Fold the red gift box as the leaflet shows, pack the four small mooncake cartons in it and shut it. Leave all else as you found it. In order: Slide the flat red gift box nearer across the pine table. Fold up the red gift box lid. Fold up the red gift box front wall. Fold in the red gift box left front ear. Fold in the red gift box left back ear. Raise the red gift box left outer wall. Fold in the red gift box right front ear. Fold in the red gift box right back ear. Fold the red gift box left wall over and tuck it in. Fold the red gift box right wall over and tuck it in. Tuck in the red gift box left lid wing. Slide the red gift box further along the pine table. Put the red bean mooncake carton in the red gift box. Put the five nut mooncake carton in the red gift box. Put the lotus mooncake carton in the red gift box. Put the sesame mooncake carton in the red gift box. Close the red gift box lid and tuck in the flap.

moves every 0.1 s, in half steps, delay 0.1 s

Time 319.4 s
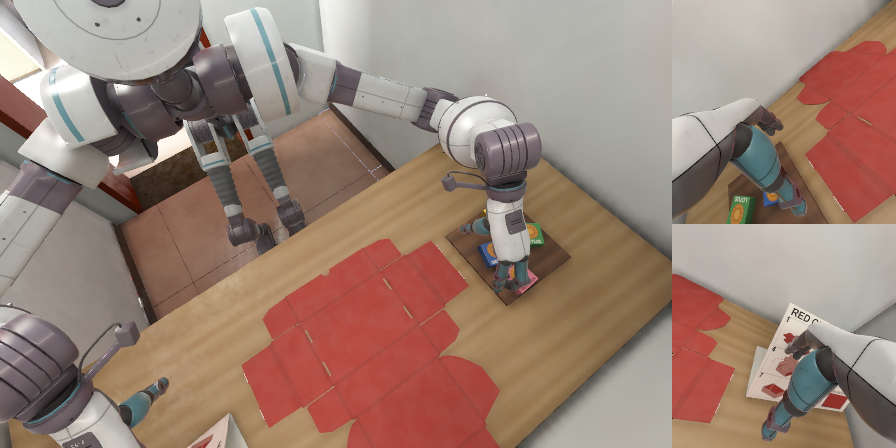C565 R421636224500600500537500407119t521486652i530630654m506630655e307631263 L569661300499600499464500593119t521513652i530370654m506370654e562671419

hold
R500496500 L500496500
R500488500e509506501 L500488500e503482506
R500478500e513506501 L500478500e503466511
R499468502e515496502 L500468500e503456511
R499460502e512484503 L499460502e503452511
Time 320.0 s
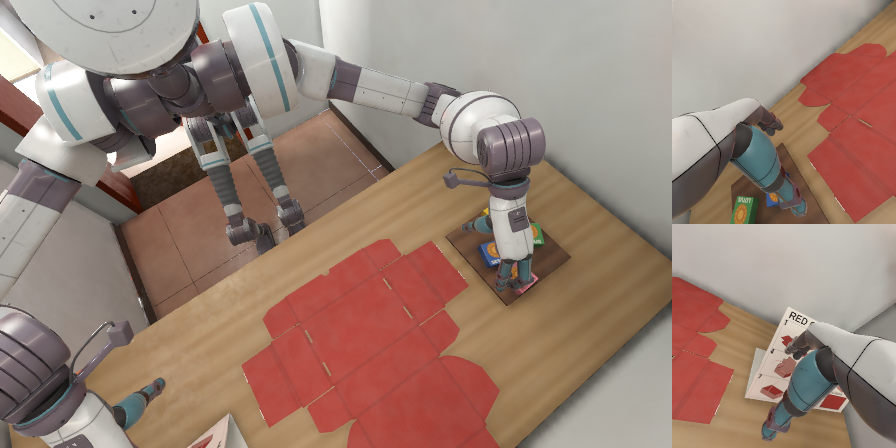C565 R421633224501600500537500407119t521486652i530630654m506630655e309631263 L569658300499600499464500593119t521513652i530370654m506370654e562667420

R502452501e515476502 L499452502e504446509
R500444500e518472501 L500446500498500499500e504442505
R500446500e515472502 L501444498e505444503
R500456500e510470503 L502452501e502452504
R500462500e507470504 L500460500e501456503
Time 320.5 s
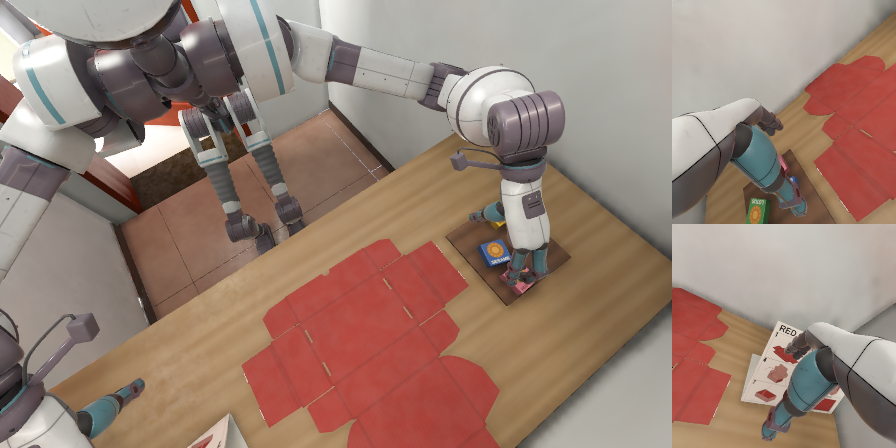C565 R421619224501600500537500407119t521486652i530630654m506630655e313625263 L569644300500600499464501593119t521513652i530370654m506370654e564653421

R500458500498500499500e507470504 L500460500e501456503
R500458500e507470504 L500458500e501456503
R500462500e507470504 L500460500e499460502
R500458500e508466502 L500460500e499458502
R500456500e508464502 L500458500e499456502
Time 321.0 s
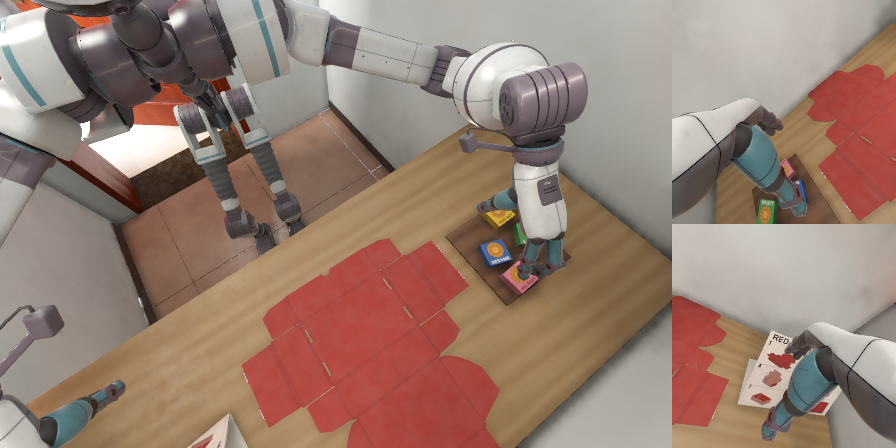C565 R421608224501600499537499407119t521486652i530630654m506630655e314617265 L569633300500600499464501593119t521513652i530370654m506370654e564641422

R502456501e508464502 L500456500e501454503
R500462500e507466504 L500460500e498458503
R500460500e506466506 L500460500e498458503
R500456500e506462506 L500458500e498454503
R500454500e506460506 L500454500e498452503
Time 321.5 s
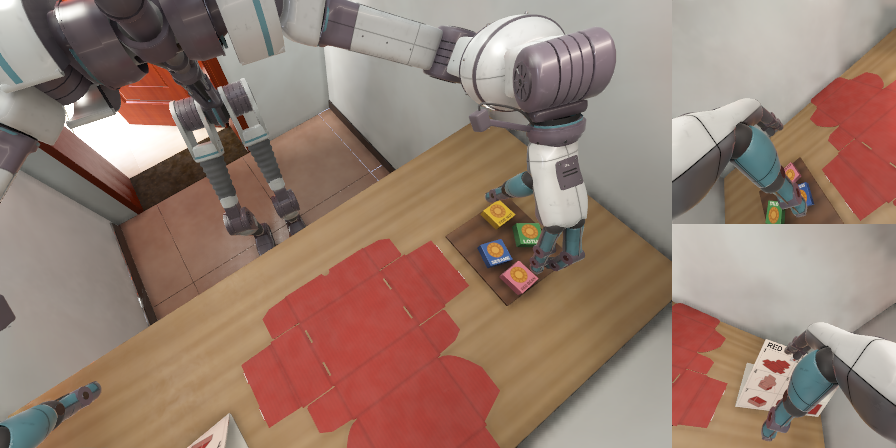C565 R421595224501600499537499407119t521486652i530630654m506630655e317606266 L569621300500600499464501593119t521513652i530370654m506370654e564627423

R500454500e505460507 L500452500e498452503
R499456502e504460509 L500454500e497452505
R499454502e506460510 L500454500e497450505
R500454500e506460510 L500456500e496452507
R500458500e505460512 L500458500e496452507
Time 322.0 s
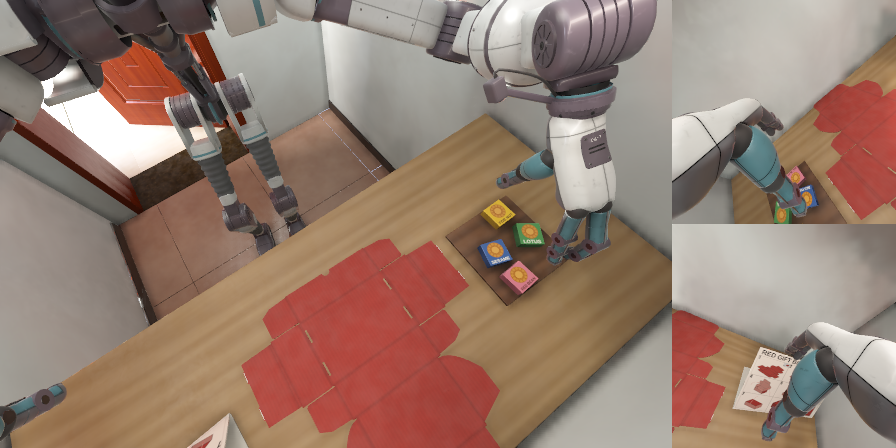C565 R421584224501600499537499407119t521486652i530630654m506630655e318597268 L569609300500600499464501593119t521513652i530370654m506370654e563616423

R500462500e505464515 L500462500e493454508
R500468500e504466516 L500466500e492456509
R501478498e502470520 L500476500e491460511
R501494498501500503500e505488515 Le492474509
R501502498e509504508 L500502500502500501500
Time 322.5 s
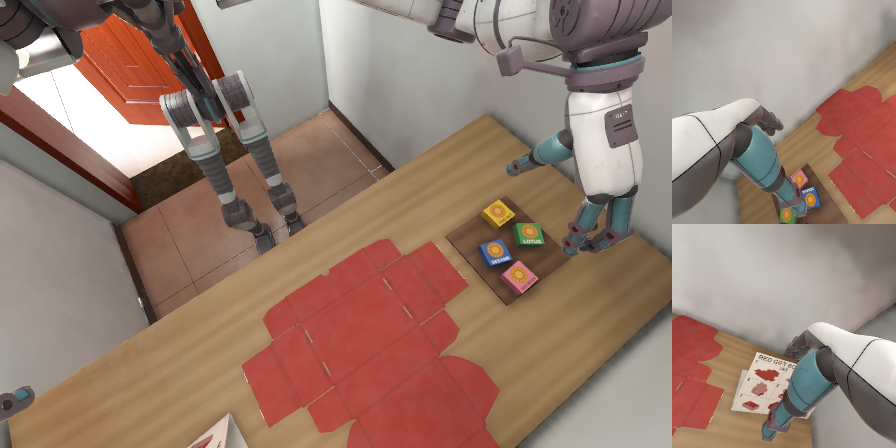C565 R421576224501600500537499407119t521486652i530630654m506630655e319588272 L568601300500600499464501593119t521513652i530370654m506370654e561604425

R501510498 L500508500
R501500498500500500500
R500492500
hold
R501498503t500501500i500499500m500499500 L500498500t500499500i500501500m500501500
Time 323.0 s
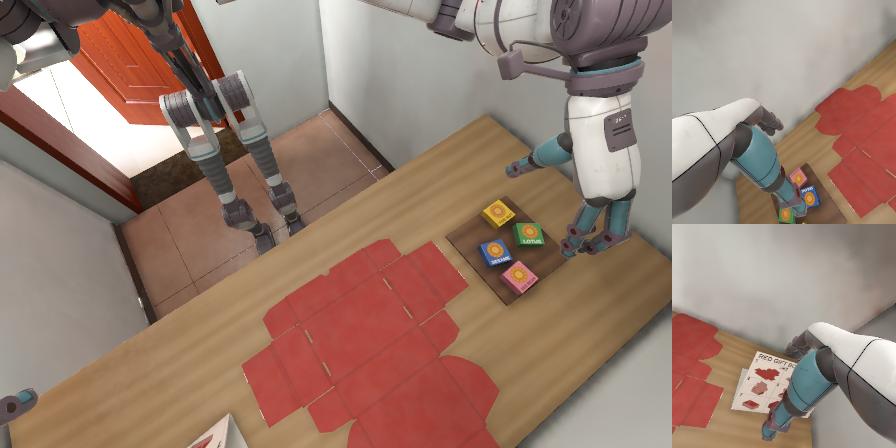C565 R421577224500600500537500407119t521486652i530630654m506630655e320588273 L568602300499600500464500593119t521513652i530370654m506370654e561602425

R511522502t500502500 L498518496500498500500t500498500
R523554500502498501500t500508502i500495501m500497500 L494544490502496501500t500492502i500505501m500503500
R531578499502496501500t500503501i500497501m500498500 L490560485502496501500t500497501i500503501
R532580500502494501500t500503501i500496501m500495500 L488562484502496501500t500497501i500504501m500505500
R531582502502494501500t500502500i500497500m500495500 L489562487502494501500t500498500i500503500m500505500
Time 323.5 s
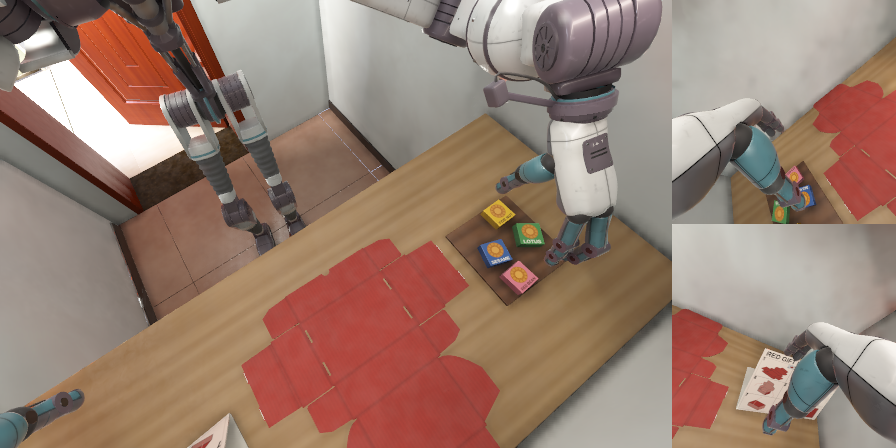C565 R426589224499600501539501408115t521492653i530626655m506628654e321594274 L567612298498600501462499593114t522508653i530374655m506373654e559606425

R531582502502496501500t500503500i500496500m500495500 L490560490502494501500t500496501i500502501m500501500
R533582503502496501500t500504500i500496500m500495500 L488560489503496499500t500488502i500507501m500503500
R534582501502496501500t500505501m500498500e509534512 L487562486503496499500t500499500i500502500
R532584500502496501500t499500500i500500499e507532511 L489562487502494501500t500499499m500505500
R532582500503496499500t500502500i500498500m500497500 L489564487502494501500t500502498i500500498m500505500
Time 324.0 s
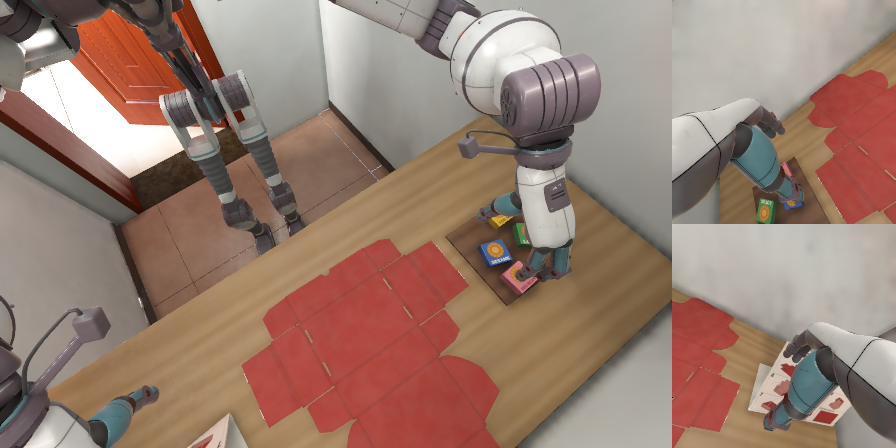C565 R436614224498600504543504410103t521497654i530620655m506621654e325605278 L564630295497600503457496590103t522503654i530380655m506378654e555614424

R533584503503494499500t500502499i500496500m500495500 L489564487502496501500t500499499i500502499m500505500
R534582501t500504499i500494500m500495500 L491560488502496501500t500496500i500504500m500505500
R533584503500496500500t500504500i500495500m500495500 L491562488503496499500t500494500i500505500m500505500
R531584502502496501500t500505500i500495500m500495500 L487564486503494499500i500506500m500505500
R532582500502494501500t500506500i500495500m500495500e518528513 L489560487502494501500t500495500m500505500
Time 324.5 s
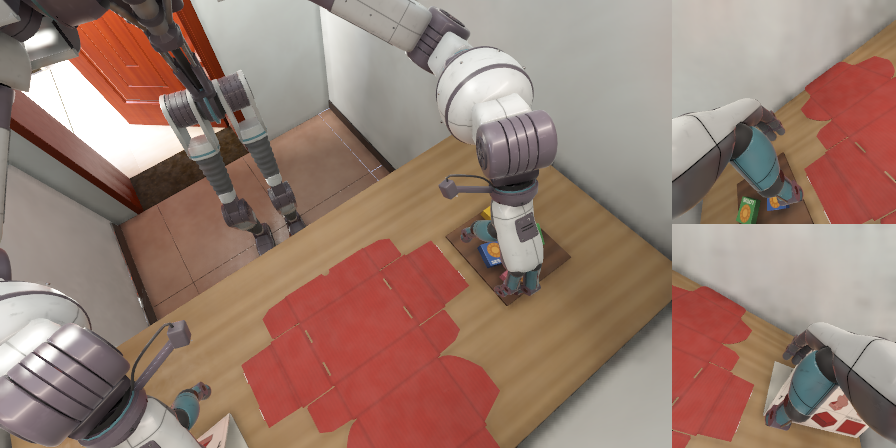C565 R444634225497600506546507412093t521501653i530614655m506615654e329614281 L561645292497600506454493588092t522498653i530385655m506386654e552620423

R532584500502496501500i500495500m500495500e518526513 L489562487502496501500t500495500i500505500m500505500
R533584503502496501500t500505500i500495500m500495500e520528514 L489562487502496501500t500495500i500506500m500505500
R533584503502496501500t500505500i500495500m500495500 L489564487502494501500t500495500i500506500m500505500
R532582500500496500500t500505500i500495500m500495500 L491564488503494499500t500496500i500506500m500505500
R533584503501494498500t500505500i500496500m500495500 L488562489503496499500t500498500i500502500m500501500
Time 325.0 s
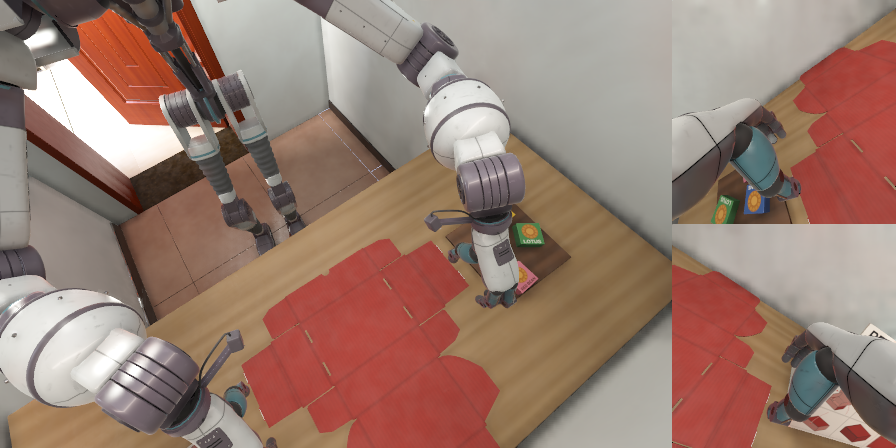C565 R452656225495600508549510414078t521509653i530606655m506607654e335621284 L558662288495600508449491586077t522491653i530394654m506393654e547627420

R529584503t500505500i500495500m500495500 L490562490t500490500i500507500m500503500
R526584503500498500500t500505500i500496500m500495500 L489562491500498500500t500499500i500502500
R518576506500498500500t500504500i500496500m500496500e515522513 L490560497t500497500i500505500m500505500
R510564506t500507500i500495500e505518512 L494552499i500501500m500501500
R501548505t500499500i500499500m500499500 L496542500t500491500i500506500m500502500
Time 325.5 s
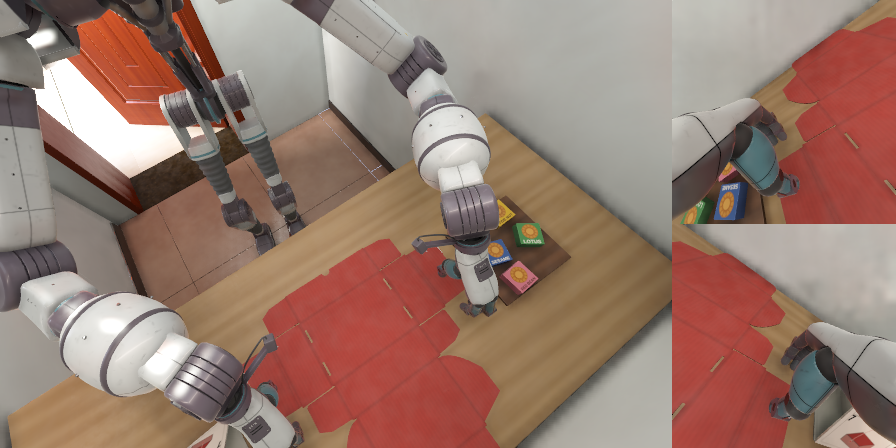C565 R459678226494599509552511415064t521516653i530600655m506600654e341629288 L555679286494599509448489584067t522486653i530400654m506398654e542634418

R500538504t500501500i500499500m500499500 L496534500t499500500i500501500
R500520500t500499500i500502500 L497520501t499500500
Lt500502500m500502500
Li500498500
Ri501504500
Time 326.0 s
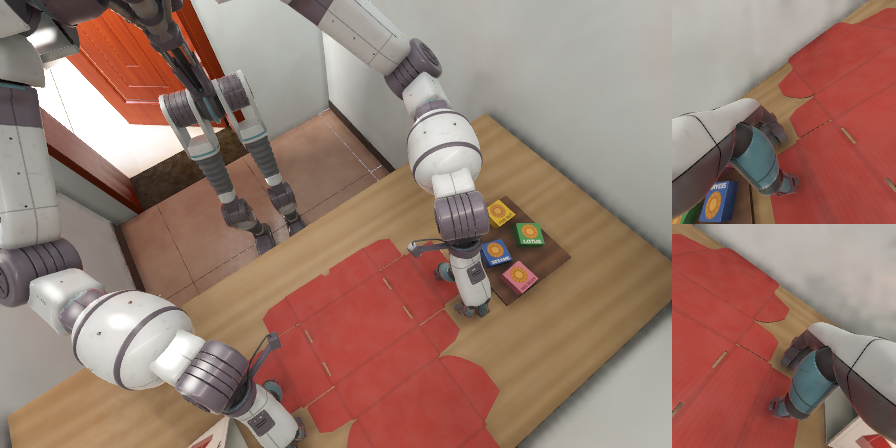C565 R460683227496600508552509415061t521517653i529597654m506599654e341632290 L554684286495600508447490585062t521484653i530402654m506400654e540636419

R499512502i501504501
R492506514i501505501 L492504509
R485500530m499500500 L480500523
R472500549504498505500i501502500 L466500543i501500501
R460500565 L460500558502498501500i501501501
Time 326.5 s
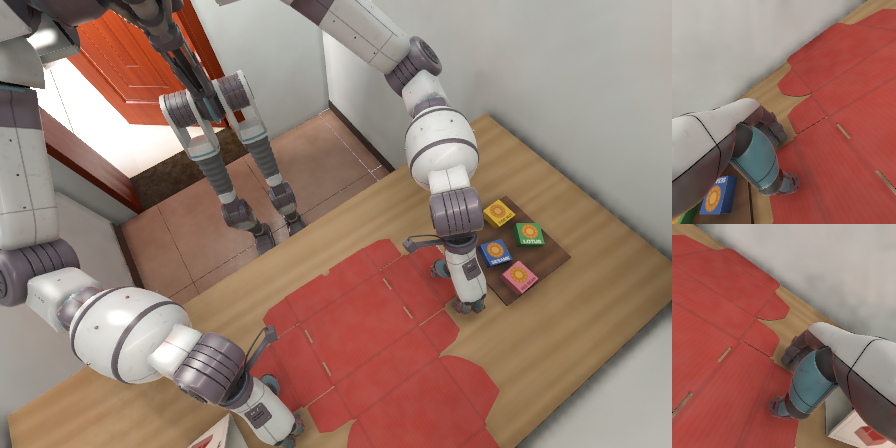C565 R458683231496600508552509415064t521517653i530604655m506599654e339633291 L552684289495600508447491585063t521484653i529399654m506400654e540637422

R453502574i500497500e441508519 L455500566i501502501
R452502576i500496500m501500500e438506520 L454502568i500503500
R453502574502498501500 L455502566e506482561
R453502574i500497500 L455502566i500502499e507480560
R453500574503498502500i499497500 L455502566
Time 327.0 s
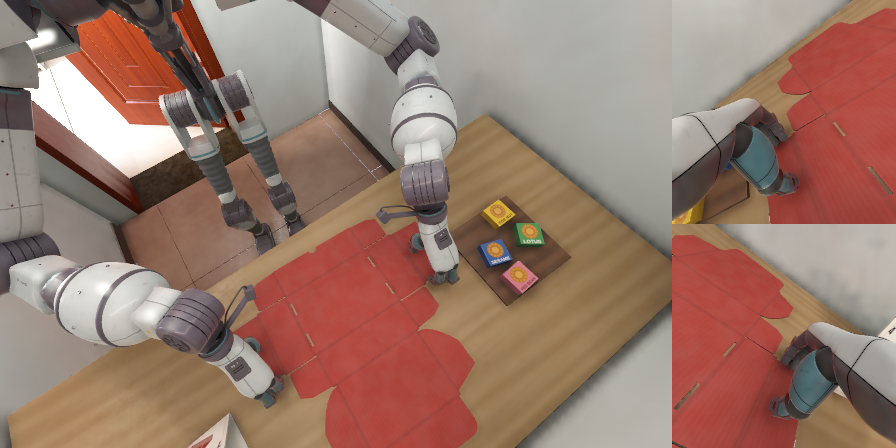C565 R445683250495600508553509416063t521517653i530600655m506600654e323635297 L540684306495600507446491584063t522484653i530400655m506400654e541635438

R453500574 L457502567i500501500
R453500574 L457500567502498501500
R453502574 L455502566
R453502574501498503500e447496525 L455502566i499500500
R453502574i501500500e448492523 L455502566m499501500
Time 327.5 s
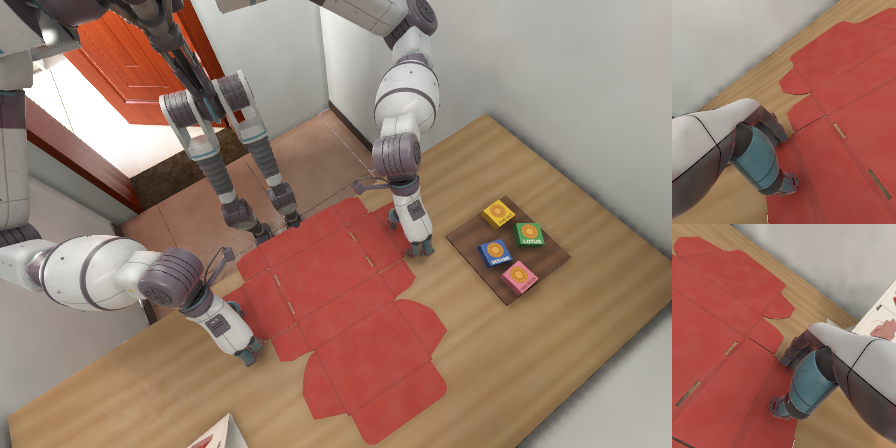C565 R433683269495600508554509416062t521517653i529598655m506600654e308637305 L528684324495600507446491583062t522484653i530402655m506400654e541630454

R455502573503498502500 L455502566
R458502568i500501500 L455502566
R471502546 L456502565502498501500m500502500
R487500518 L459502559
R500476493 L474502538i501499500e499480525
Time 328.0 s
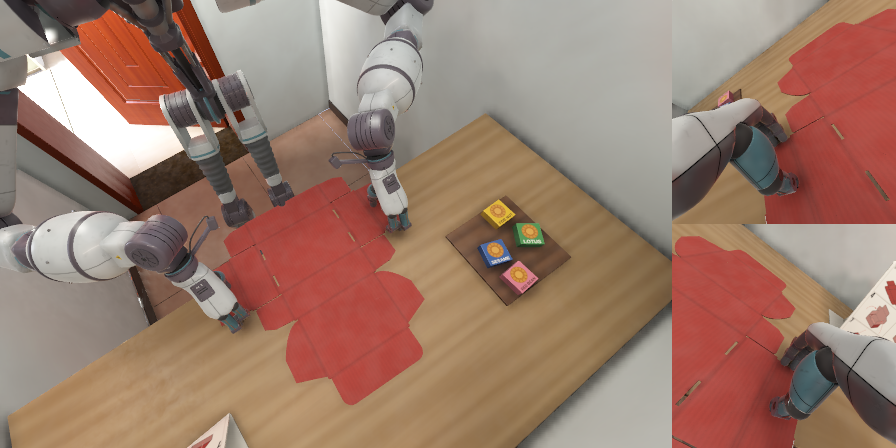C565 R423683285495600508555510417062t521517653i530599655m506600654e295636311 L516684342494600507445491583062t522484653i529401655m505401655e539623470

R502446480m499498500 L492500514m501500500e506486506
R503426474m500499500 L508476498
R502426476 L517446491
R503448483 L520426489
R501480494 L520426489
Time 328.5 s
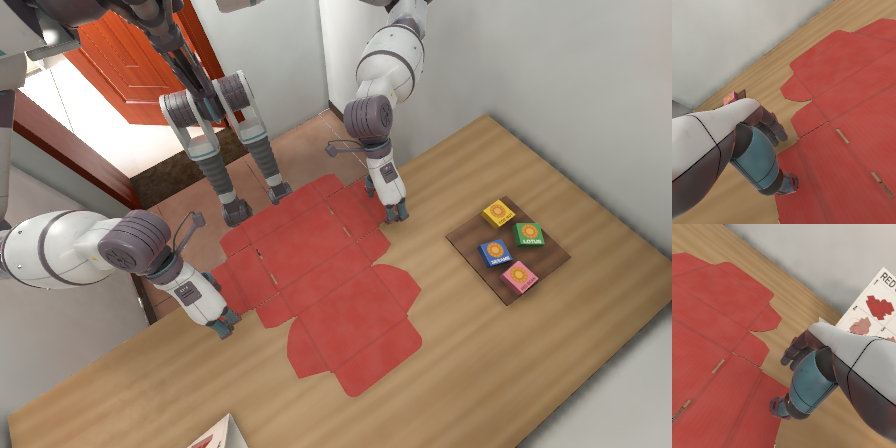C565 R423668280494599509555510417062t521517653i530599655m506599654e297632306 L516676344494600508445490583062t522483653i530401655m506401655e541618472

Re499494497 L513448494
hold
hold
hold
hold
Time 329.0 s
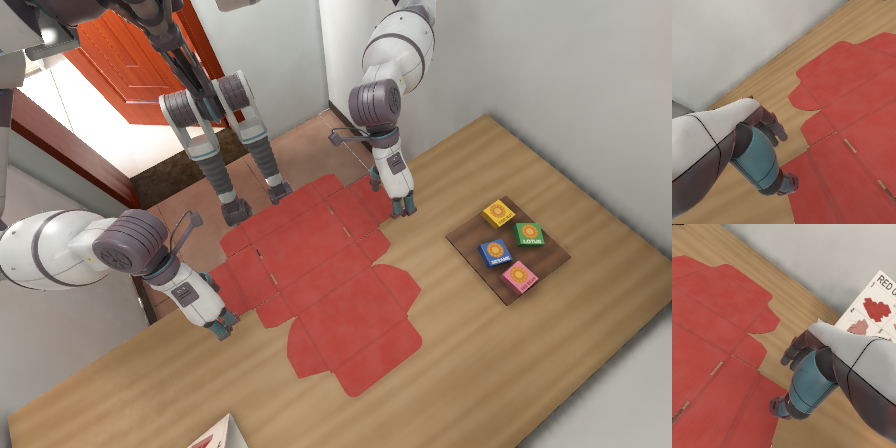C565 R423667279494599509555511417062t521517653i530599655m506599654e297631305 L519668343494599508445490583062t522483653i530401655m506401655e545612471

B494499504
B482497511
L498498503 B468494521
B455491529
B446488535
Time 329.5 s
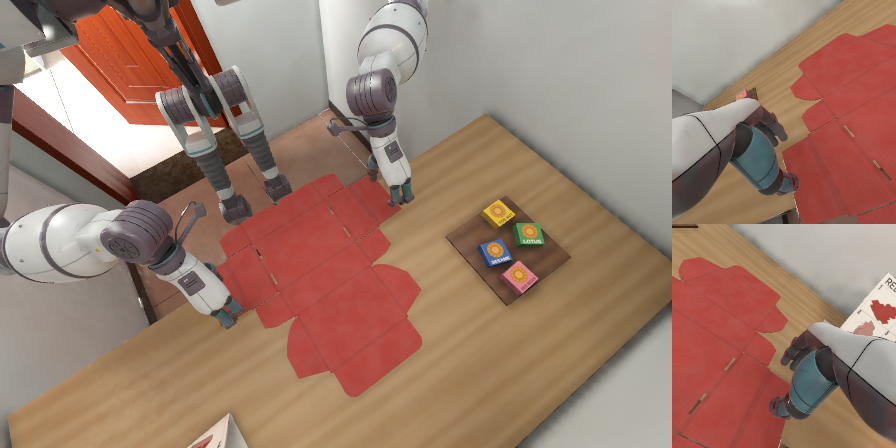C565 R424667291493599509559512420062t521517653i530599655m506599654e297630310 L517668359493599508440489580062t522483653i530401655m506401655e536612489

B441487537
B442487537
B447489534
B455491529
B467493522
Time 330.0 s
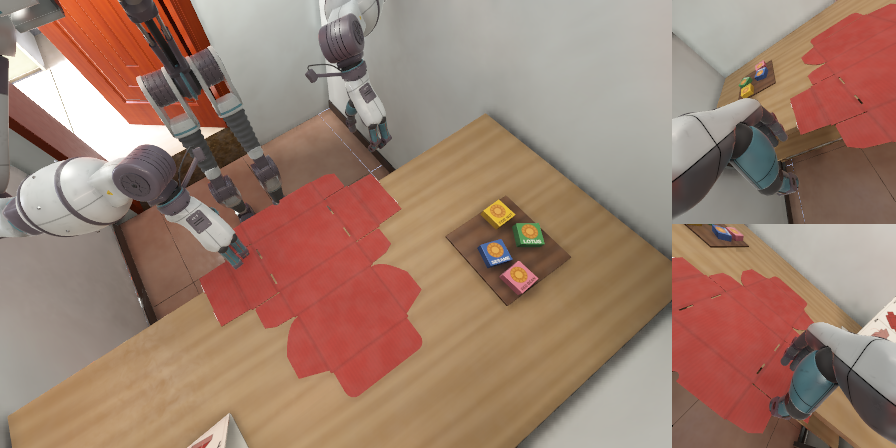C565 R422666319492599508568511428062t521517653i530599655m506599654e295631320 L505667398493600506431490572062t522483653i530401655m506401655e512612524

B482496513
hold
hold
hold
hold
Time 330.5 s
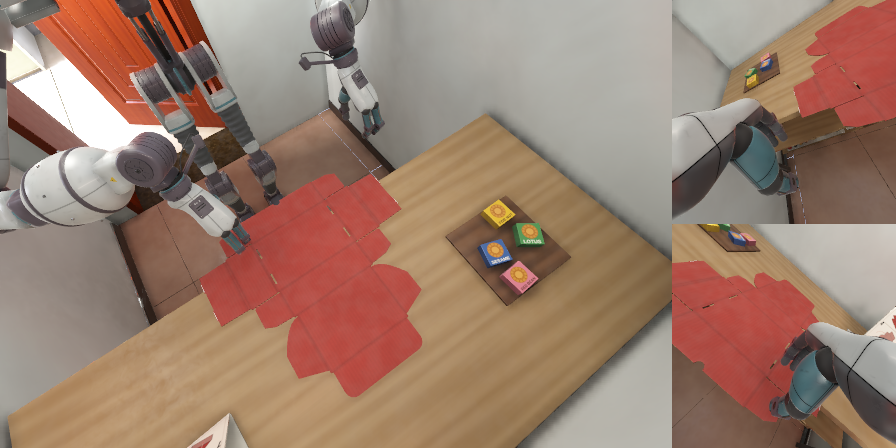C565 R422667325492599508571511430062t521517653i530599655m506599654e294630324 L503668406493599507429490570062t522483653i530401655m506401655e502612537

hold
hold
hold
hold
hold
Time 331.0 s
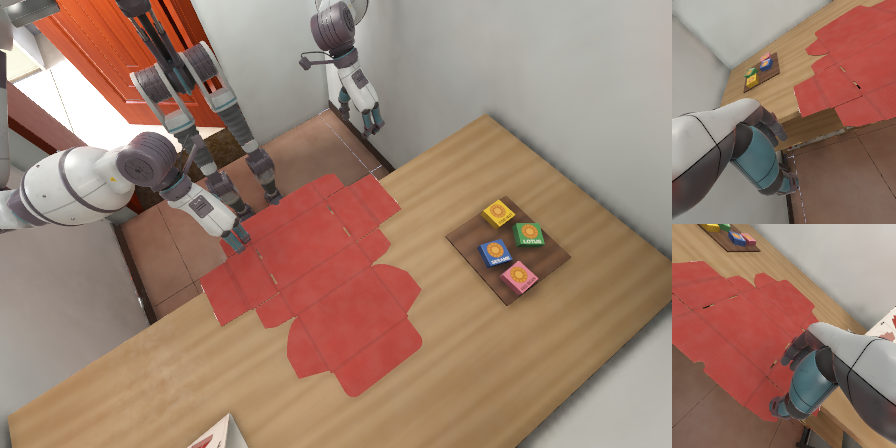C565 R422667325492599508571511430062t521517653i530599655m506599654e294630324 L503667407493600507429490570062t522483653i530401655m506401655e503612537

hold
R503502505489486501500t500501500i500499500m500499500 L511502470490502505500
R507504507478470504500t500502500i500498500m500498500 L525506436484502509500t500495500i500503500m500502500
R513508506471460506500t500503500m500499500 L532510416478502513500t500499500i500502500
R514510505465456506500t500508499i500495499m500498499 L535510407475504516500t500496500i500505500m500505500
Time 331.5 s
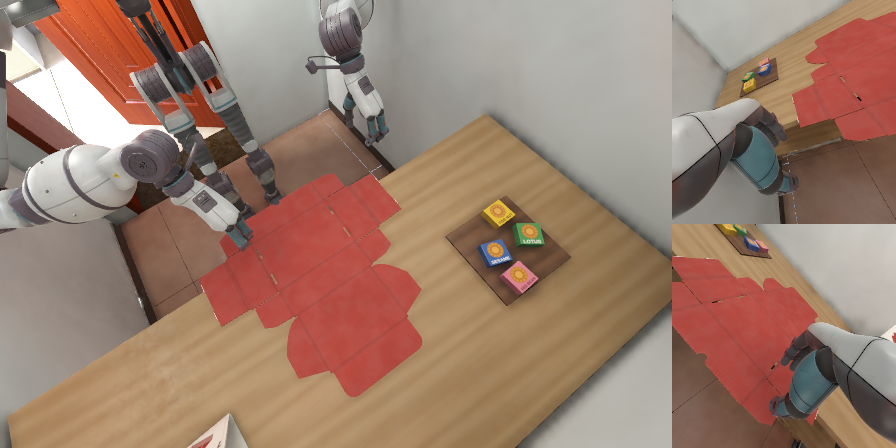C565 R423667325490599492582504443059t522518653i530598655m506598654e294629323 L507669395487599497430493571058t522481653i530402655m506402655e502619532

R513510509463454505500t500502500i500498500m500498500 L536510406474504514500t500496500i500505500m500505500
R512508511465454506500t500505500i500496500m500498500 L536508406474502514500i500505500m500505500
R513508509465454506500t500499501i500500501m500500501e492482488 L533510406474502514500t500496500i500505500m500505500
R513508506465452506500t500501500i500498500m500497500e489478488 L534512405471502514500t500496500i500506500m500505500
R513508506465452506500t500503500i500497500m500498500e488480489 L536512406471504514500t500496500i500505500m500505500
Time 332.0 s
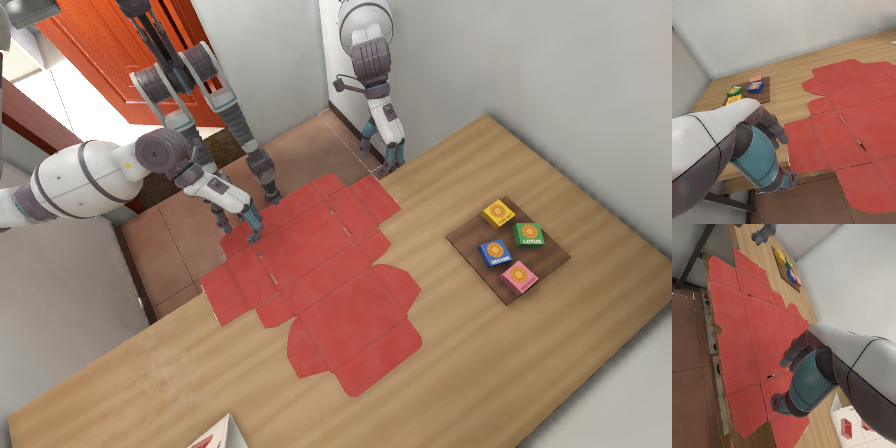C565 R427669326494591459598496479052t522523653i530594655m506596654e294627321 L514671372474594479433498574047t522477653i530409655m506409655e501630520

R513508506466454505500t500509499i500493499m500496499e487480491 L536512406472504513500t500496500i500505500m500505500
R513508506466454505500t500501500i500498500m500498500e487480491 L536512406474502514500t499496500i500504500m500504500
R514508505463452505500t500501500i500498500e488478489 L534512405474502514500t499496500i500505500m500505500
R514508505465452506500t500506499i500495499m500497500 L534512405474502514500t500495500i500504500
R514508505465454506500t500501500i500498500m500498500 L534512405472502513500t500495500i500504500m500504500
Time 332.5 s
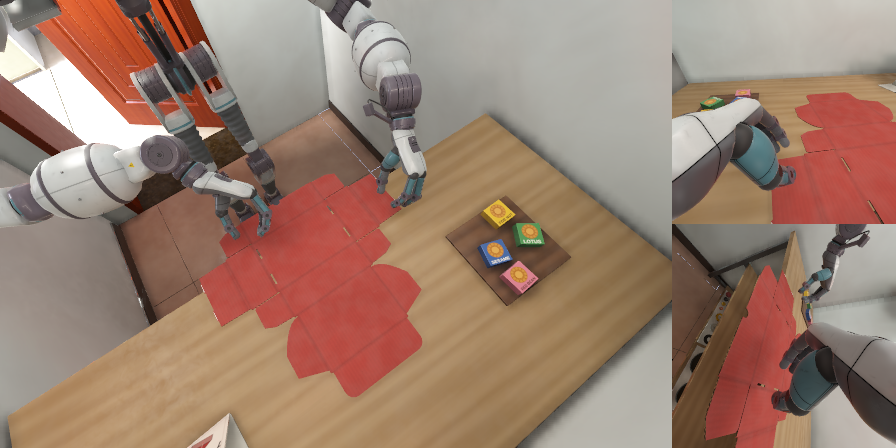C565 R432671327514572432597502523044t522527653i529590655m506592654e291622319 L523674346461583460436507576034t521471653i530416655m506416655e500641502

R517510508466454505500m499500500 L534512405472502513500t500495500i500504500m500504500
R518518513468456506500t500503500i500497500m500498500 L536514406474500514500t500495500i500505500m500505500
R521534524478468504500t500500501i500499500 L534512405474500514500t500495500
R520552534487482502500t500502500i500498500m500499500 L534514405474502514500t500495500i500504500m499504500
R513552528t501509498i500495499m500497499e516528512 L532514410475502513500t500495500i500503500m499503500
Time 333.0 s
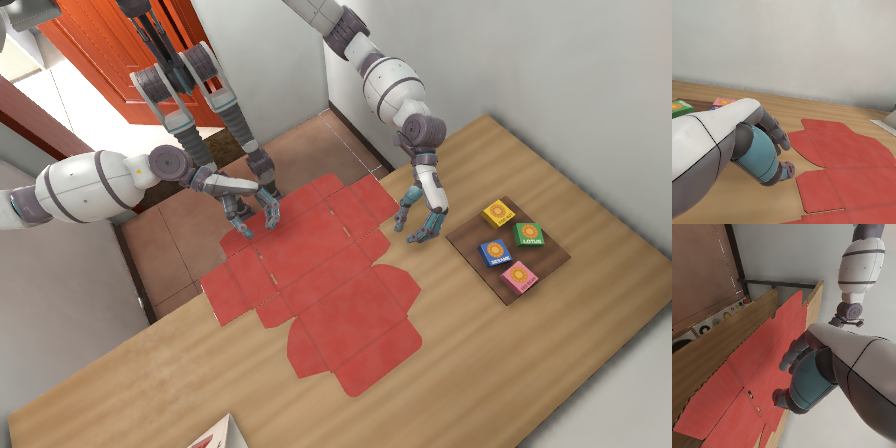C565 R438676331537553424583517553037t522530653i529585654m506589654e291619317 L532676320450566444436516575020t522464654i530423655m506423655e498648478

R503538511t500499500i500501500m500498500 L528510423478500510500t500496499i500504499
R497530503 L516504452486498506500t501489497i500508498m500504499
R496530504 Lt500499500i500501500m500501500
R497518503i501504501 Lt500496499i500502499m501502499
L501500501t499504501i500496501m500499500
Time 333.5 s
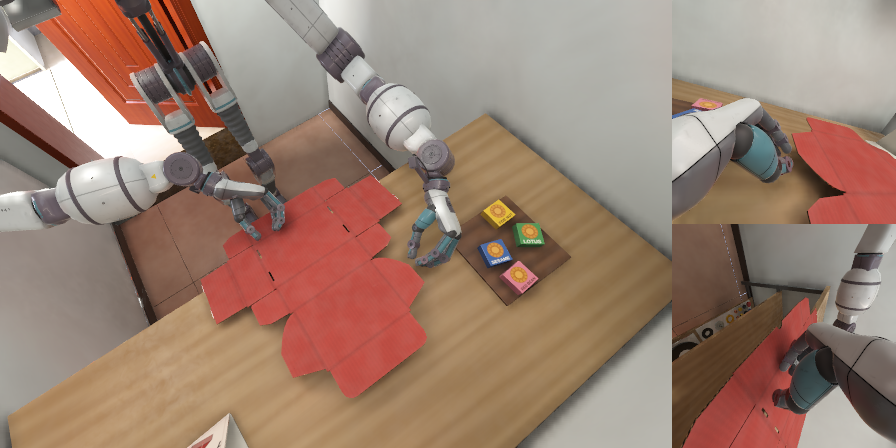C565 R438685333539552424583517554036t521530653i529585654m506587654e293624320 L536677307445555437436521574008t522456652i530429654m505427654e493651459

hold
Ri501503501
hold
Ri501504501
hold
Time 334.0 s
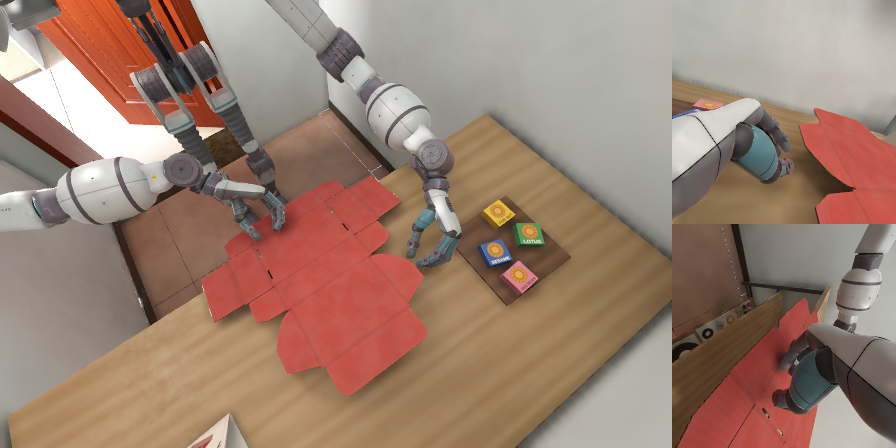C565 R438685333539552424583517554037t521529653i530586655m506587654e293625320 L537678307446555436435521573012t521458653i530426655m505426654e493651459

R501504501
R501508501
R500510500
R500508500
Ri500502500
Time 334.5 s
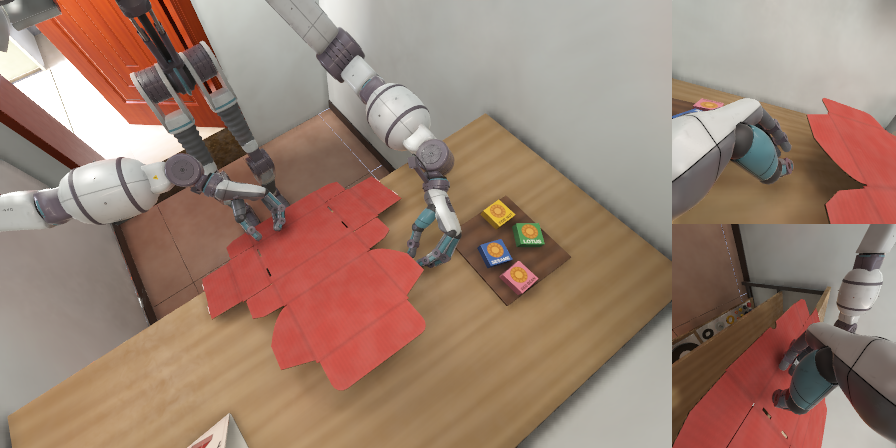C565 R438686333539552424583517554038t521529653i530588655m506587654e293625321 L537678307446555436435521573012t521458653i530426655m505426654e493651459

hold
hold
hold
Ri500501500 L484508485493506507500
L467516471487512515500
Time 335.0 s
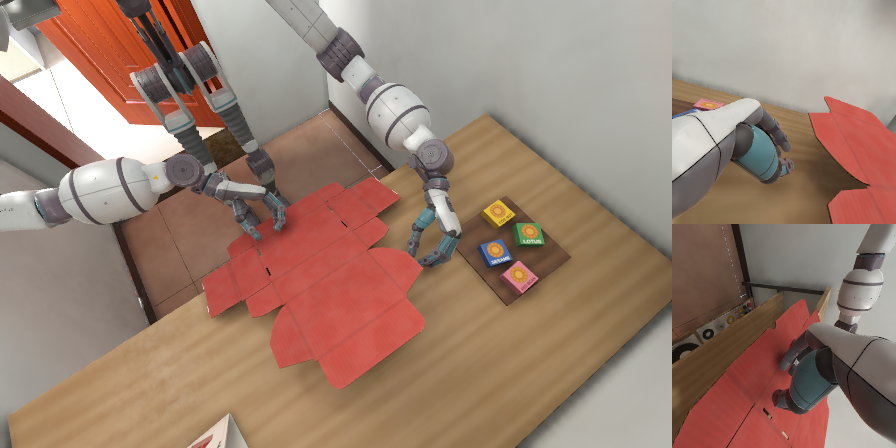C565 R439686334539552424583517554038t521529653i530588655m506587654e293625321 L536677307445554436435521574012t521458653i530426655m505426654e493651459

L454520461487514518500
R500498497 L457512461488512516500
R500484503 L456510466489510512500
R503470505500502500500i501500500 L460506472492508509500
R504458504 L476502484
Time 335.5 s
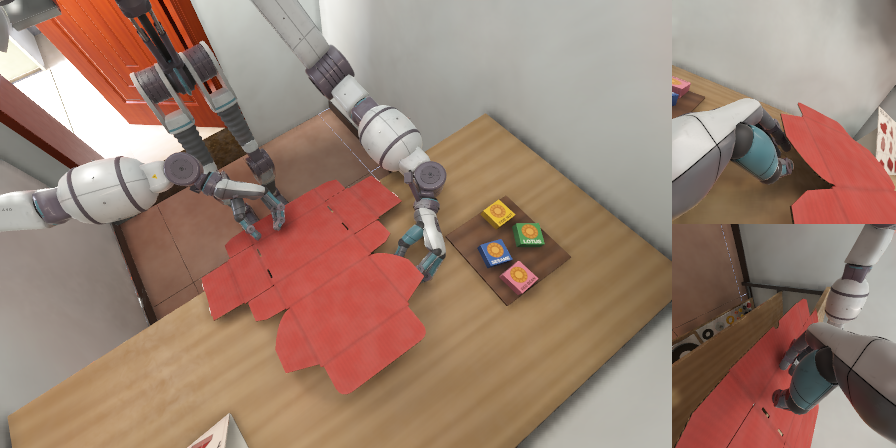C565 R438684334539552424583517554038t521529653i530588655m506587654e293625320 L524681298432539438441521578012t521458653i530426655m505426654e485655446

R507454498i500499500 L493500496499502501500
R512460484499500499500 L499502501
R520472469497500495500e508482485
R530488449495500490500
R539498436494498489500
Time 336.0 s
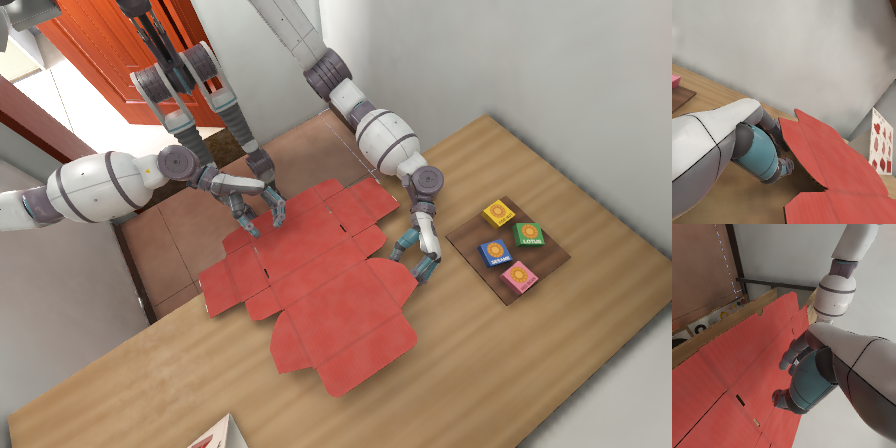C565 R442675330540550423583516553038t521529653i530587655m506587654e295621317 L522681296430537439442521579012t521458653i530426655m505426654e483655443

R534512444494498489500
R522520461495498490500
R510532480497498492500
R504538490495498493500 Li499500500
R500542497
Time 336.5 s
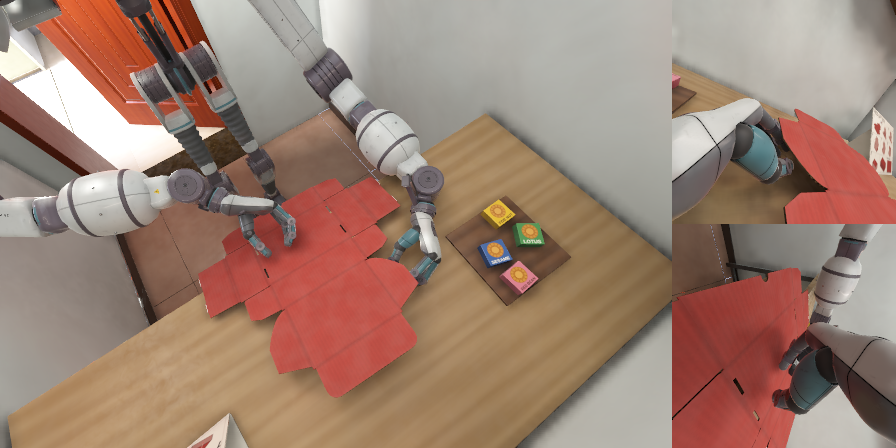C565 R449679319544543422584511553038t521529653i530587655m506587654e296624318 L522681296430537439442521579012t521458653i530426655m505426654e483655443

R500536500
R499528501
R497520500 Li501500500
hold
Ri502503501
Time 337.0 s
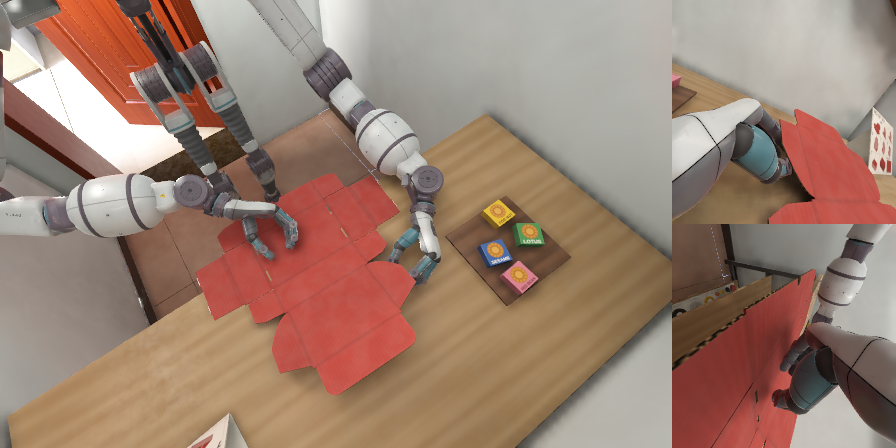C565 R449683318546541421584509554036t521529653i527585654m506587654e295629322 L522681297430537439442521579012t521459653i529426655m505426654e483655443

L500496497501502501500
Ri503504501 L488478495505514510500
L477456493509528516500i500499500
L468440493515540519500
Ri504505502 L462434498519548517500
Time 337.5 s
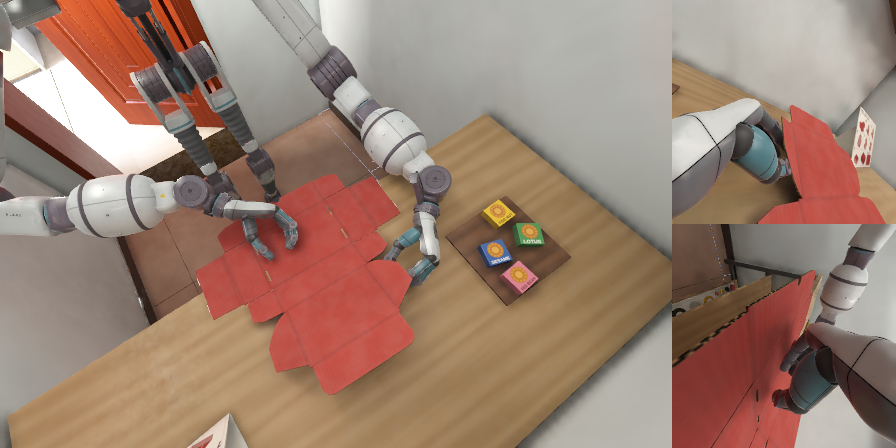C565 R449683318546541421584509554036t521529653i527585654m506587654e295629322 L518675296420533451452513587012t520458653i530426654m505426654e487652440

Ri505505502 L460432512520552505500t502501501
Ri505507502 L462434530521552489500t504502501e558434474
Ri505508502 L460440553520544483500t505502501i500501500e553452513
Ri506508502 L454448572520534486500t506502501e541478547
Ri506509502 L450466586513514488500e527512596
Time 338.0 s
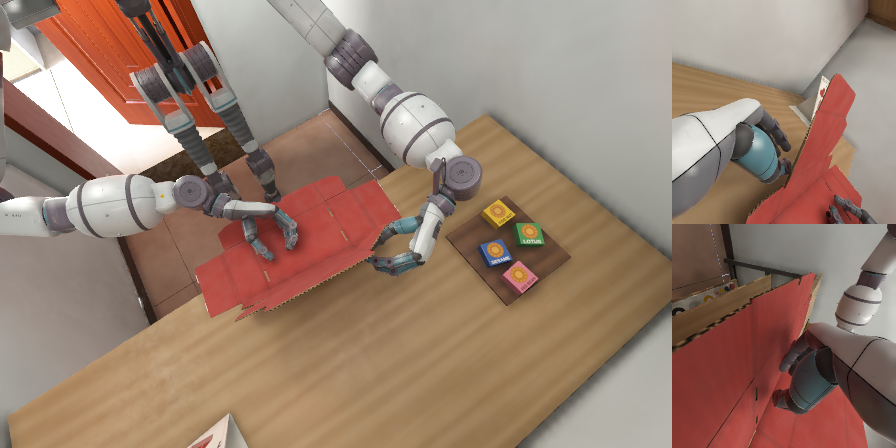C565 R449683318546540421584509554036t521529653i529584654m506587654e295629322 L507658307409541495492495600011t519457652i530425655m505426654e501637433

L447484592506494487500t505503502
Ri506510501 L446506591501478484500
L445522580500470482500t502503501
Ri506511501 L452542559500466479500t501503501
L462554539500468479500t499503500
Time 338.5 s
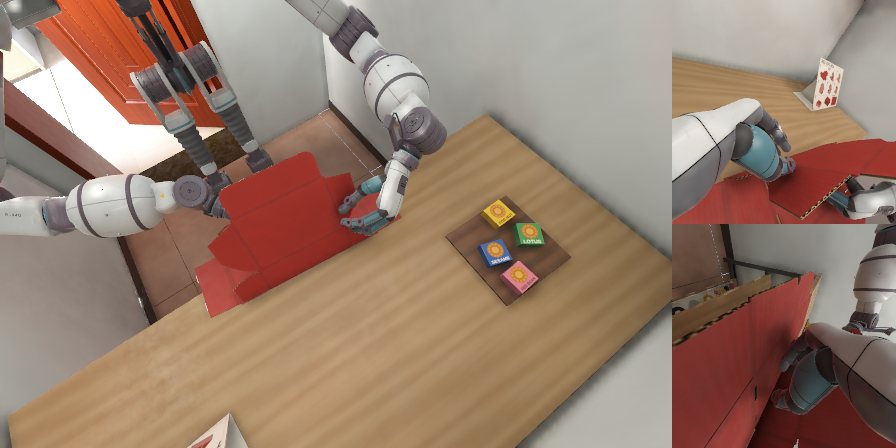C565 R449683318546540421584509553036t521529653i530584654m506587654e295629322 L493659329418556485477492597011t525458654i530426655m505426654e504643468

Ri505511502 L474556520502472483500
Ri505511502 L483548507502480486500t498502500
Ri505511502 L493530499500488492500t497502500
Ri505512502 L499518499500496497500t495503500
L501512499t493505501
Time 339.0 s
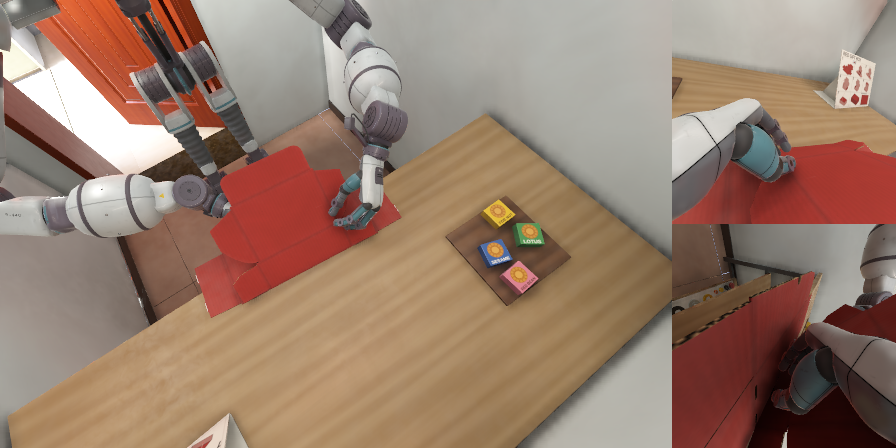C565 R449683318546540420584509553037t521529653i530585654m506587654e295629323 L488669333430565471458496591010t527456653i530426655m505426654e500645485

Lt492506501
Ri505512502 Lt490507501
Ri504513502 Lt489507501
Lt488507501
Lt488508501
L505508497501502501500t487508501
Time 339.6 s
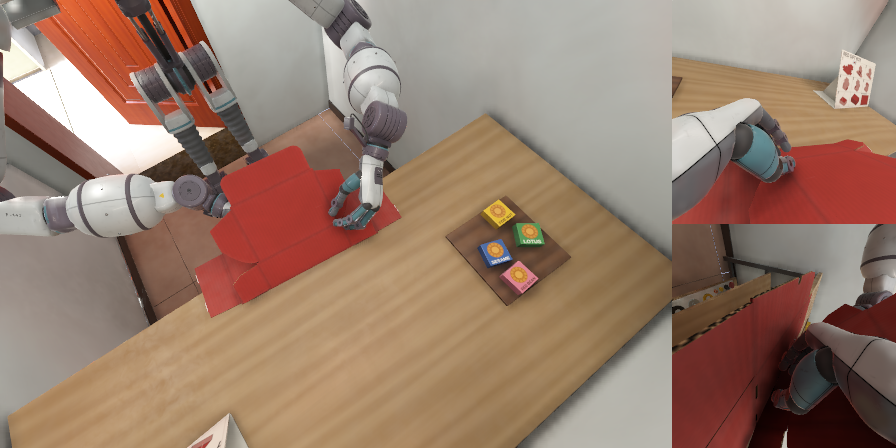C565 R449683318546539420584509553037t521529653i530586654m506587654e295629323 L488669333430565471458496591010t526456653i530426655m505426654e500645485

Ri505513502 L514484494500512508500t487509501
L525460487499524516500t487509501
L537448471497530521500
L544450454497532524500t498504501
Ri505514502 L550462435498534523500t501501500
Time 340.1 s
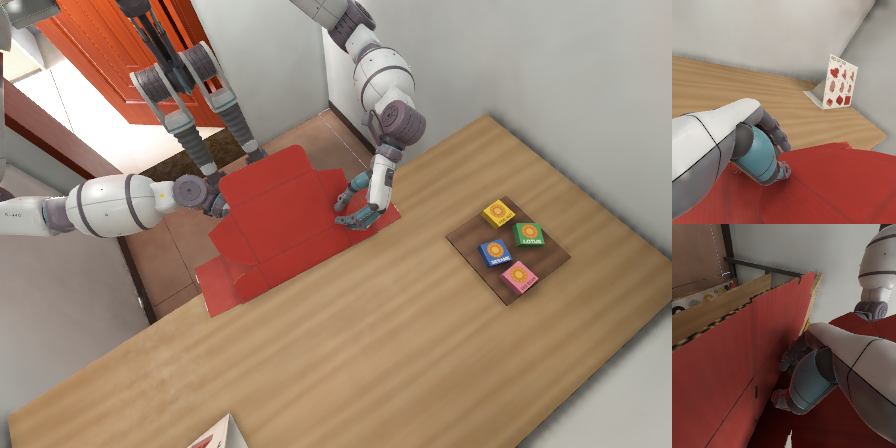C565 R449683318546540420584509553037t521529653i530586654m506587654e295629322 L491661331420558481472493596017t513463653i530426655m505426654e503643476

L554476422500530521500t503499500
L552496418498518517500t507496500
Ri505515502 L551516419494502513500t507495500
L547534427489488509500
L546542434488480508500t503497499
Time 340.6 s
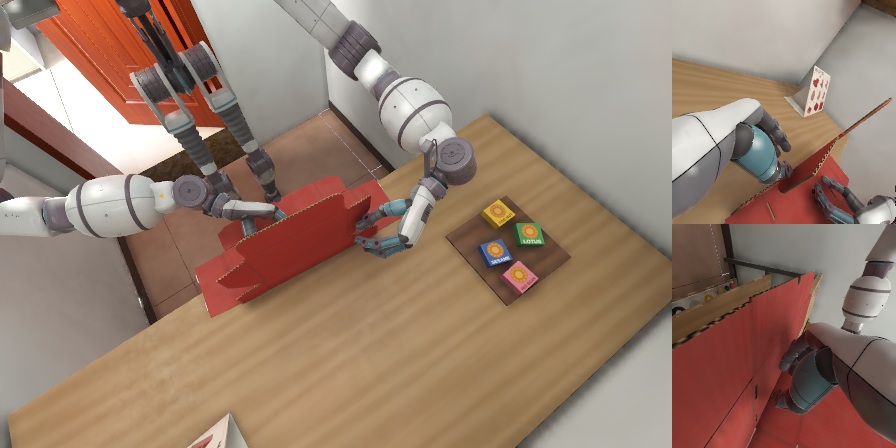C565 R449683318546540421584509553037t521529653i530586654m506587654e295629322 L504656312409542497493493600015t518461654i530426655m505426654e503637441

L543536455489480503500
R500516506503500505500t500499500i505516502m500501500 L543526479491486498500
R497490503505504507500i505517502e508480483 L560516511495490490500
R496462502506506508500t500498500i505517502e510464471 L575508533496494483500
R500456492518508516500i503511500m500501500e523442453 L579500547496494480500
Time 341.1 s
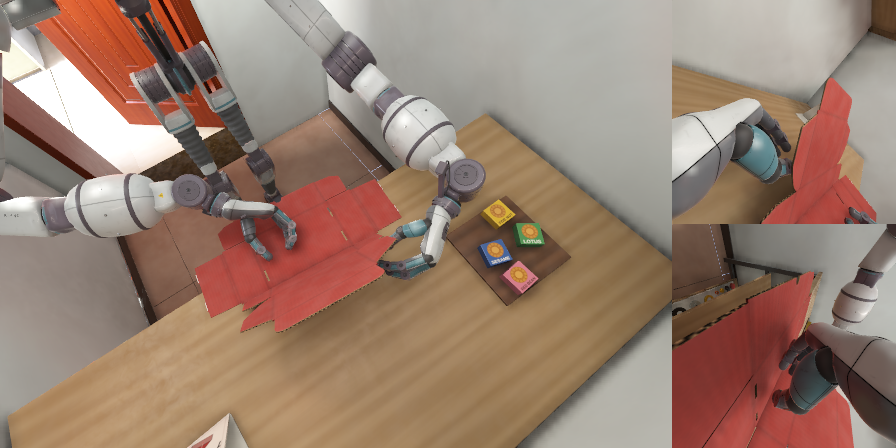C565 R448682318544542421585509552041t521529653i532593656m506588654e295628321 L516663303410539482481502598012t521458653i530426655m505426654e500637432

R502468483531508525500t500498500i497494499m500502500e536424441 L564500549496496483500t500501500i500499500m500499500
R504480477543508530500t500498500i496489498e549414436 L535502548496496486500
R506488473547510531500i496489498e555408439 L510500546498496487500
R506488473549510533500t500498500i498495499m500502500e558408444 L489500554496496486500t500503500i500497500m500497500
R508486473550508534500e558414453 L473494569494494486500e501526613
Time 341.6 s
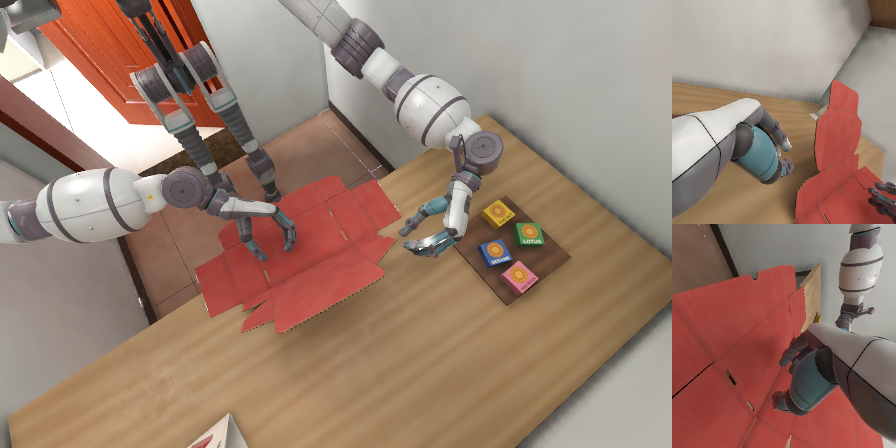C565 R448675314528569433586513549045t521526653i531593655m506590654e304609308 L529663315418552477478508597013t521459653i530425655m505425654e506636445

R509490475549508533500t500498500i500501500m500502500e560426463 L458494586493494483500i500498500
R506496478541508529500 L449490599492494482500t500503500i500497500m500497500
R505506483534506522500 L441490608492494479500t500501500i500499500m500499500
R502524489524504516500t500499500m500501500 L431494607488498471500t500504500i500496500m500496500
R501538496t500499500 L422498602484504458500t501501500i500499500m500499500
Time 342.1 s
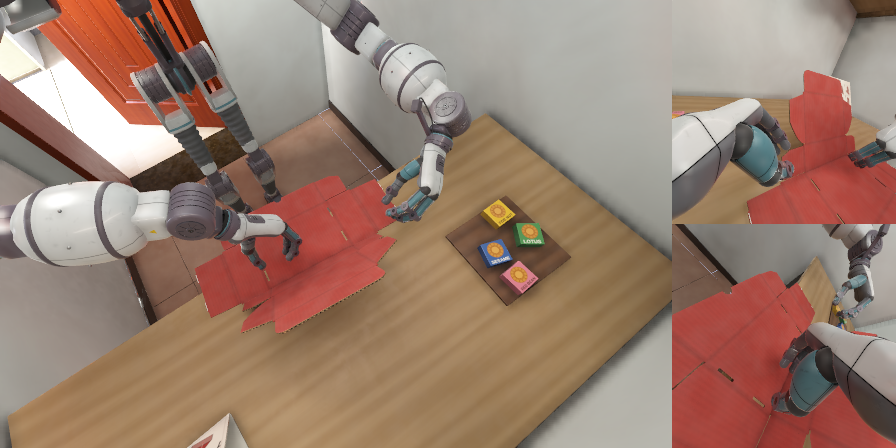C565 R449675309503593463585517550048t521524653i530592654m506592654e317593299 L519661337430564469474518595021t521463653i530421654m505421654e504642481

R500546500i500501500 L424508585482510451500t501505500i500495500m500496500
R497542500 L431514562482514449500t500501500i500499500m500499500
R500526500 L439520544482518449500t500504500i500496500m500496500
R497522497i500502501 L443526537484518448500t500501500i500499500m500499500
Ri500503501 L448528534484518448500t500505500i500496500m500496500
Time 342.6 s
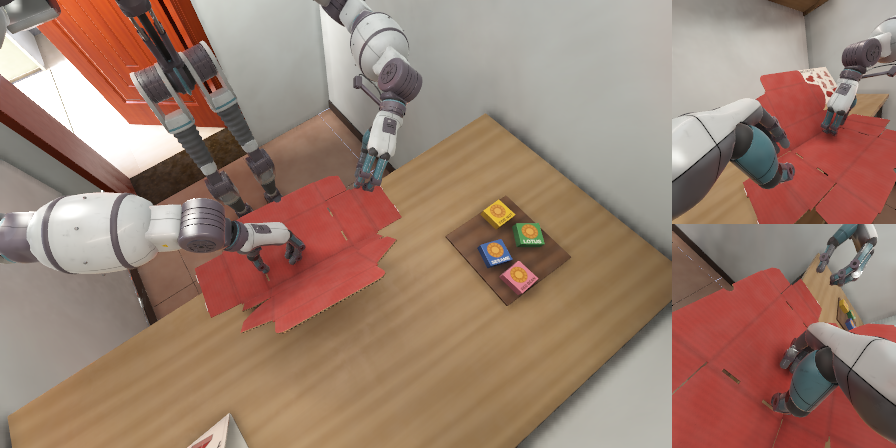C565 R450682309501595468585516550048t521524653i529590653m506593654e320596300 L501663358461583460496541591028t521466653i530418654m505417654e496640511

Ri501505502 L449526533483518447500t500501500i500499500m500499500
Ri501506502 L448526531483518447500t500504500i500496500m500496500
Ri501507502 L451526531484518446500t500501500i500499500m500499500
Ri501508502 L454528531484518446500t500505500i500496500m500496500
R496520496i502508502 L454528531483518447500t500501500i500499500m500499500
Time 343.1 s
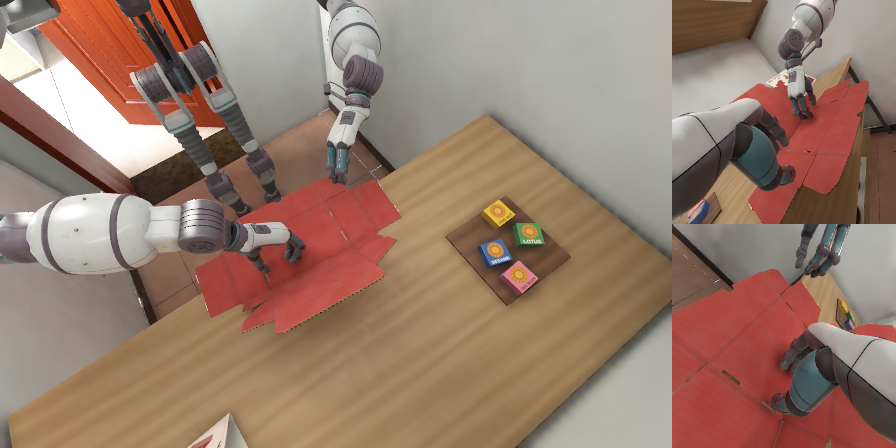C565 R450682309501595469585515550047t521524653i529589654m506593654e319597300 L489670367498587450532548582037t521470653i530413655m505413654e489638526

Ri502509502 L455528529483518447500t500504500i500496500m500496500
Ri502510502 L456526531484518446500t500501500i500499500m500499500
L459526531484518446500t500504500i500496500m500496500
Ri502511502 L459526531483518447500t500501500i500499500m501499500
Ri502512502 L461524529483516447500t500504500i500496500m501496500
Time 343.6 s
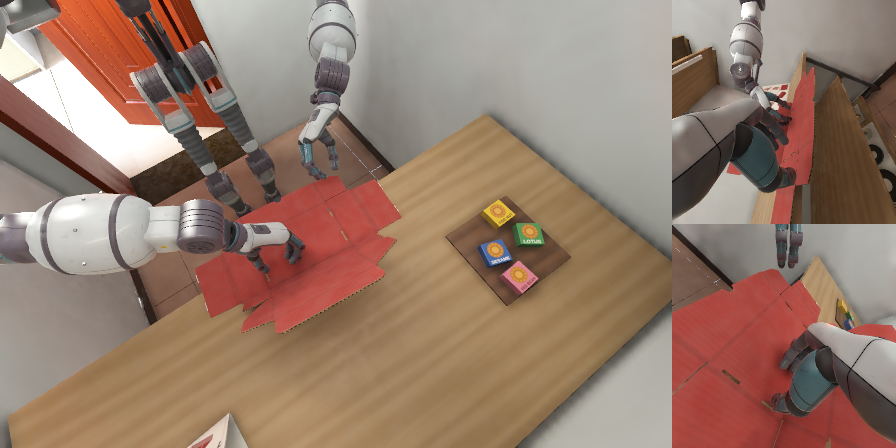C565 R449682309502595469585515550047t521524653i530590654m506593654e319597300 L478676375530570435566534567043t521474653i530410655m505410654e483634538

L459524528484516446500t500501500i500499500m500499500
Ri502513501 L457532524483516447500t500504500i500496500m500496500
L453542517480516450500t500504500i500497500
Ri502513501 L451560501481510461500
Ri502514501 L451576486480504474500
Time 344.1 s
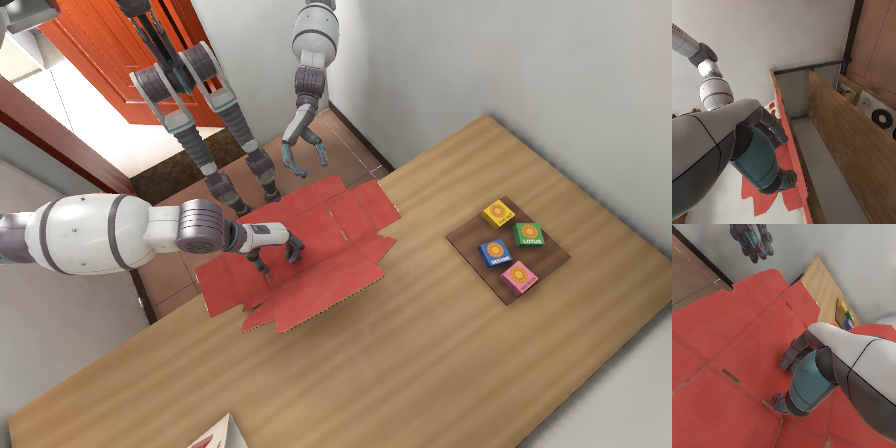C565 R449682309502595469585515550048t521524653i530591654m506593654e319597300 L467682381547538420585506552052t521478653i530405655m506405654e477632546

L462570474484502485500
Ri502515502 L480550469491502492500
L505530456497502497500
Ri502515502 L522520442500500500500
L524510452
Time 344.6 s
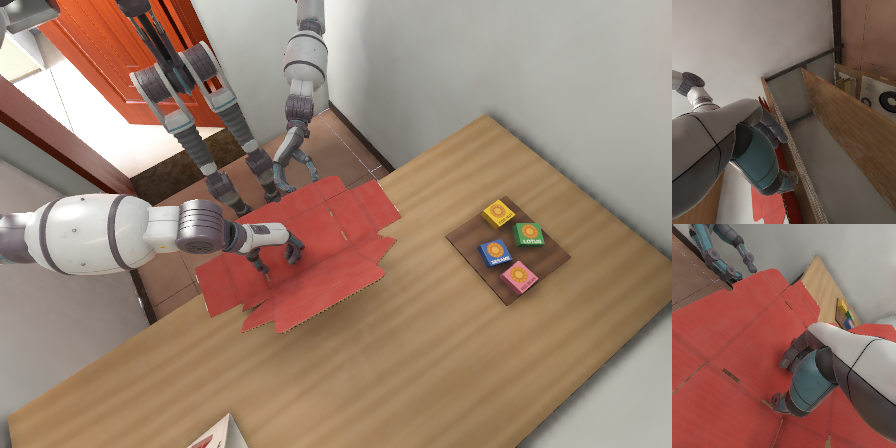C565 R449681309501595468585515550048t521524653i530591654m506593654e319597300 L460696374549520416586500551055t521480653i530404655m506404654e470643538

hold
Ri502516501
Ri502517501
hold
L503502497
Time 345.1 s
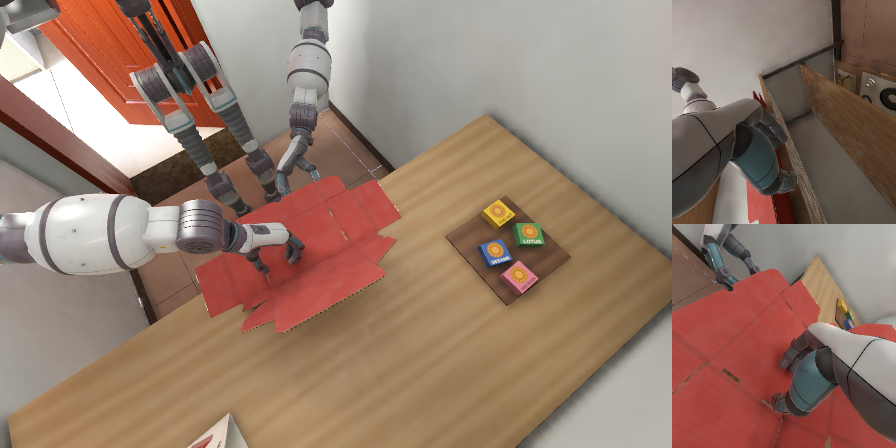C565 R449681309501595468585515550048t521523653i530591655m506593654e319597300 L462697368550521416586500551055t521480653i530404655m506404654e472646533

Ri502517501
Ri501518501 L504504496
L504504496
hold
Ri502518501
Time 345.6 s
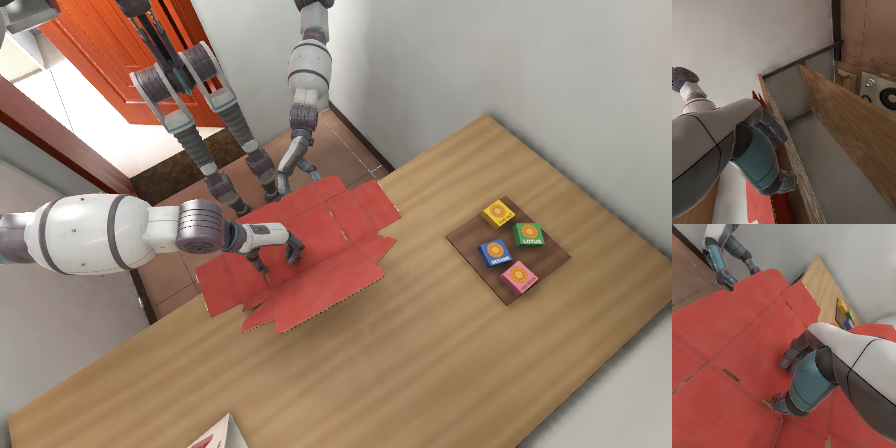C565 R449681309501595469585515550048t521523653i530592654m506593654e319597300 L463697368550521416586500551055t521480653i530404655m506404654e472646533

Ri502519501
L503498497500502500500
L509476492500506500500
Ri502519501 L516452488501508501500
Ri502519501 L517436483504506504500
Ri502519501 L513432479509502505500
L514432469517500508500e506506484
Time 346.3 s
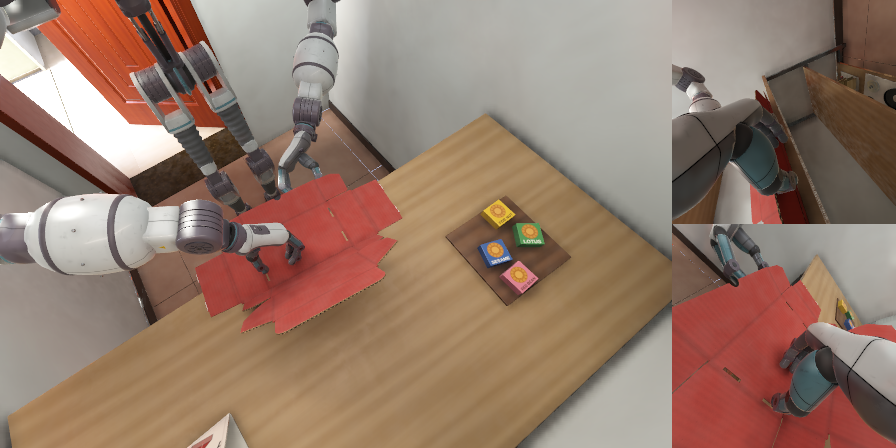C565 R449681309501595468585515550049t521523653i530592654m506593654e319596300 L465689366546523414588499547055t521480653i530404655m507404654e480641532

L518436459528500511500m498499500e504520466
Ri503519501 L525444448537498512500m497497501e512534436
L529456440543496512500m497496501e524540404
Ri504514500 L532472437547494513500e534536381
Ri505513500 L532488437548494516500m499496501e539526369
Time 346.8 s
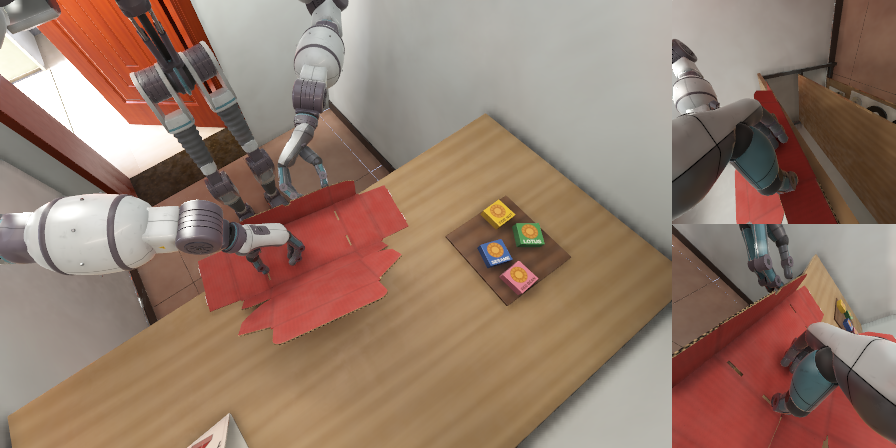C565 R449681308502595468586515550051t521523653i528597655m506593654e319597300 L469676357543549424588493546055t521480653i530404655m506406654e484647519

Ri505512500 L532502443540494515500e536516379
Ri505511500 L526512453533494514500e524512401
Ri505510501 L517510472520496507500m500499501
Ri505509501 Lm500500501
Ri504508501 Lm500500501
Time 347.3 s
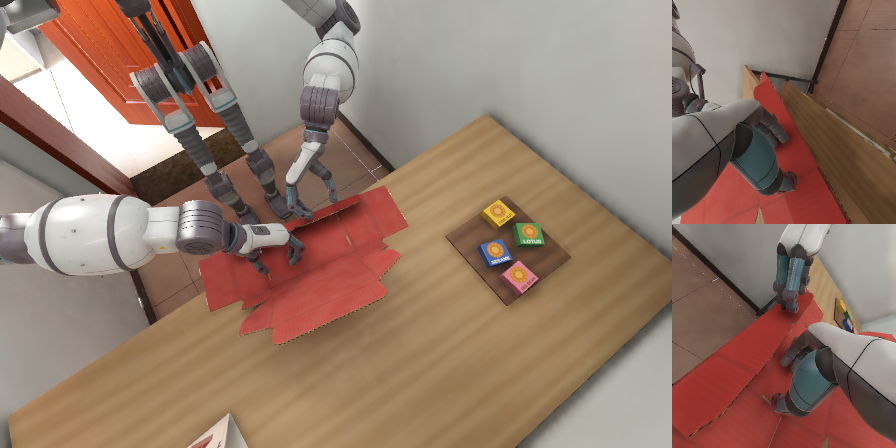C565 R450681308502595468586515549051t521523653i530597654m506593654e319597300 L475676346539574445588488546056t521480653i530404655m505402654e492650493

Ri504508501 L501504501500498500500m500501501
Ri504507501 L494500516486500495500
Ri504506501 L484498536470504489500m501502500
L475504555457504485500e484468626
Ri504505502 L471512563451504486500m501500500e492448632
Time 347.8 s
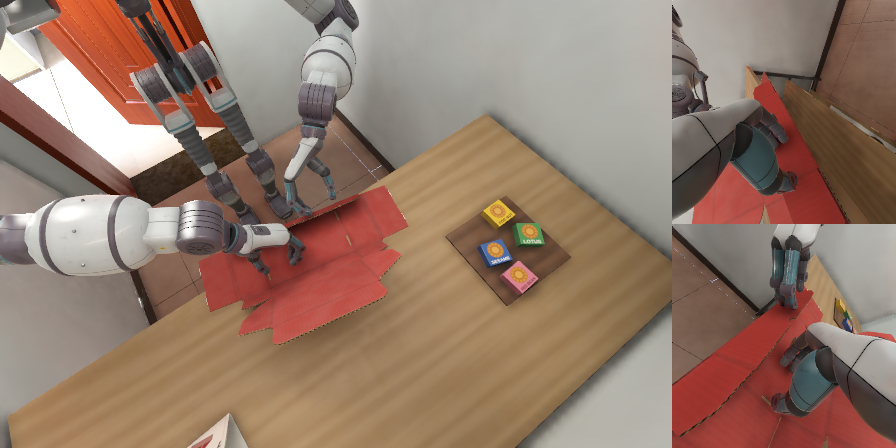C565 R450681308502595468586514549051t521523653i530596655m506593654e319597300 L473675349541567438588489546056t521480653i530404655m505404655e490650502

L473522557454504488500e485454613
Ri504504501 L478524545463502494500e476472583
L488512535479498503500m500500499e479482556
Ri504504501 L502494528495496512500t500498500i500501500m500501499e489484536
L513470525511490526500t501497500i500502500m500502499e501482523
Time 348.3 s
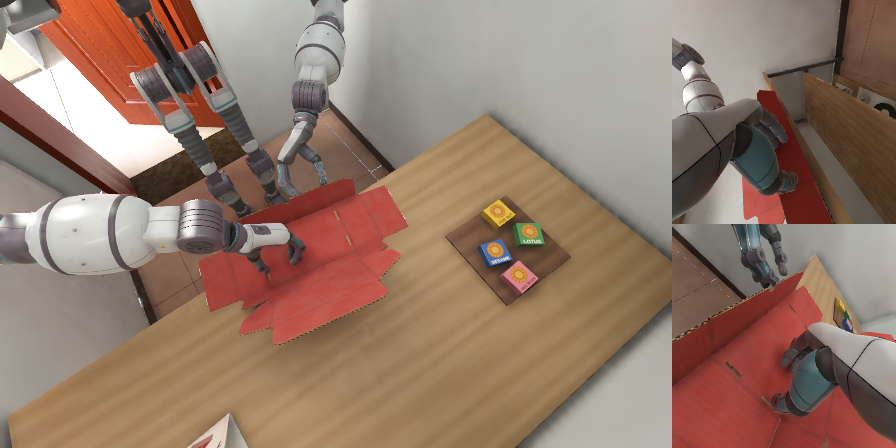C565 R450681308502595468586514549050t521523653i530595655m506593654e319597300 L468677362544540419588500548056t521480653i530404655m506404655e485641527

Ri503503501 L518458524523486537500t500499500i500501500m500501500e509484511
L517450520528482541500t500498500i500502500
Ri503503500 L511454515528476544500t500493500i500505500m500502500
Ri503502500 L494466500522464544500t500498500i500502500e456552477
L482478487519450541500t500496500i500503500m500502500e438574458
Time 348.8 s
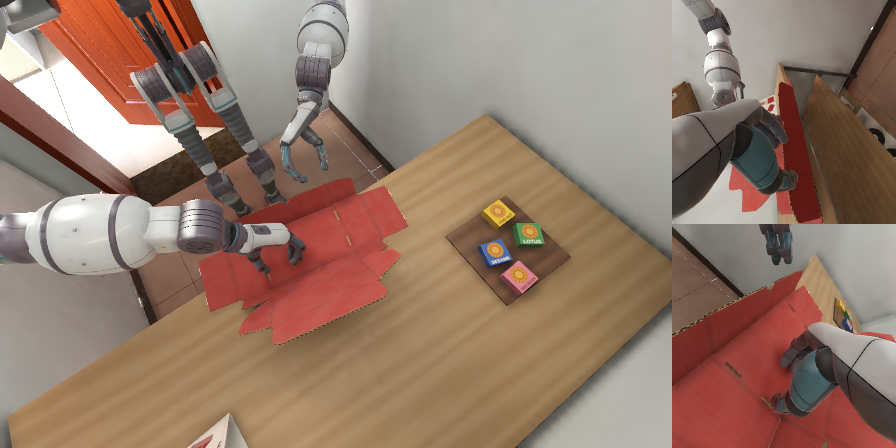C565 R450681308502595468586514549050t521523653i530595655m506593654e319597300 L471667369537566435577517561050t521477653i530407655m506406654e485639530

L476484476516442539500t500501500i500499500e430584440
Ri503502501 L474486469515440537500t500499500i500502500e435580426
Ri503501501 L474488466513442536500t501493499i500506499m500502500e446572414
L480488463513442536500t500498500i500502500m500503500e431576400
Ri503500501 L484488461513442536500t500498500i500502500m500501500
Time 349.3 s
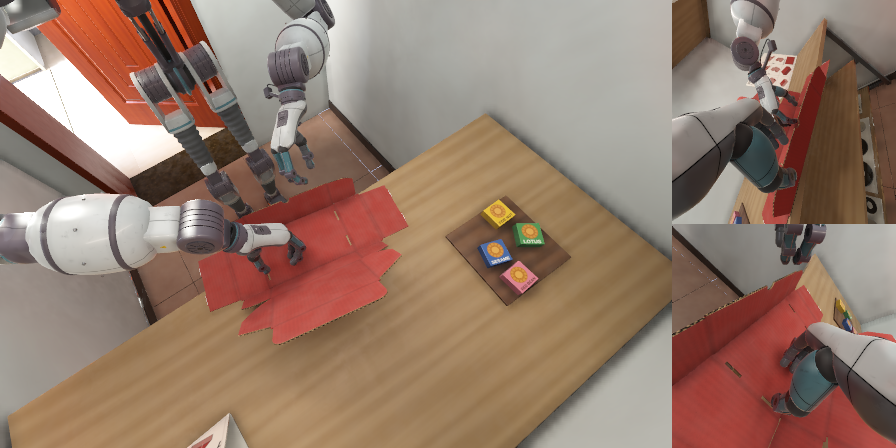C565 R450681308502595468586515549050t521523653i530595655m506593654e319597300 L465663364533587464531526591043t522473653i530411654m506408654e470658514

L485488460513442536500t500495500i500504500m500503500
L491488459513440536500t500500501i500501500
Ri503500500 L495490461515442535500t500498500i500502500m500502500
L498494466513452530500t499502500i500498500m500502500e441524389
Ri503499500 L501496474510462522500e491506423
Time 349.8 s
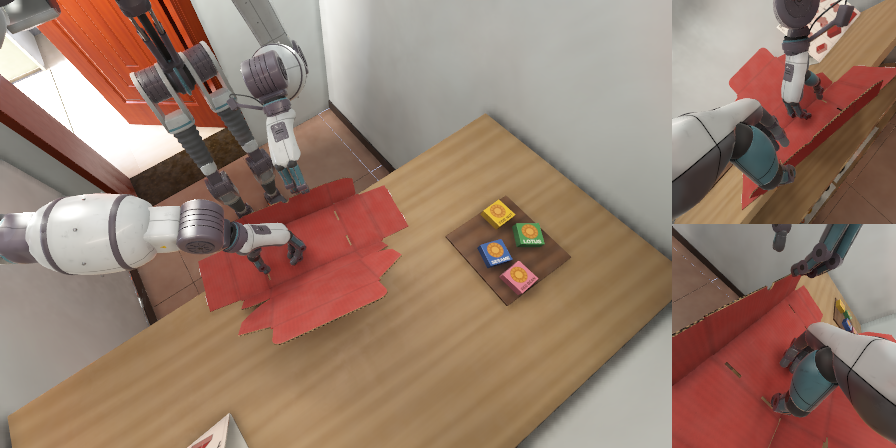C565 R450681308502595468586514549050t521523653i530595655m506593654e319597300 L462661356512598488472516595036t522470653i530414654m506412654e445675482

L502498486506476511500e515498460
Ri503498501
hold
hold
hold
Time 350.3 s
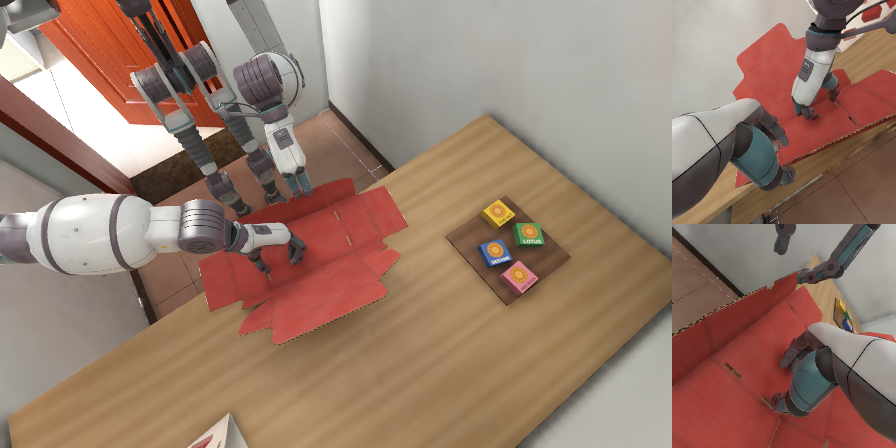C565 R450681309502595468586514549050t521523653i530594655m506593654e319597300 L461660353503600494454507588037t521471653i530413654m506413654e445676471

Ri503498500
hold
hold
hold
L503510505488504495500t500499500i500502500m500501500
L506520511475508489500t501496500
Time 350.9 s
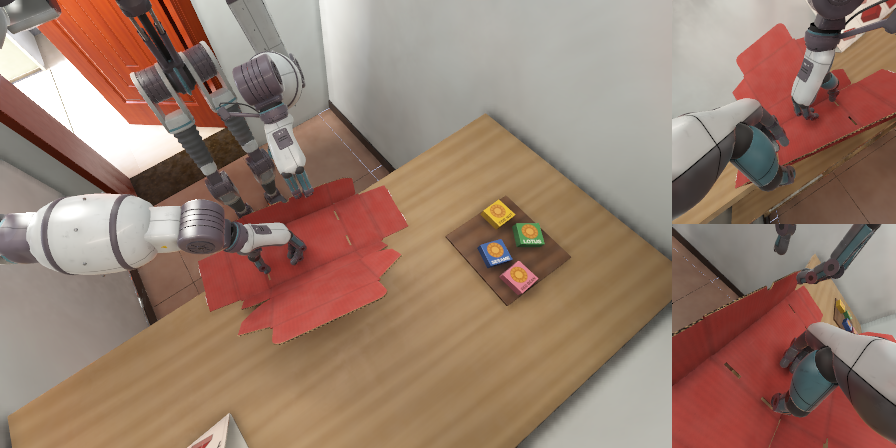C565 R450681309502595468586514549050t521523653i530594655m506593654e319597300 L461660353504600493454508588037t521471653i530413654m506413654e445676471

L508528515468510485500t500500501i500500501
Ri503497500 L509530514467512486500t500497500i500502500m500504500
L507540504477508490500t500497500m500501500
Ri502499501 L507546493488504495500t501489497i500508498m500504499
L508548485t500498500i500503500m500501500
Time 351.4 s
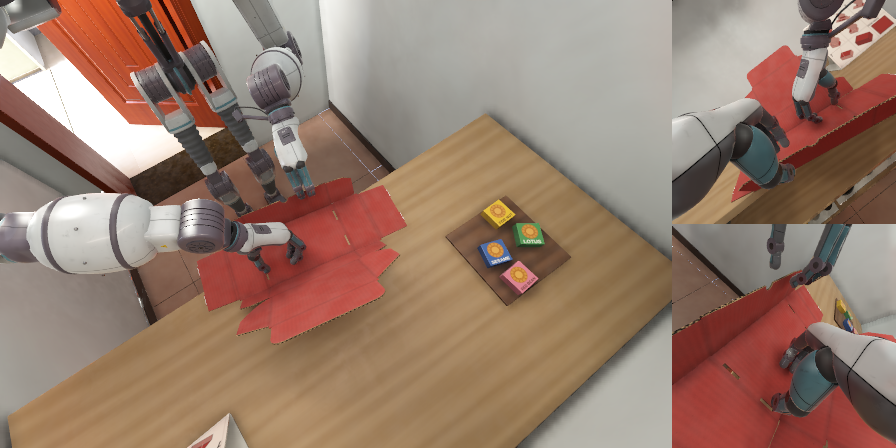C565 R450681309502595468586515549049t521523653i531592654m506593654e319597300 L464668355513594470463533587030t522467653i530416654m506416654e442674497

L508546485t500498501i500503501m500504501
Ri502500501 L504528490i500501501m500503501
Ri501501501 Lt500498500i500504500m500504500
Lt500495500i500506500m500506500
Lt500495500
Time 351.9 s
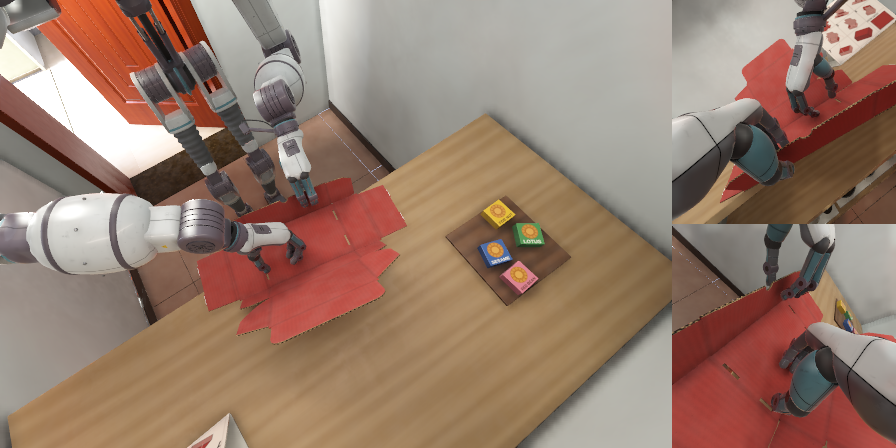C565 R450681309502595469586515550048t521523653i530591655m506593654e319597300 L465675352513594469463534587021t522463653i530422655m506421654e440673499

Ri501502500 Li500505500m500505500
Lt500496500i500506500m500505500
Ri502502500 Lt499495500i500506500m500505500
Ri502502501 Lt499495500i500506500m500505500
Ri502503501 Lt500495500i500506500m500506500
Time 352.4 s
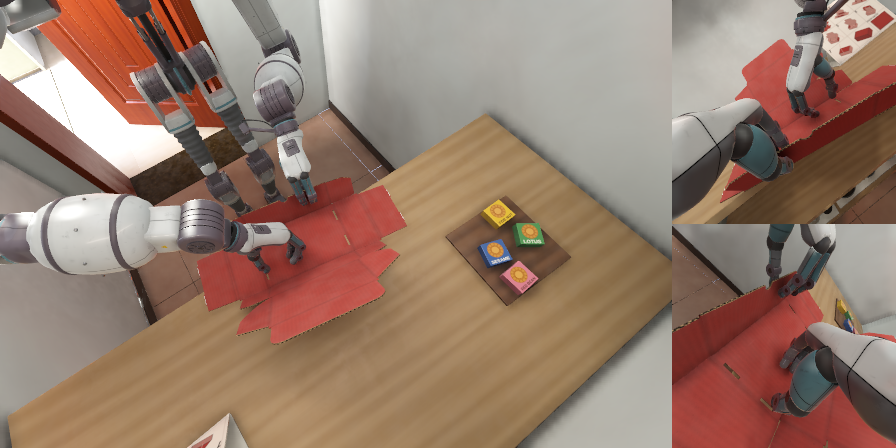C565 R450682309502595469585515550049t521523653i530592654m506593654e319597300 L465675352513594469463534587005t521456653i530430655m506429655e440673499

Lt500495500m500505500
Lt501495498i500504498m500501499
L501504499t502485494i499510495m500503497
Lt503475489i499516492m500507495
Lt503473489i499519492m500508496
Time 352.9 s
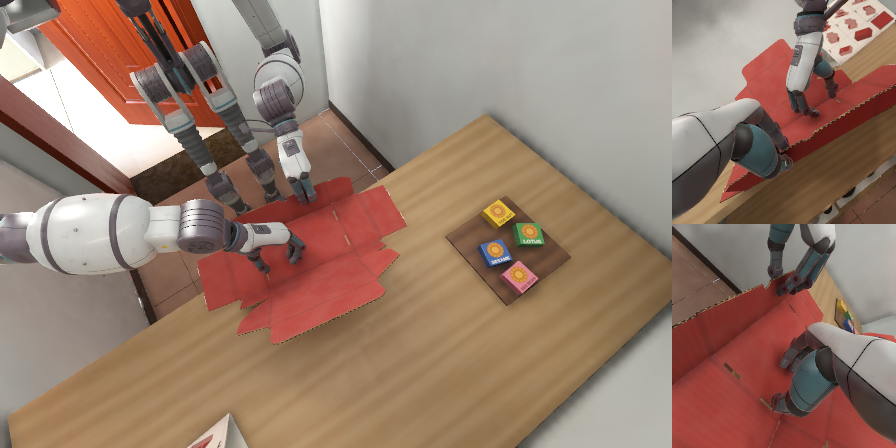C565 R450681309502595469585515550049t521523653i530592654m506593654e319597300 L465675352513594469463534587000t521452653i530433655m506433654e440673499

Ri501503502
hold
Ri501504502
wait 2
R494504497
R494488497i502505500
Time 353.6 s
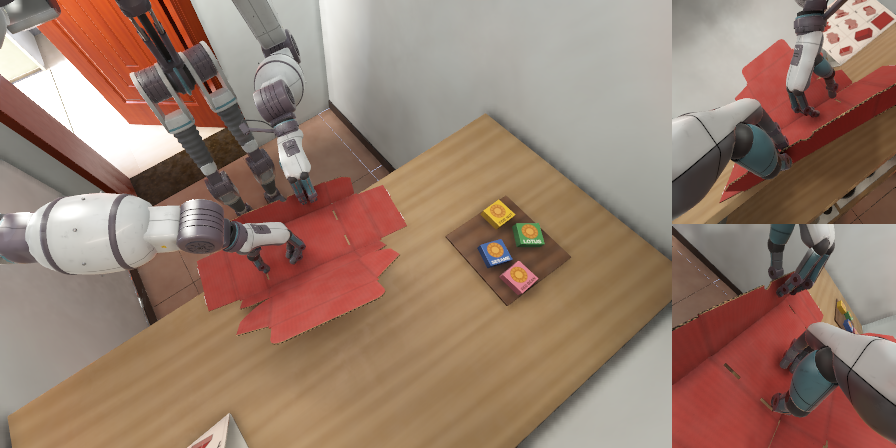C565 R450681309502595469585515550049t521523653i529592655m506593654e319597300 L465675352513594468463534586000t521451653i530434655m505433654e440673499

R497486497
R501490499t500502500i500498499m500499500 L499502499
R504500504504498504500t500503500i499493499 L492502500500494500500
R508502509507498507500t501508499i498490499m500498500e522492496 L486502504500490500500
R510502509510498507500t500502500i499497500m500498500e525492496 L482502502500488500500
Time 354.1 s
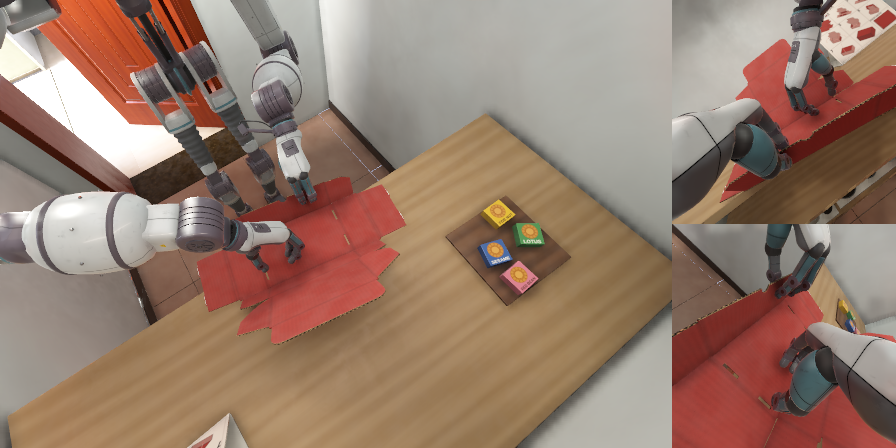C565 R450679310498595470584517551044t521526653i530590655m506592654e321595299 L464675352514594469460535585000t521451653i529434655m505433654e436674498

R510502509512498508500t500502500i500497500m500496500 L482504502501488499500
R510502509512498508500t500501500i500498500m500499500 L483504504501488499500e464506492
R510502509510496507500t501510498i500492498m500497499 L483504504500488500500e477502496
R507502507t500501500i500499500m500498500 L485504502500486500500e481502494
Rt500504500i500497500 L485502502503488500500e483502492
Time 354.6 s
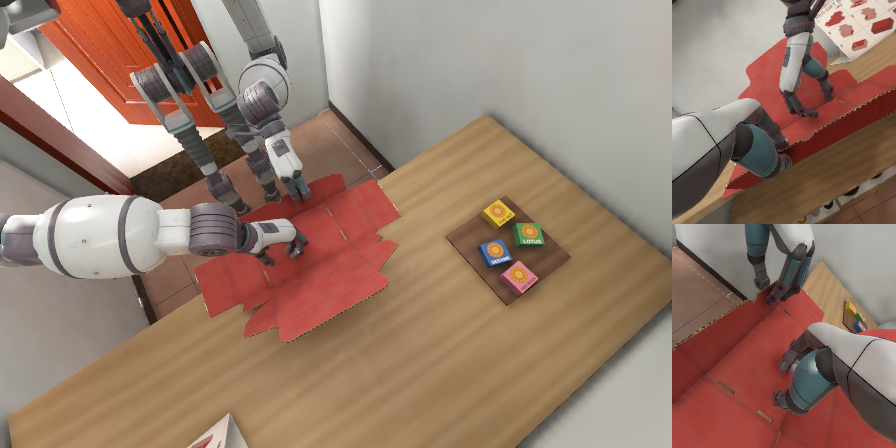C565 R452679312494597478582518555033t522533652i530584654m506588654e326594299 L460675353518594470452535580000t521451653i529434655m505433654e428676497

Rt500508498i500495499m500496499 L487504502503492500500e490500496
Rt499497500i500502500m500500501 L494504500e496500499
Rt499495501
R501504501
R500512500
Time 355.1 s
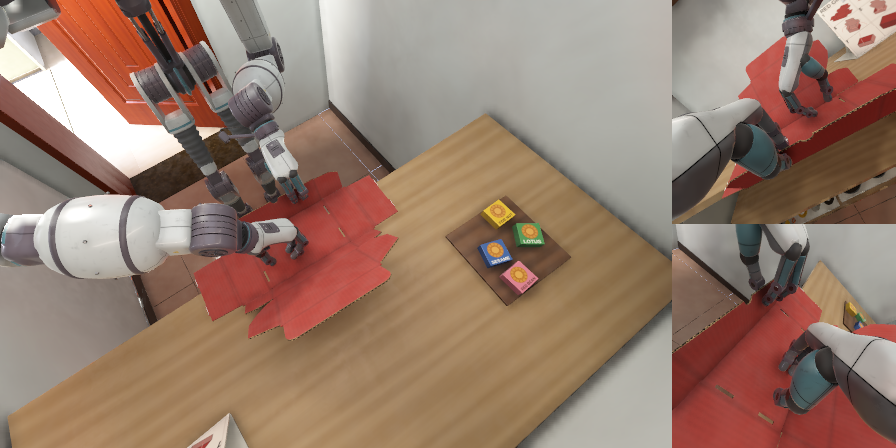C565 R452679312493597478582518555035t521531653i530586654m506587655e327594299 L458675353519594471448534578000t521451653i530434654m505433654e426676496

R500522500 L500502500500500500500
R500528500
R500526500
Ri500502501
hold
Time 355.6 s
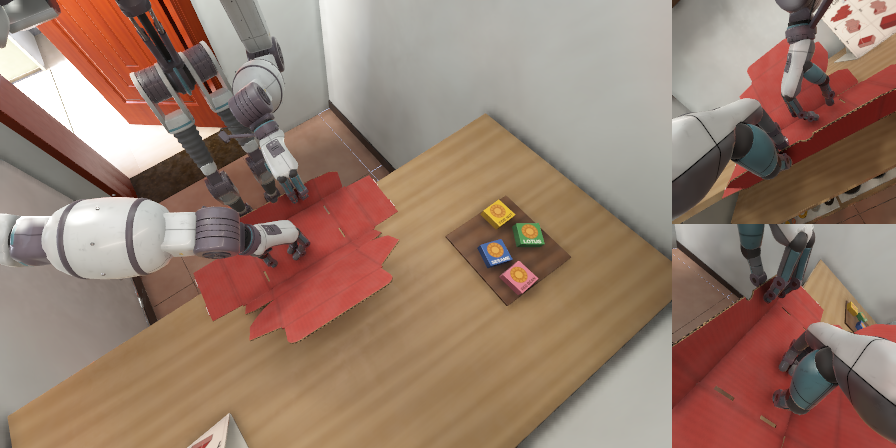C565 R453682313495598479582516555036t521529653i530583653m506587655e327596300 L458675353519594471448535578000t521451653i530434655m505433654e426676496

R496520496i500505502
Ri500506502
Ri500507503 Lt502481493i500514494m501506497
R494524495i501508503 Lt501493498i500505498m500502499
R494528495i501509503 Lt500501500i499500500m500499500
Ri501511503 L503502497i499499500
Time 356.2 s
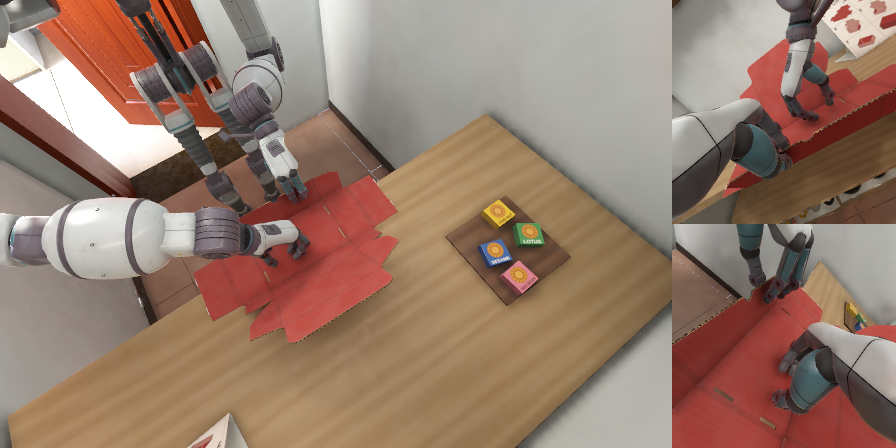C565 R453682313495598480582515555035t521529653i530582654m506587655e327597300 L458675354519594471448535578000t521452653i530434655m505432654e426676497

L501498499m500499500
Ri501513503 L496472507t500500499i500499500m500499500e526500501
Ri501514502 L492448517m500499500e530498500
Ri501515502 L501444520500502506500t500504500i500495500m500495500
Ri501516502 L511458515501504511500t500502500i500496500m500498500
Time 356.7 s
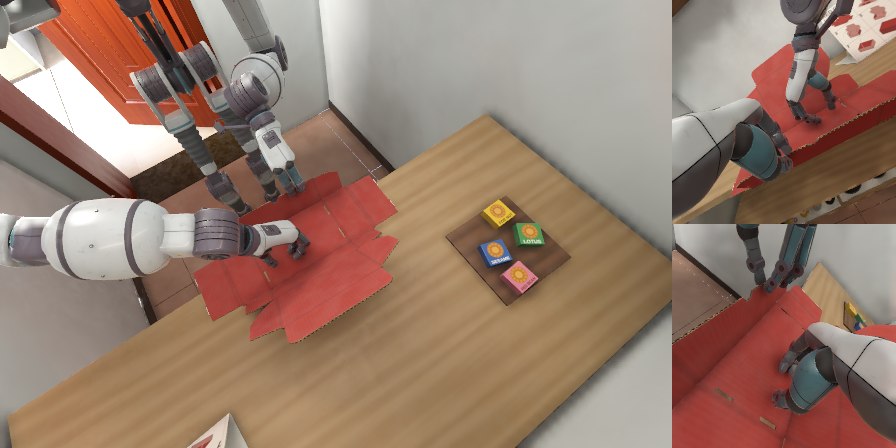C565 R453682313495598480582515555035t521529653i530582654m506587655e327597300 L457668357519594471448534578002t521454652i529432655m505430654e429675497

Ri501516503 L525478509499504516500t500505501i500494500m500495500
Ri501516503 L533490505500502518500t500502500i500497500m500499500
Ri501517503 L536496502500502518500t501505500i500495500m500495500
Ri501518503 L536498502500504518500t501502500i500498500m500499500
L536500502500504518500t500505500i500496500m501496500
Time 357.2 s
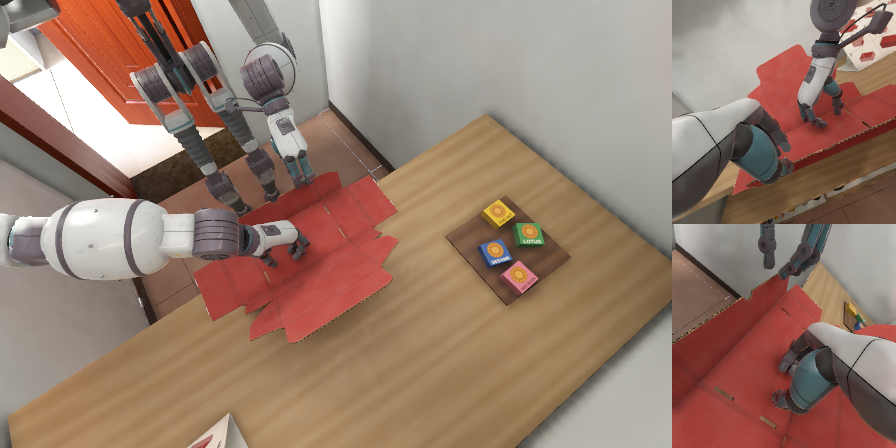C565 R453682313495598480582515555036t521529653i530583654m506587655e327597300 L462664359504595470446527580014t521460653i529425655m505425654e437674497

Ri501519503 L537500501500504518500t500502500i500498500
L537500501498504517500t500505500i500495500m500495500
Ri500520502 L537500501498504517500t500502500i500498500m500498500
Ri500521502 L536500502500502518500t500505500i500495500m500496500
L536500502500502518500t500502500i500498500m500498500
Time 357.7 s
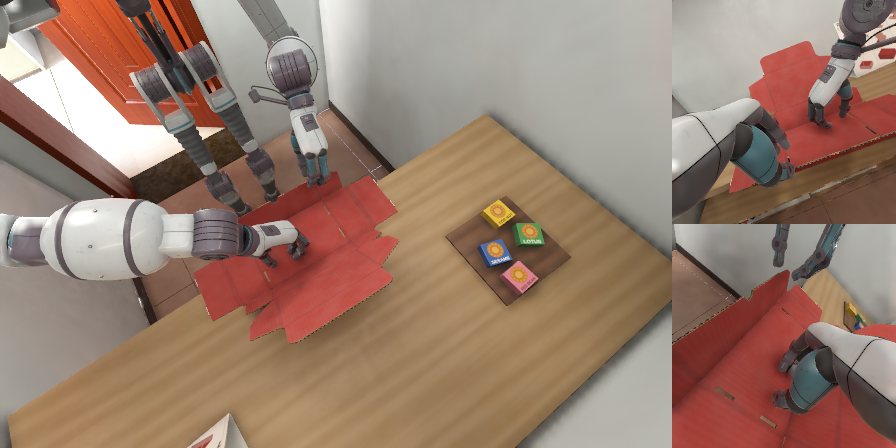C565 R453682312495598480582515555036t521529653i530584654m506587655e327597300 L470663361487594469446519582024t521465653i529420655m506420654e447672499

Ri501521503 L536498502500504518500t500505500i500495500m500495500
Ri501522503 L537498501500504518500t500502500i500498500m500498500
R499530499 L538498502500504518500t500505500i500496500m500495500
Ri501523502 L538500502498504517500t500502500i500499500m500498500
L538498502498504517500t500505500i500496500m500495500
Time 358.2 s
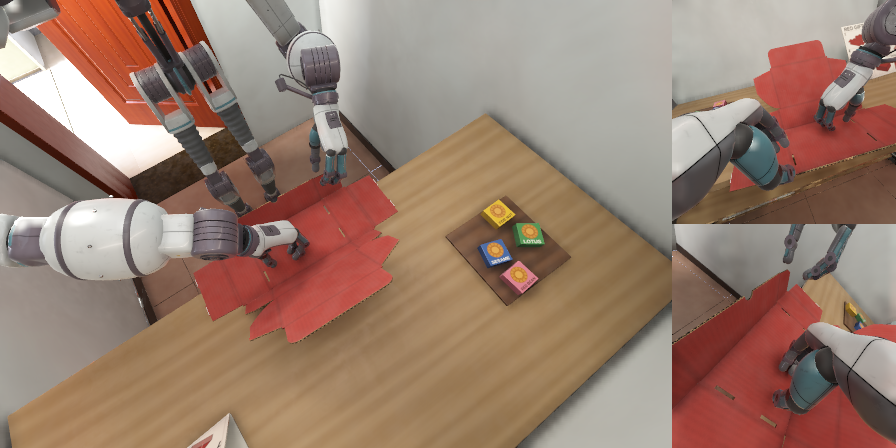C565 R453682312495598480582515555036t521529653i530584654m506587655e327597300 L479662362470591469446511584034t521470653i529415655m506415654e455669499

Ri501524502 L537498501500504518500t500502500i500498500m500498500
L538498502500502518500t500505500i500495500m500496500
Ri501525502 L537498504500502518500t500502500i500498500m500499500
L537498504500504518500t500505500i500495500m500496500
L536498502499504516500t501507501i500493500m500493500
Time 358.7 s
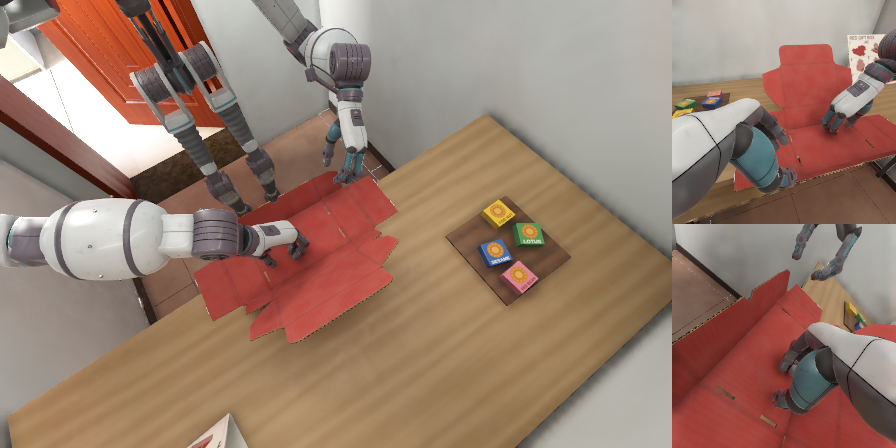C565 R453682312495598480582515555036t521529653i530585654m506587655e327597300 L487661364455584470448503585043t521474653i530411655m506411654e463666499

Ri501526502 L525500499499502510500t501510501i500490500m500490500
Lt500511500i500489500m500489500
Ri501527502 L503502497t500512500i500489500m500489500
L501502499t500512500i500489500m500489500
Ri501527502 Lt500512500i500489500m500489500
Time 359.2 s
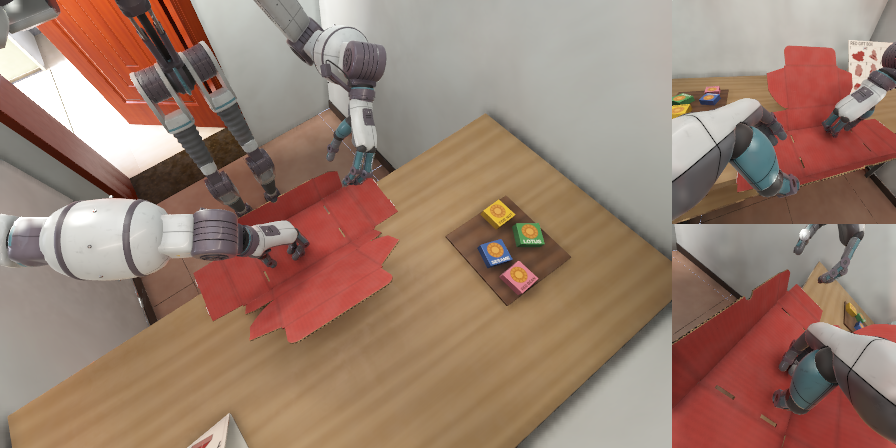C565 R452682312495598480582515555037t521529653i530585654m506587655e327597300 L490660364450581470449500586073t521489653i530395655m506396654e466665499

Ri501527502 Lt500511500i500490500m500489500
Ri501528502 L505504497t500506500
L505506497
hold
Ri501529501
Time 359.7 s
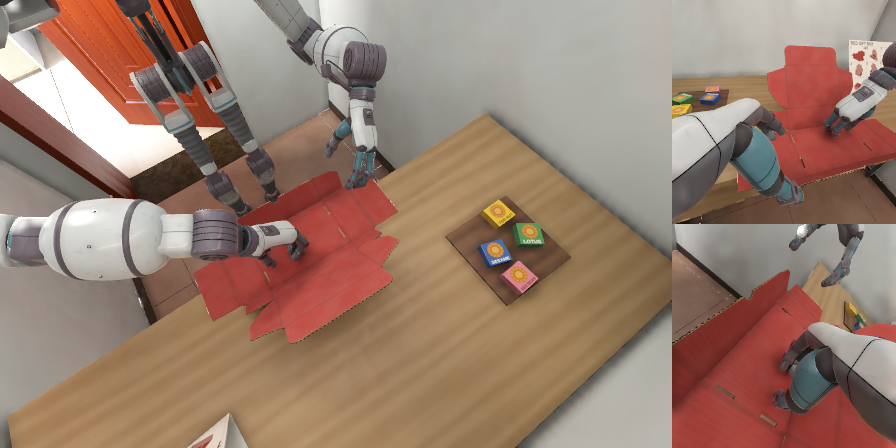C565 R452682312495598480582515555037t521529653i530585654m506587655e327597300 L491660364450581470449500586096t521501654i530384655m506383654e466665499

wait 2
L501536490
Ri502529501 L499570483
L498584482
L500574479
Ri501530501 L510552468
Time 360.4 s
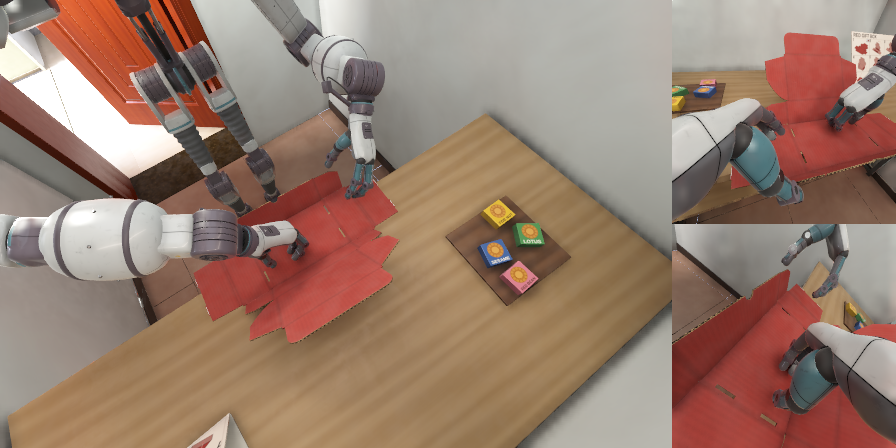C565 R452682312495598480582515555037t521529653i530586654m506587655e327597300 L490671362450581470449500586096t521501654i530384655m506383654e462667499

L516528458
L517512448
L507508442e504508445
L485504433e494512438
L462504428e484516440
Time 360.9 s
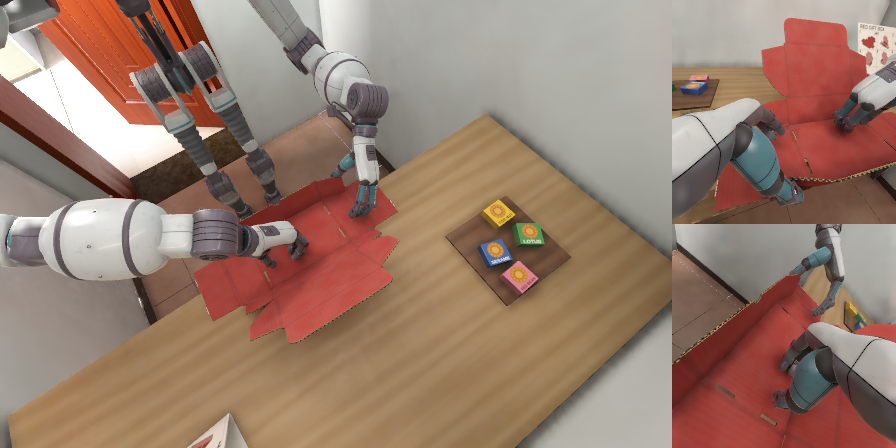C565 R452682312495598480582515555037t521529653i530586654m506587655e327597300 L492678351449581470449500586097t521501653i530384655m506383654e463668489

L448504432e476516446
L444504442t503499500
L464504462t506498500
L492506488t505499500
L536502514
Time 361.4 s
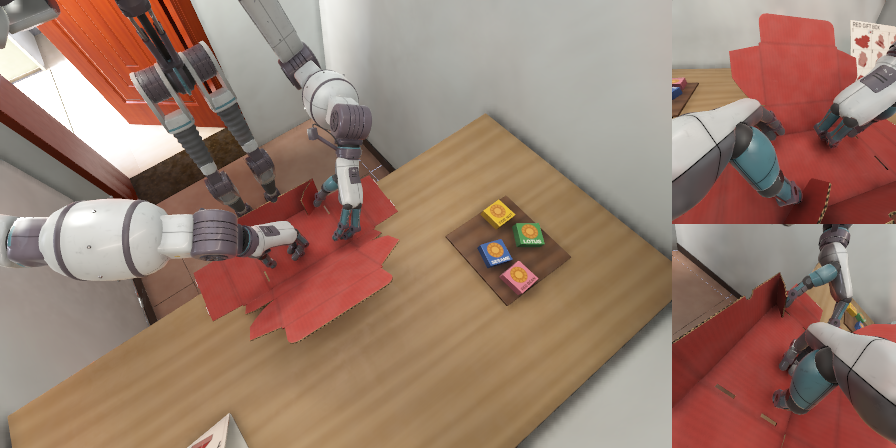C565 R452682312495598480582515555037t521529653i530587654m506587655e327597300 L480678336450581470449500586096t521500653i530384655m506383654e458672476

Ri501529502 L574502531t502501500
Ri501528502 L602502545
L610504548t499501500
L600504538t498501500e542480519
Ri501529501 L580502521501502501500
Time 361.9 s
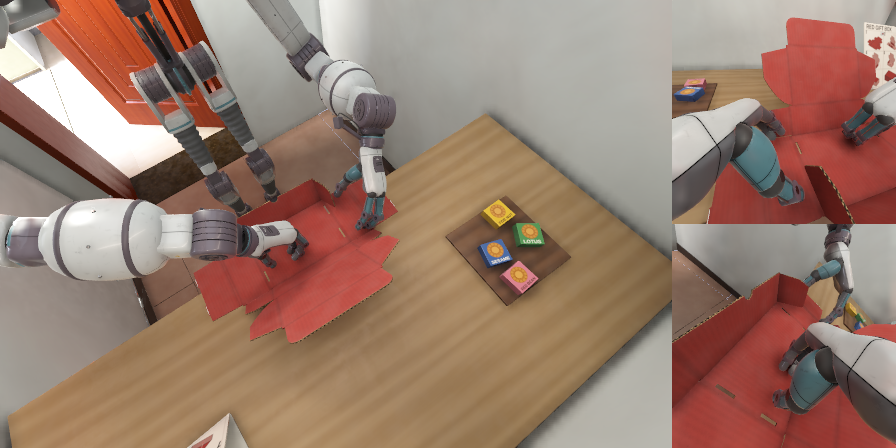C565 R452682312495598480582515555037t521529653i530586655m506587655e327597300 L499678344450581470449501586096t523500653i530384655m506383654e468667483

L563504492501504501500
Ri501530501 L553502464500506500500
L543504449500508500500
L532504446501512499500
L509504451501516499500
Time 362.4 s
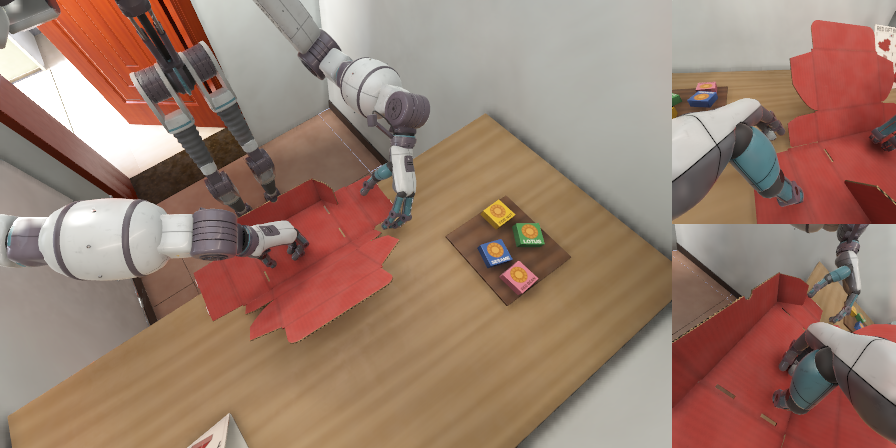C565 R452682312495598480582515555037t521529653i530586655m506587655e327597300 L515678342448581472453500588097t522501653i530384655m506383654e478663476

L485504460500520500500
L472504475500522500500
Ri501531501 L465504491500520500500
Ri501531500 L463504518500512500500
L457504539
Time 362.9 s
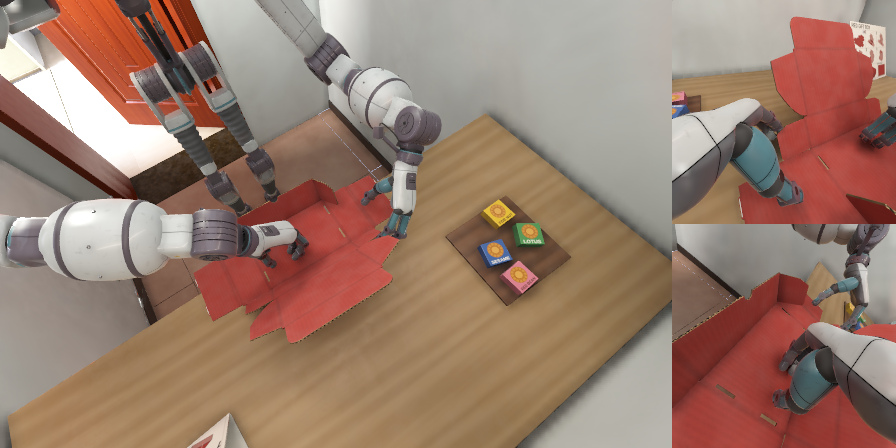C565 R452682312495598480582515555037t521529653i530586655m506587655e327597300 L510678334444581482470500595097t522501653i530384655m506383654e483660466

L443506543501488501500e451528561
L428506529501474501500e427538561
Ri501531501 L421506504500468500500i501501500e419540540
L421504480500472500500e423536511
L430504467501482499500
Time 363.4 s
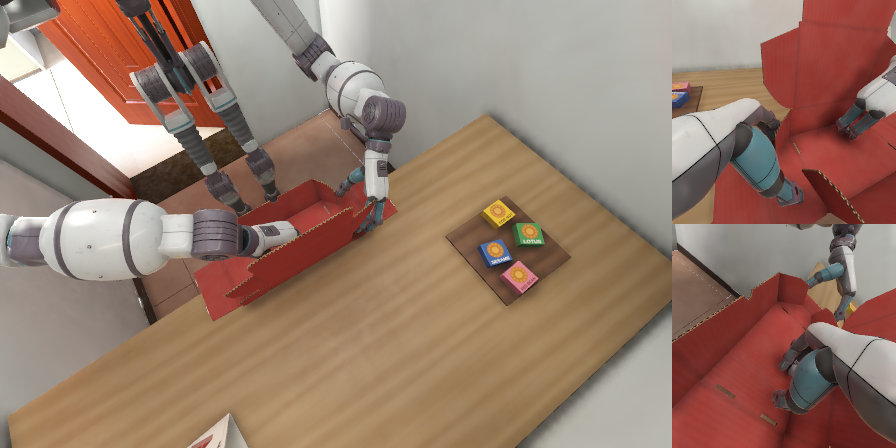C565 R452682312495598480582515555037t521529653i530586654m506587655e327597300 L494678342448581475456500590097t522501653i529383655m506383654e469667479

Ri501531501 L440504462501492499500i502501500
L447504463503498497500
L451504467
L469504478
hold
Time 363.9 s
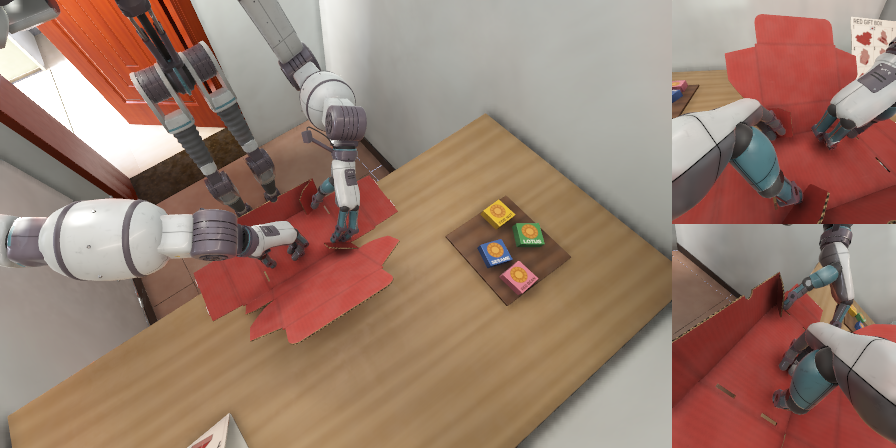C565 R452682312495598480582515555037t521529653i530587654m506587655e327597300 L478678334452583471448500586096t521501653i530384655m506383654e458672475

Ri501530502 Lt501500500i500499500
hold
Ri501529502
Li500499500
Lt501501500
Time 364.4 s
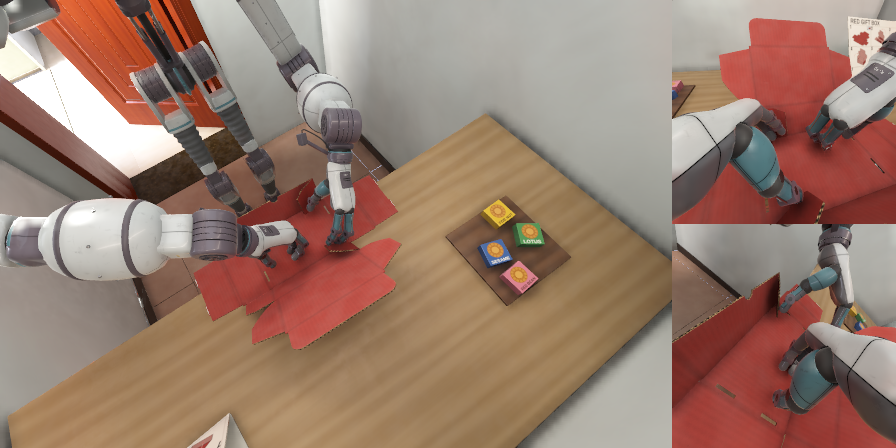C565 R452682312495598480582515555037t521529653i530586655m506587655e327597300 L477678333452583471449500586096t521500653i531384655m506383654e457672474

Li499499500
Li499499500
Ri501530501 L514504505501500499500
Ri501530500 L545500524504500496500
L573494544503500494500m500501500
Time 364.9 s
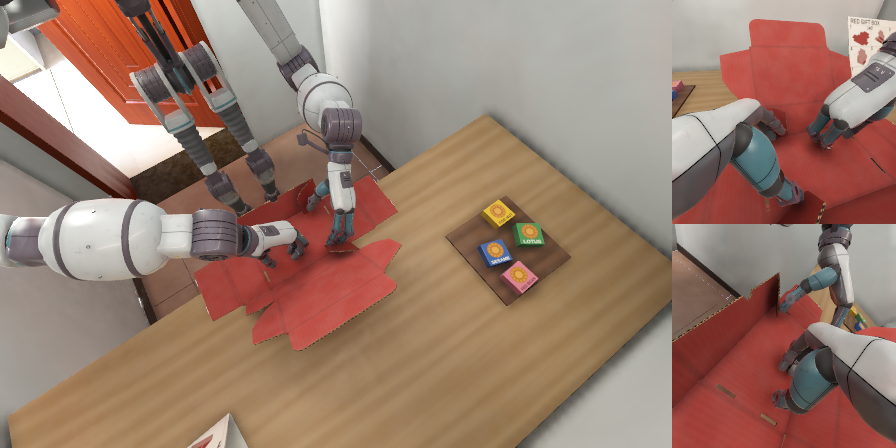C565 R452682312495598480582515555037t521529653i530586655m506587655e327597300 L477678333452583471449500586097t522500653i530383655m506383654e458672475

L587488556t499500500i500501500e538482545
L587480559492498506500t499497500i500502500m500503500
Ri501530501 L578468557476494518500t500493501i500504501m500502500
L561468560465492525500t500499500i501500500m500501500
L542480570459492522500t500498500i500503500m500503500e440512573
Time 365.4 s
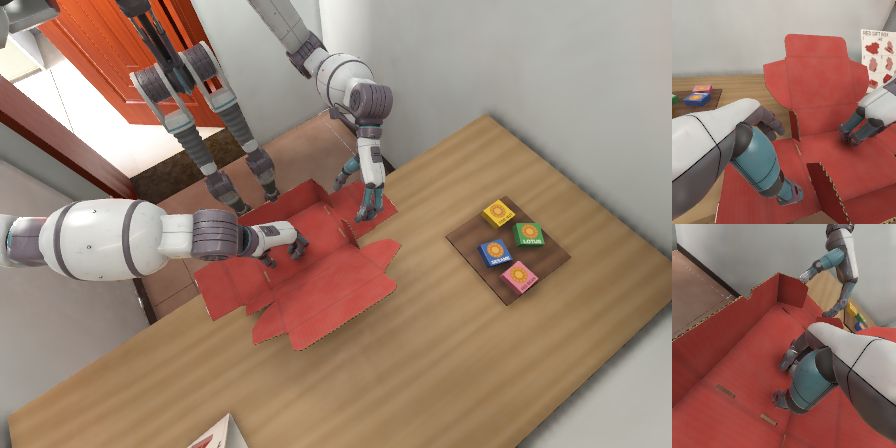C565 R452682312495598480582515555037t521529653i530586654m506587655e327597300 L497672348451579464447505585092t521498653i530385655m506385654e465668487

Ri501531501 L520500582454492512500t500498499m500505500e407518580
L496522598449490503500i500503500e369518587
L481540609446490497500t500496500i500504500m500505500e341516573
L476552610446488495500t500497500e331516539
L478564596452488494500t500495500i500504500m500504500e356510514
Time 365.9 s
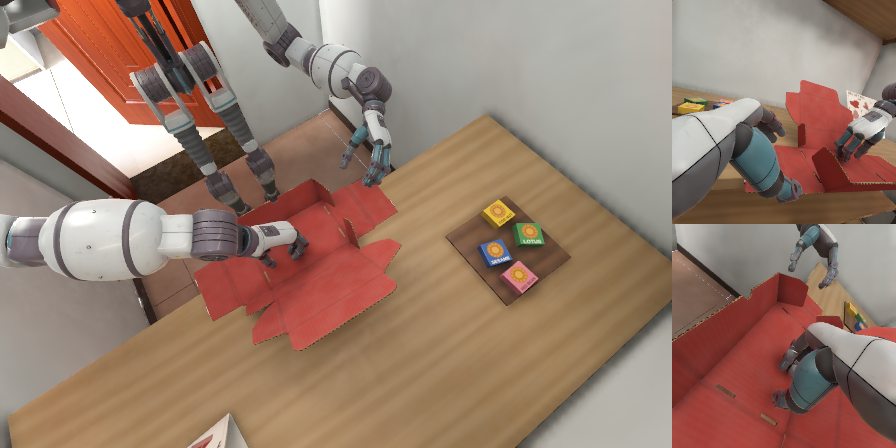C565 R452682312495598480582515555037t521529653i530587654m506587655e327597300 L501671371450553432440536572084t522494653i530389655m506391654e438671507

L483578568464492495500i500504500m500503500e416500516
Ri502530502 L488588540477496498500t500495500i500504500m500505500e479490527
L494600522489500501500i500504500e520488534
Ri502529502 L500596506t500496500i500504500m500504500e535492521
Ri501529501 L505580494i500504500e527500497
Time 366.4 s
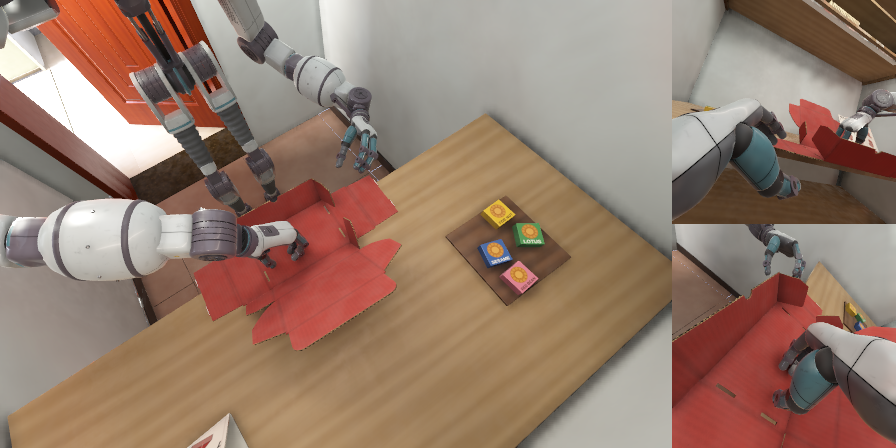C565 R452682312495598480582515555038t521529653i530587655m506587655e326596300 L497690387457533416438557554072t522488653i530395655m506397654e420671514

L510556477501500501500t500493500i500504500m500502500e518508473
Ri501530500 L519538458t499500500i500500499m500501500
L522524455t500498500i500502500m500502500
L515512471t500493500i500506500m500504500
Lt500500501i500501500m500501500
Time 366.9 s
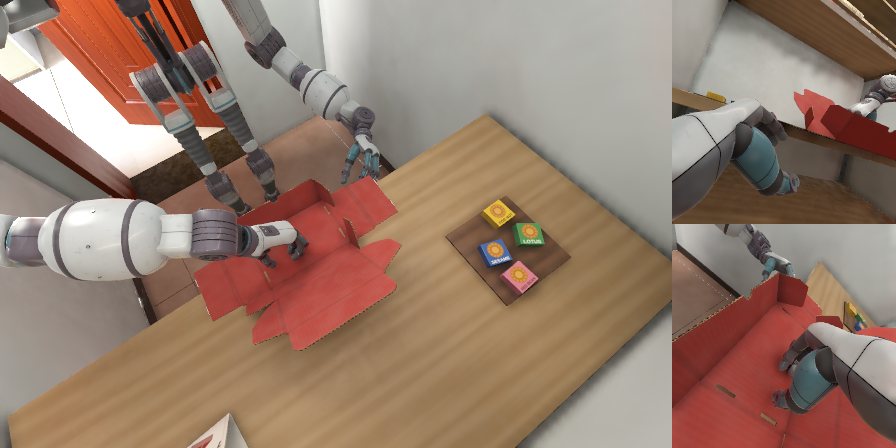C565 R452682312495598480582515555037t521529653i530587655m506587655e327597300 L499703380457532416438557554065t521484653i530399654m506399655e426673507

Lt500501500i500501500
Ri501530501 Li500498500
hold
L504502498
Ri501530501 L509478492
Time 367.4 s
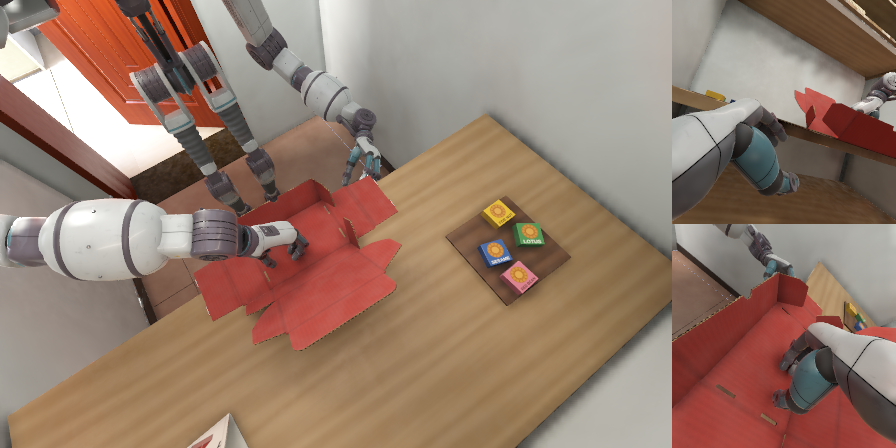C565 R452682312495598480582515555037t521529653i530587654m506587655e327597300 L500704379457533416438557554062t521483653i530401655m506401655e427673506

L513446485498502496500
L512422478498506487500
L506416476495508479500e532492512
L500418470491512474500
L494426465490516467500
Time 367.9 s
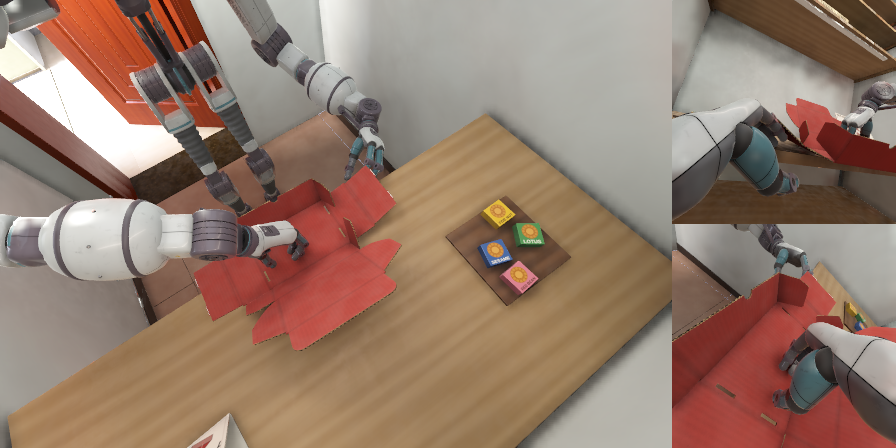C565 R452682312495598480582515555037t521529653i530587654m506587655e327597300 L501686375457536417448565555062t521484653i530401655m506401654e432672509

L489432452488518460500
Ri501531501 L484436443485522454500
L475448438485524451500
L469460435484524448500
L463470437485522454500
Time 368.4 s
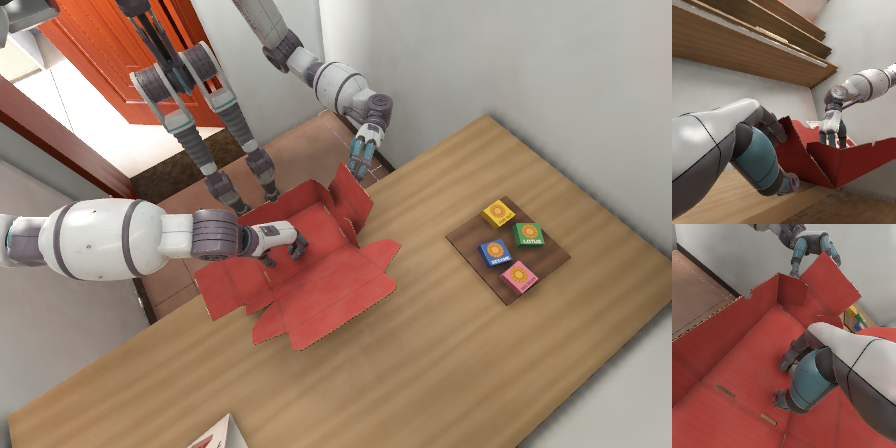C565 R452682312495598480582515555037t521529653i530587654m506587655e327596300 L496670362459543420489585551062t521484653i530402655m506401654e443672500

L460476440488518462500i500498500
L452488443494512476500e514504469
L448496450e495506479
L464504468e487506488
L486502485i501499500e491502495
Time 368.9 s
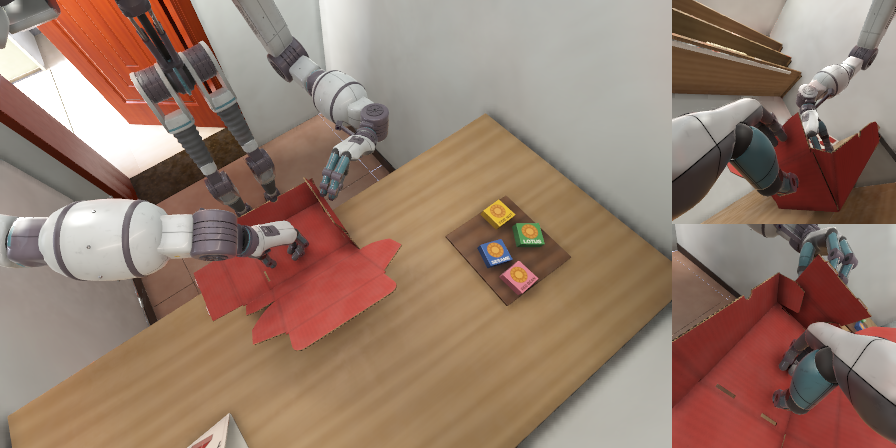C565 R452682312495598480582515555037t521529653i530587654m506587655e327597300 L483665348461547421516588545062t521483653i529401655m506401654e448674490

L501504496500500500500
L506504500
L526502516
L554500535
L574496550503500500500
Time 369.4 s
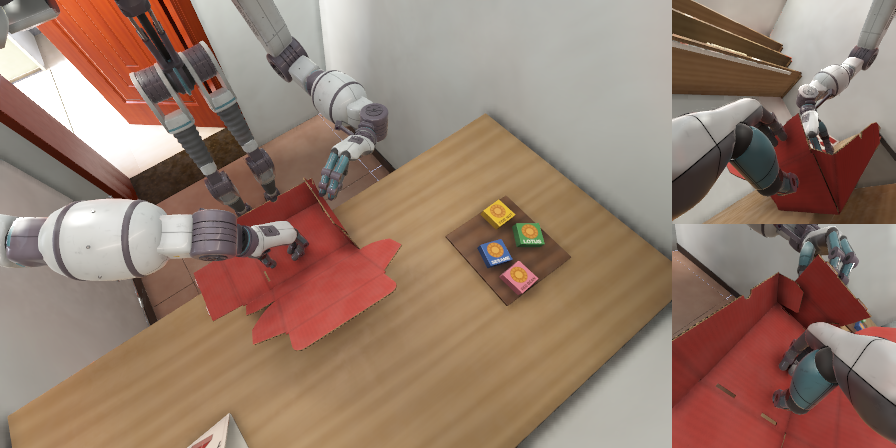C565 R452682312495598480582515555038t521529653i530587655m506587655e327597300 L486665350461547421516588545063t521483653i530400654m506401654e447674489

L577492552507502501500t500499500i500501500m500501500
L560480538520504502500t500498500
R501530501t501499500 L538468518534506501500t500493500i499504500m500502500
R499508501499504504500 L524454503551508500500t501487499i499508499m500504499e611446526
R497480503500506503500i501531501 L520444496565512499500t501483498i499511499m500506499e635430508
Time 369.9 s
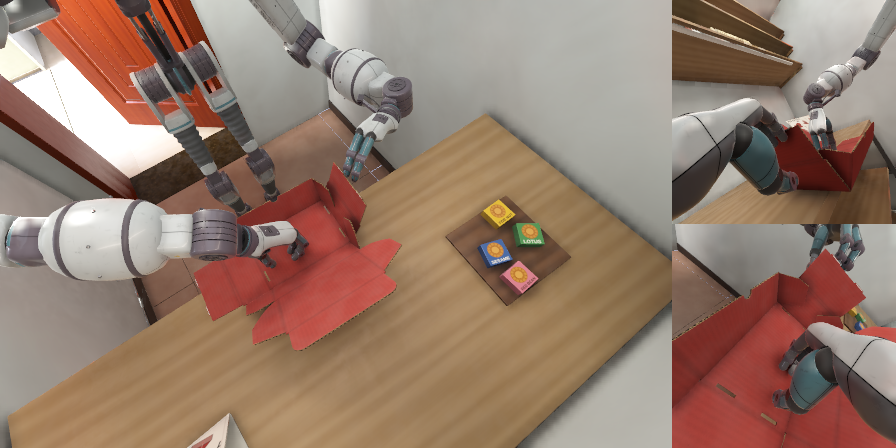C565 R452682312495598480582515555039t521529653i530589655m506587655e327597300 L499659361458561433518578560057t522480653i530403654m506402654e463667498

R492466503506516503500t500497500i501522498m500503500 L519436490569512500500t501483497i500511499m500508499e655408489
R485456505513526501500t500495500i500504499m500505500 L515436489571512502500t499505501i500498501m500499501e654394469
R476464508518532498500t500502499i499502499m500503499 L511448488566512498500t499510502i501496501m500501501e632400446
R474472509520532496500t500494500m500506500 L505460483558512495500t499510502i500496501m500501501e598422424
R475474507521532495500i499497500m500504500 L491476471545518486500t500504500m500502500e563452406
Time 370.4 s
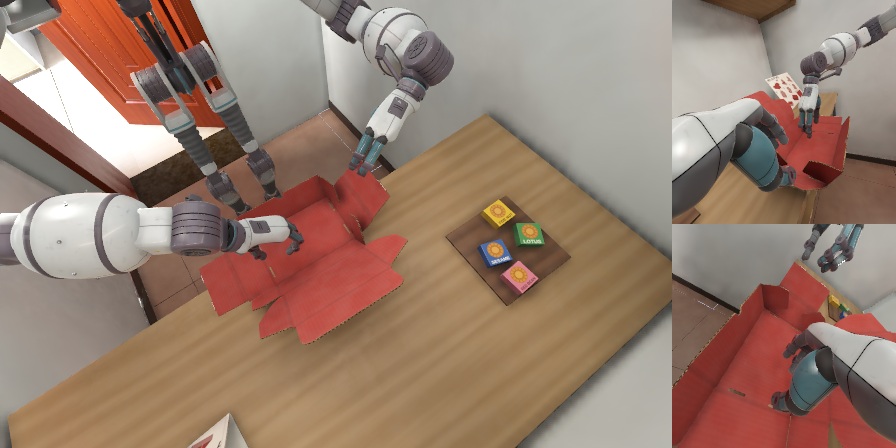C565 R448672314492599492592510539058t522527653i530619655m506591654e320593299 L503645360454588486527529592046t521474653i530408654m506407655e500644492

R475472507522534496500t500491500i500492500m500506500 L473492455528528474500t500499500e540468396
R474474509522536496500t500495500i500489500m500504500 L456512442511540464500t500498500i500501500m500501500
R474472509522536496500t500494500i500485500m500506500 L438524431495548455500t500494500i500503500m500502500
R471476506520534496500m500504500e447492509 L428532427487554451500t500499500i500502500
R469480505520534496500i500494500m500503500 L424532426486556450500t500497500i500503500
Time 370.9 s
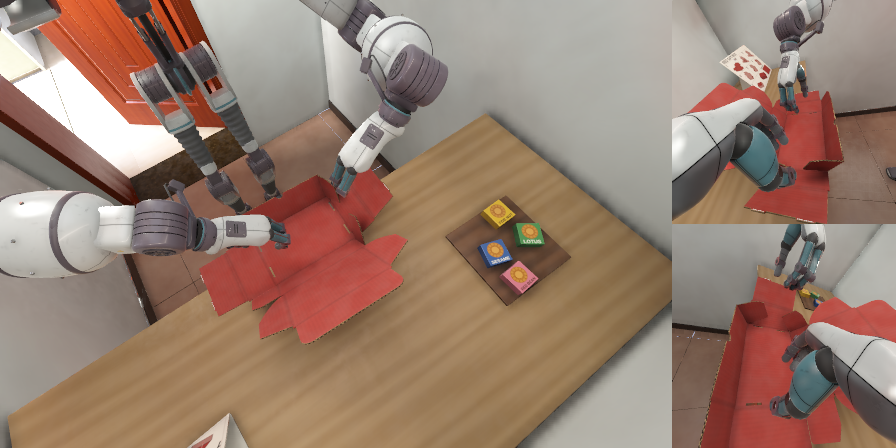C565 R442664317497599514600502509065t521517653i530605655m506599655e306593301 L494647347483598509560503580041t521472653i530410655m506410655e510635466

R466484499519534493500t500496500i500501500m500503500 L428536433486550455500t501492499i500506499m500504499
R463490496518536492500t500499500i500499500m500501500 L434546441487542461500t500500499i500501500m500501500
R459496492517536493500t500496500i500503500m500504500 L449560457490532472500t500494499i500505499m500503499
R456500493515536492500t500499500i501500500m500501500 L466574472493518483500t499504501i500499501m500500501
R457504491514538491500t500496500i500504500m500504500 L479590487498508493500i500499500
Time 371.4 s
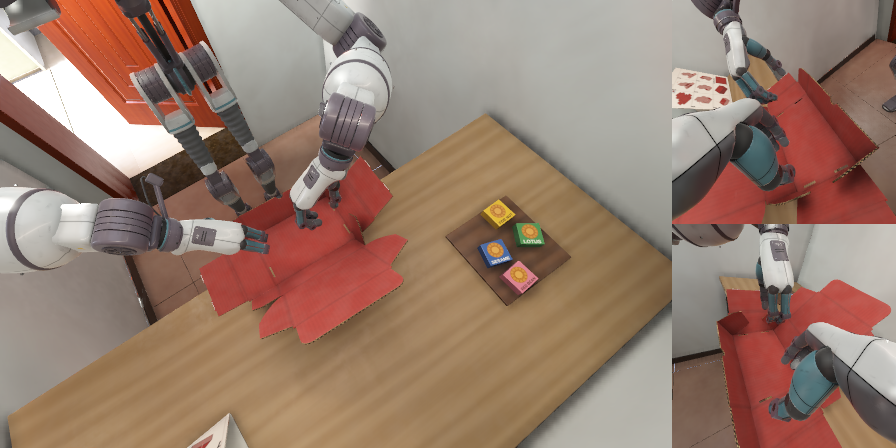C565 R432660316510595529597498476070t521513653i530603655m506603655e290592305 L479659331520598498584484552033t522468652i529415654m506413654e507635447

R456508493514538491500t500499500i500501500m500501500 L485596492
R457508494514536491500t500497500i500504500m500503500 L488588495
R459508495512536492500t500499500i500500499m500500499 L491574498
R462506498512538492500t500496500i500503500m500503500 L497556500
R463506502514538491500t500498500i499500500m500501500e451506534 L499546501
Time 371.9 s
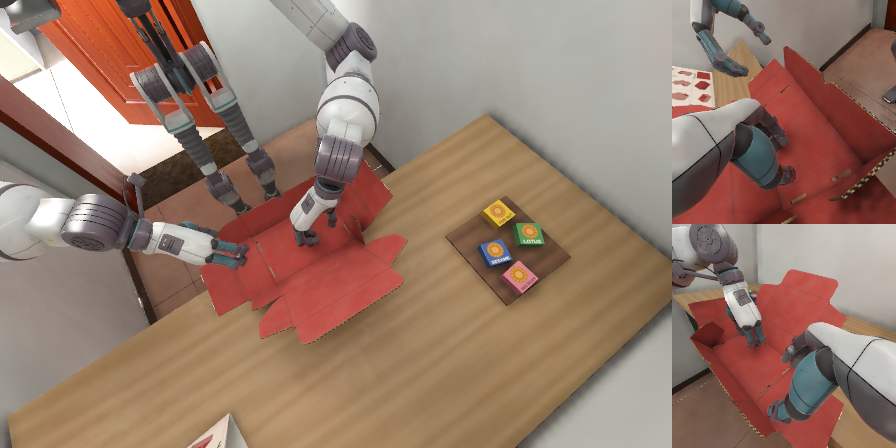C565 R422661315528590534583495444075t521510653i530605654m506606654e272593314 L476681329522598498585482550038t521471653i530413654m506412655e501642448

R465506503514538491500t500497500i500504500m500504500 L501532501
R469508502512538492500i500501500m500501500 L504530504
R476510503514536494500t500497500i500504500m500503500 Li501495503
R480506504512534492500t500494500i500506500m500506500 Li501493503
R487502502508526494500t501491500i500509500m500509500 Li502491504
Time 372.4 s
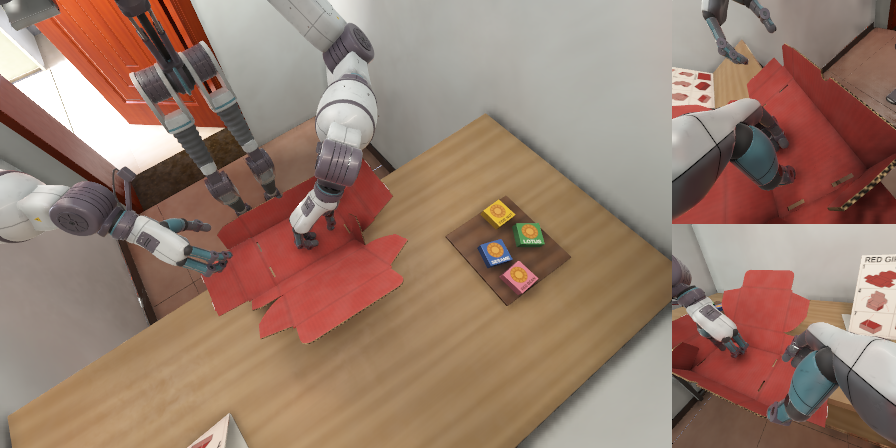C565 R414662315546583532558499419083t521507653i530610655m506609654e260596323 L474683328520598496585485550035t521471653i529419653m506413655e500643449

R497500500504512498500t501491500i500508500m500509500 Li502490504
Li502489504
Li502488503
R503502497i500501500 Li502487502
Li502486502
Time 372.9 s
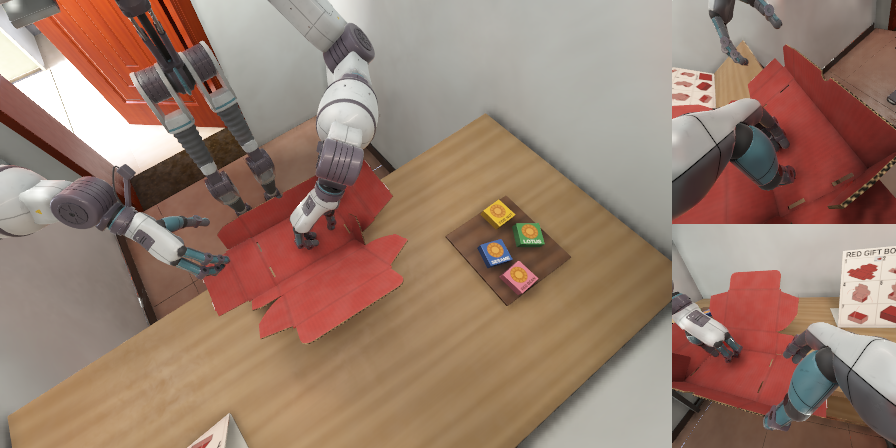C565 R413662316550581530551500414102t522497653i530619655m506619654e258598326 L475682328520598496585485551035t521471653i530418654m506413655e500643449

R503500497 Li502485502
R504500496 Li502484503
Li502484503
Li502483503
hold
Li501482503
Li501481503
Re497512506
R504502496e495524514 Li502480503
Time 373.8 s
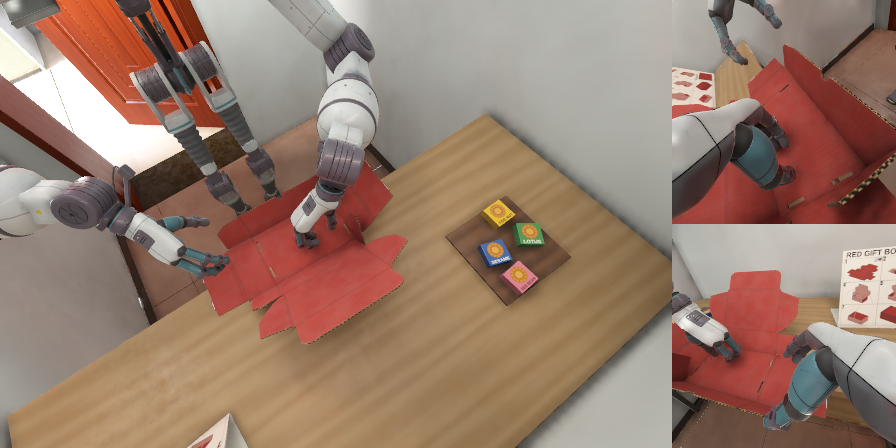C565 R413662316550581530551500414103t522496653i530619655m506619654e258598326 L475682328520598496585485551036t521471653i530416654m506413655e500643449

Re495532520
Re497534521 Li502479502
Re497536521
Re497538524 Li502479502
R503500497e497538524 Li502478502
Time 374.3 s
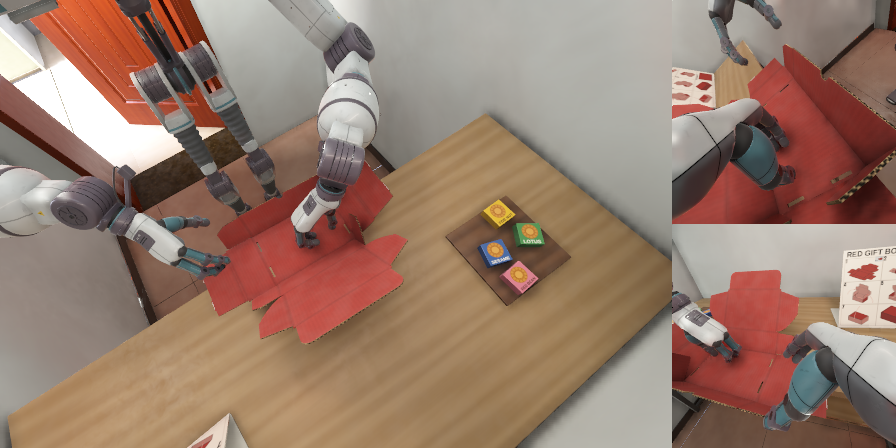C565 R413662316550581530551500414103t522497653i530619655m506619654e257606330 L475682328520598496585485551037t521471653i530415654m506413655e500643449

Re499540526
Re502542528 Li502478502
Re503544530
Re505546531 Li502478503
R503504497e508548534 Li502477503
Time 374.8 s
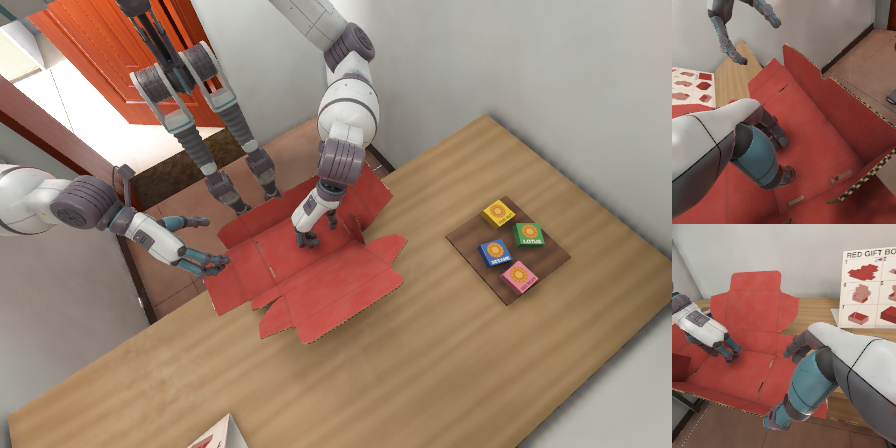C565 R413662316550581530551500414103t522497653i530619655m506619654e257617337 L476682328520598496585485551037t521471653i530414654m506413655e500643449

Re508550536
Re510546533 Li502477502
hold
Li502476502
hold
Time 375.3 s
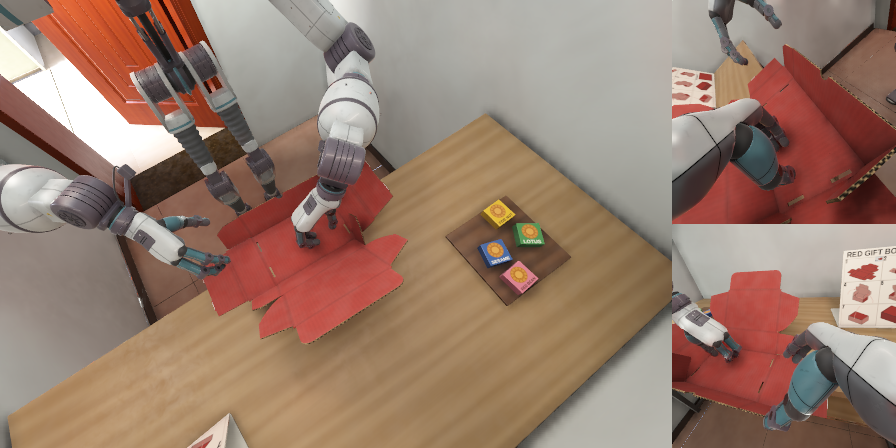C565 R413662316550581530551500414103t522497653i530619655m506619654e258628345 L476682328520598496585485551037t521471653i530414655m506413655e500643449

hold
R513534504
R522566509 Li501475502
R525576509 Li501475501
R527560500
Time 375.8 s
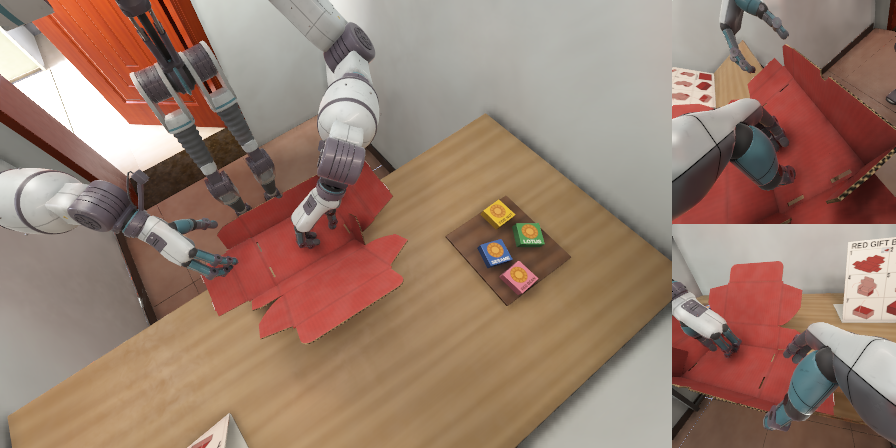C565 R416670317550581530551500414103t522497653i530619655m506619654e261632347 L476682328520598496585485550037t521471653i530414655m506413655e500643449

R529540483
R531522466
R542508462 Li502475502
R552506472t499501500
R569504486
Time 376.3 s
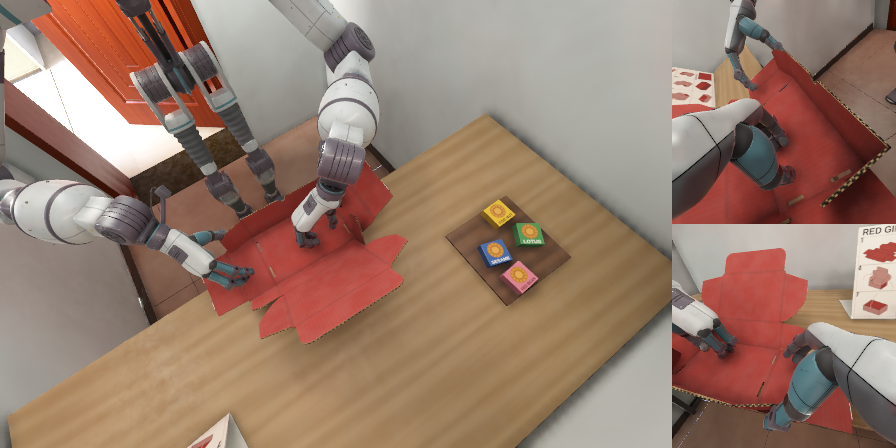C565 R424677312550581530551500414103t521496653i530619655m506619654e270639347 L476682329520598496585485550037t521471653i530414654m506413655e500643449

R582504501
R584502514t502502501 Li502474502
R576504520t504503501
R549504514t509504501
R510504498t506501500e506504503
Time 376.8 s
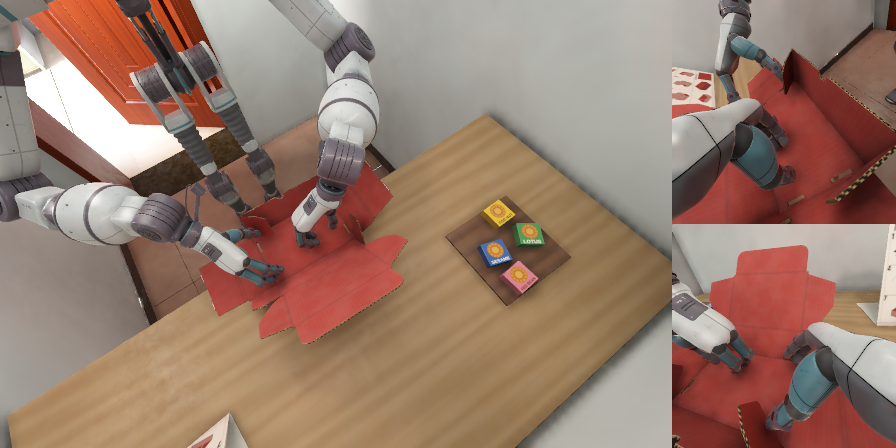C565 R443677315550581531552501415101t520498653i530619655m506619654e289649346 L476682328520598496585485550038t521471653i530413654m506413655e500643449

R463502469e464478492
R432504447e436460488
R410504433t500498500e418444483
R405502429t498498500e416434483
R421504435e434440484
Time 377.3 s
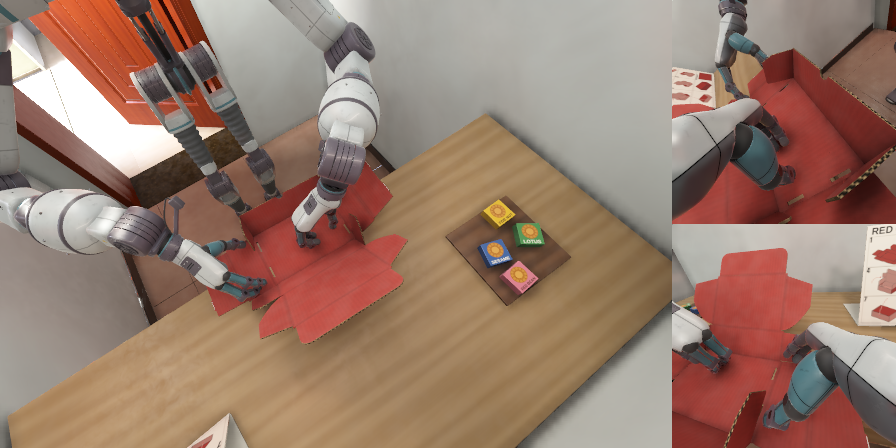C565 R429677304550581530551500414101t524498653i530619655m506619654e279642343 L476682329520598496585485550038t521471653i530413654m506413655e500643449

R449502441t498500500
R483504441500496500500
R509504436500492500500t499500500
R525504436501490501500
R532504446501488501500
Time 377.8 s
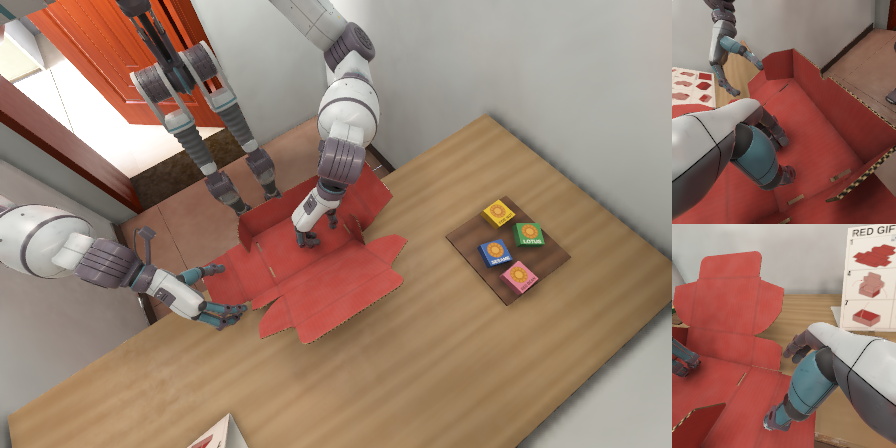C565 R421677288550581532554499416102t522497653i530619655m506619654e272632337 L476682329520598496585485550038t521471653i530413655m506413655e500643449

R540502474500484500500
R542502498500480500500
R536504514500478500500 Li502474502
R525504525500480500500
R501504541500488500500
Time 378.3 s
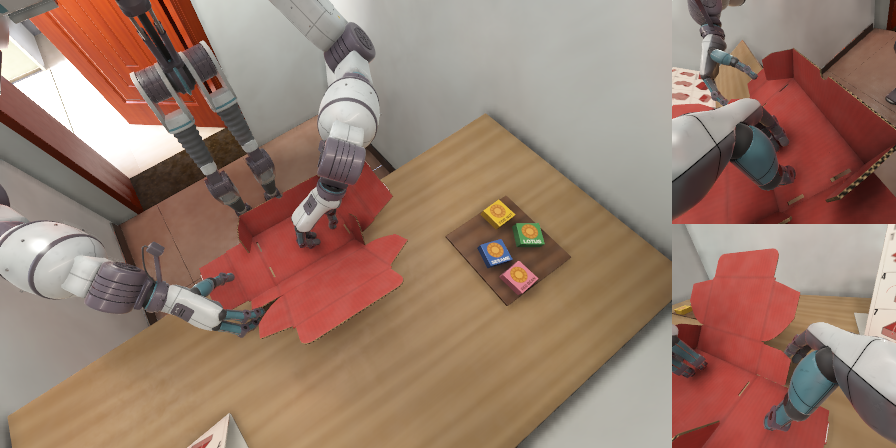C565 R431677286543581540568500427103t521497653i530619655m506619654e283631330 L476682329520598496585485550038t521471653i530413655m506413655e500643449

R485502559500498500500
R490506574501514501500
R513506581501526501500 Li501473501
R541504571500530500500i501498500
R558502558500528500500
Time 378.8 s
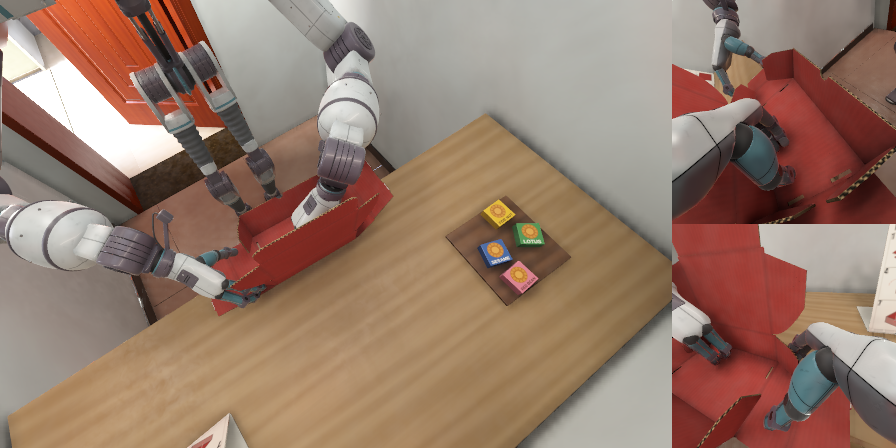C565 R430678304546581536561500421103t521497653i529621654m506619654e278634336 L476682329520598496585485550037t521471653i530414655m506413655e500643449

R563502543499520501500
R563504538i503498501e560544516
R560504529499502504500 Li502472501
R554504524497500506500
R535504515
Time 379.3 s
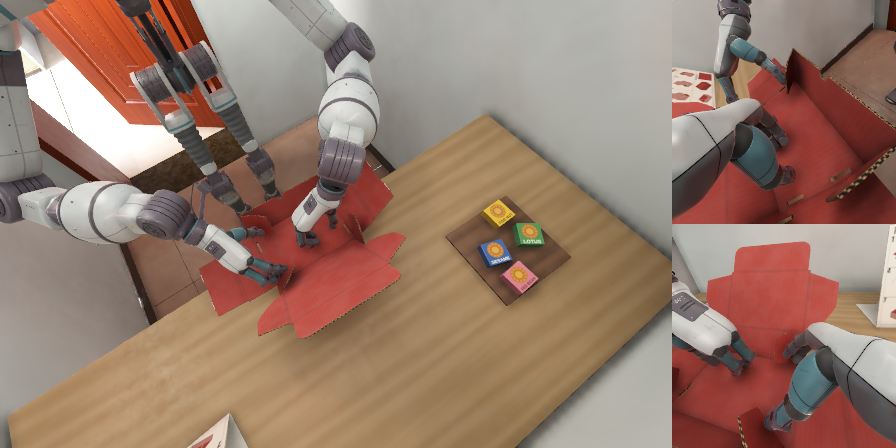C565 R445677315549582529550500414102t520497653i531618655m506619654e291649344 L476682329520598496585485550038t521471653i530413655m506413655e500643449

Rt502500500i500501500
Li502473501
Ri500502500
hold
Ri499502499
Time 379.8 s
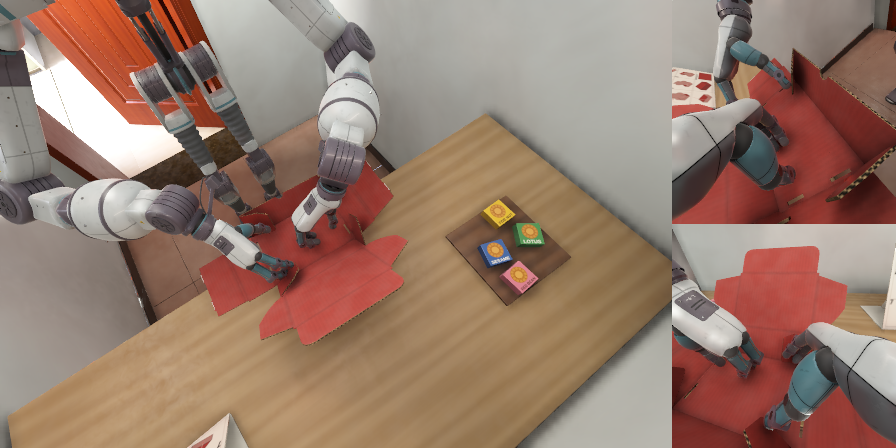C565 R448677316548583528551500414101t522497653i531618655m506619654e295651345 L476682329520598496585485550038t521471653i530413655m506413655e500643449

hold
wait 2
Rt500499500
R503508497
hold
R501506496
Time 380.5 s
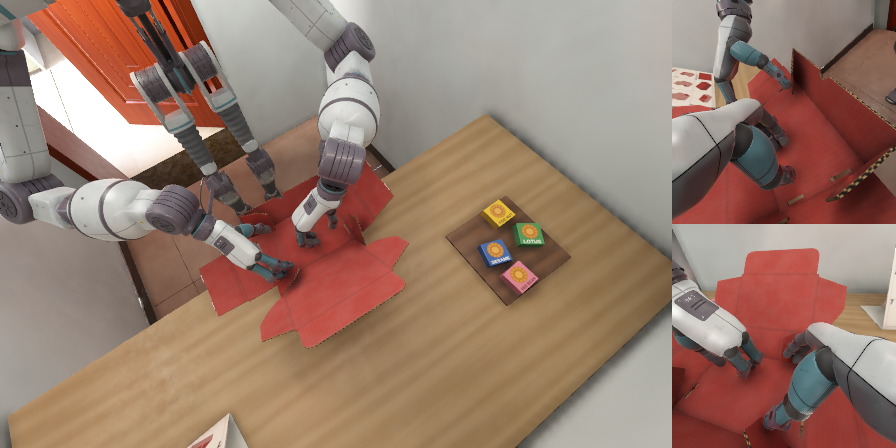C565 R448678316548583528551500414103t522497653i530620654m506619654e295651345 L476682329520598496585485550038t521471653i530413655m506413655e500643449

hold
Ri499500501
R497504495501500499500
R471500479504500496500
R443498462505500491500t499499500
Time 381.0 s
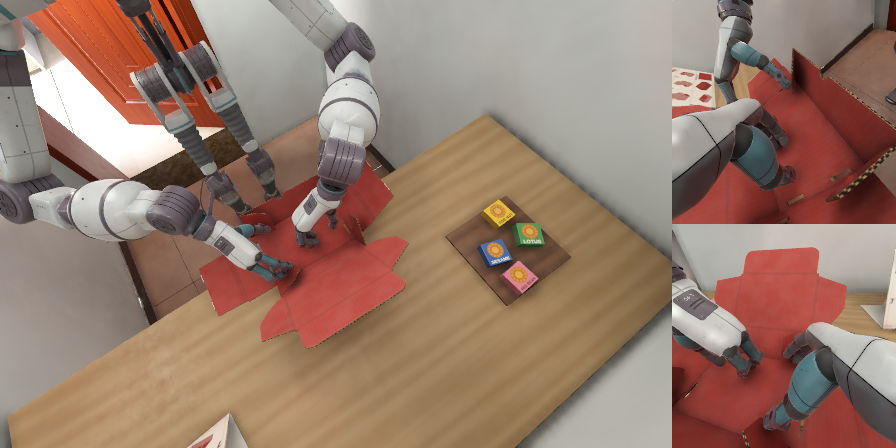C565 R448678316548583528551500414103t522497653i529620655m506619654e295651345 L476682329520598496585485550038t521471653i530413655m506413655e500643449

R425494452508500488500
R422492452511500485500t499498499i501501499m500501500e412446491
R435480455514500475500t500499500e416442492
R450470466521500468500t500498500i501502500m500503500
R463462472523500462500i500502500m500502500
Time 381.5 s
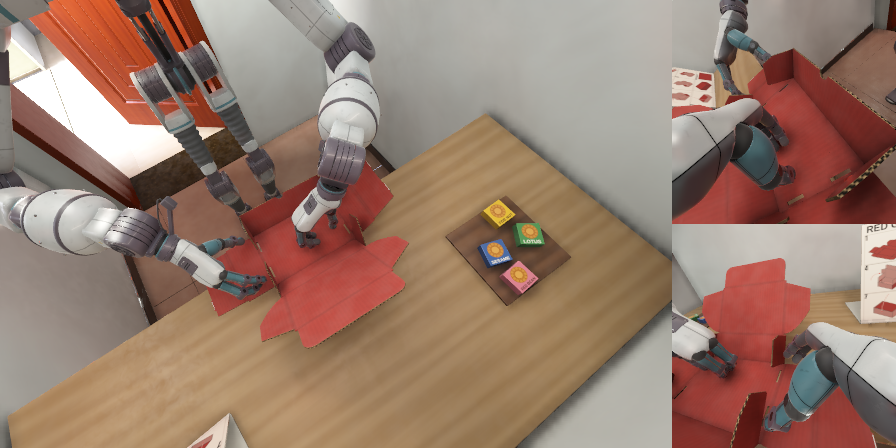C565 R430673305561571536551500414105t521495653i530620654m506620654e271637343 L476682329520598496585485550038t521471653i530413654m506413655e500643449

R473464479525500460500
R489474482521498465500t500499500i500502500m500502500
R506482484518498468500e495490493
R525494490518498471500t500497500i500503500m500503500e524546524
R539498495520496469500t500499500i500501500m500501500e551590554
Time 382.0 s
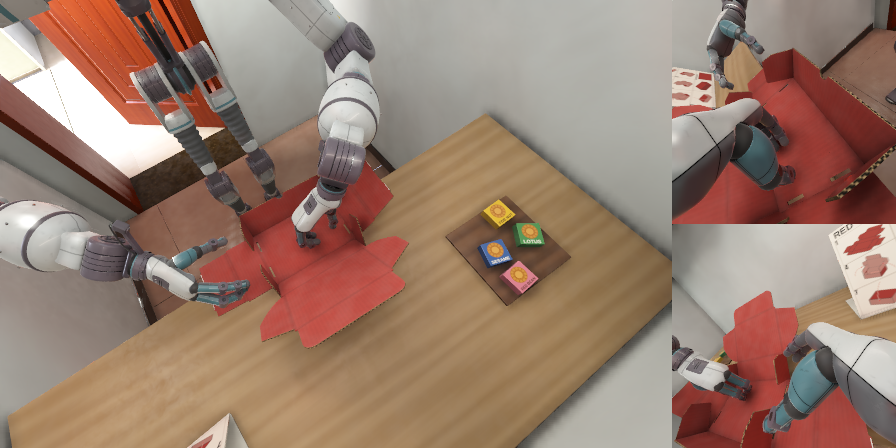C565 R426663302577544546552499415110t521493653i530624655m506623654e265629341 L476682329520598496585485550038t521471653i530413654m506413655e500643449

R545498495518496468500t500497500i500502500m500503500e569606567
R544494493517496469500i500502500m500503500
R530498497513498477500
R514500496
R503504497503500497500
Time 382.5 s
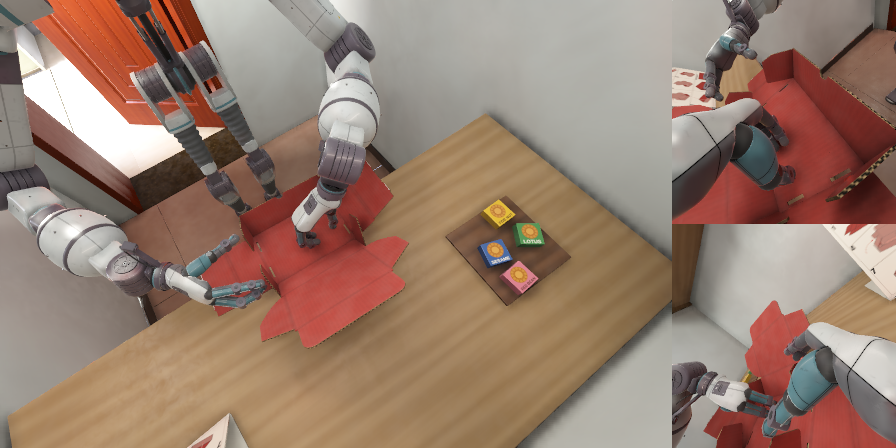C565 R436660301583515554555498416117t521490653i530627654m506627654e280651355 L476682329520598496585485550038t521471653i530413654m506413655e500643449

hold
Ri500499500m500499500
R521510500
R550516504500498500500
R554518508506496503500
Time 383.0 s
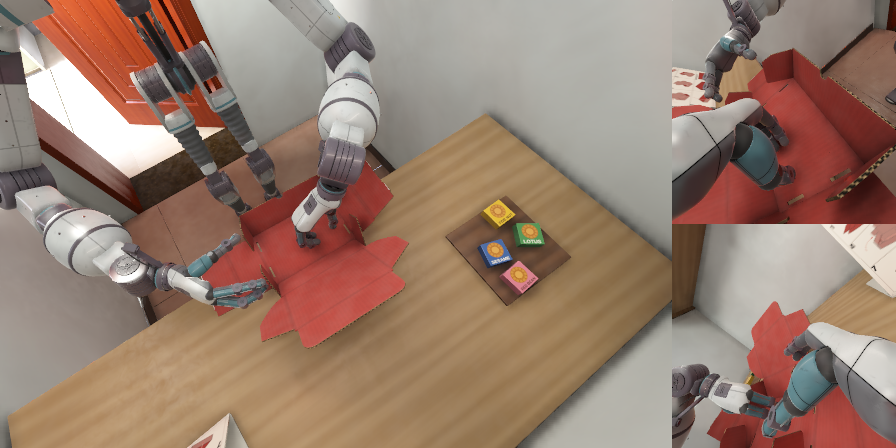C565 R437661301583514554554498416116t521489653i530626655m506627654e282653356 L476682329520598496585485550038t521471653i530413654m506413655e500643449

R533516511510498507500
R505512515509500505500 Li502474502
R489508525e472486499
R480504531e465488509
R477502538e464494519
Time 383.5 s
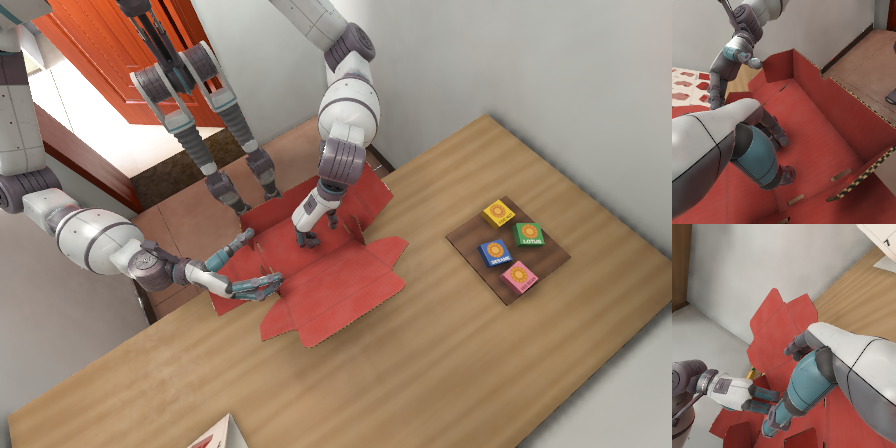C565 R443663306582513556556503417117t521489653i530626654m506627654e285652353 L476682329520598496585485550038t521471653i530413655m506413655e500643449

R478510542496500499500 Li502473501
R478518545491500495500t500501500i500499500
R485520535490500493500t500502500i500498500
R492516517t500505501i500497501m499498500
R502510504499498499500t500509502i500495501m499496500
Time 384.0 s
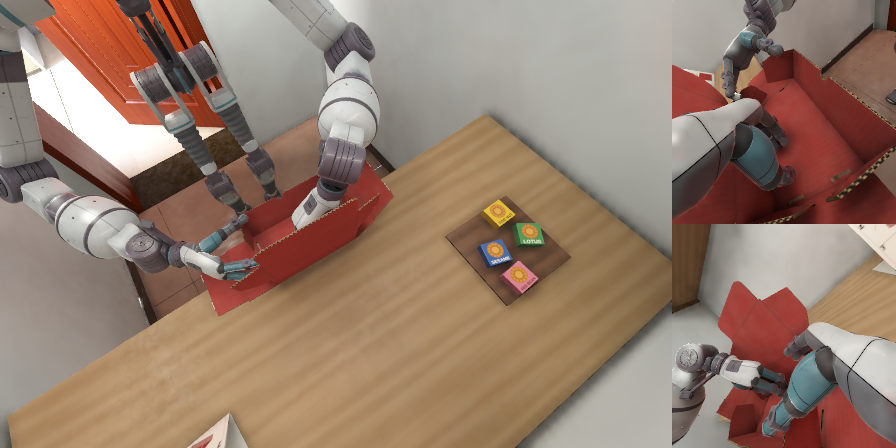C565 R437665317583514554555496417115t521491653i530625655m507627654e278655364 L476682329520598496585485550038t521471653i530413655m506413655e500643449

R504508496499500499500t500512503i500492502m499494501
R505508494t500508502i500494501m499495501
R504508496t500508501i500495501m499496501
R504508496501500499500
R505508494m499498500
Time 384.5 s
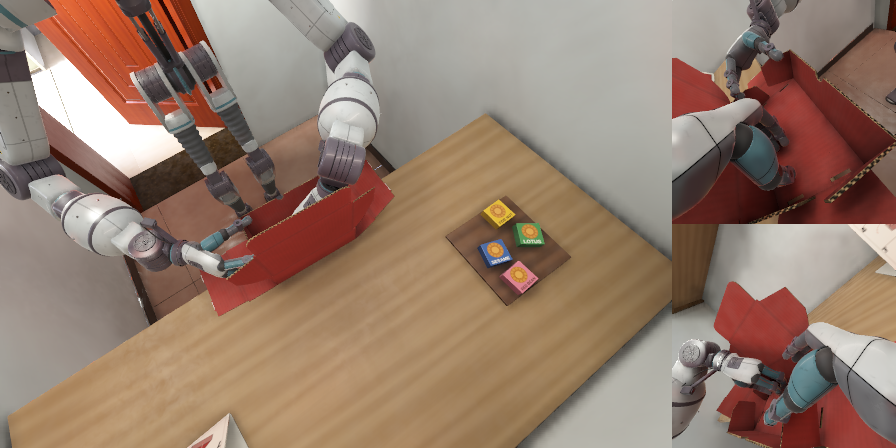C565 R437666318583514554555493417097t522502656i530617656m507622655e279657367 L476682329520598496585485550038t521471653i530413655m506413655e500643449

R505510494500500500500t499502500m499498500
R505510494i500499500
R505510494500500500500
R505510494m499499500
R505510494500500500500
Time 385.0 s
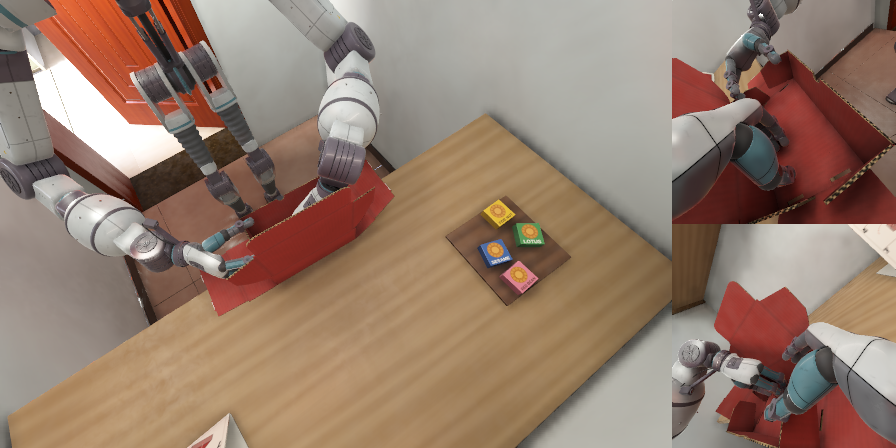C565 R438666317583514553555491417091t524506656i530614657m507620655e281659368 L476682329520598496585485550038t521471653i530413655m506413655e500643449

R505512494500502500500
R507512493t497501499i500499499 Li502473501
R505512494500500500500
R504512493499500499500t497501499 Li502473501
R505512494t497502500i500498500m498497500 Li502473500
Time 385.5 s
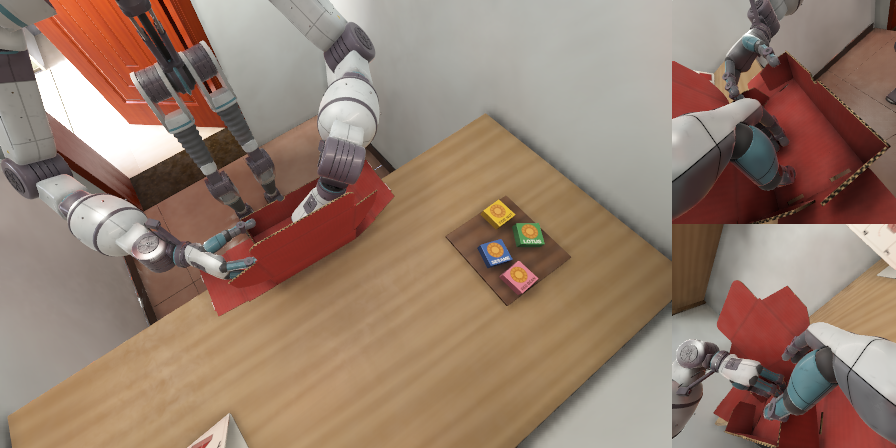C565 R439666317584514553554490416088t525508655i530613656m508619655e282660369 L476682329520598496585485551038t521471653i530413655m506413655e500643449

R505514494499502499500t496503500i500497500
R505514494499502499500m498496500
R505514494499502499500t496502499i500498500
R505514494
R505516494500500497500t495501499i500498500m498498500 Li502474502
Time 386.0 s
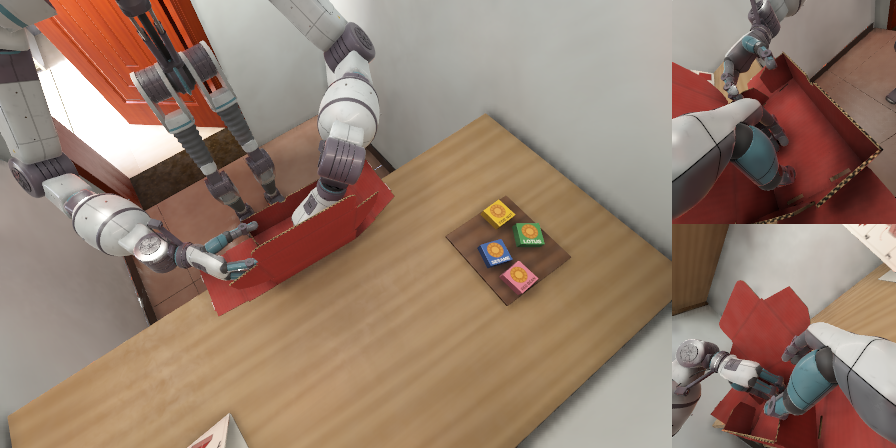C565 R440667316585515551553487416080t527512655i530610656m508615655e284662371 L476682329520598496585485551038t521471653i530412654m506413655e500643449

R505516494499500499500t495502499i500496500m498496500
R505520497499502499500t495502499i500495499m498495499
R504524496t495503499i500495499m498494499
R503524497t494505499i500493499m498492500
R503522497t493506498i500492499m497491500 Li502475503
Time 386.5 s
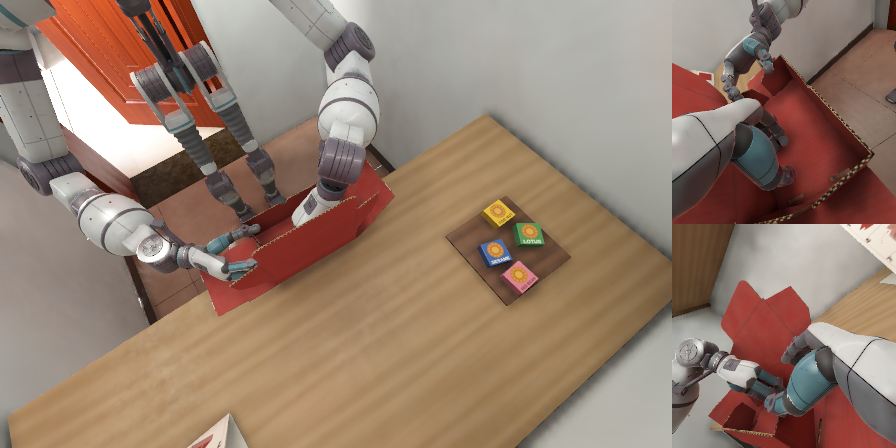C565 R441667315585514550552484416069t529518654i530604655m509610654e287664373 L476682329520598496585485551038t521471653i530412654m506413655e500643449

Rt493506498i500491499m497490500
Rt494506498i500492499m497491499 Li502476503
Rt494505499i500493499m497492499
Rt494505500i500494500m497493500 Li503474501
hold
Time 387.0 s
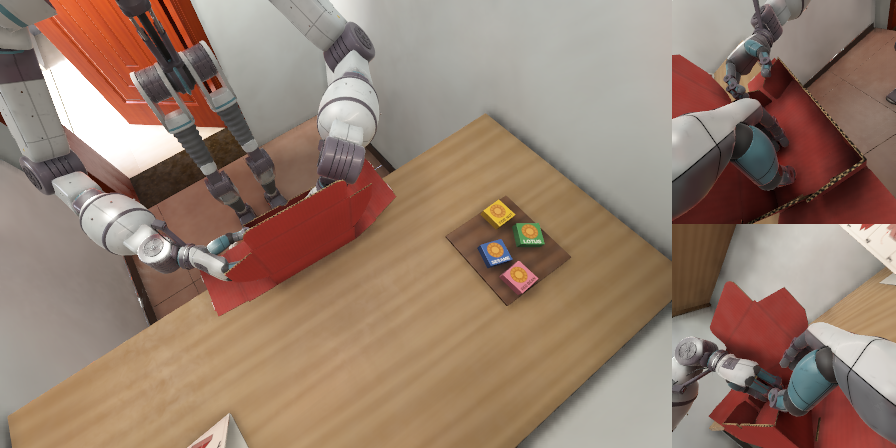C565 R440668316586515550552483416046t527529652i530592654m509599654e287664374 L476682329520598496585485551037t521471653i529414656m506413655e500643449

Rt496504500i500496500m497493500
Rt496504499i500495499m498492499
R504516496t496501500i500498500m498494500 L499514501i503474501
R507514493t496492501i500507501m498499500 L499484501504496498500t500499500i503475501m500501500
Rt496482501i500515501m498505500 L500458506505484507500t500501500i502477500m500500499
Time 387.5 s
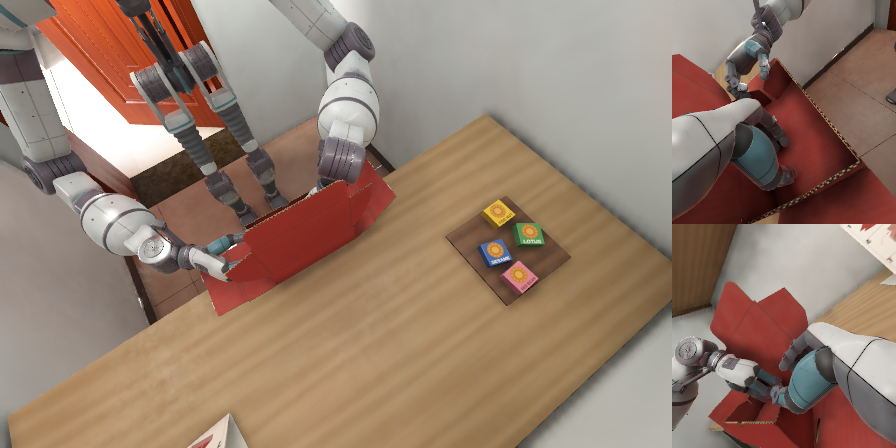C565 R441668315586514550552482416036t526534652i530585653m509596654e288664374 L476682329520598496585484551039t521471653i530410656m506413655e501643449

Rt496481501i500515501m498508500 L505440515507468517500t500502500i500495499m500498500
Rt495481500m498509500 L509440526510458525500t501495499i498493498m500500499
Rt492483500m497506500 L509446532510452531500t500502500i498493498m500498500
Rt490484500 L510450533510450533500i498498499m500498500
R497518500t488485500m496502501 L512452538510450533500t500506500i499506499m500497500
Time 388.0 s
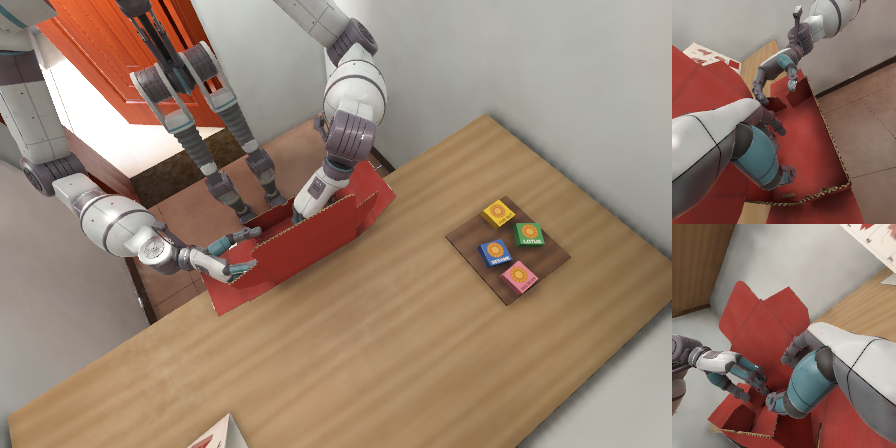C565 R442667314586514550551483416064t528518653i530602655m509604654e288664373 L476666335499600506565496576052t521470653i531383655m506412654e502643457

R497520500t487486499m495500501 L517458553508450536500i500510500e490518574
Rt486489498 L524468570501452538500t500503500i500511500m500498500
Rt489496499i500499500m496501500 L530482586495456539500i500511500e485514637
Rt493505499i500497499m497499499 L532494596492460536500i500511500e505478665
Rt494512499i500493499m498496499 L531500597491464535500t500502500i500511500m500498500e523440681
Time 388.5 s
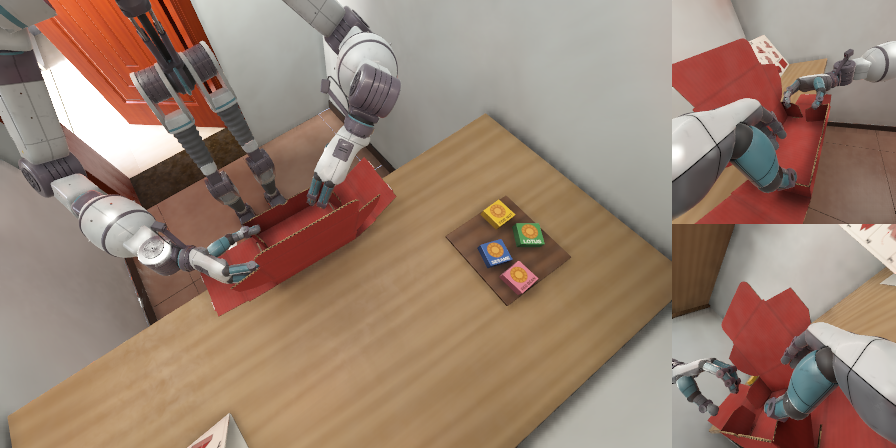C565 R442667314586514550551483416071t527512654i530602655m508605655e288664372 L480656350468595502531509595053t521476653i530396654m506409654e500646478

Rt495515498i500491499m498494499 L526502588490468532500t501495499i500502500m500501500e525418670
Rt495508499i500495500m498494500 L520504580490472529500t500502500i500500501m500498500e517412649
Rt496498500i500501500m497497500 L517506574490474526500i500501500m500498500e509410634
Rt496493501i500505501 L516512566487476523500e495424614
Rt496492501i500505501m497501501 L516516557487478521500e470462594
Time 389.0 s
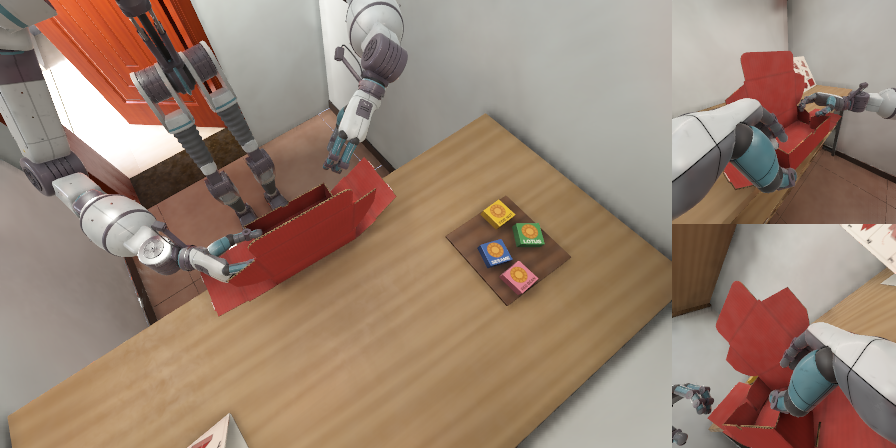C565 R441668314586514550552482416050t526526652i530594654m509600654e288664373 L485655372446582481499522598050t521476653i530403655m506407654e504626520

Rt496492500i500504500 L514516553485480519500
Rt496492500m497502500 L511522553484480518500t500502500i500499500m500499500e412540571
Ri500502500 L520540550471480512500e383566562
Rt495493500 L528560547459478507500e360586546
Ri500501500 L534574533452480500500t500502500i500498500m500498500e349604515
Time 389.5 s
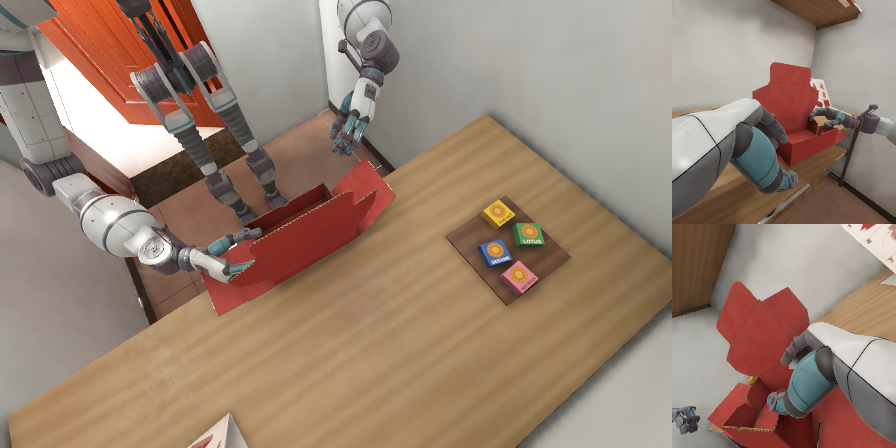C565 R441667314586514550552483416058t527522653i530600654m509601654e288664373 L489660386441568457476537590053t521479653i530405654m506405654e486628541

Ri500501500 L535582521450482493500t501500500i500500501m500499500e356612478
Rt494493500 L536576505453484490500t501502500i500498500m500498500e374608446
L534566492459486492500t501500500i500501500m500501500e394598424
L531548471470490495500t500503500i500498500m500498500e437576417
L528526447483494495500t499500500i500499500m500501500e484548424
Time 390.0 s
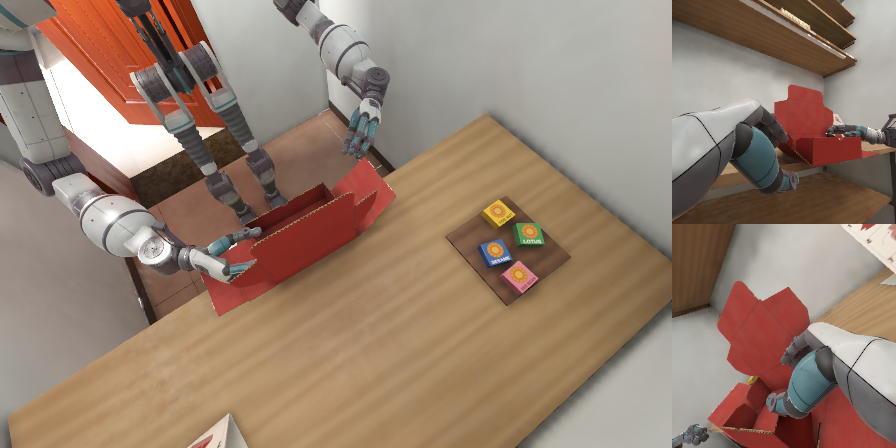C565 R441667314586514550552483416061t527520653i530601655m509602654e288664373 L499676390454545423467571562056t522480653i530404655m506403654e451656534

L529508429t500503500i500497500m500497500e519528434
L528500423e535518440
L521498441500498500500e530510457
L508500473e513504482
Le501500499
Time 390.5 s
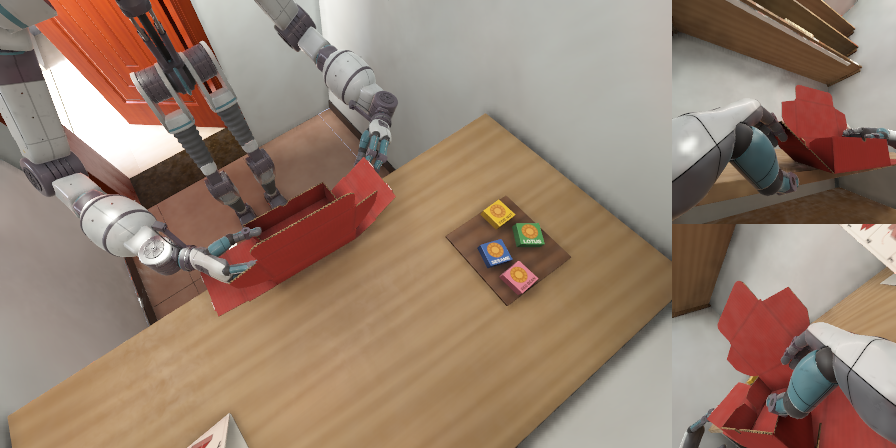C565 R442667314586514550552483416062t527519653i530601655m509602654e288664373 L506679373456538419467577554061t521483653i530401655m506401654e455664516

hold
L501502499
hold
hold
L500502497
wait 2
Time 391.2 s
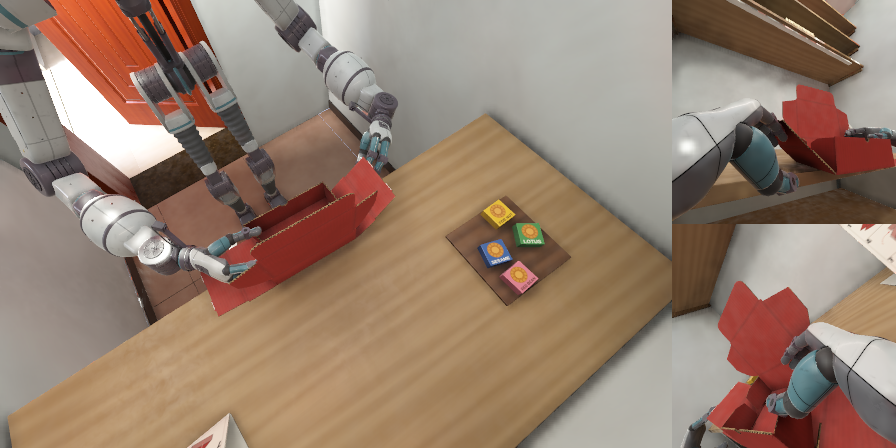C565 R441667314586514550552483416062t528520653i530601655m509602654e288664373 L506679373457539418466577554062t521483653i530401655m506401654e454664516

Rm498500500
R500516500
R500514497t494496500i500499500m498499500
Rm498498500
Rt494497500i500498500
Rt493497500i500499500
Rt491496500m497498501
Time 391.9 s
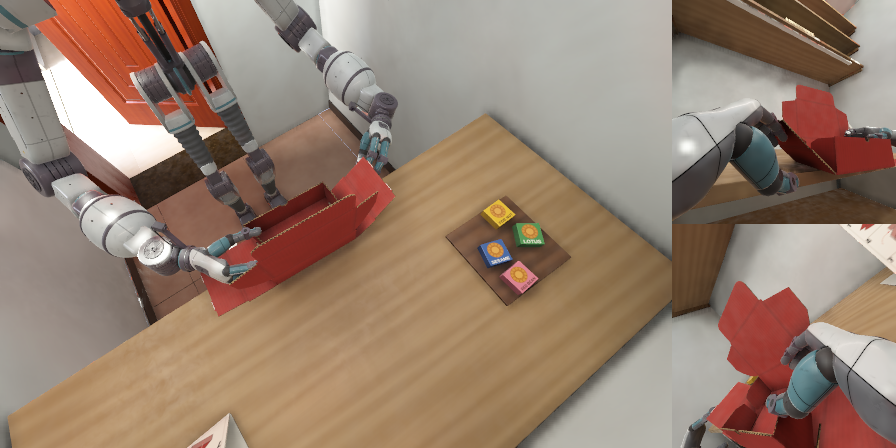C565 R441667314586514550552483416062t527519653i530601655m509601654e288664373 L506679373457539418466577554062t521483653i530401655m506401654e454664516

Rt490496500
R500516500t490496500
Rt489495500m496498500
Rt489494499
Rt488493499m496499500 L498500496
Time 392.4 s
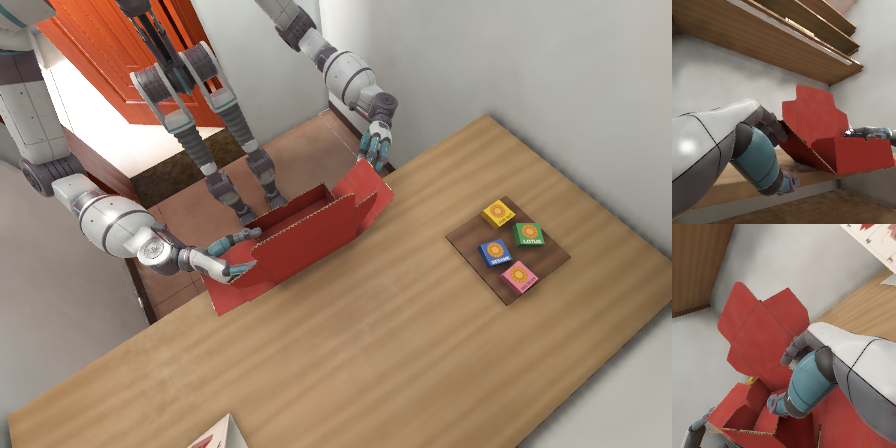C565 R442667314586514550552483416061t525519654i530600655m508600655e288664373 L506679373457539418466577554062t521483653i530401655m506401654e454664516

R500518500t488491499i500502500m495501500 L491486486498504493500
R501518499t488490499m495502500 L479468473495508482500
L472458462493512472500
Rt488490498m496502499 L469458456491514468500
Rt488490498m496502499 L469464451489516464500
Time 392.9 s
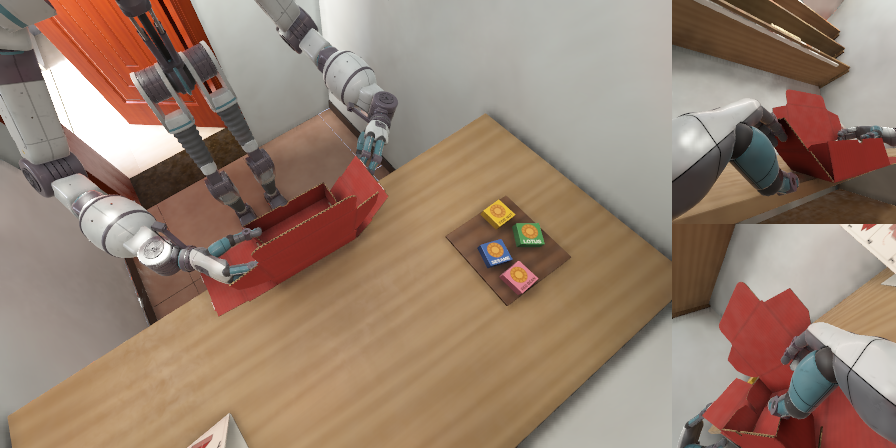C565 R442667314586514550551483416064t523517654i530602655m506601655e288664372 L502673369458541419479582553062t521483653i530401655m506401654e456664514

Rt488490498 L467474449488518462500e533502460
Rt488490498m496501500 L472478453490516467500
Rt492495499i500499500m497499500 L478482462491514471500
R496522502t497500500m499500500 L483488468492510466500
R496524504t499508500i500494500m500498500 L484494470495506461500i500499500
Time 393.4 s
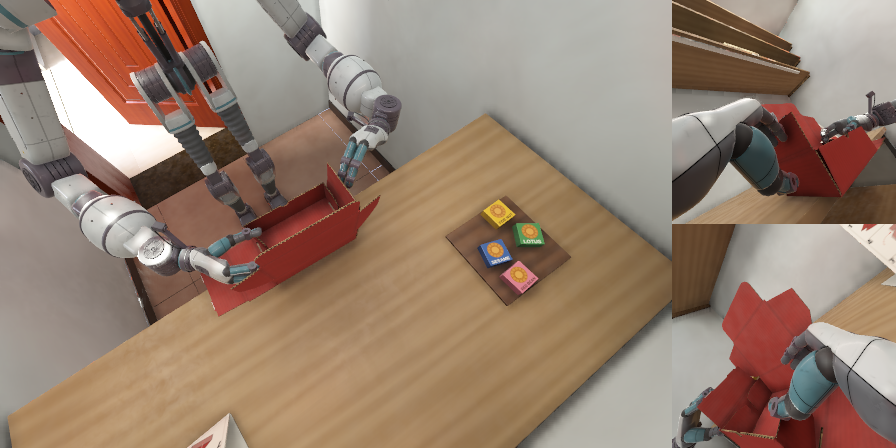C565 R442666313586514550551483416065t523516653i530602655m506602654e288664372 L494666357461547421513588545062t521483653i530401655m506401654e463665504

R496522504t499514499i500490500m499495500 L483494468496504451500
Rt498513498i500489499m498493499 L481494467496504445500
Rt497505499i500495499m497494500 L481496464498506445500i500498500
Rt497497500i500501500m497497500 L482502463503506449500t500501500i500497500m500499500e545478492
Rt497493501i500504501m497499501 L488512465515506462500t500503500i500494500m500497500
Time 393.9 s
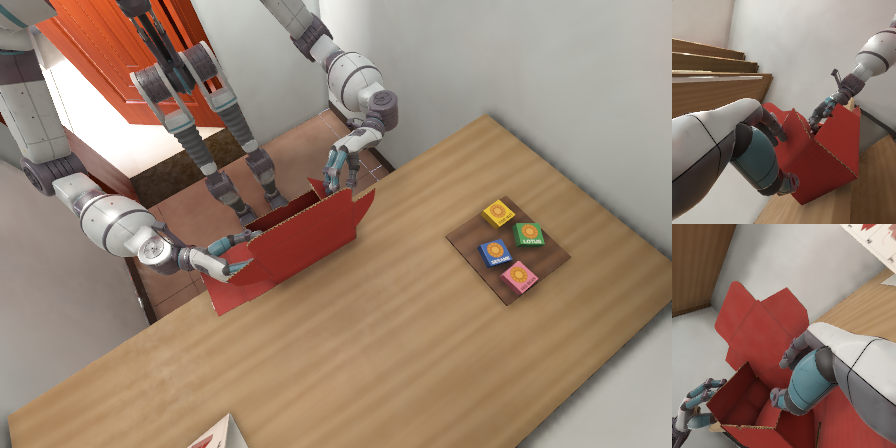C565 R441668314586515550552482416043t525531652i530590654m508598654e288664373 L490664349481556420553575540062t522483653i530402654m506401654e470663500

Rt497492501i500505501m497501501 L494522468527506476500t500501500i500496500m500499500
Rt497492501i500504500 L500528470531504480500t500502500i500496500m500498500
Rt496491501 L501528474527502479500t500498500i501500500m500501500
Ri500502500 L500526479517500475500
Rt496492500m498501500 L498524482508498473500t500492500i500506500m500503500
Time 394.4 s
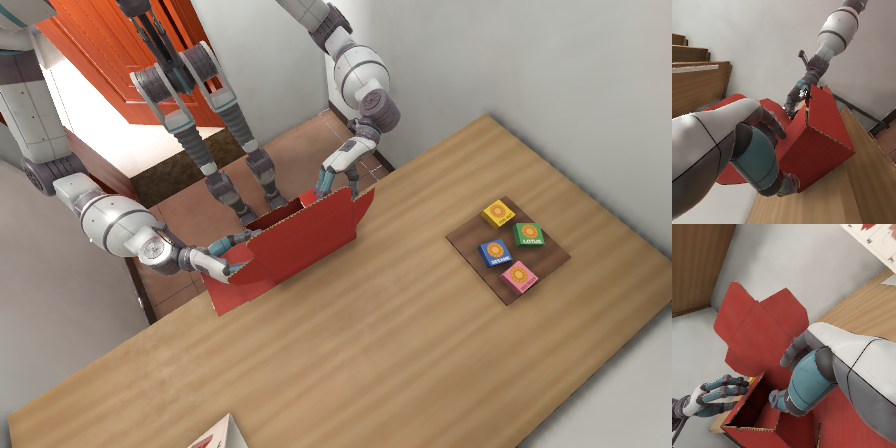C565 R442667314586514550552482416050t525526653i530596654m508597655e288664373 L489669342494574433572549549068t521485653i529395654m506399654e486654495

Ri500501500 L495522485506496473500t500494500m500502500
Ri500501500 L495522485506496473500t500495500m500502500
Rt496493500 L498516487503498481500t500496499i500505500m500503499
hold
Rm497501500 Lt500497500i500505500m500503500
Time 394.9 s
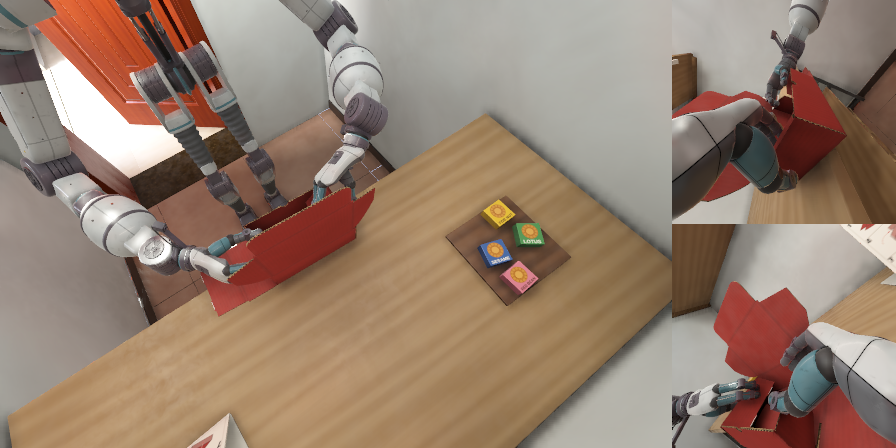C565 R441667314586514550552483416054t526524653i530598655m509598655e288664373 L488674338513577438580529553056t522478653i529399654m506402654e490652493

Lt500505501m500500501
Lt500505501i501503501
hold
hold
hold
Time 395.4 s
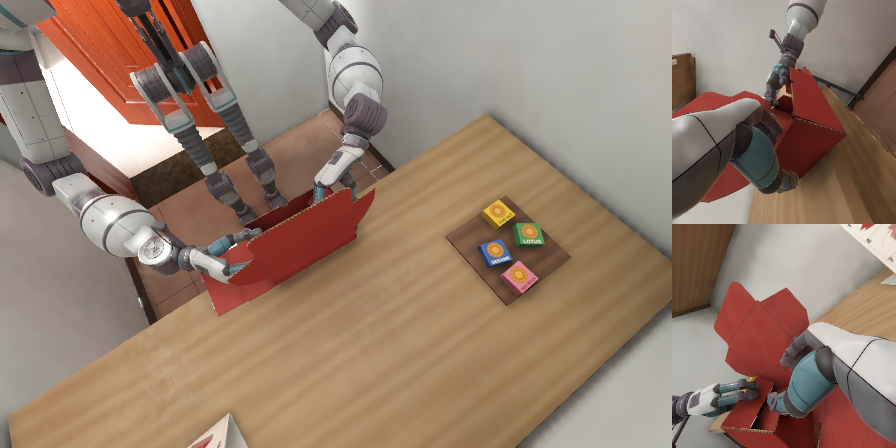C565 R441667314586514550552483416056t526522653i530598655m508598655e288664373 L488674338513577438580529553056t522480653i530403655m506403655e490652493

hold
L507512493501498490500t500498500i500502500m500501500
L512522489499496480500t500494499i500505499m500502499
L513526488497496479500t500493499
L513526488496498483500i500506499m500502499
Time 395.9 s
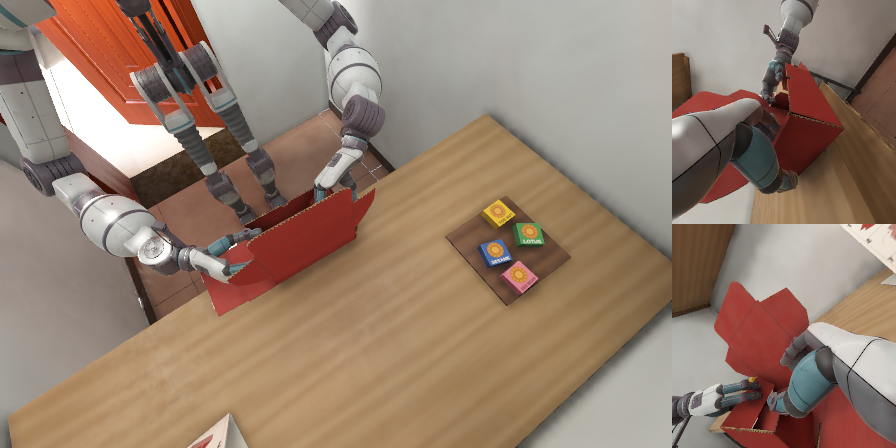C565 R441667314586514550552483416056t527522653i530598655m508598655e288664373 L490677337521575437581523554052t522477653i530405655m506405654e489653493

L513526485495502490500t500496500m500502500
L511528485496506499500t500496500i500505500m500503501
L508522488497506503500t500495499i500505499m500503500
L508518494499506501500t500494499i500506499m500504500
L510512498t500493499i500507499m500504499
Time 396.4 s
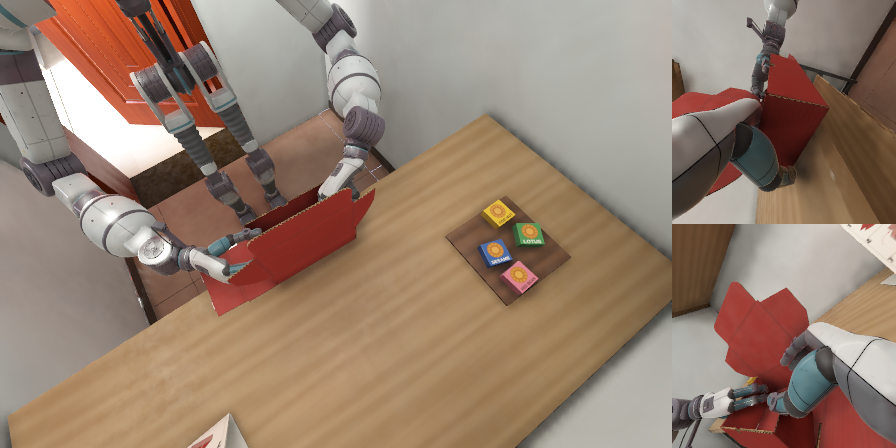C565 R441667314586514550552483416056t527522653i530598655m508598655e288664373 L492683334522572434584521551040t522470652i530410654m506408654e489653491

L508508500i500506500
L510502501t500494499i500508499m500503499
L510500501t500494499i500509499m500504500
L511498502t501494499i500511499m500505500
L511496502t501495499i499512498
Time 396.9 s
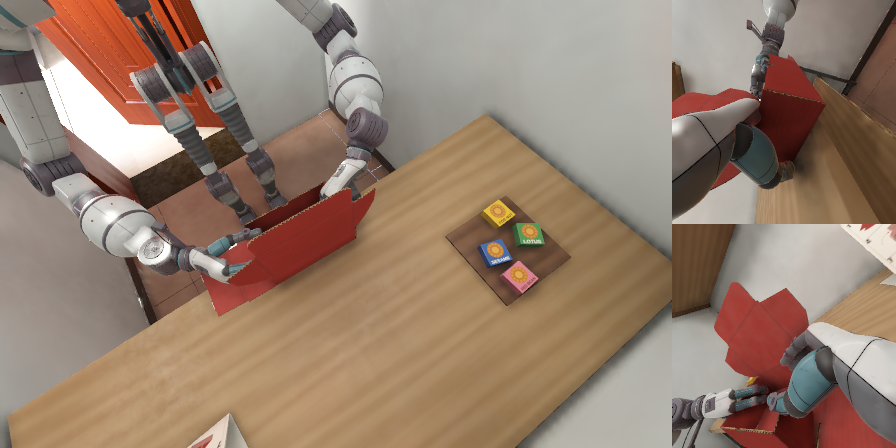C565 R441667314586514550552483416056t527522653i530598655m508598655e288664373 L493683334521572434584521550030t522462651i530411654m506411654e489653491

L511494502t500495499i499513498m500506499
L510494501t500495499i499513497m500506498
L507494498t500494499i500513497
L504494498t501492498i500514497m500506499
L501494499t501491498i500514497
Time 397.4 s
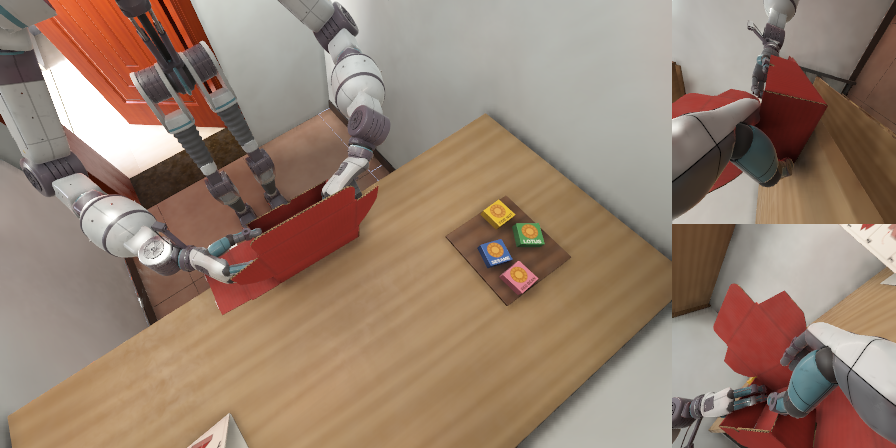C565 R441667314586514550552483416056t527522653i530598655m508598655e288664373 L494682335521572434584521550022t522458651i530415654m506416654e490652491

L500496497t501489497i499515497m500506499
Lt501487496i499515496m500507498
Lt502485495i499516496
Lt502483495m500507498
Lt502483495i500515496
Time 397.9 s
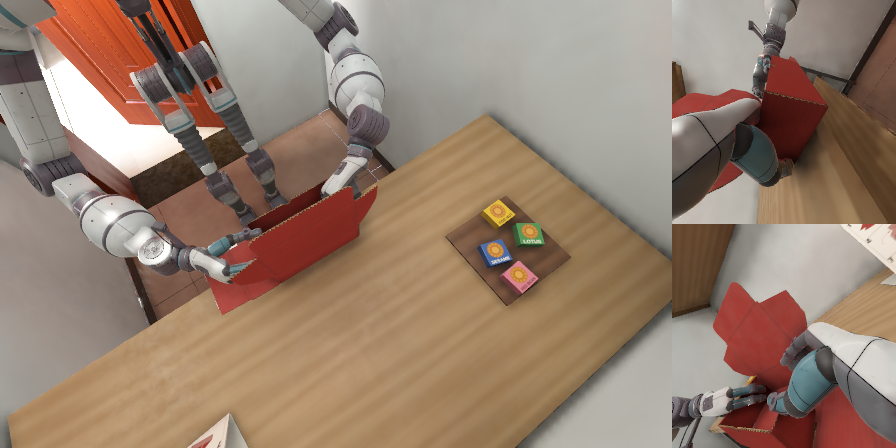C565 R441667314586514550552483416056t527522653i530598655m508598655e288664373 L494681335522572434584520550019t522458651i530418655m506418654e490652491

Lt502482494i500515496m501506498
Lt502481493m501507498
Lt502480493i499515495
Lt502479492m500507498
hold
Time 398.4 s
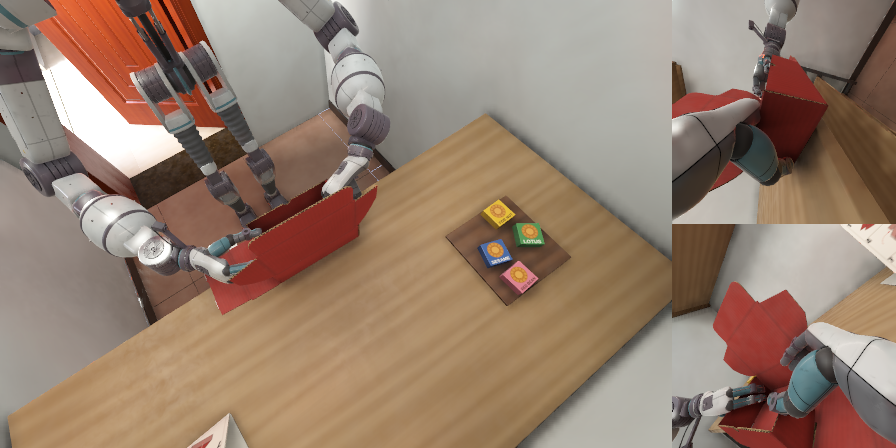C565 R441667314586514550552483416056t527522653i530598655m508598655e288664373 L494681335522572434584521550014t523456651i530423654m506421653e490652491

Lt502478492
L500496497
L498490496
L497488497
L497488497
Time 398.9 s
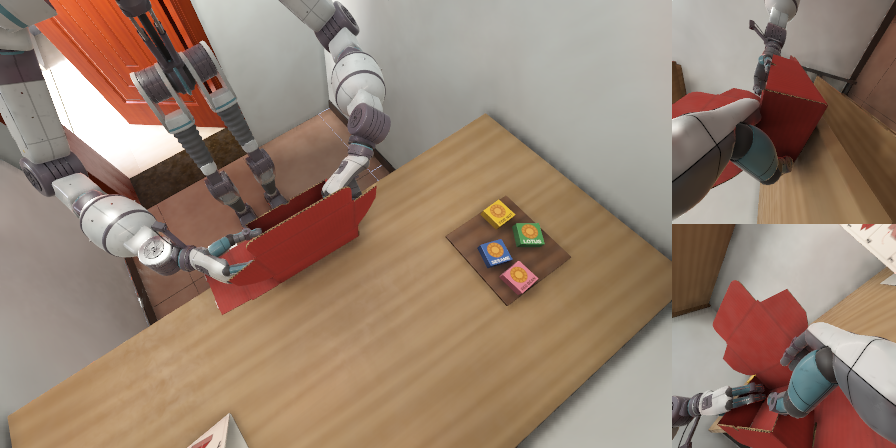C565 R441667314586514550552483416056t527522653i530598655m508598655e288664373 L494680335522572434584520550010t523454651i530425653m506422653e491652491

L499492499
L499496499
hold
hold
hold
L499508499t501483494i500510497
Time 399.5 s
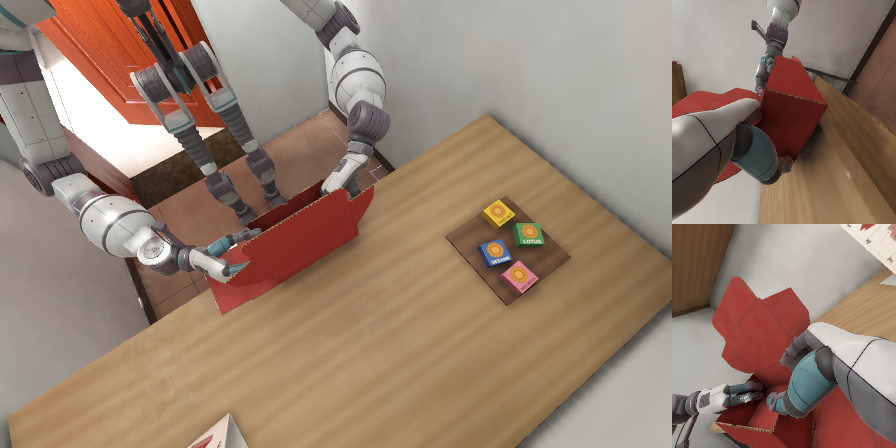C565 R441667314586514550552483416056t527522653i530598655m508598655e288664373 L494678335522572434584520550010t523454651i530425653m506422654e491651491

L499518499497500500500t501487496i500507498m500505499
L499522499t500489496i500506498m500504499
L499522499497500500500t500491497i500504499m500502499
L497522497496500499500t500492497i500503499
L497524497t500493498m500501500
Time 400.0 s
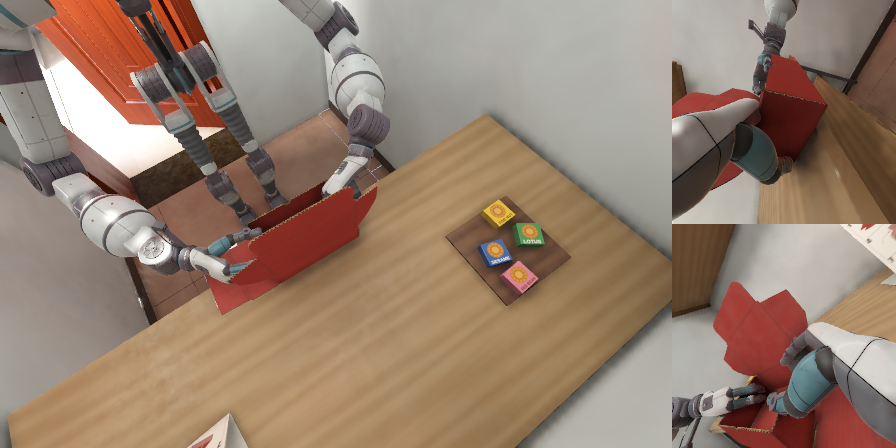C565 R442667314586514550552483416056t527522653i530598655m508598655e288664373 L495681335522571433584521550011t523455651i530425654m506423654e490652492

L497524497i500502499
L497530497499500499500
L499530499497500497500t501495499i500505499m500502499
hold
Lt502496499
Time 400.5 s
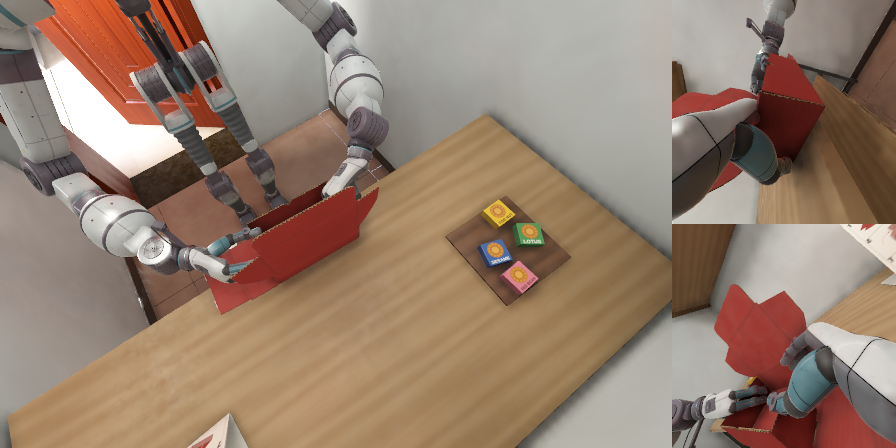C565 R441667314586514550552483416056t527522653i530598655m508599655e288664373 L494683335523571434584521551011t520455651i530425654m506422654e489653492

Lt502495499m500503499
hold
hold
L498518496496502496500t504487497i499509497m501505499
L500508497t504480493i499515495m501508498
L501500496497500497500t505479492
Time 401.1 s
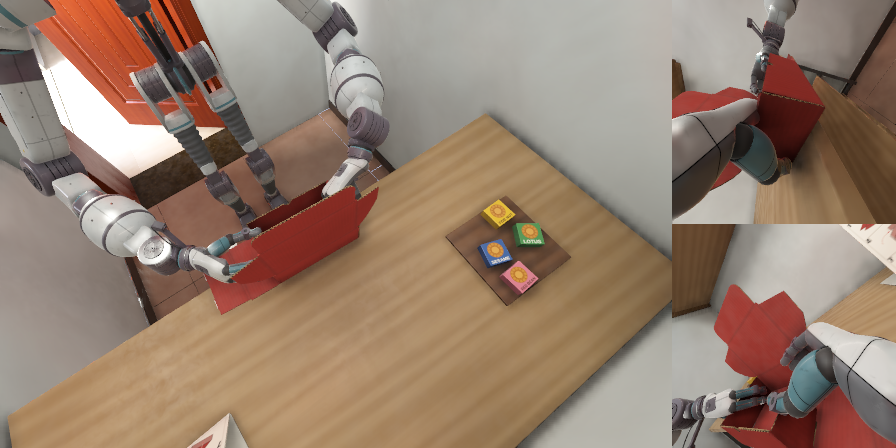C565 R441667314586514550552483416056t527522653i530598655m508599655e288664373 L494683335522572434584521551011t519456651i530426654m506423654e490653491

L501492496499500499500t505478492i500516494m500508497
L500492494t504478492i500514495
L498494496t504478492m500506498
hold
hold
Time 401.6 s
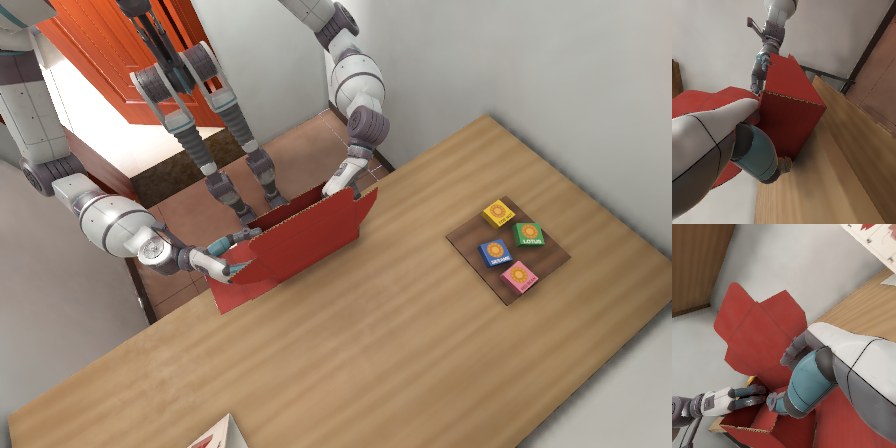C565 R441667314586514550552483416057t527521653i530598655m508598654e288664373 L494682335522573435584520551005t520454651i530431653m506427653e490652491

Lt503477491
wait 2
L499510499496502502500t503482494i500507497m500504498
L499516499494502500500t502485495i500505498m500503498
L499520499t502488496i500504499
L497522500496500499500t501489497i500503499m500502499
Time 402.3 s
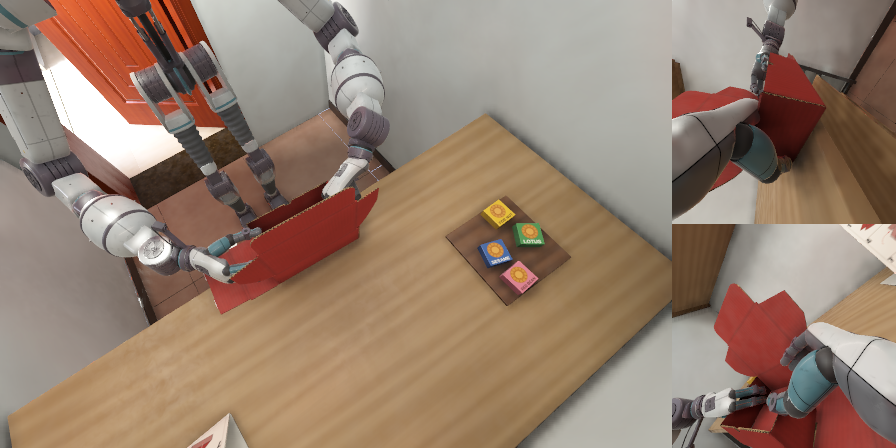C565 R442667314586514550552483416057t527521653i530598655m508598654e288664373 L494683335522572434584521551005t520454652i530431653m506427654e490652492

L497528500494500497500t501490497i500502499
L499532499t503492498i499504499
L499534499i499503499m500502499
Lt503493498i500503499
hold
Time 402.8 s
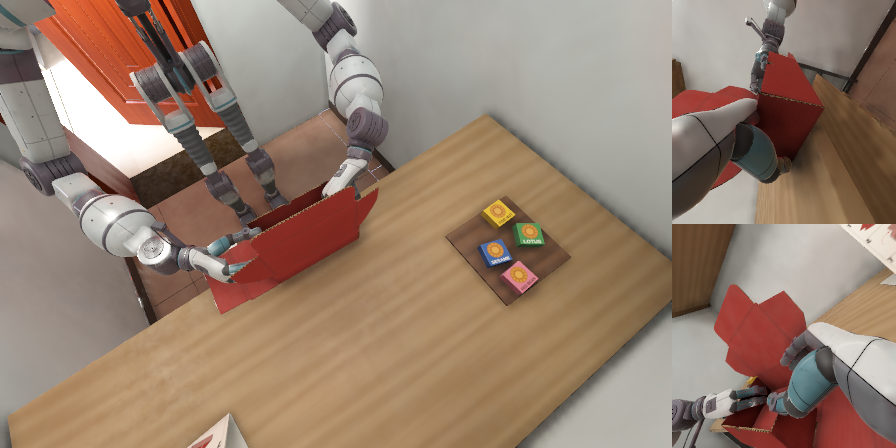C565 R441667314586514550552483416056t527522653i530598655m508598654e288664373 L494684335523572434583521552005t519454651i529430653m506426654e489653492

hold
L497524497t505486496i500507498m500504499
L497516497t505481493i500510496m501506497
L497506497t505484495i500508497m501505498
L497498497t503489497i500506498m500504499
L497490497t501496499i500502500m499501500
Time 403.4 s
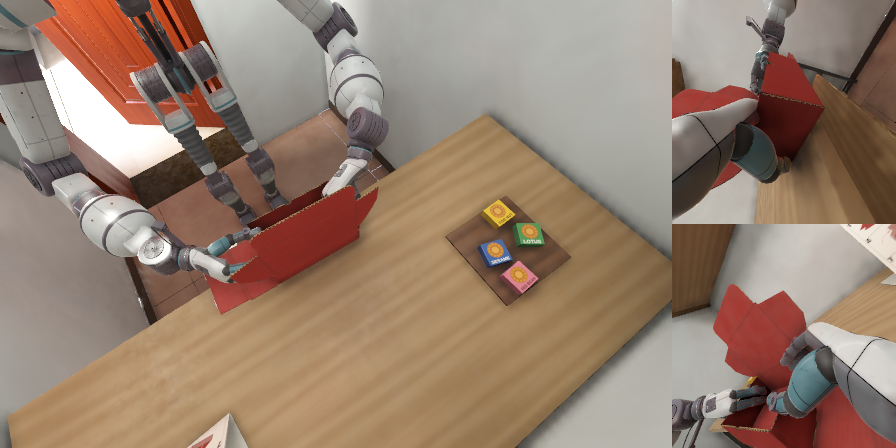C565 R441667314586514550552483416056t527522653i530598655m508598654e288664373 L494683335523572434583521552005t519454651i529431653m506426653e490653492

L499482499t499500500i500499500m499500500
L500474500500502497500t499500500m500499500
L500466503508504500500t499498499i500500499m500500499
L499448507524506506500i500501500m500500499
L499434510539508508500t500499499i500499500m500499499
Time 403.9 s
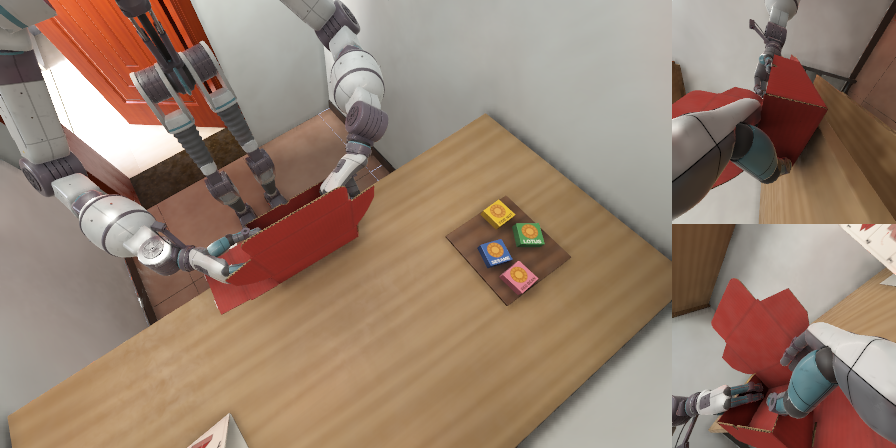C565 R441667314586514550552483416056t527521653i530598655m508598654e288664373 L494677335523572435584519551008t519456652i530429653m506425654e492651492

L496432507544506507500t499504500i499496500m500496500e563454433
L490442502546504506500t499506500i499496500m500495500e551460422
L477462493545502503500t500504500i499497499m500496500e537468410
R500512500m498501500 L468476479544500499500t501503500i500498500m500499500e524474398
R494496497t495495500i500501500 L456494468542500495500t502503501i501497501e511484389
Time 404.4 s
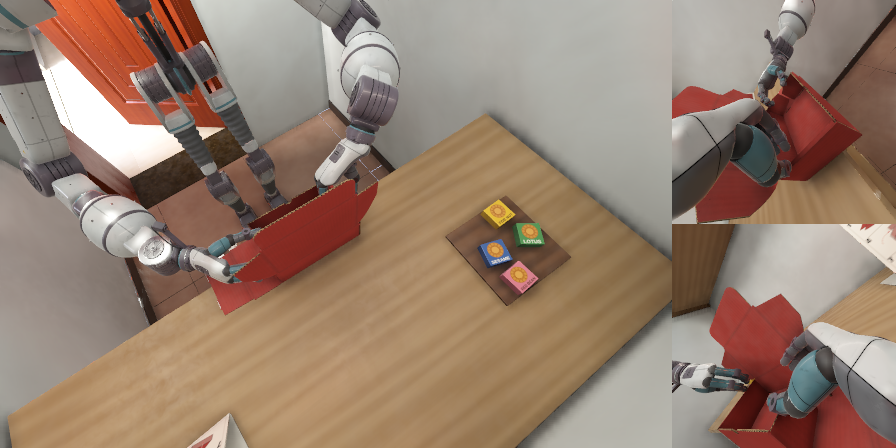C565 R442667314586514550552483416057t527521653i530598655m508598654e288664373 L491663338517592464586504551017t518460651i529424653m505420654e506640475

R487478494t495496500 L451500464538498491500t502503501i501497501e501486391
R472472489t497493500i500504500m499504500 L456518471523500489500t502503501i501497501e490498427
R454474486t499498500i500501500m500501500 L465538482505502486500t501502501m500499501
R427488483t499497500i500503500m500502500e450480511 L473568497486504482500
R403494480497502500500i500501500e441480527 L482582505472506480500
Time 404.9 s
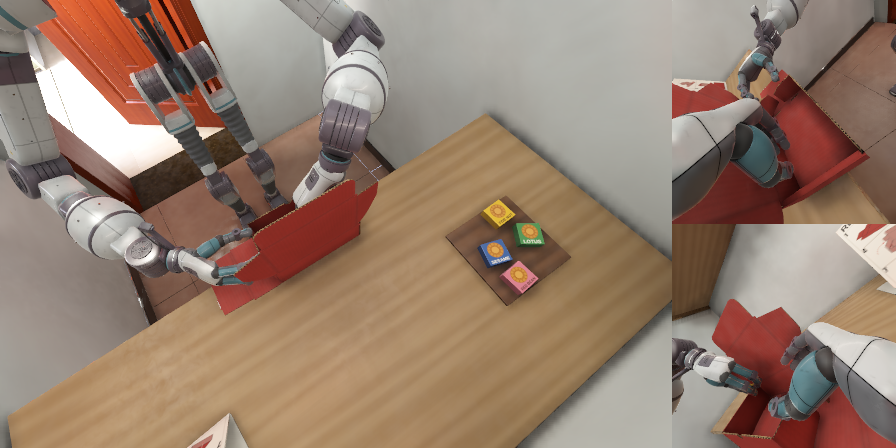C565 R436662312585514550552485416066t522515653i530601655m506601654e282660370 L480666331525596488585484549023t521463653i530421654m505420654e506638453

R392506495489510501500e433488563 L488576505474506484500i500499500
R392518516479518503500t500500501 L492562503480504490500
R405532541468526503500 L496550502
R420540557462532504500t500501500 L499544504
R432552568459536504500i500499500m500499500e509526696 L502532504
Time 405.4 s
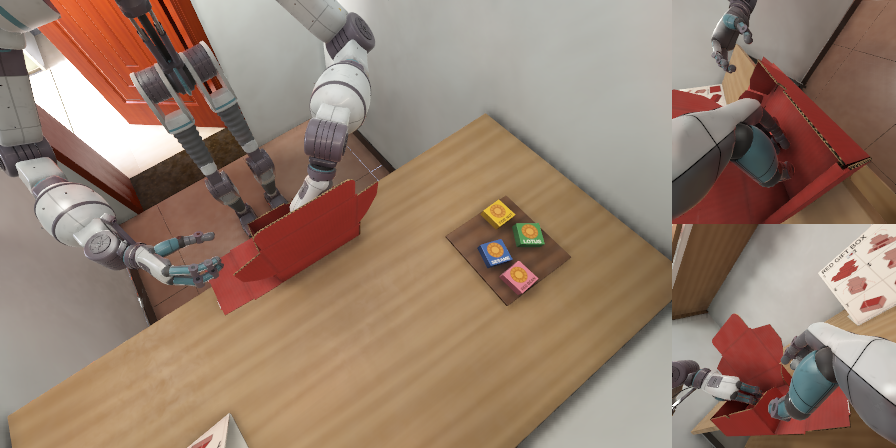C565 R409665312591523536541472413067t521514654i530602655m506602654e265658390 L477682330535589470585483550024t521464653i530421654m505419655e501645465

R439562566458536505500e532520698 Li501496502
R453576552466530505500t500502500i500498500e571526684 Li501494503
R468590539476522503500t500506500i500496500m500498500e602530653 Li502493503
R484600524486512501500t500501500i500499500m500499500e599526596 Li502492503
R496602510 Li502491503
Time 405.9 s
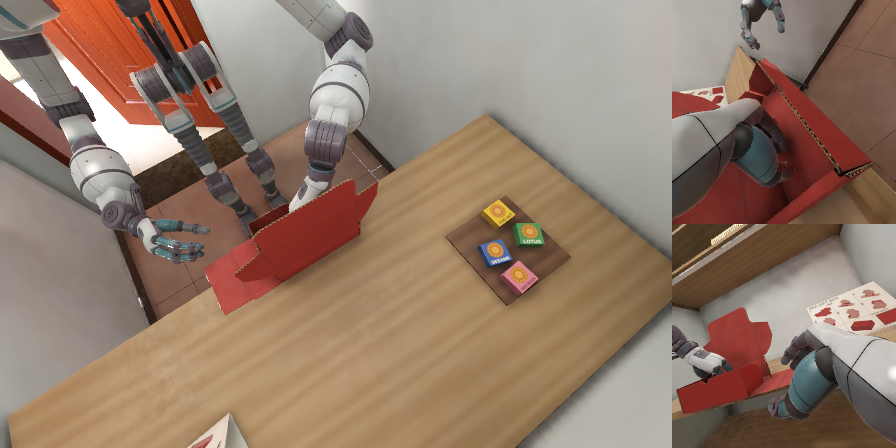C565 R393685326594533498517444419061t522518653i530599655m506600654e282665443 L476682330534588469585485550022t521464653i529424653m505419655e500646466

R507586495 Li503490503
R515564484t500499500m500499500 Li503490503
R528540466 Li503488504
R534526453500500503500 Li503488504
R526512465 Li503487504
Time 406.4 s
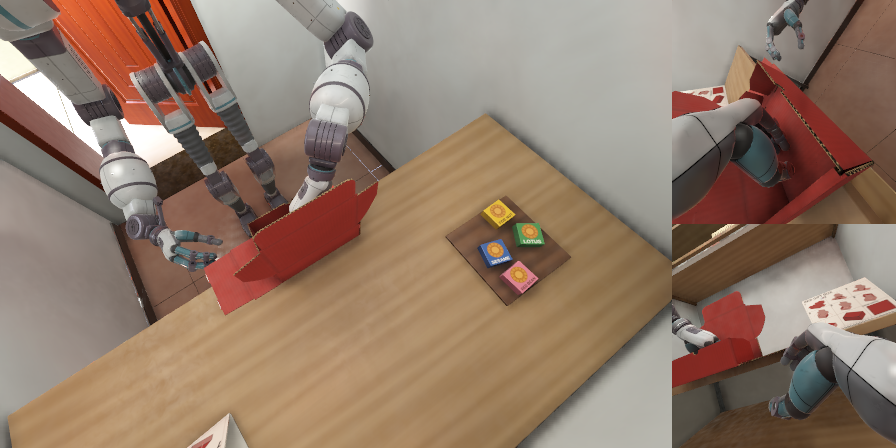C565 R395702323595532497516443419063t521517653i530599655m506599654e293670441 L476682330534588468585485550022t521464653i529424653m505419655e500646466

R511504485 Li503486503
R503502497 Li503485503
Li503484503
hold
Li504483504
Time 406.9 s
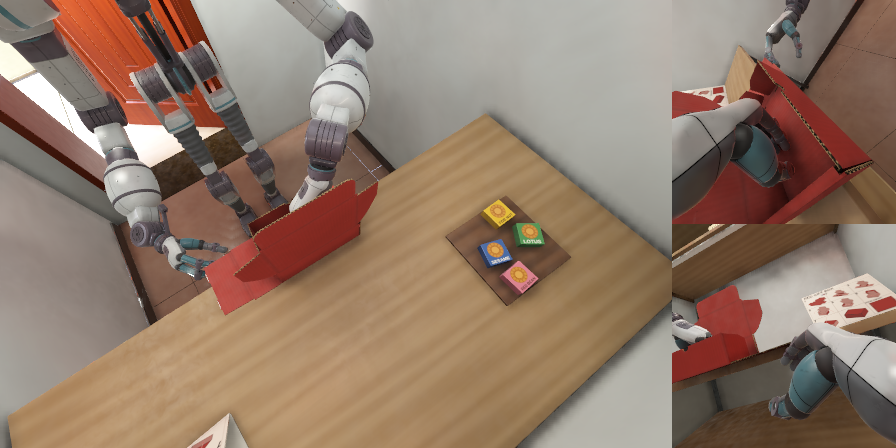C565 R398704319594533497517443419063t521517653i530600655m506599654e295671436 L477682330534588468585485550023t521464653i530423654m505419655e500646466

R501500499
R503498500 Li504482504
hold
Li503481503
hold
Li503480503
R495496506500498500500e480496501
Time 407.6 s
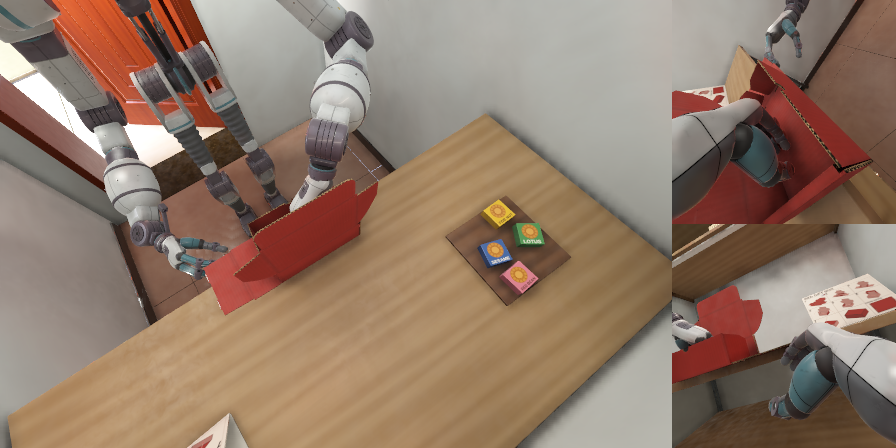C565 R398703319594533496517443419063t521517653i530600655m506599654e295671437 L477682330534588468585485550023t521464653i530422654m505419655e500645466

R480484525501494501500e460486512 Li503480504
R469468531503488503500e434476505 Li503479504
R474448520503478505500e407468465
R485432502505466510500e391466418
R495410485506456514500e397464378 Li504479503
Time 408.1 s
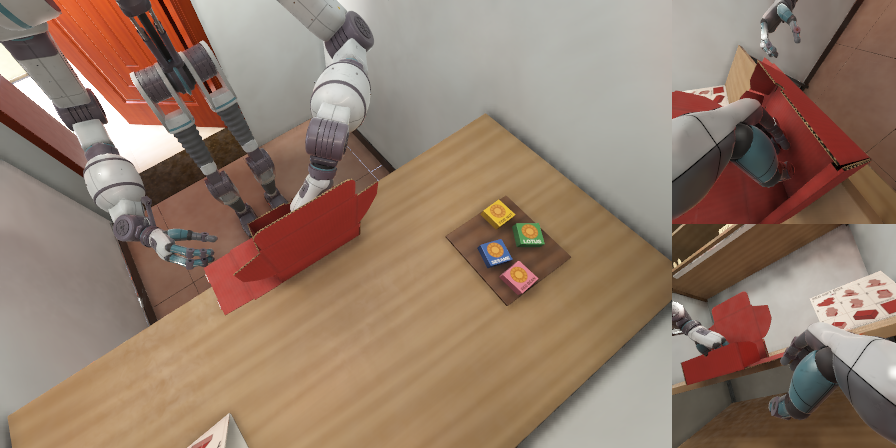C565 R392692326592537512532446422062t521517653i530600655m506599654e276665430 L477682331535588468585485550024t521464653i530421655m505419655e500645466

R508400470510454522500e420466356
R532400459513460533500e452470341
R551416455514472542500e473470336 Li504478503
R567430450512486546500e484460330
R574442451510498546500e511468344 Li503477503
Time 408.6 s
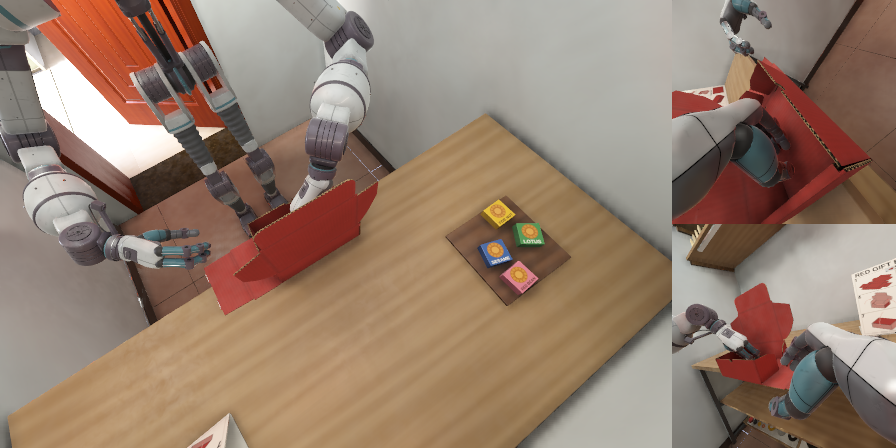C565 R399671319572556542565467432062t521517653i530600655m506599654e264658398 L477682331535588469585484550023t521464653i530421654m505419655e501645466

R577458453505512545500e543490383
R577474459502524542500e569512420 Li503476503
R577486462499532537500m500501500
R575502465496532534500
R562524470496526526500
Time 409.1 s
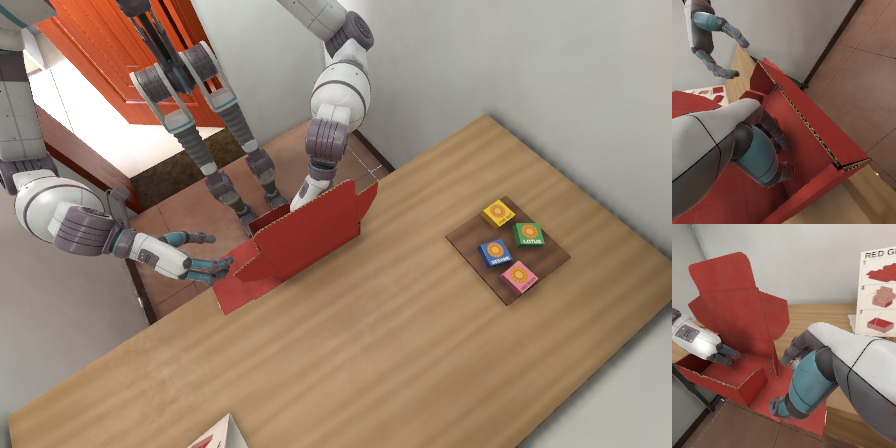C565 R417664309552577536561495421063t521517653i530600655m506599654e276657369 L477682331535588469585484550024t521464653i530421654m505419655e501645466

R545550476497516516500 Li504476503
R533562487
R534554498499502501500 Li504475503
R543536512 Li504475502
R557520527
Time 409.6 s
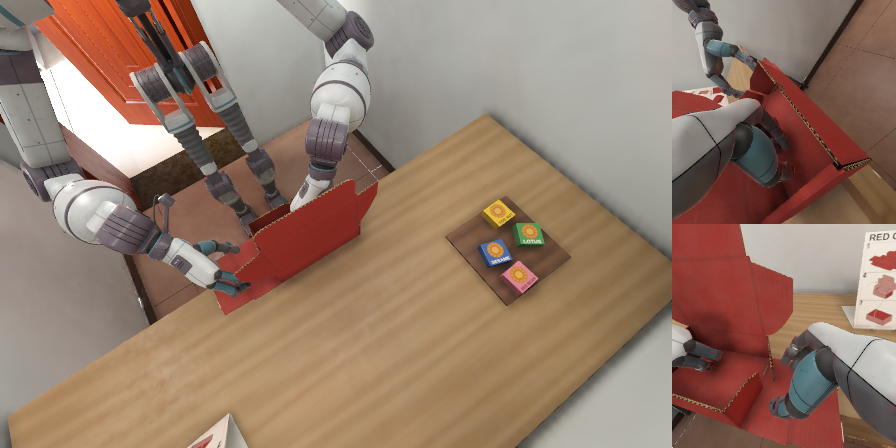C565 R428676306548583530553500415063t521517653i530600655m506600654e292663367 L477682331535588469585484550024t521464653i530421654m505419655e501645466

R567508536
R567506539 Li504475503
R567504539
R569504537 Li504476504
R554504530
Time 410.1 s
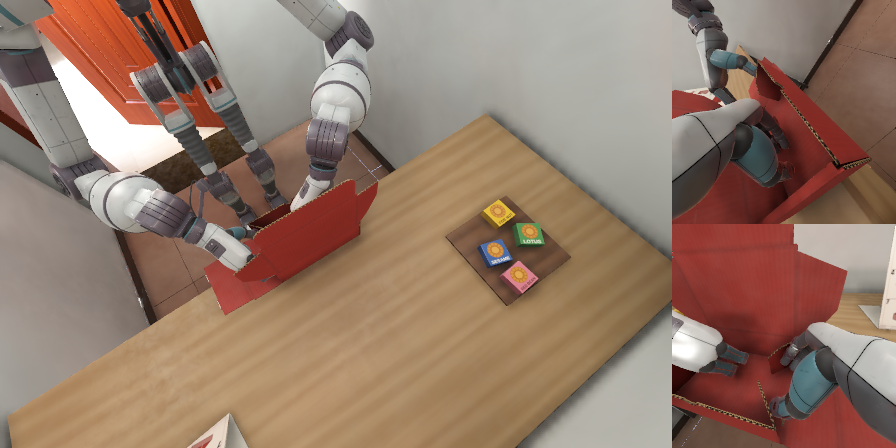C565 R445677316548583529553500415063t521517653i530599655m506600654e305668372 L477682331535588469585484550024t521464653i530419653m505419655e501645466

R528504514
hold
Rt501499500 Li503475504
hold
hold
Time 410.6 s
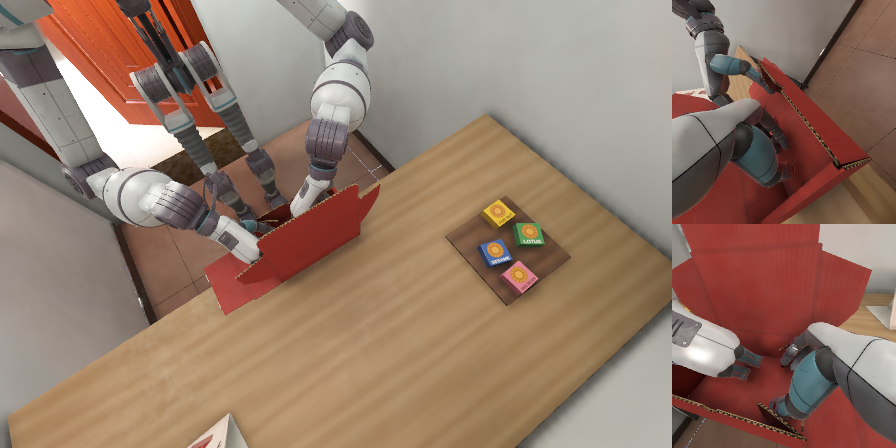C565 R450677319548583529552500415062t521517653i530600655m506599654e311670374 L477682331535588469585484550024t521464653i530420654m505419655e501645466

hold
hold
R470500476499500504500
R435496455496500507500
R413490444497500503500 Li504474502
R409484446500500494500
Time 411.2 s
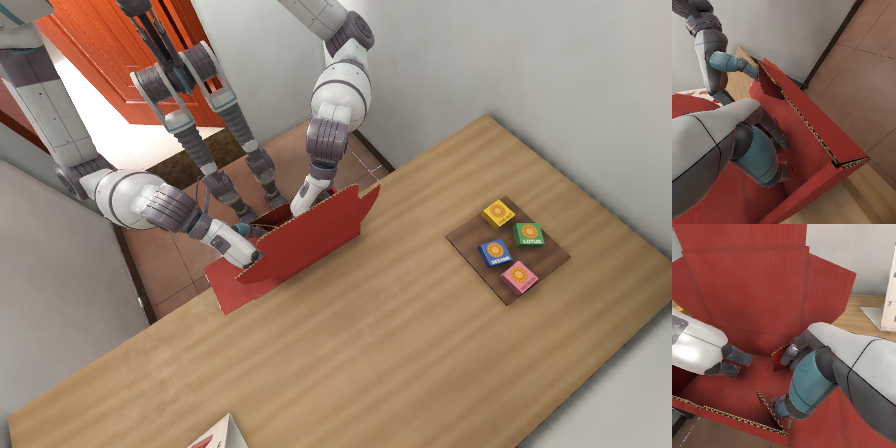C565 R441676314546585527552499415063t522516653i530599655m506600654e302667370 L477682331534589469585485550024t521464653i530420655m505419655e501645466

R412474451509498475500
R419468465515494457500
R420476487508492449500
R420490509499494451500
R429506525492498458500
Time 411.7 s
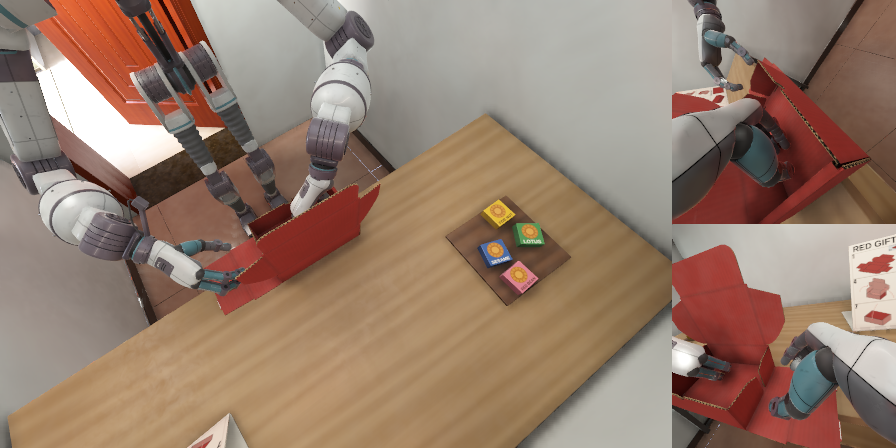C565 R421668306565569533554490416063t522516653i530600655m506600654e280661374 L477682331534589469585485550024t521464653i530420654m505419655e501645466

R441518536487500467500e429484579
R450526541486502471500e450492586
R453532541484502473500e477508603 Li504473503
R453536541483502474500
R454540542483504474500e540540641
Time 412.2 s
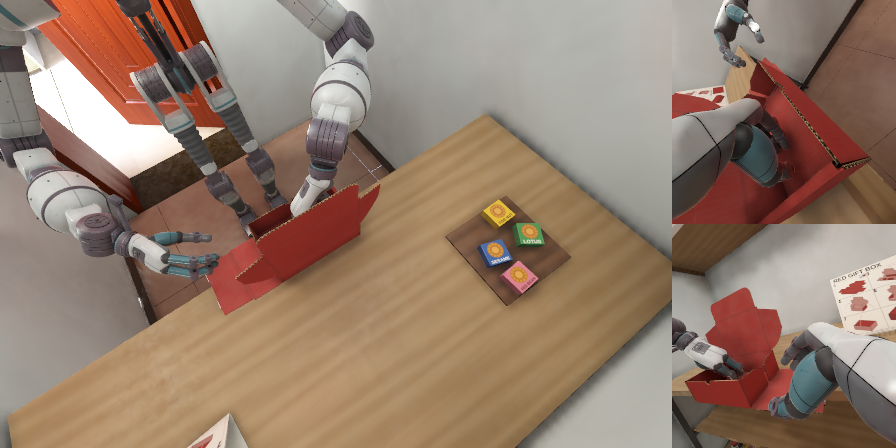C565 R405671315583550526547463420063t522516653i530600655m506600654e262657395 L477682331534588469585485550024t521464653i530420654m505419655e501645466

R458544541484504475500e556538636
R465564536487506478500e576536625
R475580528489508482500e587534604
R487596521495508490500e579528574
R498598509500508497500e550518534
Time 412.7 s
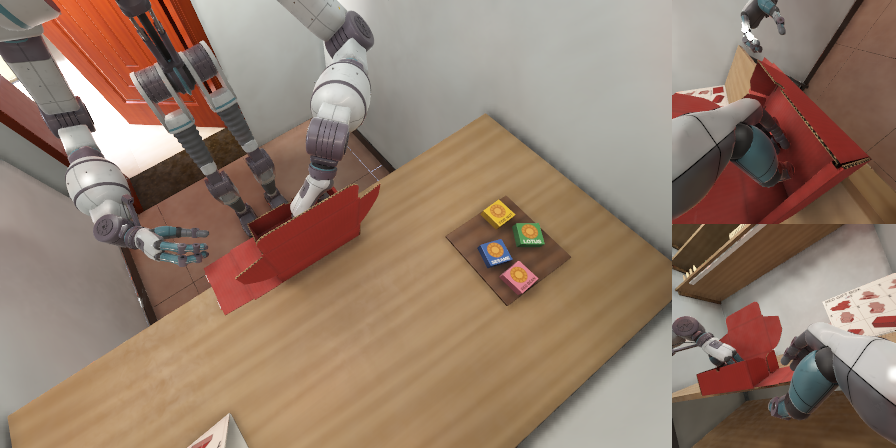C565 R393686325593534513532443424063t522516653i530600655m506600654e282667432 L477682331534588469585485550024t521464653i530420654m505419655e501645466

R510580495501512499500e526510507
R519558482503514500500t500501500m500499500e520508496
R529538464501516501500e536514492
R533524460501514501500e545516492
R523514475501510501500e528510496
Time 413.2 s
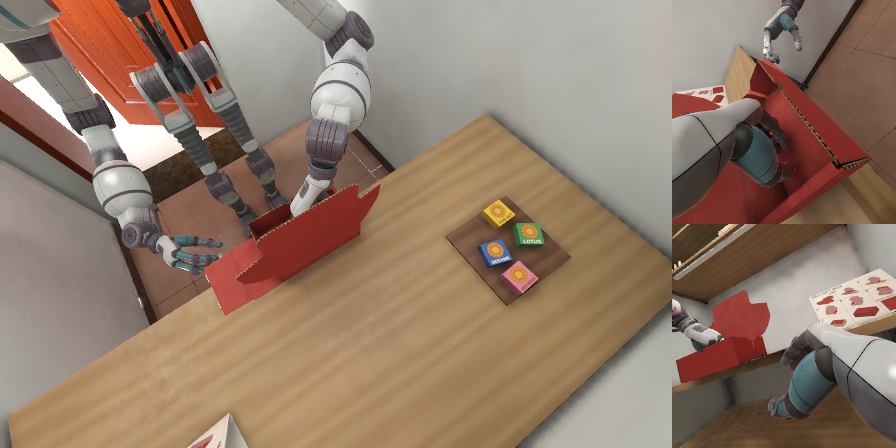C565 R397702320595532502521443421063t522517653i530600655m506599654e292671432 L477682331535588469585484550024t521464653i530420654m505419655e501645466

Re507504501
hold
Li504473503
hold
R503502497
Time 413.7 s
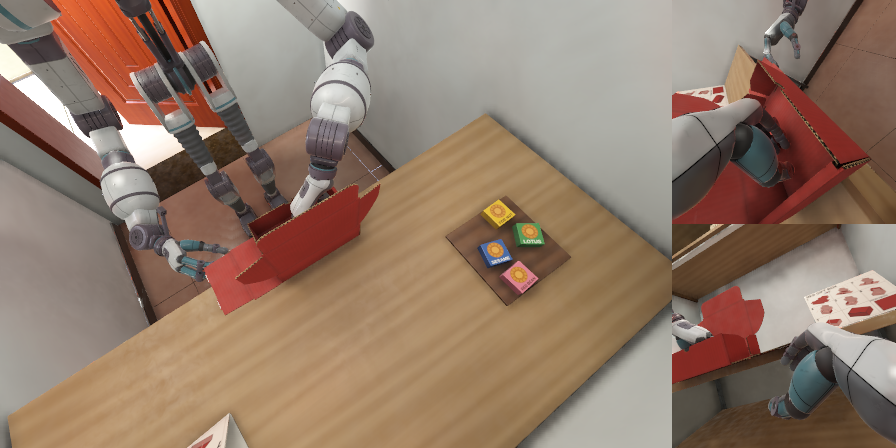C565 R399703318594533499519443420062t522517653i530600655m506599654e292672432 L477682331535588469585484550024t521464653i530420654m505419655e501646466

R501504496
hold
hold
hold
R504472490497498500500
R509438481494496500500
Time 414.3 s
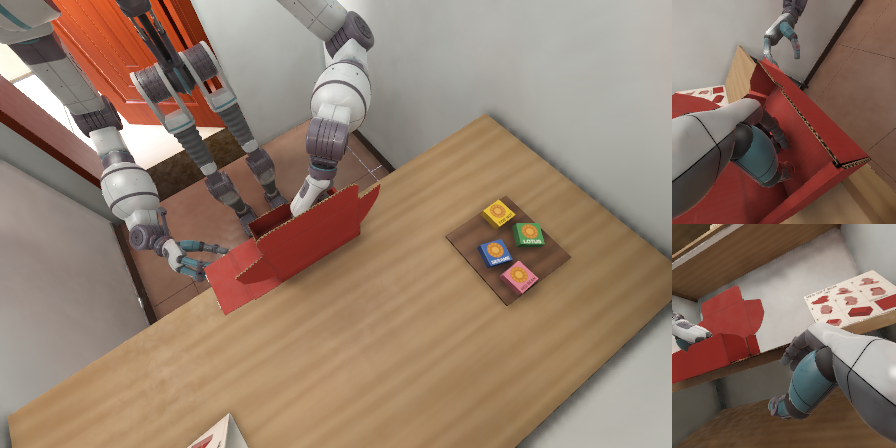C565 R399703318594533499519443420062t522517653i530600655m506599654e292672432 L477682331535588469585484550024t521464653i530420654m505419655e501645466

R515420481487494502500
R519418485480492504500e467492465
R526420489472488507500
R535426491466486508500
R545434492459482507500
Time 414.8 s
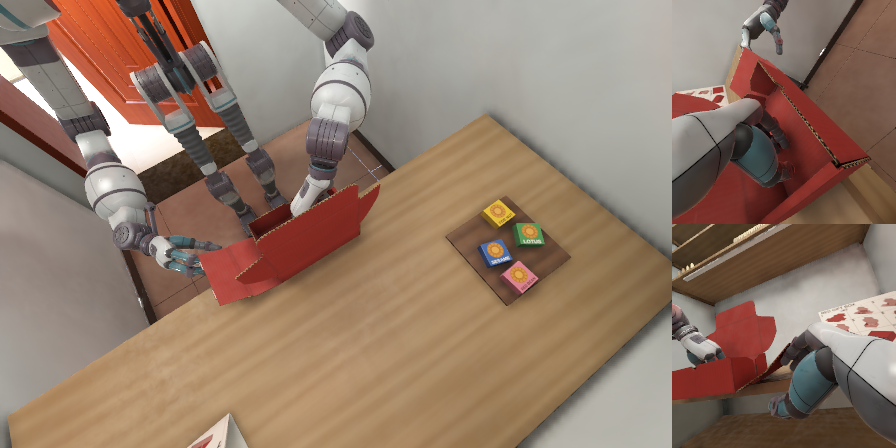C565 R403683315593536500526433431062t522517653i530599655m506599654e285670424 L477682331535588469585484550024t521464653i530419655m505419655e501645466

R555438493452478508500
R563450495449478508500e519506425 Li504474503
R568460499448478510500e520506424
R568470499450478511500e524504425
R568474502450480514500
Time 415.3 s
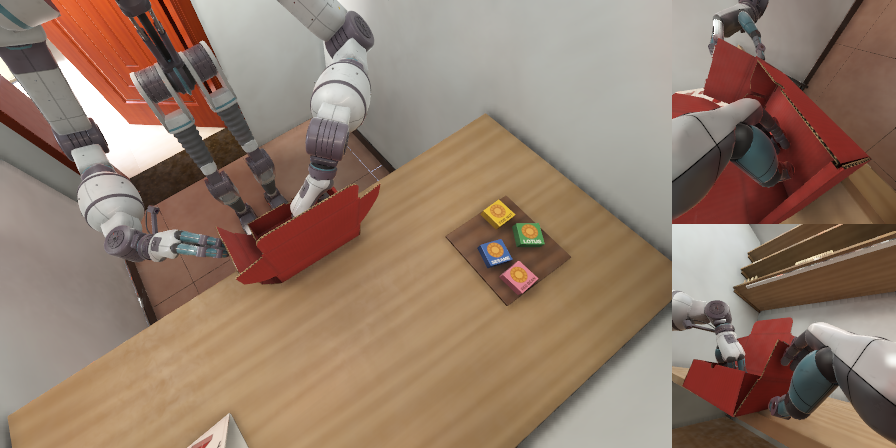C565 R417668314590544499542413472062t522517653i530599655m506599654e289672407 L477682331535588469585484550024t521464653i530420655m505419655e501645466

R558482501448486516500
R545492500449490518500
R540496501449494521500 Li503474503
R541496499450496523500t499499500i501502500m500501500
R540502498459494525500
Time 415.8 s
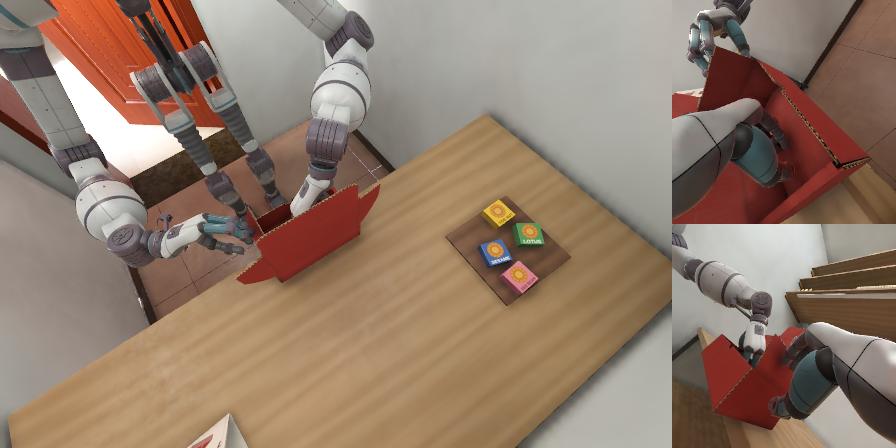C565 R431663315583554485556419519062t522517653i530599654m506599654e293671391 L477682331535588469585484550024t521464653i530420655m505419655e501645466

R537508495469494529500t500498500i501503500m500502500
R531516490485494532500t500496500i500506500m500503500
R526524486499494534500t500498500i500504500m500502500
R523528483498496533500
R522530487489500530500t500503500i500498500m500498500 Li504474503
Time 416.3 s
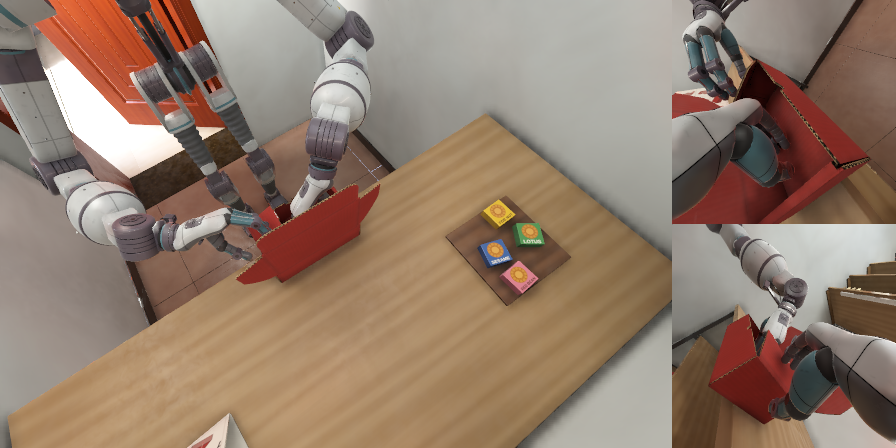C565 R439666314568569476572443539069t521514653i530604654m506602654e292665373 L477682331535588469585484550024t521464653i530420655m505419655e501645466

R519526490483502525500t500502500i500499500m500499500
R517522493481502518500t500507500i500495501m500498500
R515520495480502517500
R515522495481504515500t500506500i500495500m500498500
R511514497489504509500t500504500i500496500m500498500
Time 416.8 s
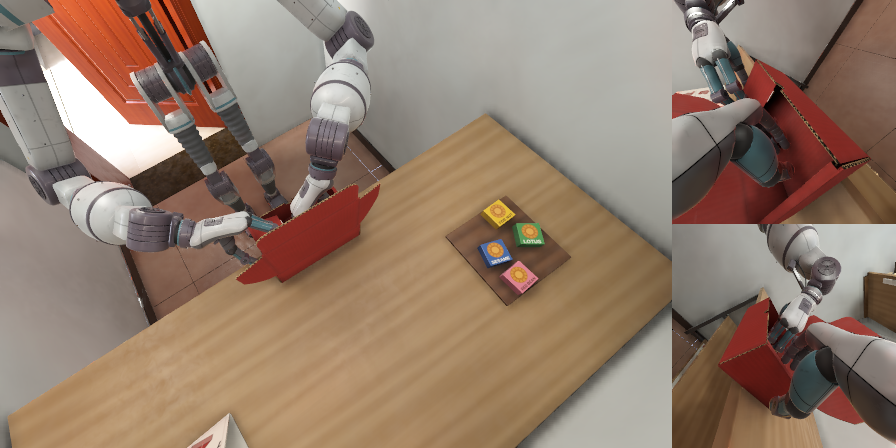C565 R443673312551577462583467546060t521520653i530602655m506600654e298664365 L477682331535588469585484550024t521464653i530420655m505419655e501645466

R505508497496502504500t500504500i500496500m500497500
Ri500496500m500497500
R503506494t500497500i500497500m500498500
R501508493499500501500t500498500i500499500
R502514489492502503500t500500499
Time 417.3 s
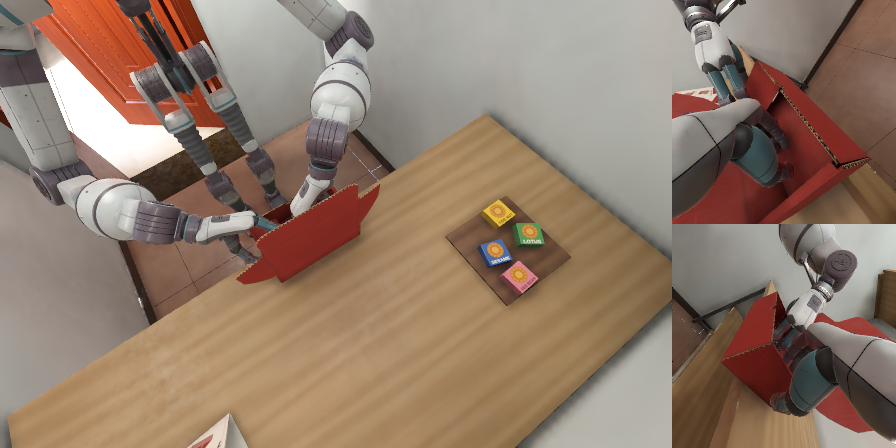C565 R444674312549577459584471546054t522524653i530599655m506596654e298664365 L477682331535588469585484550024t521464653i530420655m505419655e501645466

R505522483483502507500t500507499i500496499m500498499
R507528480481502507500m500498500
R506528478483502504500
R507528480490498502500i500496500m500499500
R508528483499494499500t500503500i500496500m500498500
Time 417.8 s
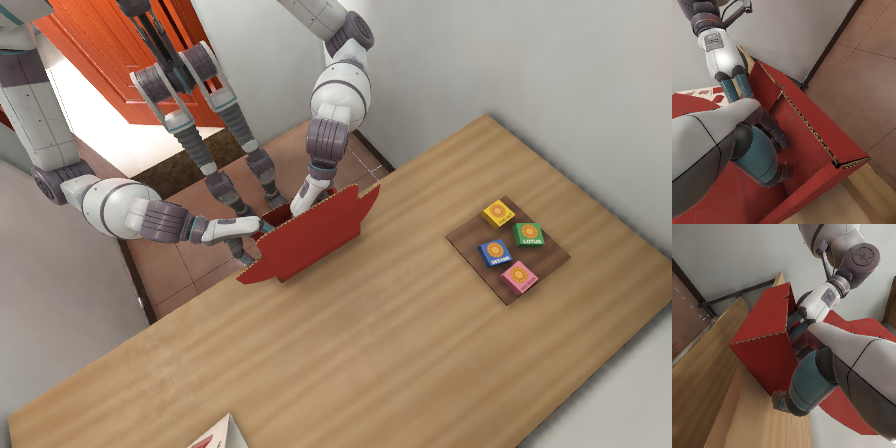C565 R445678308546573449586480548048t522528652i530597654m506595654e299665366 L477682331535588469585484550024t521464653i530420655m505419655e501645466

R506524484500494497500t500503500i500495501 Li505474503
R502522486500496497500t500505500i500495500m500497500
R498514490t500505500i500494500m500497500
R497508492t500506499i500493499m500496499 Li504474503
R495504493t500506499i500493499m500496499
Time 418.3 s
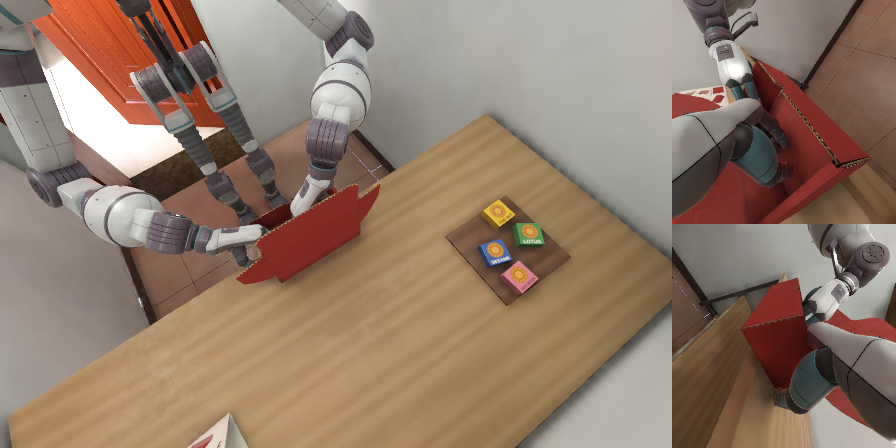C565 R446682305549571450583479551039t522533652i530593654m506592654e298663363 L477682331535588469585484550024t521464653i530419655m505419655e501645466

R495500493t500507498i500492499m500495499
R495498493t501506499i500492499
R495494493t501506499i500491499m500495499
R495494490t500505499i500490498m500494499
R495494490t500505499i500490498m500494499
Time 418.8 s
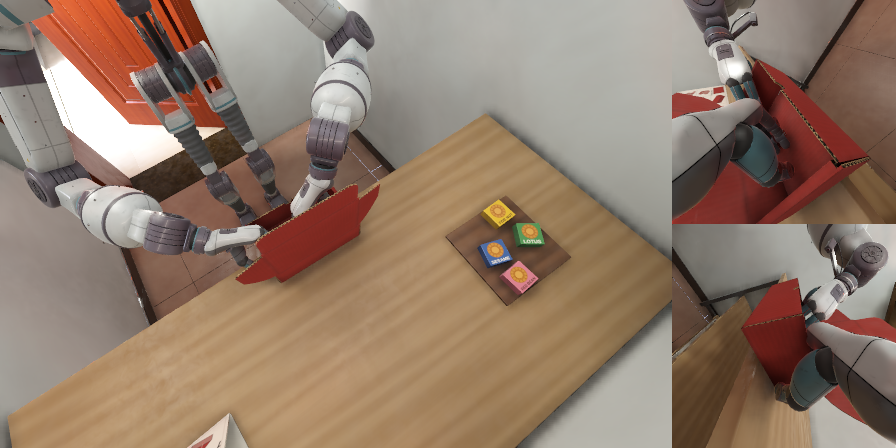C565 R445681305549571450583479552025t523543651i530589654m506588654e297662362 L477682331534588468585485550025t521464653i530418655m505419655e501645466

R498496493t500505499i500490498m500494499 Li503477502
R501496496t500506498i500490498 Li504479502
R504498498t500508498i499490498m500495499 Li504481502
R504498498t501510497i499490498m500495499
Rt501512497i499490498 Li504482502
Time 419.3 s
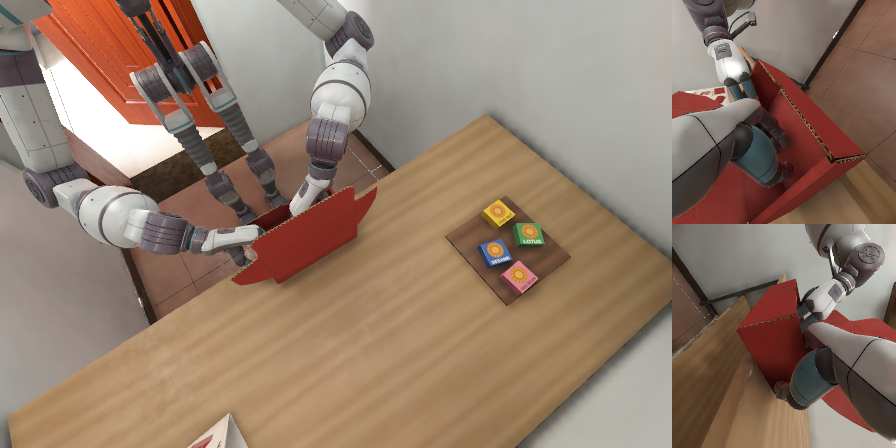C565 R444681305549571449583480551020t523544651i530584654m506583653e297662362 L477681331534589468585486550027t521464653i530415656m505419655e501645466

R503498497t501514496i500489498m500495499 Li504483502
Rt501515495i500488497 Li504484502
Rt501517494i500487497m500494498 Li504485502
Rt501518493m500493498 Li504486502
Rt501519493i499486496
Rt501520493i499486496m500493498 Li504487501
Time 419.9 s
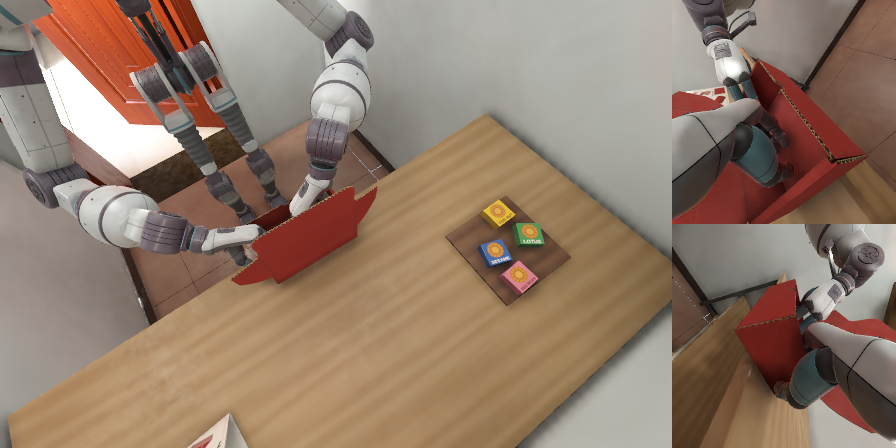C565 R444680305549571449583480551019t523543651i530583654m506582654e297662362 L477681330534589468585486550026t521464653i530416656m505419655e501645466

Rt501521493i499485496 Li504488501
Rt501522492m500492498
R503494497 Li503489502
R504488498t501523492i500485496m500492498e506502500
R504484498e506502500 Li503490503
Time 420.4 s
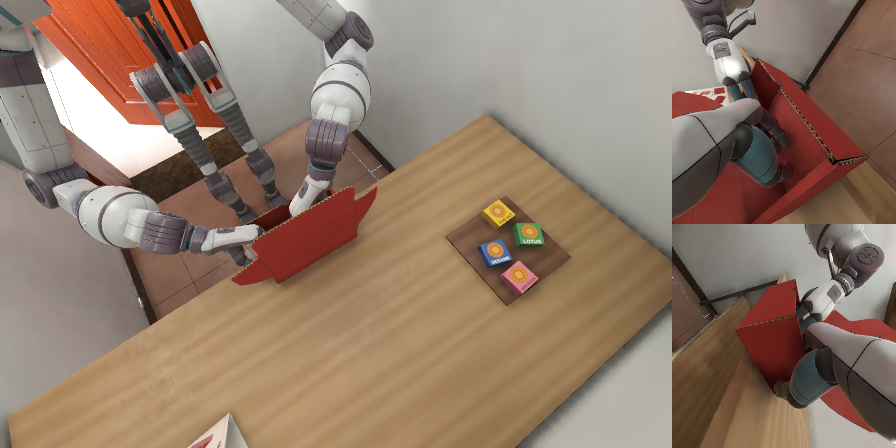C565 R444680304549571450583480552015t524544651i530580654m506580654e297662362 L476682330534589468585486550026t521464653i530417654m505419655e500646466

R503482500t500524491m500493498e504500498 Li503490503
Li503490503
R503484503t499523491i499490497m500492498
Rt499523491 Li503489503
Rt499522491m500492497
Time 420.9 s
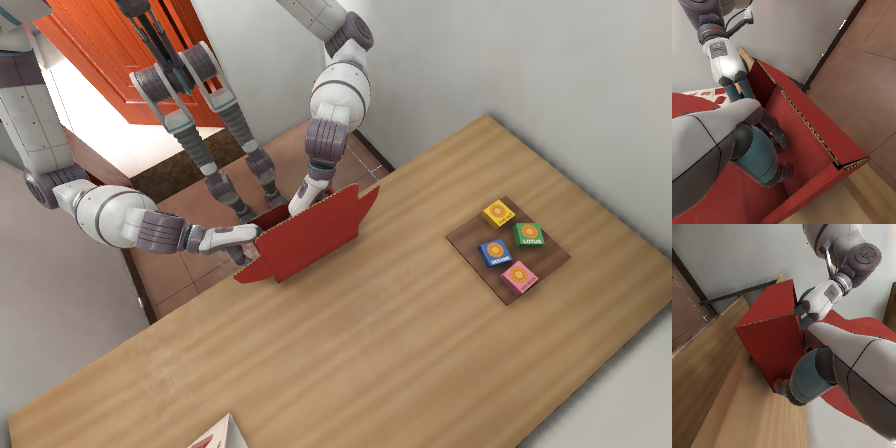C565 R444678304549571449583480551006t524549651i530573653m506577654e297662362 L476681330534589468585486550024t521464653i530419655m505419655e500646466

Ri500491498m500491497 Li503489503
Rt500523490i500491497
hold
Rt500524490i499491497m500491496 Li503489502
Rt500520492i499492498
R504504504t499517494i500495499m500493497
R504512504t499514495i500497499m501494498
R503520503499500499500t499513496i500498499
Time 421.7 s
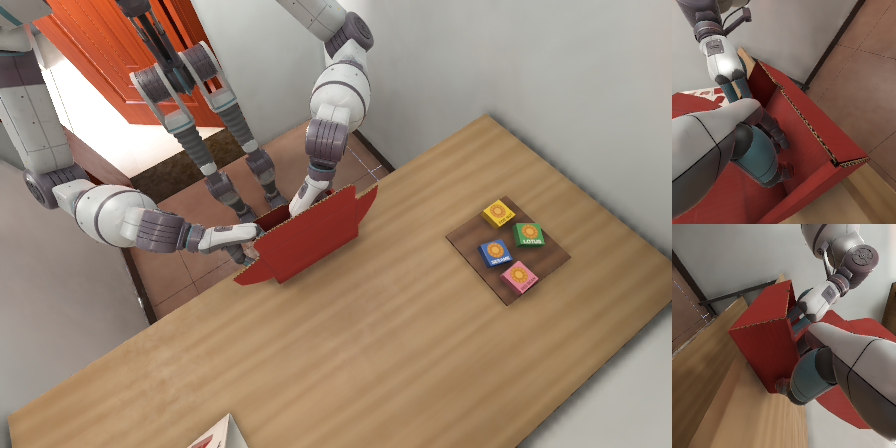C565 R444677304549571449583480551005t522549652i530572654m505576655e297662362 L476682330534589468585485550025t521464653i530419655m505419655e500646466

R504528501t499511496i500499499m501495498
R504534501500500500500t500510497
R506538500500500500500i500499500 Li504490502
R507540501500500500500t505508498
R506536500500500500500t507508498i500499500
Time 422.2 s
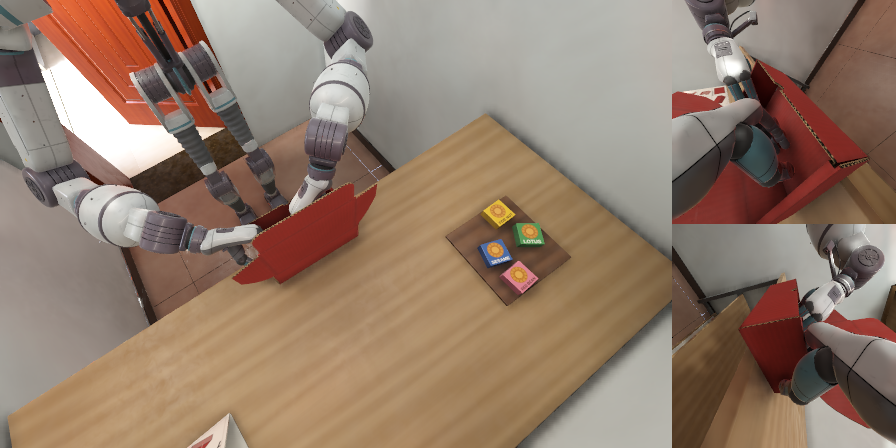C565 R444682304550569448583479552005t516549651i530574654m506576655e296663364 L476682330534588468585485550025t521464653i530419655m505419655e500646466

R504526501m500495498 Li504490502
R504524501t506506498i500496498
Ri500496499
hold
hold
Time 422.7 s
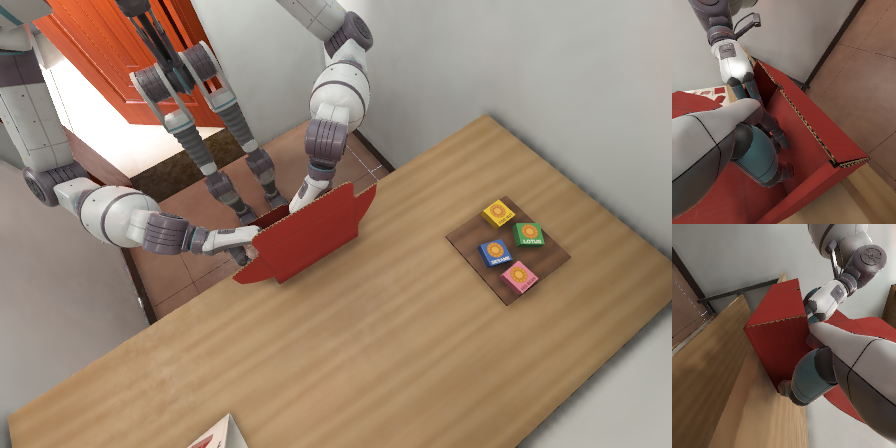C565 R444682305550569448583478551005t516548651i530572653m506576654e296663364 L476682330534588468585486550025t521464653i530419655m505419655e500646466

R506514500t507510497i500496498m500495498
R506508500t507517494i500491496m500493497
R504500498t507514496i500494498m500494498e505506510
R504500498t505509498i500496499m500496499e505504507
R506494500t501503500i500499500m500499500
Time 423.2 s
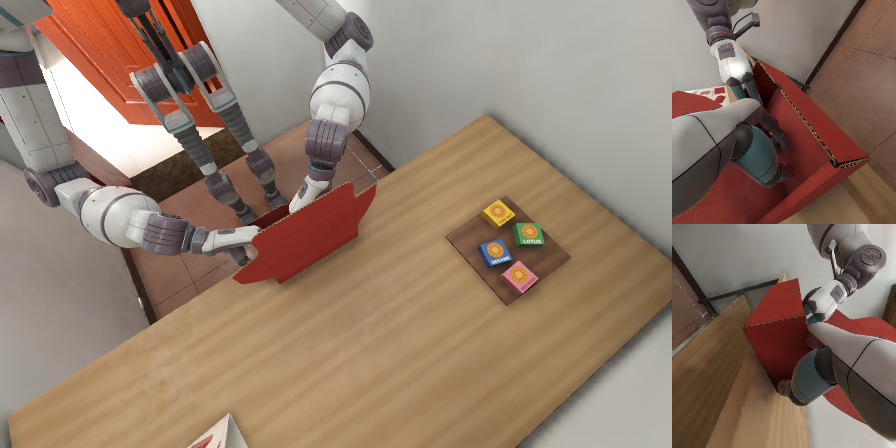C565 R444682304550570448583479552005t518548651i530572653m506575654e296663364 L476682330534588468585486550024t521464653i530419654m505419655e500646466

R504484501t499500500i499500500m500500499
R503474503501500501500m500501500 Li503491502
R499464507506500503500t498503499i500499500m500499500
R492440515514498505500t499503499m500499500
R485420516523498504500t499502499i500501500m500501500e501486472
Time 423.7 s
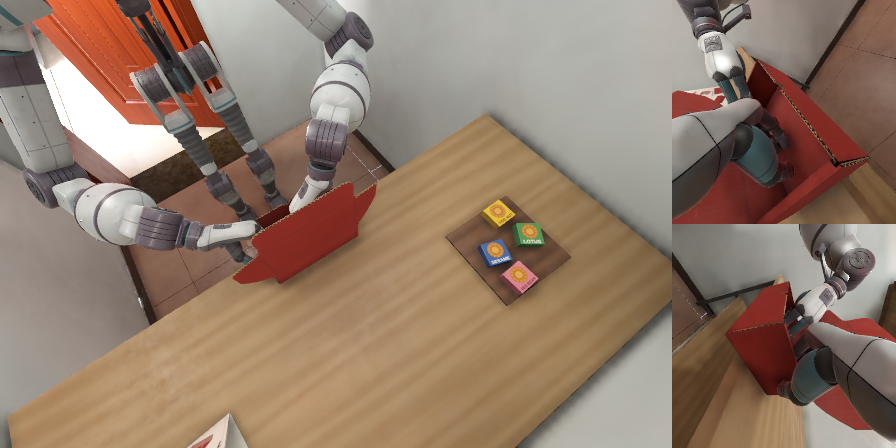C565 R444674306549571450583479551008t517545652i530572653m506576654e297662363 L476682330534588468585485550025t521464653i530419654m505419655e500646466

R479430508533506505500t499499499i500505500m500505500
R476458497543514506500t500500499i500502500m500501500 Li503492502
R472480486550520507500t502493501i500506501m500503500
R471492482553522507500t504494501m500501500
R471496482554524506500t504490502i500507501m500505500
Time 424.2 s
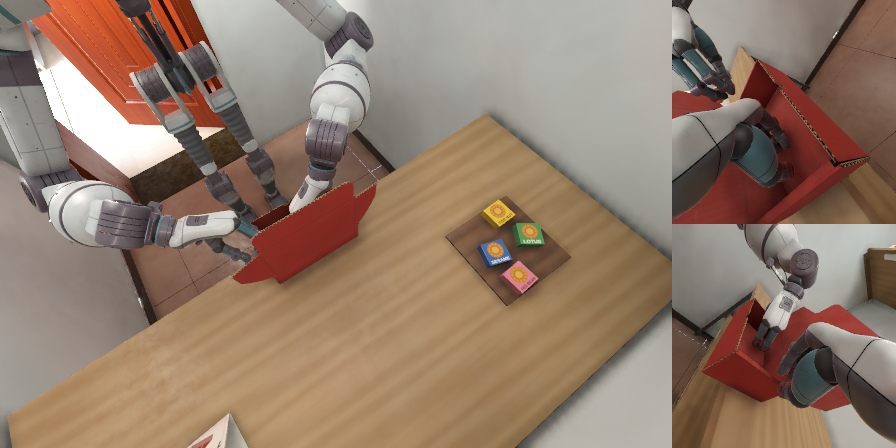C565 R436661307541588477589466529016t518542652i530578654m506579654e298660357 L476682330534588468585486550025t521464653i530419654m505419655e500646466

R471496485554524506500t503495501i500503500m500501500
R471496485553524507500t501494500i500505500m500504500 Li502492503
R471496485550524507500t501498500i500502500m500501500
R469496486551524506500t500495500i500505500m500505500e502502504
R470496489553524507500t500497500i500502500m500502500e502504507 Li503492502
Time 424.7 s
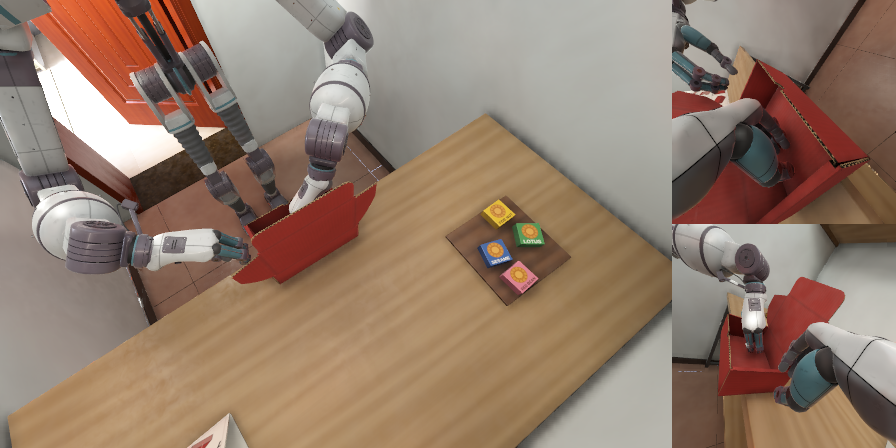C565 R428659305536593510593465495028t521535653i530583654m506583654e298660356 L476682330534589468585486550024t521464653i530420655m505419655e500646466

R470496489553524507500t500494500i500505500m500505500
R471494490551524506500t500497500i500502500m500501500
R471494490551524506500t501496500i500503500m500503500
R471492490551524506500
R477492487551524506500t500497500i500502500m500503500
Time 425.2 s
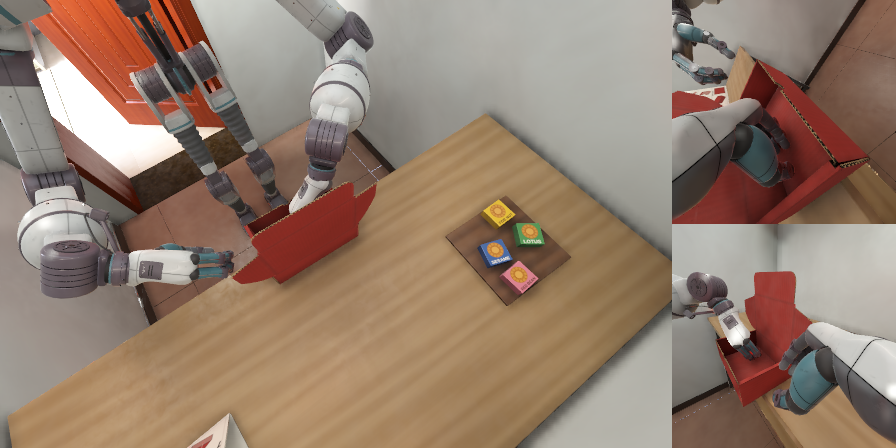C565 R419656305537581545590480461038t521529653i530588654m506587654e297660358 L476682330534589468585486550024t521464653i530420655m505419655e500646466

R486494480548526503500
R509494457541534496500t500497500i500502500m500503500
R530496436535540491500m500502500
R547498427523540489500t500497500i500503500m500503500
R556500429515536489500i500502500e559522512
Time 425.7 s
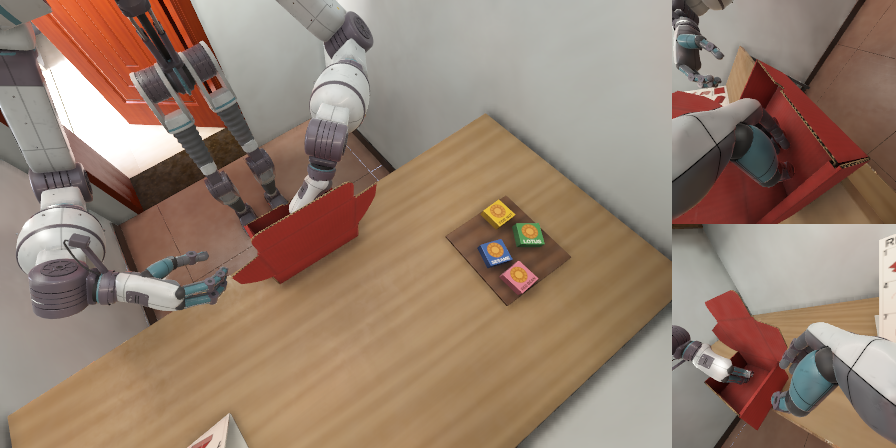C565 R420653295556558560574499432045t521525653i530591654m506591654e300662360 L476682330534588468585485550024t521464653i530420655m505419655e500646466

R554502452508528491500t500498500i500502500
R553502477505520494500
R553502504
R555504522499504499500
R538504518
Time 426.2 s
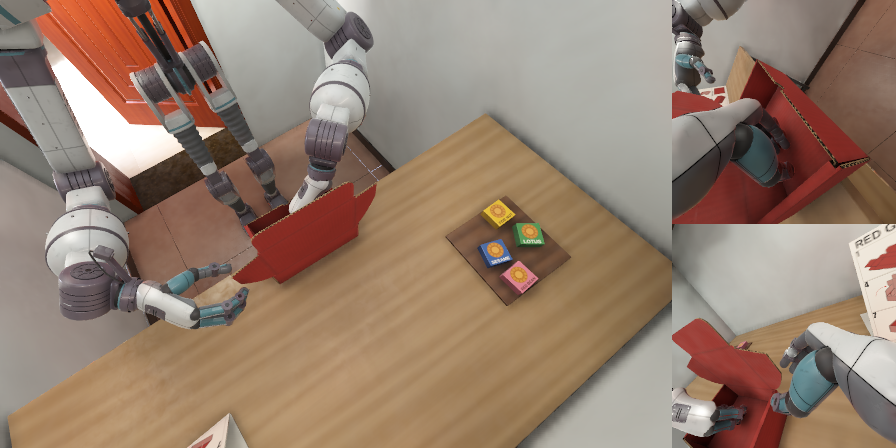C565 R434652288569550553561501420049t521524653i530593654m506593654e313666363 L476682330534589468585485550024t521464653i530420655m505419655e500646466

hold
hold
Li504492501
R499504501
R488504519501500499500
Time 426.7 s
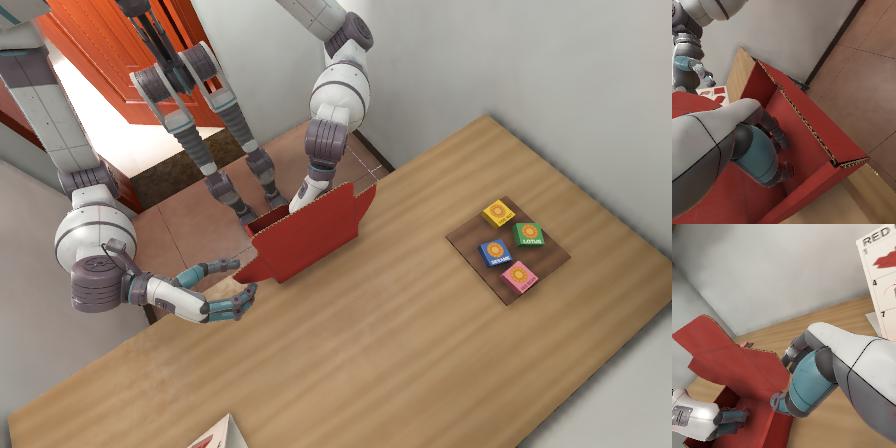C565 R437652290569550552560500420049t521523653i530593654m506593654e315667364 L476682330534589468585485550025t521464653i530419654m505419655e500646466

R477506541504502496500
R476508557504506496500 Li503493503
R487508566503514497500e478526582
R505510572501526499500e497532608
R525508576500536500500i500498500e518534626
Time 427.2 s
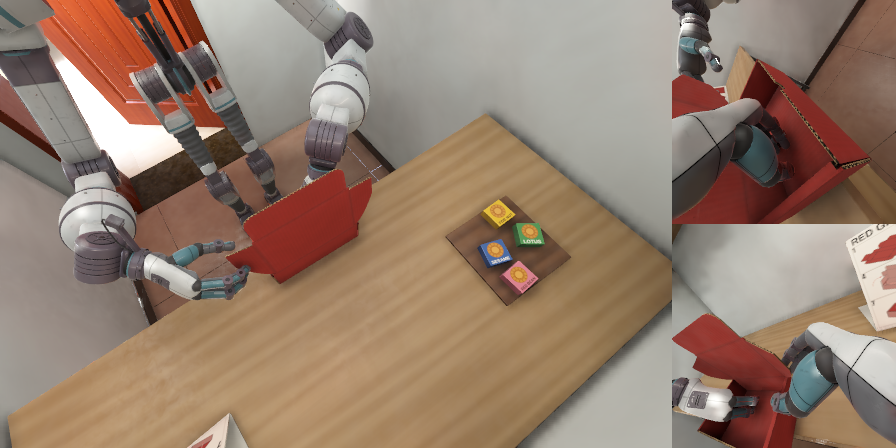C565 R432653302575547547553500415050t521523653i530595654m506593654e309671377 L476682330534589468585485550024t521464653i530420654m505419655e500646466

R542506570500544500500i500497500e524526620
R554504559500548500500e533520607 Li502491503
R563500543500546500500e555516595
R570498530500544500500i501496500e580512585
R572494513500536500500e579506552
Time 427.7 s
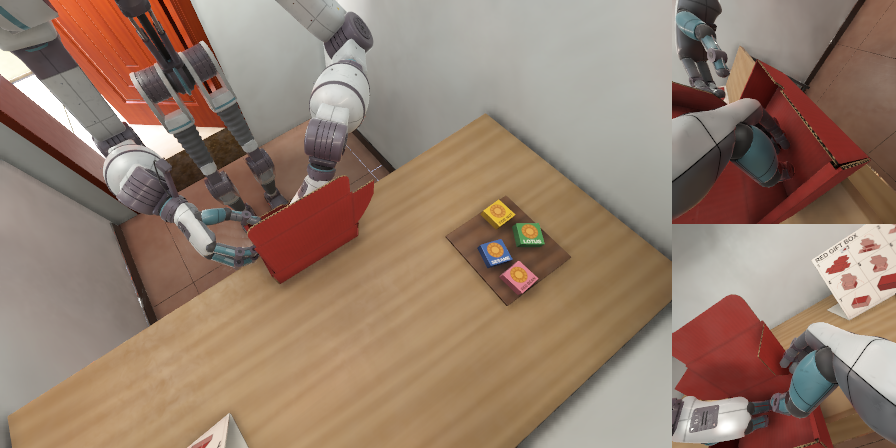C565 R443653316588547513514500401050t521523653i529593654m506593654e316678407 L476682330534588468585485550024t521464653i530420655m505419655e500646466

R569496500499528501500e565502518
R564498485499518501500e549500482
R555500477500510500500e536500463
R537502480500504500500i500501500e519500466
R518502489i500502500e506498484 Li503491501
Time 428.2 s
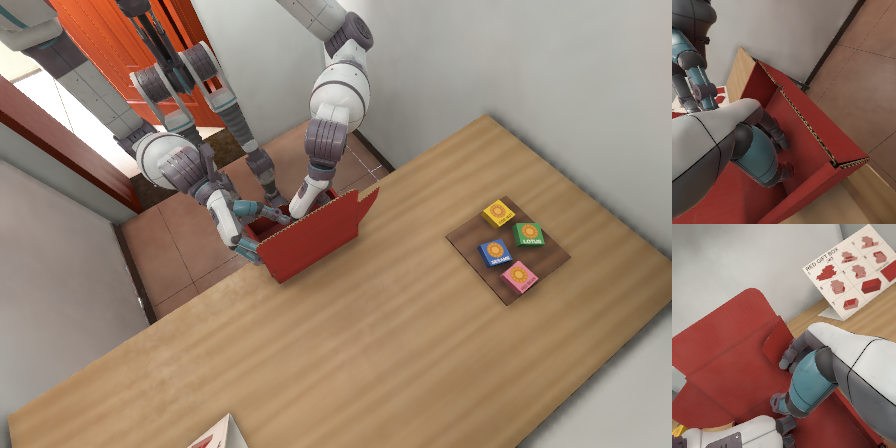C565 R458652313588547495495500400048t521523653i530590654m506593654e332679409 L476682330534589468585485550024t521464653i530420655m505419655e500646466

Re501498496
Ri500503500
hold
Ri500503501
hold
Ri499503501
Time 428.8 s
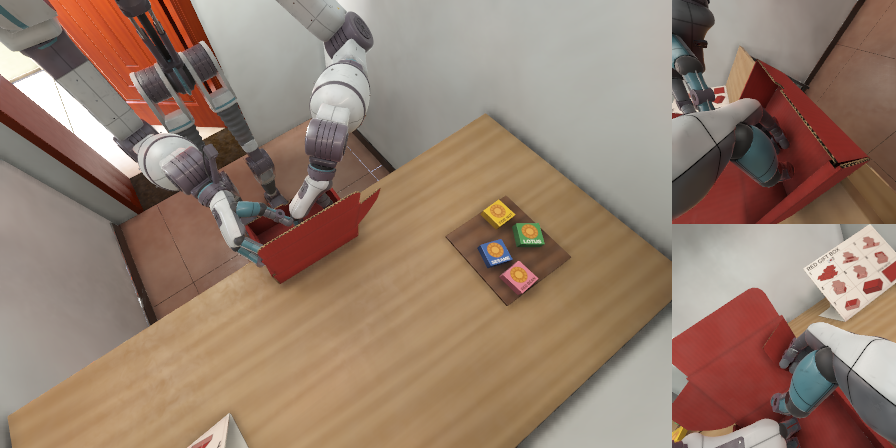C565 R459652313588547495495500400049t521523653i530592654m506593654e332679409 L476682330534589468585485550025t521464653i530419654m505419655e500646466

Li503492503
hold
hold
Ri500502500
Li504492502
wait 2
R504506496i501502499
hold
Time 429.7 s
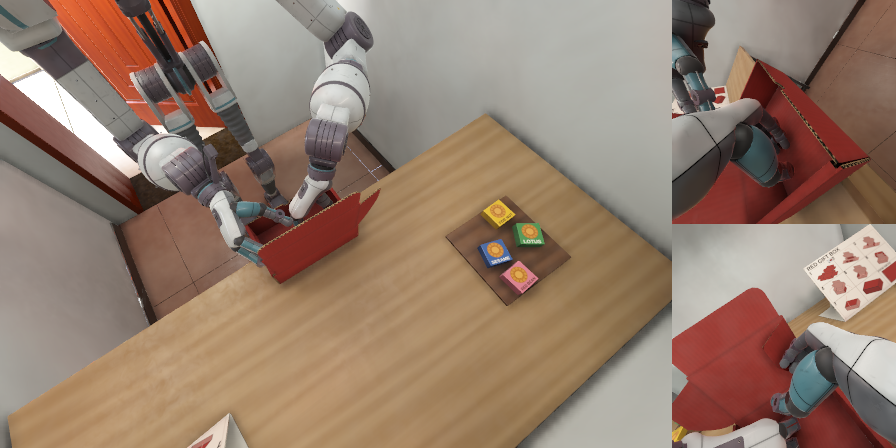C565 R459652313588547495495500400049t521523653i529593655m506593654e332678409 L476682330534588468585485550024t521464653i530420655m505419655e500646466

hold
Li503492502
hold
R493502505i500502501e478500488
R464502519499494504500e420498463
R435504536495488512500t500501500i500499501m500499500e372490445
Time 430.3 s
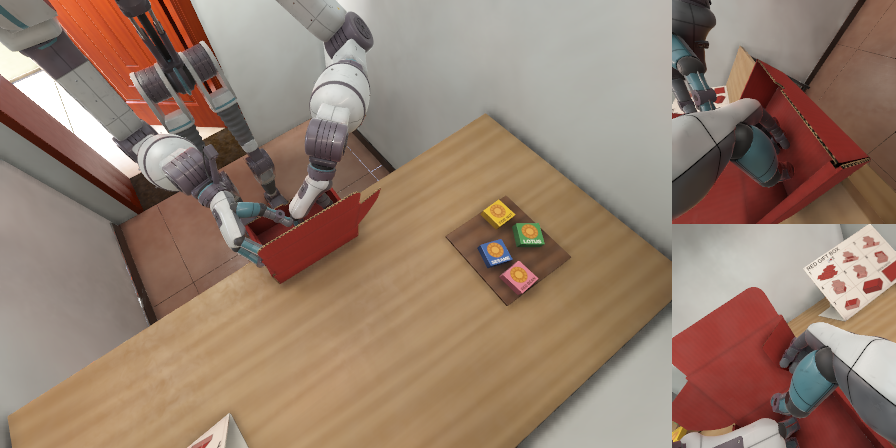C565 R458652314588547495495500400050t521523653i530594654m506593654e331679408 L476682330534589468585486550024t521464653i530420655m505419655e500646466

R415504553490482523500t500503500i500499500e358480448
R419504554482476532500t501508499i500495499m500497499e368470444 L506522505
R450508538472466534500t501516498i500490498m500495499 L506492508i502491503
R480512517465456533500m500495499 L506460514500500503500t501501500i502491502m500499500
R496512504461450532500t499496501i500501501m500500501 L506428527488498516500i500496501
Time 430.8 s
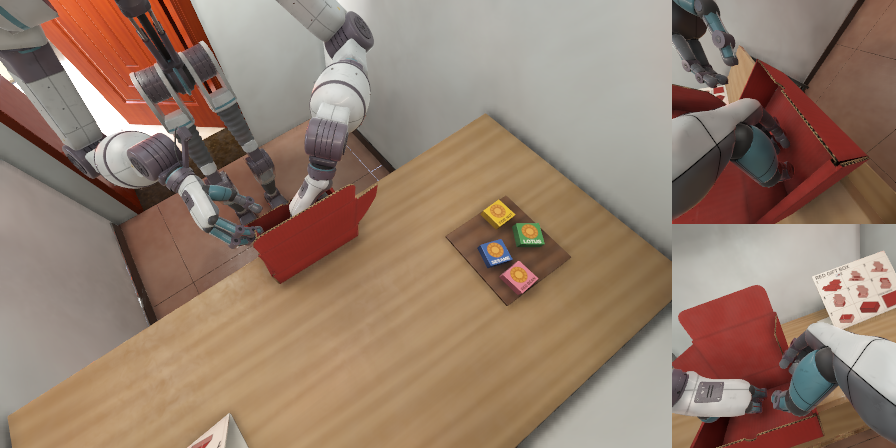C565 R440654326577564502514486402039t522531652i530589654m506590654e298673393 L477681331534589469585484550027t521464653i532415656m505419655e501645466

R500512500459448531500t499491502i500503502m500500501 L508416542480496528500t500502500i498504498m500498500
R501510499461448529500i500503501m500501501 L513422552482490538500t500502500i498506498
R503508497461450529500t500498500i500499500m500499500 L525436550490482544500t500502500e503490575
R505510494459450531500m500499500 L539462538504476547500t500502500i499501499m500498500
R507510493461448532500t500501500m499500500 L547484529515472546500t500503500i500499500
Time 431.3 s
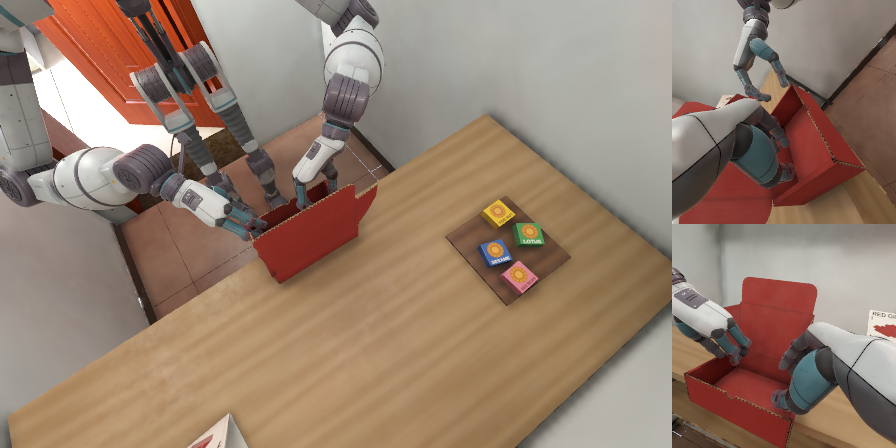C565 R439656326554584502560463429040t521528653i530588655m506588654e284655358 L479661341514591460581513557029t521466653i530416655m505417655e505641483

R509506490461448532500t500505500i500498500m500499500 L551494524524470545500
R511504491461448529500t500499500i500499500 L551500524527470545500t500502500i500498500m500498500
R514502496461448529500t500501500 L548498524526468542500
R515500498461450529500t501505499i500496499m500497499 L545498527526468542500t500502500i500498500m500498500
R518498498461450532500t500502500i500498500m500498500 L545500527525470544500
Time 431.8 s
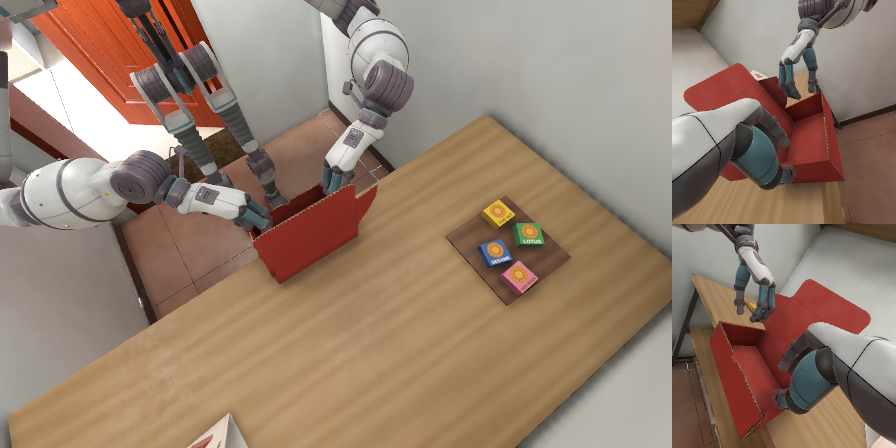C565 R441658324531594486592467480037t521530653i530586655m506587654e286634331 L491658348483596478553528580034t521469653i530415655m505414655e506638488

R521498500461450532500t500501500m500499500 L545500527524470543500t500502500i500498500m500498500
R523498502459450531500t500507499i500495500m500498500 L544500526525470541500
R523498504462450530500t500500501i500499500m500498500 L541498529526470542500t500502500i500498500m500498500
R524500506463452529500t500501500i500499500m500499500e570452452 L538496529526470542500
R527514503469460526500t500505499i500496499m500497500 L538496526525468541500t500502500i500498500m501498500
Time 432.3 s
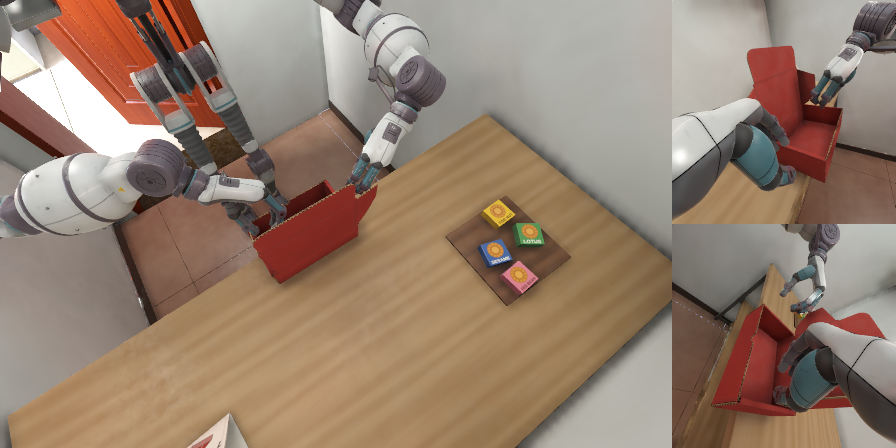C565 R446658324517590461595496532026t522536652i530581654m506584654e301621315 L501657356450586491518521596039t521471653i530412655m505412655e507636492

R531542495483472522500t500500501i500499500m500498500 L539496519522468541500t500502500
R533568487495484517500t500501500m500500501 L543496503519466541500i500498500m500498500
R534582480503492511500t500504500i500498500m500499500 L547496472512462538500t501502500i500498500m500498500
R528584477507498507500t500499500i500500501 L548498444505458531500t501502500
R519572482507502504500m500498500 L543500425498458523500t500503500i500498500m500498500
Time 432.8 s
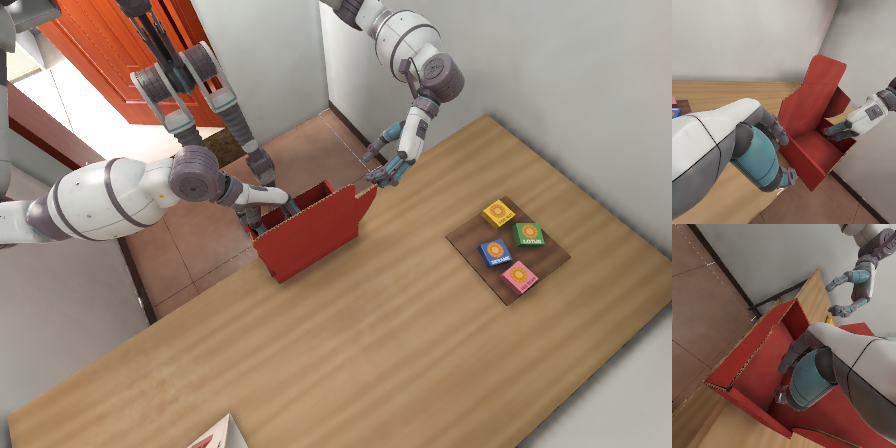C565 R454670321512586451584518552024t521537653i530580654m506583655e316618310 L511654358424563485483503598044t521474653i530410655m506409655e506636495

R511556491504502501500 L532498422495464517500t500502500
R504546498503500500500i500501500 L512500436495474512500t500502500
R501536501 L487502451496482504500i500499500
R496528499 L464502460
Ri501506502 L457504467
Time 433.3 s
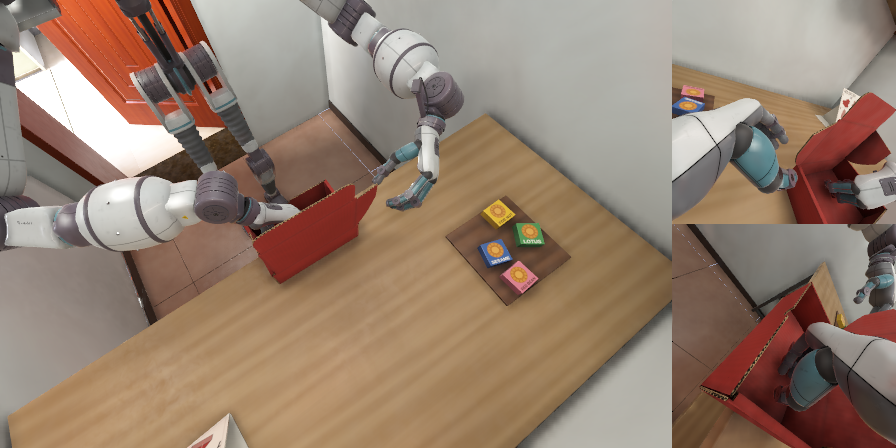C565 R458682319511588455584517552022t521536653i529576653m506581655e320623313 L517653340422550462456499590049t521477653i530407655m506407655e502642487

R493524496i501508502 L473502479500498500500
Ri502510503
Ri502511503
Ri502512503
Ri503513504
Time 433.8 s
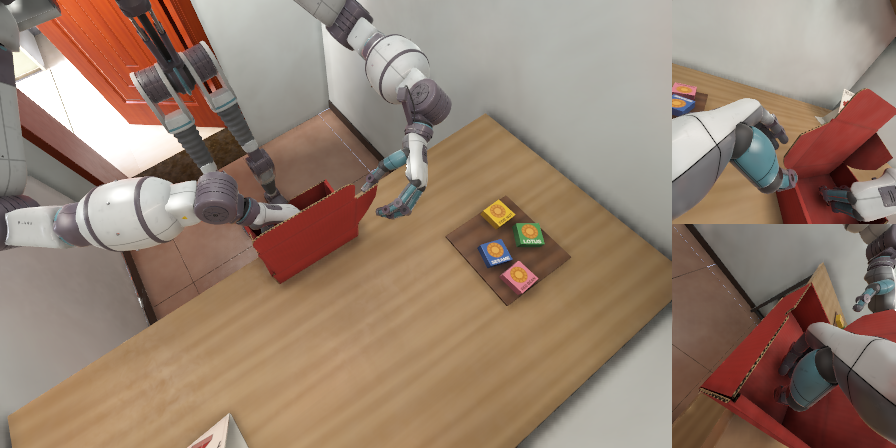C565 R458682319512588455584516552022t521535653i529575653m506581655e319623313 L511653336423550461455500589049t521477653i530407655m506407655e501644485

Ri503514504
Ri503515504 L501498496
Ri503515504
Ri503516504
Ri503517504
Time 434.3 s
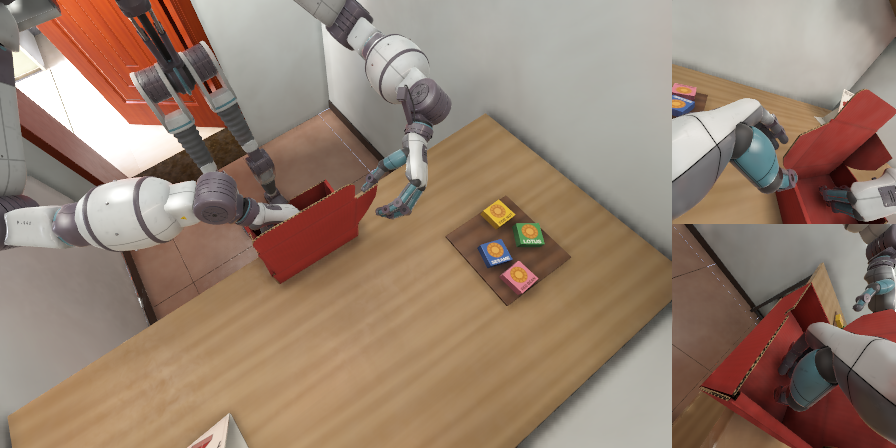C565 R458682319512588455584516552023t521535653i530577653m506581655e319623313 L511653335423550461455500589049t521477653i530407655m506407655e501644485

Ri503518504
L501500499
Ri504519504 L491502516499500501500
Ri504520504 L479504538499500504500
L466506550497496506500
Ri504521504 L456504546497488503500
Ri503522504 L439508532499476501500
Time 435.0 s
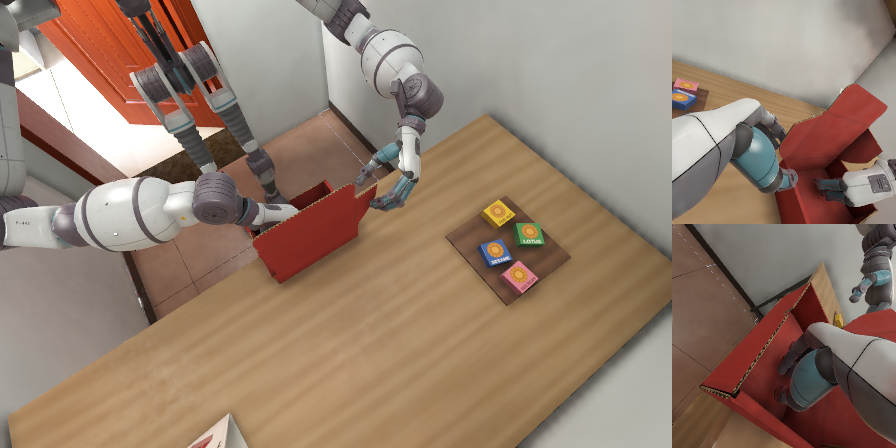C565 R457682319512588455584516552023t521535653i530577654m506581655e319623313 L506653344423548458452500588049t521477653i530406655m506407655e497645498

L427508515501466501500
Ri503523504 L426506498501462501500
Ri503524504 L435502485499462501500i500502499e412562515
Ri503524503 L442502475497462500500
Ri503525503 L447502463500460500500e369594458
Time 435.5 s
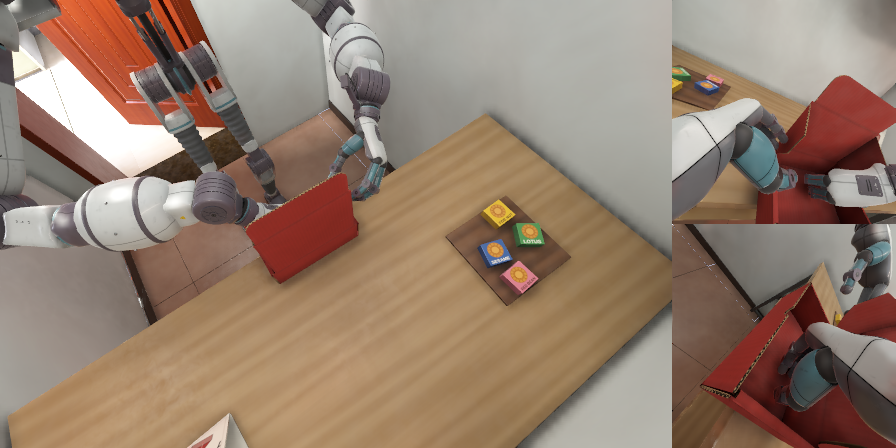C565 R457682319512588455584516552024t521535653i530578654m506581655e319623313 L491654346438547438429500571050t521477653i530405655m506407655e484651509

L451500453500460500500i500503500e378582439
Ri503525503 L463496443500466500500e389568423
Ri504525503 L475498438500472500500e403556413
Ri504526503 L488498436501482499500e432538415
L497502441501490499500e459524426
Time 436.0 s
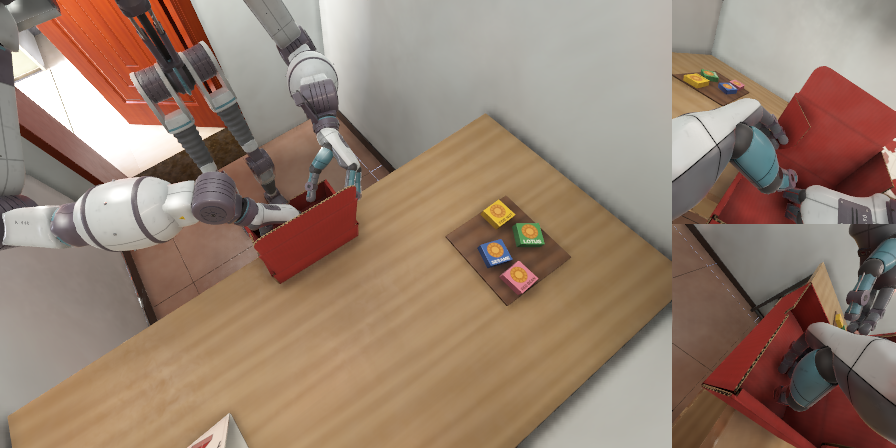C565 R457682319512588455584516552024t521535653i530579654m506581655e319623313 L481652334461546420410500544048t521477653i529409654m506407655e454671493

L502502459i501499501e480510453
L503504481e493504481
Ri504526504 Li501498501e498500496
Lm500499499
Ri504527504 L504504496
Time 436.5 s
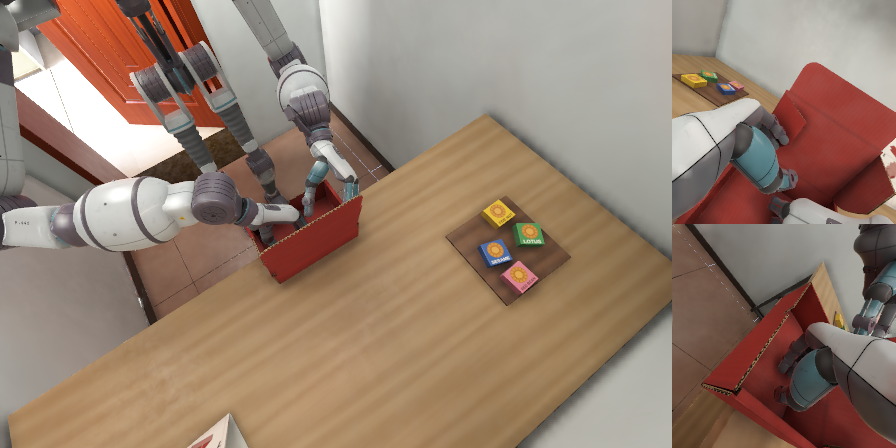C565 R457682319512588455584516552024t521535653i530580654m506581655e319623313 L481652326465547419408500540048t521477653i530409655m506408655e448674483

Li500498500m500499500
hold
Ri503528502 Li500498500
hold
Li499498500
Ri504529502
Li499497499
L503504500
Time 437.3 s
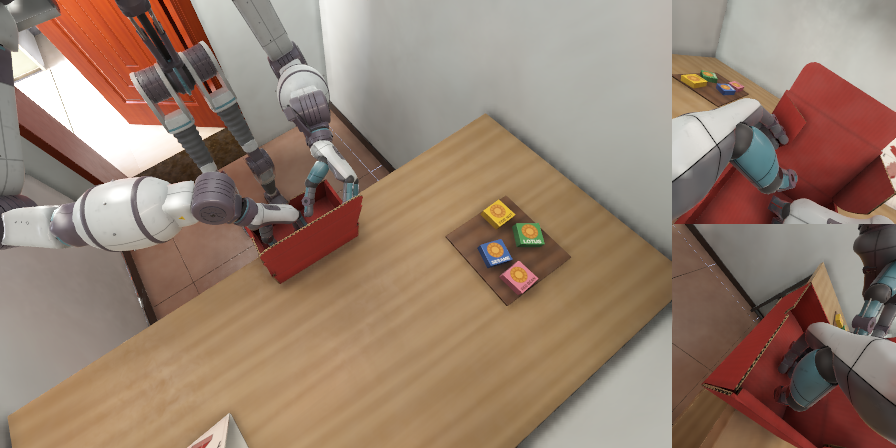C565 R457682319512588455584516552025t521535653i530580654m506581655e319623313 L481652326465547419408500540049t521477653i530407655m506407654e448674483

L503504521501502501500
L501504547503506500500
L497502572507510493500e542476586
L493502585513512485500i501500501
Ri504529503 L492502581516512482500
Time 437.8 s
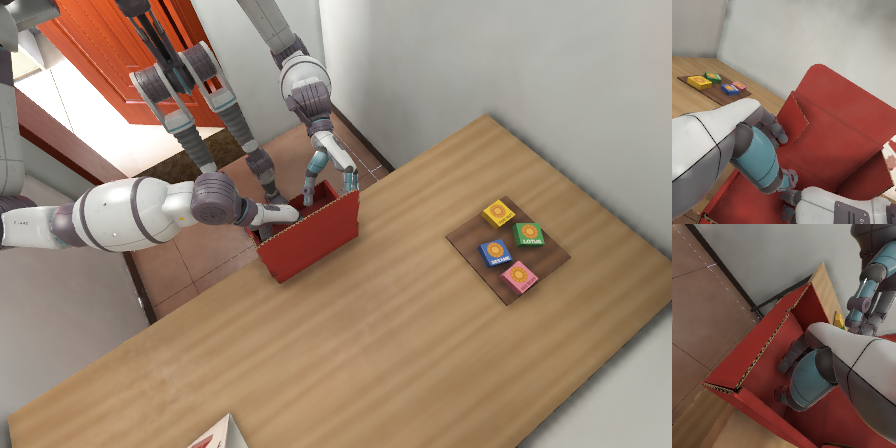C565 R457682318512588455584516552025t521535653i530580654m506581655e319623313 L480652336463550421410501543051t521477653i529405654m506407655e452672494

R500526503 L491500567515512484500t500502500i500499501m500498500
R503512503 L497502540509508490500t500503500i500499500m500497500
R506494503497498500500t500498500i504530503m500502500 Lt500502500i499500500m500499500
R517492502494492492500i503527502 L504502498501504499500t500504500i500497500m500496500
R525498499489488485500i502515500e496498502 L504502496501508496500t500501500i500499500m500499500
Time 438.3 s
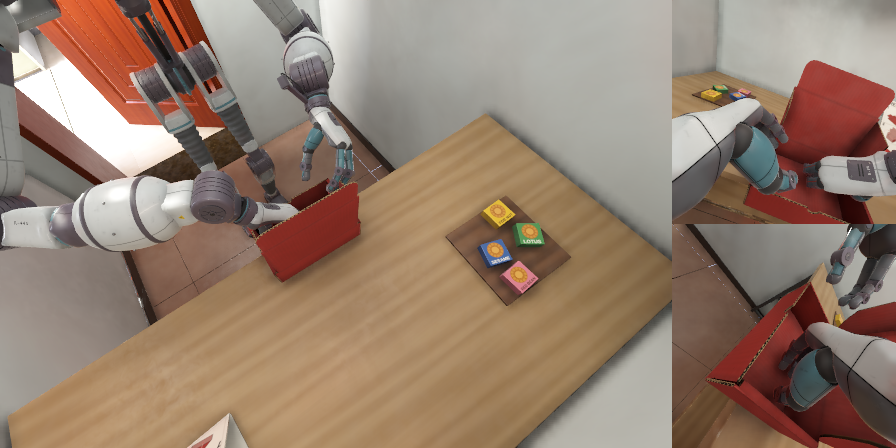C565 R457680319512588454583516553032t521535653i531594657m506581655e319623312 L478653351465561429414507550054t521479653i530405655m506405655e459665509

R531504495486484480500t500497500i500506500m500502500 L508500497501520484500t500504500i500496500m500496500
R535506494484480475500i498514498m500503500 L512500495500530473500t500501500i500499500m500499500
R535510494483480474500t501506498i497508498m500500499 L518502492501540466500t500504500i500496500m500496500
R535510491483480474500t500497500i497510497m500503500 L518504489501544463500t500501500i500499500m500499500
R530512487487484478500i499500499 L519502490499546462500t500503500i500497500m500497500
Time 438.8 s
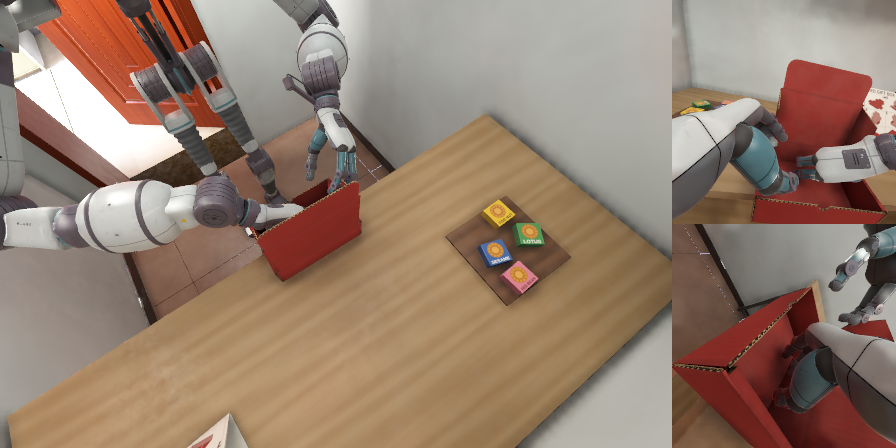C565 R467680317535578448577508563048t521533653i531618656m506584654e317624313 L480653349462568438428521566061t521482653i530401655m506401655e478654512

R523510483492490485500i499496499 L518502492499548462500t500501500i500499500m500499500e639372498
R521506473497494492500i500491500 L518502492499546462500t500503500i500497500m500497500e628366486
R526502462i500489500 L519502493499544465500t500501500i500499500m500499500e604380477
R534500447i500489500 L519502493499544465500t500503500i500498500m500498500e572412471
R536506441i500489500 L518504492501544463500t500501500i500500499m501500500e556432467
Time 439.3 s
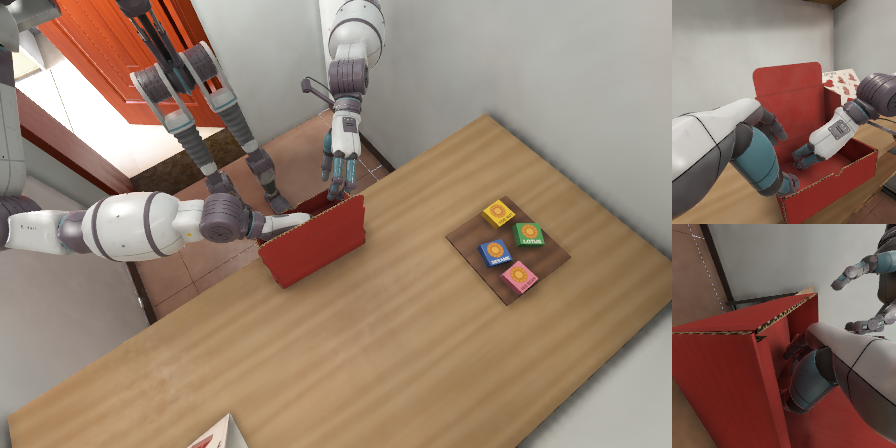C565 R475680311548569446572504569049t521530653i530612654m506587655e320623313 L484653347467581452473540587067t521486653i530398655m506398655e511624510

R537502434i500489500 L516502491501546463500t501503500i500498500m500498500e550438462
R539502433i500489500 L515500492501546463500t501500500i500499500m500499500
R540500431i500489500 L514500491499546462500t500503500i500497500m500497500
R539502433i500489500 L512502492499548462500t500501500i501500500m500499500
R539500436t501505499i500498500m500498499 L512502492502548462500t500503500i500498500m500497500
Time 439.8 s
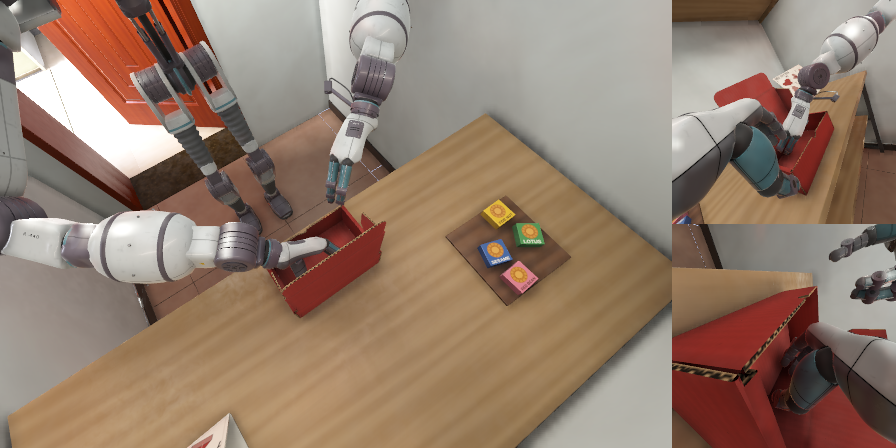C565 R485681294548569447572503569041t521529653i530594655m506587655e332614307 L489654346481591463524541588071t521487653i530396655m506396655e522610501

R538502437t501514497i500496499m500496499 L512502492502546462500t500501500i500499500m500499500
R532502446t501514497i500496499m500496499 L511502491501546460500t500502500i500497500m500498500
R525502458t499495501i500501500m500502500 L511504491501546460500t500501500i500499500m500500499
R514502475t499489502i500499501m500504501 L511502494502542464500t500502500i500498500m500498500
R505500491 L511502494501536469500
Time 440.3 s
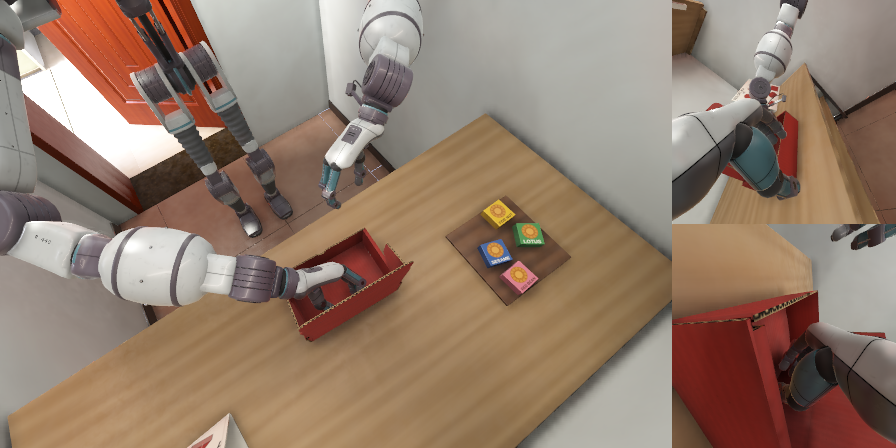C565 R495681278548570447572503570024t522541651i530587654m506583654e344610306 L493655344501594466571523566076t521490653i530394655m506394654e525610489

R492488515504508501500t500494501e489502501 L505502497502524480500
R479470535513520504500e469512502
R464448549521524503500 L500500500501502499500
R446436557527522506500
R430422548533516505500t500499500i500502500m500501500
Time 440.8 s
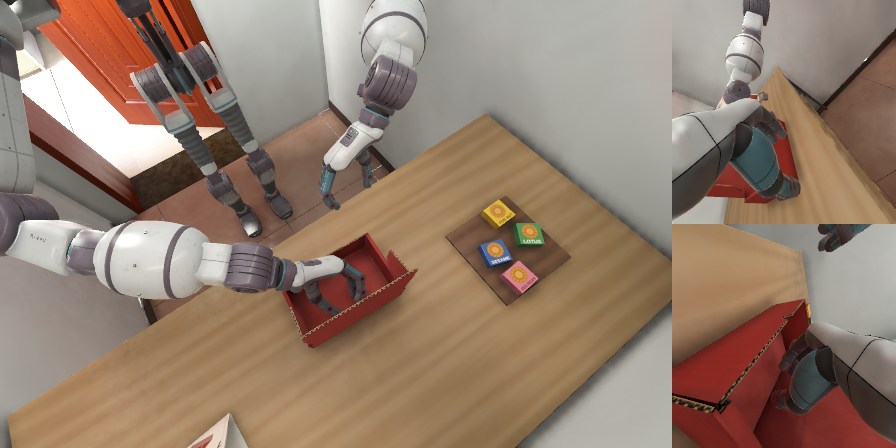C565 R491676284541575448579499561038t521528653i530587655m506587655e339611306 L495655343509594466585511552078t521491653i530393655m506392655e526609483

R414424536538508502500
R412440520544512499500m500502500
R422462506549528496500t500499500
R433486499553540494500t500498500i500501500m500502500
R442498496552546493500m500501500e429512517
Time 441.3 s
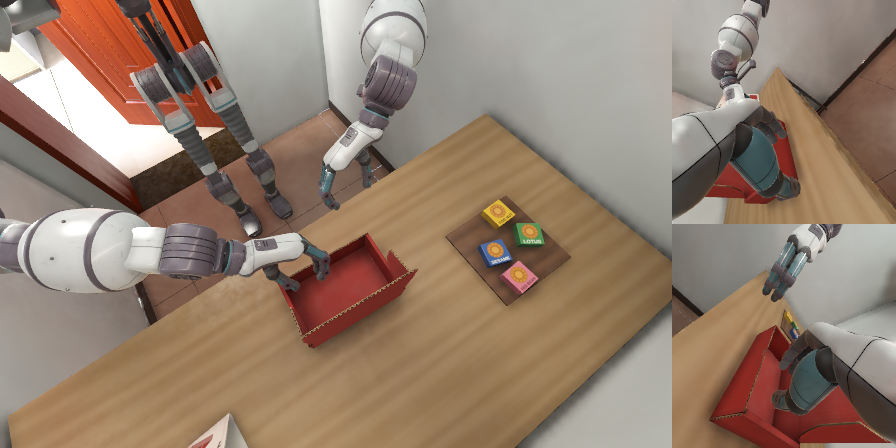C565 R470659293534590472588480543041t521528653i530589655m506589655e317607304 L495655343509594466585511552078t521491653i530393655m506392655e526609483

R445500496551550492500t500498500i500502500m500501500
R443500497551550492500
R439504502551550494500i500502500m500501500
R441502503549550493500t500499500m500501500
R442502507549550493500t500498500i500501500m500502500
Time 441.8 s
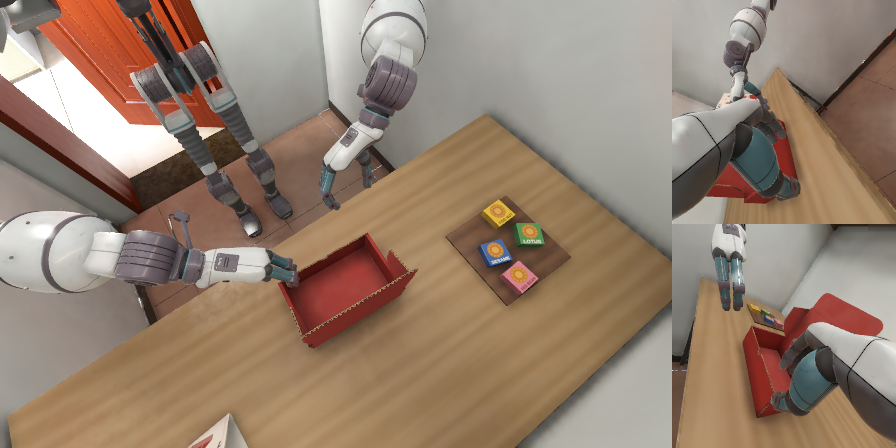C565 R454658293534594502594467488045t521525653i530591655m506590655e299611310 L495655343509594466585511552078t521491653i530393655m506392655e526609483

R442504510549550493500
R445502513549550493500t500498500i500501500m500502500
R447500514549550493500
R448498516549548493500t500498500i500502500
R451498518549548493500m500501500
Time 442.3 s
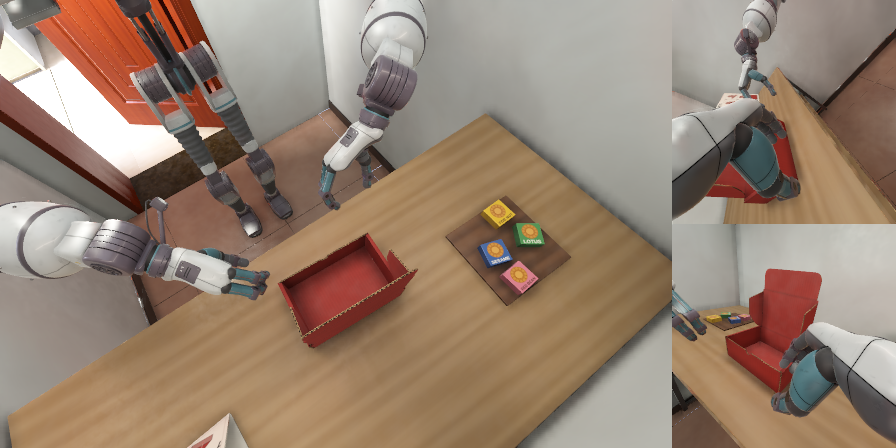C565 R440658297546585526573480435049t521523653i530592655m506593655e282619321 L495655343509594466585511552078t521491653i530393655m506392655e526609483

R457498518545544495500e458516538
R465498515535536497500
R479496511524524497500
hold
hold
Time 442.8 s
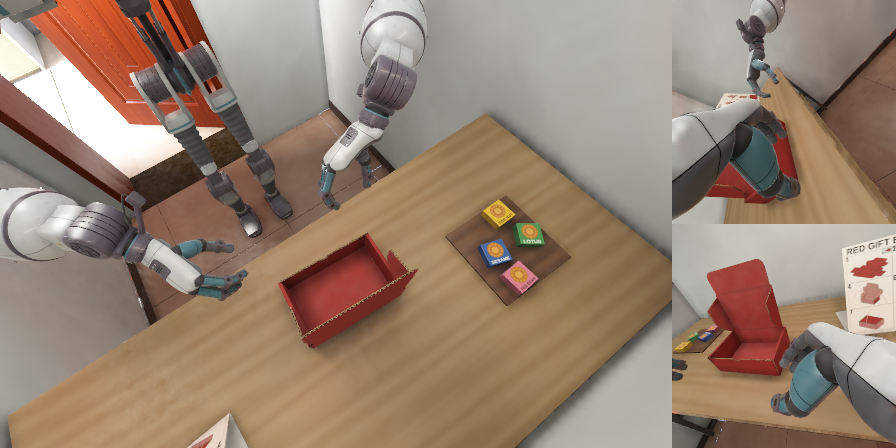C565 R429656301561571535544506411051t521522653i530594655m506594655e271623331 L495655343509594466585511552078t521491653i530393655m506392655e526609483

R500502500
hold
hold
hold
R499498501 L500500503
R497498503 L499500504
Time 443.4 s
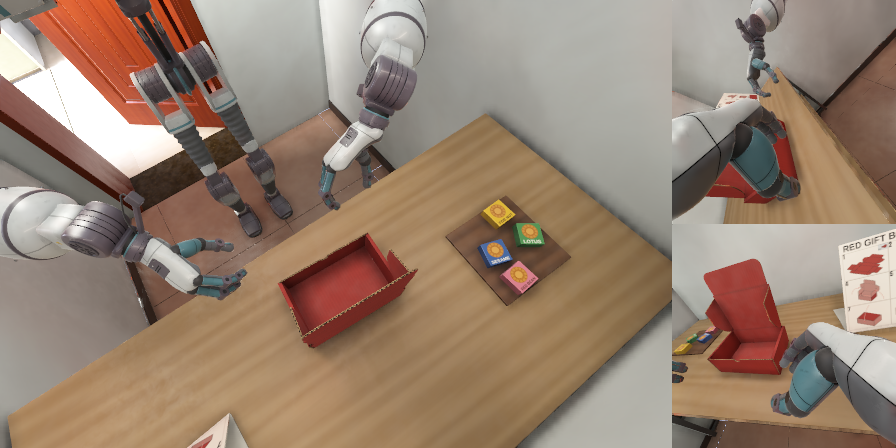C565 R429656301561571536545506411051t521522653i530594655m506594655e271623331 L495655343509594466585511552078t521491653i530393655m506392655e526609483

R499498504
hold
hold
hold
B506500500
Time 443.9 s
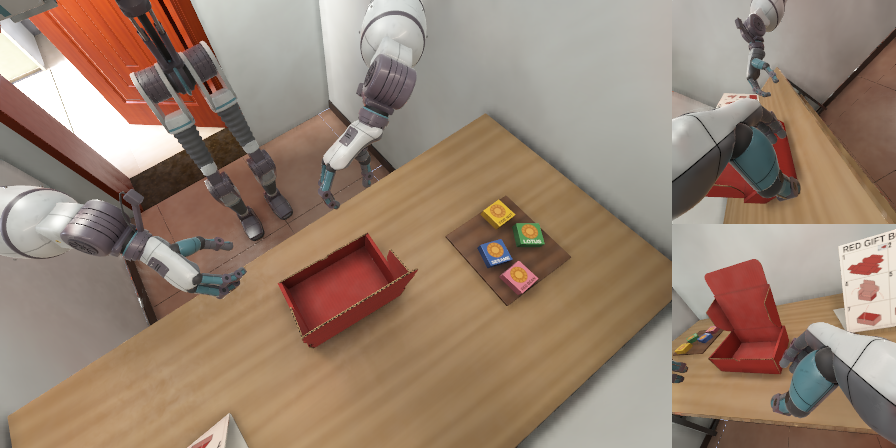C565 R429656302561571536545506411051t521522653i530594655m506594655e271623331 L495655343509594466585511552078t521491653i530393655m506392655e526609484

B520500500
R501502496501502501500 B536500500
L507508490 B546500500
B547500500
B538500500
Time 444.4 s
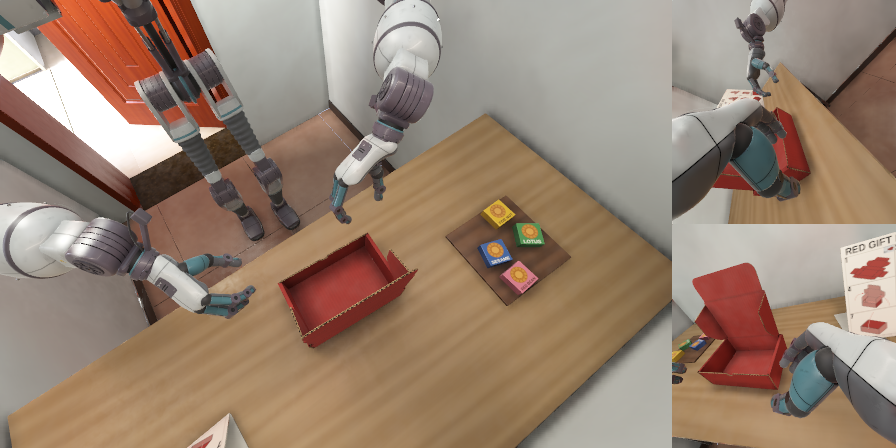C565 R438656288561571535544507410051t521522653i530594655m506594655e278623320 L503655330509594466585511552078t521491653i530393655m506392655e533609473

B522500501
hold
hold
R496494507499500499500
hold
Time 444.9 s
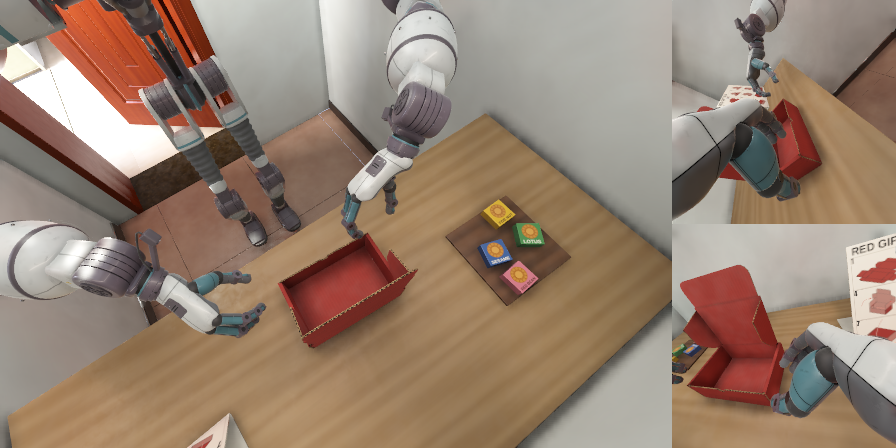C565 R442655283561571535544507410052t521522653i530594655m506594655e284623311 L508655324509593466585511552078t521491653i530393655m506392655e539609464

hold
hold
hold
R497498503
hold
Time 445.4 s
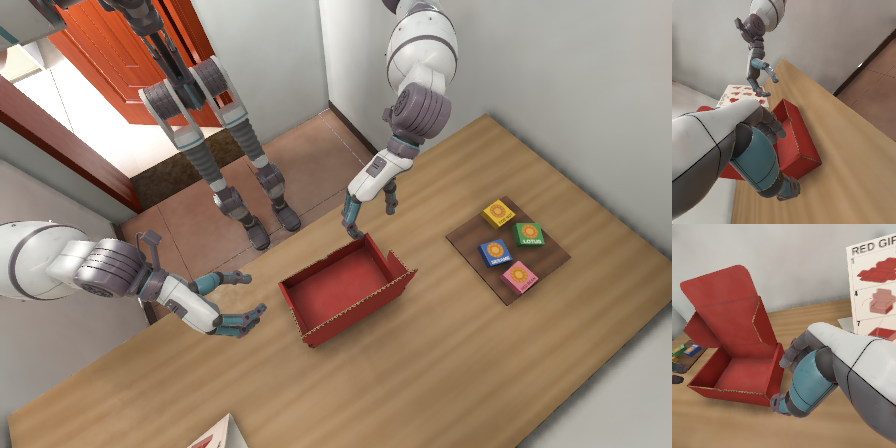C565 R442656282561571536544507411052t521522653i530594655m506594655e284623311 L508655324509594466585511552078t521491653i530393655m506392655e539609464

hold
L537510485498502485500
L574516472494502468500
L600520463492502461500
L614522463494504459500
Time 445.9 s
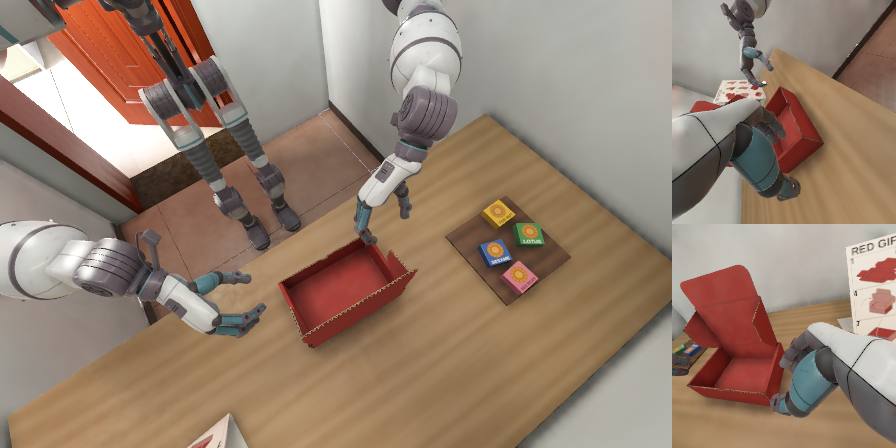C565 R442656282561571535544507410052t521522653i530594655m506594655e284623311 L518657320522590463586500551078t521491653i530393655m506392655e539609462

L626518465496502469500
L631514465498500482500
L634512467498498490500
L634512464498496496500e502498450
L631518462499492499500e499498438
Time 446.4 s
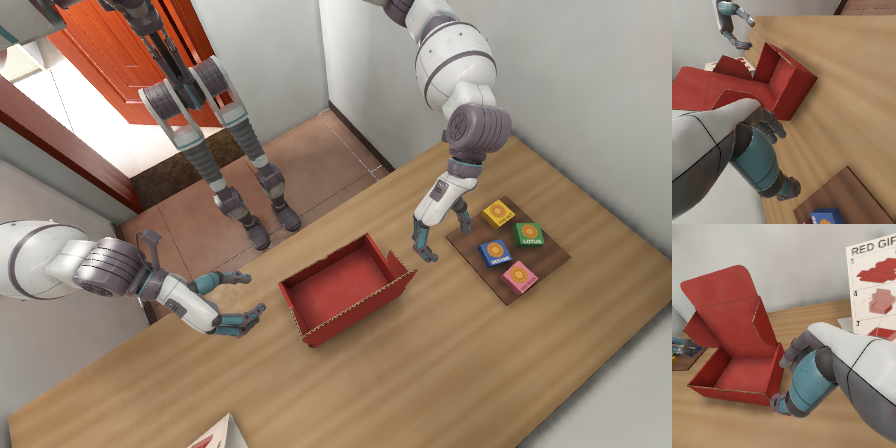C565 R442656282561571535544507410052t521522653i530594655m506594655e284623311 L553662310539583460585485551078t521491653i530393655m506392655e539609454

L629522458500490497500
L628524456500490497500
L625524456501490499500
L613522461501492499500
L592518467500492497500
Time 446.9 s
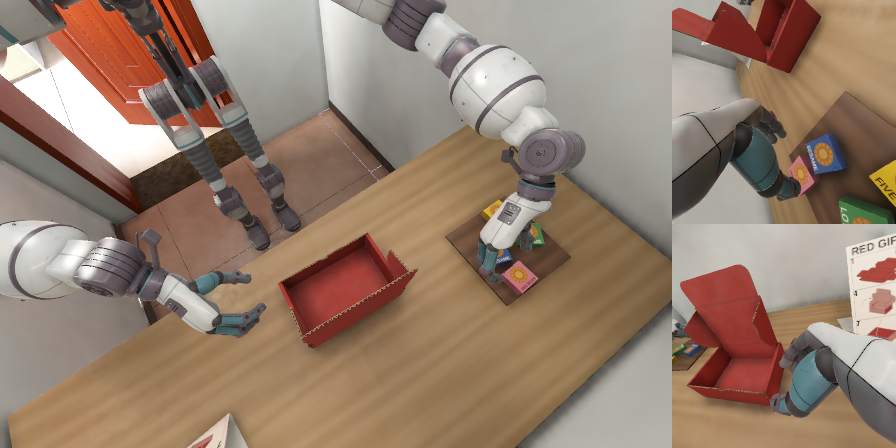C565 R442656282561571535544507410052t521522653i530594655m506594655e284623311 L587668299541583463581485557078t521491653i530393655m506392655e537609432

L553510480
L519502493
hold
hold
L501528499500494500500
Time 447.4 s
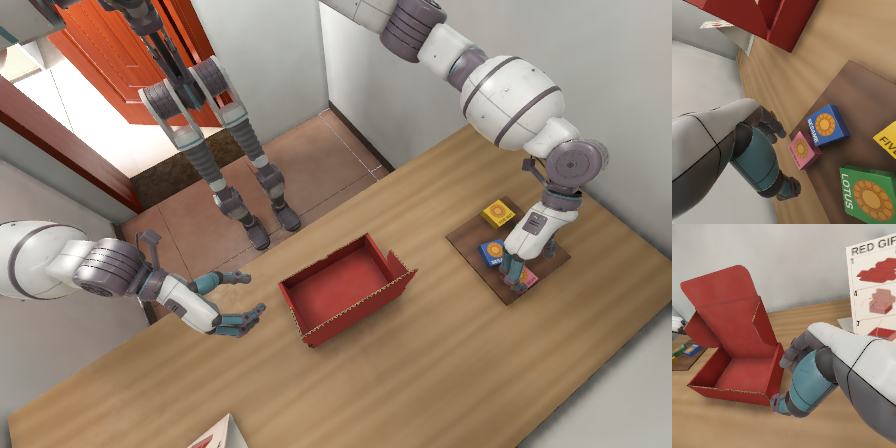C565 R442656282561571535544507411052t521522653i530594655m506594655e284623311 L597669295543583464579484559078t521491653i530393655m506392655e535607419

L504556496500488500500
L503566497500490500500
L503552497t500498500i500502500m500502500
L501530501t500494500i500501500m500505500
Lt500491500i501500500m500509500
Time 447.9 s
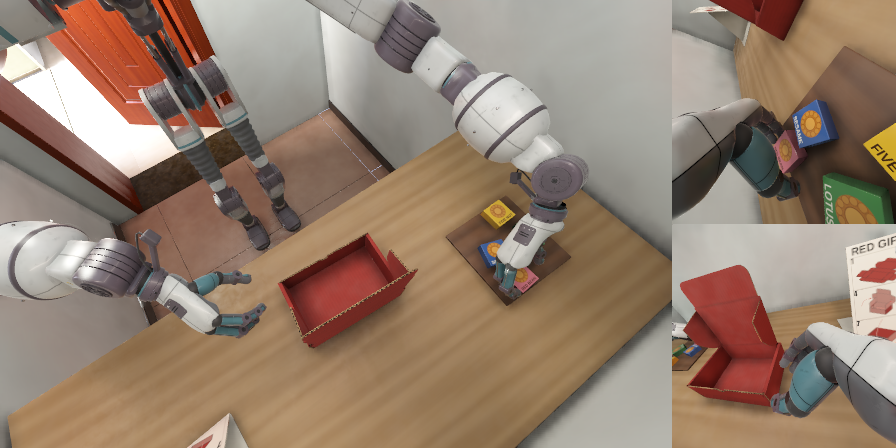C565 R442656282561571535544507410052t521522653i530594655m506594655e284623311 L598680294544583466576486564075t521490653i528394654m506394655e532611416

Lt500489500m500510500
Lt500489500m500511500
Lt500498500i502505501m500500499
L501514501t500494499i502511500m500501499
Lt501488498i502515500m500502499
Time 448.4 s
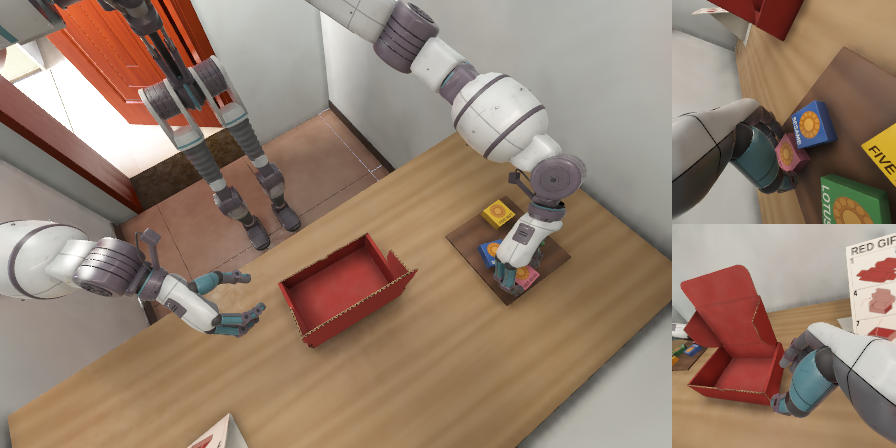C565 R442656282561571536544507410052t521522653i530594655m506594655e284623311 L597681295544583465576487564060t521480653i528394654m506403654e532612416

Lt501486498i502515499m500505499
Lt501487498i502511499m500508499
Lt501487498m500508499
Lt501486498i501510499m500508499
hold
L504508504e506492503
L506482503
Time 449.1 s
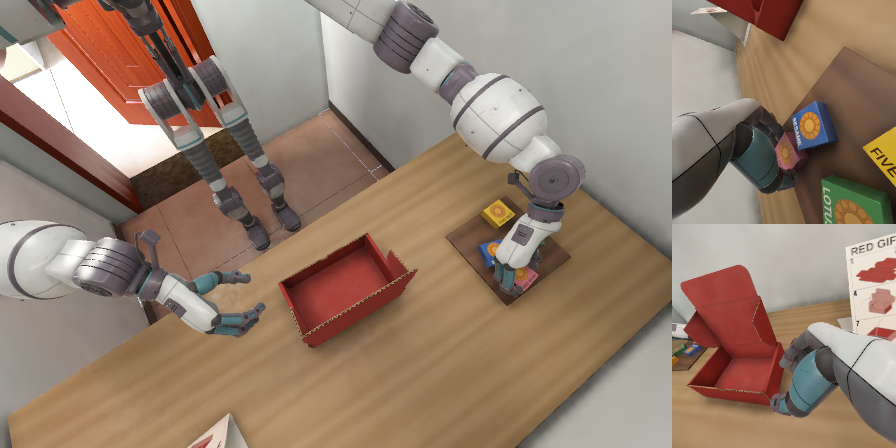C565 R442656282561571536544507410052t521522653i530594655m506594655e284623311 L597681294544583466576486564052t521476653i528402654m505404654e532612416

L503452503
L489436501
R499498501 L469448502500502500500
L442474507501504499500
L418490510500506500500
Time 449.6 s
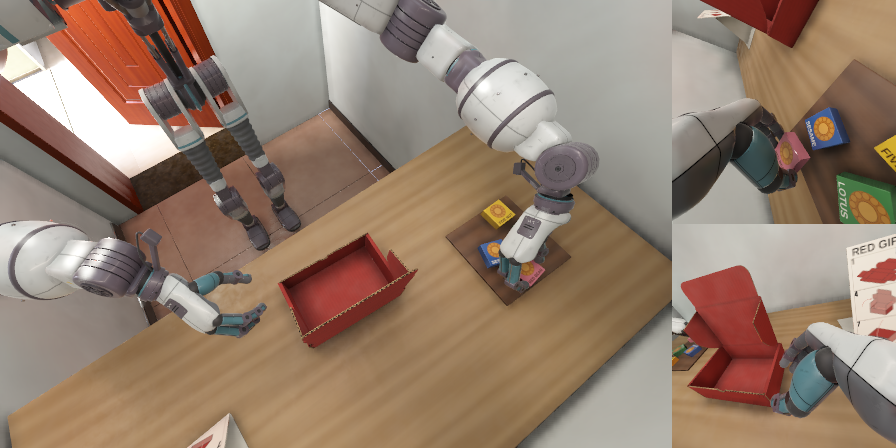C565 R442656282561571536544507411052t521522653i530594655m506594655e284623311 L593670295545583466576484563052t522477653i529403654m506405654e536609425

L395502518500506500500
L376504521499506501500e507512573
L367498526499508501500
L368490530500510503500
L372480538501514501500
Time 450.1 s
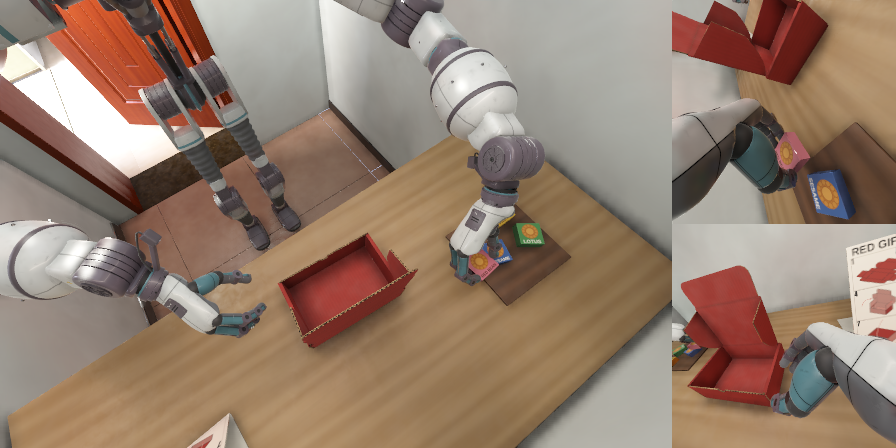C565 R442655282561571536544507411052t521522653i530594655m506594655e284623311 L563669301544582464579484559052t522476653i529403654m506405654e538612443

L379468545501516501500
L388458550500516503500
L392458548500516503500
L398464530500512503500e507486525
L403476507
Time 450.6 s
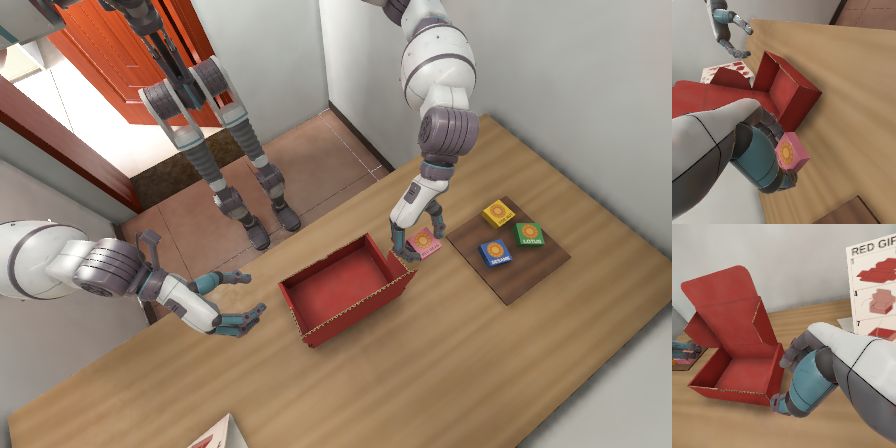C565 R442656282561571536544507411052t521522653i530594655m506594655e284623311 L534660311539582459586484549052t522477653i529403654m506405654e539609455

L405492474501498501500
L405502450501494501500
L410510438501492501500
L423514436499492501500
L446526443
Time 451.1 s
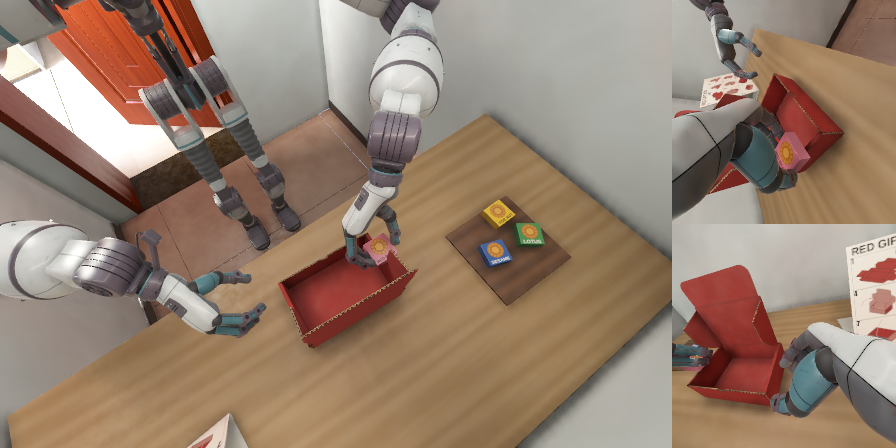C565 R442656282561571535544507410052t521522653i530594655m506594655e284623311 L507658303540583460584484551052t522477653i529403654m506405654e535617441

L473540449500500500500
L500556449500506500500
L513570450500510500500
L515566465
L509556481499504501500
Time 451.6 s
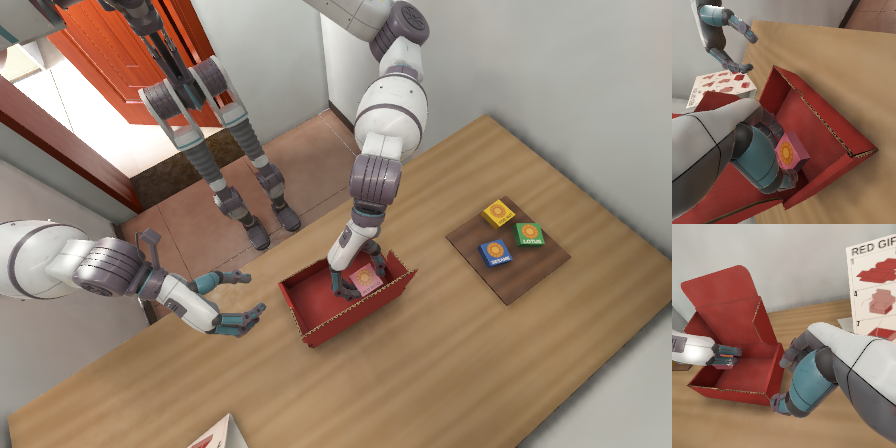C565 R442656282561571535544507410052t521522653i530594655m506594655e284623311 L503672289538583460586484548052t522477653i529403654m506405654e529623430

L503550494
L501546501499502499500
L501528501
hold
hold
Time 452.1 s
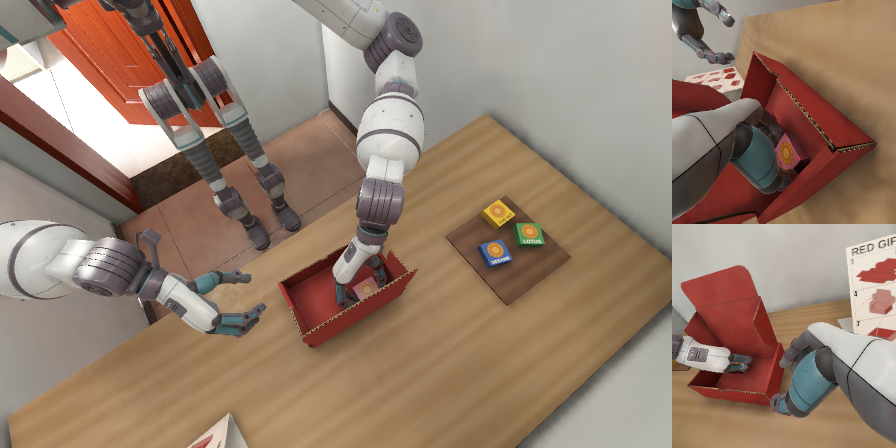C565 R442656282561571535544507410052t521522653i530594655m506594655e284623311 L504681287537583458587485547052t522477653i529403654m506405654e527626430

L501500499
hold
L500502500500500500500
hold
hold
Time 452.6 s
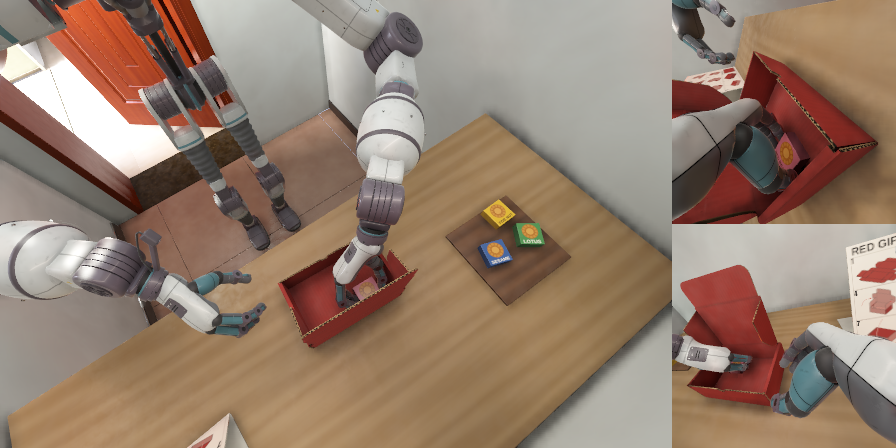C565 R442656282561571536544507411052t521522653i530594655m506594655e284623311 L504681287537583458587485547052t522477653i529403654m506405654e527626430

L500500500
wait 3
Lt500488498i500506500m501505499
Lt500496500i500502500m500502500
Lt500501500i500499500m500499500
hold
Li500499500m500499500
Lt500501500i500499500m500499500
Lt500503500i500496500m500497500
Lt500508500i500492500m500494500
Li501491500
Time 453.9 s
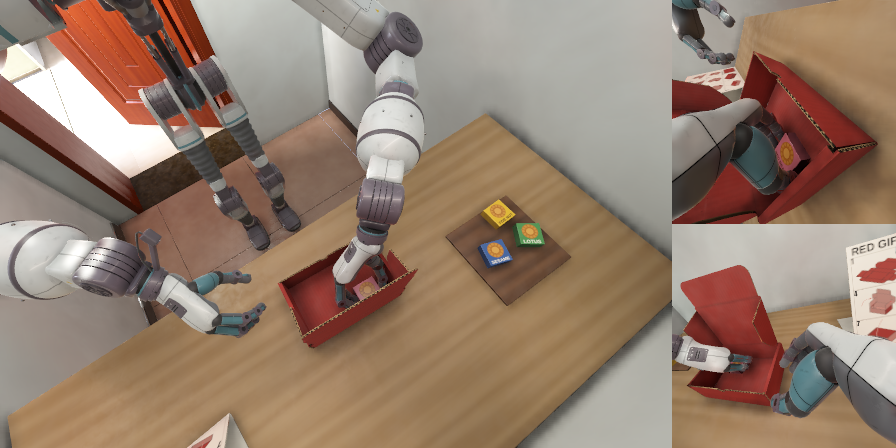C565 R442656282561571536544507411052t521522653i530594655m506594655e284623311 L504681287537583458587485547057t522480653i529401654m506403654e527626430

Lt500505500i502492500
Li502494500
Li502494501
Lt499503500
hold
L501500501t499504500
L500476503
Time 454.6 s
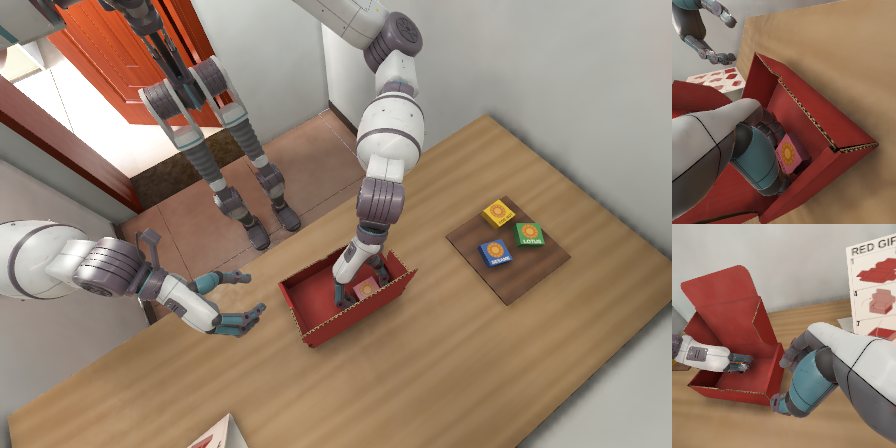C565 R442656282561571536544507411052t521522653i530594655m506594655e284623311 L504681287537583458587485547068t522484653i529394655m506398654e527626430

L499448507t499505500
L493424523501500499500i500502500
L484416545504498501500t500502500i499500500m500499500
L492404563516496509500t501499500i499503500
L507400573529492518500i499503500m500498500
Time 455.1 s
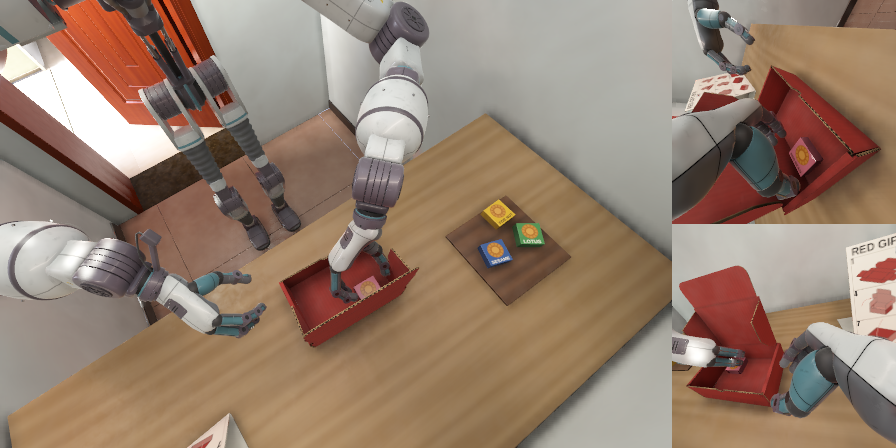C565 R442656282561571536544507411052t521522653i530594655m506594655e284623311 L502667292538583459587484548074t521489653i530391655m506398654e531621433

L527410572540490525500m500499500
L542430564543490527500t500500499i500498500m500499500
L561456555535492524500t500501500i500502500
L579480547525494517500m500499500
L599506543515494508500
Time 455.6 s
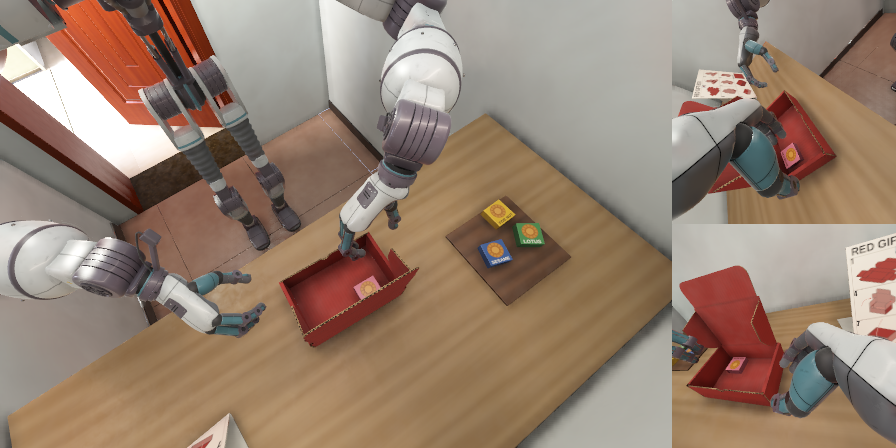C565 R442656282561571536544507411052t521522653i530594655m506594655e284623311 L512647313521597490586486549073t521489653i530394655m506396654e539607437

L615522536506496503500i500500499m500498500e512480535
L627534536e510484533
L629536536501496501500t500501500e507488528
L629538536i500499500
L631536537i500499500m500499500
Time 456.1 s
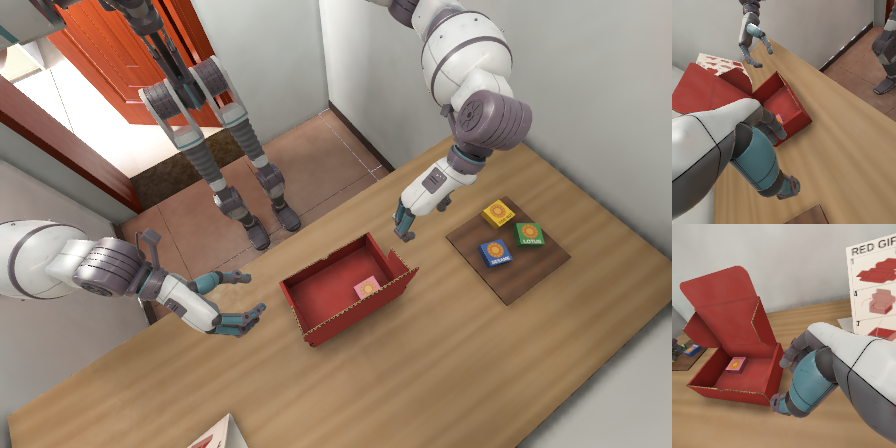C565 R442656282561571536544507410052t521522653i530594655m506594655e284623311 L540653322518598495585487551074t521489653i530395654m506394654e541604445

L631536537500498497500t500501500
L629536536500496497500t500502500i500499500m500499500
L629536536
L627538536503496497500i500499500m500499500e503488473
L615532531
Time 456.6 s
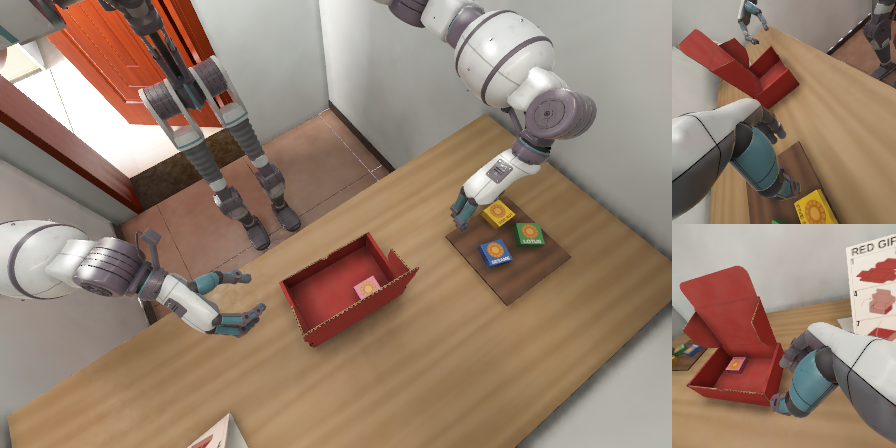C565 R442656282561571535544507410052t521522653i530594655m506594655e284623311 L575663331518598495584488553077t521491653i530394654m506393654e541604444

L593526525500498497500
L555516514
hold
hold
hold
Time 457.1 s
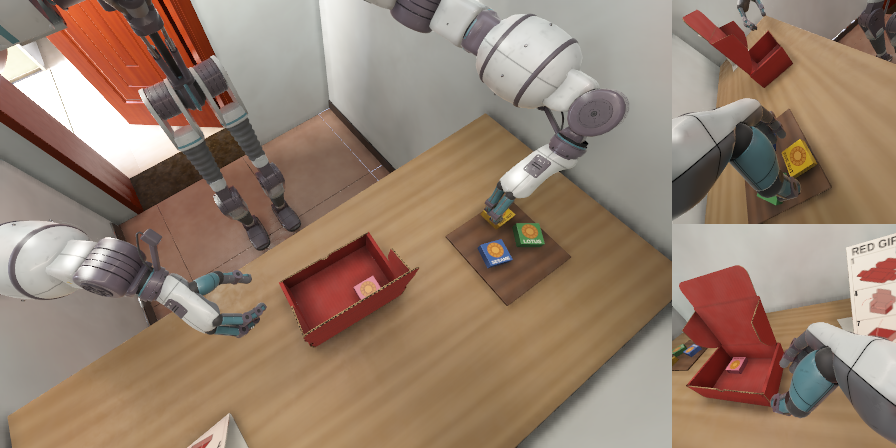C565 R442656282561571535544507410052t521522653i530594655m506594655e284623311 L595669337518598495583487554078t521491653i530393654m506393654e542602437

L499528499501498499500
L499554499501496499500
L497566500500496500500
L499552499t500498500i500503500m500502500
L499532499t500495500i500506500m500505500
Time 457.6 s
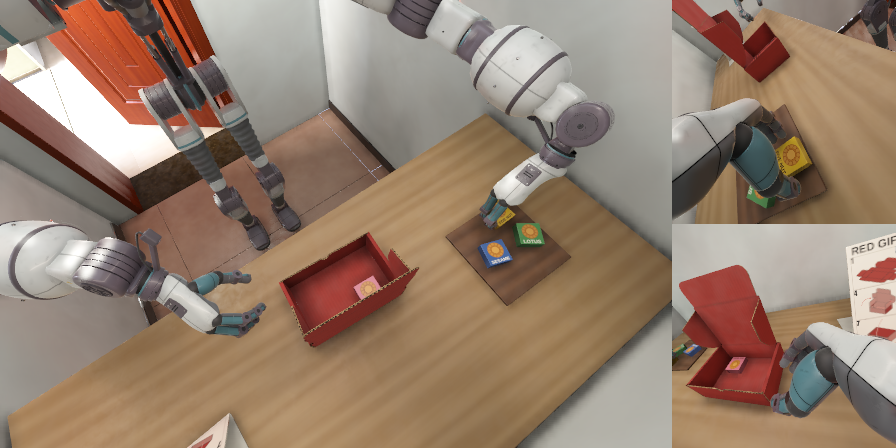C565 R442656282561571536544507410052t521522653i530594655m506594655e284623311 L594677337519598496582486556078t521491653i530393654m506393654e540605436

Lt500491500i500510500m500508500
Lt500489500i500511500m500510500
Lt500489500i500505500m500511500
Lt500497500i500504500m500505500
Lt500502500i500500501m500499500
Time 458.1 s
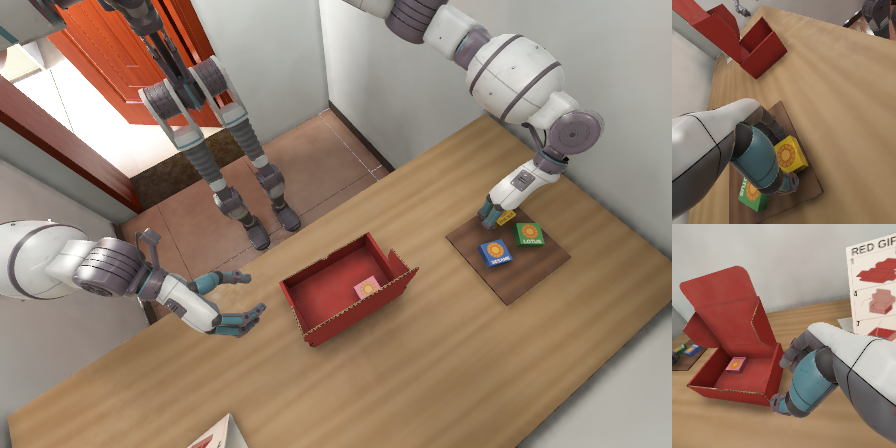C565 R442656282561571536544507411052t521522653i530594655m506594655e284623311 L594681337519598496582486556057t521481653i530404654m506404654e539607435

Lt500496499i500504500m500501500
Lt501488498i500507499m500503499
Lt501484498i500510498m500505499
Lm500505499
Lt501484498i500512498m500507499
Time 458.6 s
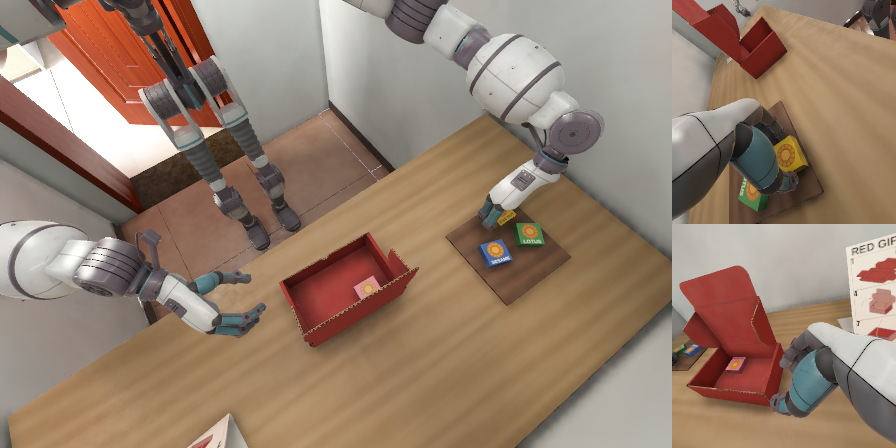C565 R442656282561571536544507411052t521522653i530594655m506594655e284623311 L594681337519598496582486556054t521480653i530406654m506405654e539607435

hold
hold
L500468500
L496438499e514474518
L484432497e514472523
L466450491e510486522
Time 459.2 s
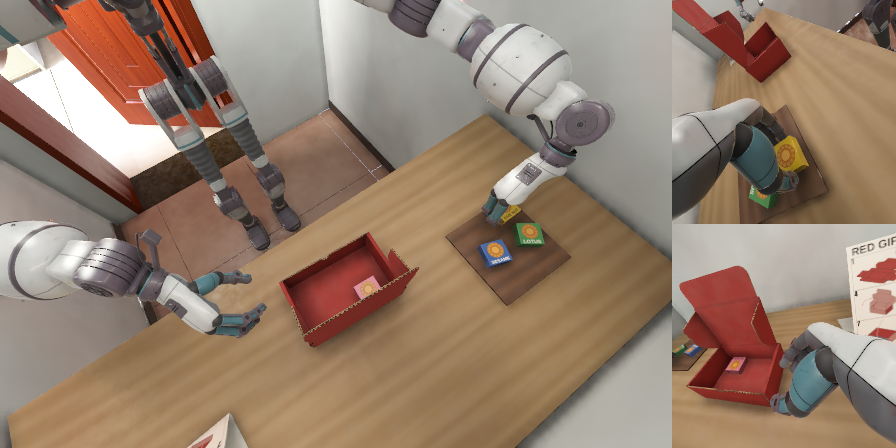C565 R442655282561571535544507411052t521522653i530594655m506594655e284623311 L593671336520598496582486556054t522480653i530406654m506406654e541603438

L438468482501502501500
L413476471500504500500
L392480465500504500500
L378480463
L370480462500504503500e498508509
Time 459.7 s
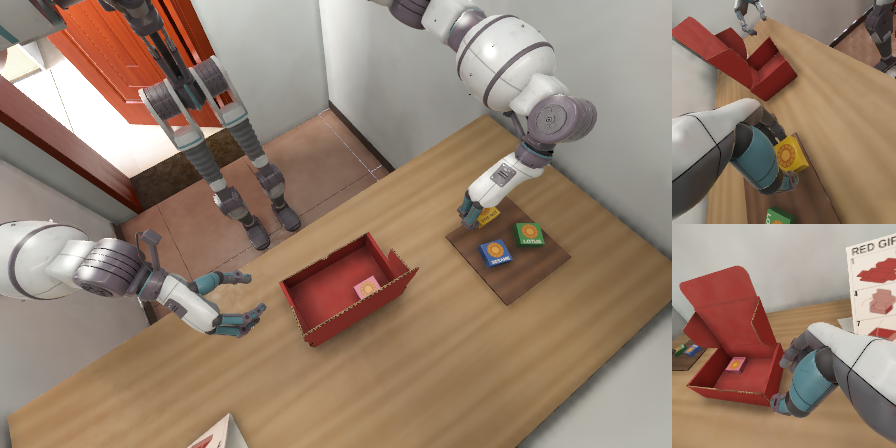C565 R442656282561571536544507411052t521522653i530594655m506594655e284623311 L572665330520598496583485554054t522480653i530406654m506406654e541604444

L372480460499506501500e497506500
L372482460e494510492
L372482460500504503500e493514483
L372482460500504503500e491516474
L370482459500504503500e490518467
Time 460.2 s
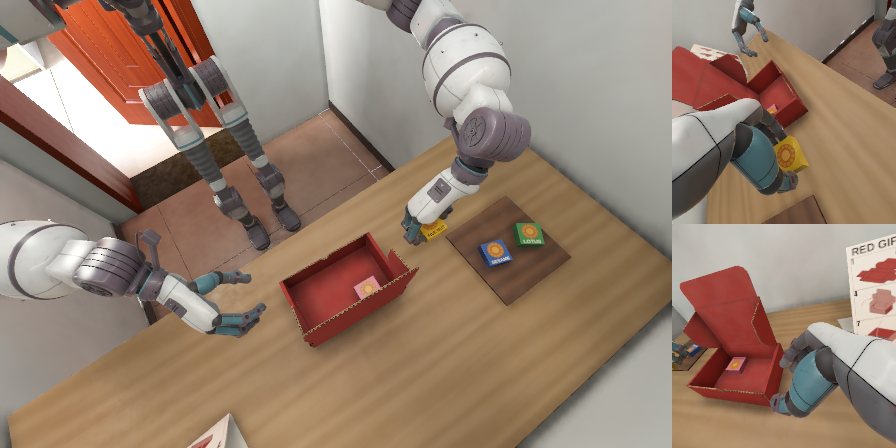C565 R442656282561571536544507411052t521522653i530594655m506594655e284623311 L538660320520598496585485551054t522480653i530406654m506406654e540606443

L374482454499504501500e486516455
L380490448499506501500e483518444
L400500440
L423510436500504503500
L443524449
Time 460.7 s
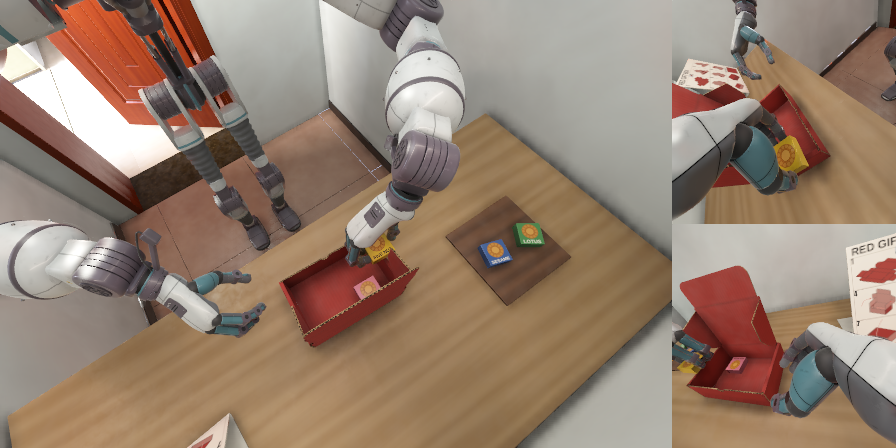C565 R442656282561571535544507410052t521522653i530594655m506594655e284623311 L507658306519598495586486548054t522480653i530406654m506406654e536611430

L457536470500502500500
L466558496
L474570514
L484570518497498500500
L492560512
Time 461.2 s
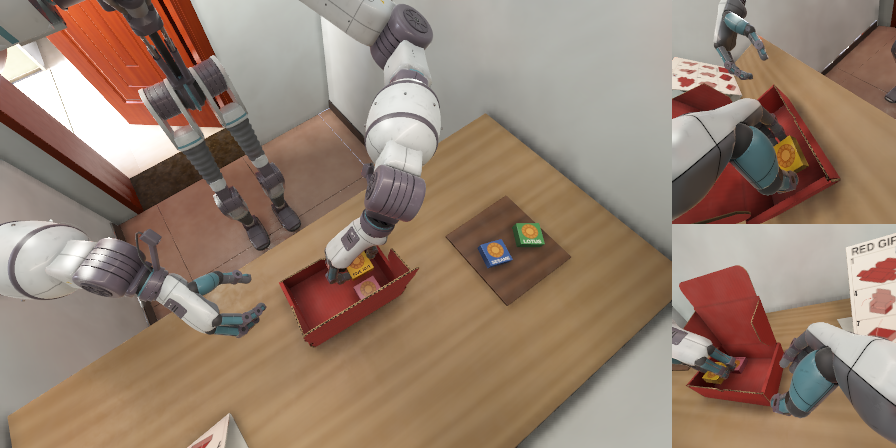C565 R442656282561571536544507411052t521522653i530594655m506594655e284623311 L497671302519598495587486547054t522480653i530406654m506406654e531618423

L496552504
L499546501
L500530500
hold
L500500500
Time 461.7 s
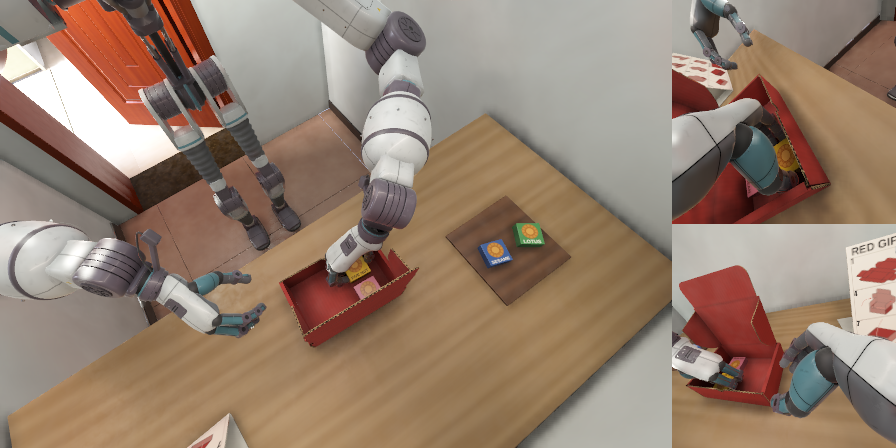C565 R442656282561571536544507410052t521522653i530594655m506594655e284623311 L496682303519598494587486548054t522480653i530406654m506406654e528624426

hold
Lt500487498i500508499m500504499
Lt500496500i500503500m500501500
Lt500501500i500499500m500499500
hold
Li500499500m500499500
Lt500501500i500499500m500499500
Lt500503500i500497500m500497500
Lt500506500i500493500m500494500
Lt500506500i500491500
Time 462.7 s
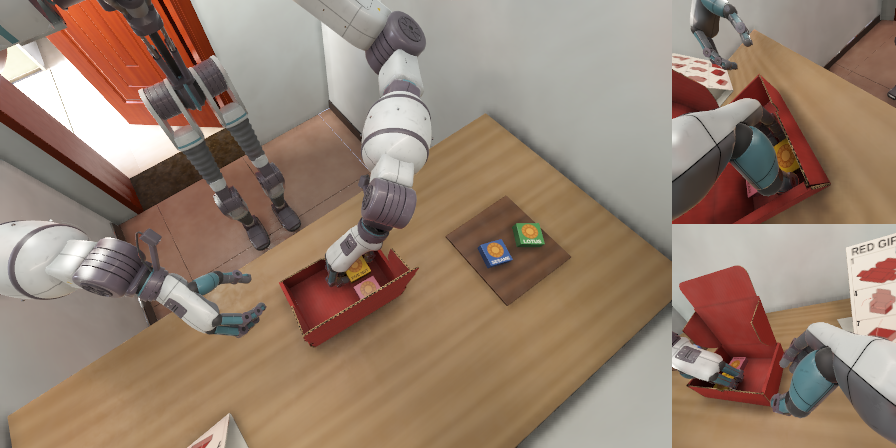C565 R442656282561571536544507411052t521522653i530594655m506594655e284623311 L496682303519598494587486548058t521483653i530404654m505403654e528624426

Lt500506500i500491500
Lt500505500i500493500
Lt500505500
Li500496501
hold
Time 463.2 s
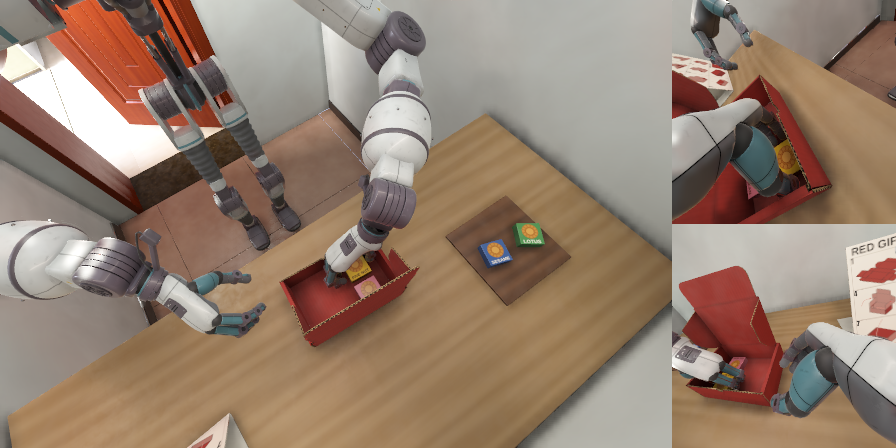C565 R442656282561571536544507410052t521522653i530594655m506594655e284623311 L496682303518598494587487548069t521487653i530396654m505398654e528624426

L501498501
L501472501i501497500e510482498
L500438503m500499500
L499412510500500500500t500499500i500501500
L500414524t500497500i499500500
L516418533497502506500t500493500i499503500m500501500
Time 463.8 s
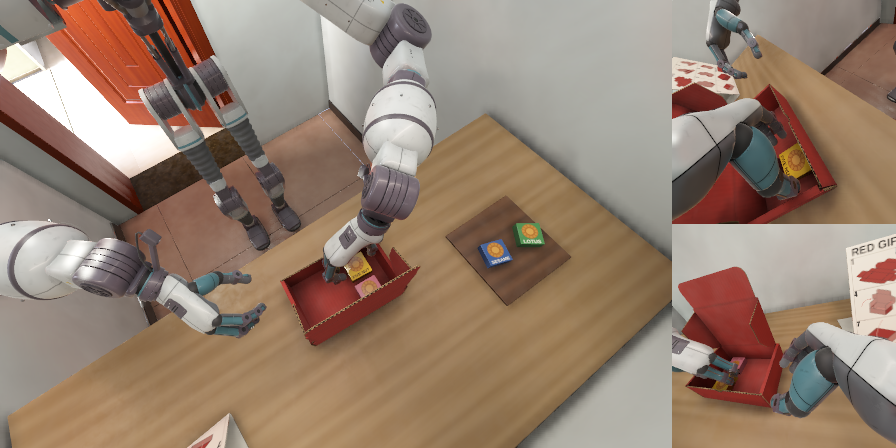C565 R442656282561571536544507411052t521522653i530594655m506594655e284623311 L496671304519598494587486548073t521489653i530394655m505398654e531619426

L535426542495504512500t500499500i500501500m500499500
L557438554494506519500i500502500
L574446558491504522500t500503500m500498500
L583464551491490519500
L584482535492474515500t500502500e514480577
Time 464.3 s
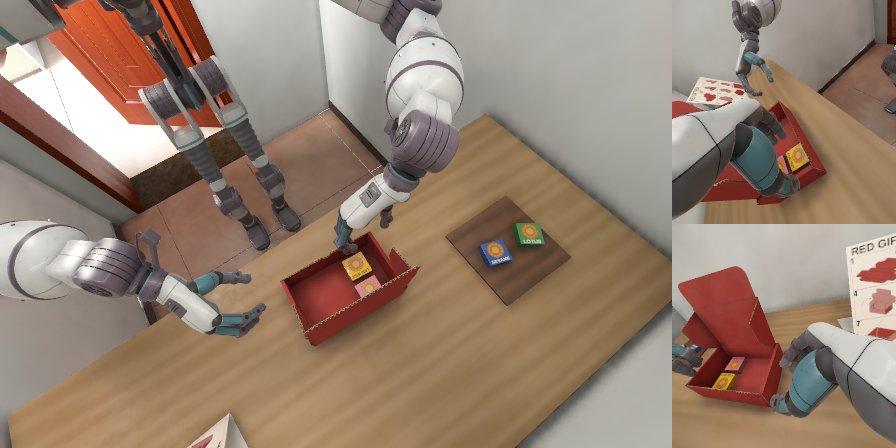C565 R442656282561571536544507411052t521522653i530594655m506594655e284623311 L506652316508599488589499545070t521487653i530396655m505397654e537612441

L580506518495454509500t500501500
L580520504497440503500t500501500i500499500m500499500
L575532497499434501500
L580532494499432499500t500501500
L593534495497436497500
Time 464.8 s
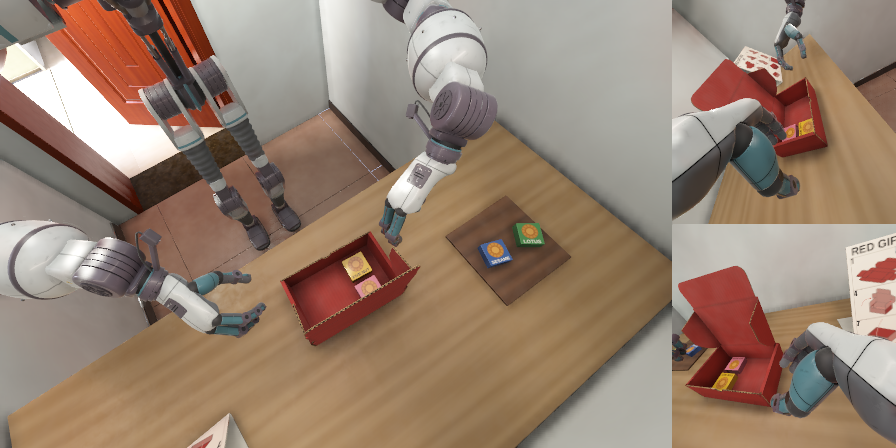C565 R442656282561571536544507410052t521522653i530594655m506594655e284623311 L527653320506599487562507578072t521488653i530396655m505396654e539609457

L610532497497444497500t500502500i500499500m500499500
L622528499499460499500
L628522504500474497500i500498500m500498500
L629520506500482497500i500499500e505494488
L629520506500486497500t500501500i500499500e505494480
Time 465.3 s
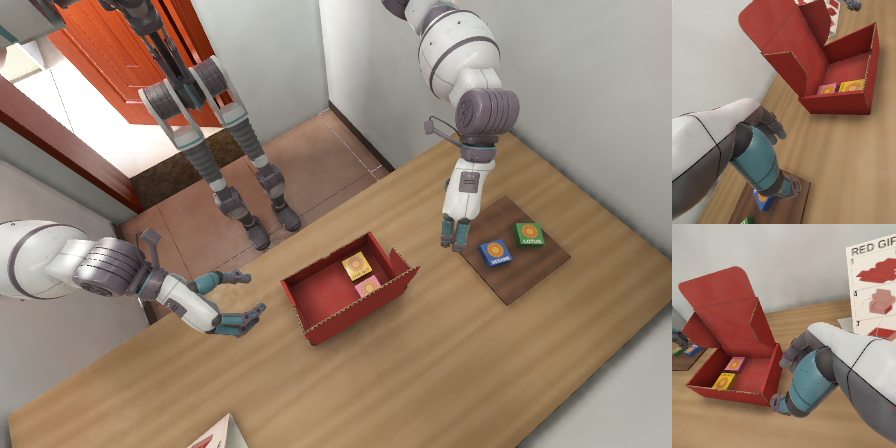C565 R442656282561571535544507410052t521522653i530594655m506594655e284623311 L557661320511599491523507597075t521490653i530395655m505394654e539609461

L629518506500488497500
L629516506499488499500t500501500i500499500
L629518506499488499500
L626520506500488497500t500501500i500499500m500499500
L614516505500488497500
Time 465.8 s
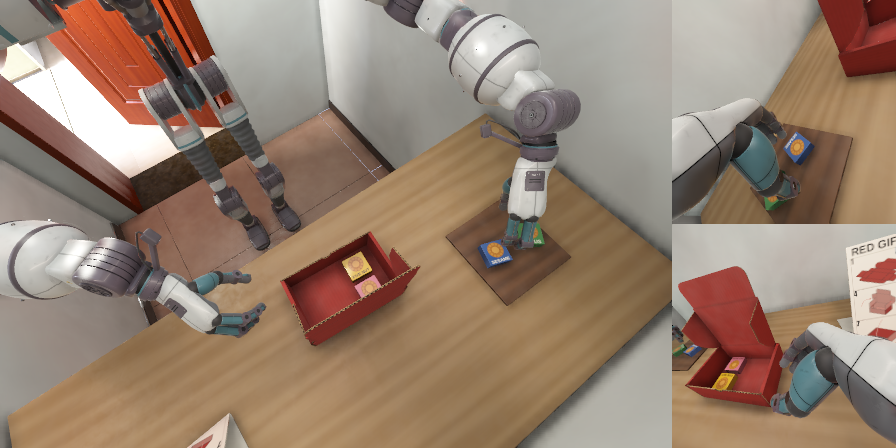C565 R442656282561571535544507410052t521522653i530594655m506594655e284623311 L591666321511599491512507599077t521491653i530393655m505393654e539609451

L592514505500490497500
L552508501501494496500
L518502500
L501502501
hold
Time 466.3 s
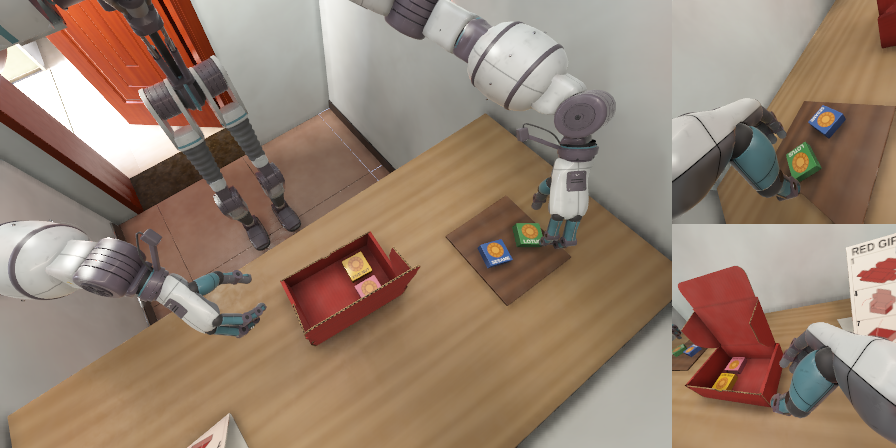C565 R442656282561571535544507410052t521522653i530594655m506594655e284623311 L611668322513599493505507600078t521491653i530393655m505393654e539608440

L500506500
L497528500
L494552500
L494564500e491520492
L499554499t500499500i500501500m500502500e491514489
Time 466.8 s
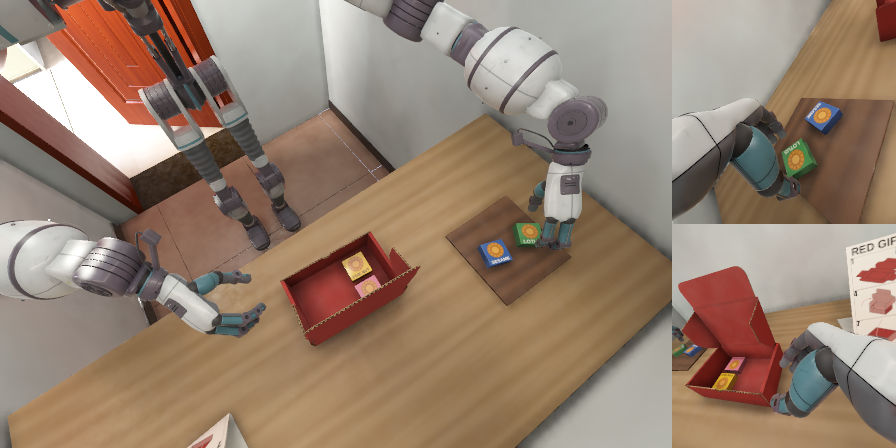C565 R442656282561571536544507410052t521522653i530594655m506594655e284623311 L610674323513599493505507600078t521491653i530393655m505393654e538610440

L500530500t500495500i500504500m500505500
L500510500t500492500i500507500m500508500
Lt500489500i500510500m500510500
Lt500489500i500511500m500511500
Lt500499500i500501500m501500500
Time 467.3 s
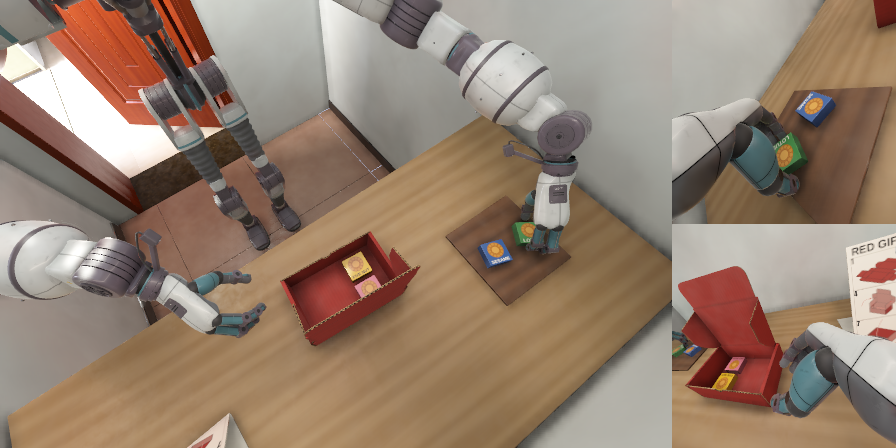C565 R442656282561571536544507411052t521522653i530594655m506594655e284623311 L610681322514599493505507600064t521484653i530399655m505400654e537612438

L500500500t501495499i500503499m500501499
Lt501489498i500506499m500502499
Lt501484497i500511498m500506499
Lt501486498
Lt501485498i500512498m500507499
hold
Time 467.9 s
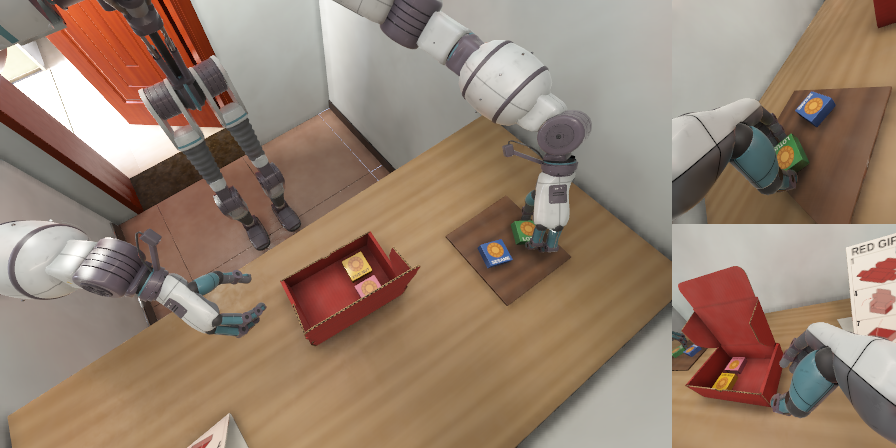C565 R442656282561571536544507411052t521522653i530594655m506594655e284623311 L610682322514599493505507600053t522478653i530404654m506404654e537612438

Li500511499
L500494500
L500468500
L497440500
L481432497500498500500
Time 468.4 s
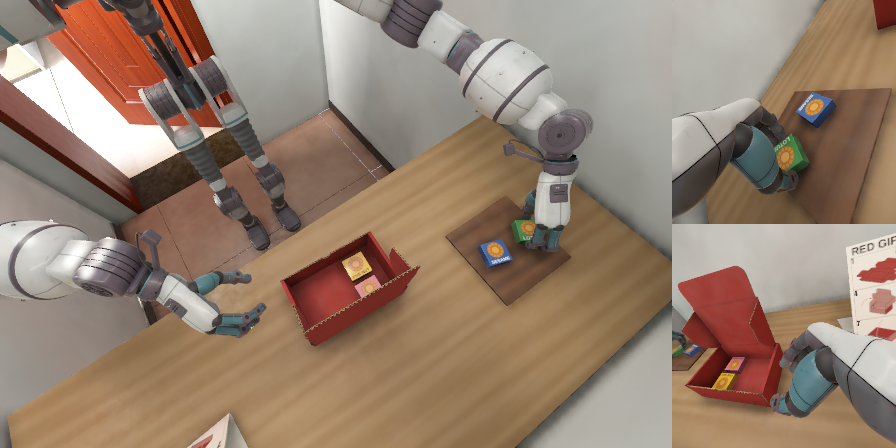C565 R442656282561571536544507411052t521522653i530594655m506594655e284623311 L610679322514599493505507600053t522479653i530405654m505405654e537612439

L460444494499494501500
L434460489500488500500
L409470485500484500500
L383474481500482500500e503494554
L373472480499482501500e502494545
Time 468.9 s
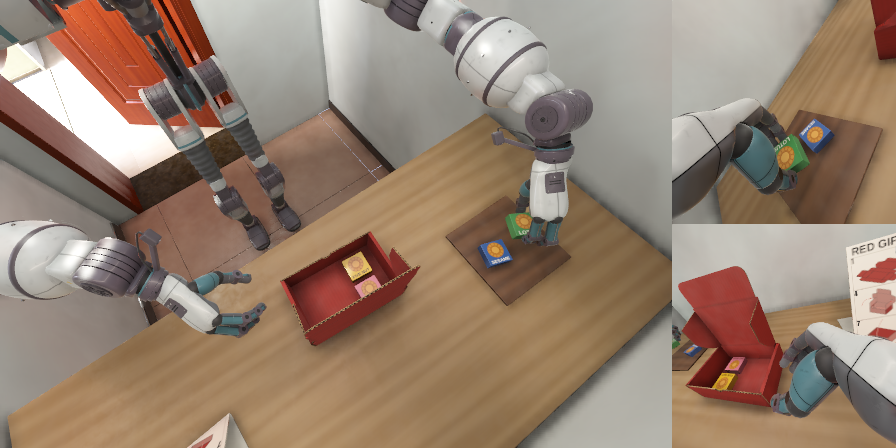C565 R442656282561571536544507411052t521522653i530594655m506594655e284623311 L596666320515599494497507600053t522479653i530405654m505405654e540608451

L367472483
L365476489500506503500
L371480497501530501500
L379484507501554501500
L387488515500568503500
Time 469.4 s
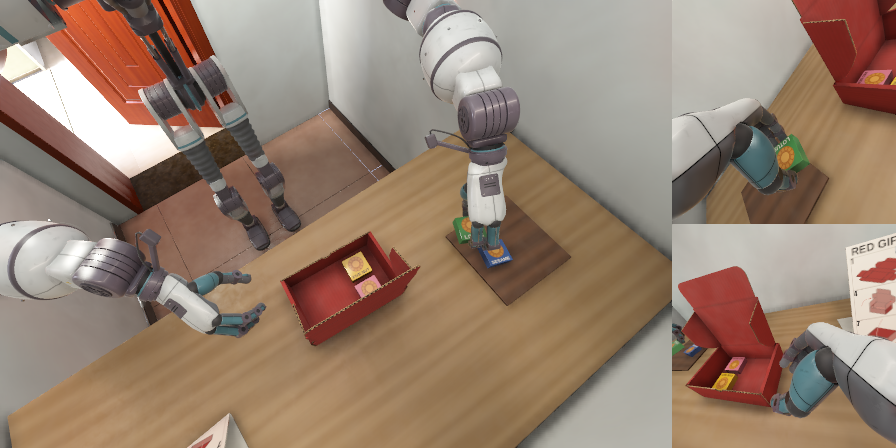C565 R442656282561571536544507411052t521522653i530594655m506594655e284623311 L558658317515599493503507600053t522479653i530405654m505405654e540607461

L395488516502574504500
L397490515502576504500
L397490510502574504500
L392492497502570504500
L388494480502564504500e494518435
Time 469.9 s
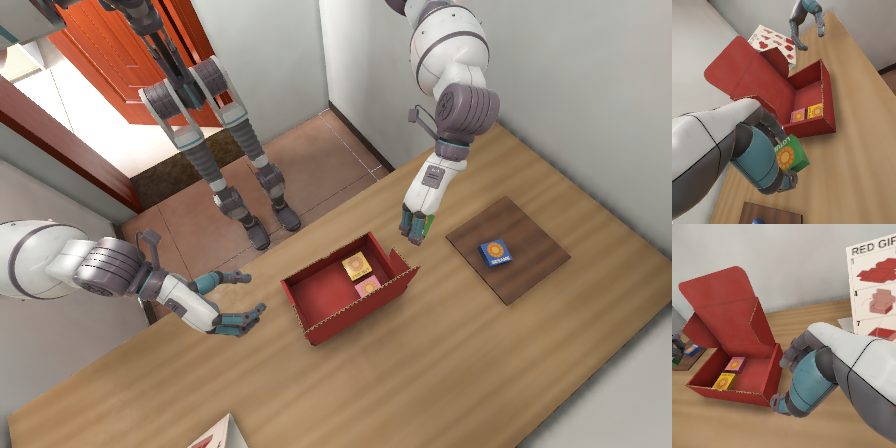C565 R442656282561571536544507411052t521522653i530594655m506594655e284623311 L532656321509599486559506581053t522479653i530405654m505405654e540607460

L388502454502546504500e488524414
L394506429502530504500e482530400
L395510414500520503500e474534391
L397510411500516500500t500484498e469528391
L403510416500512500500e466524397
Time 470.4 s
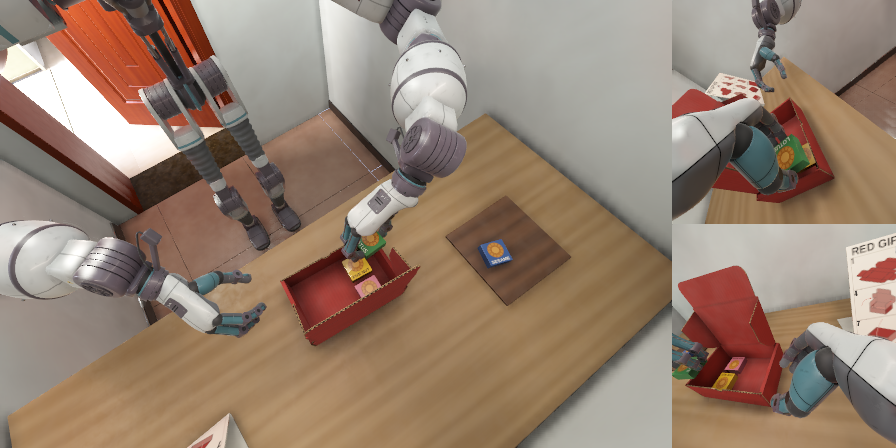C565 R442656282561571536544507410052t521522653i530594655m506594655e284624311 L503656308502599484585507553053t522479653i530405654m505405654e536614438

L414510425500510500500e465520410
L431522448e468520437
L449530467499504501500e475520464
L463556494499500501500
L474574511500496500500
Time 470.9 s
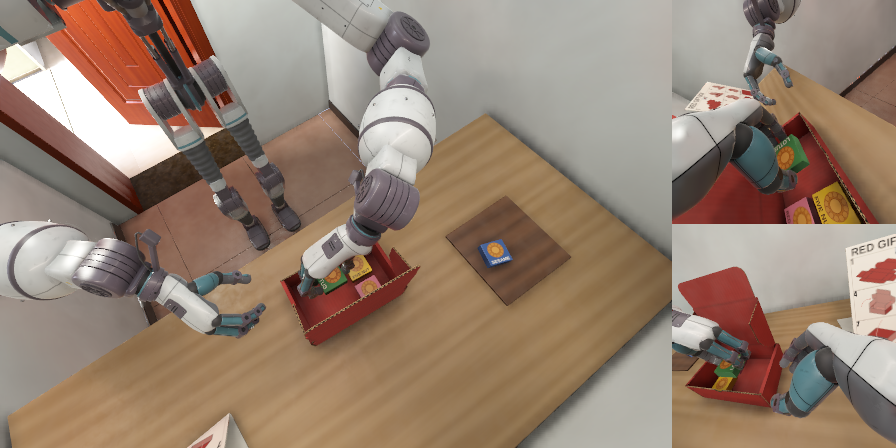C565 R442656282561571535544507410052t521522653i530594655m506594655e284623311 L481661291500599485589507546053t521479653i530405654m505405654e528620417

L485568514
L491558510497498500500
L495554506
L497550503
L500530500
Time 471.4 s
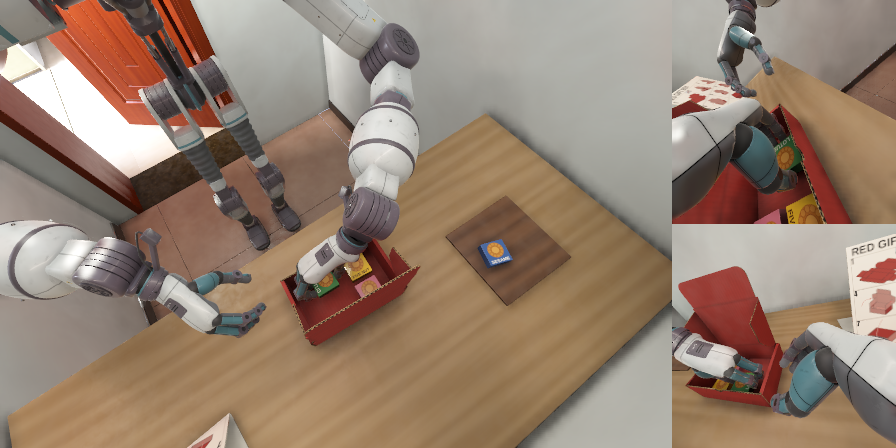C565 R442656282561571535544507410052t521522653i530594655m506594655e284623311 L477678293500599485588507548053t521479653i530405654m505405654e524628420

hold
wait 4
L501500499
hold
hold
hold
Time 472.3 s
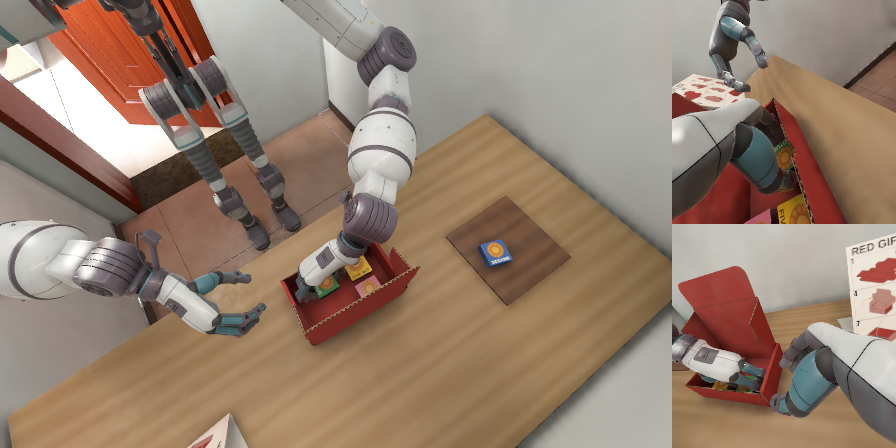C565 R442656282561571536544507411052t521522653i530594655m506594655e284623311 L477682293500599484588507548054t521479653i530405654m505405654e523629421

Lt501492499i500505499m500503499
Lt500499500i500501500m500501500
Lt500501500i500499500m500499500
hold
Lt500501500i500499500m500499500
Li500499500m500499500
Lt500505500i500495500m500495500
Lt500507500i500493500m500493500
Lt500505500i500495500m500495500
Li500498500
hold
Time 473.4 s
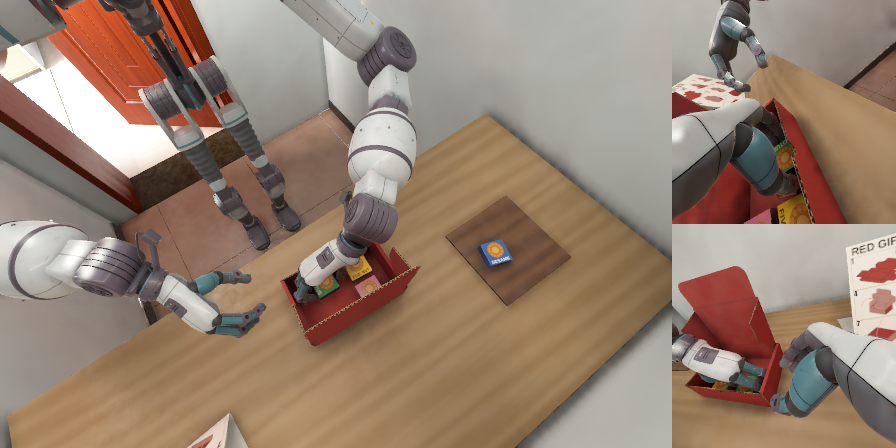C565 R442656282561571536544507411052t521522653i530594655m506594655e284623311 L477682293500599484588507548068t521486653i530397655m505398654e523629421

Lt501500500
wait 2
L500482500
L501450501
L500424506e523466502
L498416517
L507426525497498497500
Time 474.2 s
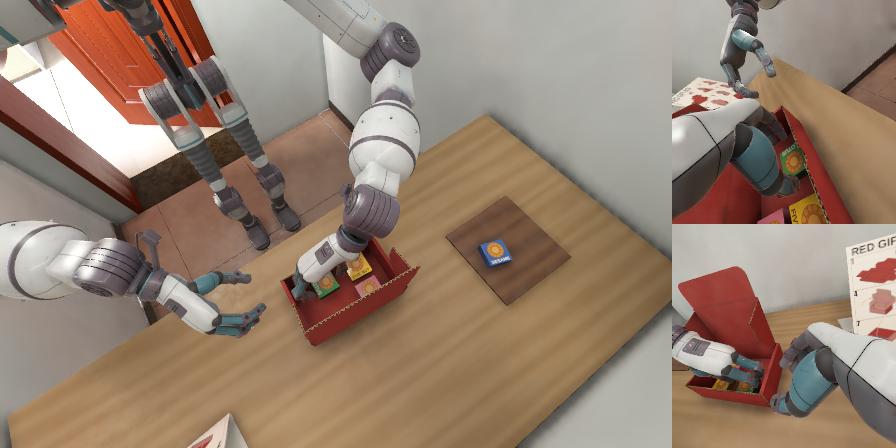C565 R442656282561571536544507411052t521522653i530594655m506594655e284623311 L477673293501599484588507548069t521487653i530397655m505398654e525625421

L523446531493496496500
L549466538485494492500t500501500i500499500m500499500
L575482548478492486500
L595494559471492482500m500498500
L611496562468492482500t500501500i500499500
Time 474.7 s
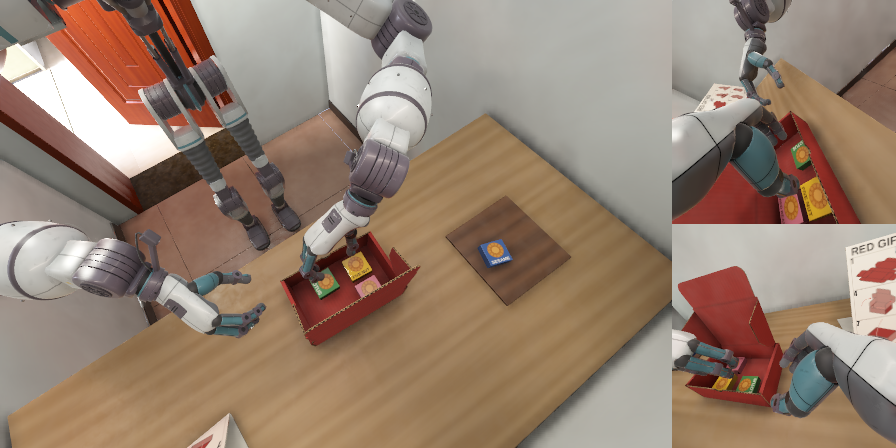C565 R442656282561571536544507411052t521522653i530594655m506594655e284623311 L487660302508596474586506551070t521487653i530397655m505397654e533619435

L622498556471500485500t500502500i500499500
L630502541480514490500
L634504524490526493500i500499500m500499501
L639506510497534497500i500499500
L639506501500534500500t500501500i500498500m500499500e508490459
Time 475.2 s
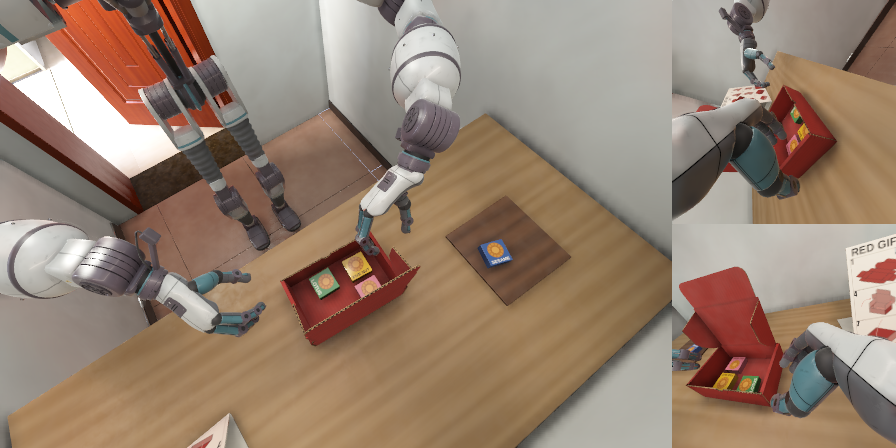C565 R442655282561571535544507410052t521522653i530594655m506594655e284623311 L520659314516586452590507544073t521489653i530396655m505395654e537613460

L637510497501528501500e507492442
L636516496503518500500t500502500m500499500e503494433
L633520493501508499500i500499500e499494429
L633524490i500499500m500498500e499490424
L631526489e497484414
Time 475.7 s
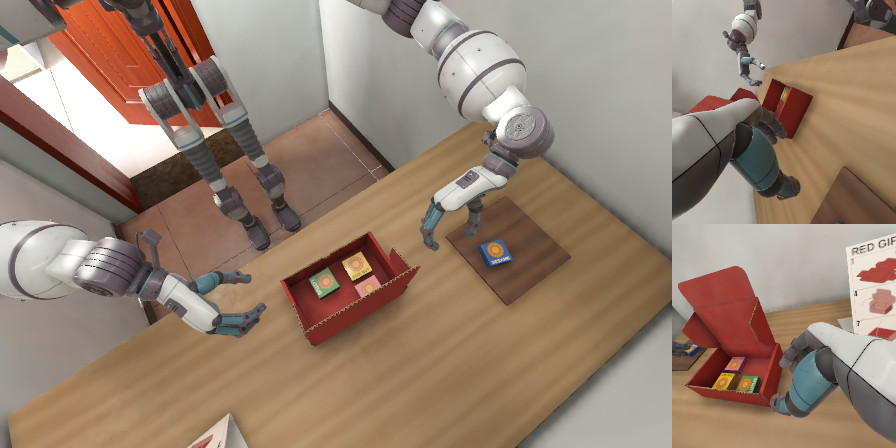C565 R442655282561571535544507410052t521522653i530594655m506594655e284623311 L560663313505586449597508523076t521490653i530394655m505394655e538611441

L623528489504496498500t500501500i500499500e496480405
L607520489i500499500e493472403
L575516492503496497500e493474421
L534506495
hold
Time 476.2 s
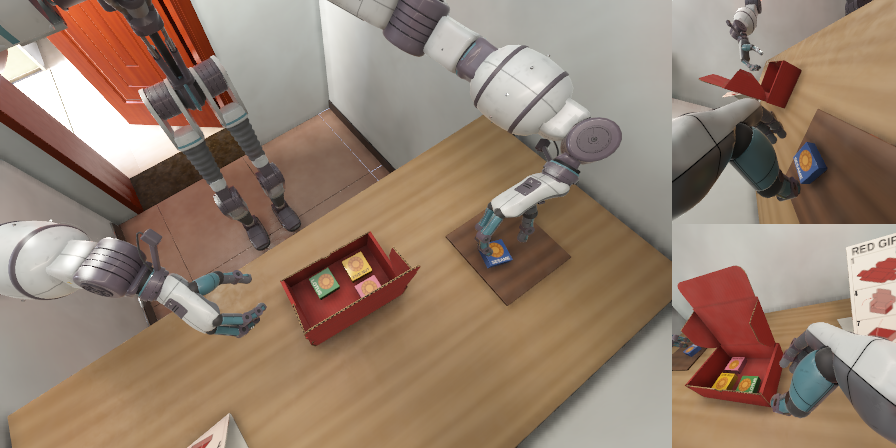C565 R442656282561571535544507410052t521522653i530594655m506594655e284623311 L586668311505586449597509524078t521491653i530393655m505393654e537606422

hold
hold
hold
L500502497
L500502497
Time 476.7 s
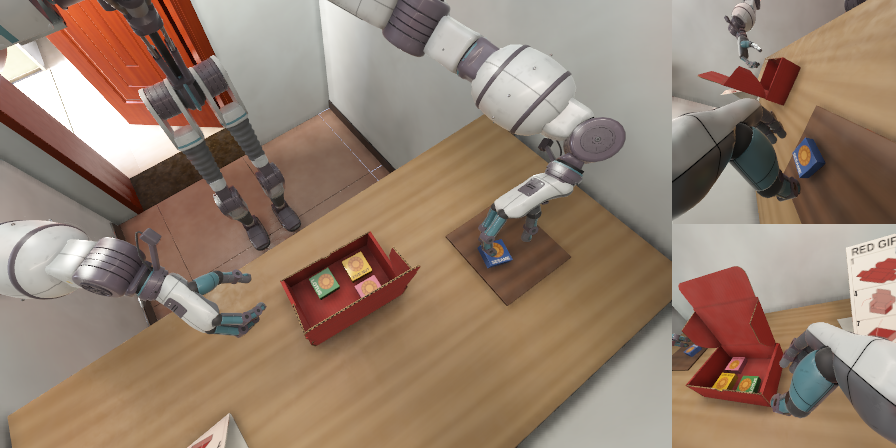C565 R442656282561571535544507410052t521522653i530594655m506594655e284623311 L587668311507586450597507525078t521491653i530393655m505393654e537605421

hold
hold
hold
L497528497500502500500
L495554493
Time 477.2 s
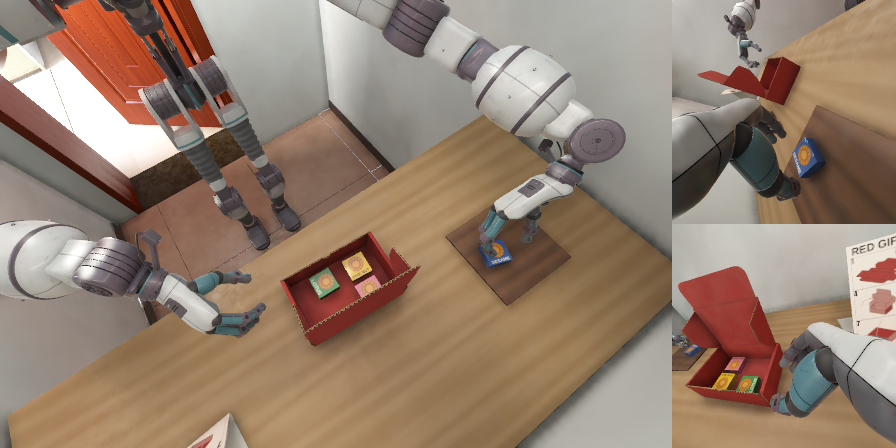C565 R442656282561571535544507411052t521522653i530594655m506594655e284623311 L587669311507586450597507525078t521491653i530393655m505393654e537605421

L495566493
L501552496500500500500t500498500i500502500m501502500
L500530500t500495500i500505500m501505500
Lt500491500i500509500m500509500
L500500503t500489500i500511500m500510500
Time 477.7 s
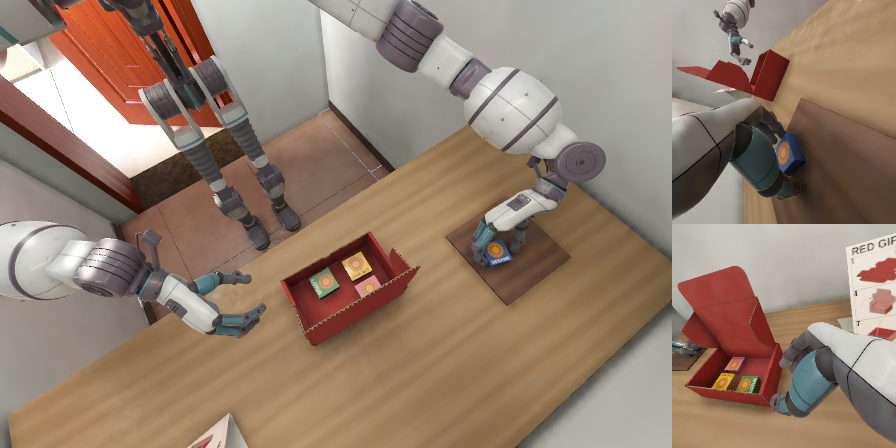C565 R442656282561571536544507410052t521522653i530594655m506594655e284623311 L586682310506586450597508524072t521489653i530396655m506396654e533608413

Lt500489500i500511500m500511500
Lt500499500i500501500m500501500
Lt501495499i500504499m500501499
Lt501488498i500507499m500502499
Lt501485498i500510499m500505499
hold
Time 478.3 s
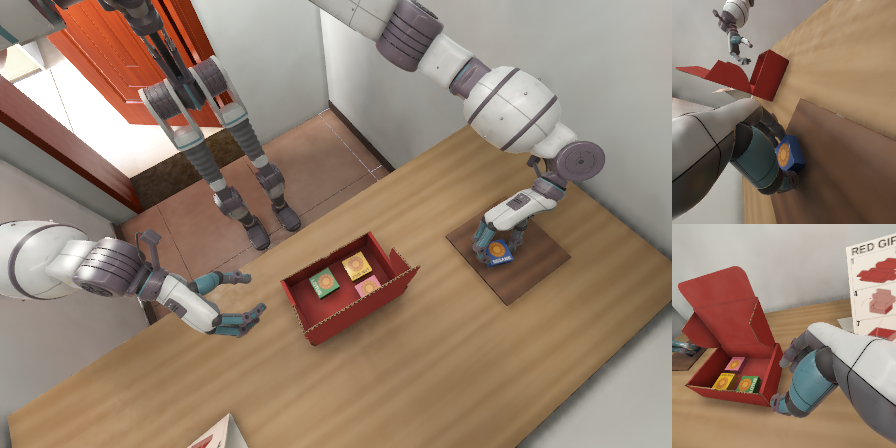C565 R442656282561571536544507411052t521522653i530594655m506594655e284623311 L587682310506586450597507524054t522479653i530405654m506404654e533608413

Lt501485498i500512498m500507499
Lt501484498
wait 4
L501498501
hold
hold
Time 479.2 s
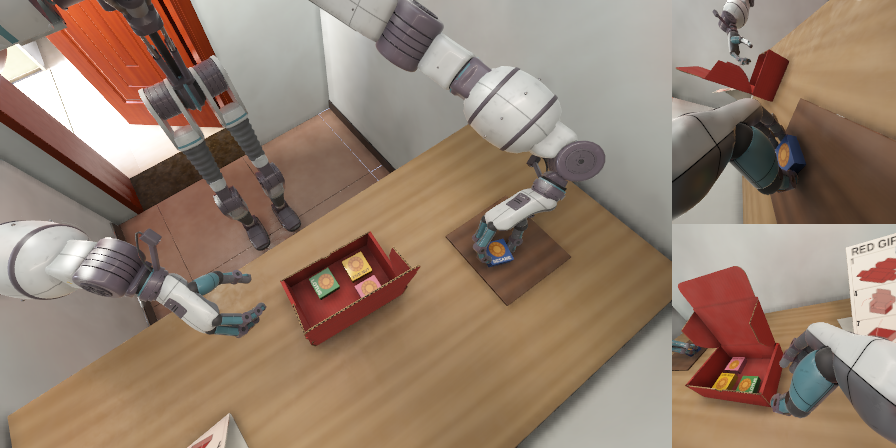C565 R442656282561571536544507411052t521522653i530594655m506594655e284623311 L587682310506586450597507524052t522479653i530406654m506406654e533608413

hold
L499468499
L497438497
L486436495e519488539
L467458492e515498540
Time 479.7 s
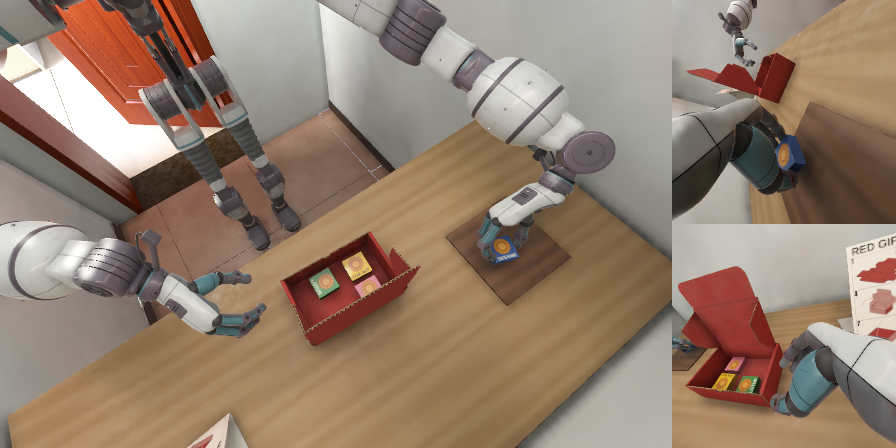C565 R442656282561571536544507411052t521522653i530594655m506594655e284623311 L586673310506586450597507524052t522479653i530406654m506406654e535607417

L438480482
L415492478
L394492483
L384482495499498501500
L383466519499494501500e509510594
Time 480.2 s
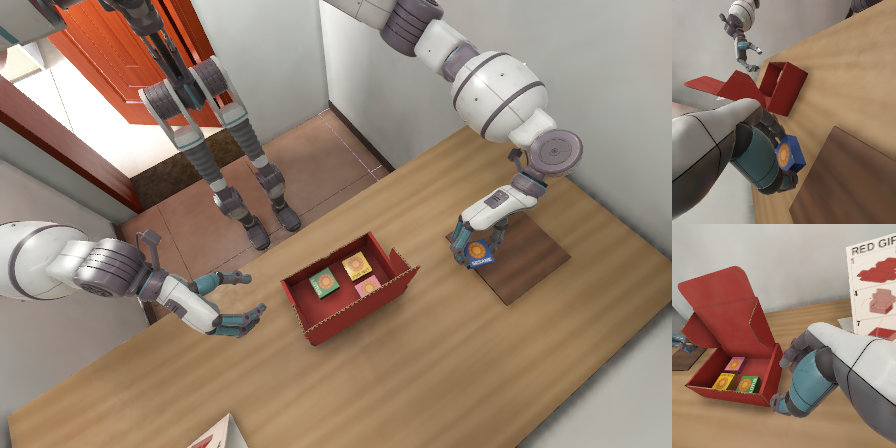C565 R442656282561571536544507411052t521522653i530594655m506594655e284623311 L565668306507587451597506525052t522479653i530406654m506406654e536612430

L387450539499492501500e516492605
L392444548499492501500e513484603
L392448545497492503500e508482587
L392460527497494503500e505486558
L391476504500496503500
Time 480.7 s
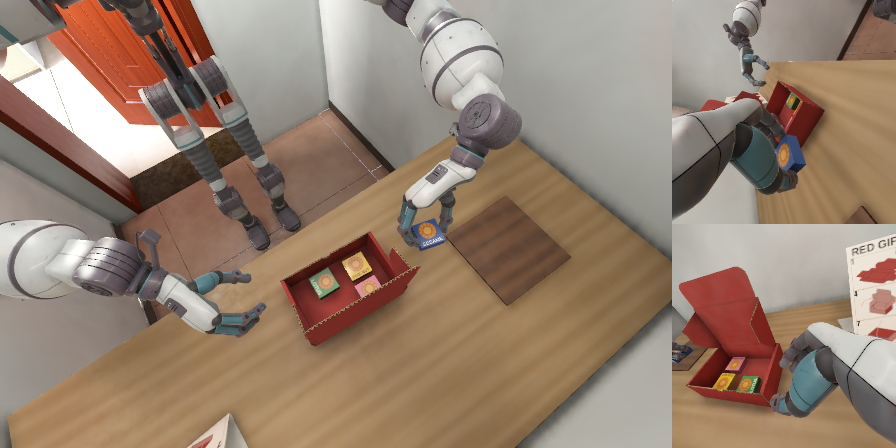C565 R442655282561571536544507411052t521522653i530594655m506594655e284623311 L536656316512586451594506533052t522479653i530406654m506406654e539610456

L387496476500498503500
L381506455
L375514447
L374514446499500501500e483532439
L375514447e481530434
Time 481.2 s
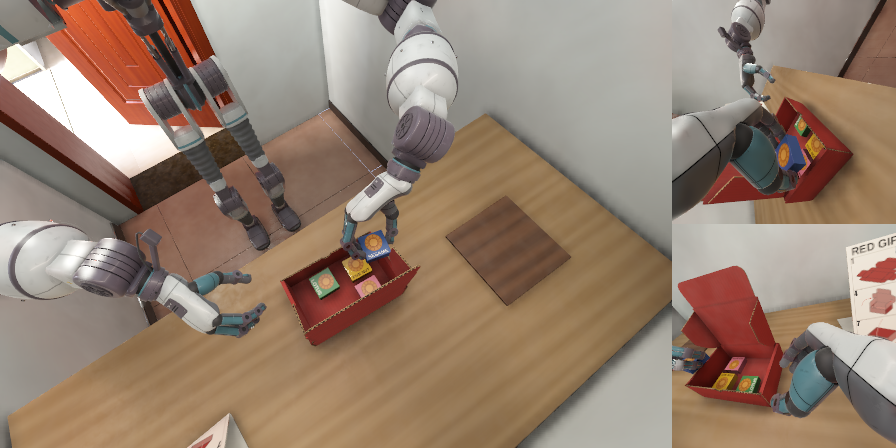C565 R442656282561571536544507411052t521522653i530594655m506594655e284623311 L504656307512587451594507534052t522479653i530406654m506406654e537614452

L383514448
L408516453500498500500
L441520455500496500500
L476530452499492501500
L503542443497490500500
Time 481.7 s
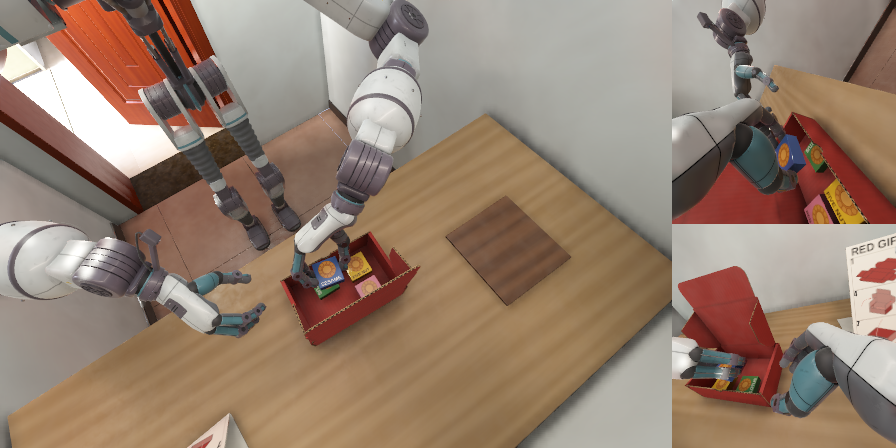C565 R442656282561571535544507410052t521522653i530594655m506594655e284623311 L480660294513587452593507537052t522479653i530406654m506406654e531622435

L520554432499486499500
L529560429500484500500
L523558448500488500500
L514550472499492499500
L508546491
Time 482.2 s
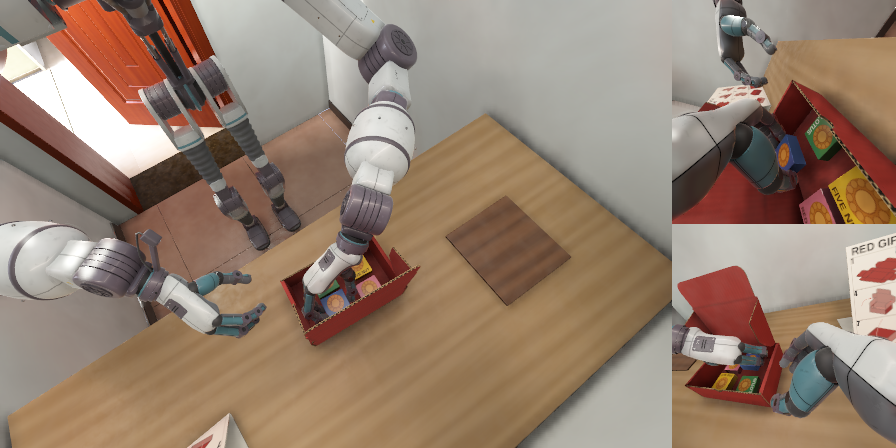C565 R442656282561571536544507410052t521522653i530594655m506594655e284623311 L485675278518587454588507547052t522479653i530406654m506406654e523629423

L503546500
L501530501
L501510501
hold
hold
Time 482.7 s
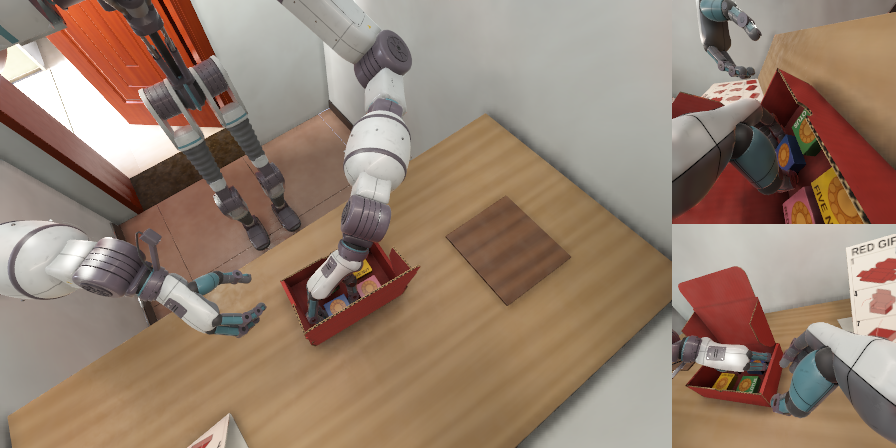C565 R442656282561571535544507410052t521522653i530594655m506594655e284623311 L486682277519586453587507548052t522479653i530406654m506406654e521632423

Lt500487498i499508499m500504499
Lt500496500i500503500m500501500
Lt500501500i500499500m500499500
hold
Lt500501500i500499500m500499500
Li500499500m500499500
Lt500503500i500497500m500497500
Lt500506500i500494500m500494500
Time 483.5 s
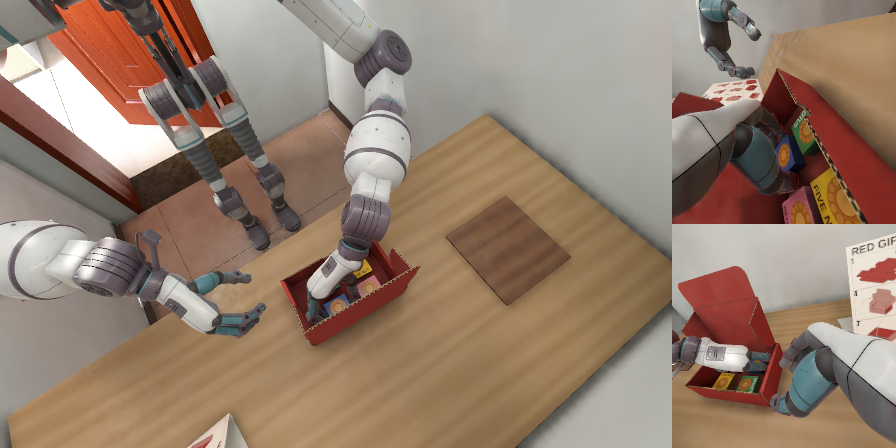C565 R442656282561571536544507411052t521522653i530594655m506594655e284623311 L486682278519586453587507548057t521481653i530404654m506404654e521632423

Lt500505500
Lt500503500
hold
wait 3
L500496500
L500472500
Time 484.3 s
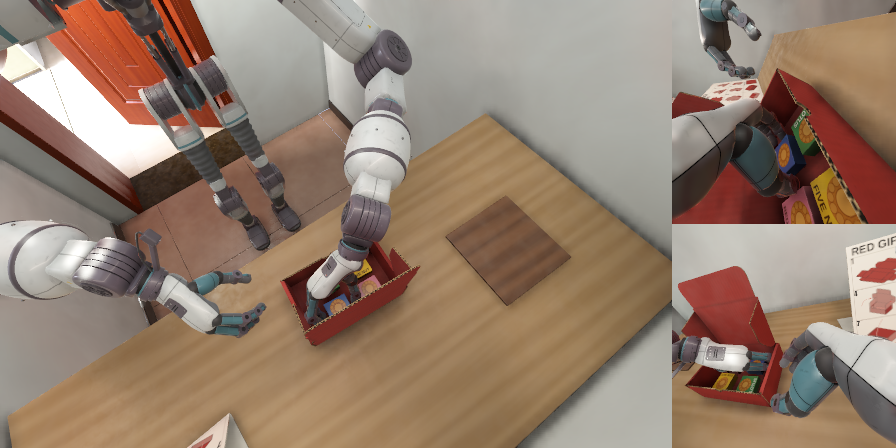C565 R442656282561571536544507411052t521522653i530594655m506594655e284623311 L486682278519586453587507548067t521486653i530399654m506398654e521632423

L499444504i499499500m500499500
L492428517
L486426533500500503500t500501500i500498500e527472524
L488420540498494511500m500498500e528476538
L496410540494486522500t500501500
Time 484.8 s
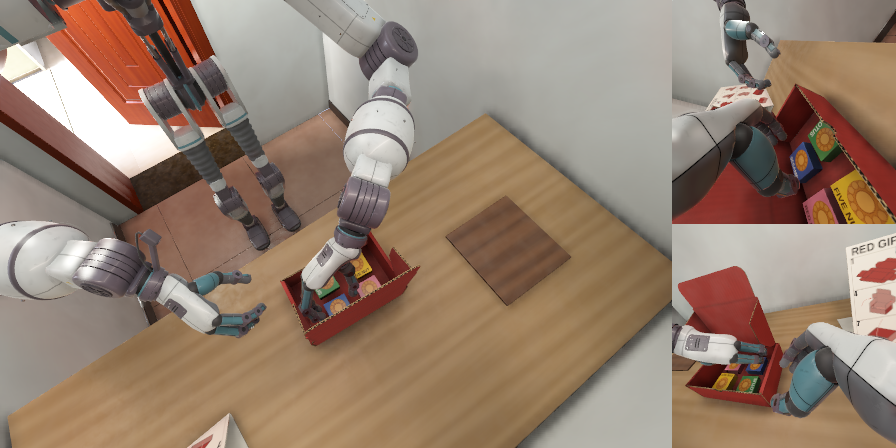C565 R442656282561571536544507411052t521522653i530594655m506594655e284623311 L484668281519586453587507548069t521487653i530398654m506397654e525628426

L510414531492474536500t500502500i500498500m500498500
R504502498 L521420519488466546500
R525512496500502500500 L523428513487462553500t500503500i500498500m500498500
R548524492500504500500 L523432513485460556500t500502500
R560530492500506500500 L518434513485460556500t500502500i500498500m500498500
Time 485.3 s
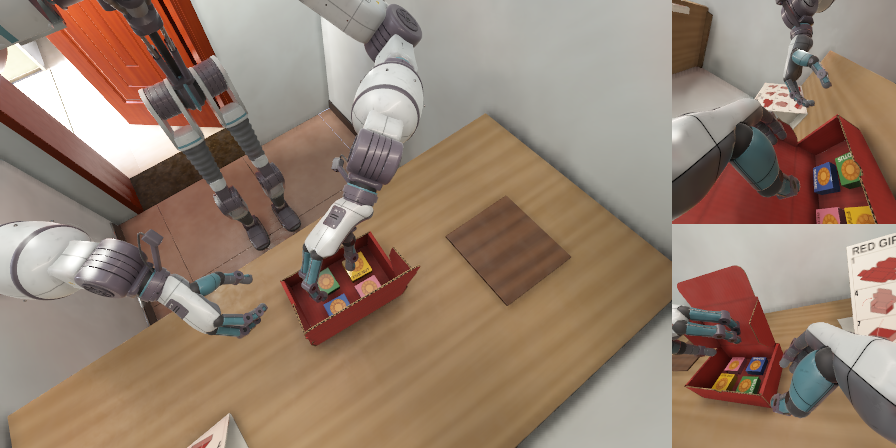C565 R444657282561571535544507410052t521522653i530594655m506594655e286625311 L486646289502586449566538565073t521489653i530395654m506395654e528628440

R560530493500506500500 L509436514483460555500
R549528493500506500500 L499436510483460552500t500502500i500498500m500498500
R534530495 L493438502483460543500e412596515
R518530498 L495438479483460519500t500503500i500498500m500498500e395604473
R507528501 L502442456483462492500t500501500e393592436
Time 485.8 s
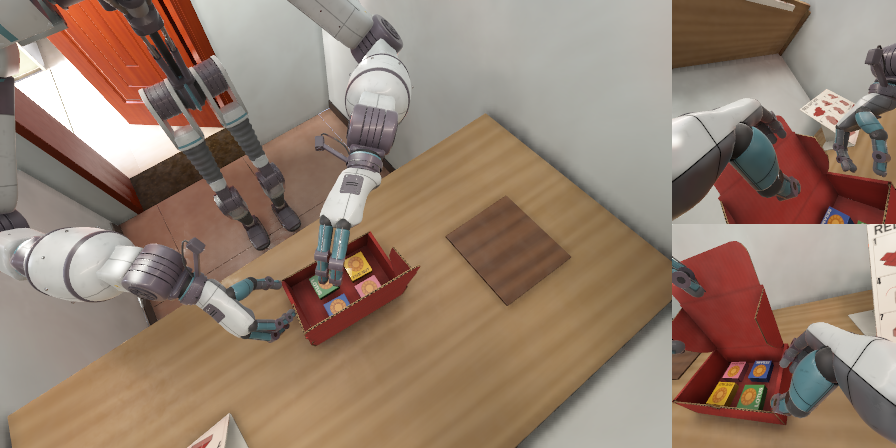C565 R458664280563570533540508409052t521522653i530594655m506594655e300636312 L487628291483574435514567573078t521491653i530393654m506393654e516643451

R503520500 L509450439486468471500t500502500i500498500m500498500
L516464434491474459500
L525482434494482465500t500502500i500498500m500498500
L526498438496488478500
Ri500501500 L523518451
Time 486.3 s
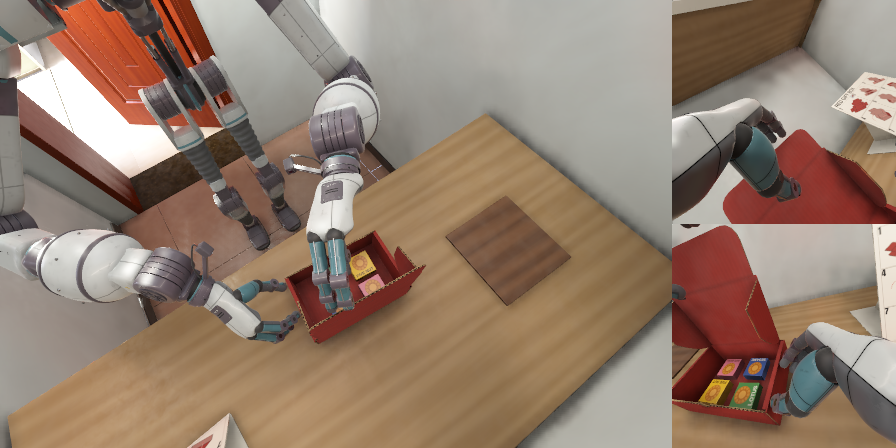C565 R459668280563570533540507408052t521522653i530593655m506594655e301638313 L492616276515566426511573568082t521493653i530391654m506390654e499655432

R499500501 L515530468
L510546482
L504552493
L501538499
hold
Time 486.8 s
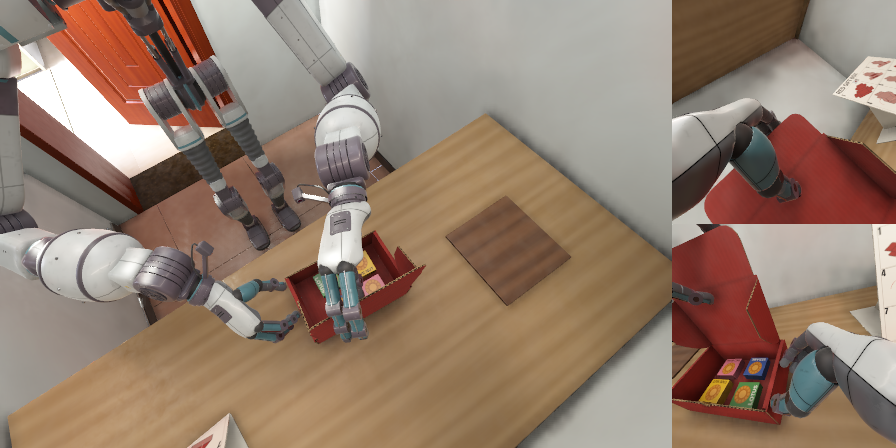C565 R459668280563571533540507408052t521522653i530594655m506594655e301638313 L496626268520565426512573567084t521494653i530389654m506389654e495657429

L501502499
hold
hold
hold
R500508500
R500516500 Li500501501
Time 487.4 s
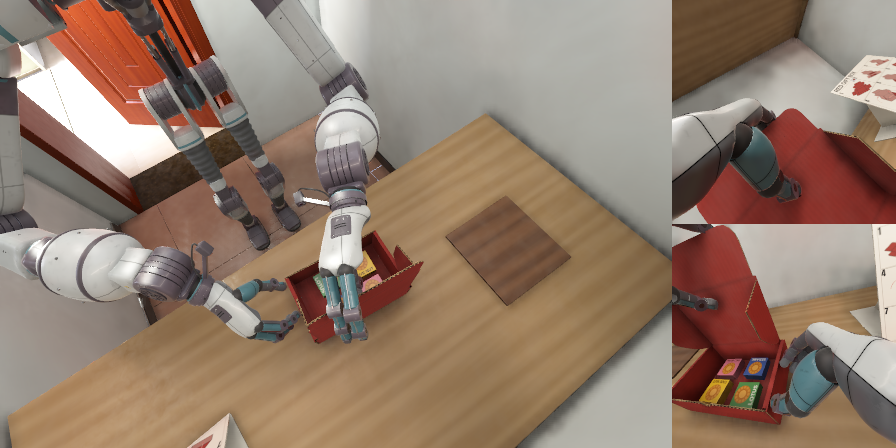C565 R459668280563570533540507408052t521522653i530594655m506594655e301638313 L496626268520565426512573567084t521494653i530389654m506389654e495657429

hold
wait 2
Li499502500
R500502500 L500502500
R501508499
R501514499
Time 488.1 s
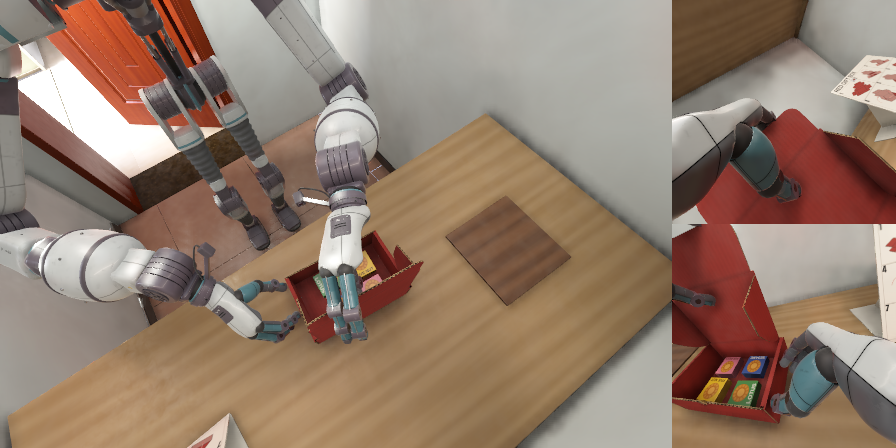C565 R459670280563570533540507408052t521522653i530594655m506594655e301638314 L496626268520565426512573567084t521494653i529389655m506389654e495657429

R500512500
Li501502500
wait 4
R501500499
Li500500499
R501500499
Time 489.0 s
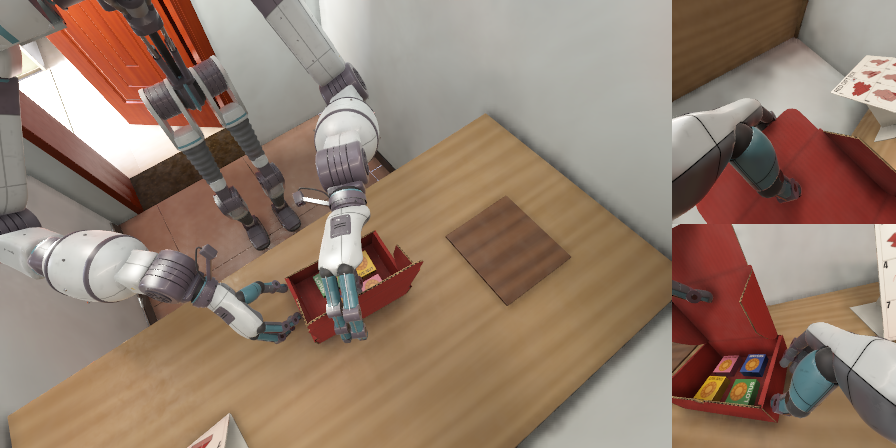C565 R459672280563570533540507408052t521522653i530594655m506594655e301639315 L496626268520565426512573567084t521494653i530390655m506389654e495657429

hold
hold
R500508500
R500514500 Li500500501
hold
Li500500501
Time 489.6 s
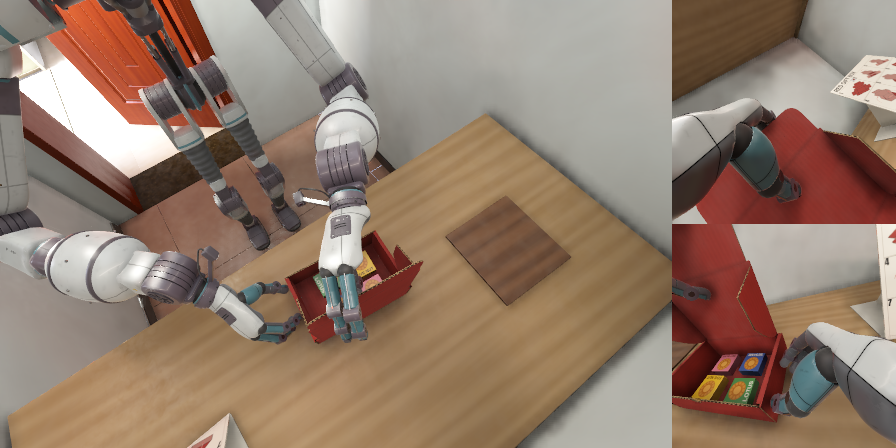C565 R459674280563570533540507408052t521522653i530594655m506594655e302640315 L496626268520565426512573567084t521494653i530389654m506389654e495657429

R500500500
hold
L501502501499502499500t500499500i500499500m500501501
L506504505484510494500t500497500i500502500
L511506512470518489500t501492500i500505500m500503500
L508508521460522485500t501487500i500509500m500505499
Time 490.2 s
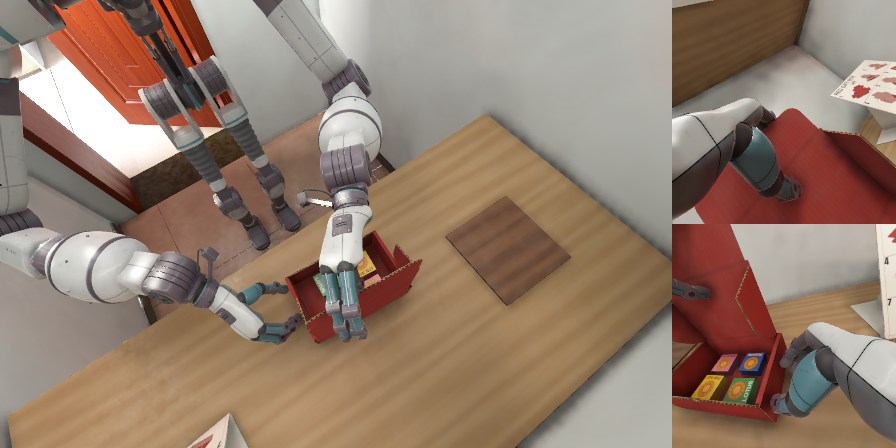C565 R459674279563570533540507408052t521522653i530594655m506594655e302640315 L496626269518556419519579558082t522493653i530389655m506391655e500655435

L506510524455526484500
L501514525454528483500i500507500m500504500
L501516523454528480500m500503500
L497520521456528477500t498497499i500502500m500501500
L497524519459526474500t498501500i501500500
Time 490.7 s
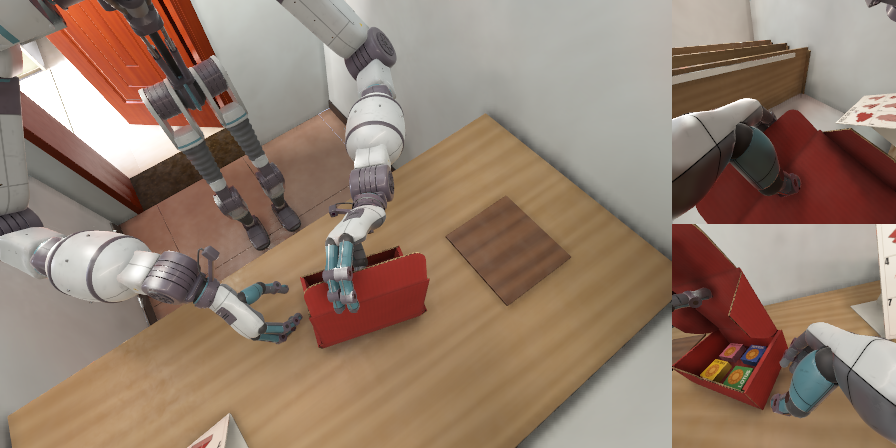C565 R459674280563571533540507408052t521522653i530594655m506594655e302640315 L496627274506522403540589522068t524485654i529396654m506396654e515644445

L495526517460520472500t497504500i500499500m500498501
L492530515465512474500m500499500
L488536516
L487540518500502500500t498498500i501501500m500502500
L484540518516500512500t500496500i501504500m500501500
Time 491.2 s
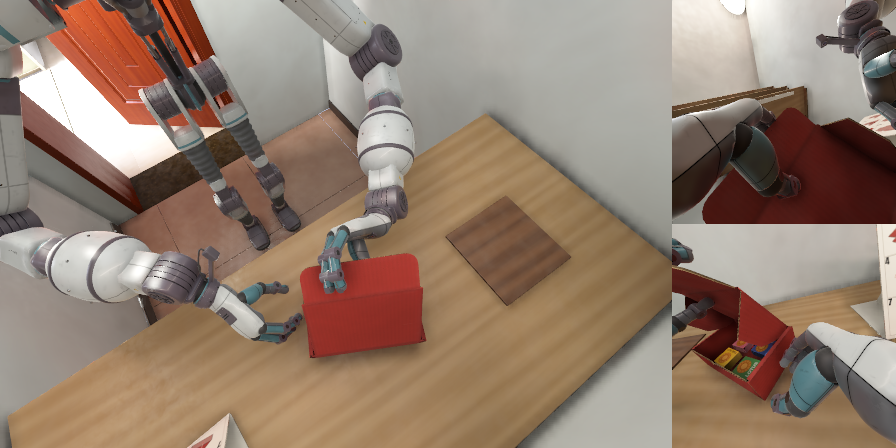C565 R459674280563571533540507408052t521522653i530594655m506594655e302640315 L494634279496496400556582495074t521489653i529393654m506395654e518640442

L485536516524496516500t501488499i501509500m500504500
L488534511524492516500t501480498i500514500m500506499
L492532503521490513500t501480497i500514499m500506499
L496538496515492511500t501488499i500509500
L500542492509494505500t499512502i501497501m500501501
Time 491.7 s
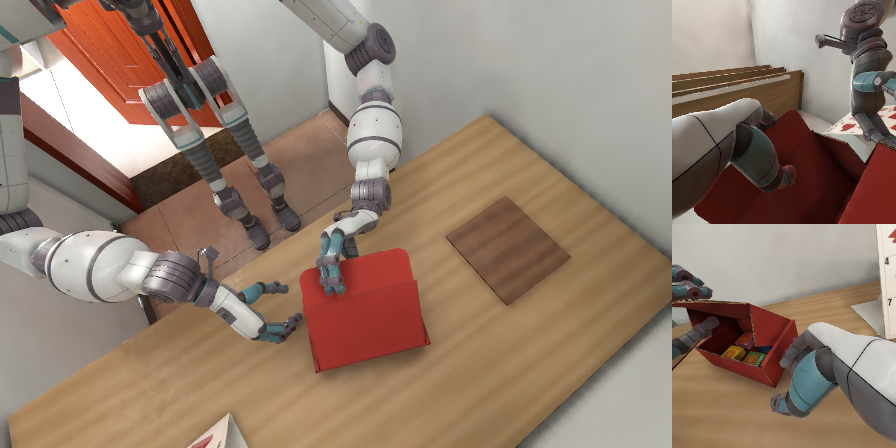C565 R459674280563570533540507408052t521522653i530594655m506594655e302640315 L491643282500515401544589514043t522468651i529407654m506402653e515644450

L504532493503496503500t499515502i501494501
Li501494501
Li500497500
hold
Lt500501500
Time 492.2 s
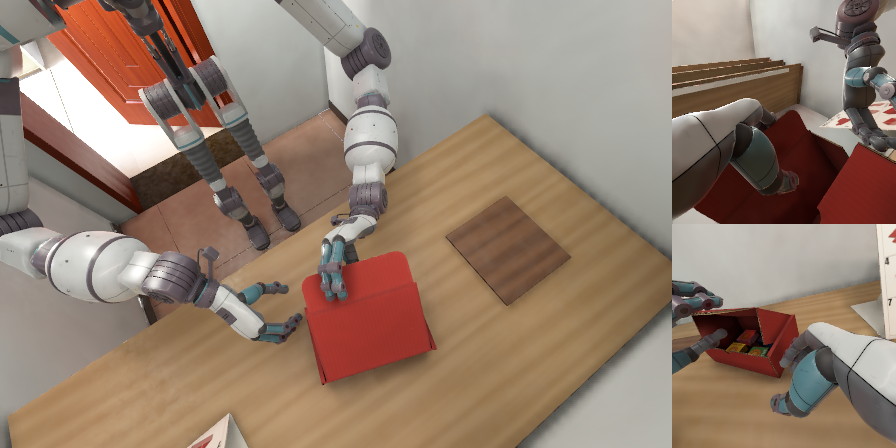C565 R459674280563570533540507408052t521522653i530594655m506594655e302640315 L491648281502517402542589516060t521481653i530399655m506402654e512647450

Li500501500
Li500502500
Li500503500
hold
Li500503500
L499496501t500502500i500501500m500498500
L495470512503500503500
L493442520506498508500i500499500
L491436522517494520500t500503500i500497500m500497500
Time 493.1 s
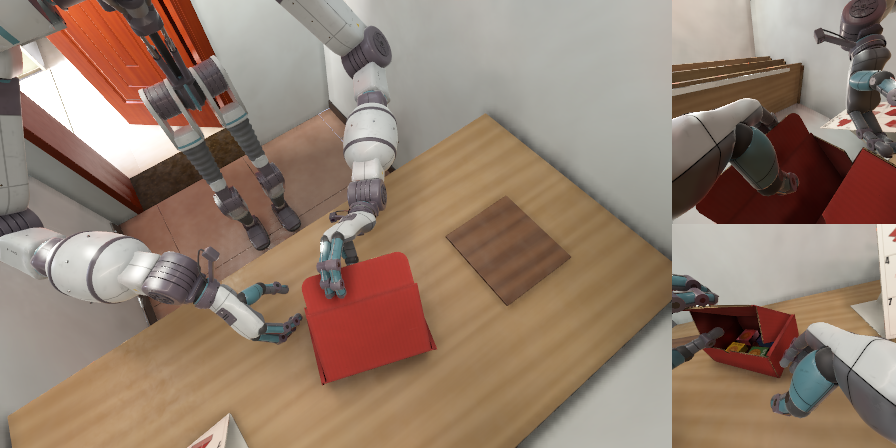C565 R459675279563570533540507408052t521522653i530594655m506594655e302640315 L491644282502519402541590518062t521483653i530401655m506401654e512647451

L491446516527492535500t500501500i500498500m500499500
L493454510532490542500t500504500i500495500m500496500
L493456507534490546500t500501500i500498500m500499500
L495458506535488548500t500505500i500494500m500496500
L496456504536488546500t500502500i500499500m500499500
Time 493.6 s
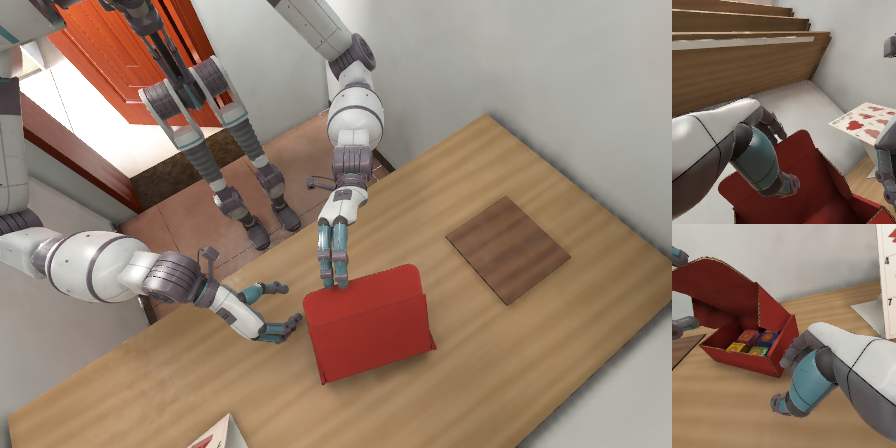C565 R459674280563570533540507408052t521522653i530594655m506594655e301640315 L489632286497545411507589545069t521486653i530396655m506397654e502655457

L500460497539484538500t500505500i500497500m500496500
L504466487543480530500t500501500i500501500m500499500
L507476474546474520500t500504500i500497500m500495500
L509482463552470511500t500501500i500499500m500499500e474488364
L510486456554470506500t500504500i500496500m500496500e528456367
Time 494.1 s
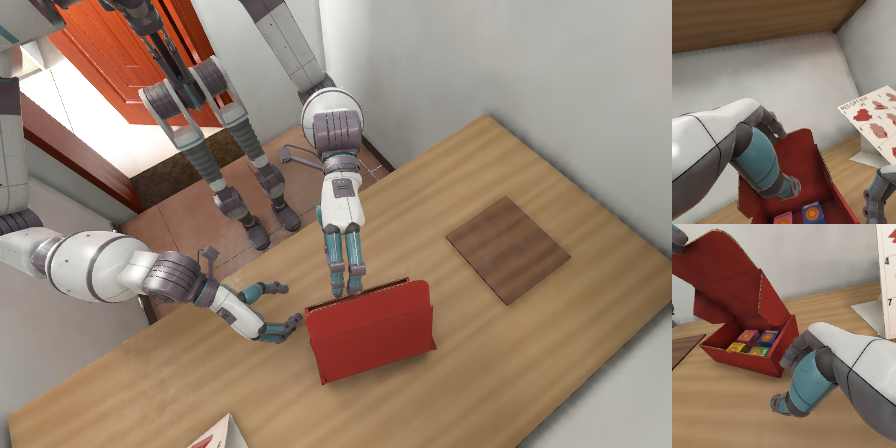C565 R459674280563570533540507408052t521522653i530594655m506594655e302640315 L489625284493574433473563573077t521491653i530393655m506393654e477668435

L512490454553472504500t500501500i500499500m500499500e559436378
L509510466548478503500t500504500i500496500m500496500e546442398
L504530477544484499500m500496500e536452427
L498548487537490498500m500496500e536460457
L500550494530494497500e534468477
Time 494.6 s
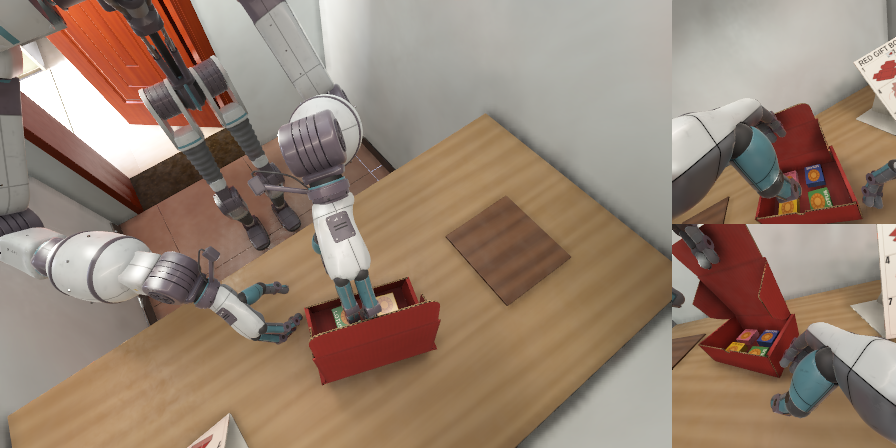C565 R459675280563571533540507408052t521522653i530594655m506594655e302640315 L491629277501595470456527585086t521495653i530389655m506389654e486656408

L501538499520498499500e518482489
Lm500501500
hold
hold
hold
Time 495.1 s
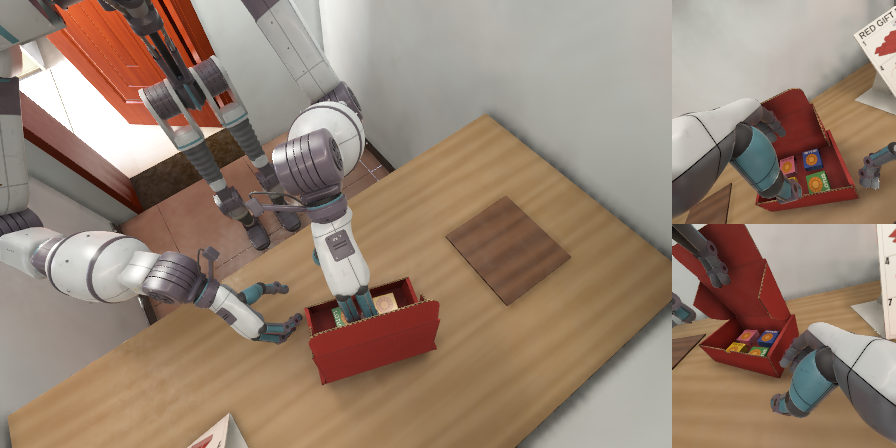C565 R459674280563570533540507408052t521522653i530594655m506594655e302640315 L491636277502598481454517587087t521496653i530388655m506388654e490651404

Le529486507
Le559468515
Le573456517
Le570452517
L500500500e567448515
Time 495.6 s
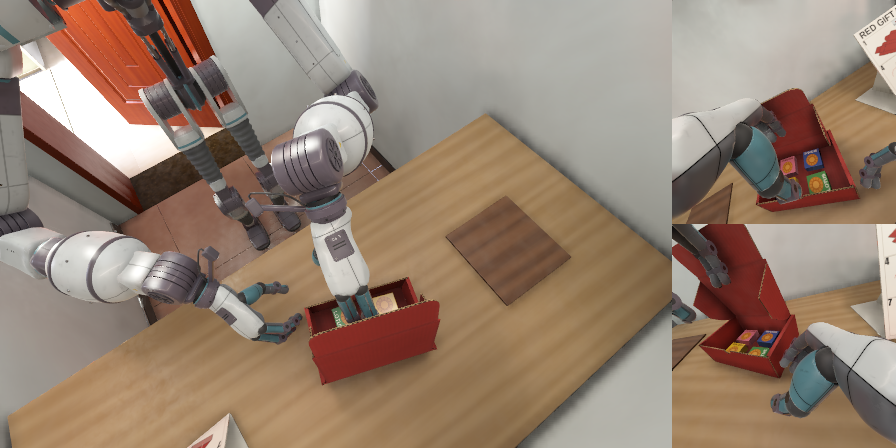C565 R459674280563571533540507408052t521522653i530594655m506594655e302640315 L491636277502598482454517587087t521496653i530388655m506388654e504643408

L500498500e565446515
Le562444512
Le557444511
L503500500e539460508
Le516482503
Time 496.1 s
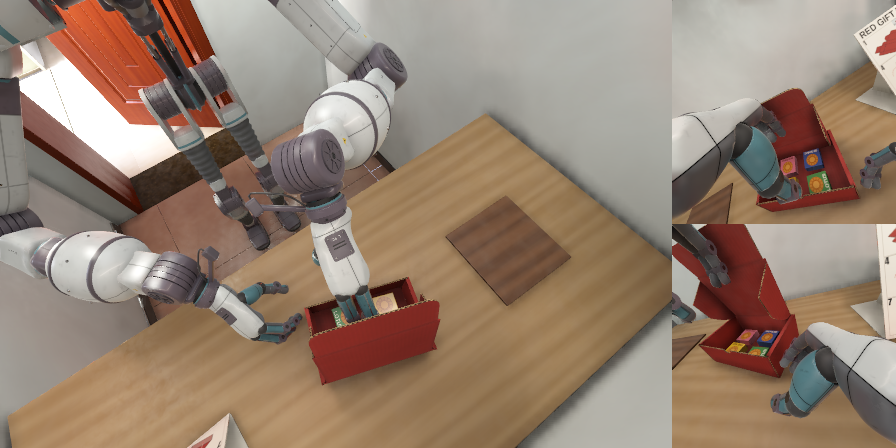C565 R459674280563570533540507408052t521522653i530594655m506594655e302640315 L491636277502598482455517587087t521496653i530388655m506388654e517631410

L500500500
hold
hold
R500496500 L499498504
R499472499e497486489 L497488530
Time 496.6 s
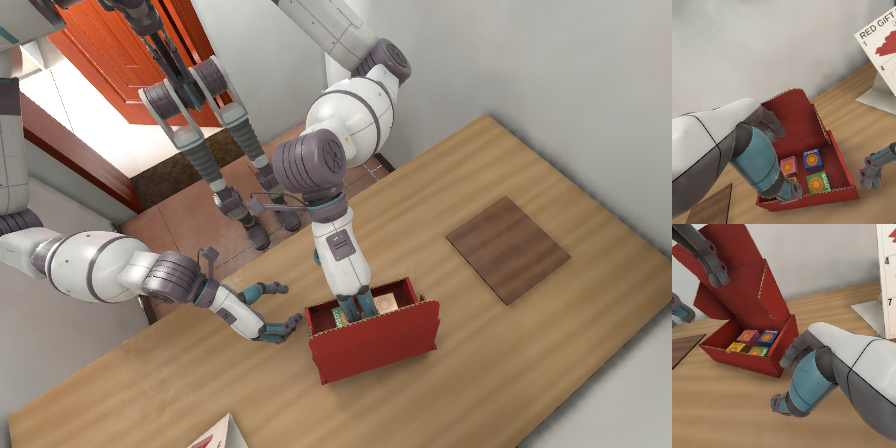C565 R459674280563570533540507408052t521522653i530594655m506594655e302640315 L491636277501598482455517588087t521496653i530388655m506388654e519629411

R497446497e495478482 L496476555499500499500
R498442496499502501500e499482483 L495470557496504496500
R502460491499506501500e505492488 L494474543491510495500
R513478477500510500500 L495472517485516492500
R522490466500514500500 L498470496479524487500
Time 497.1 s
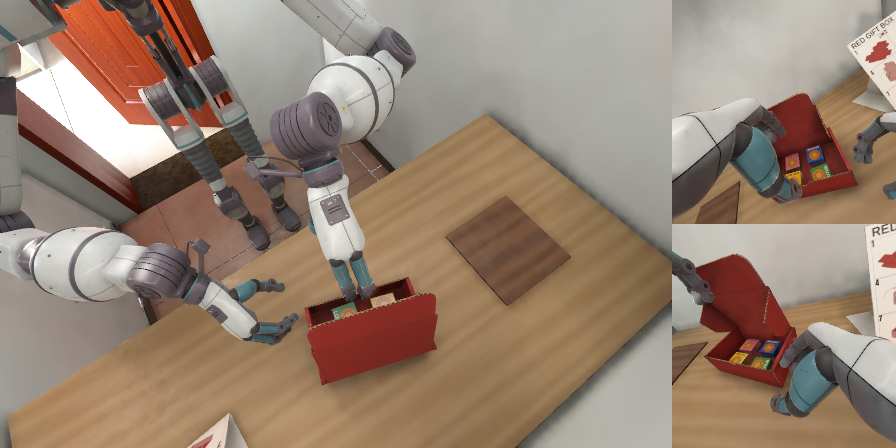C565 R459663278564571530537507407052t521522653i530594655m506594655e301636312 L490629288504597476460524588087t521496653i530388655m506388654e523629420

R526502462500516500500 L502472480472532483500
R532504459499518499500 L504470471466536481500
R533504460497520500500 L511472467463538478500
R533502463499520501500 L515476465462538479500t500499500i500501500m500501500e521482546
R527508473499514501500 L521480462462540479500
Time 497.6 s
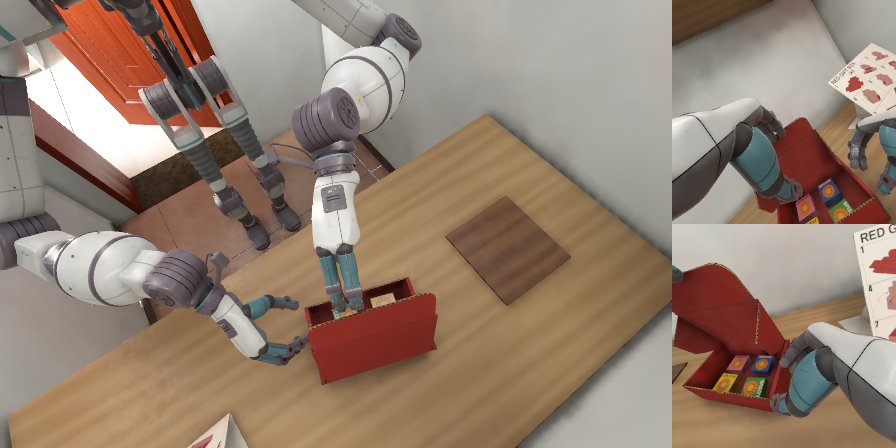C565 R467663267568571520522507403052t521522653i530594655m506594655e312642313 L491621280509585449494552585087t521496653i530388655m506388654e527627430

R516516485497508500500 L525482458462540479500
R508526494 L525488458465536482500
R504526498500502500500 L525488463472528486500
R501518501 L517494478483516492500
R501510501 L508500491
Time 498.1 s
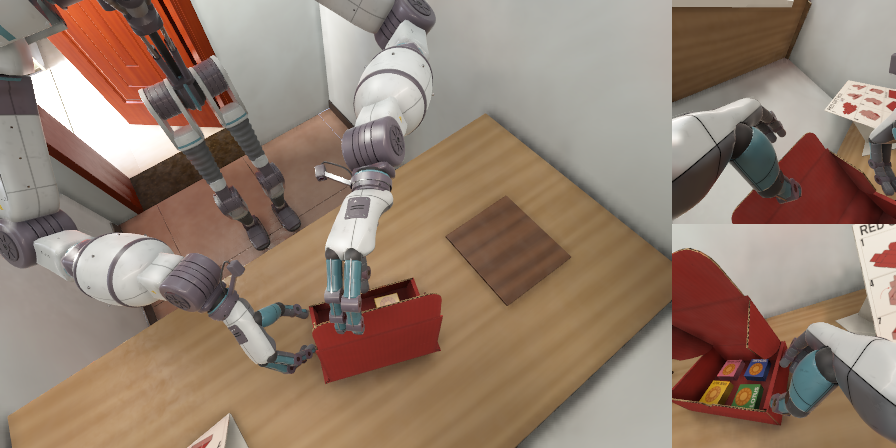C565 R470668264568571516517507402052t521522653i530594655m506594655e318646315 L496615269503566425527572564085t521495653i530389655m506389654e534617435

hold
hold
hold
Ri500499500
R501504501 L500500500
R501512501t501500500
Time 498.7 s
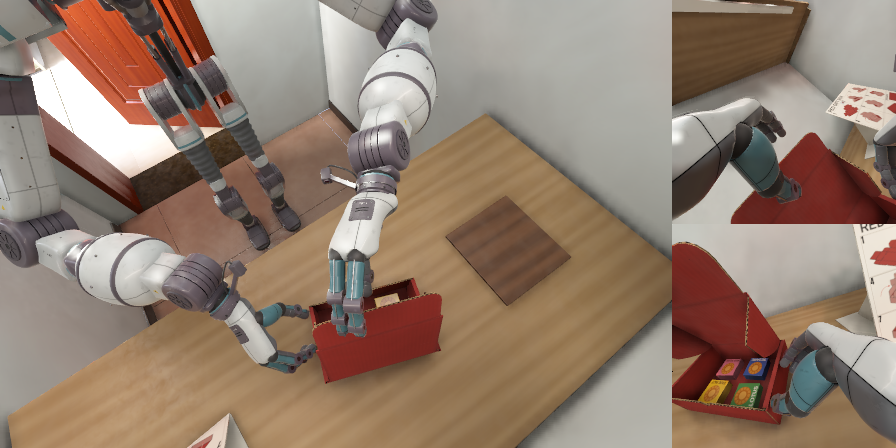C565 R470668264568571516516506402052t521522653i530594655m506594655e319646315 L497615269502564424528573562085t521495653i530389655m506389654e535616435

R501514501
R500508500e497500497
Re498496496
Ri501500499
hold
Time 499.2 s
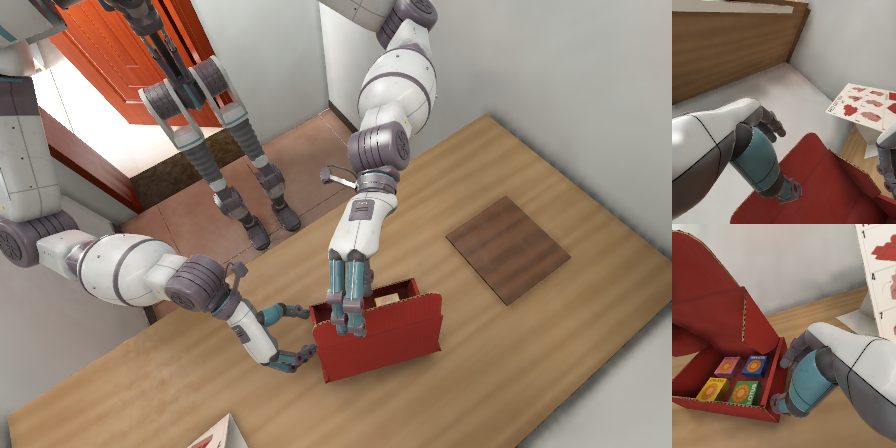C565 R470670264568571516517506402052t521522653i530594655m506594655e318646315 L497615269502565424528573562085t521495653i530389655m506389654e535616435

Ri500501500
hold
R501502501
hold
hold
R500500500
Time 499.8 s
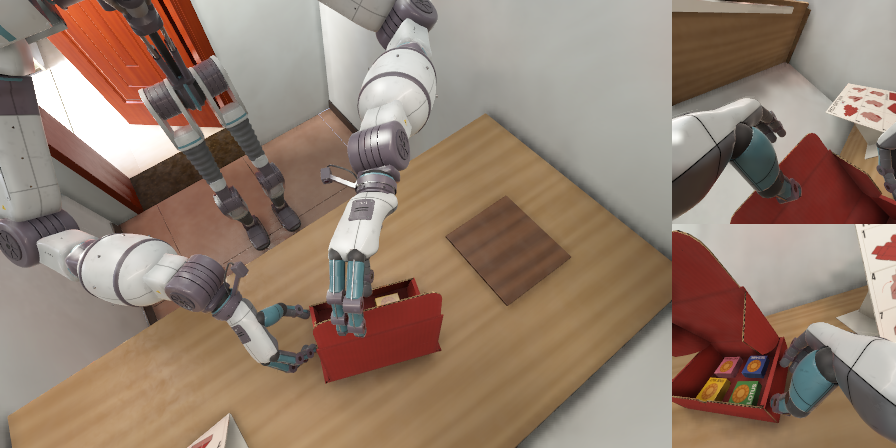C565 R470671264568571516517506402052t521522653i530594655m506594655e318646316 L497615269502565424528573562085t521495653i530389655m506389654e535616435

hold
hold
R500508500
R500514500
R500512500
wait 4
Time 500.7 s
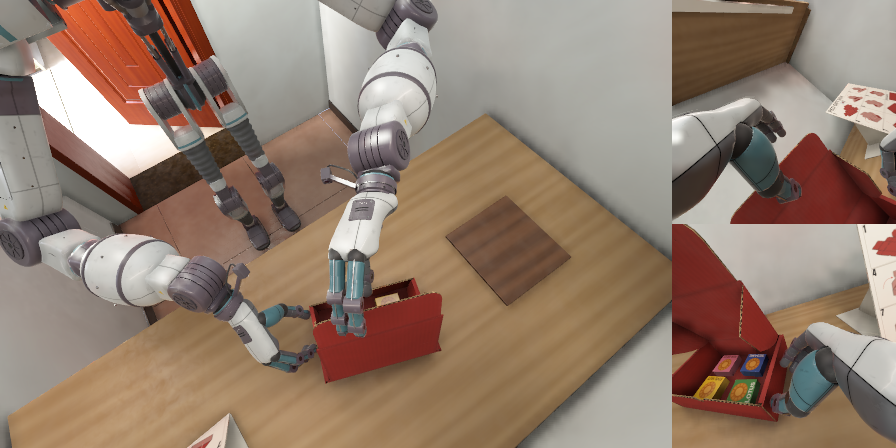C565 R470673264568571516516506402052t522522653i530594655m506594655e318647316 L497615269502565424528573562085t521495653i530389655m506389654e535616435

hold
R500498500
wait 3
R500508500
R500514500
R500512500
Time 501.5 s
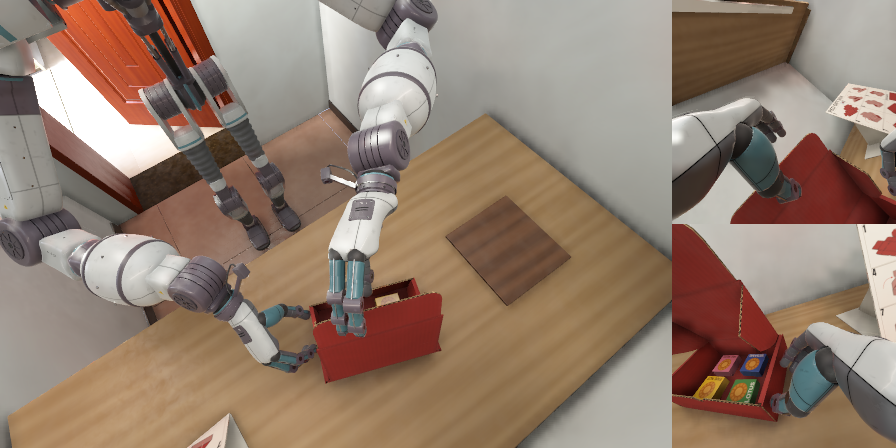C565 R470673264568571516516506402052t522522653i530594655m506594655e318647316 L497615269502565424528573562085t521495653i530389655m506389654e535616435

hold
hold
hold
R497480500
R496458499
R500448500500502500500e499486483
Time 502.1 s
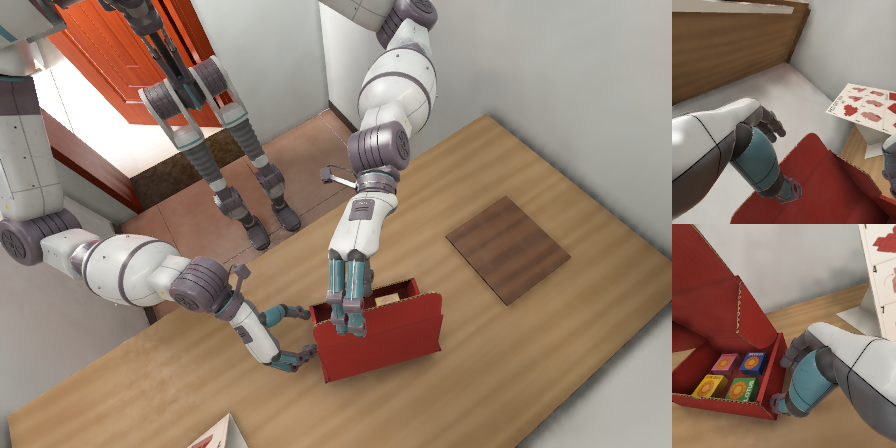C565 R470673264568571516516506402052t522522653i530594655m506594655e318647317 L497616269502565424528573562085t521495653i530389655m506389654e535616435

R504456504500504500500e506492487
R512470505500504500500e514498494
R517482505
R517502505
R513518504
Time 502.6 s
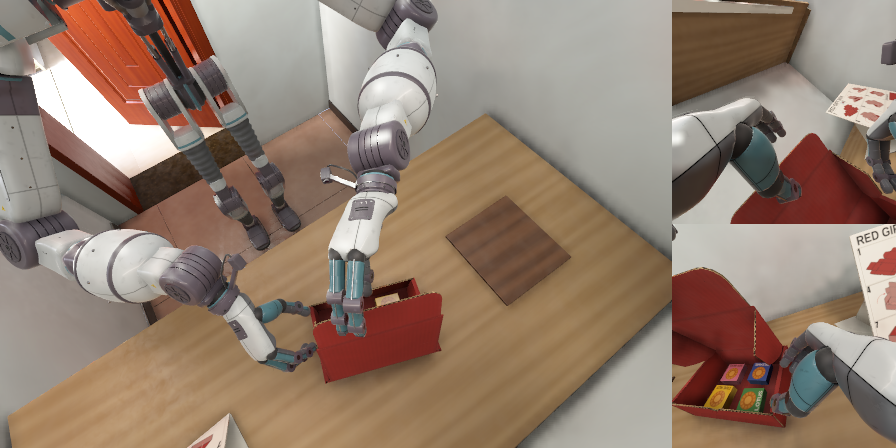C565 R472663265569571514514506401052t522522653i530594655m506594655e320646314 L497615269502564424528573562085t521495653i530389655m506389654e535616435

R506526500
R500528500t499500500
R501528501
R504524501t494501500
Rt492501500
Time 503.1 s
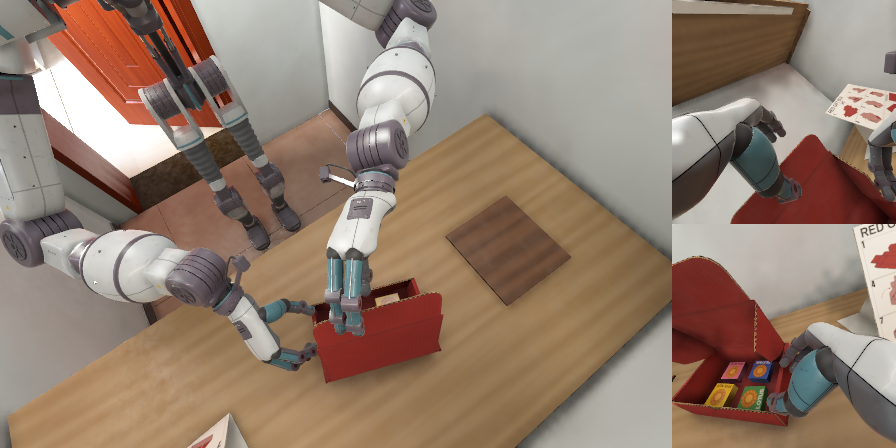C565 R473666265570570515514507401053t527521653i530595655m506594655e321647315 L496615269502564424528573562085t521495653i530389655m506389654e534616435

Rt491501500i499499500
Rt490502500 L504500493
Rt489502500 L511502475
Rt489502499 L520502454500502500500
Rt488501499 L524504441
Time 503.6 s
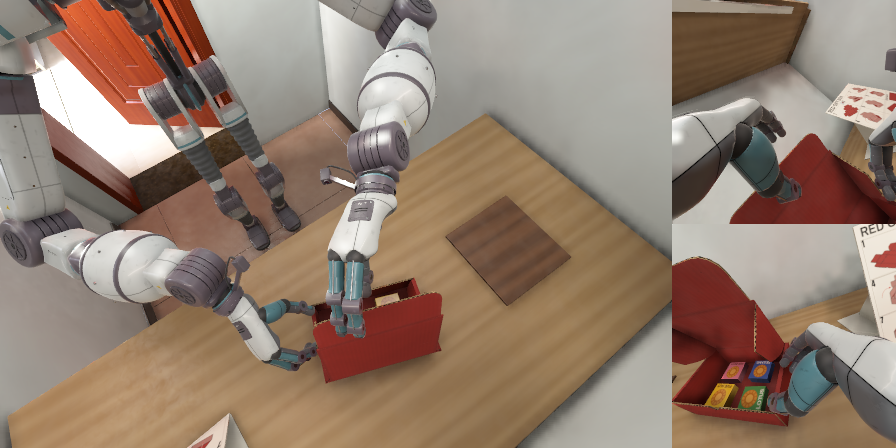C565 R473665265570570515514507401052t526522654i530595655m506594655e321647315 L497616268502564424528573562085t521495653i530389655m506389654e535616434

Rt487501499 L522504439
Rt487502499 L522506442500502500500
Rt486503499i500499500 L522502442
Rt485503499 L521502444
Rt485503499 L520508448
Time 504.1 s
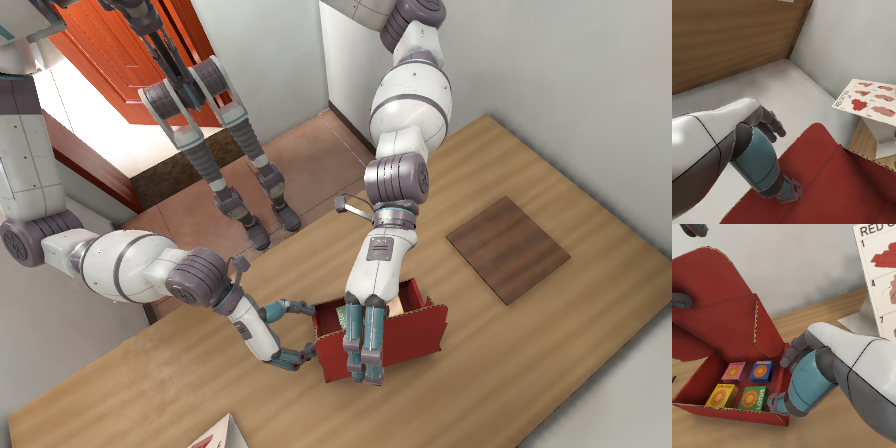C565 R473665265570570515514507401053t525521653i529595655m506594655e322647315 L502616253501564423529573562085t521495653i530389655m506389654e536607421

Rt484503499i500498500 L518518459501502499500
Rt483503498 L513530474
L509542484500500500500
Rt482503498 L504552490
Rt482503498 L503534494
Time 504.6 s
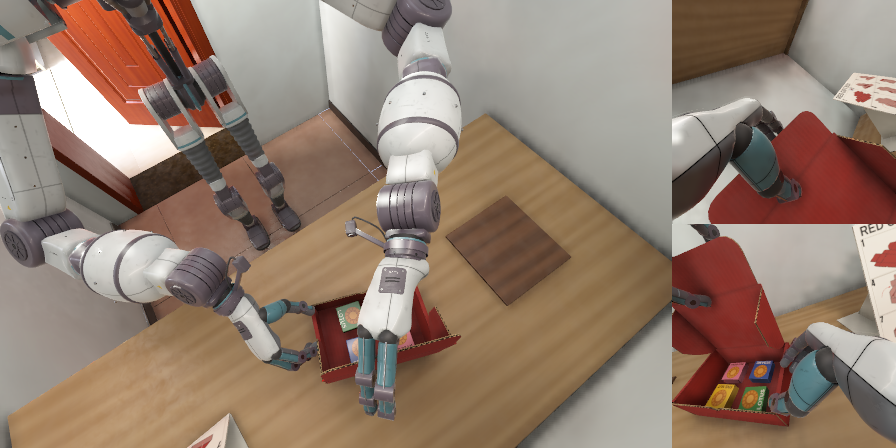C565 R473665265570570515514508401053t524521653i529594655m506594655e322647315 L505622244500565424530573562085t521495653i530389655m506389654e535602413

Ri501498500
Rt481503498
hold
hold
Rt481503497
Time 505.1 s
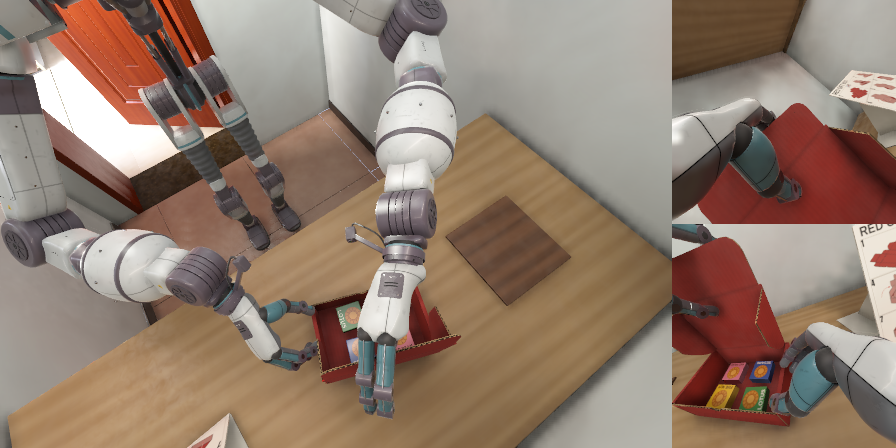C565 R473665265570570515514508401051t523522653i530593655m506594655e322647315 L505626244500565424530573562085t521495653i530389655m506389654e534605413

Rt481503497 L504504493
Ri500501500 L505504491
L504504493
hold
Rt481502498
hold
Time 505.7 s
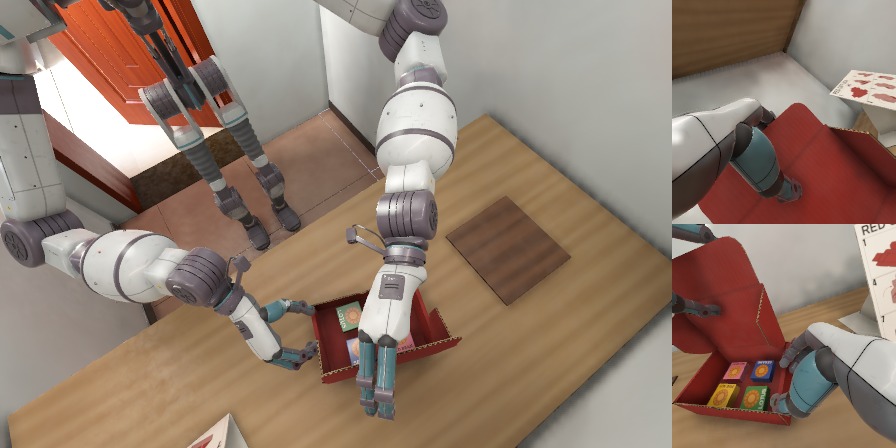C565 R474665265570570516514508401051t522523653i530594655m506594655e322647315 L506626243500565424530573562085t522495653i530389655m506389654e534605412

R501528499497500503500
R499532499503500505500
R499532499506500505500t482501498 L503504497494502500500i500502500m500502500
R500532500503500505500i499501500 L503506500480510498500t500496500m500501500
L504510504466516496500t500493500i500503500m500502500
L505512510456522495500
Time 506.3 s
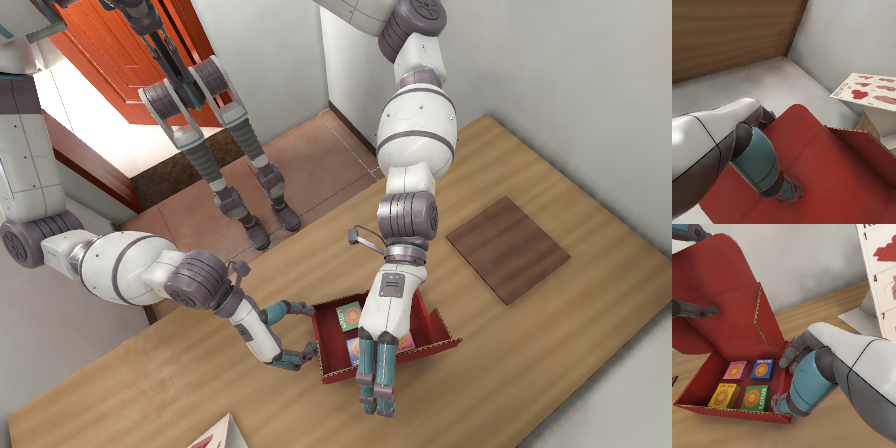C565 R474665265570569519513513402051t519522653i531593654m506594655e323646314 L505626243498560420532576556083t521495653i530391655m506390654e534605413

Rt485501498i498502501 L502516515453526495500t499500500i500501500
L502520518452528494500t499500500
Rt486500498i497502501 L501524517451528491500t499498500i500501500
L501530514454528488500t499493500i500504500m500502500
Rt487499498 L499532510455524484500t500486500i500509500m500504500
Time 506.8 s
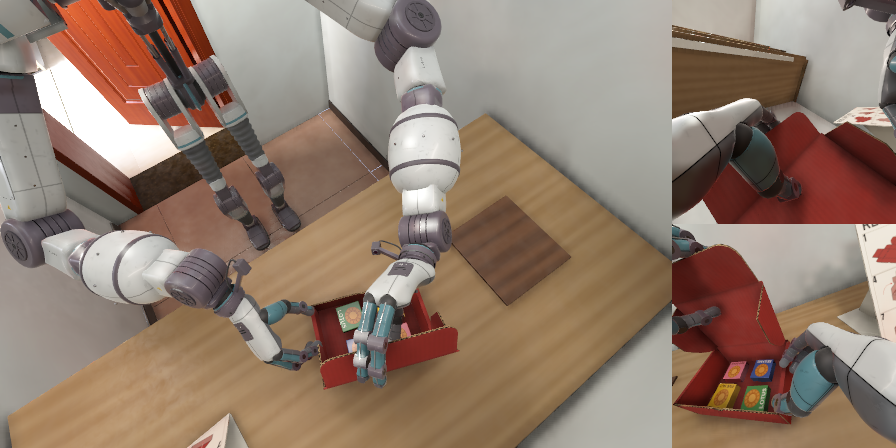C565 R474665265570570518513512402050t519523653i531593655m506594655e323646314 L505627249482524405544589514082t522493653i530390654m506391654e531610411

Ri498502500 L499534507455516481500t501478499i500516500m500507499
Rt488499498i498502500 L496536507462510485500t501477498i500517500m500507499
Rt489499498 L494542513483504495500t500488499i500511500m500503499
Ri498503500 L495546517506500503500t500493499i500512499m500507500
Rt490499499 L495544517522498509500t499503500i501505499m500504500
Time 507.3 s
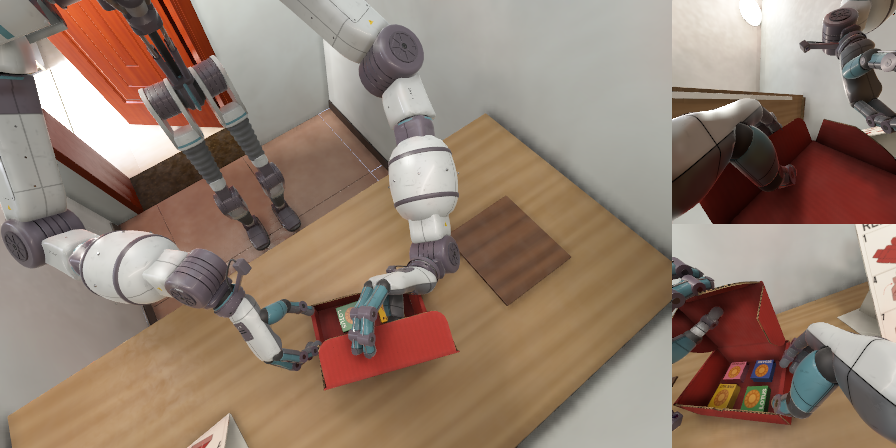C565 R474665265570569518513511402051t519522653i530593655m506594655e323647315 L504633253472496404554582481048t523469652i529401654m506399653e523617402

Ri497504500 L494540513528496511500t499510501i501502500m500502501
Rt491499499 L493538507526494510500t499515502i501500501m500498501
Rt491498500 L494540500525492509500t499510502i500501501m500499501
Rt492498500 L497548492519492506500t499505500i501503500
Rt493498500 L499548486511494502500i501505500
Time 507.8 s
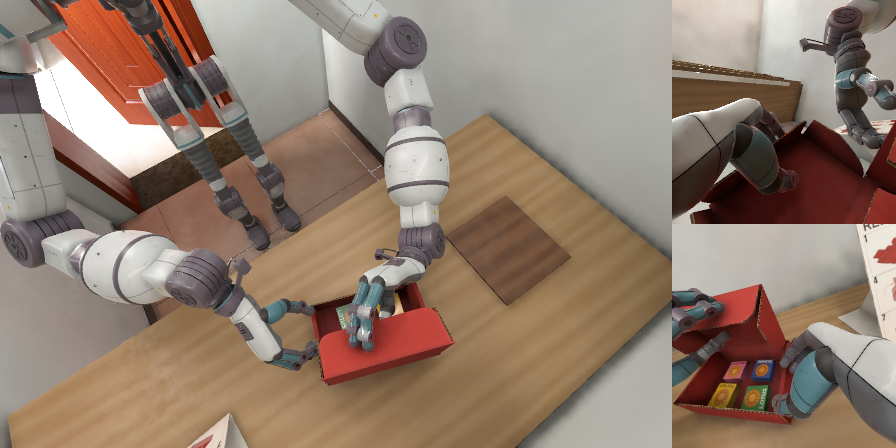C565 R474665265569570518514511402051t519522652i530594654m506594655e323646314 L502642258475513404547589500060t522481653i529398655m506401654e526619412

L498536487506496500500i501505500
Rt494497500 L501520490i500505500m501506499e500498497
Ri497503501 Lm501507499
Rt494497500 Lm501508499
Rt495497500 Li500503499m500508499
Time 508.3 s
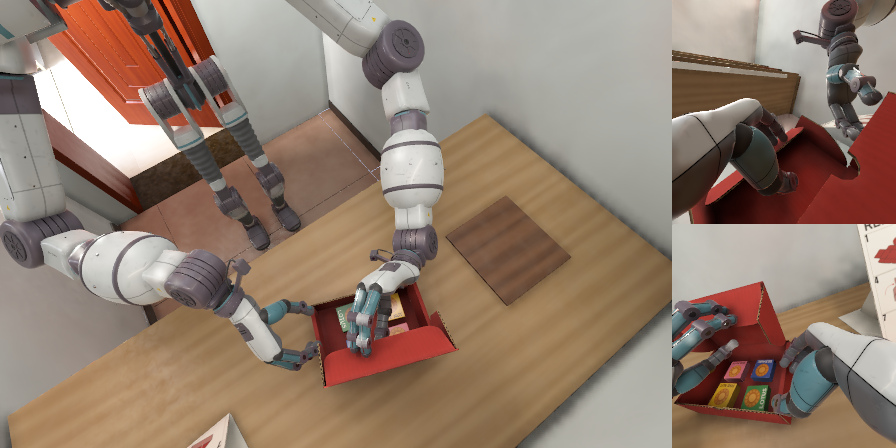C565 R474665265569570518515511402051t519522653i530593654m506594655e323646314 L502648256478517404546589505061t521482653i530403655m506398655e525620412

Li500502499
Lm500508498
Rt496497501
Li500499500
Rt497497500i497505500 Li500498500m500507499
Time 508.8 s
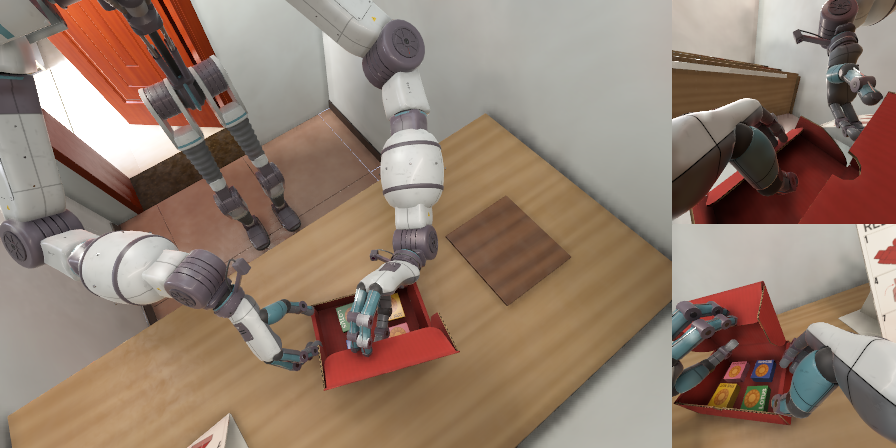C565 R474665265570570518515511402051t520522653i530593655m506594655e323646314 L502648256478517404546589505058t521482653i530404654m506402654e525620412

Rt497496500 L501502499t500502501i500496501m500505500
L500476508506500503500m500504500
Rt497496500 L501452517510498507500t500502500i500497500m500502500
L501444517522494517500t500502500i500498500m500499500
Rt498497500 L499454513534492528500m500496500
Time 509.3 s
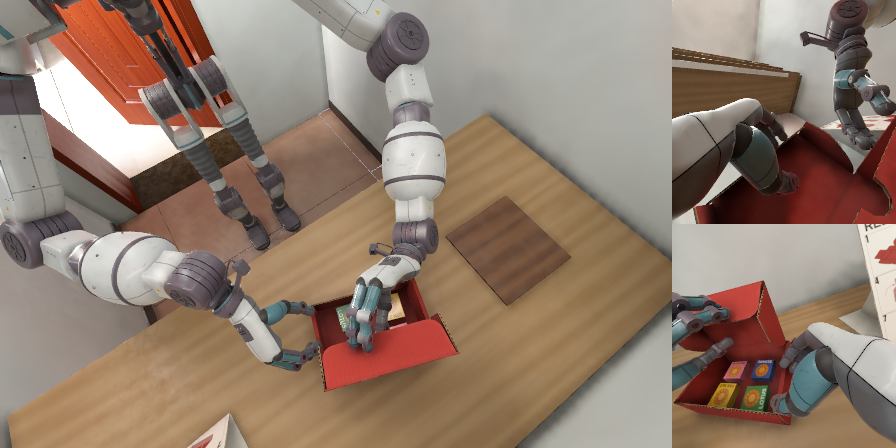C565 R474665265569570518515511402052t520522653i530593654m506594655e322646314 L502642259478520404544589508061t521484654i530400655m506405654e529618417

Ri497506501 L500462508540492533500t500503500i500497500m500493500
L502464504542490535500t500501500i499500500m500495500
L500462503542490535500t500504500i500497500m500494501
Rt498497500 L500464503543490533500t501502500i500499500m500497500
L501464499543486530500t501505500i500496500m500495500
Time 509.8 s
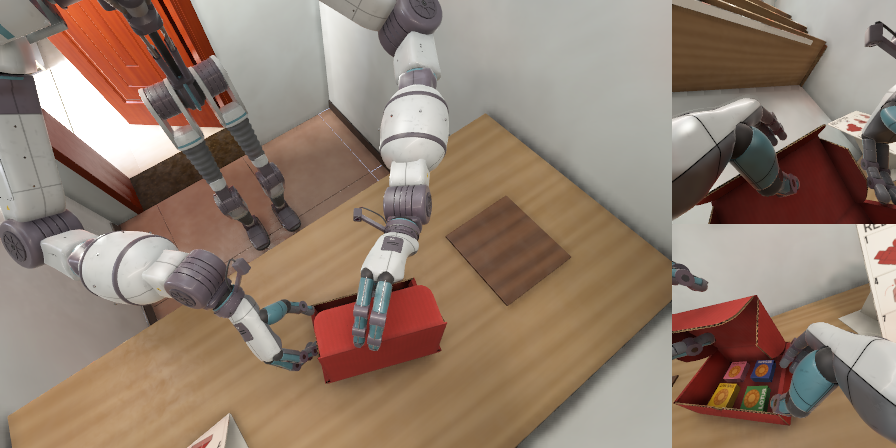C565 R474665265570570518515510402052t521521653i530593655m506594655e322646314 L501631262476546414516589543068t521486653i530398655m506398654e536611429

Ri497507501 L497468495545484524500t500501500i500498500m500499500
L495480488545482513500t500504500i500495500m500496500
Rt498498500 L499484480543480503500t500501500i500499500m500499500
Rt499498500 L500494473545476498500t500504500i500496500m500495500
L500490467546472493500t500502500i500499500m500498500
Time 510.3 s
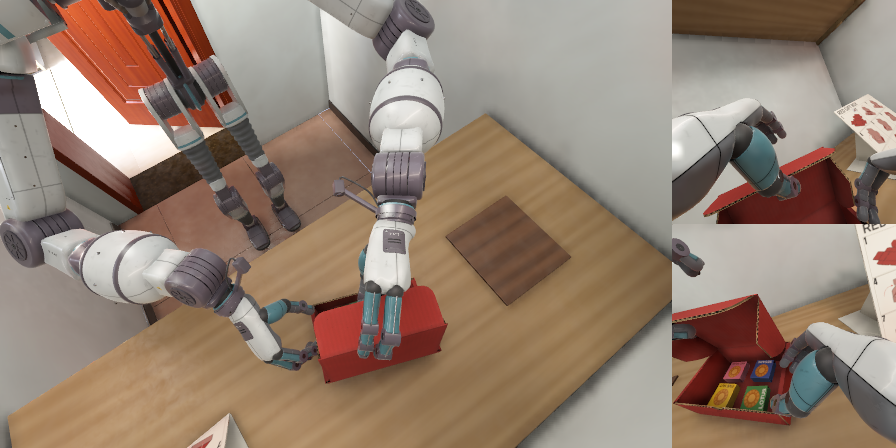C565 R474665265570570517514510402052t521521653i530594655m506594655e322647315 L500624262477572435493565575078t521491653i530393655m506393654e532618428

Ri497507500 L500490467542474492500t500505500i500496500m500496500
Rt499499500 L498492472536478492500
L499498480524486494500t500504500
hold
Ri496508501 Lt501501500
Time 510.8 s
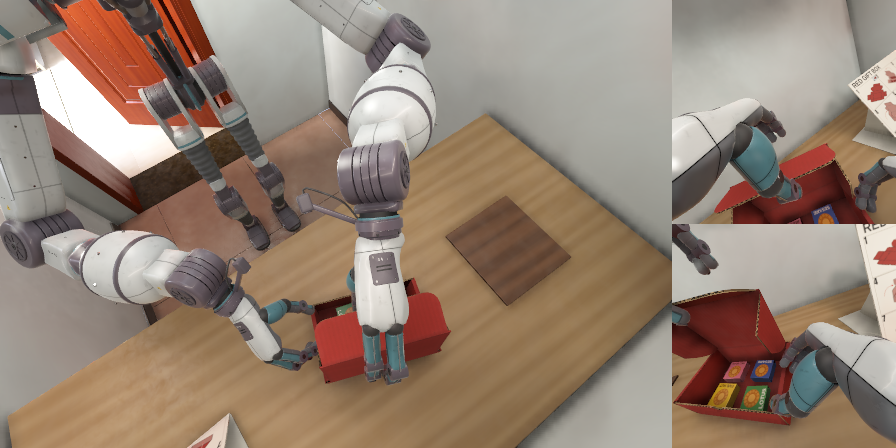C565 R474665265570570517515510402053t521521653i530594654m506594655e322646315 L500622257491591460479538590087t521497653i530389655m506389654e527616410

R500532500t498500500 L504504496t500499500
Lt500498500
hold
L503508494
Rt498500500 L501510493
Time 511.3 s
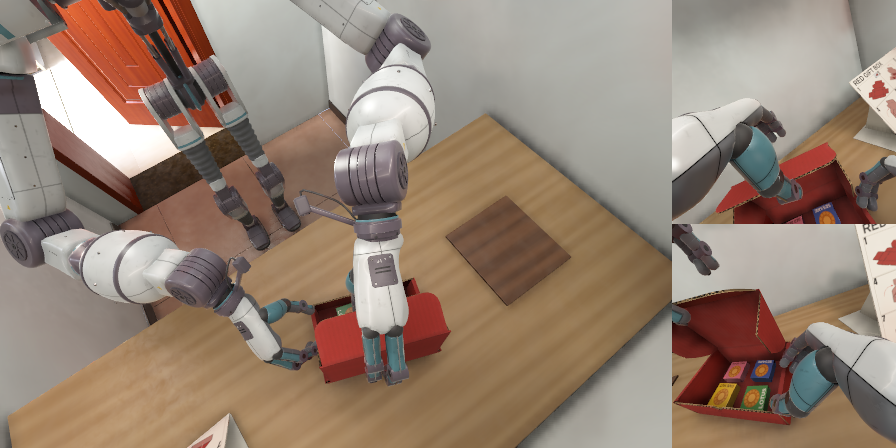C565 R474665265570570517514509402053t522521653i530594655m506594655e322647315 L500622257492591460478537590087t521497653i530389655m506389654e527615409

Lt500499500
L503506494
hold
Rt498501500
Ri495508500 L503506497506500500500
L499512501521498497500
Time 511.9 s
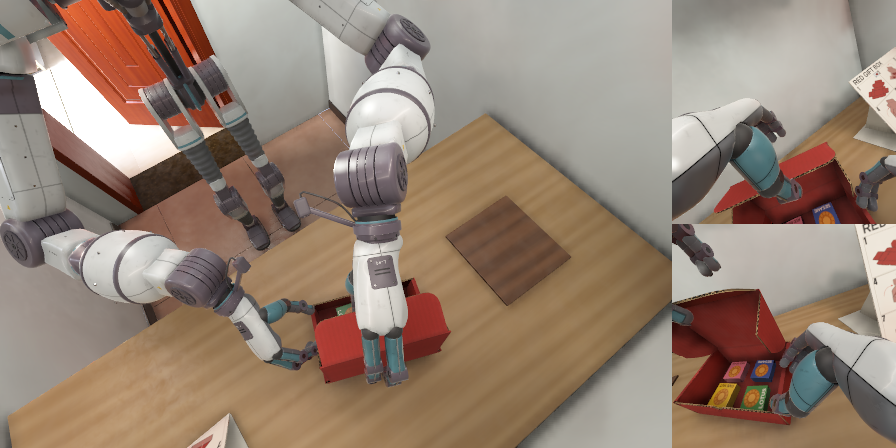C565 R474665265570570517514509402053t521521653i530594655m506594655e322647315 L500623256492591460478537590087t521496653i530389655m506389654e527616409

L496524504537496495500t500501500i500498500m500498500e503458457
L495544503542496495500
Ri496507501 L496554502539496495500t500502500i500498500m500498500
L496546507535498497500
Ri496507501 L495528517534500498500
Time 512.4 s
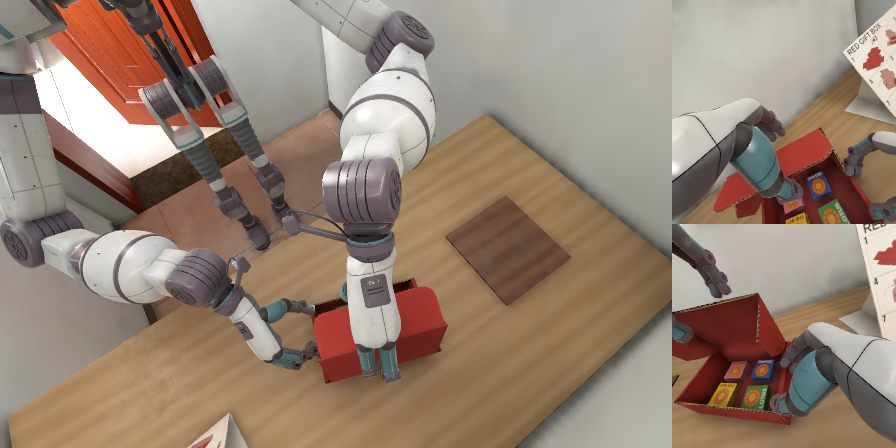C565 R474665265570570517515509402052t521522653i530595654m506594655e322647315 L499631259496599487477512597089t521497653i530387655m506387654e526609400

Rt499501499 L492512530543500501500
L491504534545500503500
L493500523539500505500t500496500i500502500m500502500
Rt499501500 L496508513527500506500t500491500i500505500m500504500
L500512506516500503500t500494500i500504500m500503500
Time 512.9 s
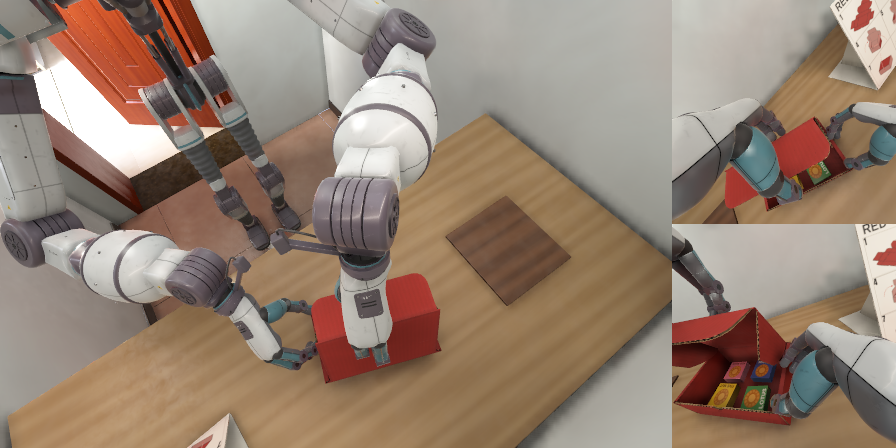C565 R474665265570570517514509401052t521522653i530594655m506594655e322647315 L497634269495598521477478595090t521497653i530386655m506386654e524601390

L500516503t500495500i500504500m500503500
L501518501t500496500i500505500m500504500
L503520500
L501520499t500496500i500504500m500504500
L501518499t500496500i500504500m500504500e503500505
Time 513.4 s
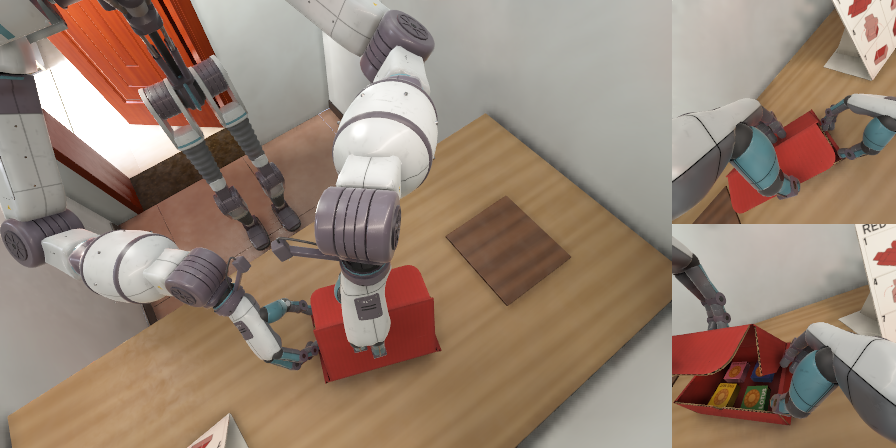C565 R474665265570570517515509401052t521522653i530594655m506594655e322647315 L496637271494596528477472593075t522488653i530393655m506392654e523602389

L500518500t500496500i500504500m500504500
Ri497507500 L501518501497500500500t500496500m500504500
L500524503490500499500t500498500i500502500
L502528504480500495500m500501500
L502534507464500492500
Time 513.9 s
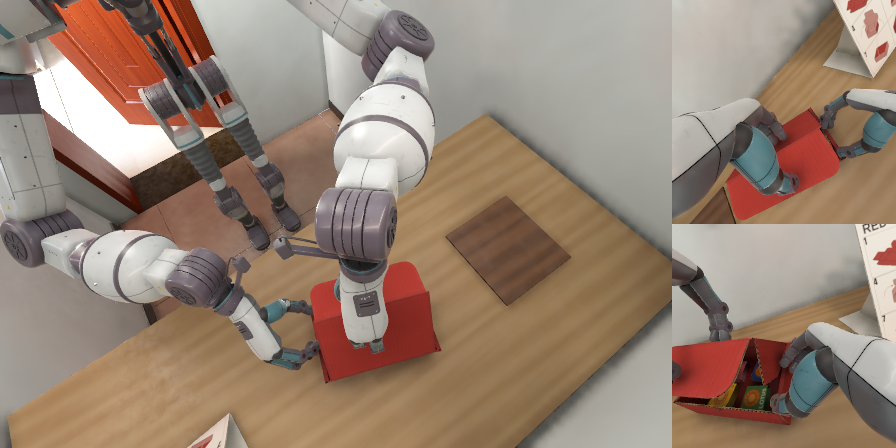C565 R474665265570570517515509402052t521522653i530594654m506594655e322647315 L496641272494597524477475594065t522483653i530398655m506397654e524604392

Rt499501501 L502544507456500490500
Ri496507501 L503550497463500491500t500496500i500504500m500504500
L505552486474500493500
Rt499499500 L506550478486502498500t500495500i500504500m500504500
L505552486489500498500t500495499m500503500
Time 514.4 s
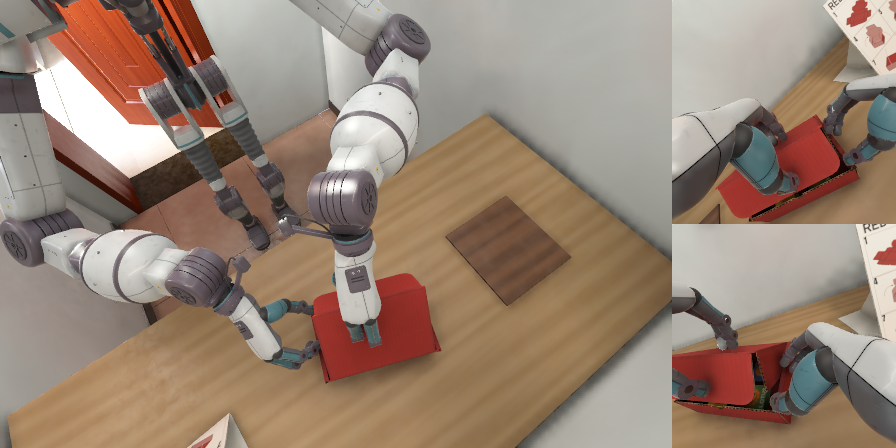C565 R474665265570570517515510402051t522523654i530595655m506594655e322646315 L496650271502600494476507597062t522483653i530401655m506400654e526616408

Ri496506501 L502554507484500497500
L498548520483500495500e503534554
L499534516489500498500t500496500i500501500e503518535
Ri496506500 Lt500498500i500501500m500503500e501506511
L503508494i500501500
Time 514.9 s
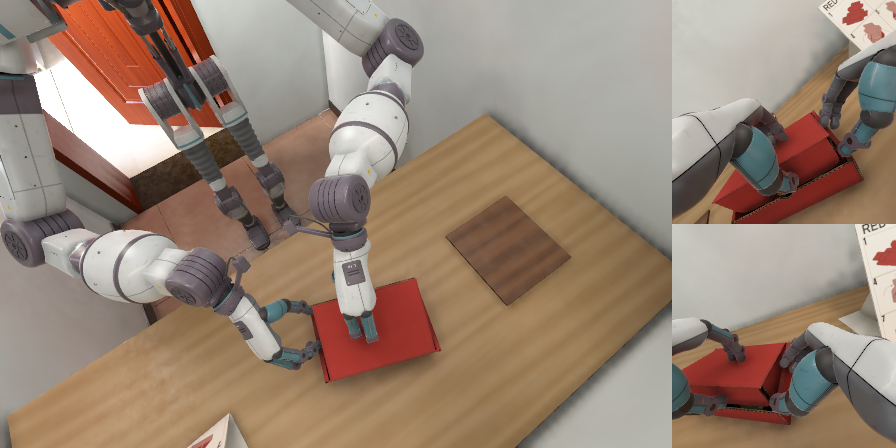C565 R474665265570570517514509401051t522522654i530594655m506594655e322647315 L496659273505598480477520595062t522482653i530401655m506398655e526623417

Lt500499500
Rt498499499 L503504497500500500500
hold
Lm500502500
L503506494
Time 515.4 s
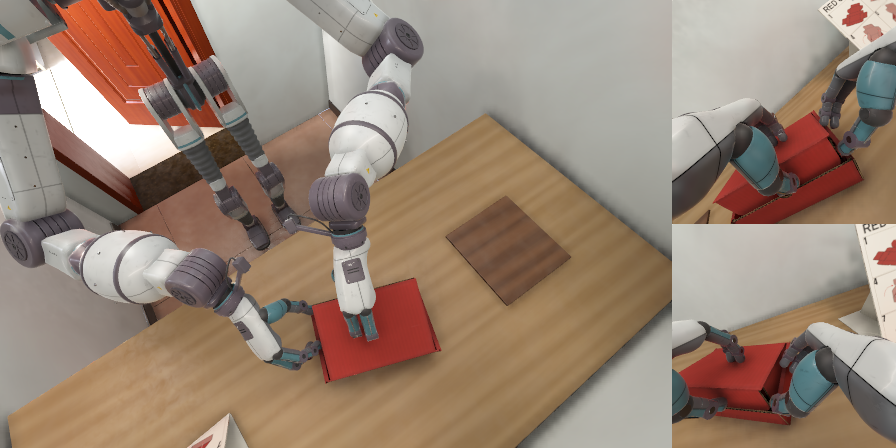C565 R474665265570570517515509401052t522521653i530594654m506594655e322647315 L496659273505598479477521595063t522484653i530401655m506399655e526623418

Rt498500500
Ri495507501 L501504496
hold
hold
hold
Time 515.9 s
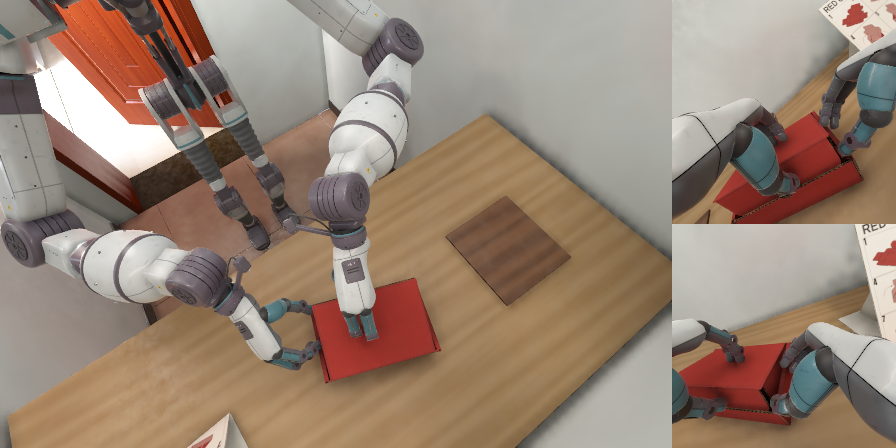C565 R474665265570570516514509401052t521521653i530594655m506594655e322647315 L496659273505598480477521595063t522484653i530402655m506400655e526623418

R497528497
R489510498500502506500t498500501 Lt500499500m500501500
R478486494495502503500 Lt500501500m500499500
R471458493t499501501i498503500 Li500499500
R473434492500500500500t501501500i503496499e476470476 L501502501i500498500m500498500
R477430496i504494500e482466473 L497504519511500502500t500501500i500498500
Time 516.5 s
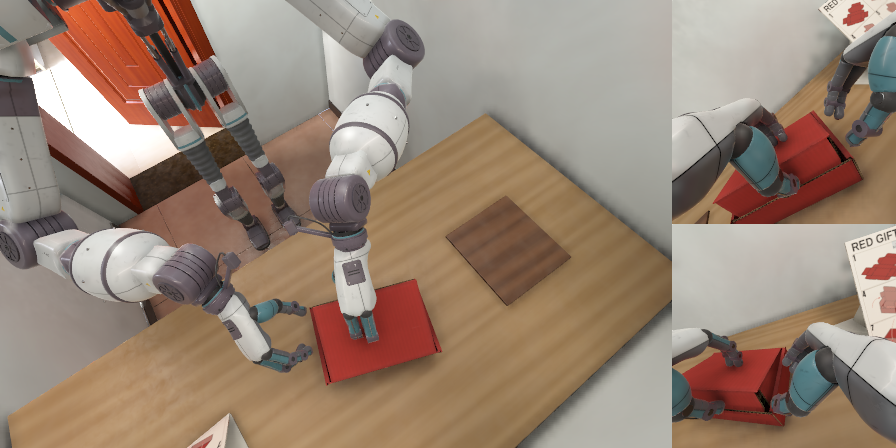C565 R469659264570571514513506401055t520522654i526600655m506594655e319646315 L496659272505598480477521595065t522486653i530401655m506399655e526623417

R486434498i503495500e490472475 L492504536522500506500i500498500m500498500
R494458500 L491504540522500506500i500499500
L492512539517500505500i500499500
L493524532511500502500
L494534524m500502500
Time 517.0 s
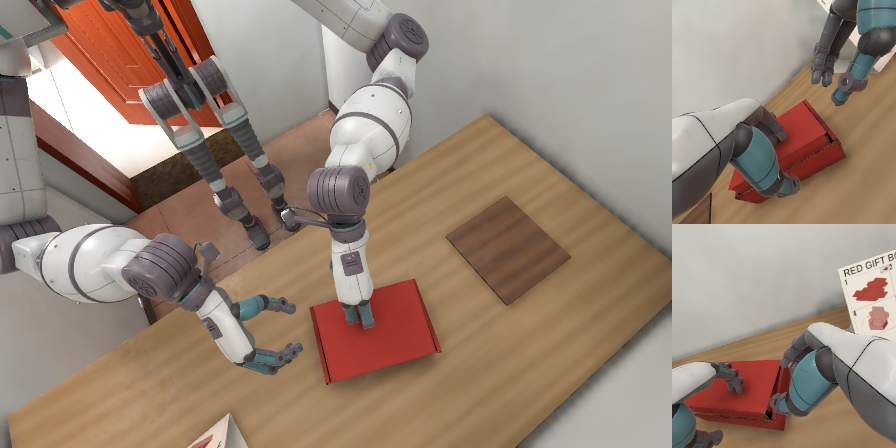C565 R466647264569571514514506401052t521522654i529594655m506594655e317640310 L494660281502600493477507597069t522487653i530398655m506395655e528620418

L493542523
L495538520501500501500m500502500
L496526513m500502500
Li500501500
hold
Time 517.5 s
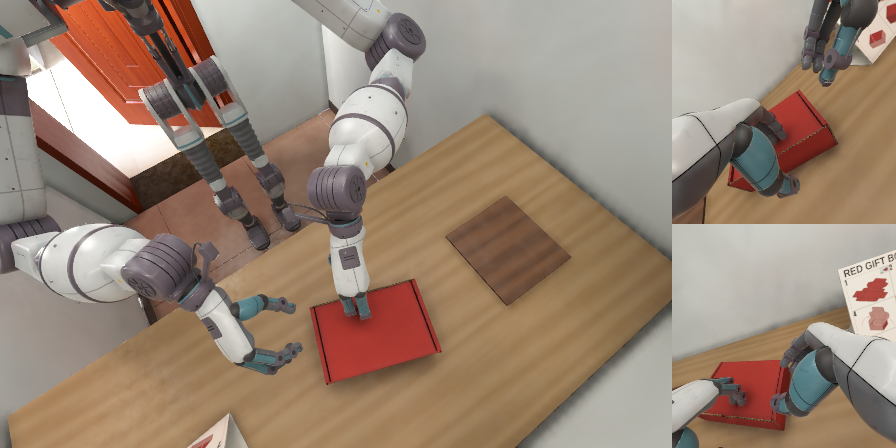C565 R466647264569571514514506401052t521522654i529594655m506594655e316640310 L493666286502600493477507597071t522487653i530396655m506395655e528623423

L500516503i500503500m500504500
hold
Li500504500m500504501
Lm501505501
hold
Li500503500
Lm500506500
hold
hold
hold
R501502499 Li501502500m501507500
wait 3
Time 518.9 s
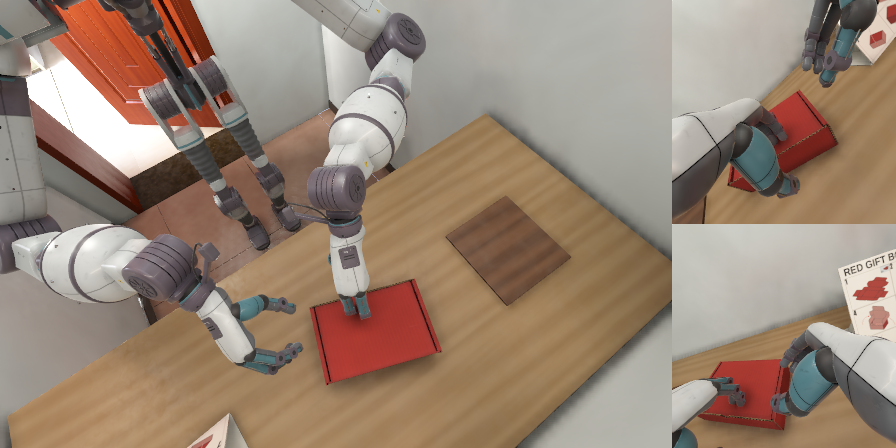C565 R466648264569571514514506401052t521522654i529594655m506594655e316640310 L493666286502600492477508597069t522487653i530399655m506396655e528623423

R490496505t501497500i500502500m500503500 L500486503i500501500
R479492511t501499500i500501500m500501500 L504458504506500503500t500501500i500500501m500505500e514472491
R474488514t501496500i500504500m500504500 L520438505502500504500i500497500m499500500
R474488517t500499500i500501500m500501500 L537440512499500507500t499500500m499496500
R475492518t500496500i500504500m500504500 L565454523498500514500t500502500i500495500m500493500
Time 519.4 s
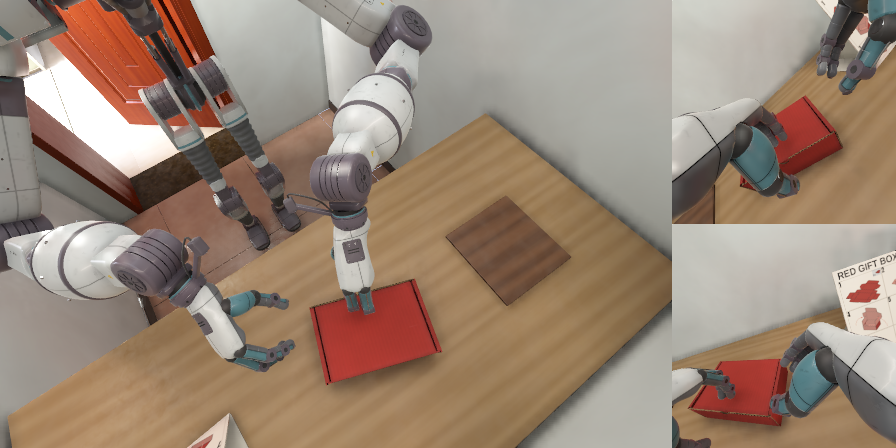C565 R462646266569571514514506401057t522520654i529597655m506597655e313640310 L495657287500600494477506597067t522488653i530398655m506401655e530619423

R477490517t500499500i500500499m500500499 L592452529494500519500t499500500i500499500m500496500
R477490517t500496500i500503500m500503500 L611452535491502522500t500503500i500496500m500495500
R475492515t500499500i500501500m500501500 L615452536491502522500t500501500i500499500m500499500e532456572
R475490515t500496500i500504500m500504500 L605456533493500520500t500505500i500496500m500495500e527460559
R477492514t500494500i500506500m500507500 L584462527494500519500t500505500i500496500m500496500
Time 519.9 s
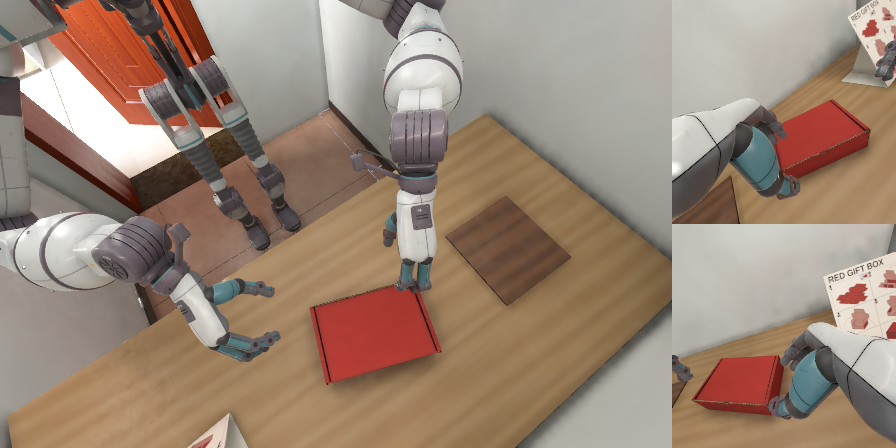C565 R455643270569571514513506401063t521517654i529599655m506599655e306638312 L520644295484598488477508597075t521489653i530394655m506394655e538610439

R484498509t500493500i500507500 L548484516
L519494503499500504500
hold
hold
hold
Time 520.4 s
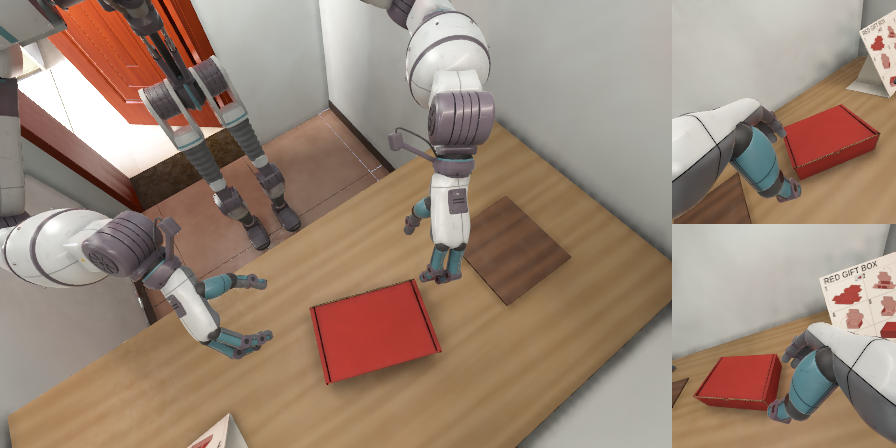C565 R453642272569571514514506401076t521510654i530607655m506606655e303638312 L529640297477596486476508597083t521494653i530390655m506390655e541606445

hold
L500500503
L497498506
R499500501 L499498507
hold
hold
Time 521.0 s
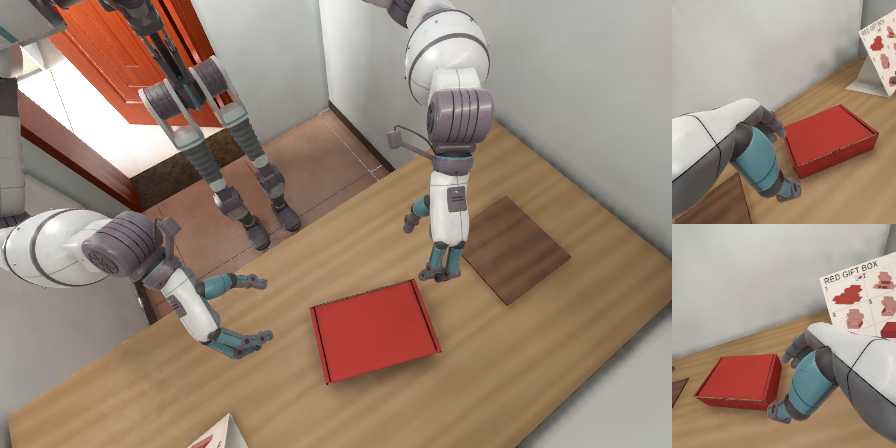C565 R453642272569571514514506401076t521510654i530607655m506606655e303637312 L529640298477596486476508597083t521494653i530390655m506390655e541606445

hold
hold
hold
hold
hold
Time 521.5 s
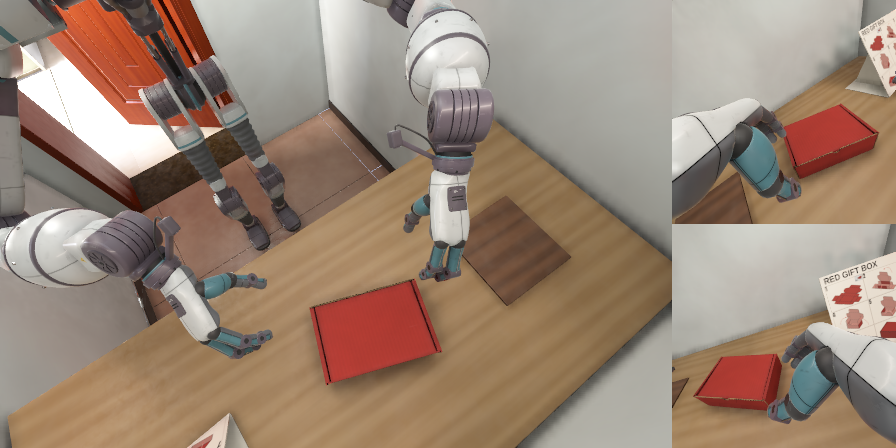C565 R453642272569571514514506401076t521510654i530607655m506606655e302637312 L529640298477596486476508597083t521494653i530390655m506390655e541606446

hold
hold
hold
hold
hold
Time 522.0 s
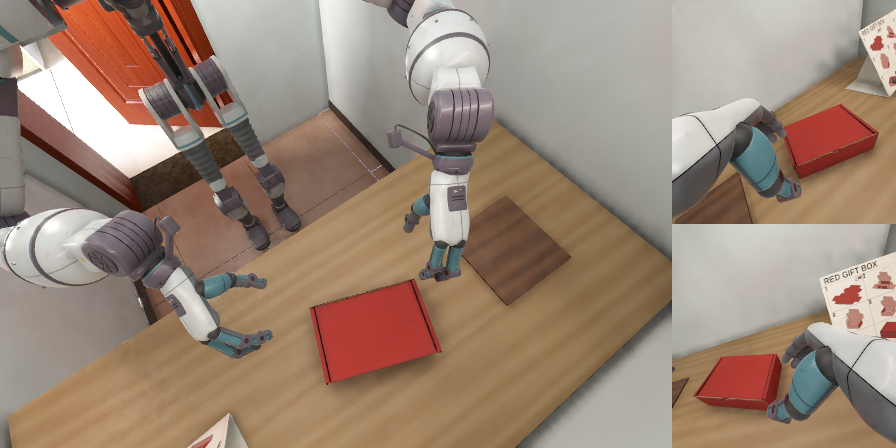C565 R453642272569571514514506401076t521510654i530607655m506606655e302637312 L529640298477596486476508597083t521494653i530390655m506390655e541606446

done
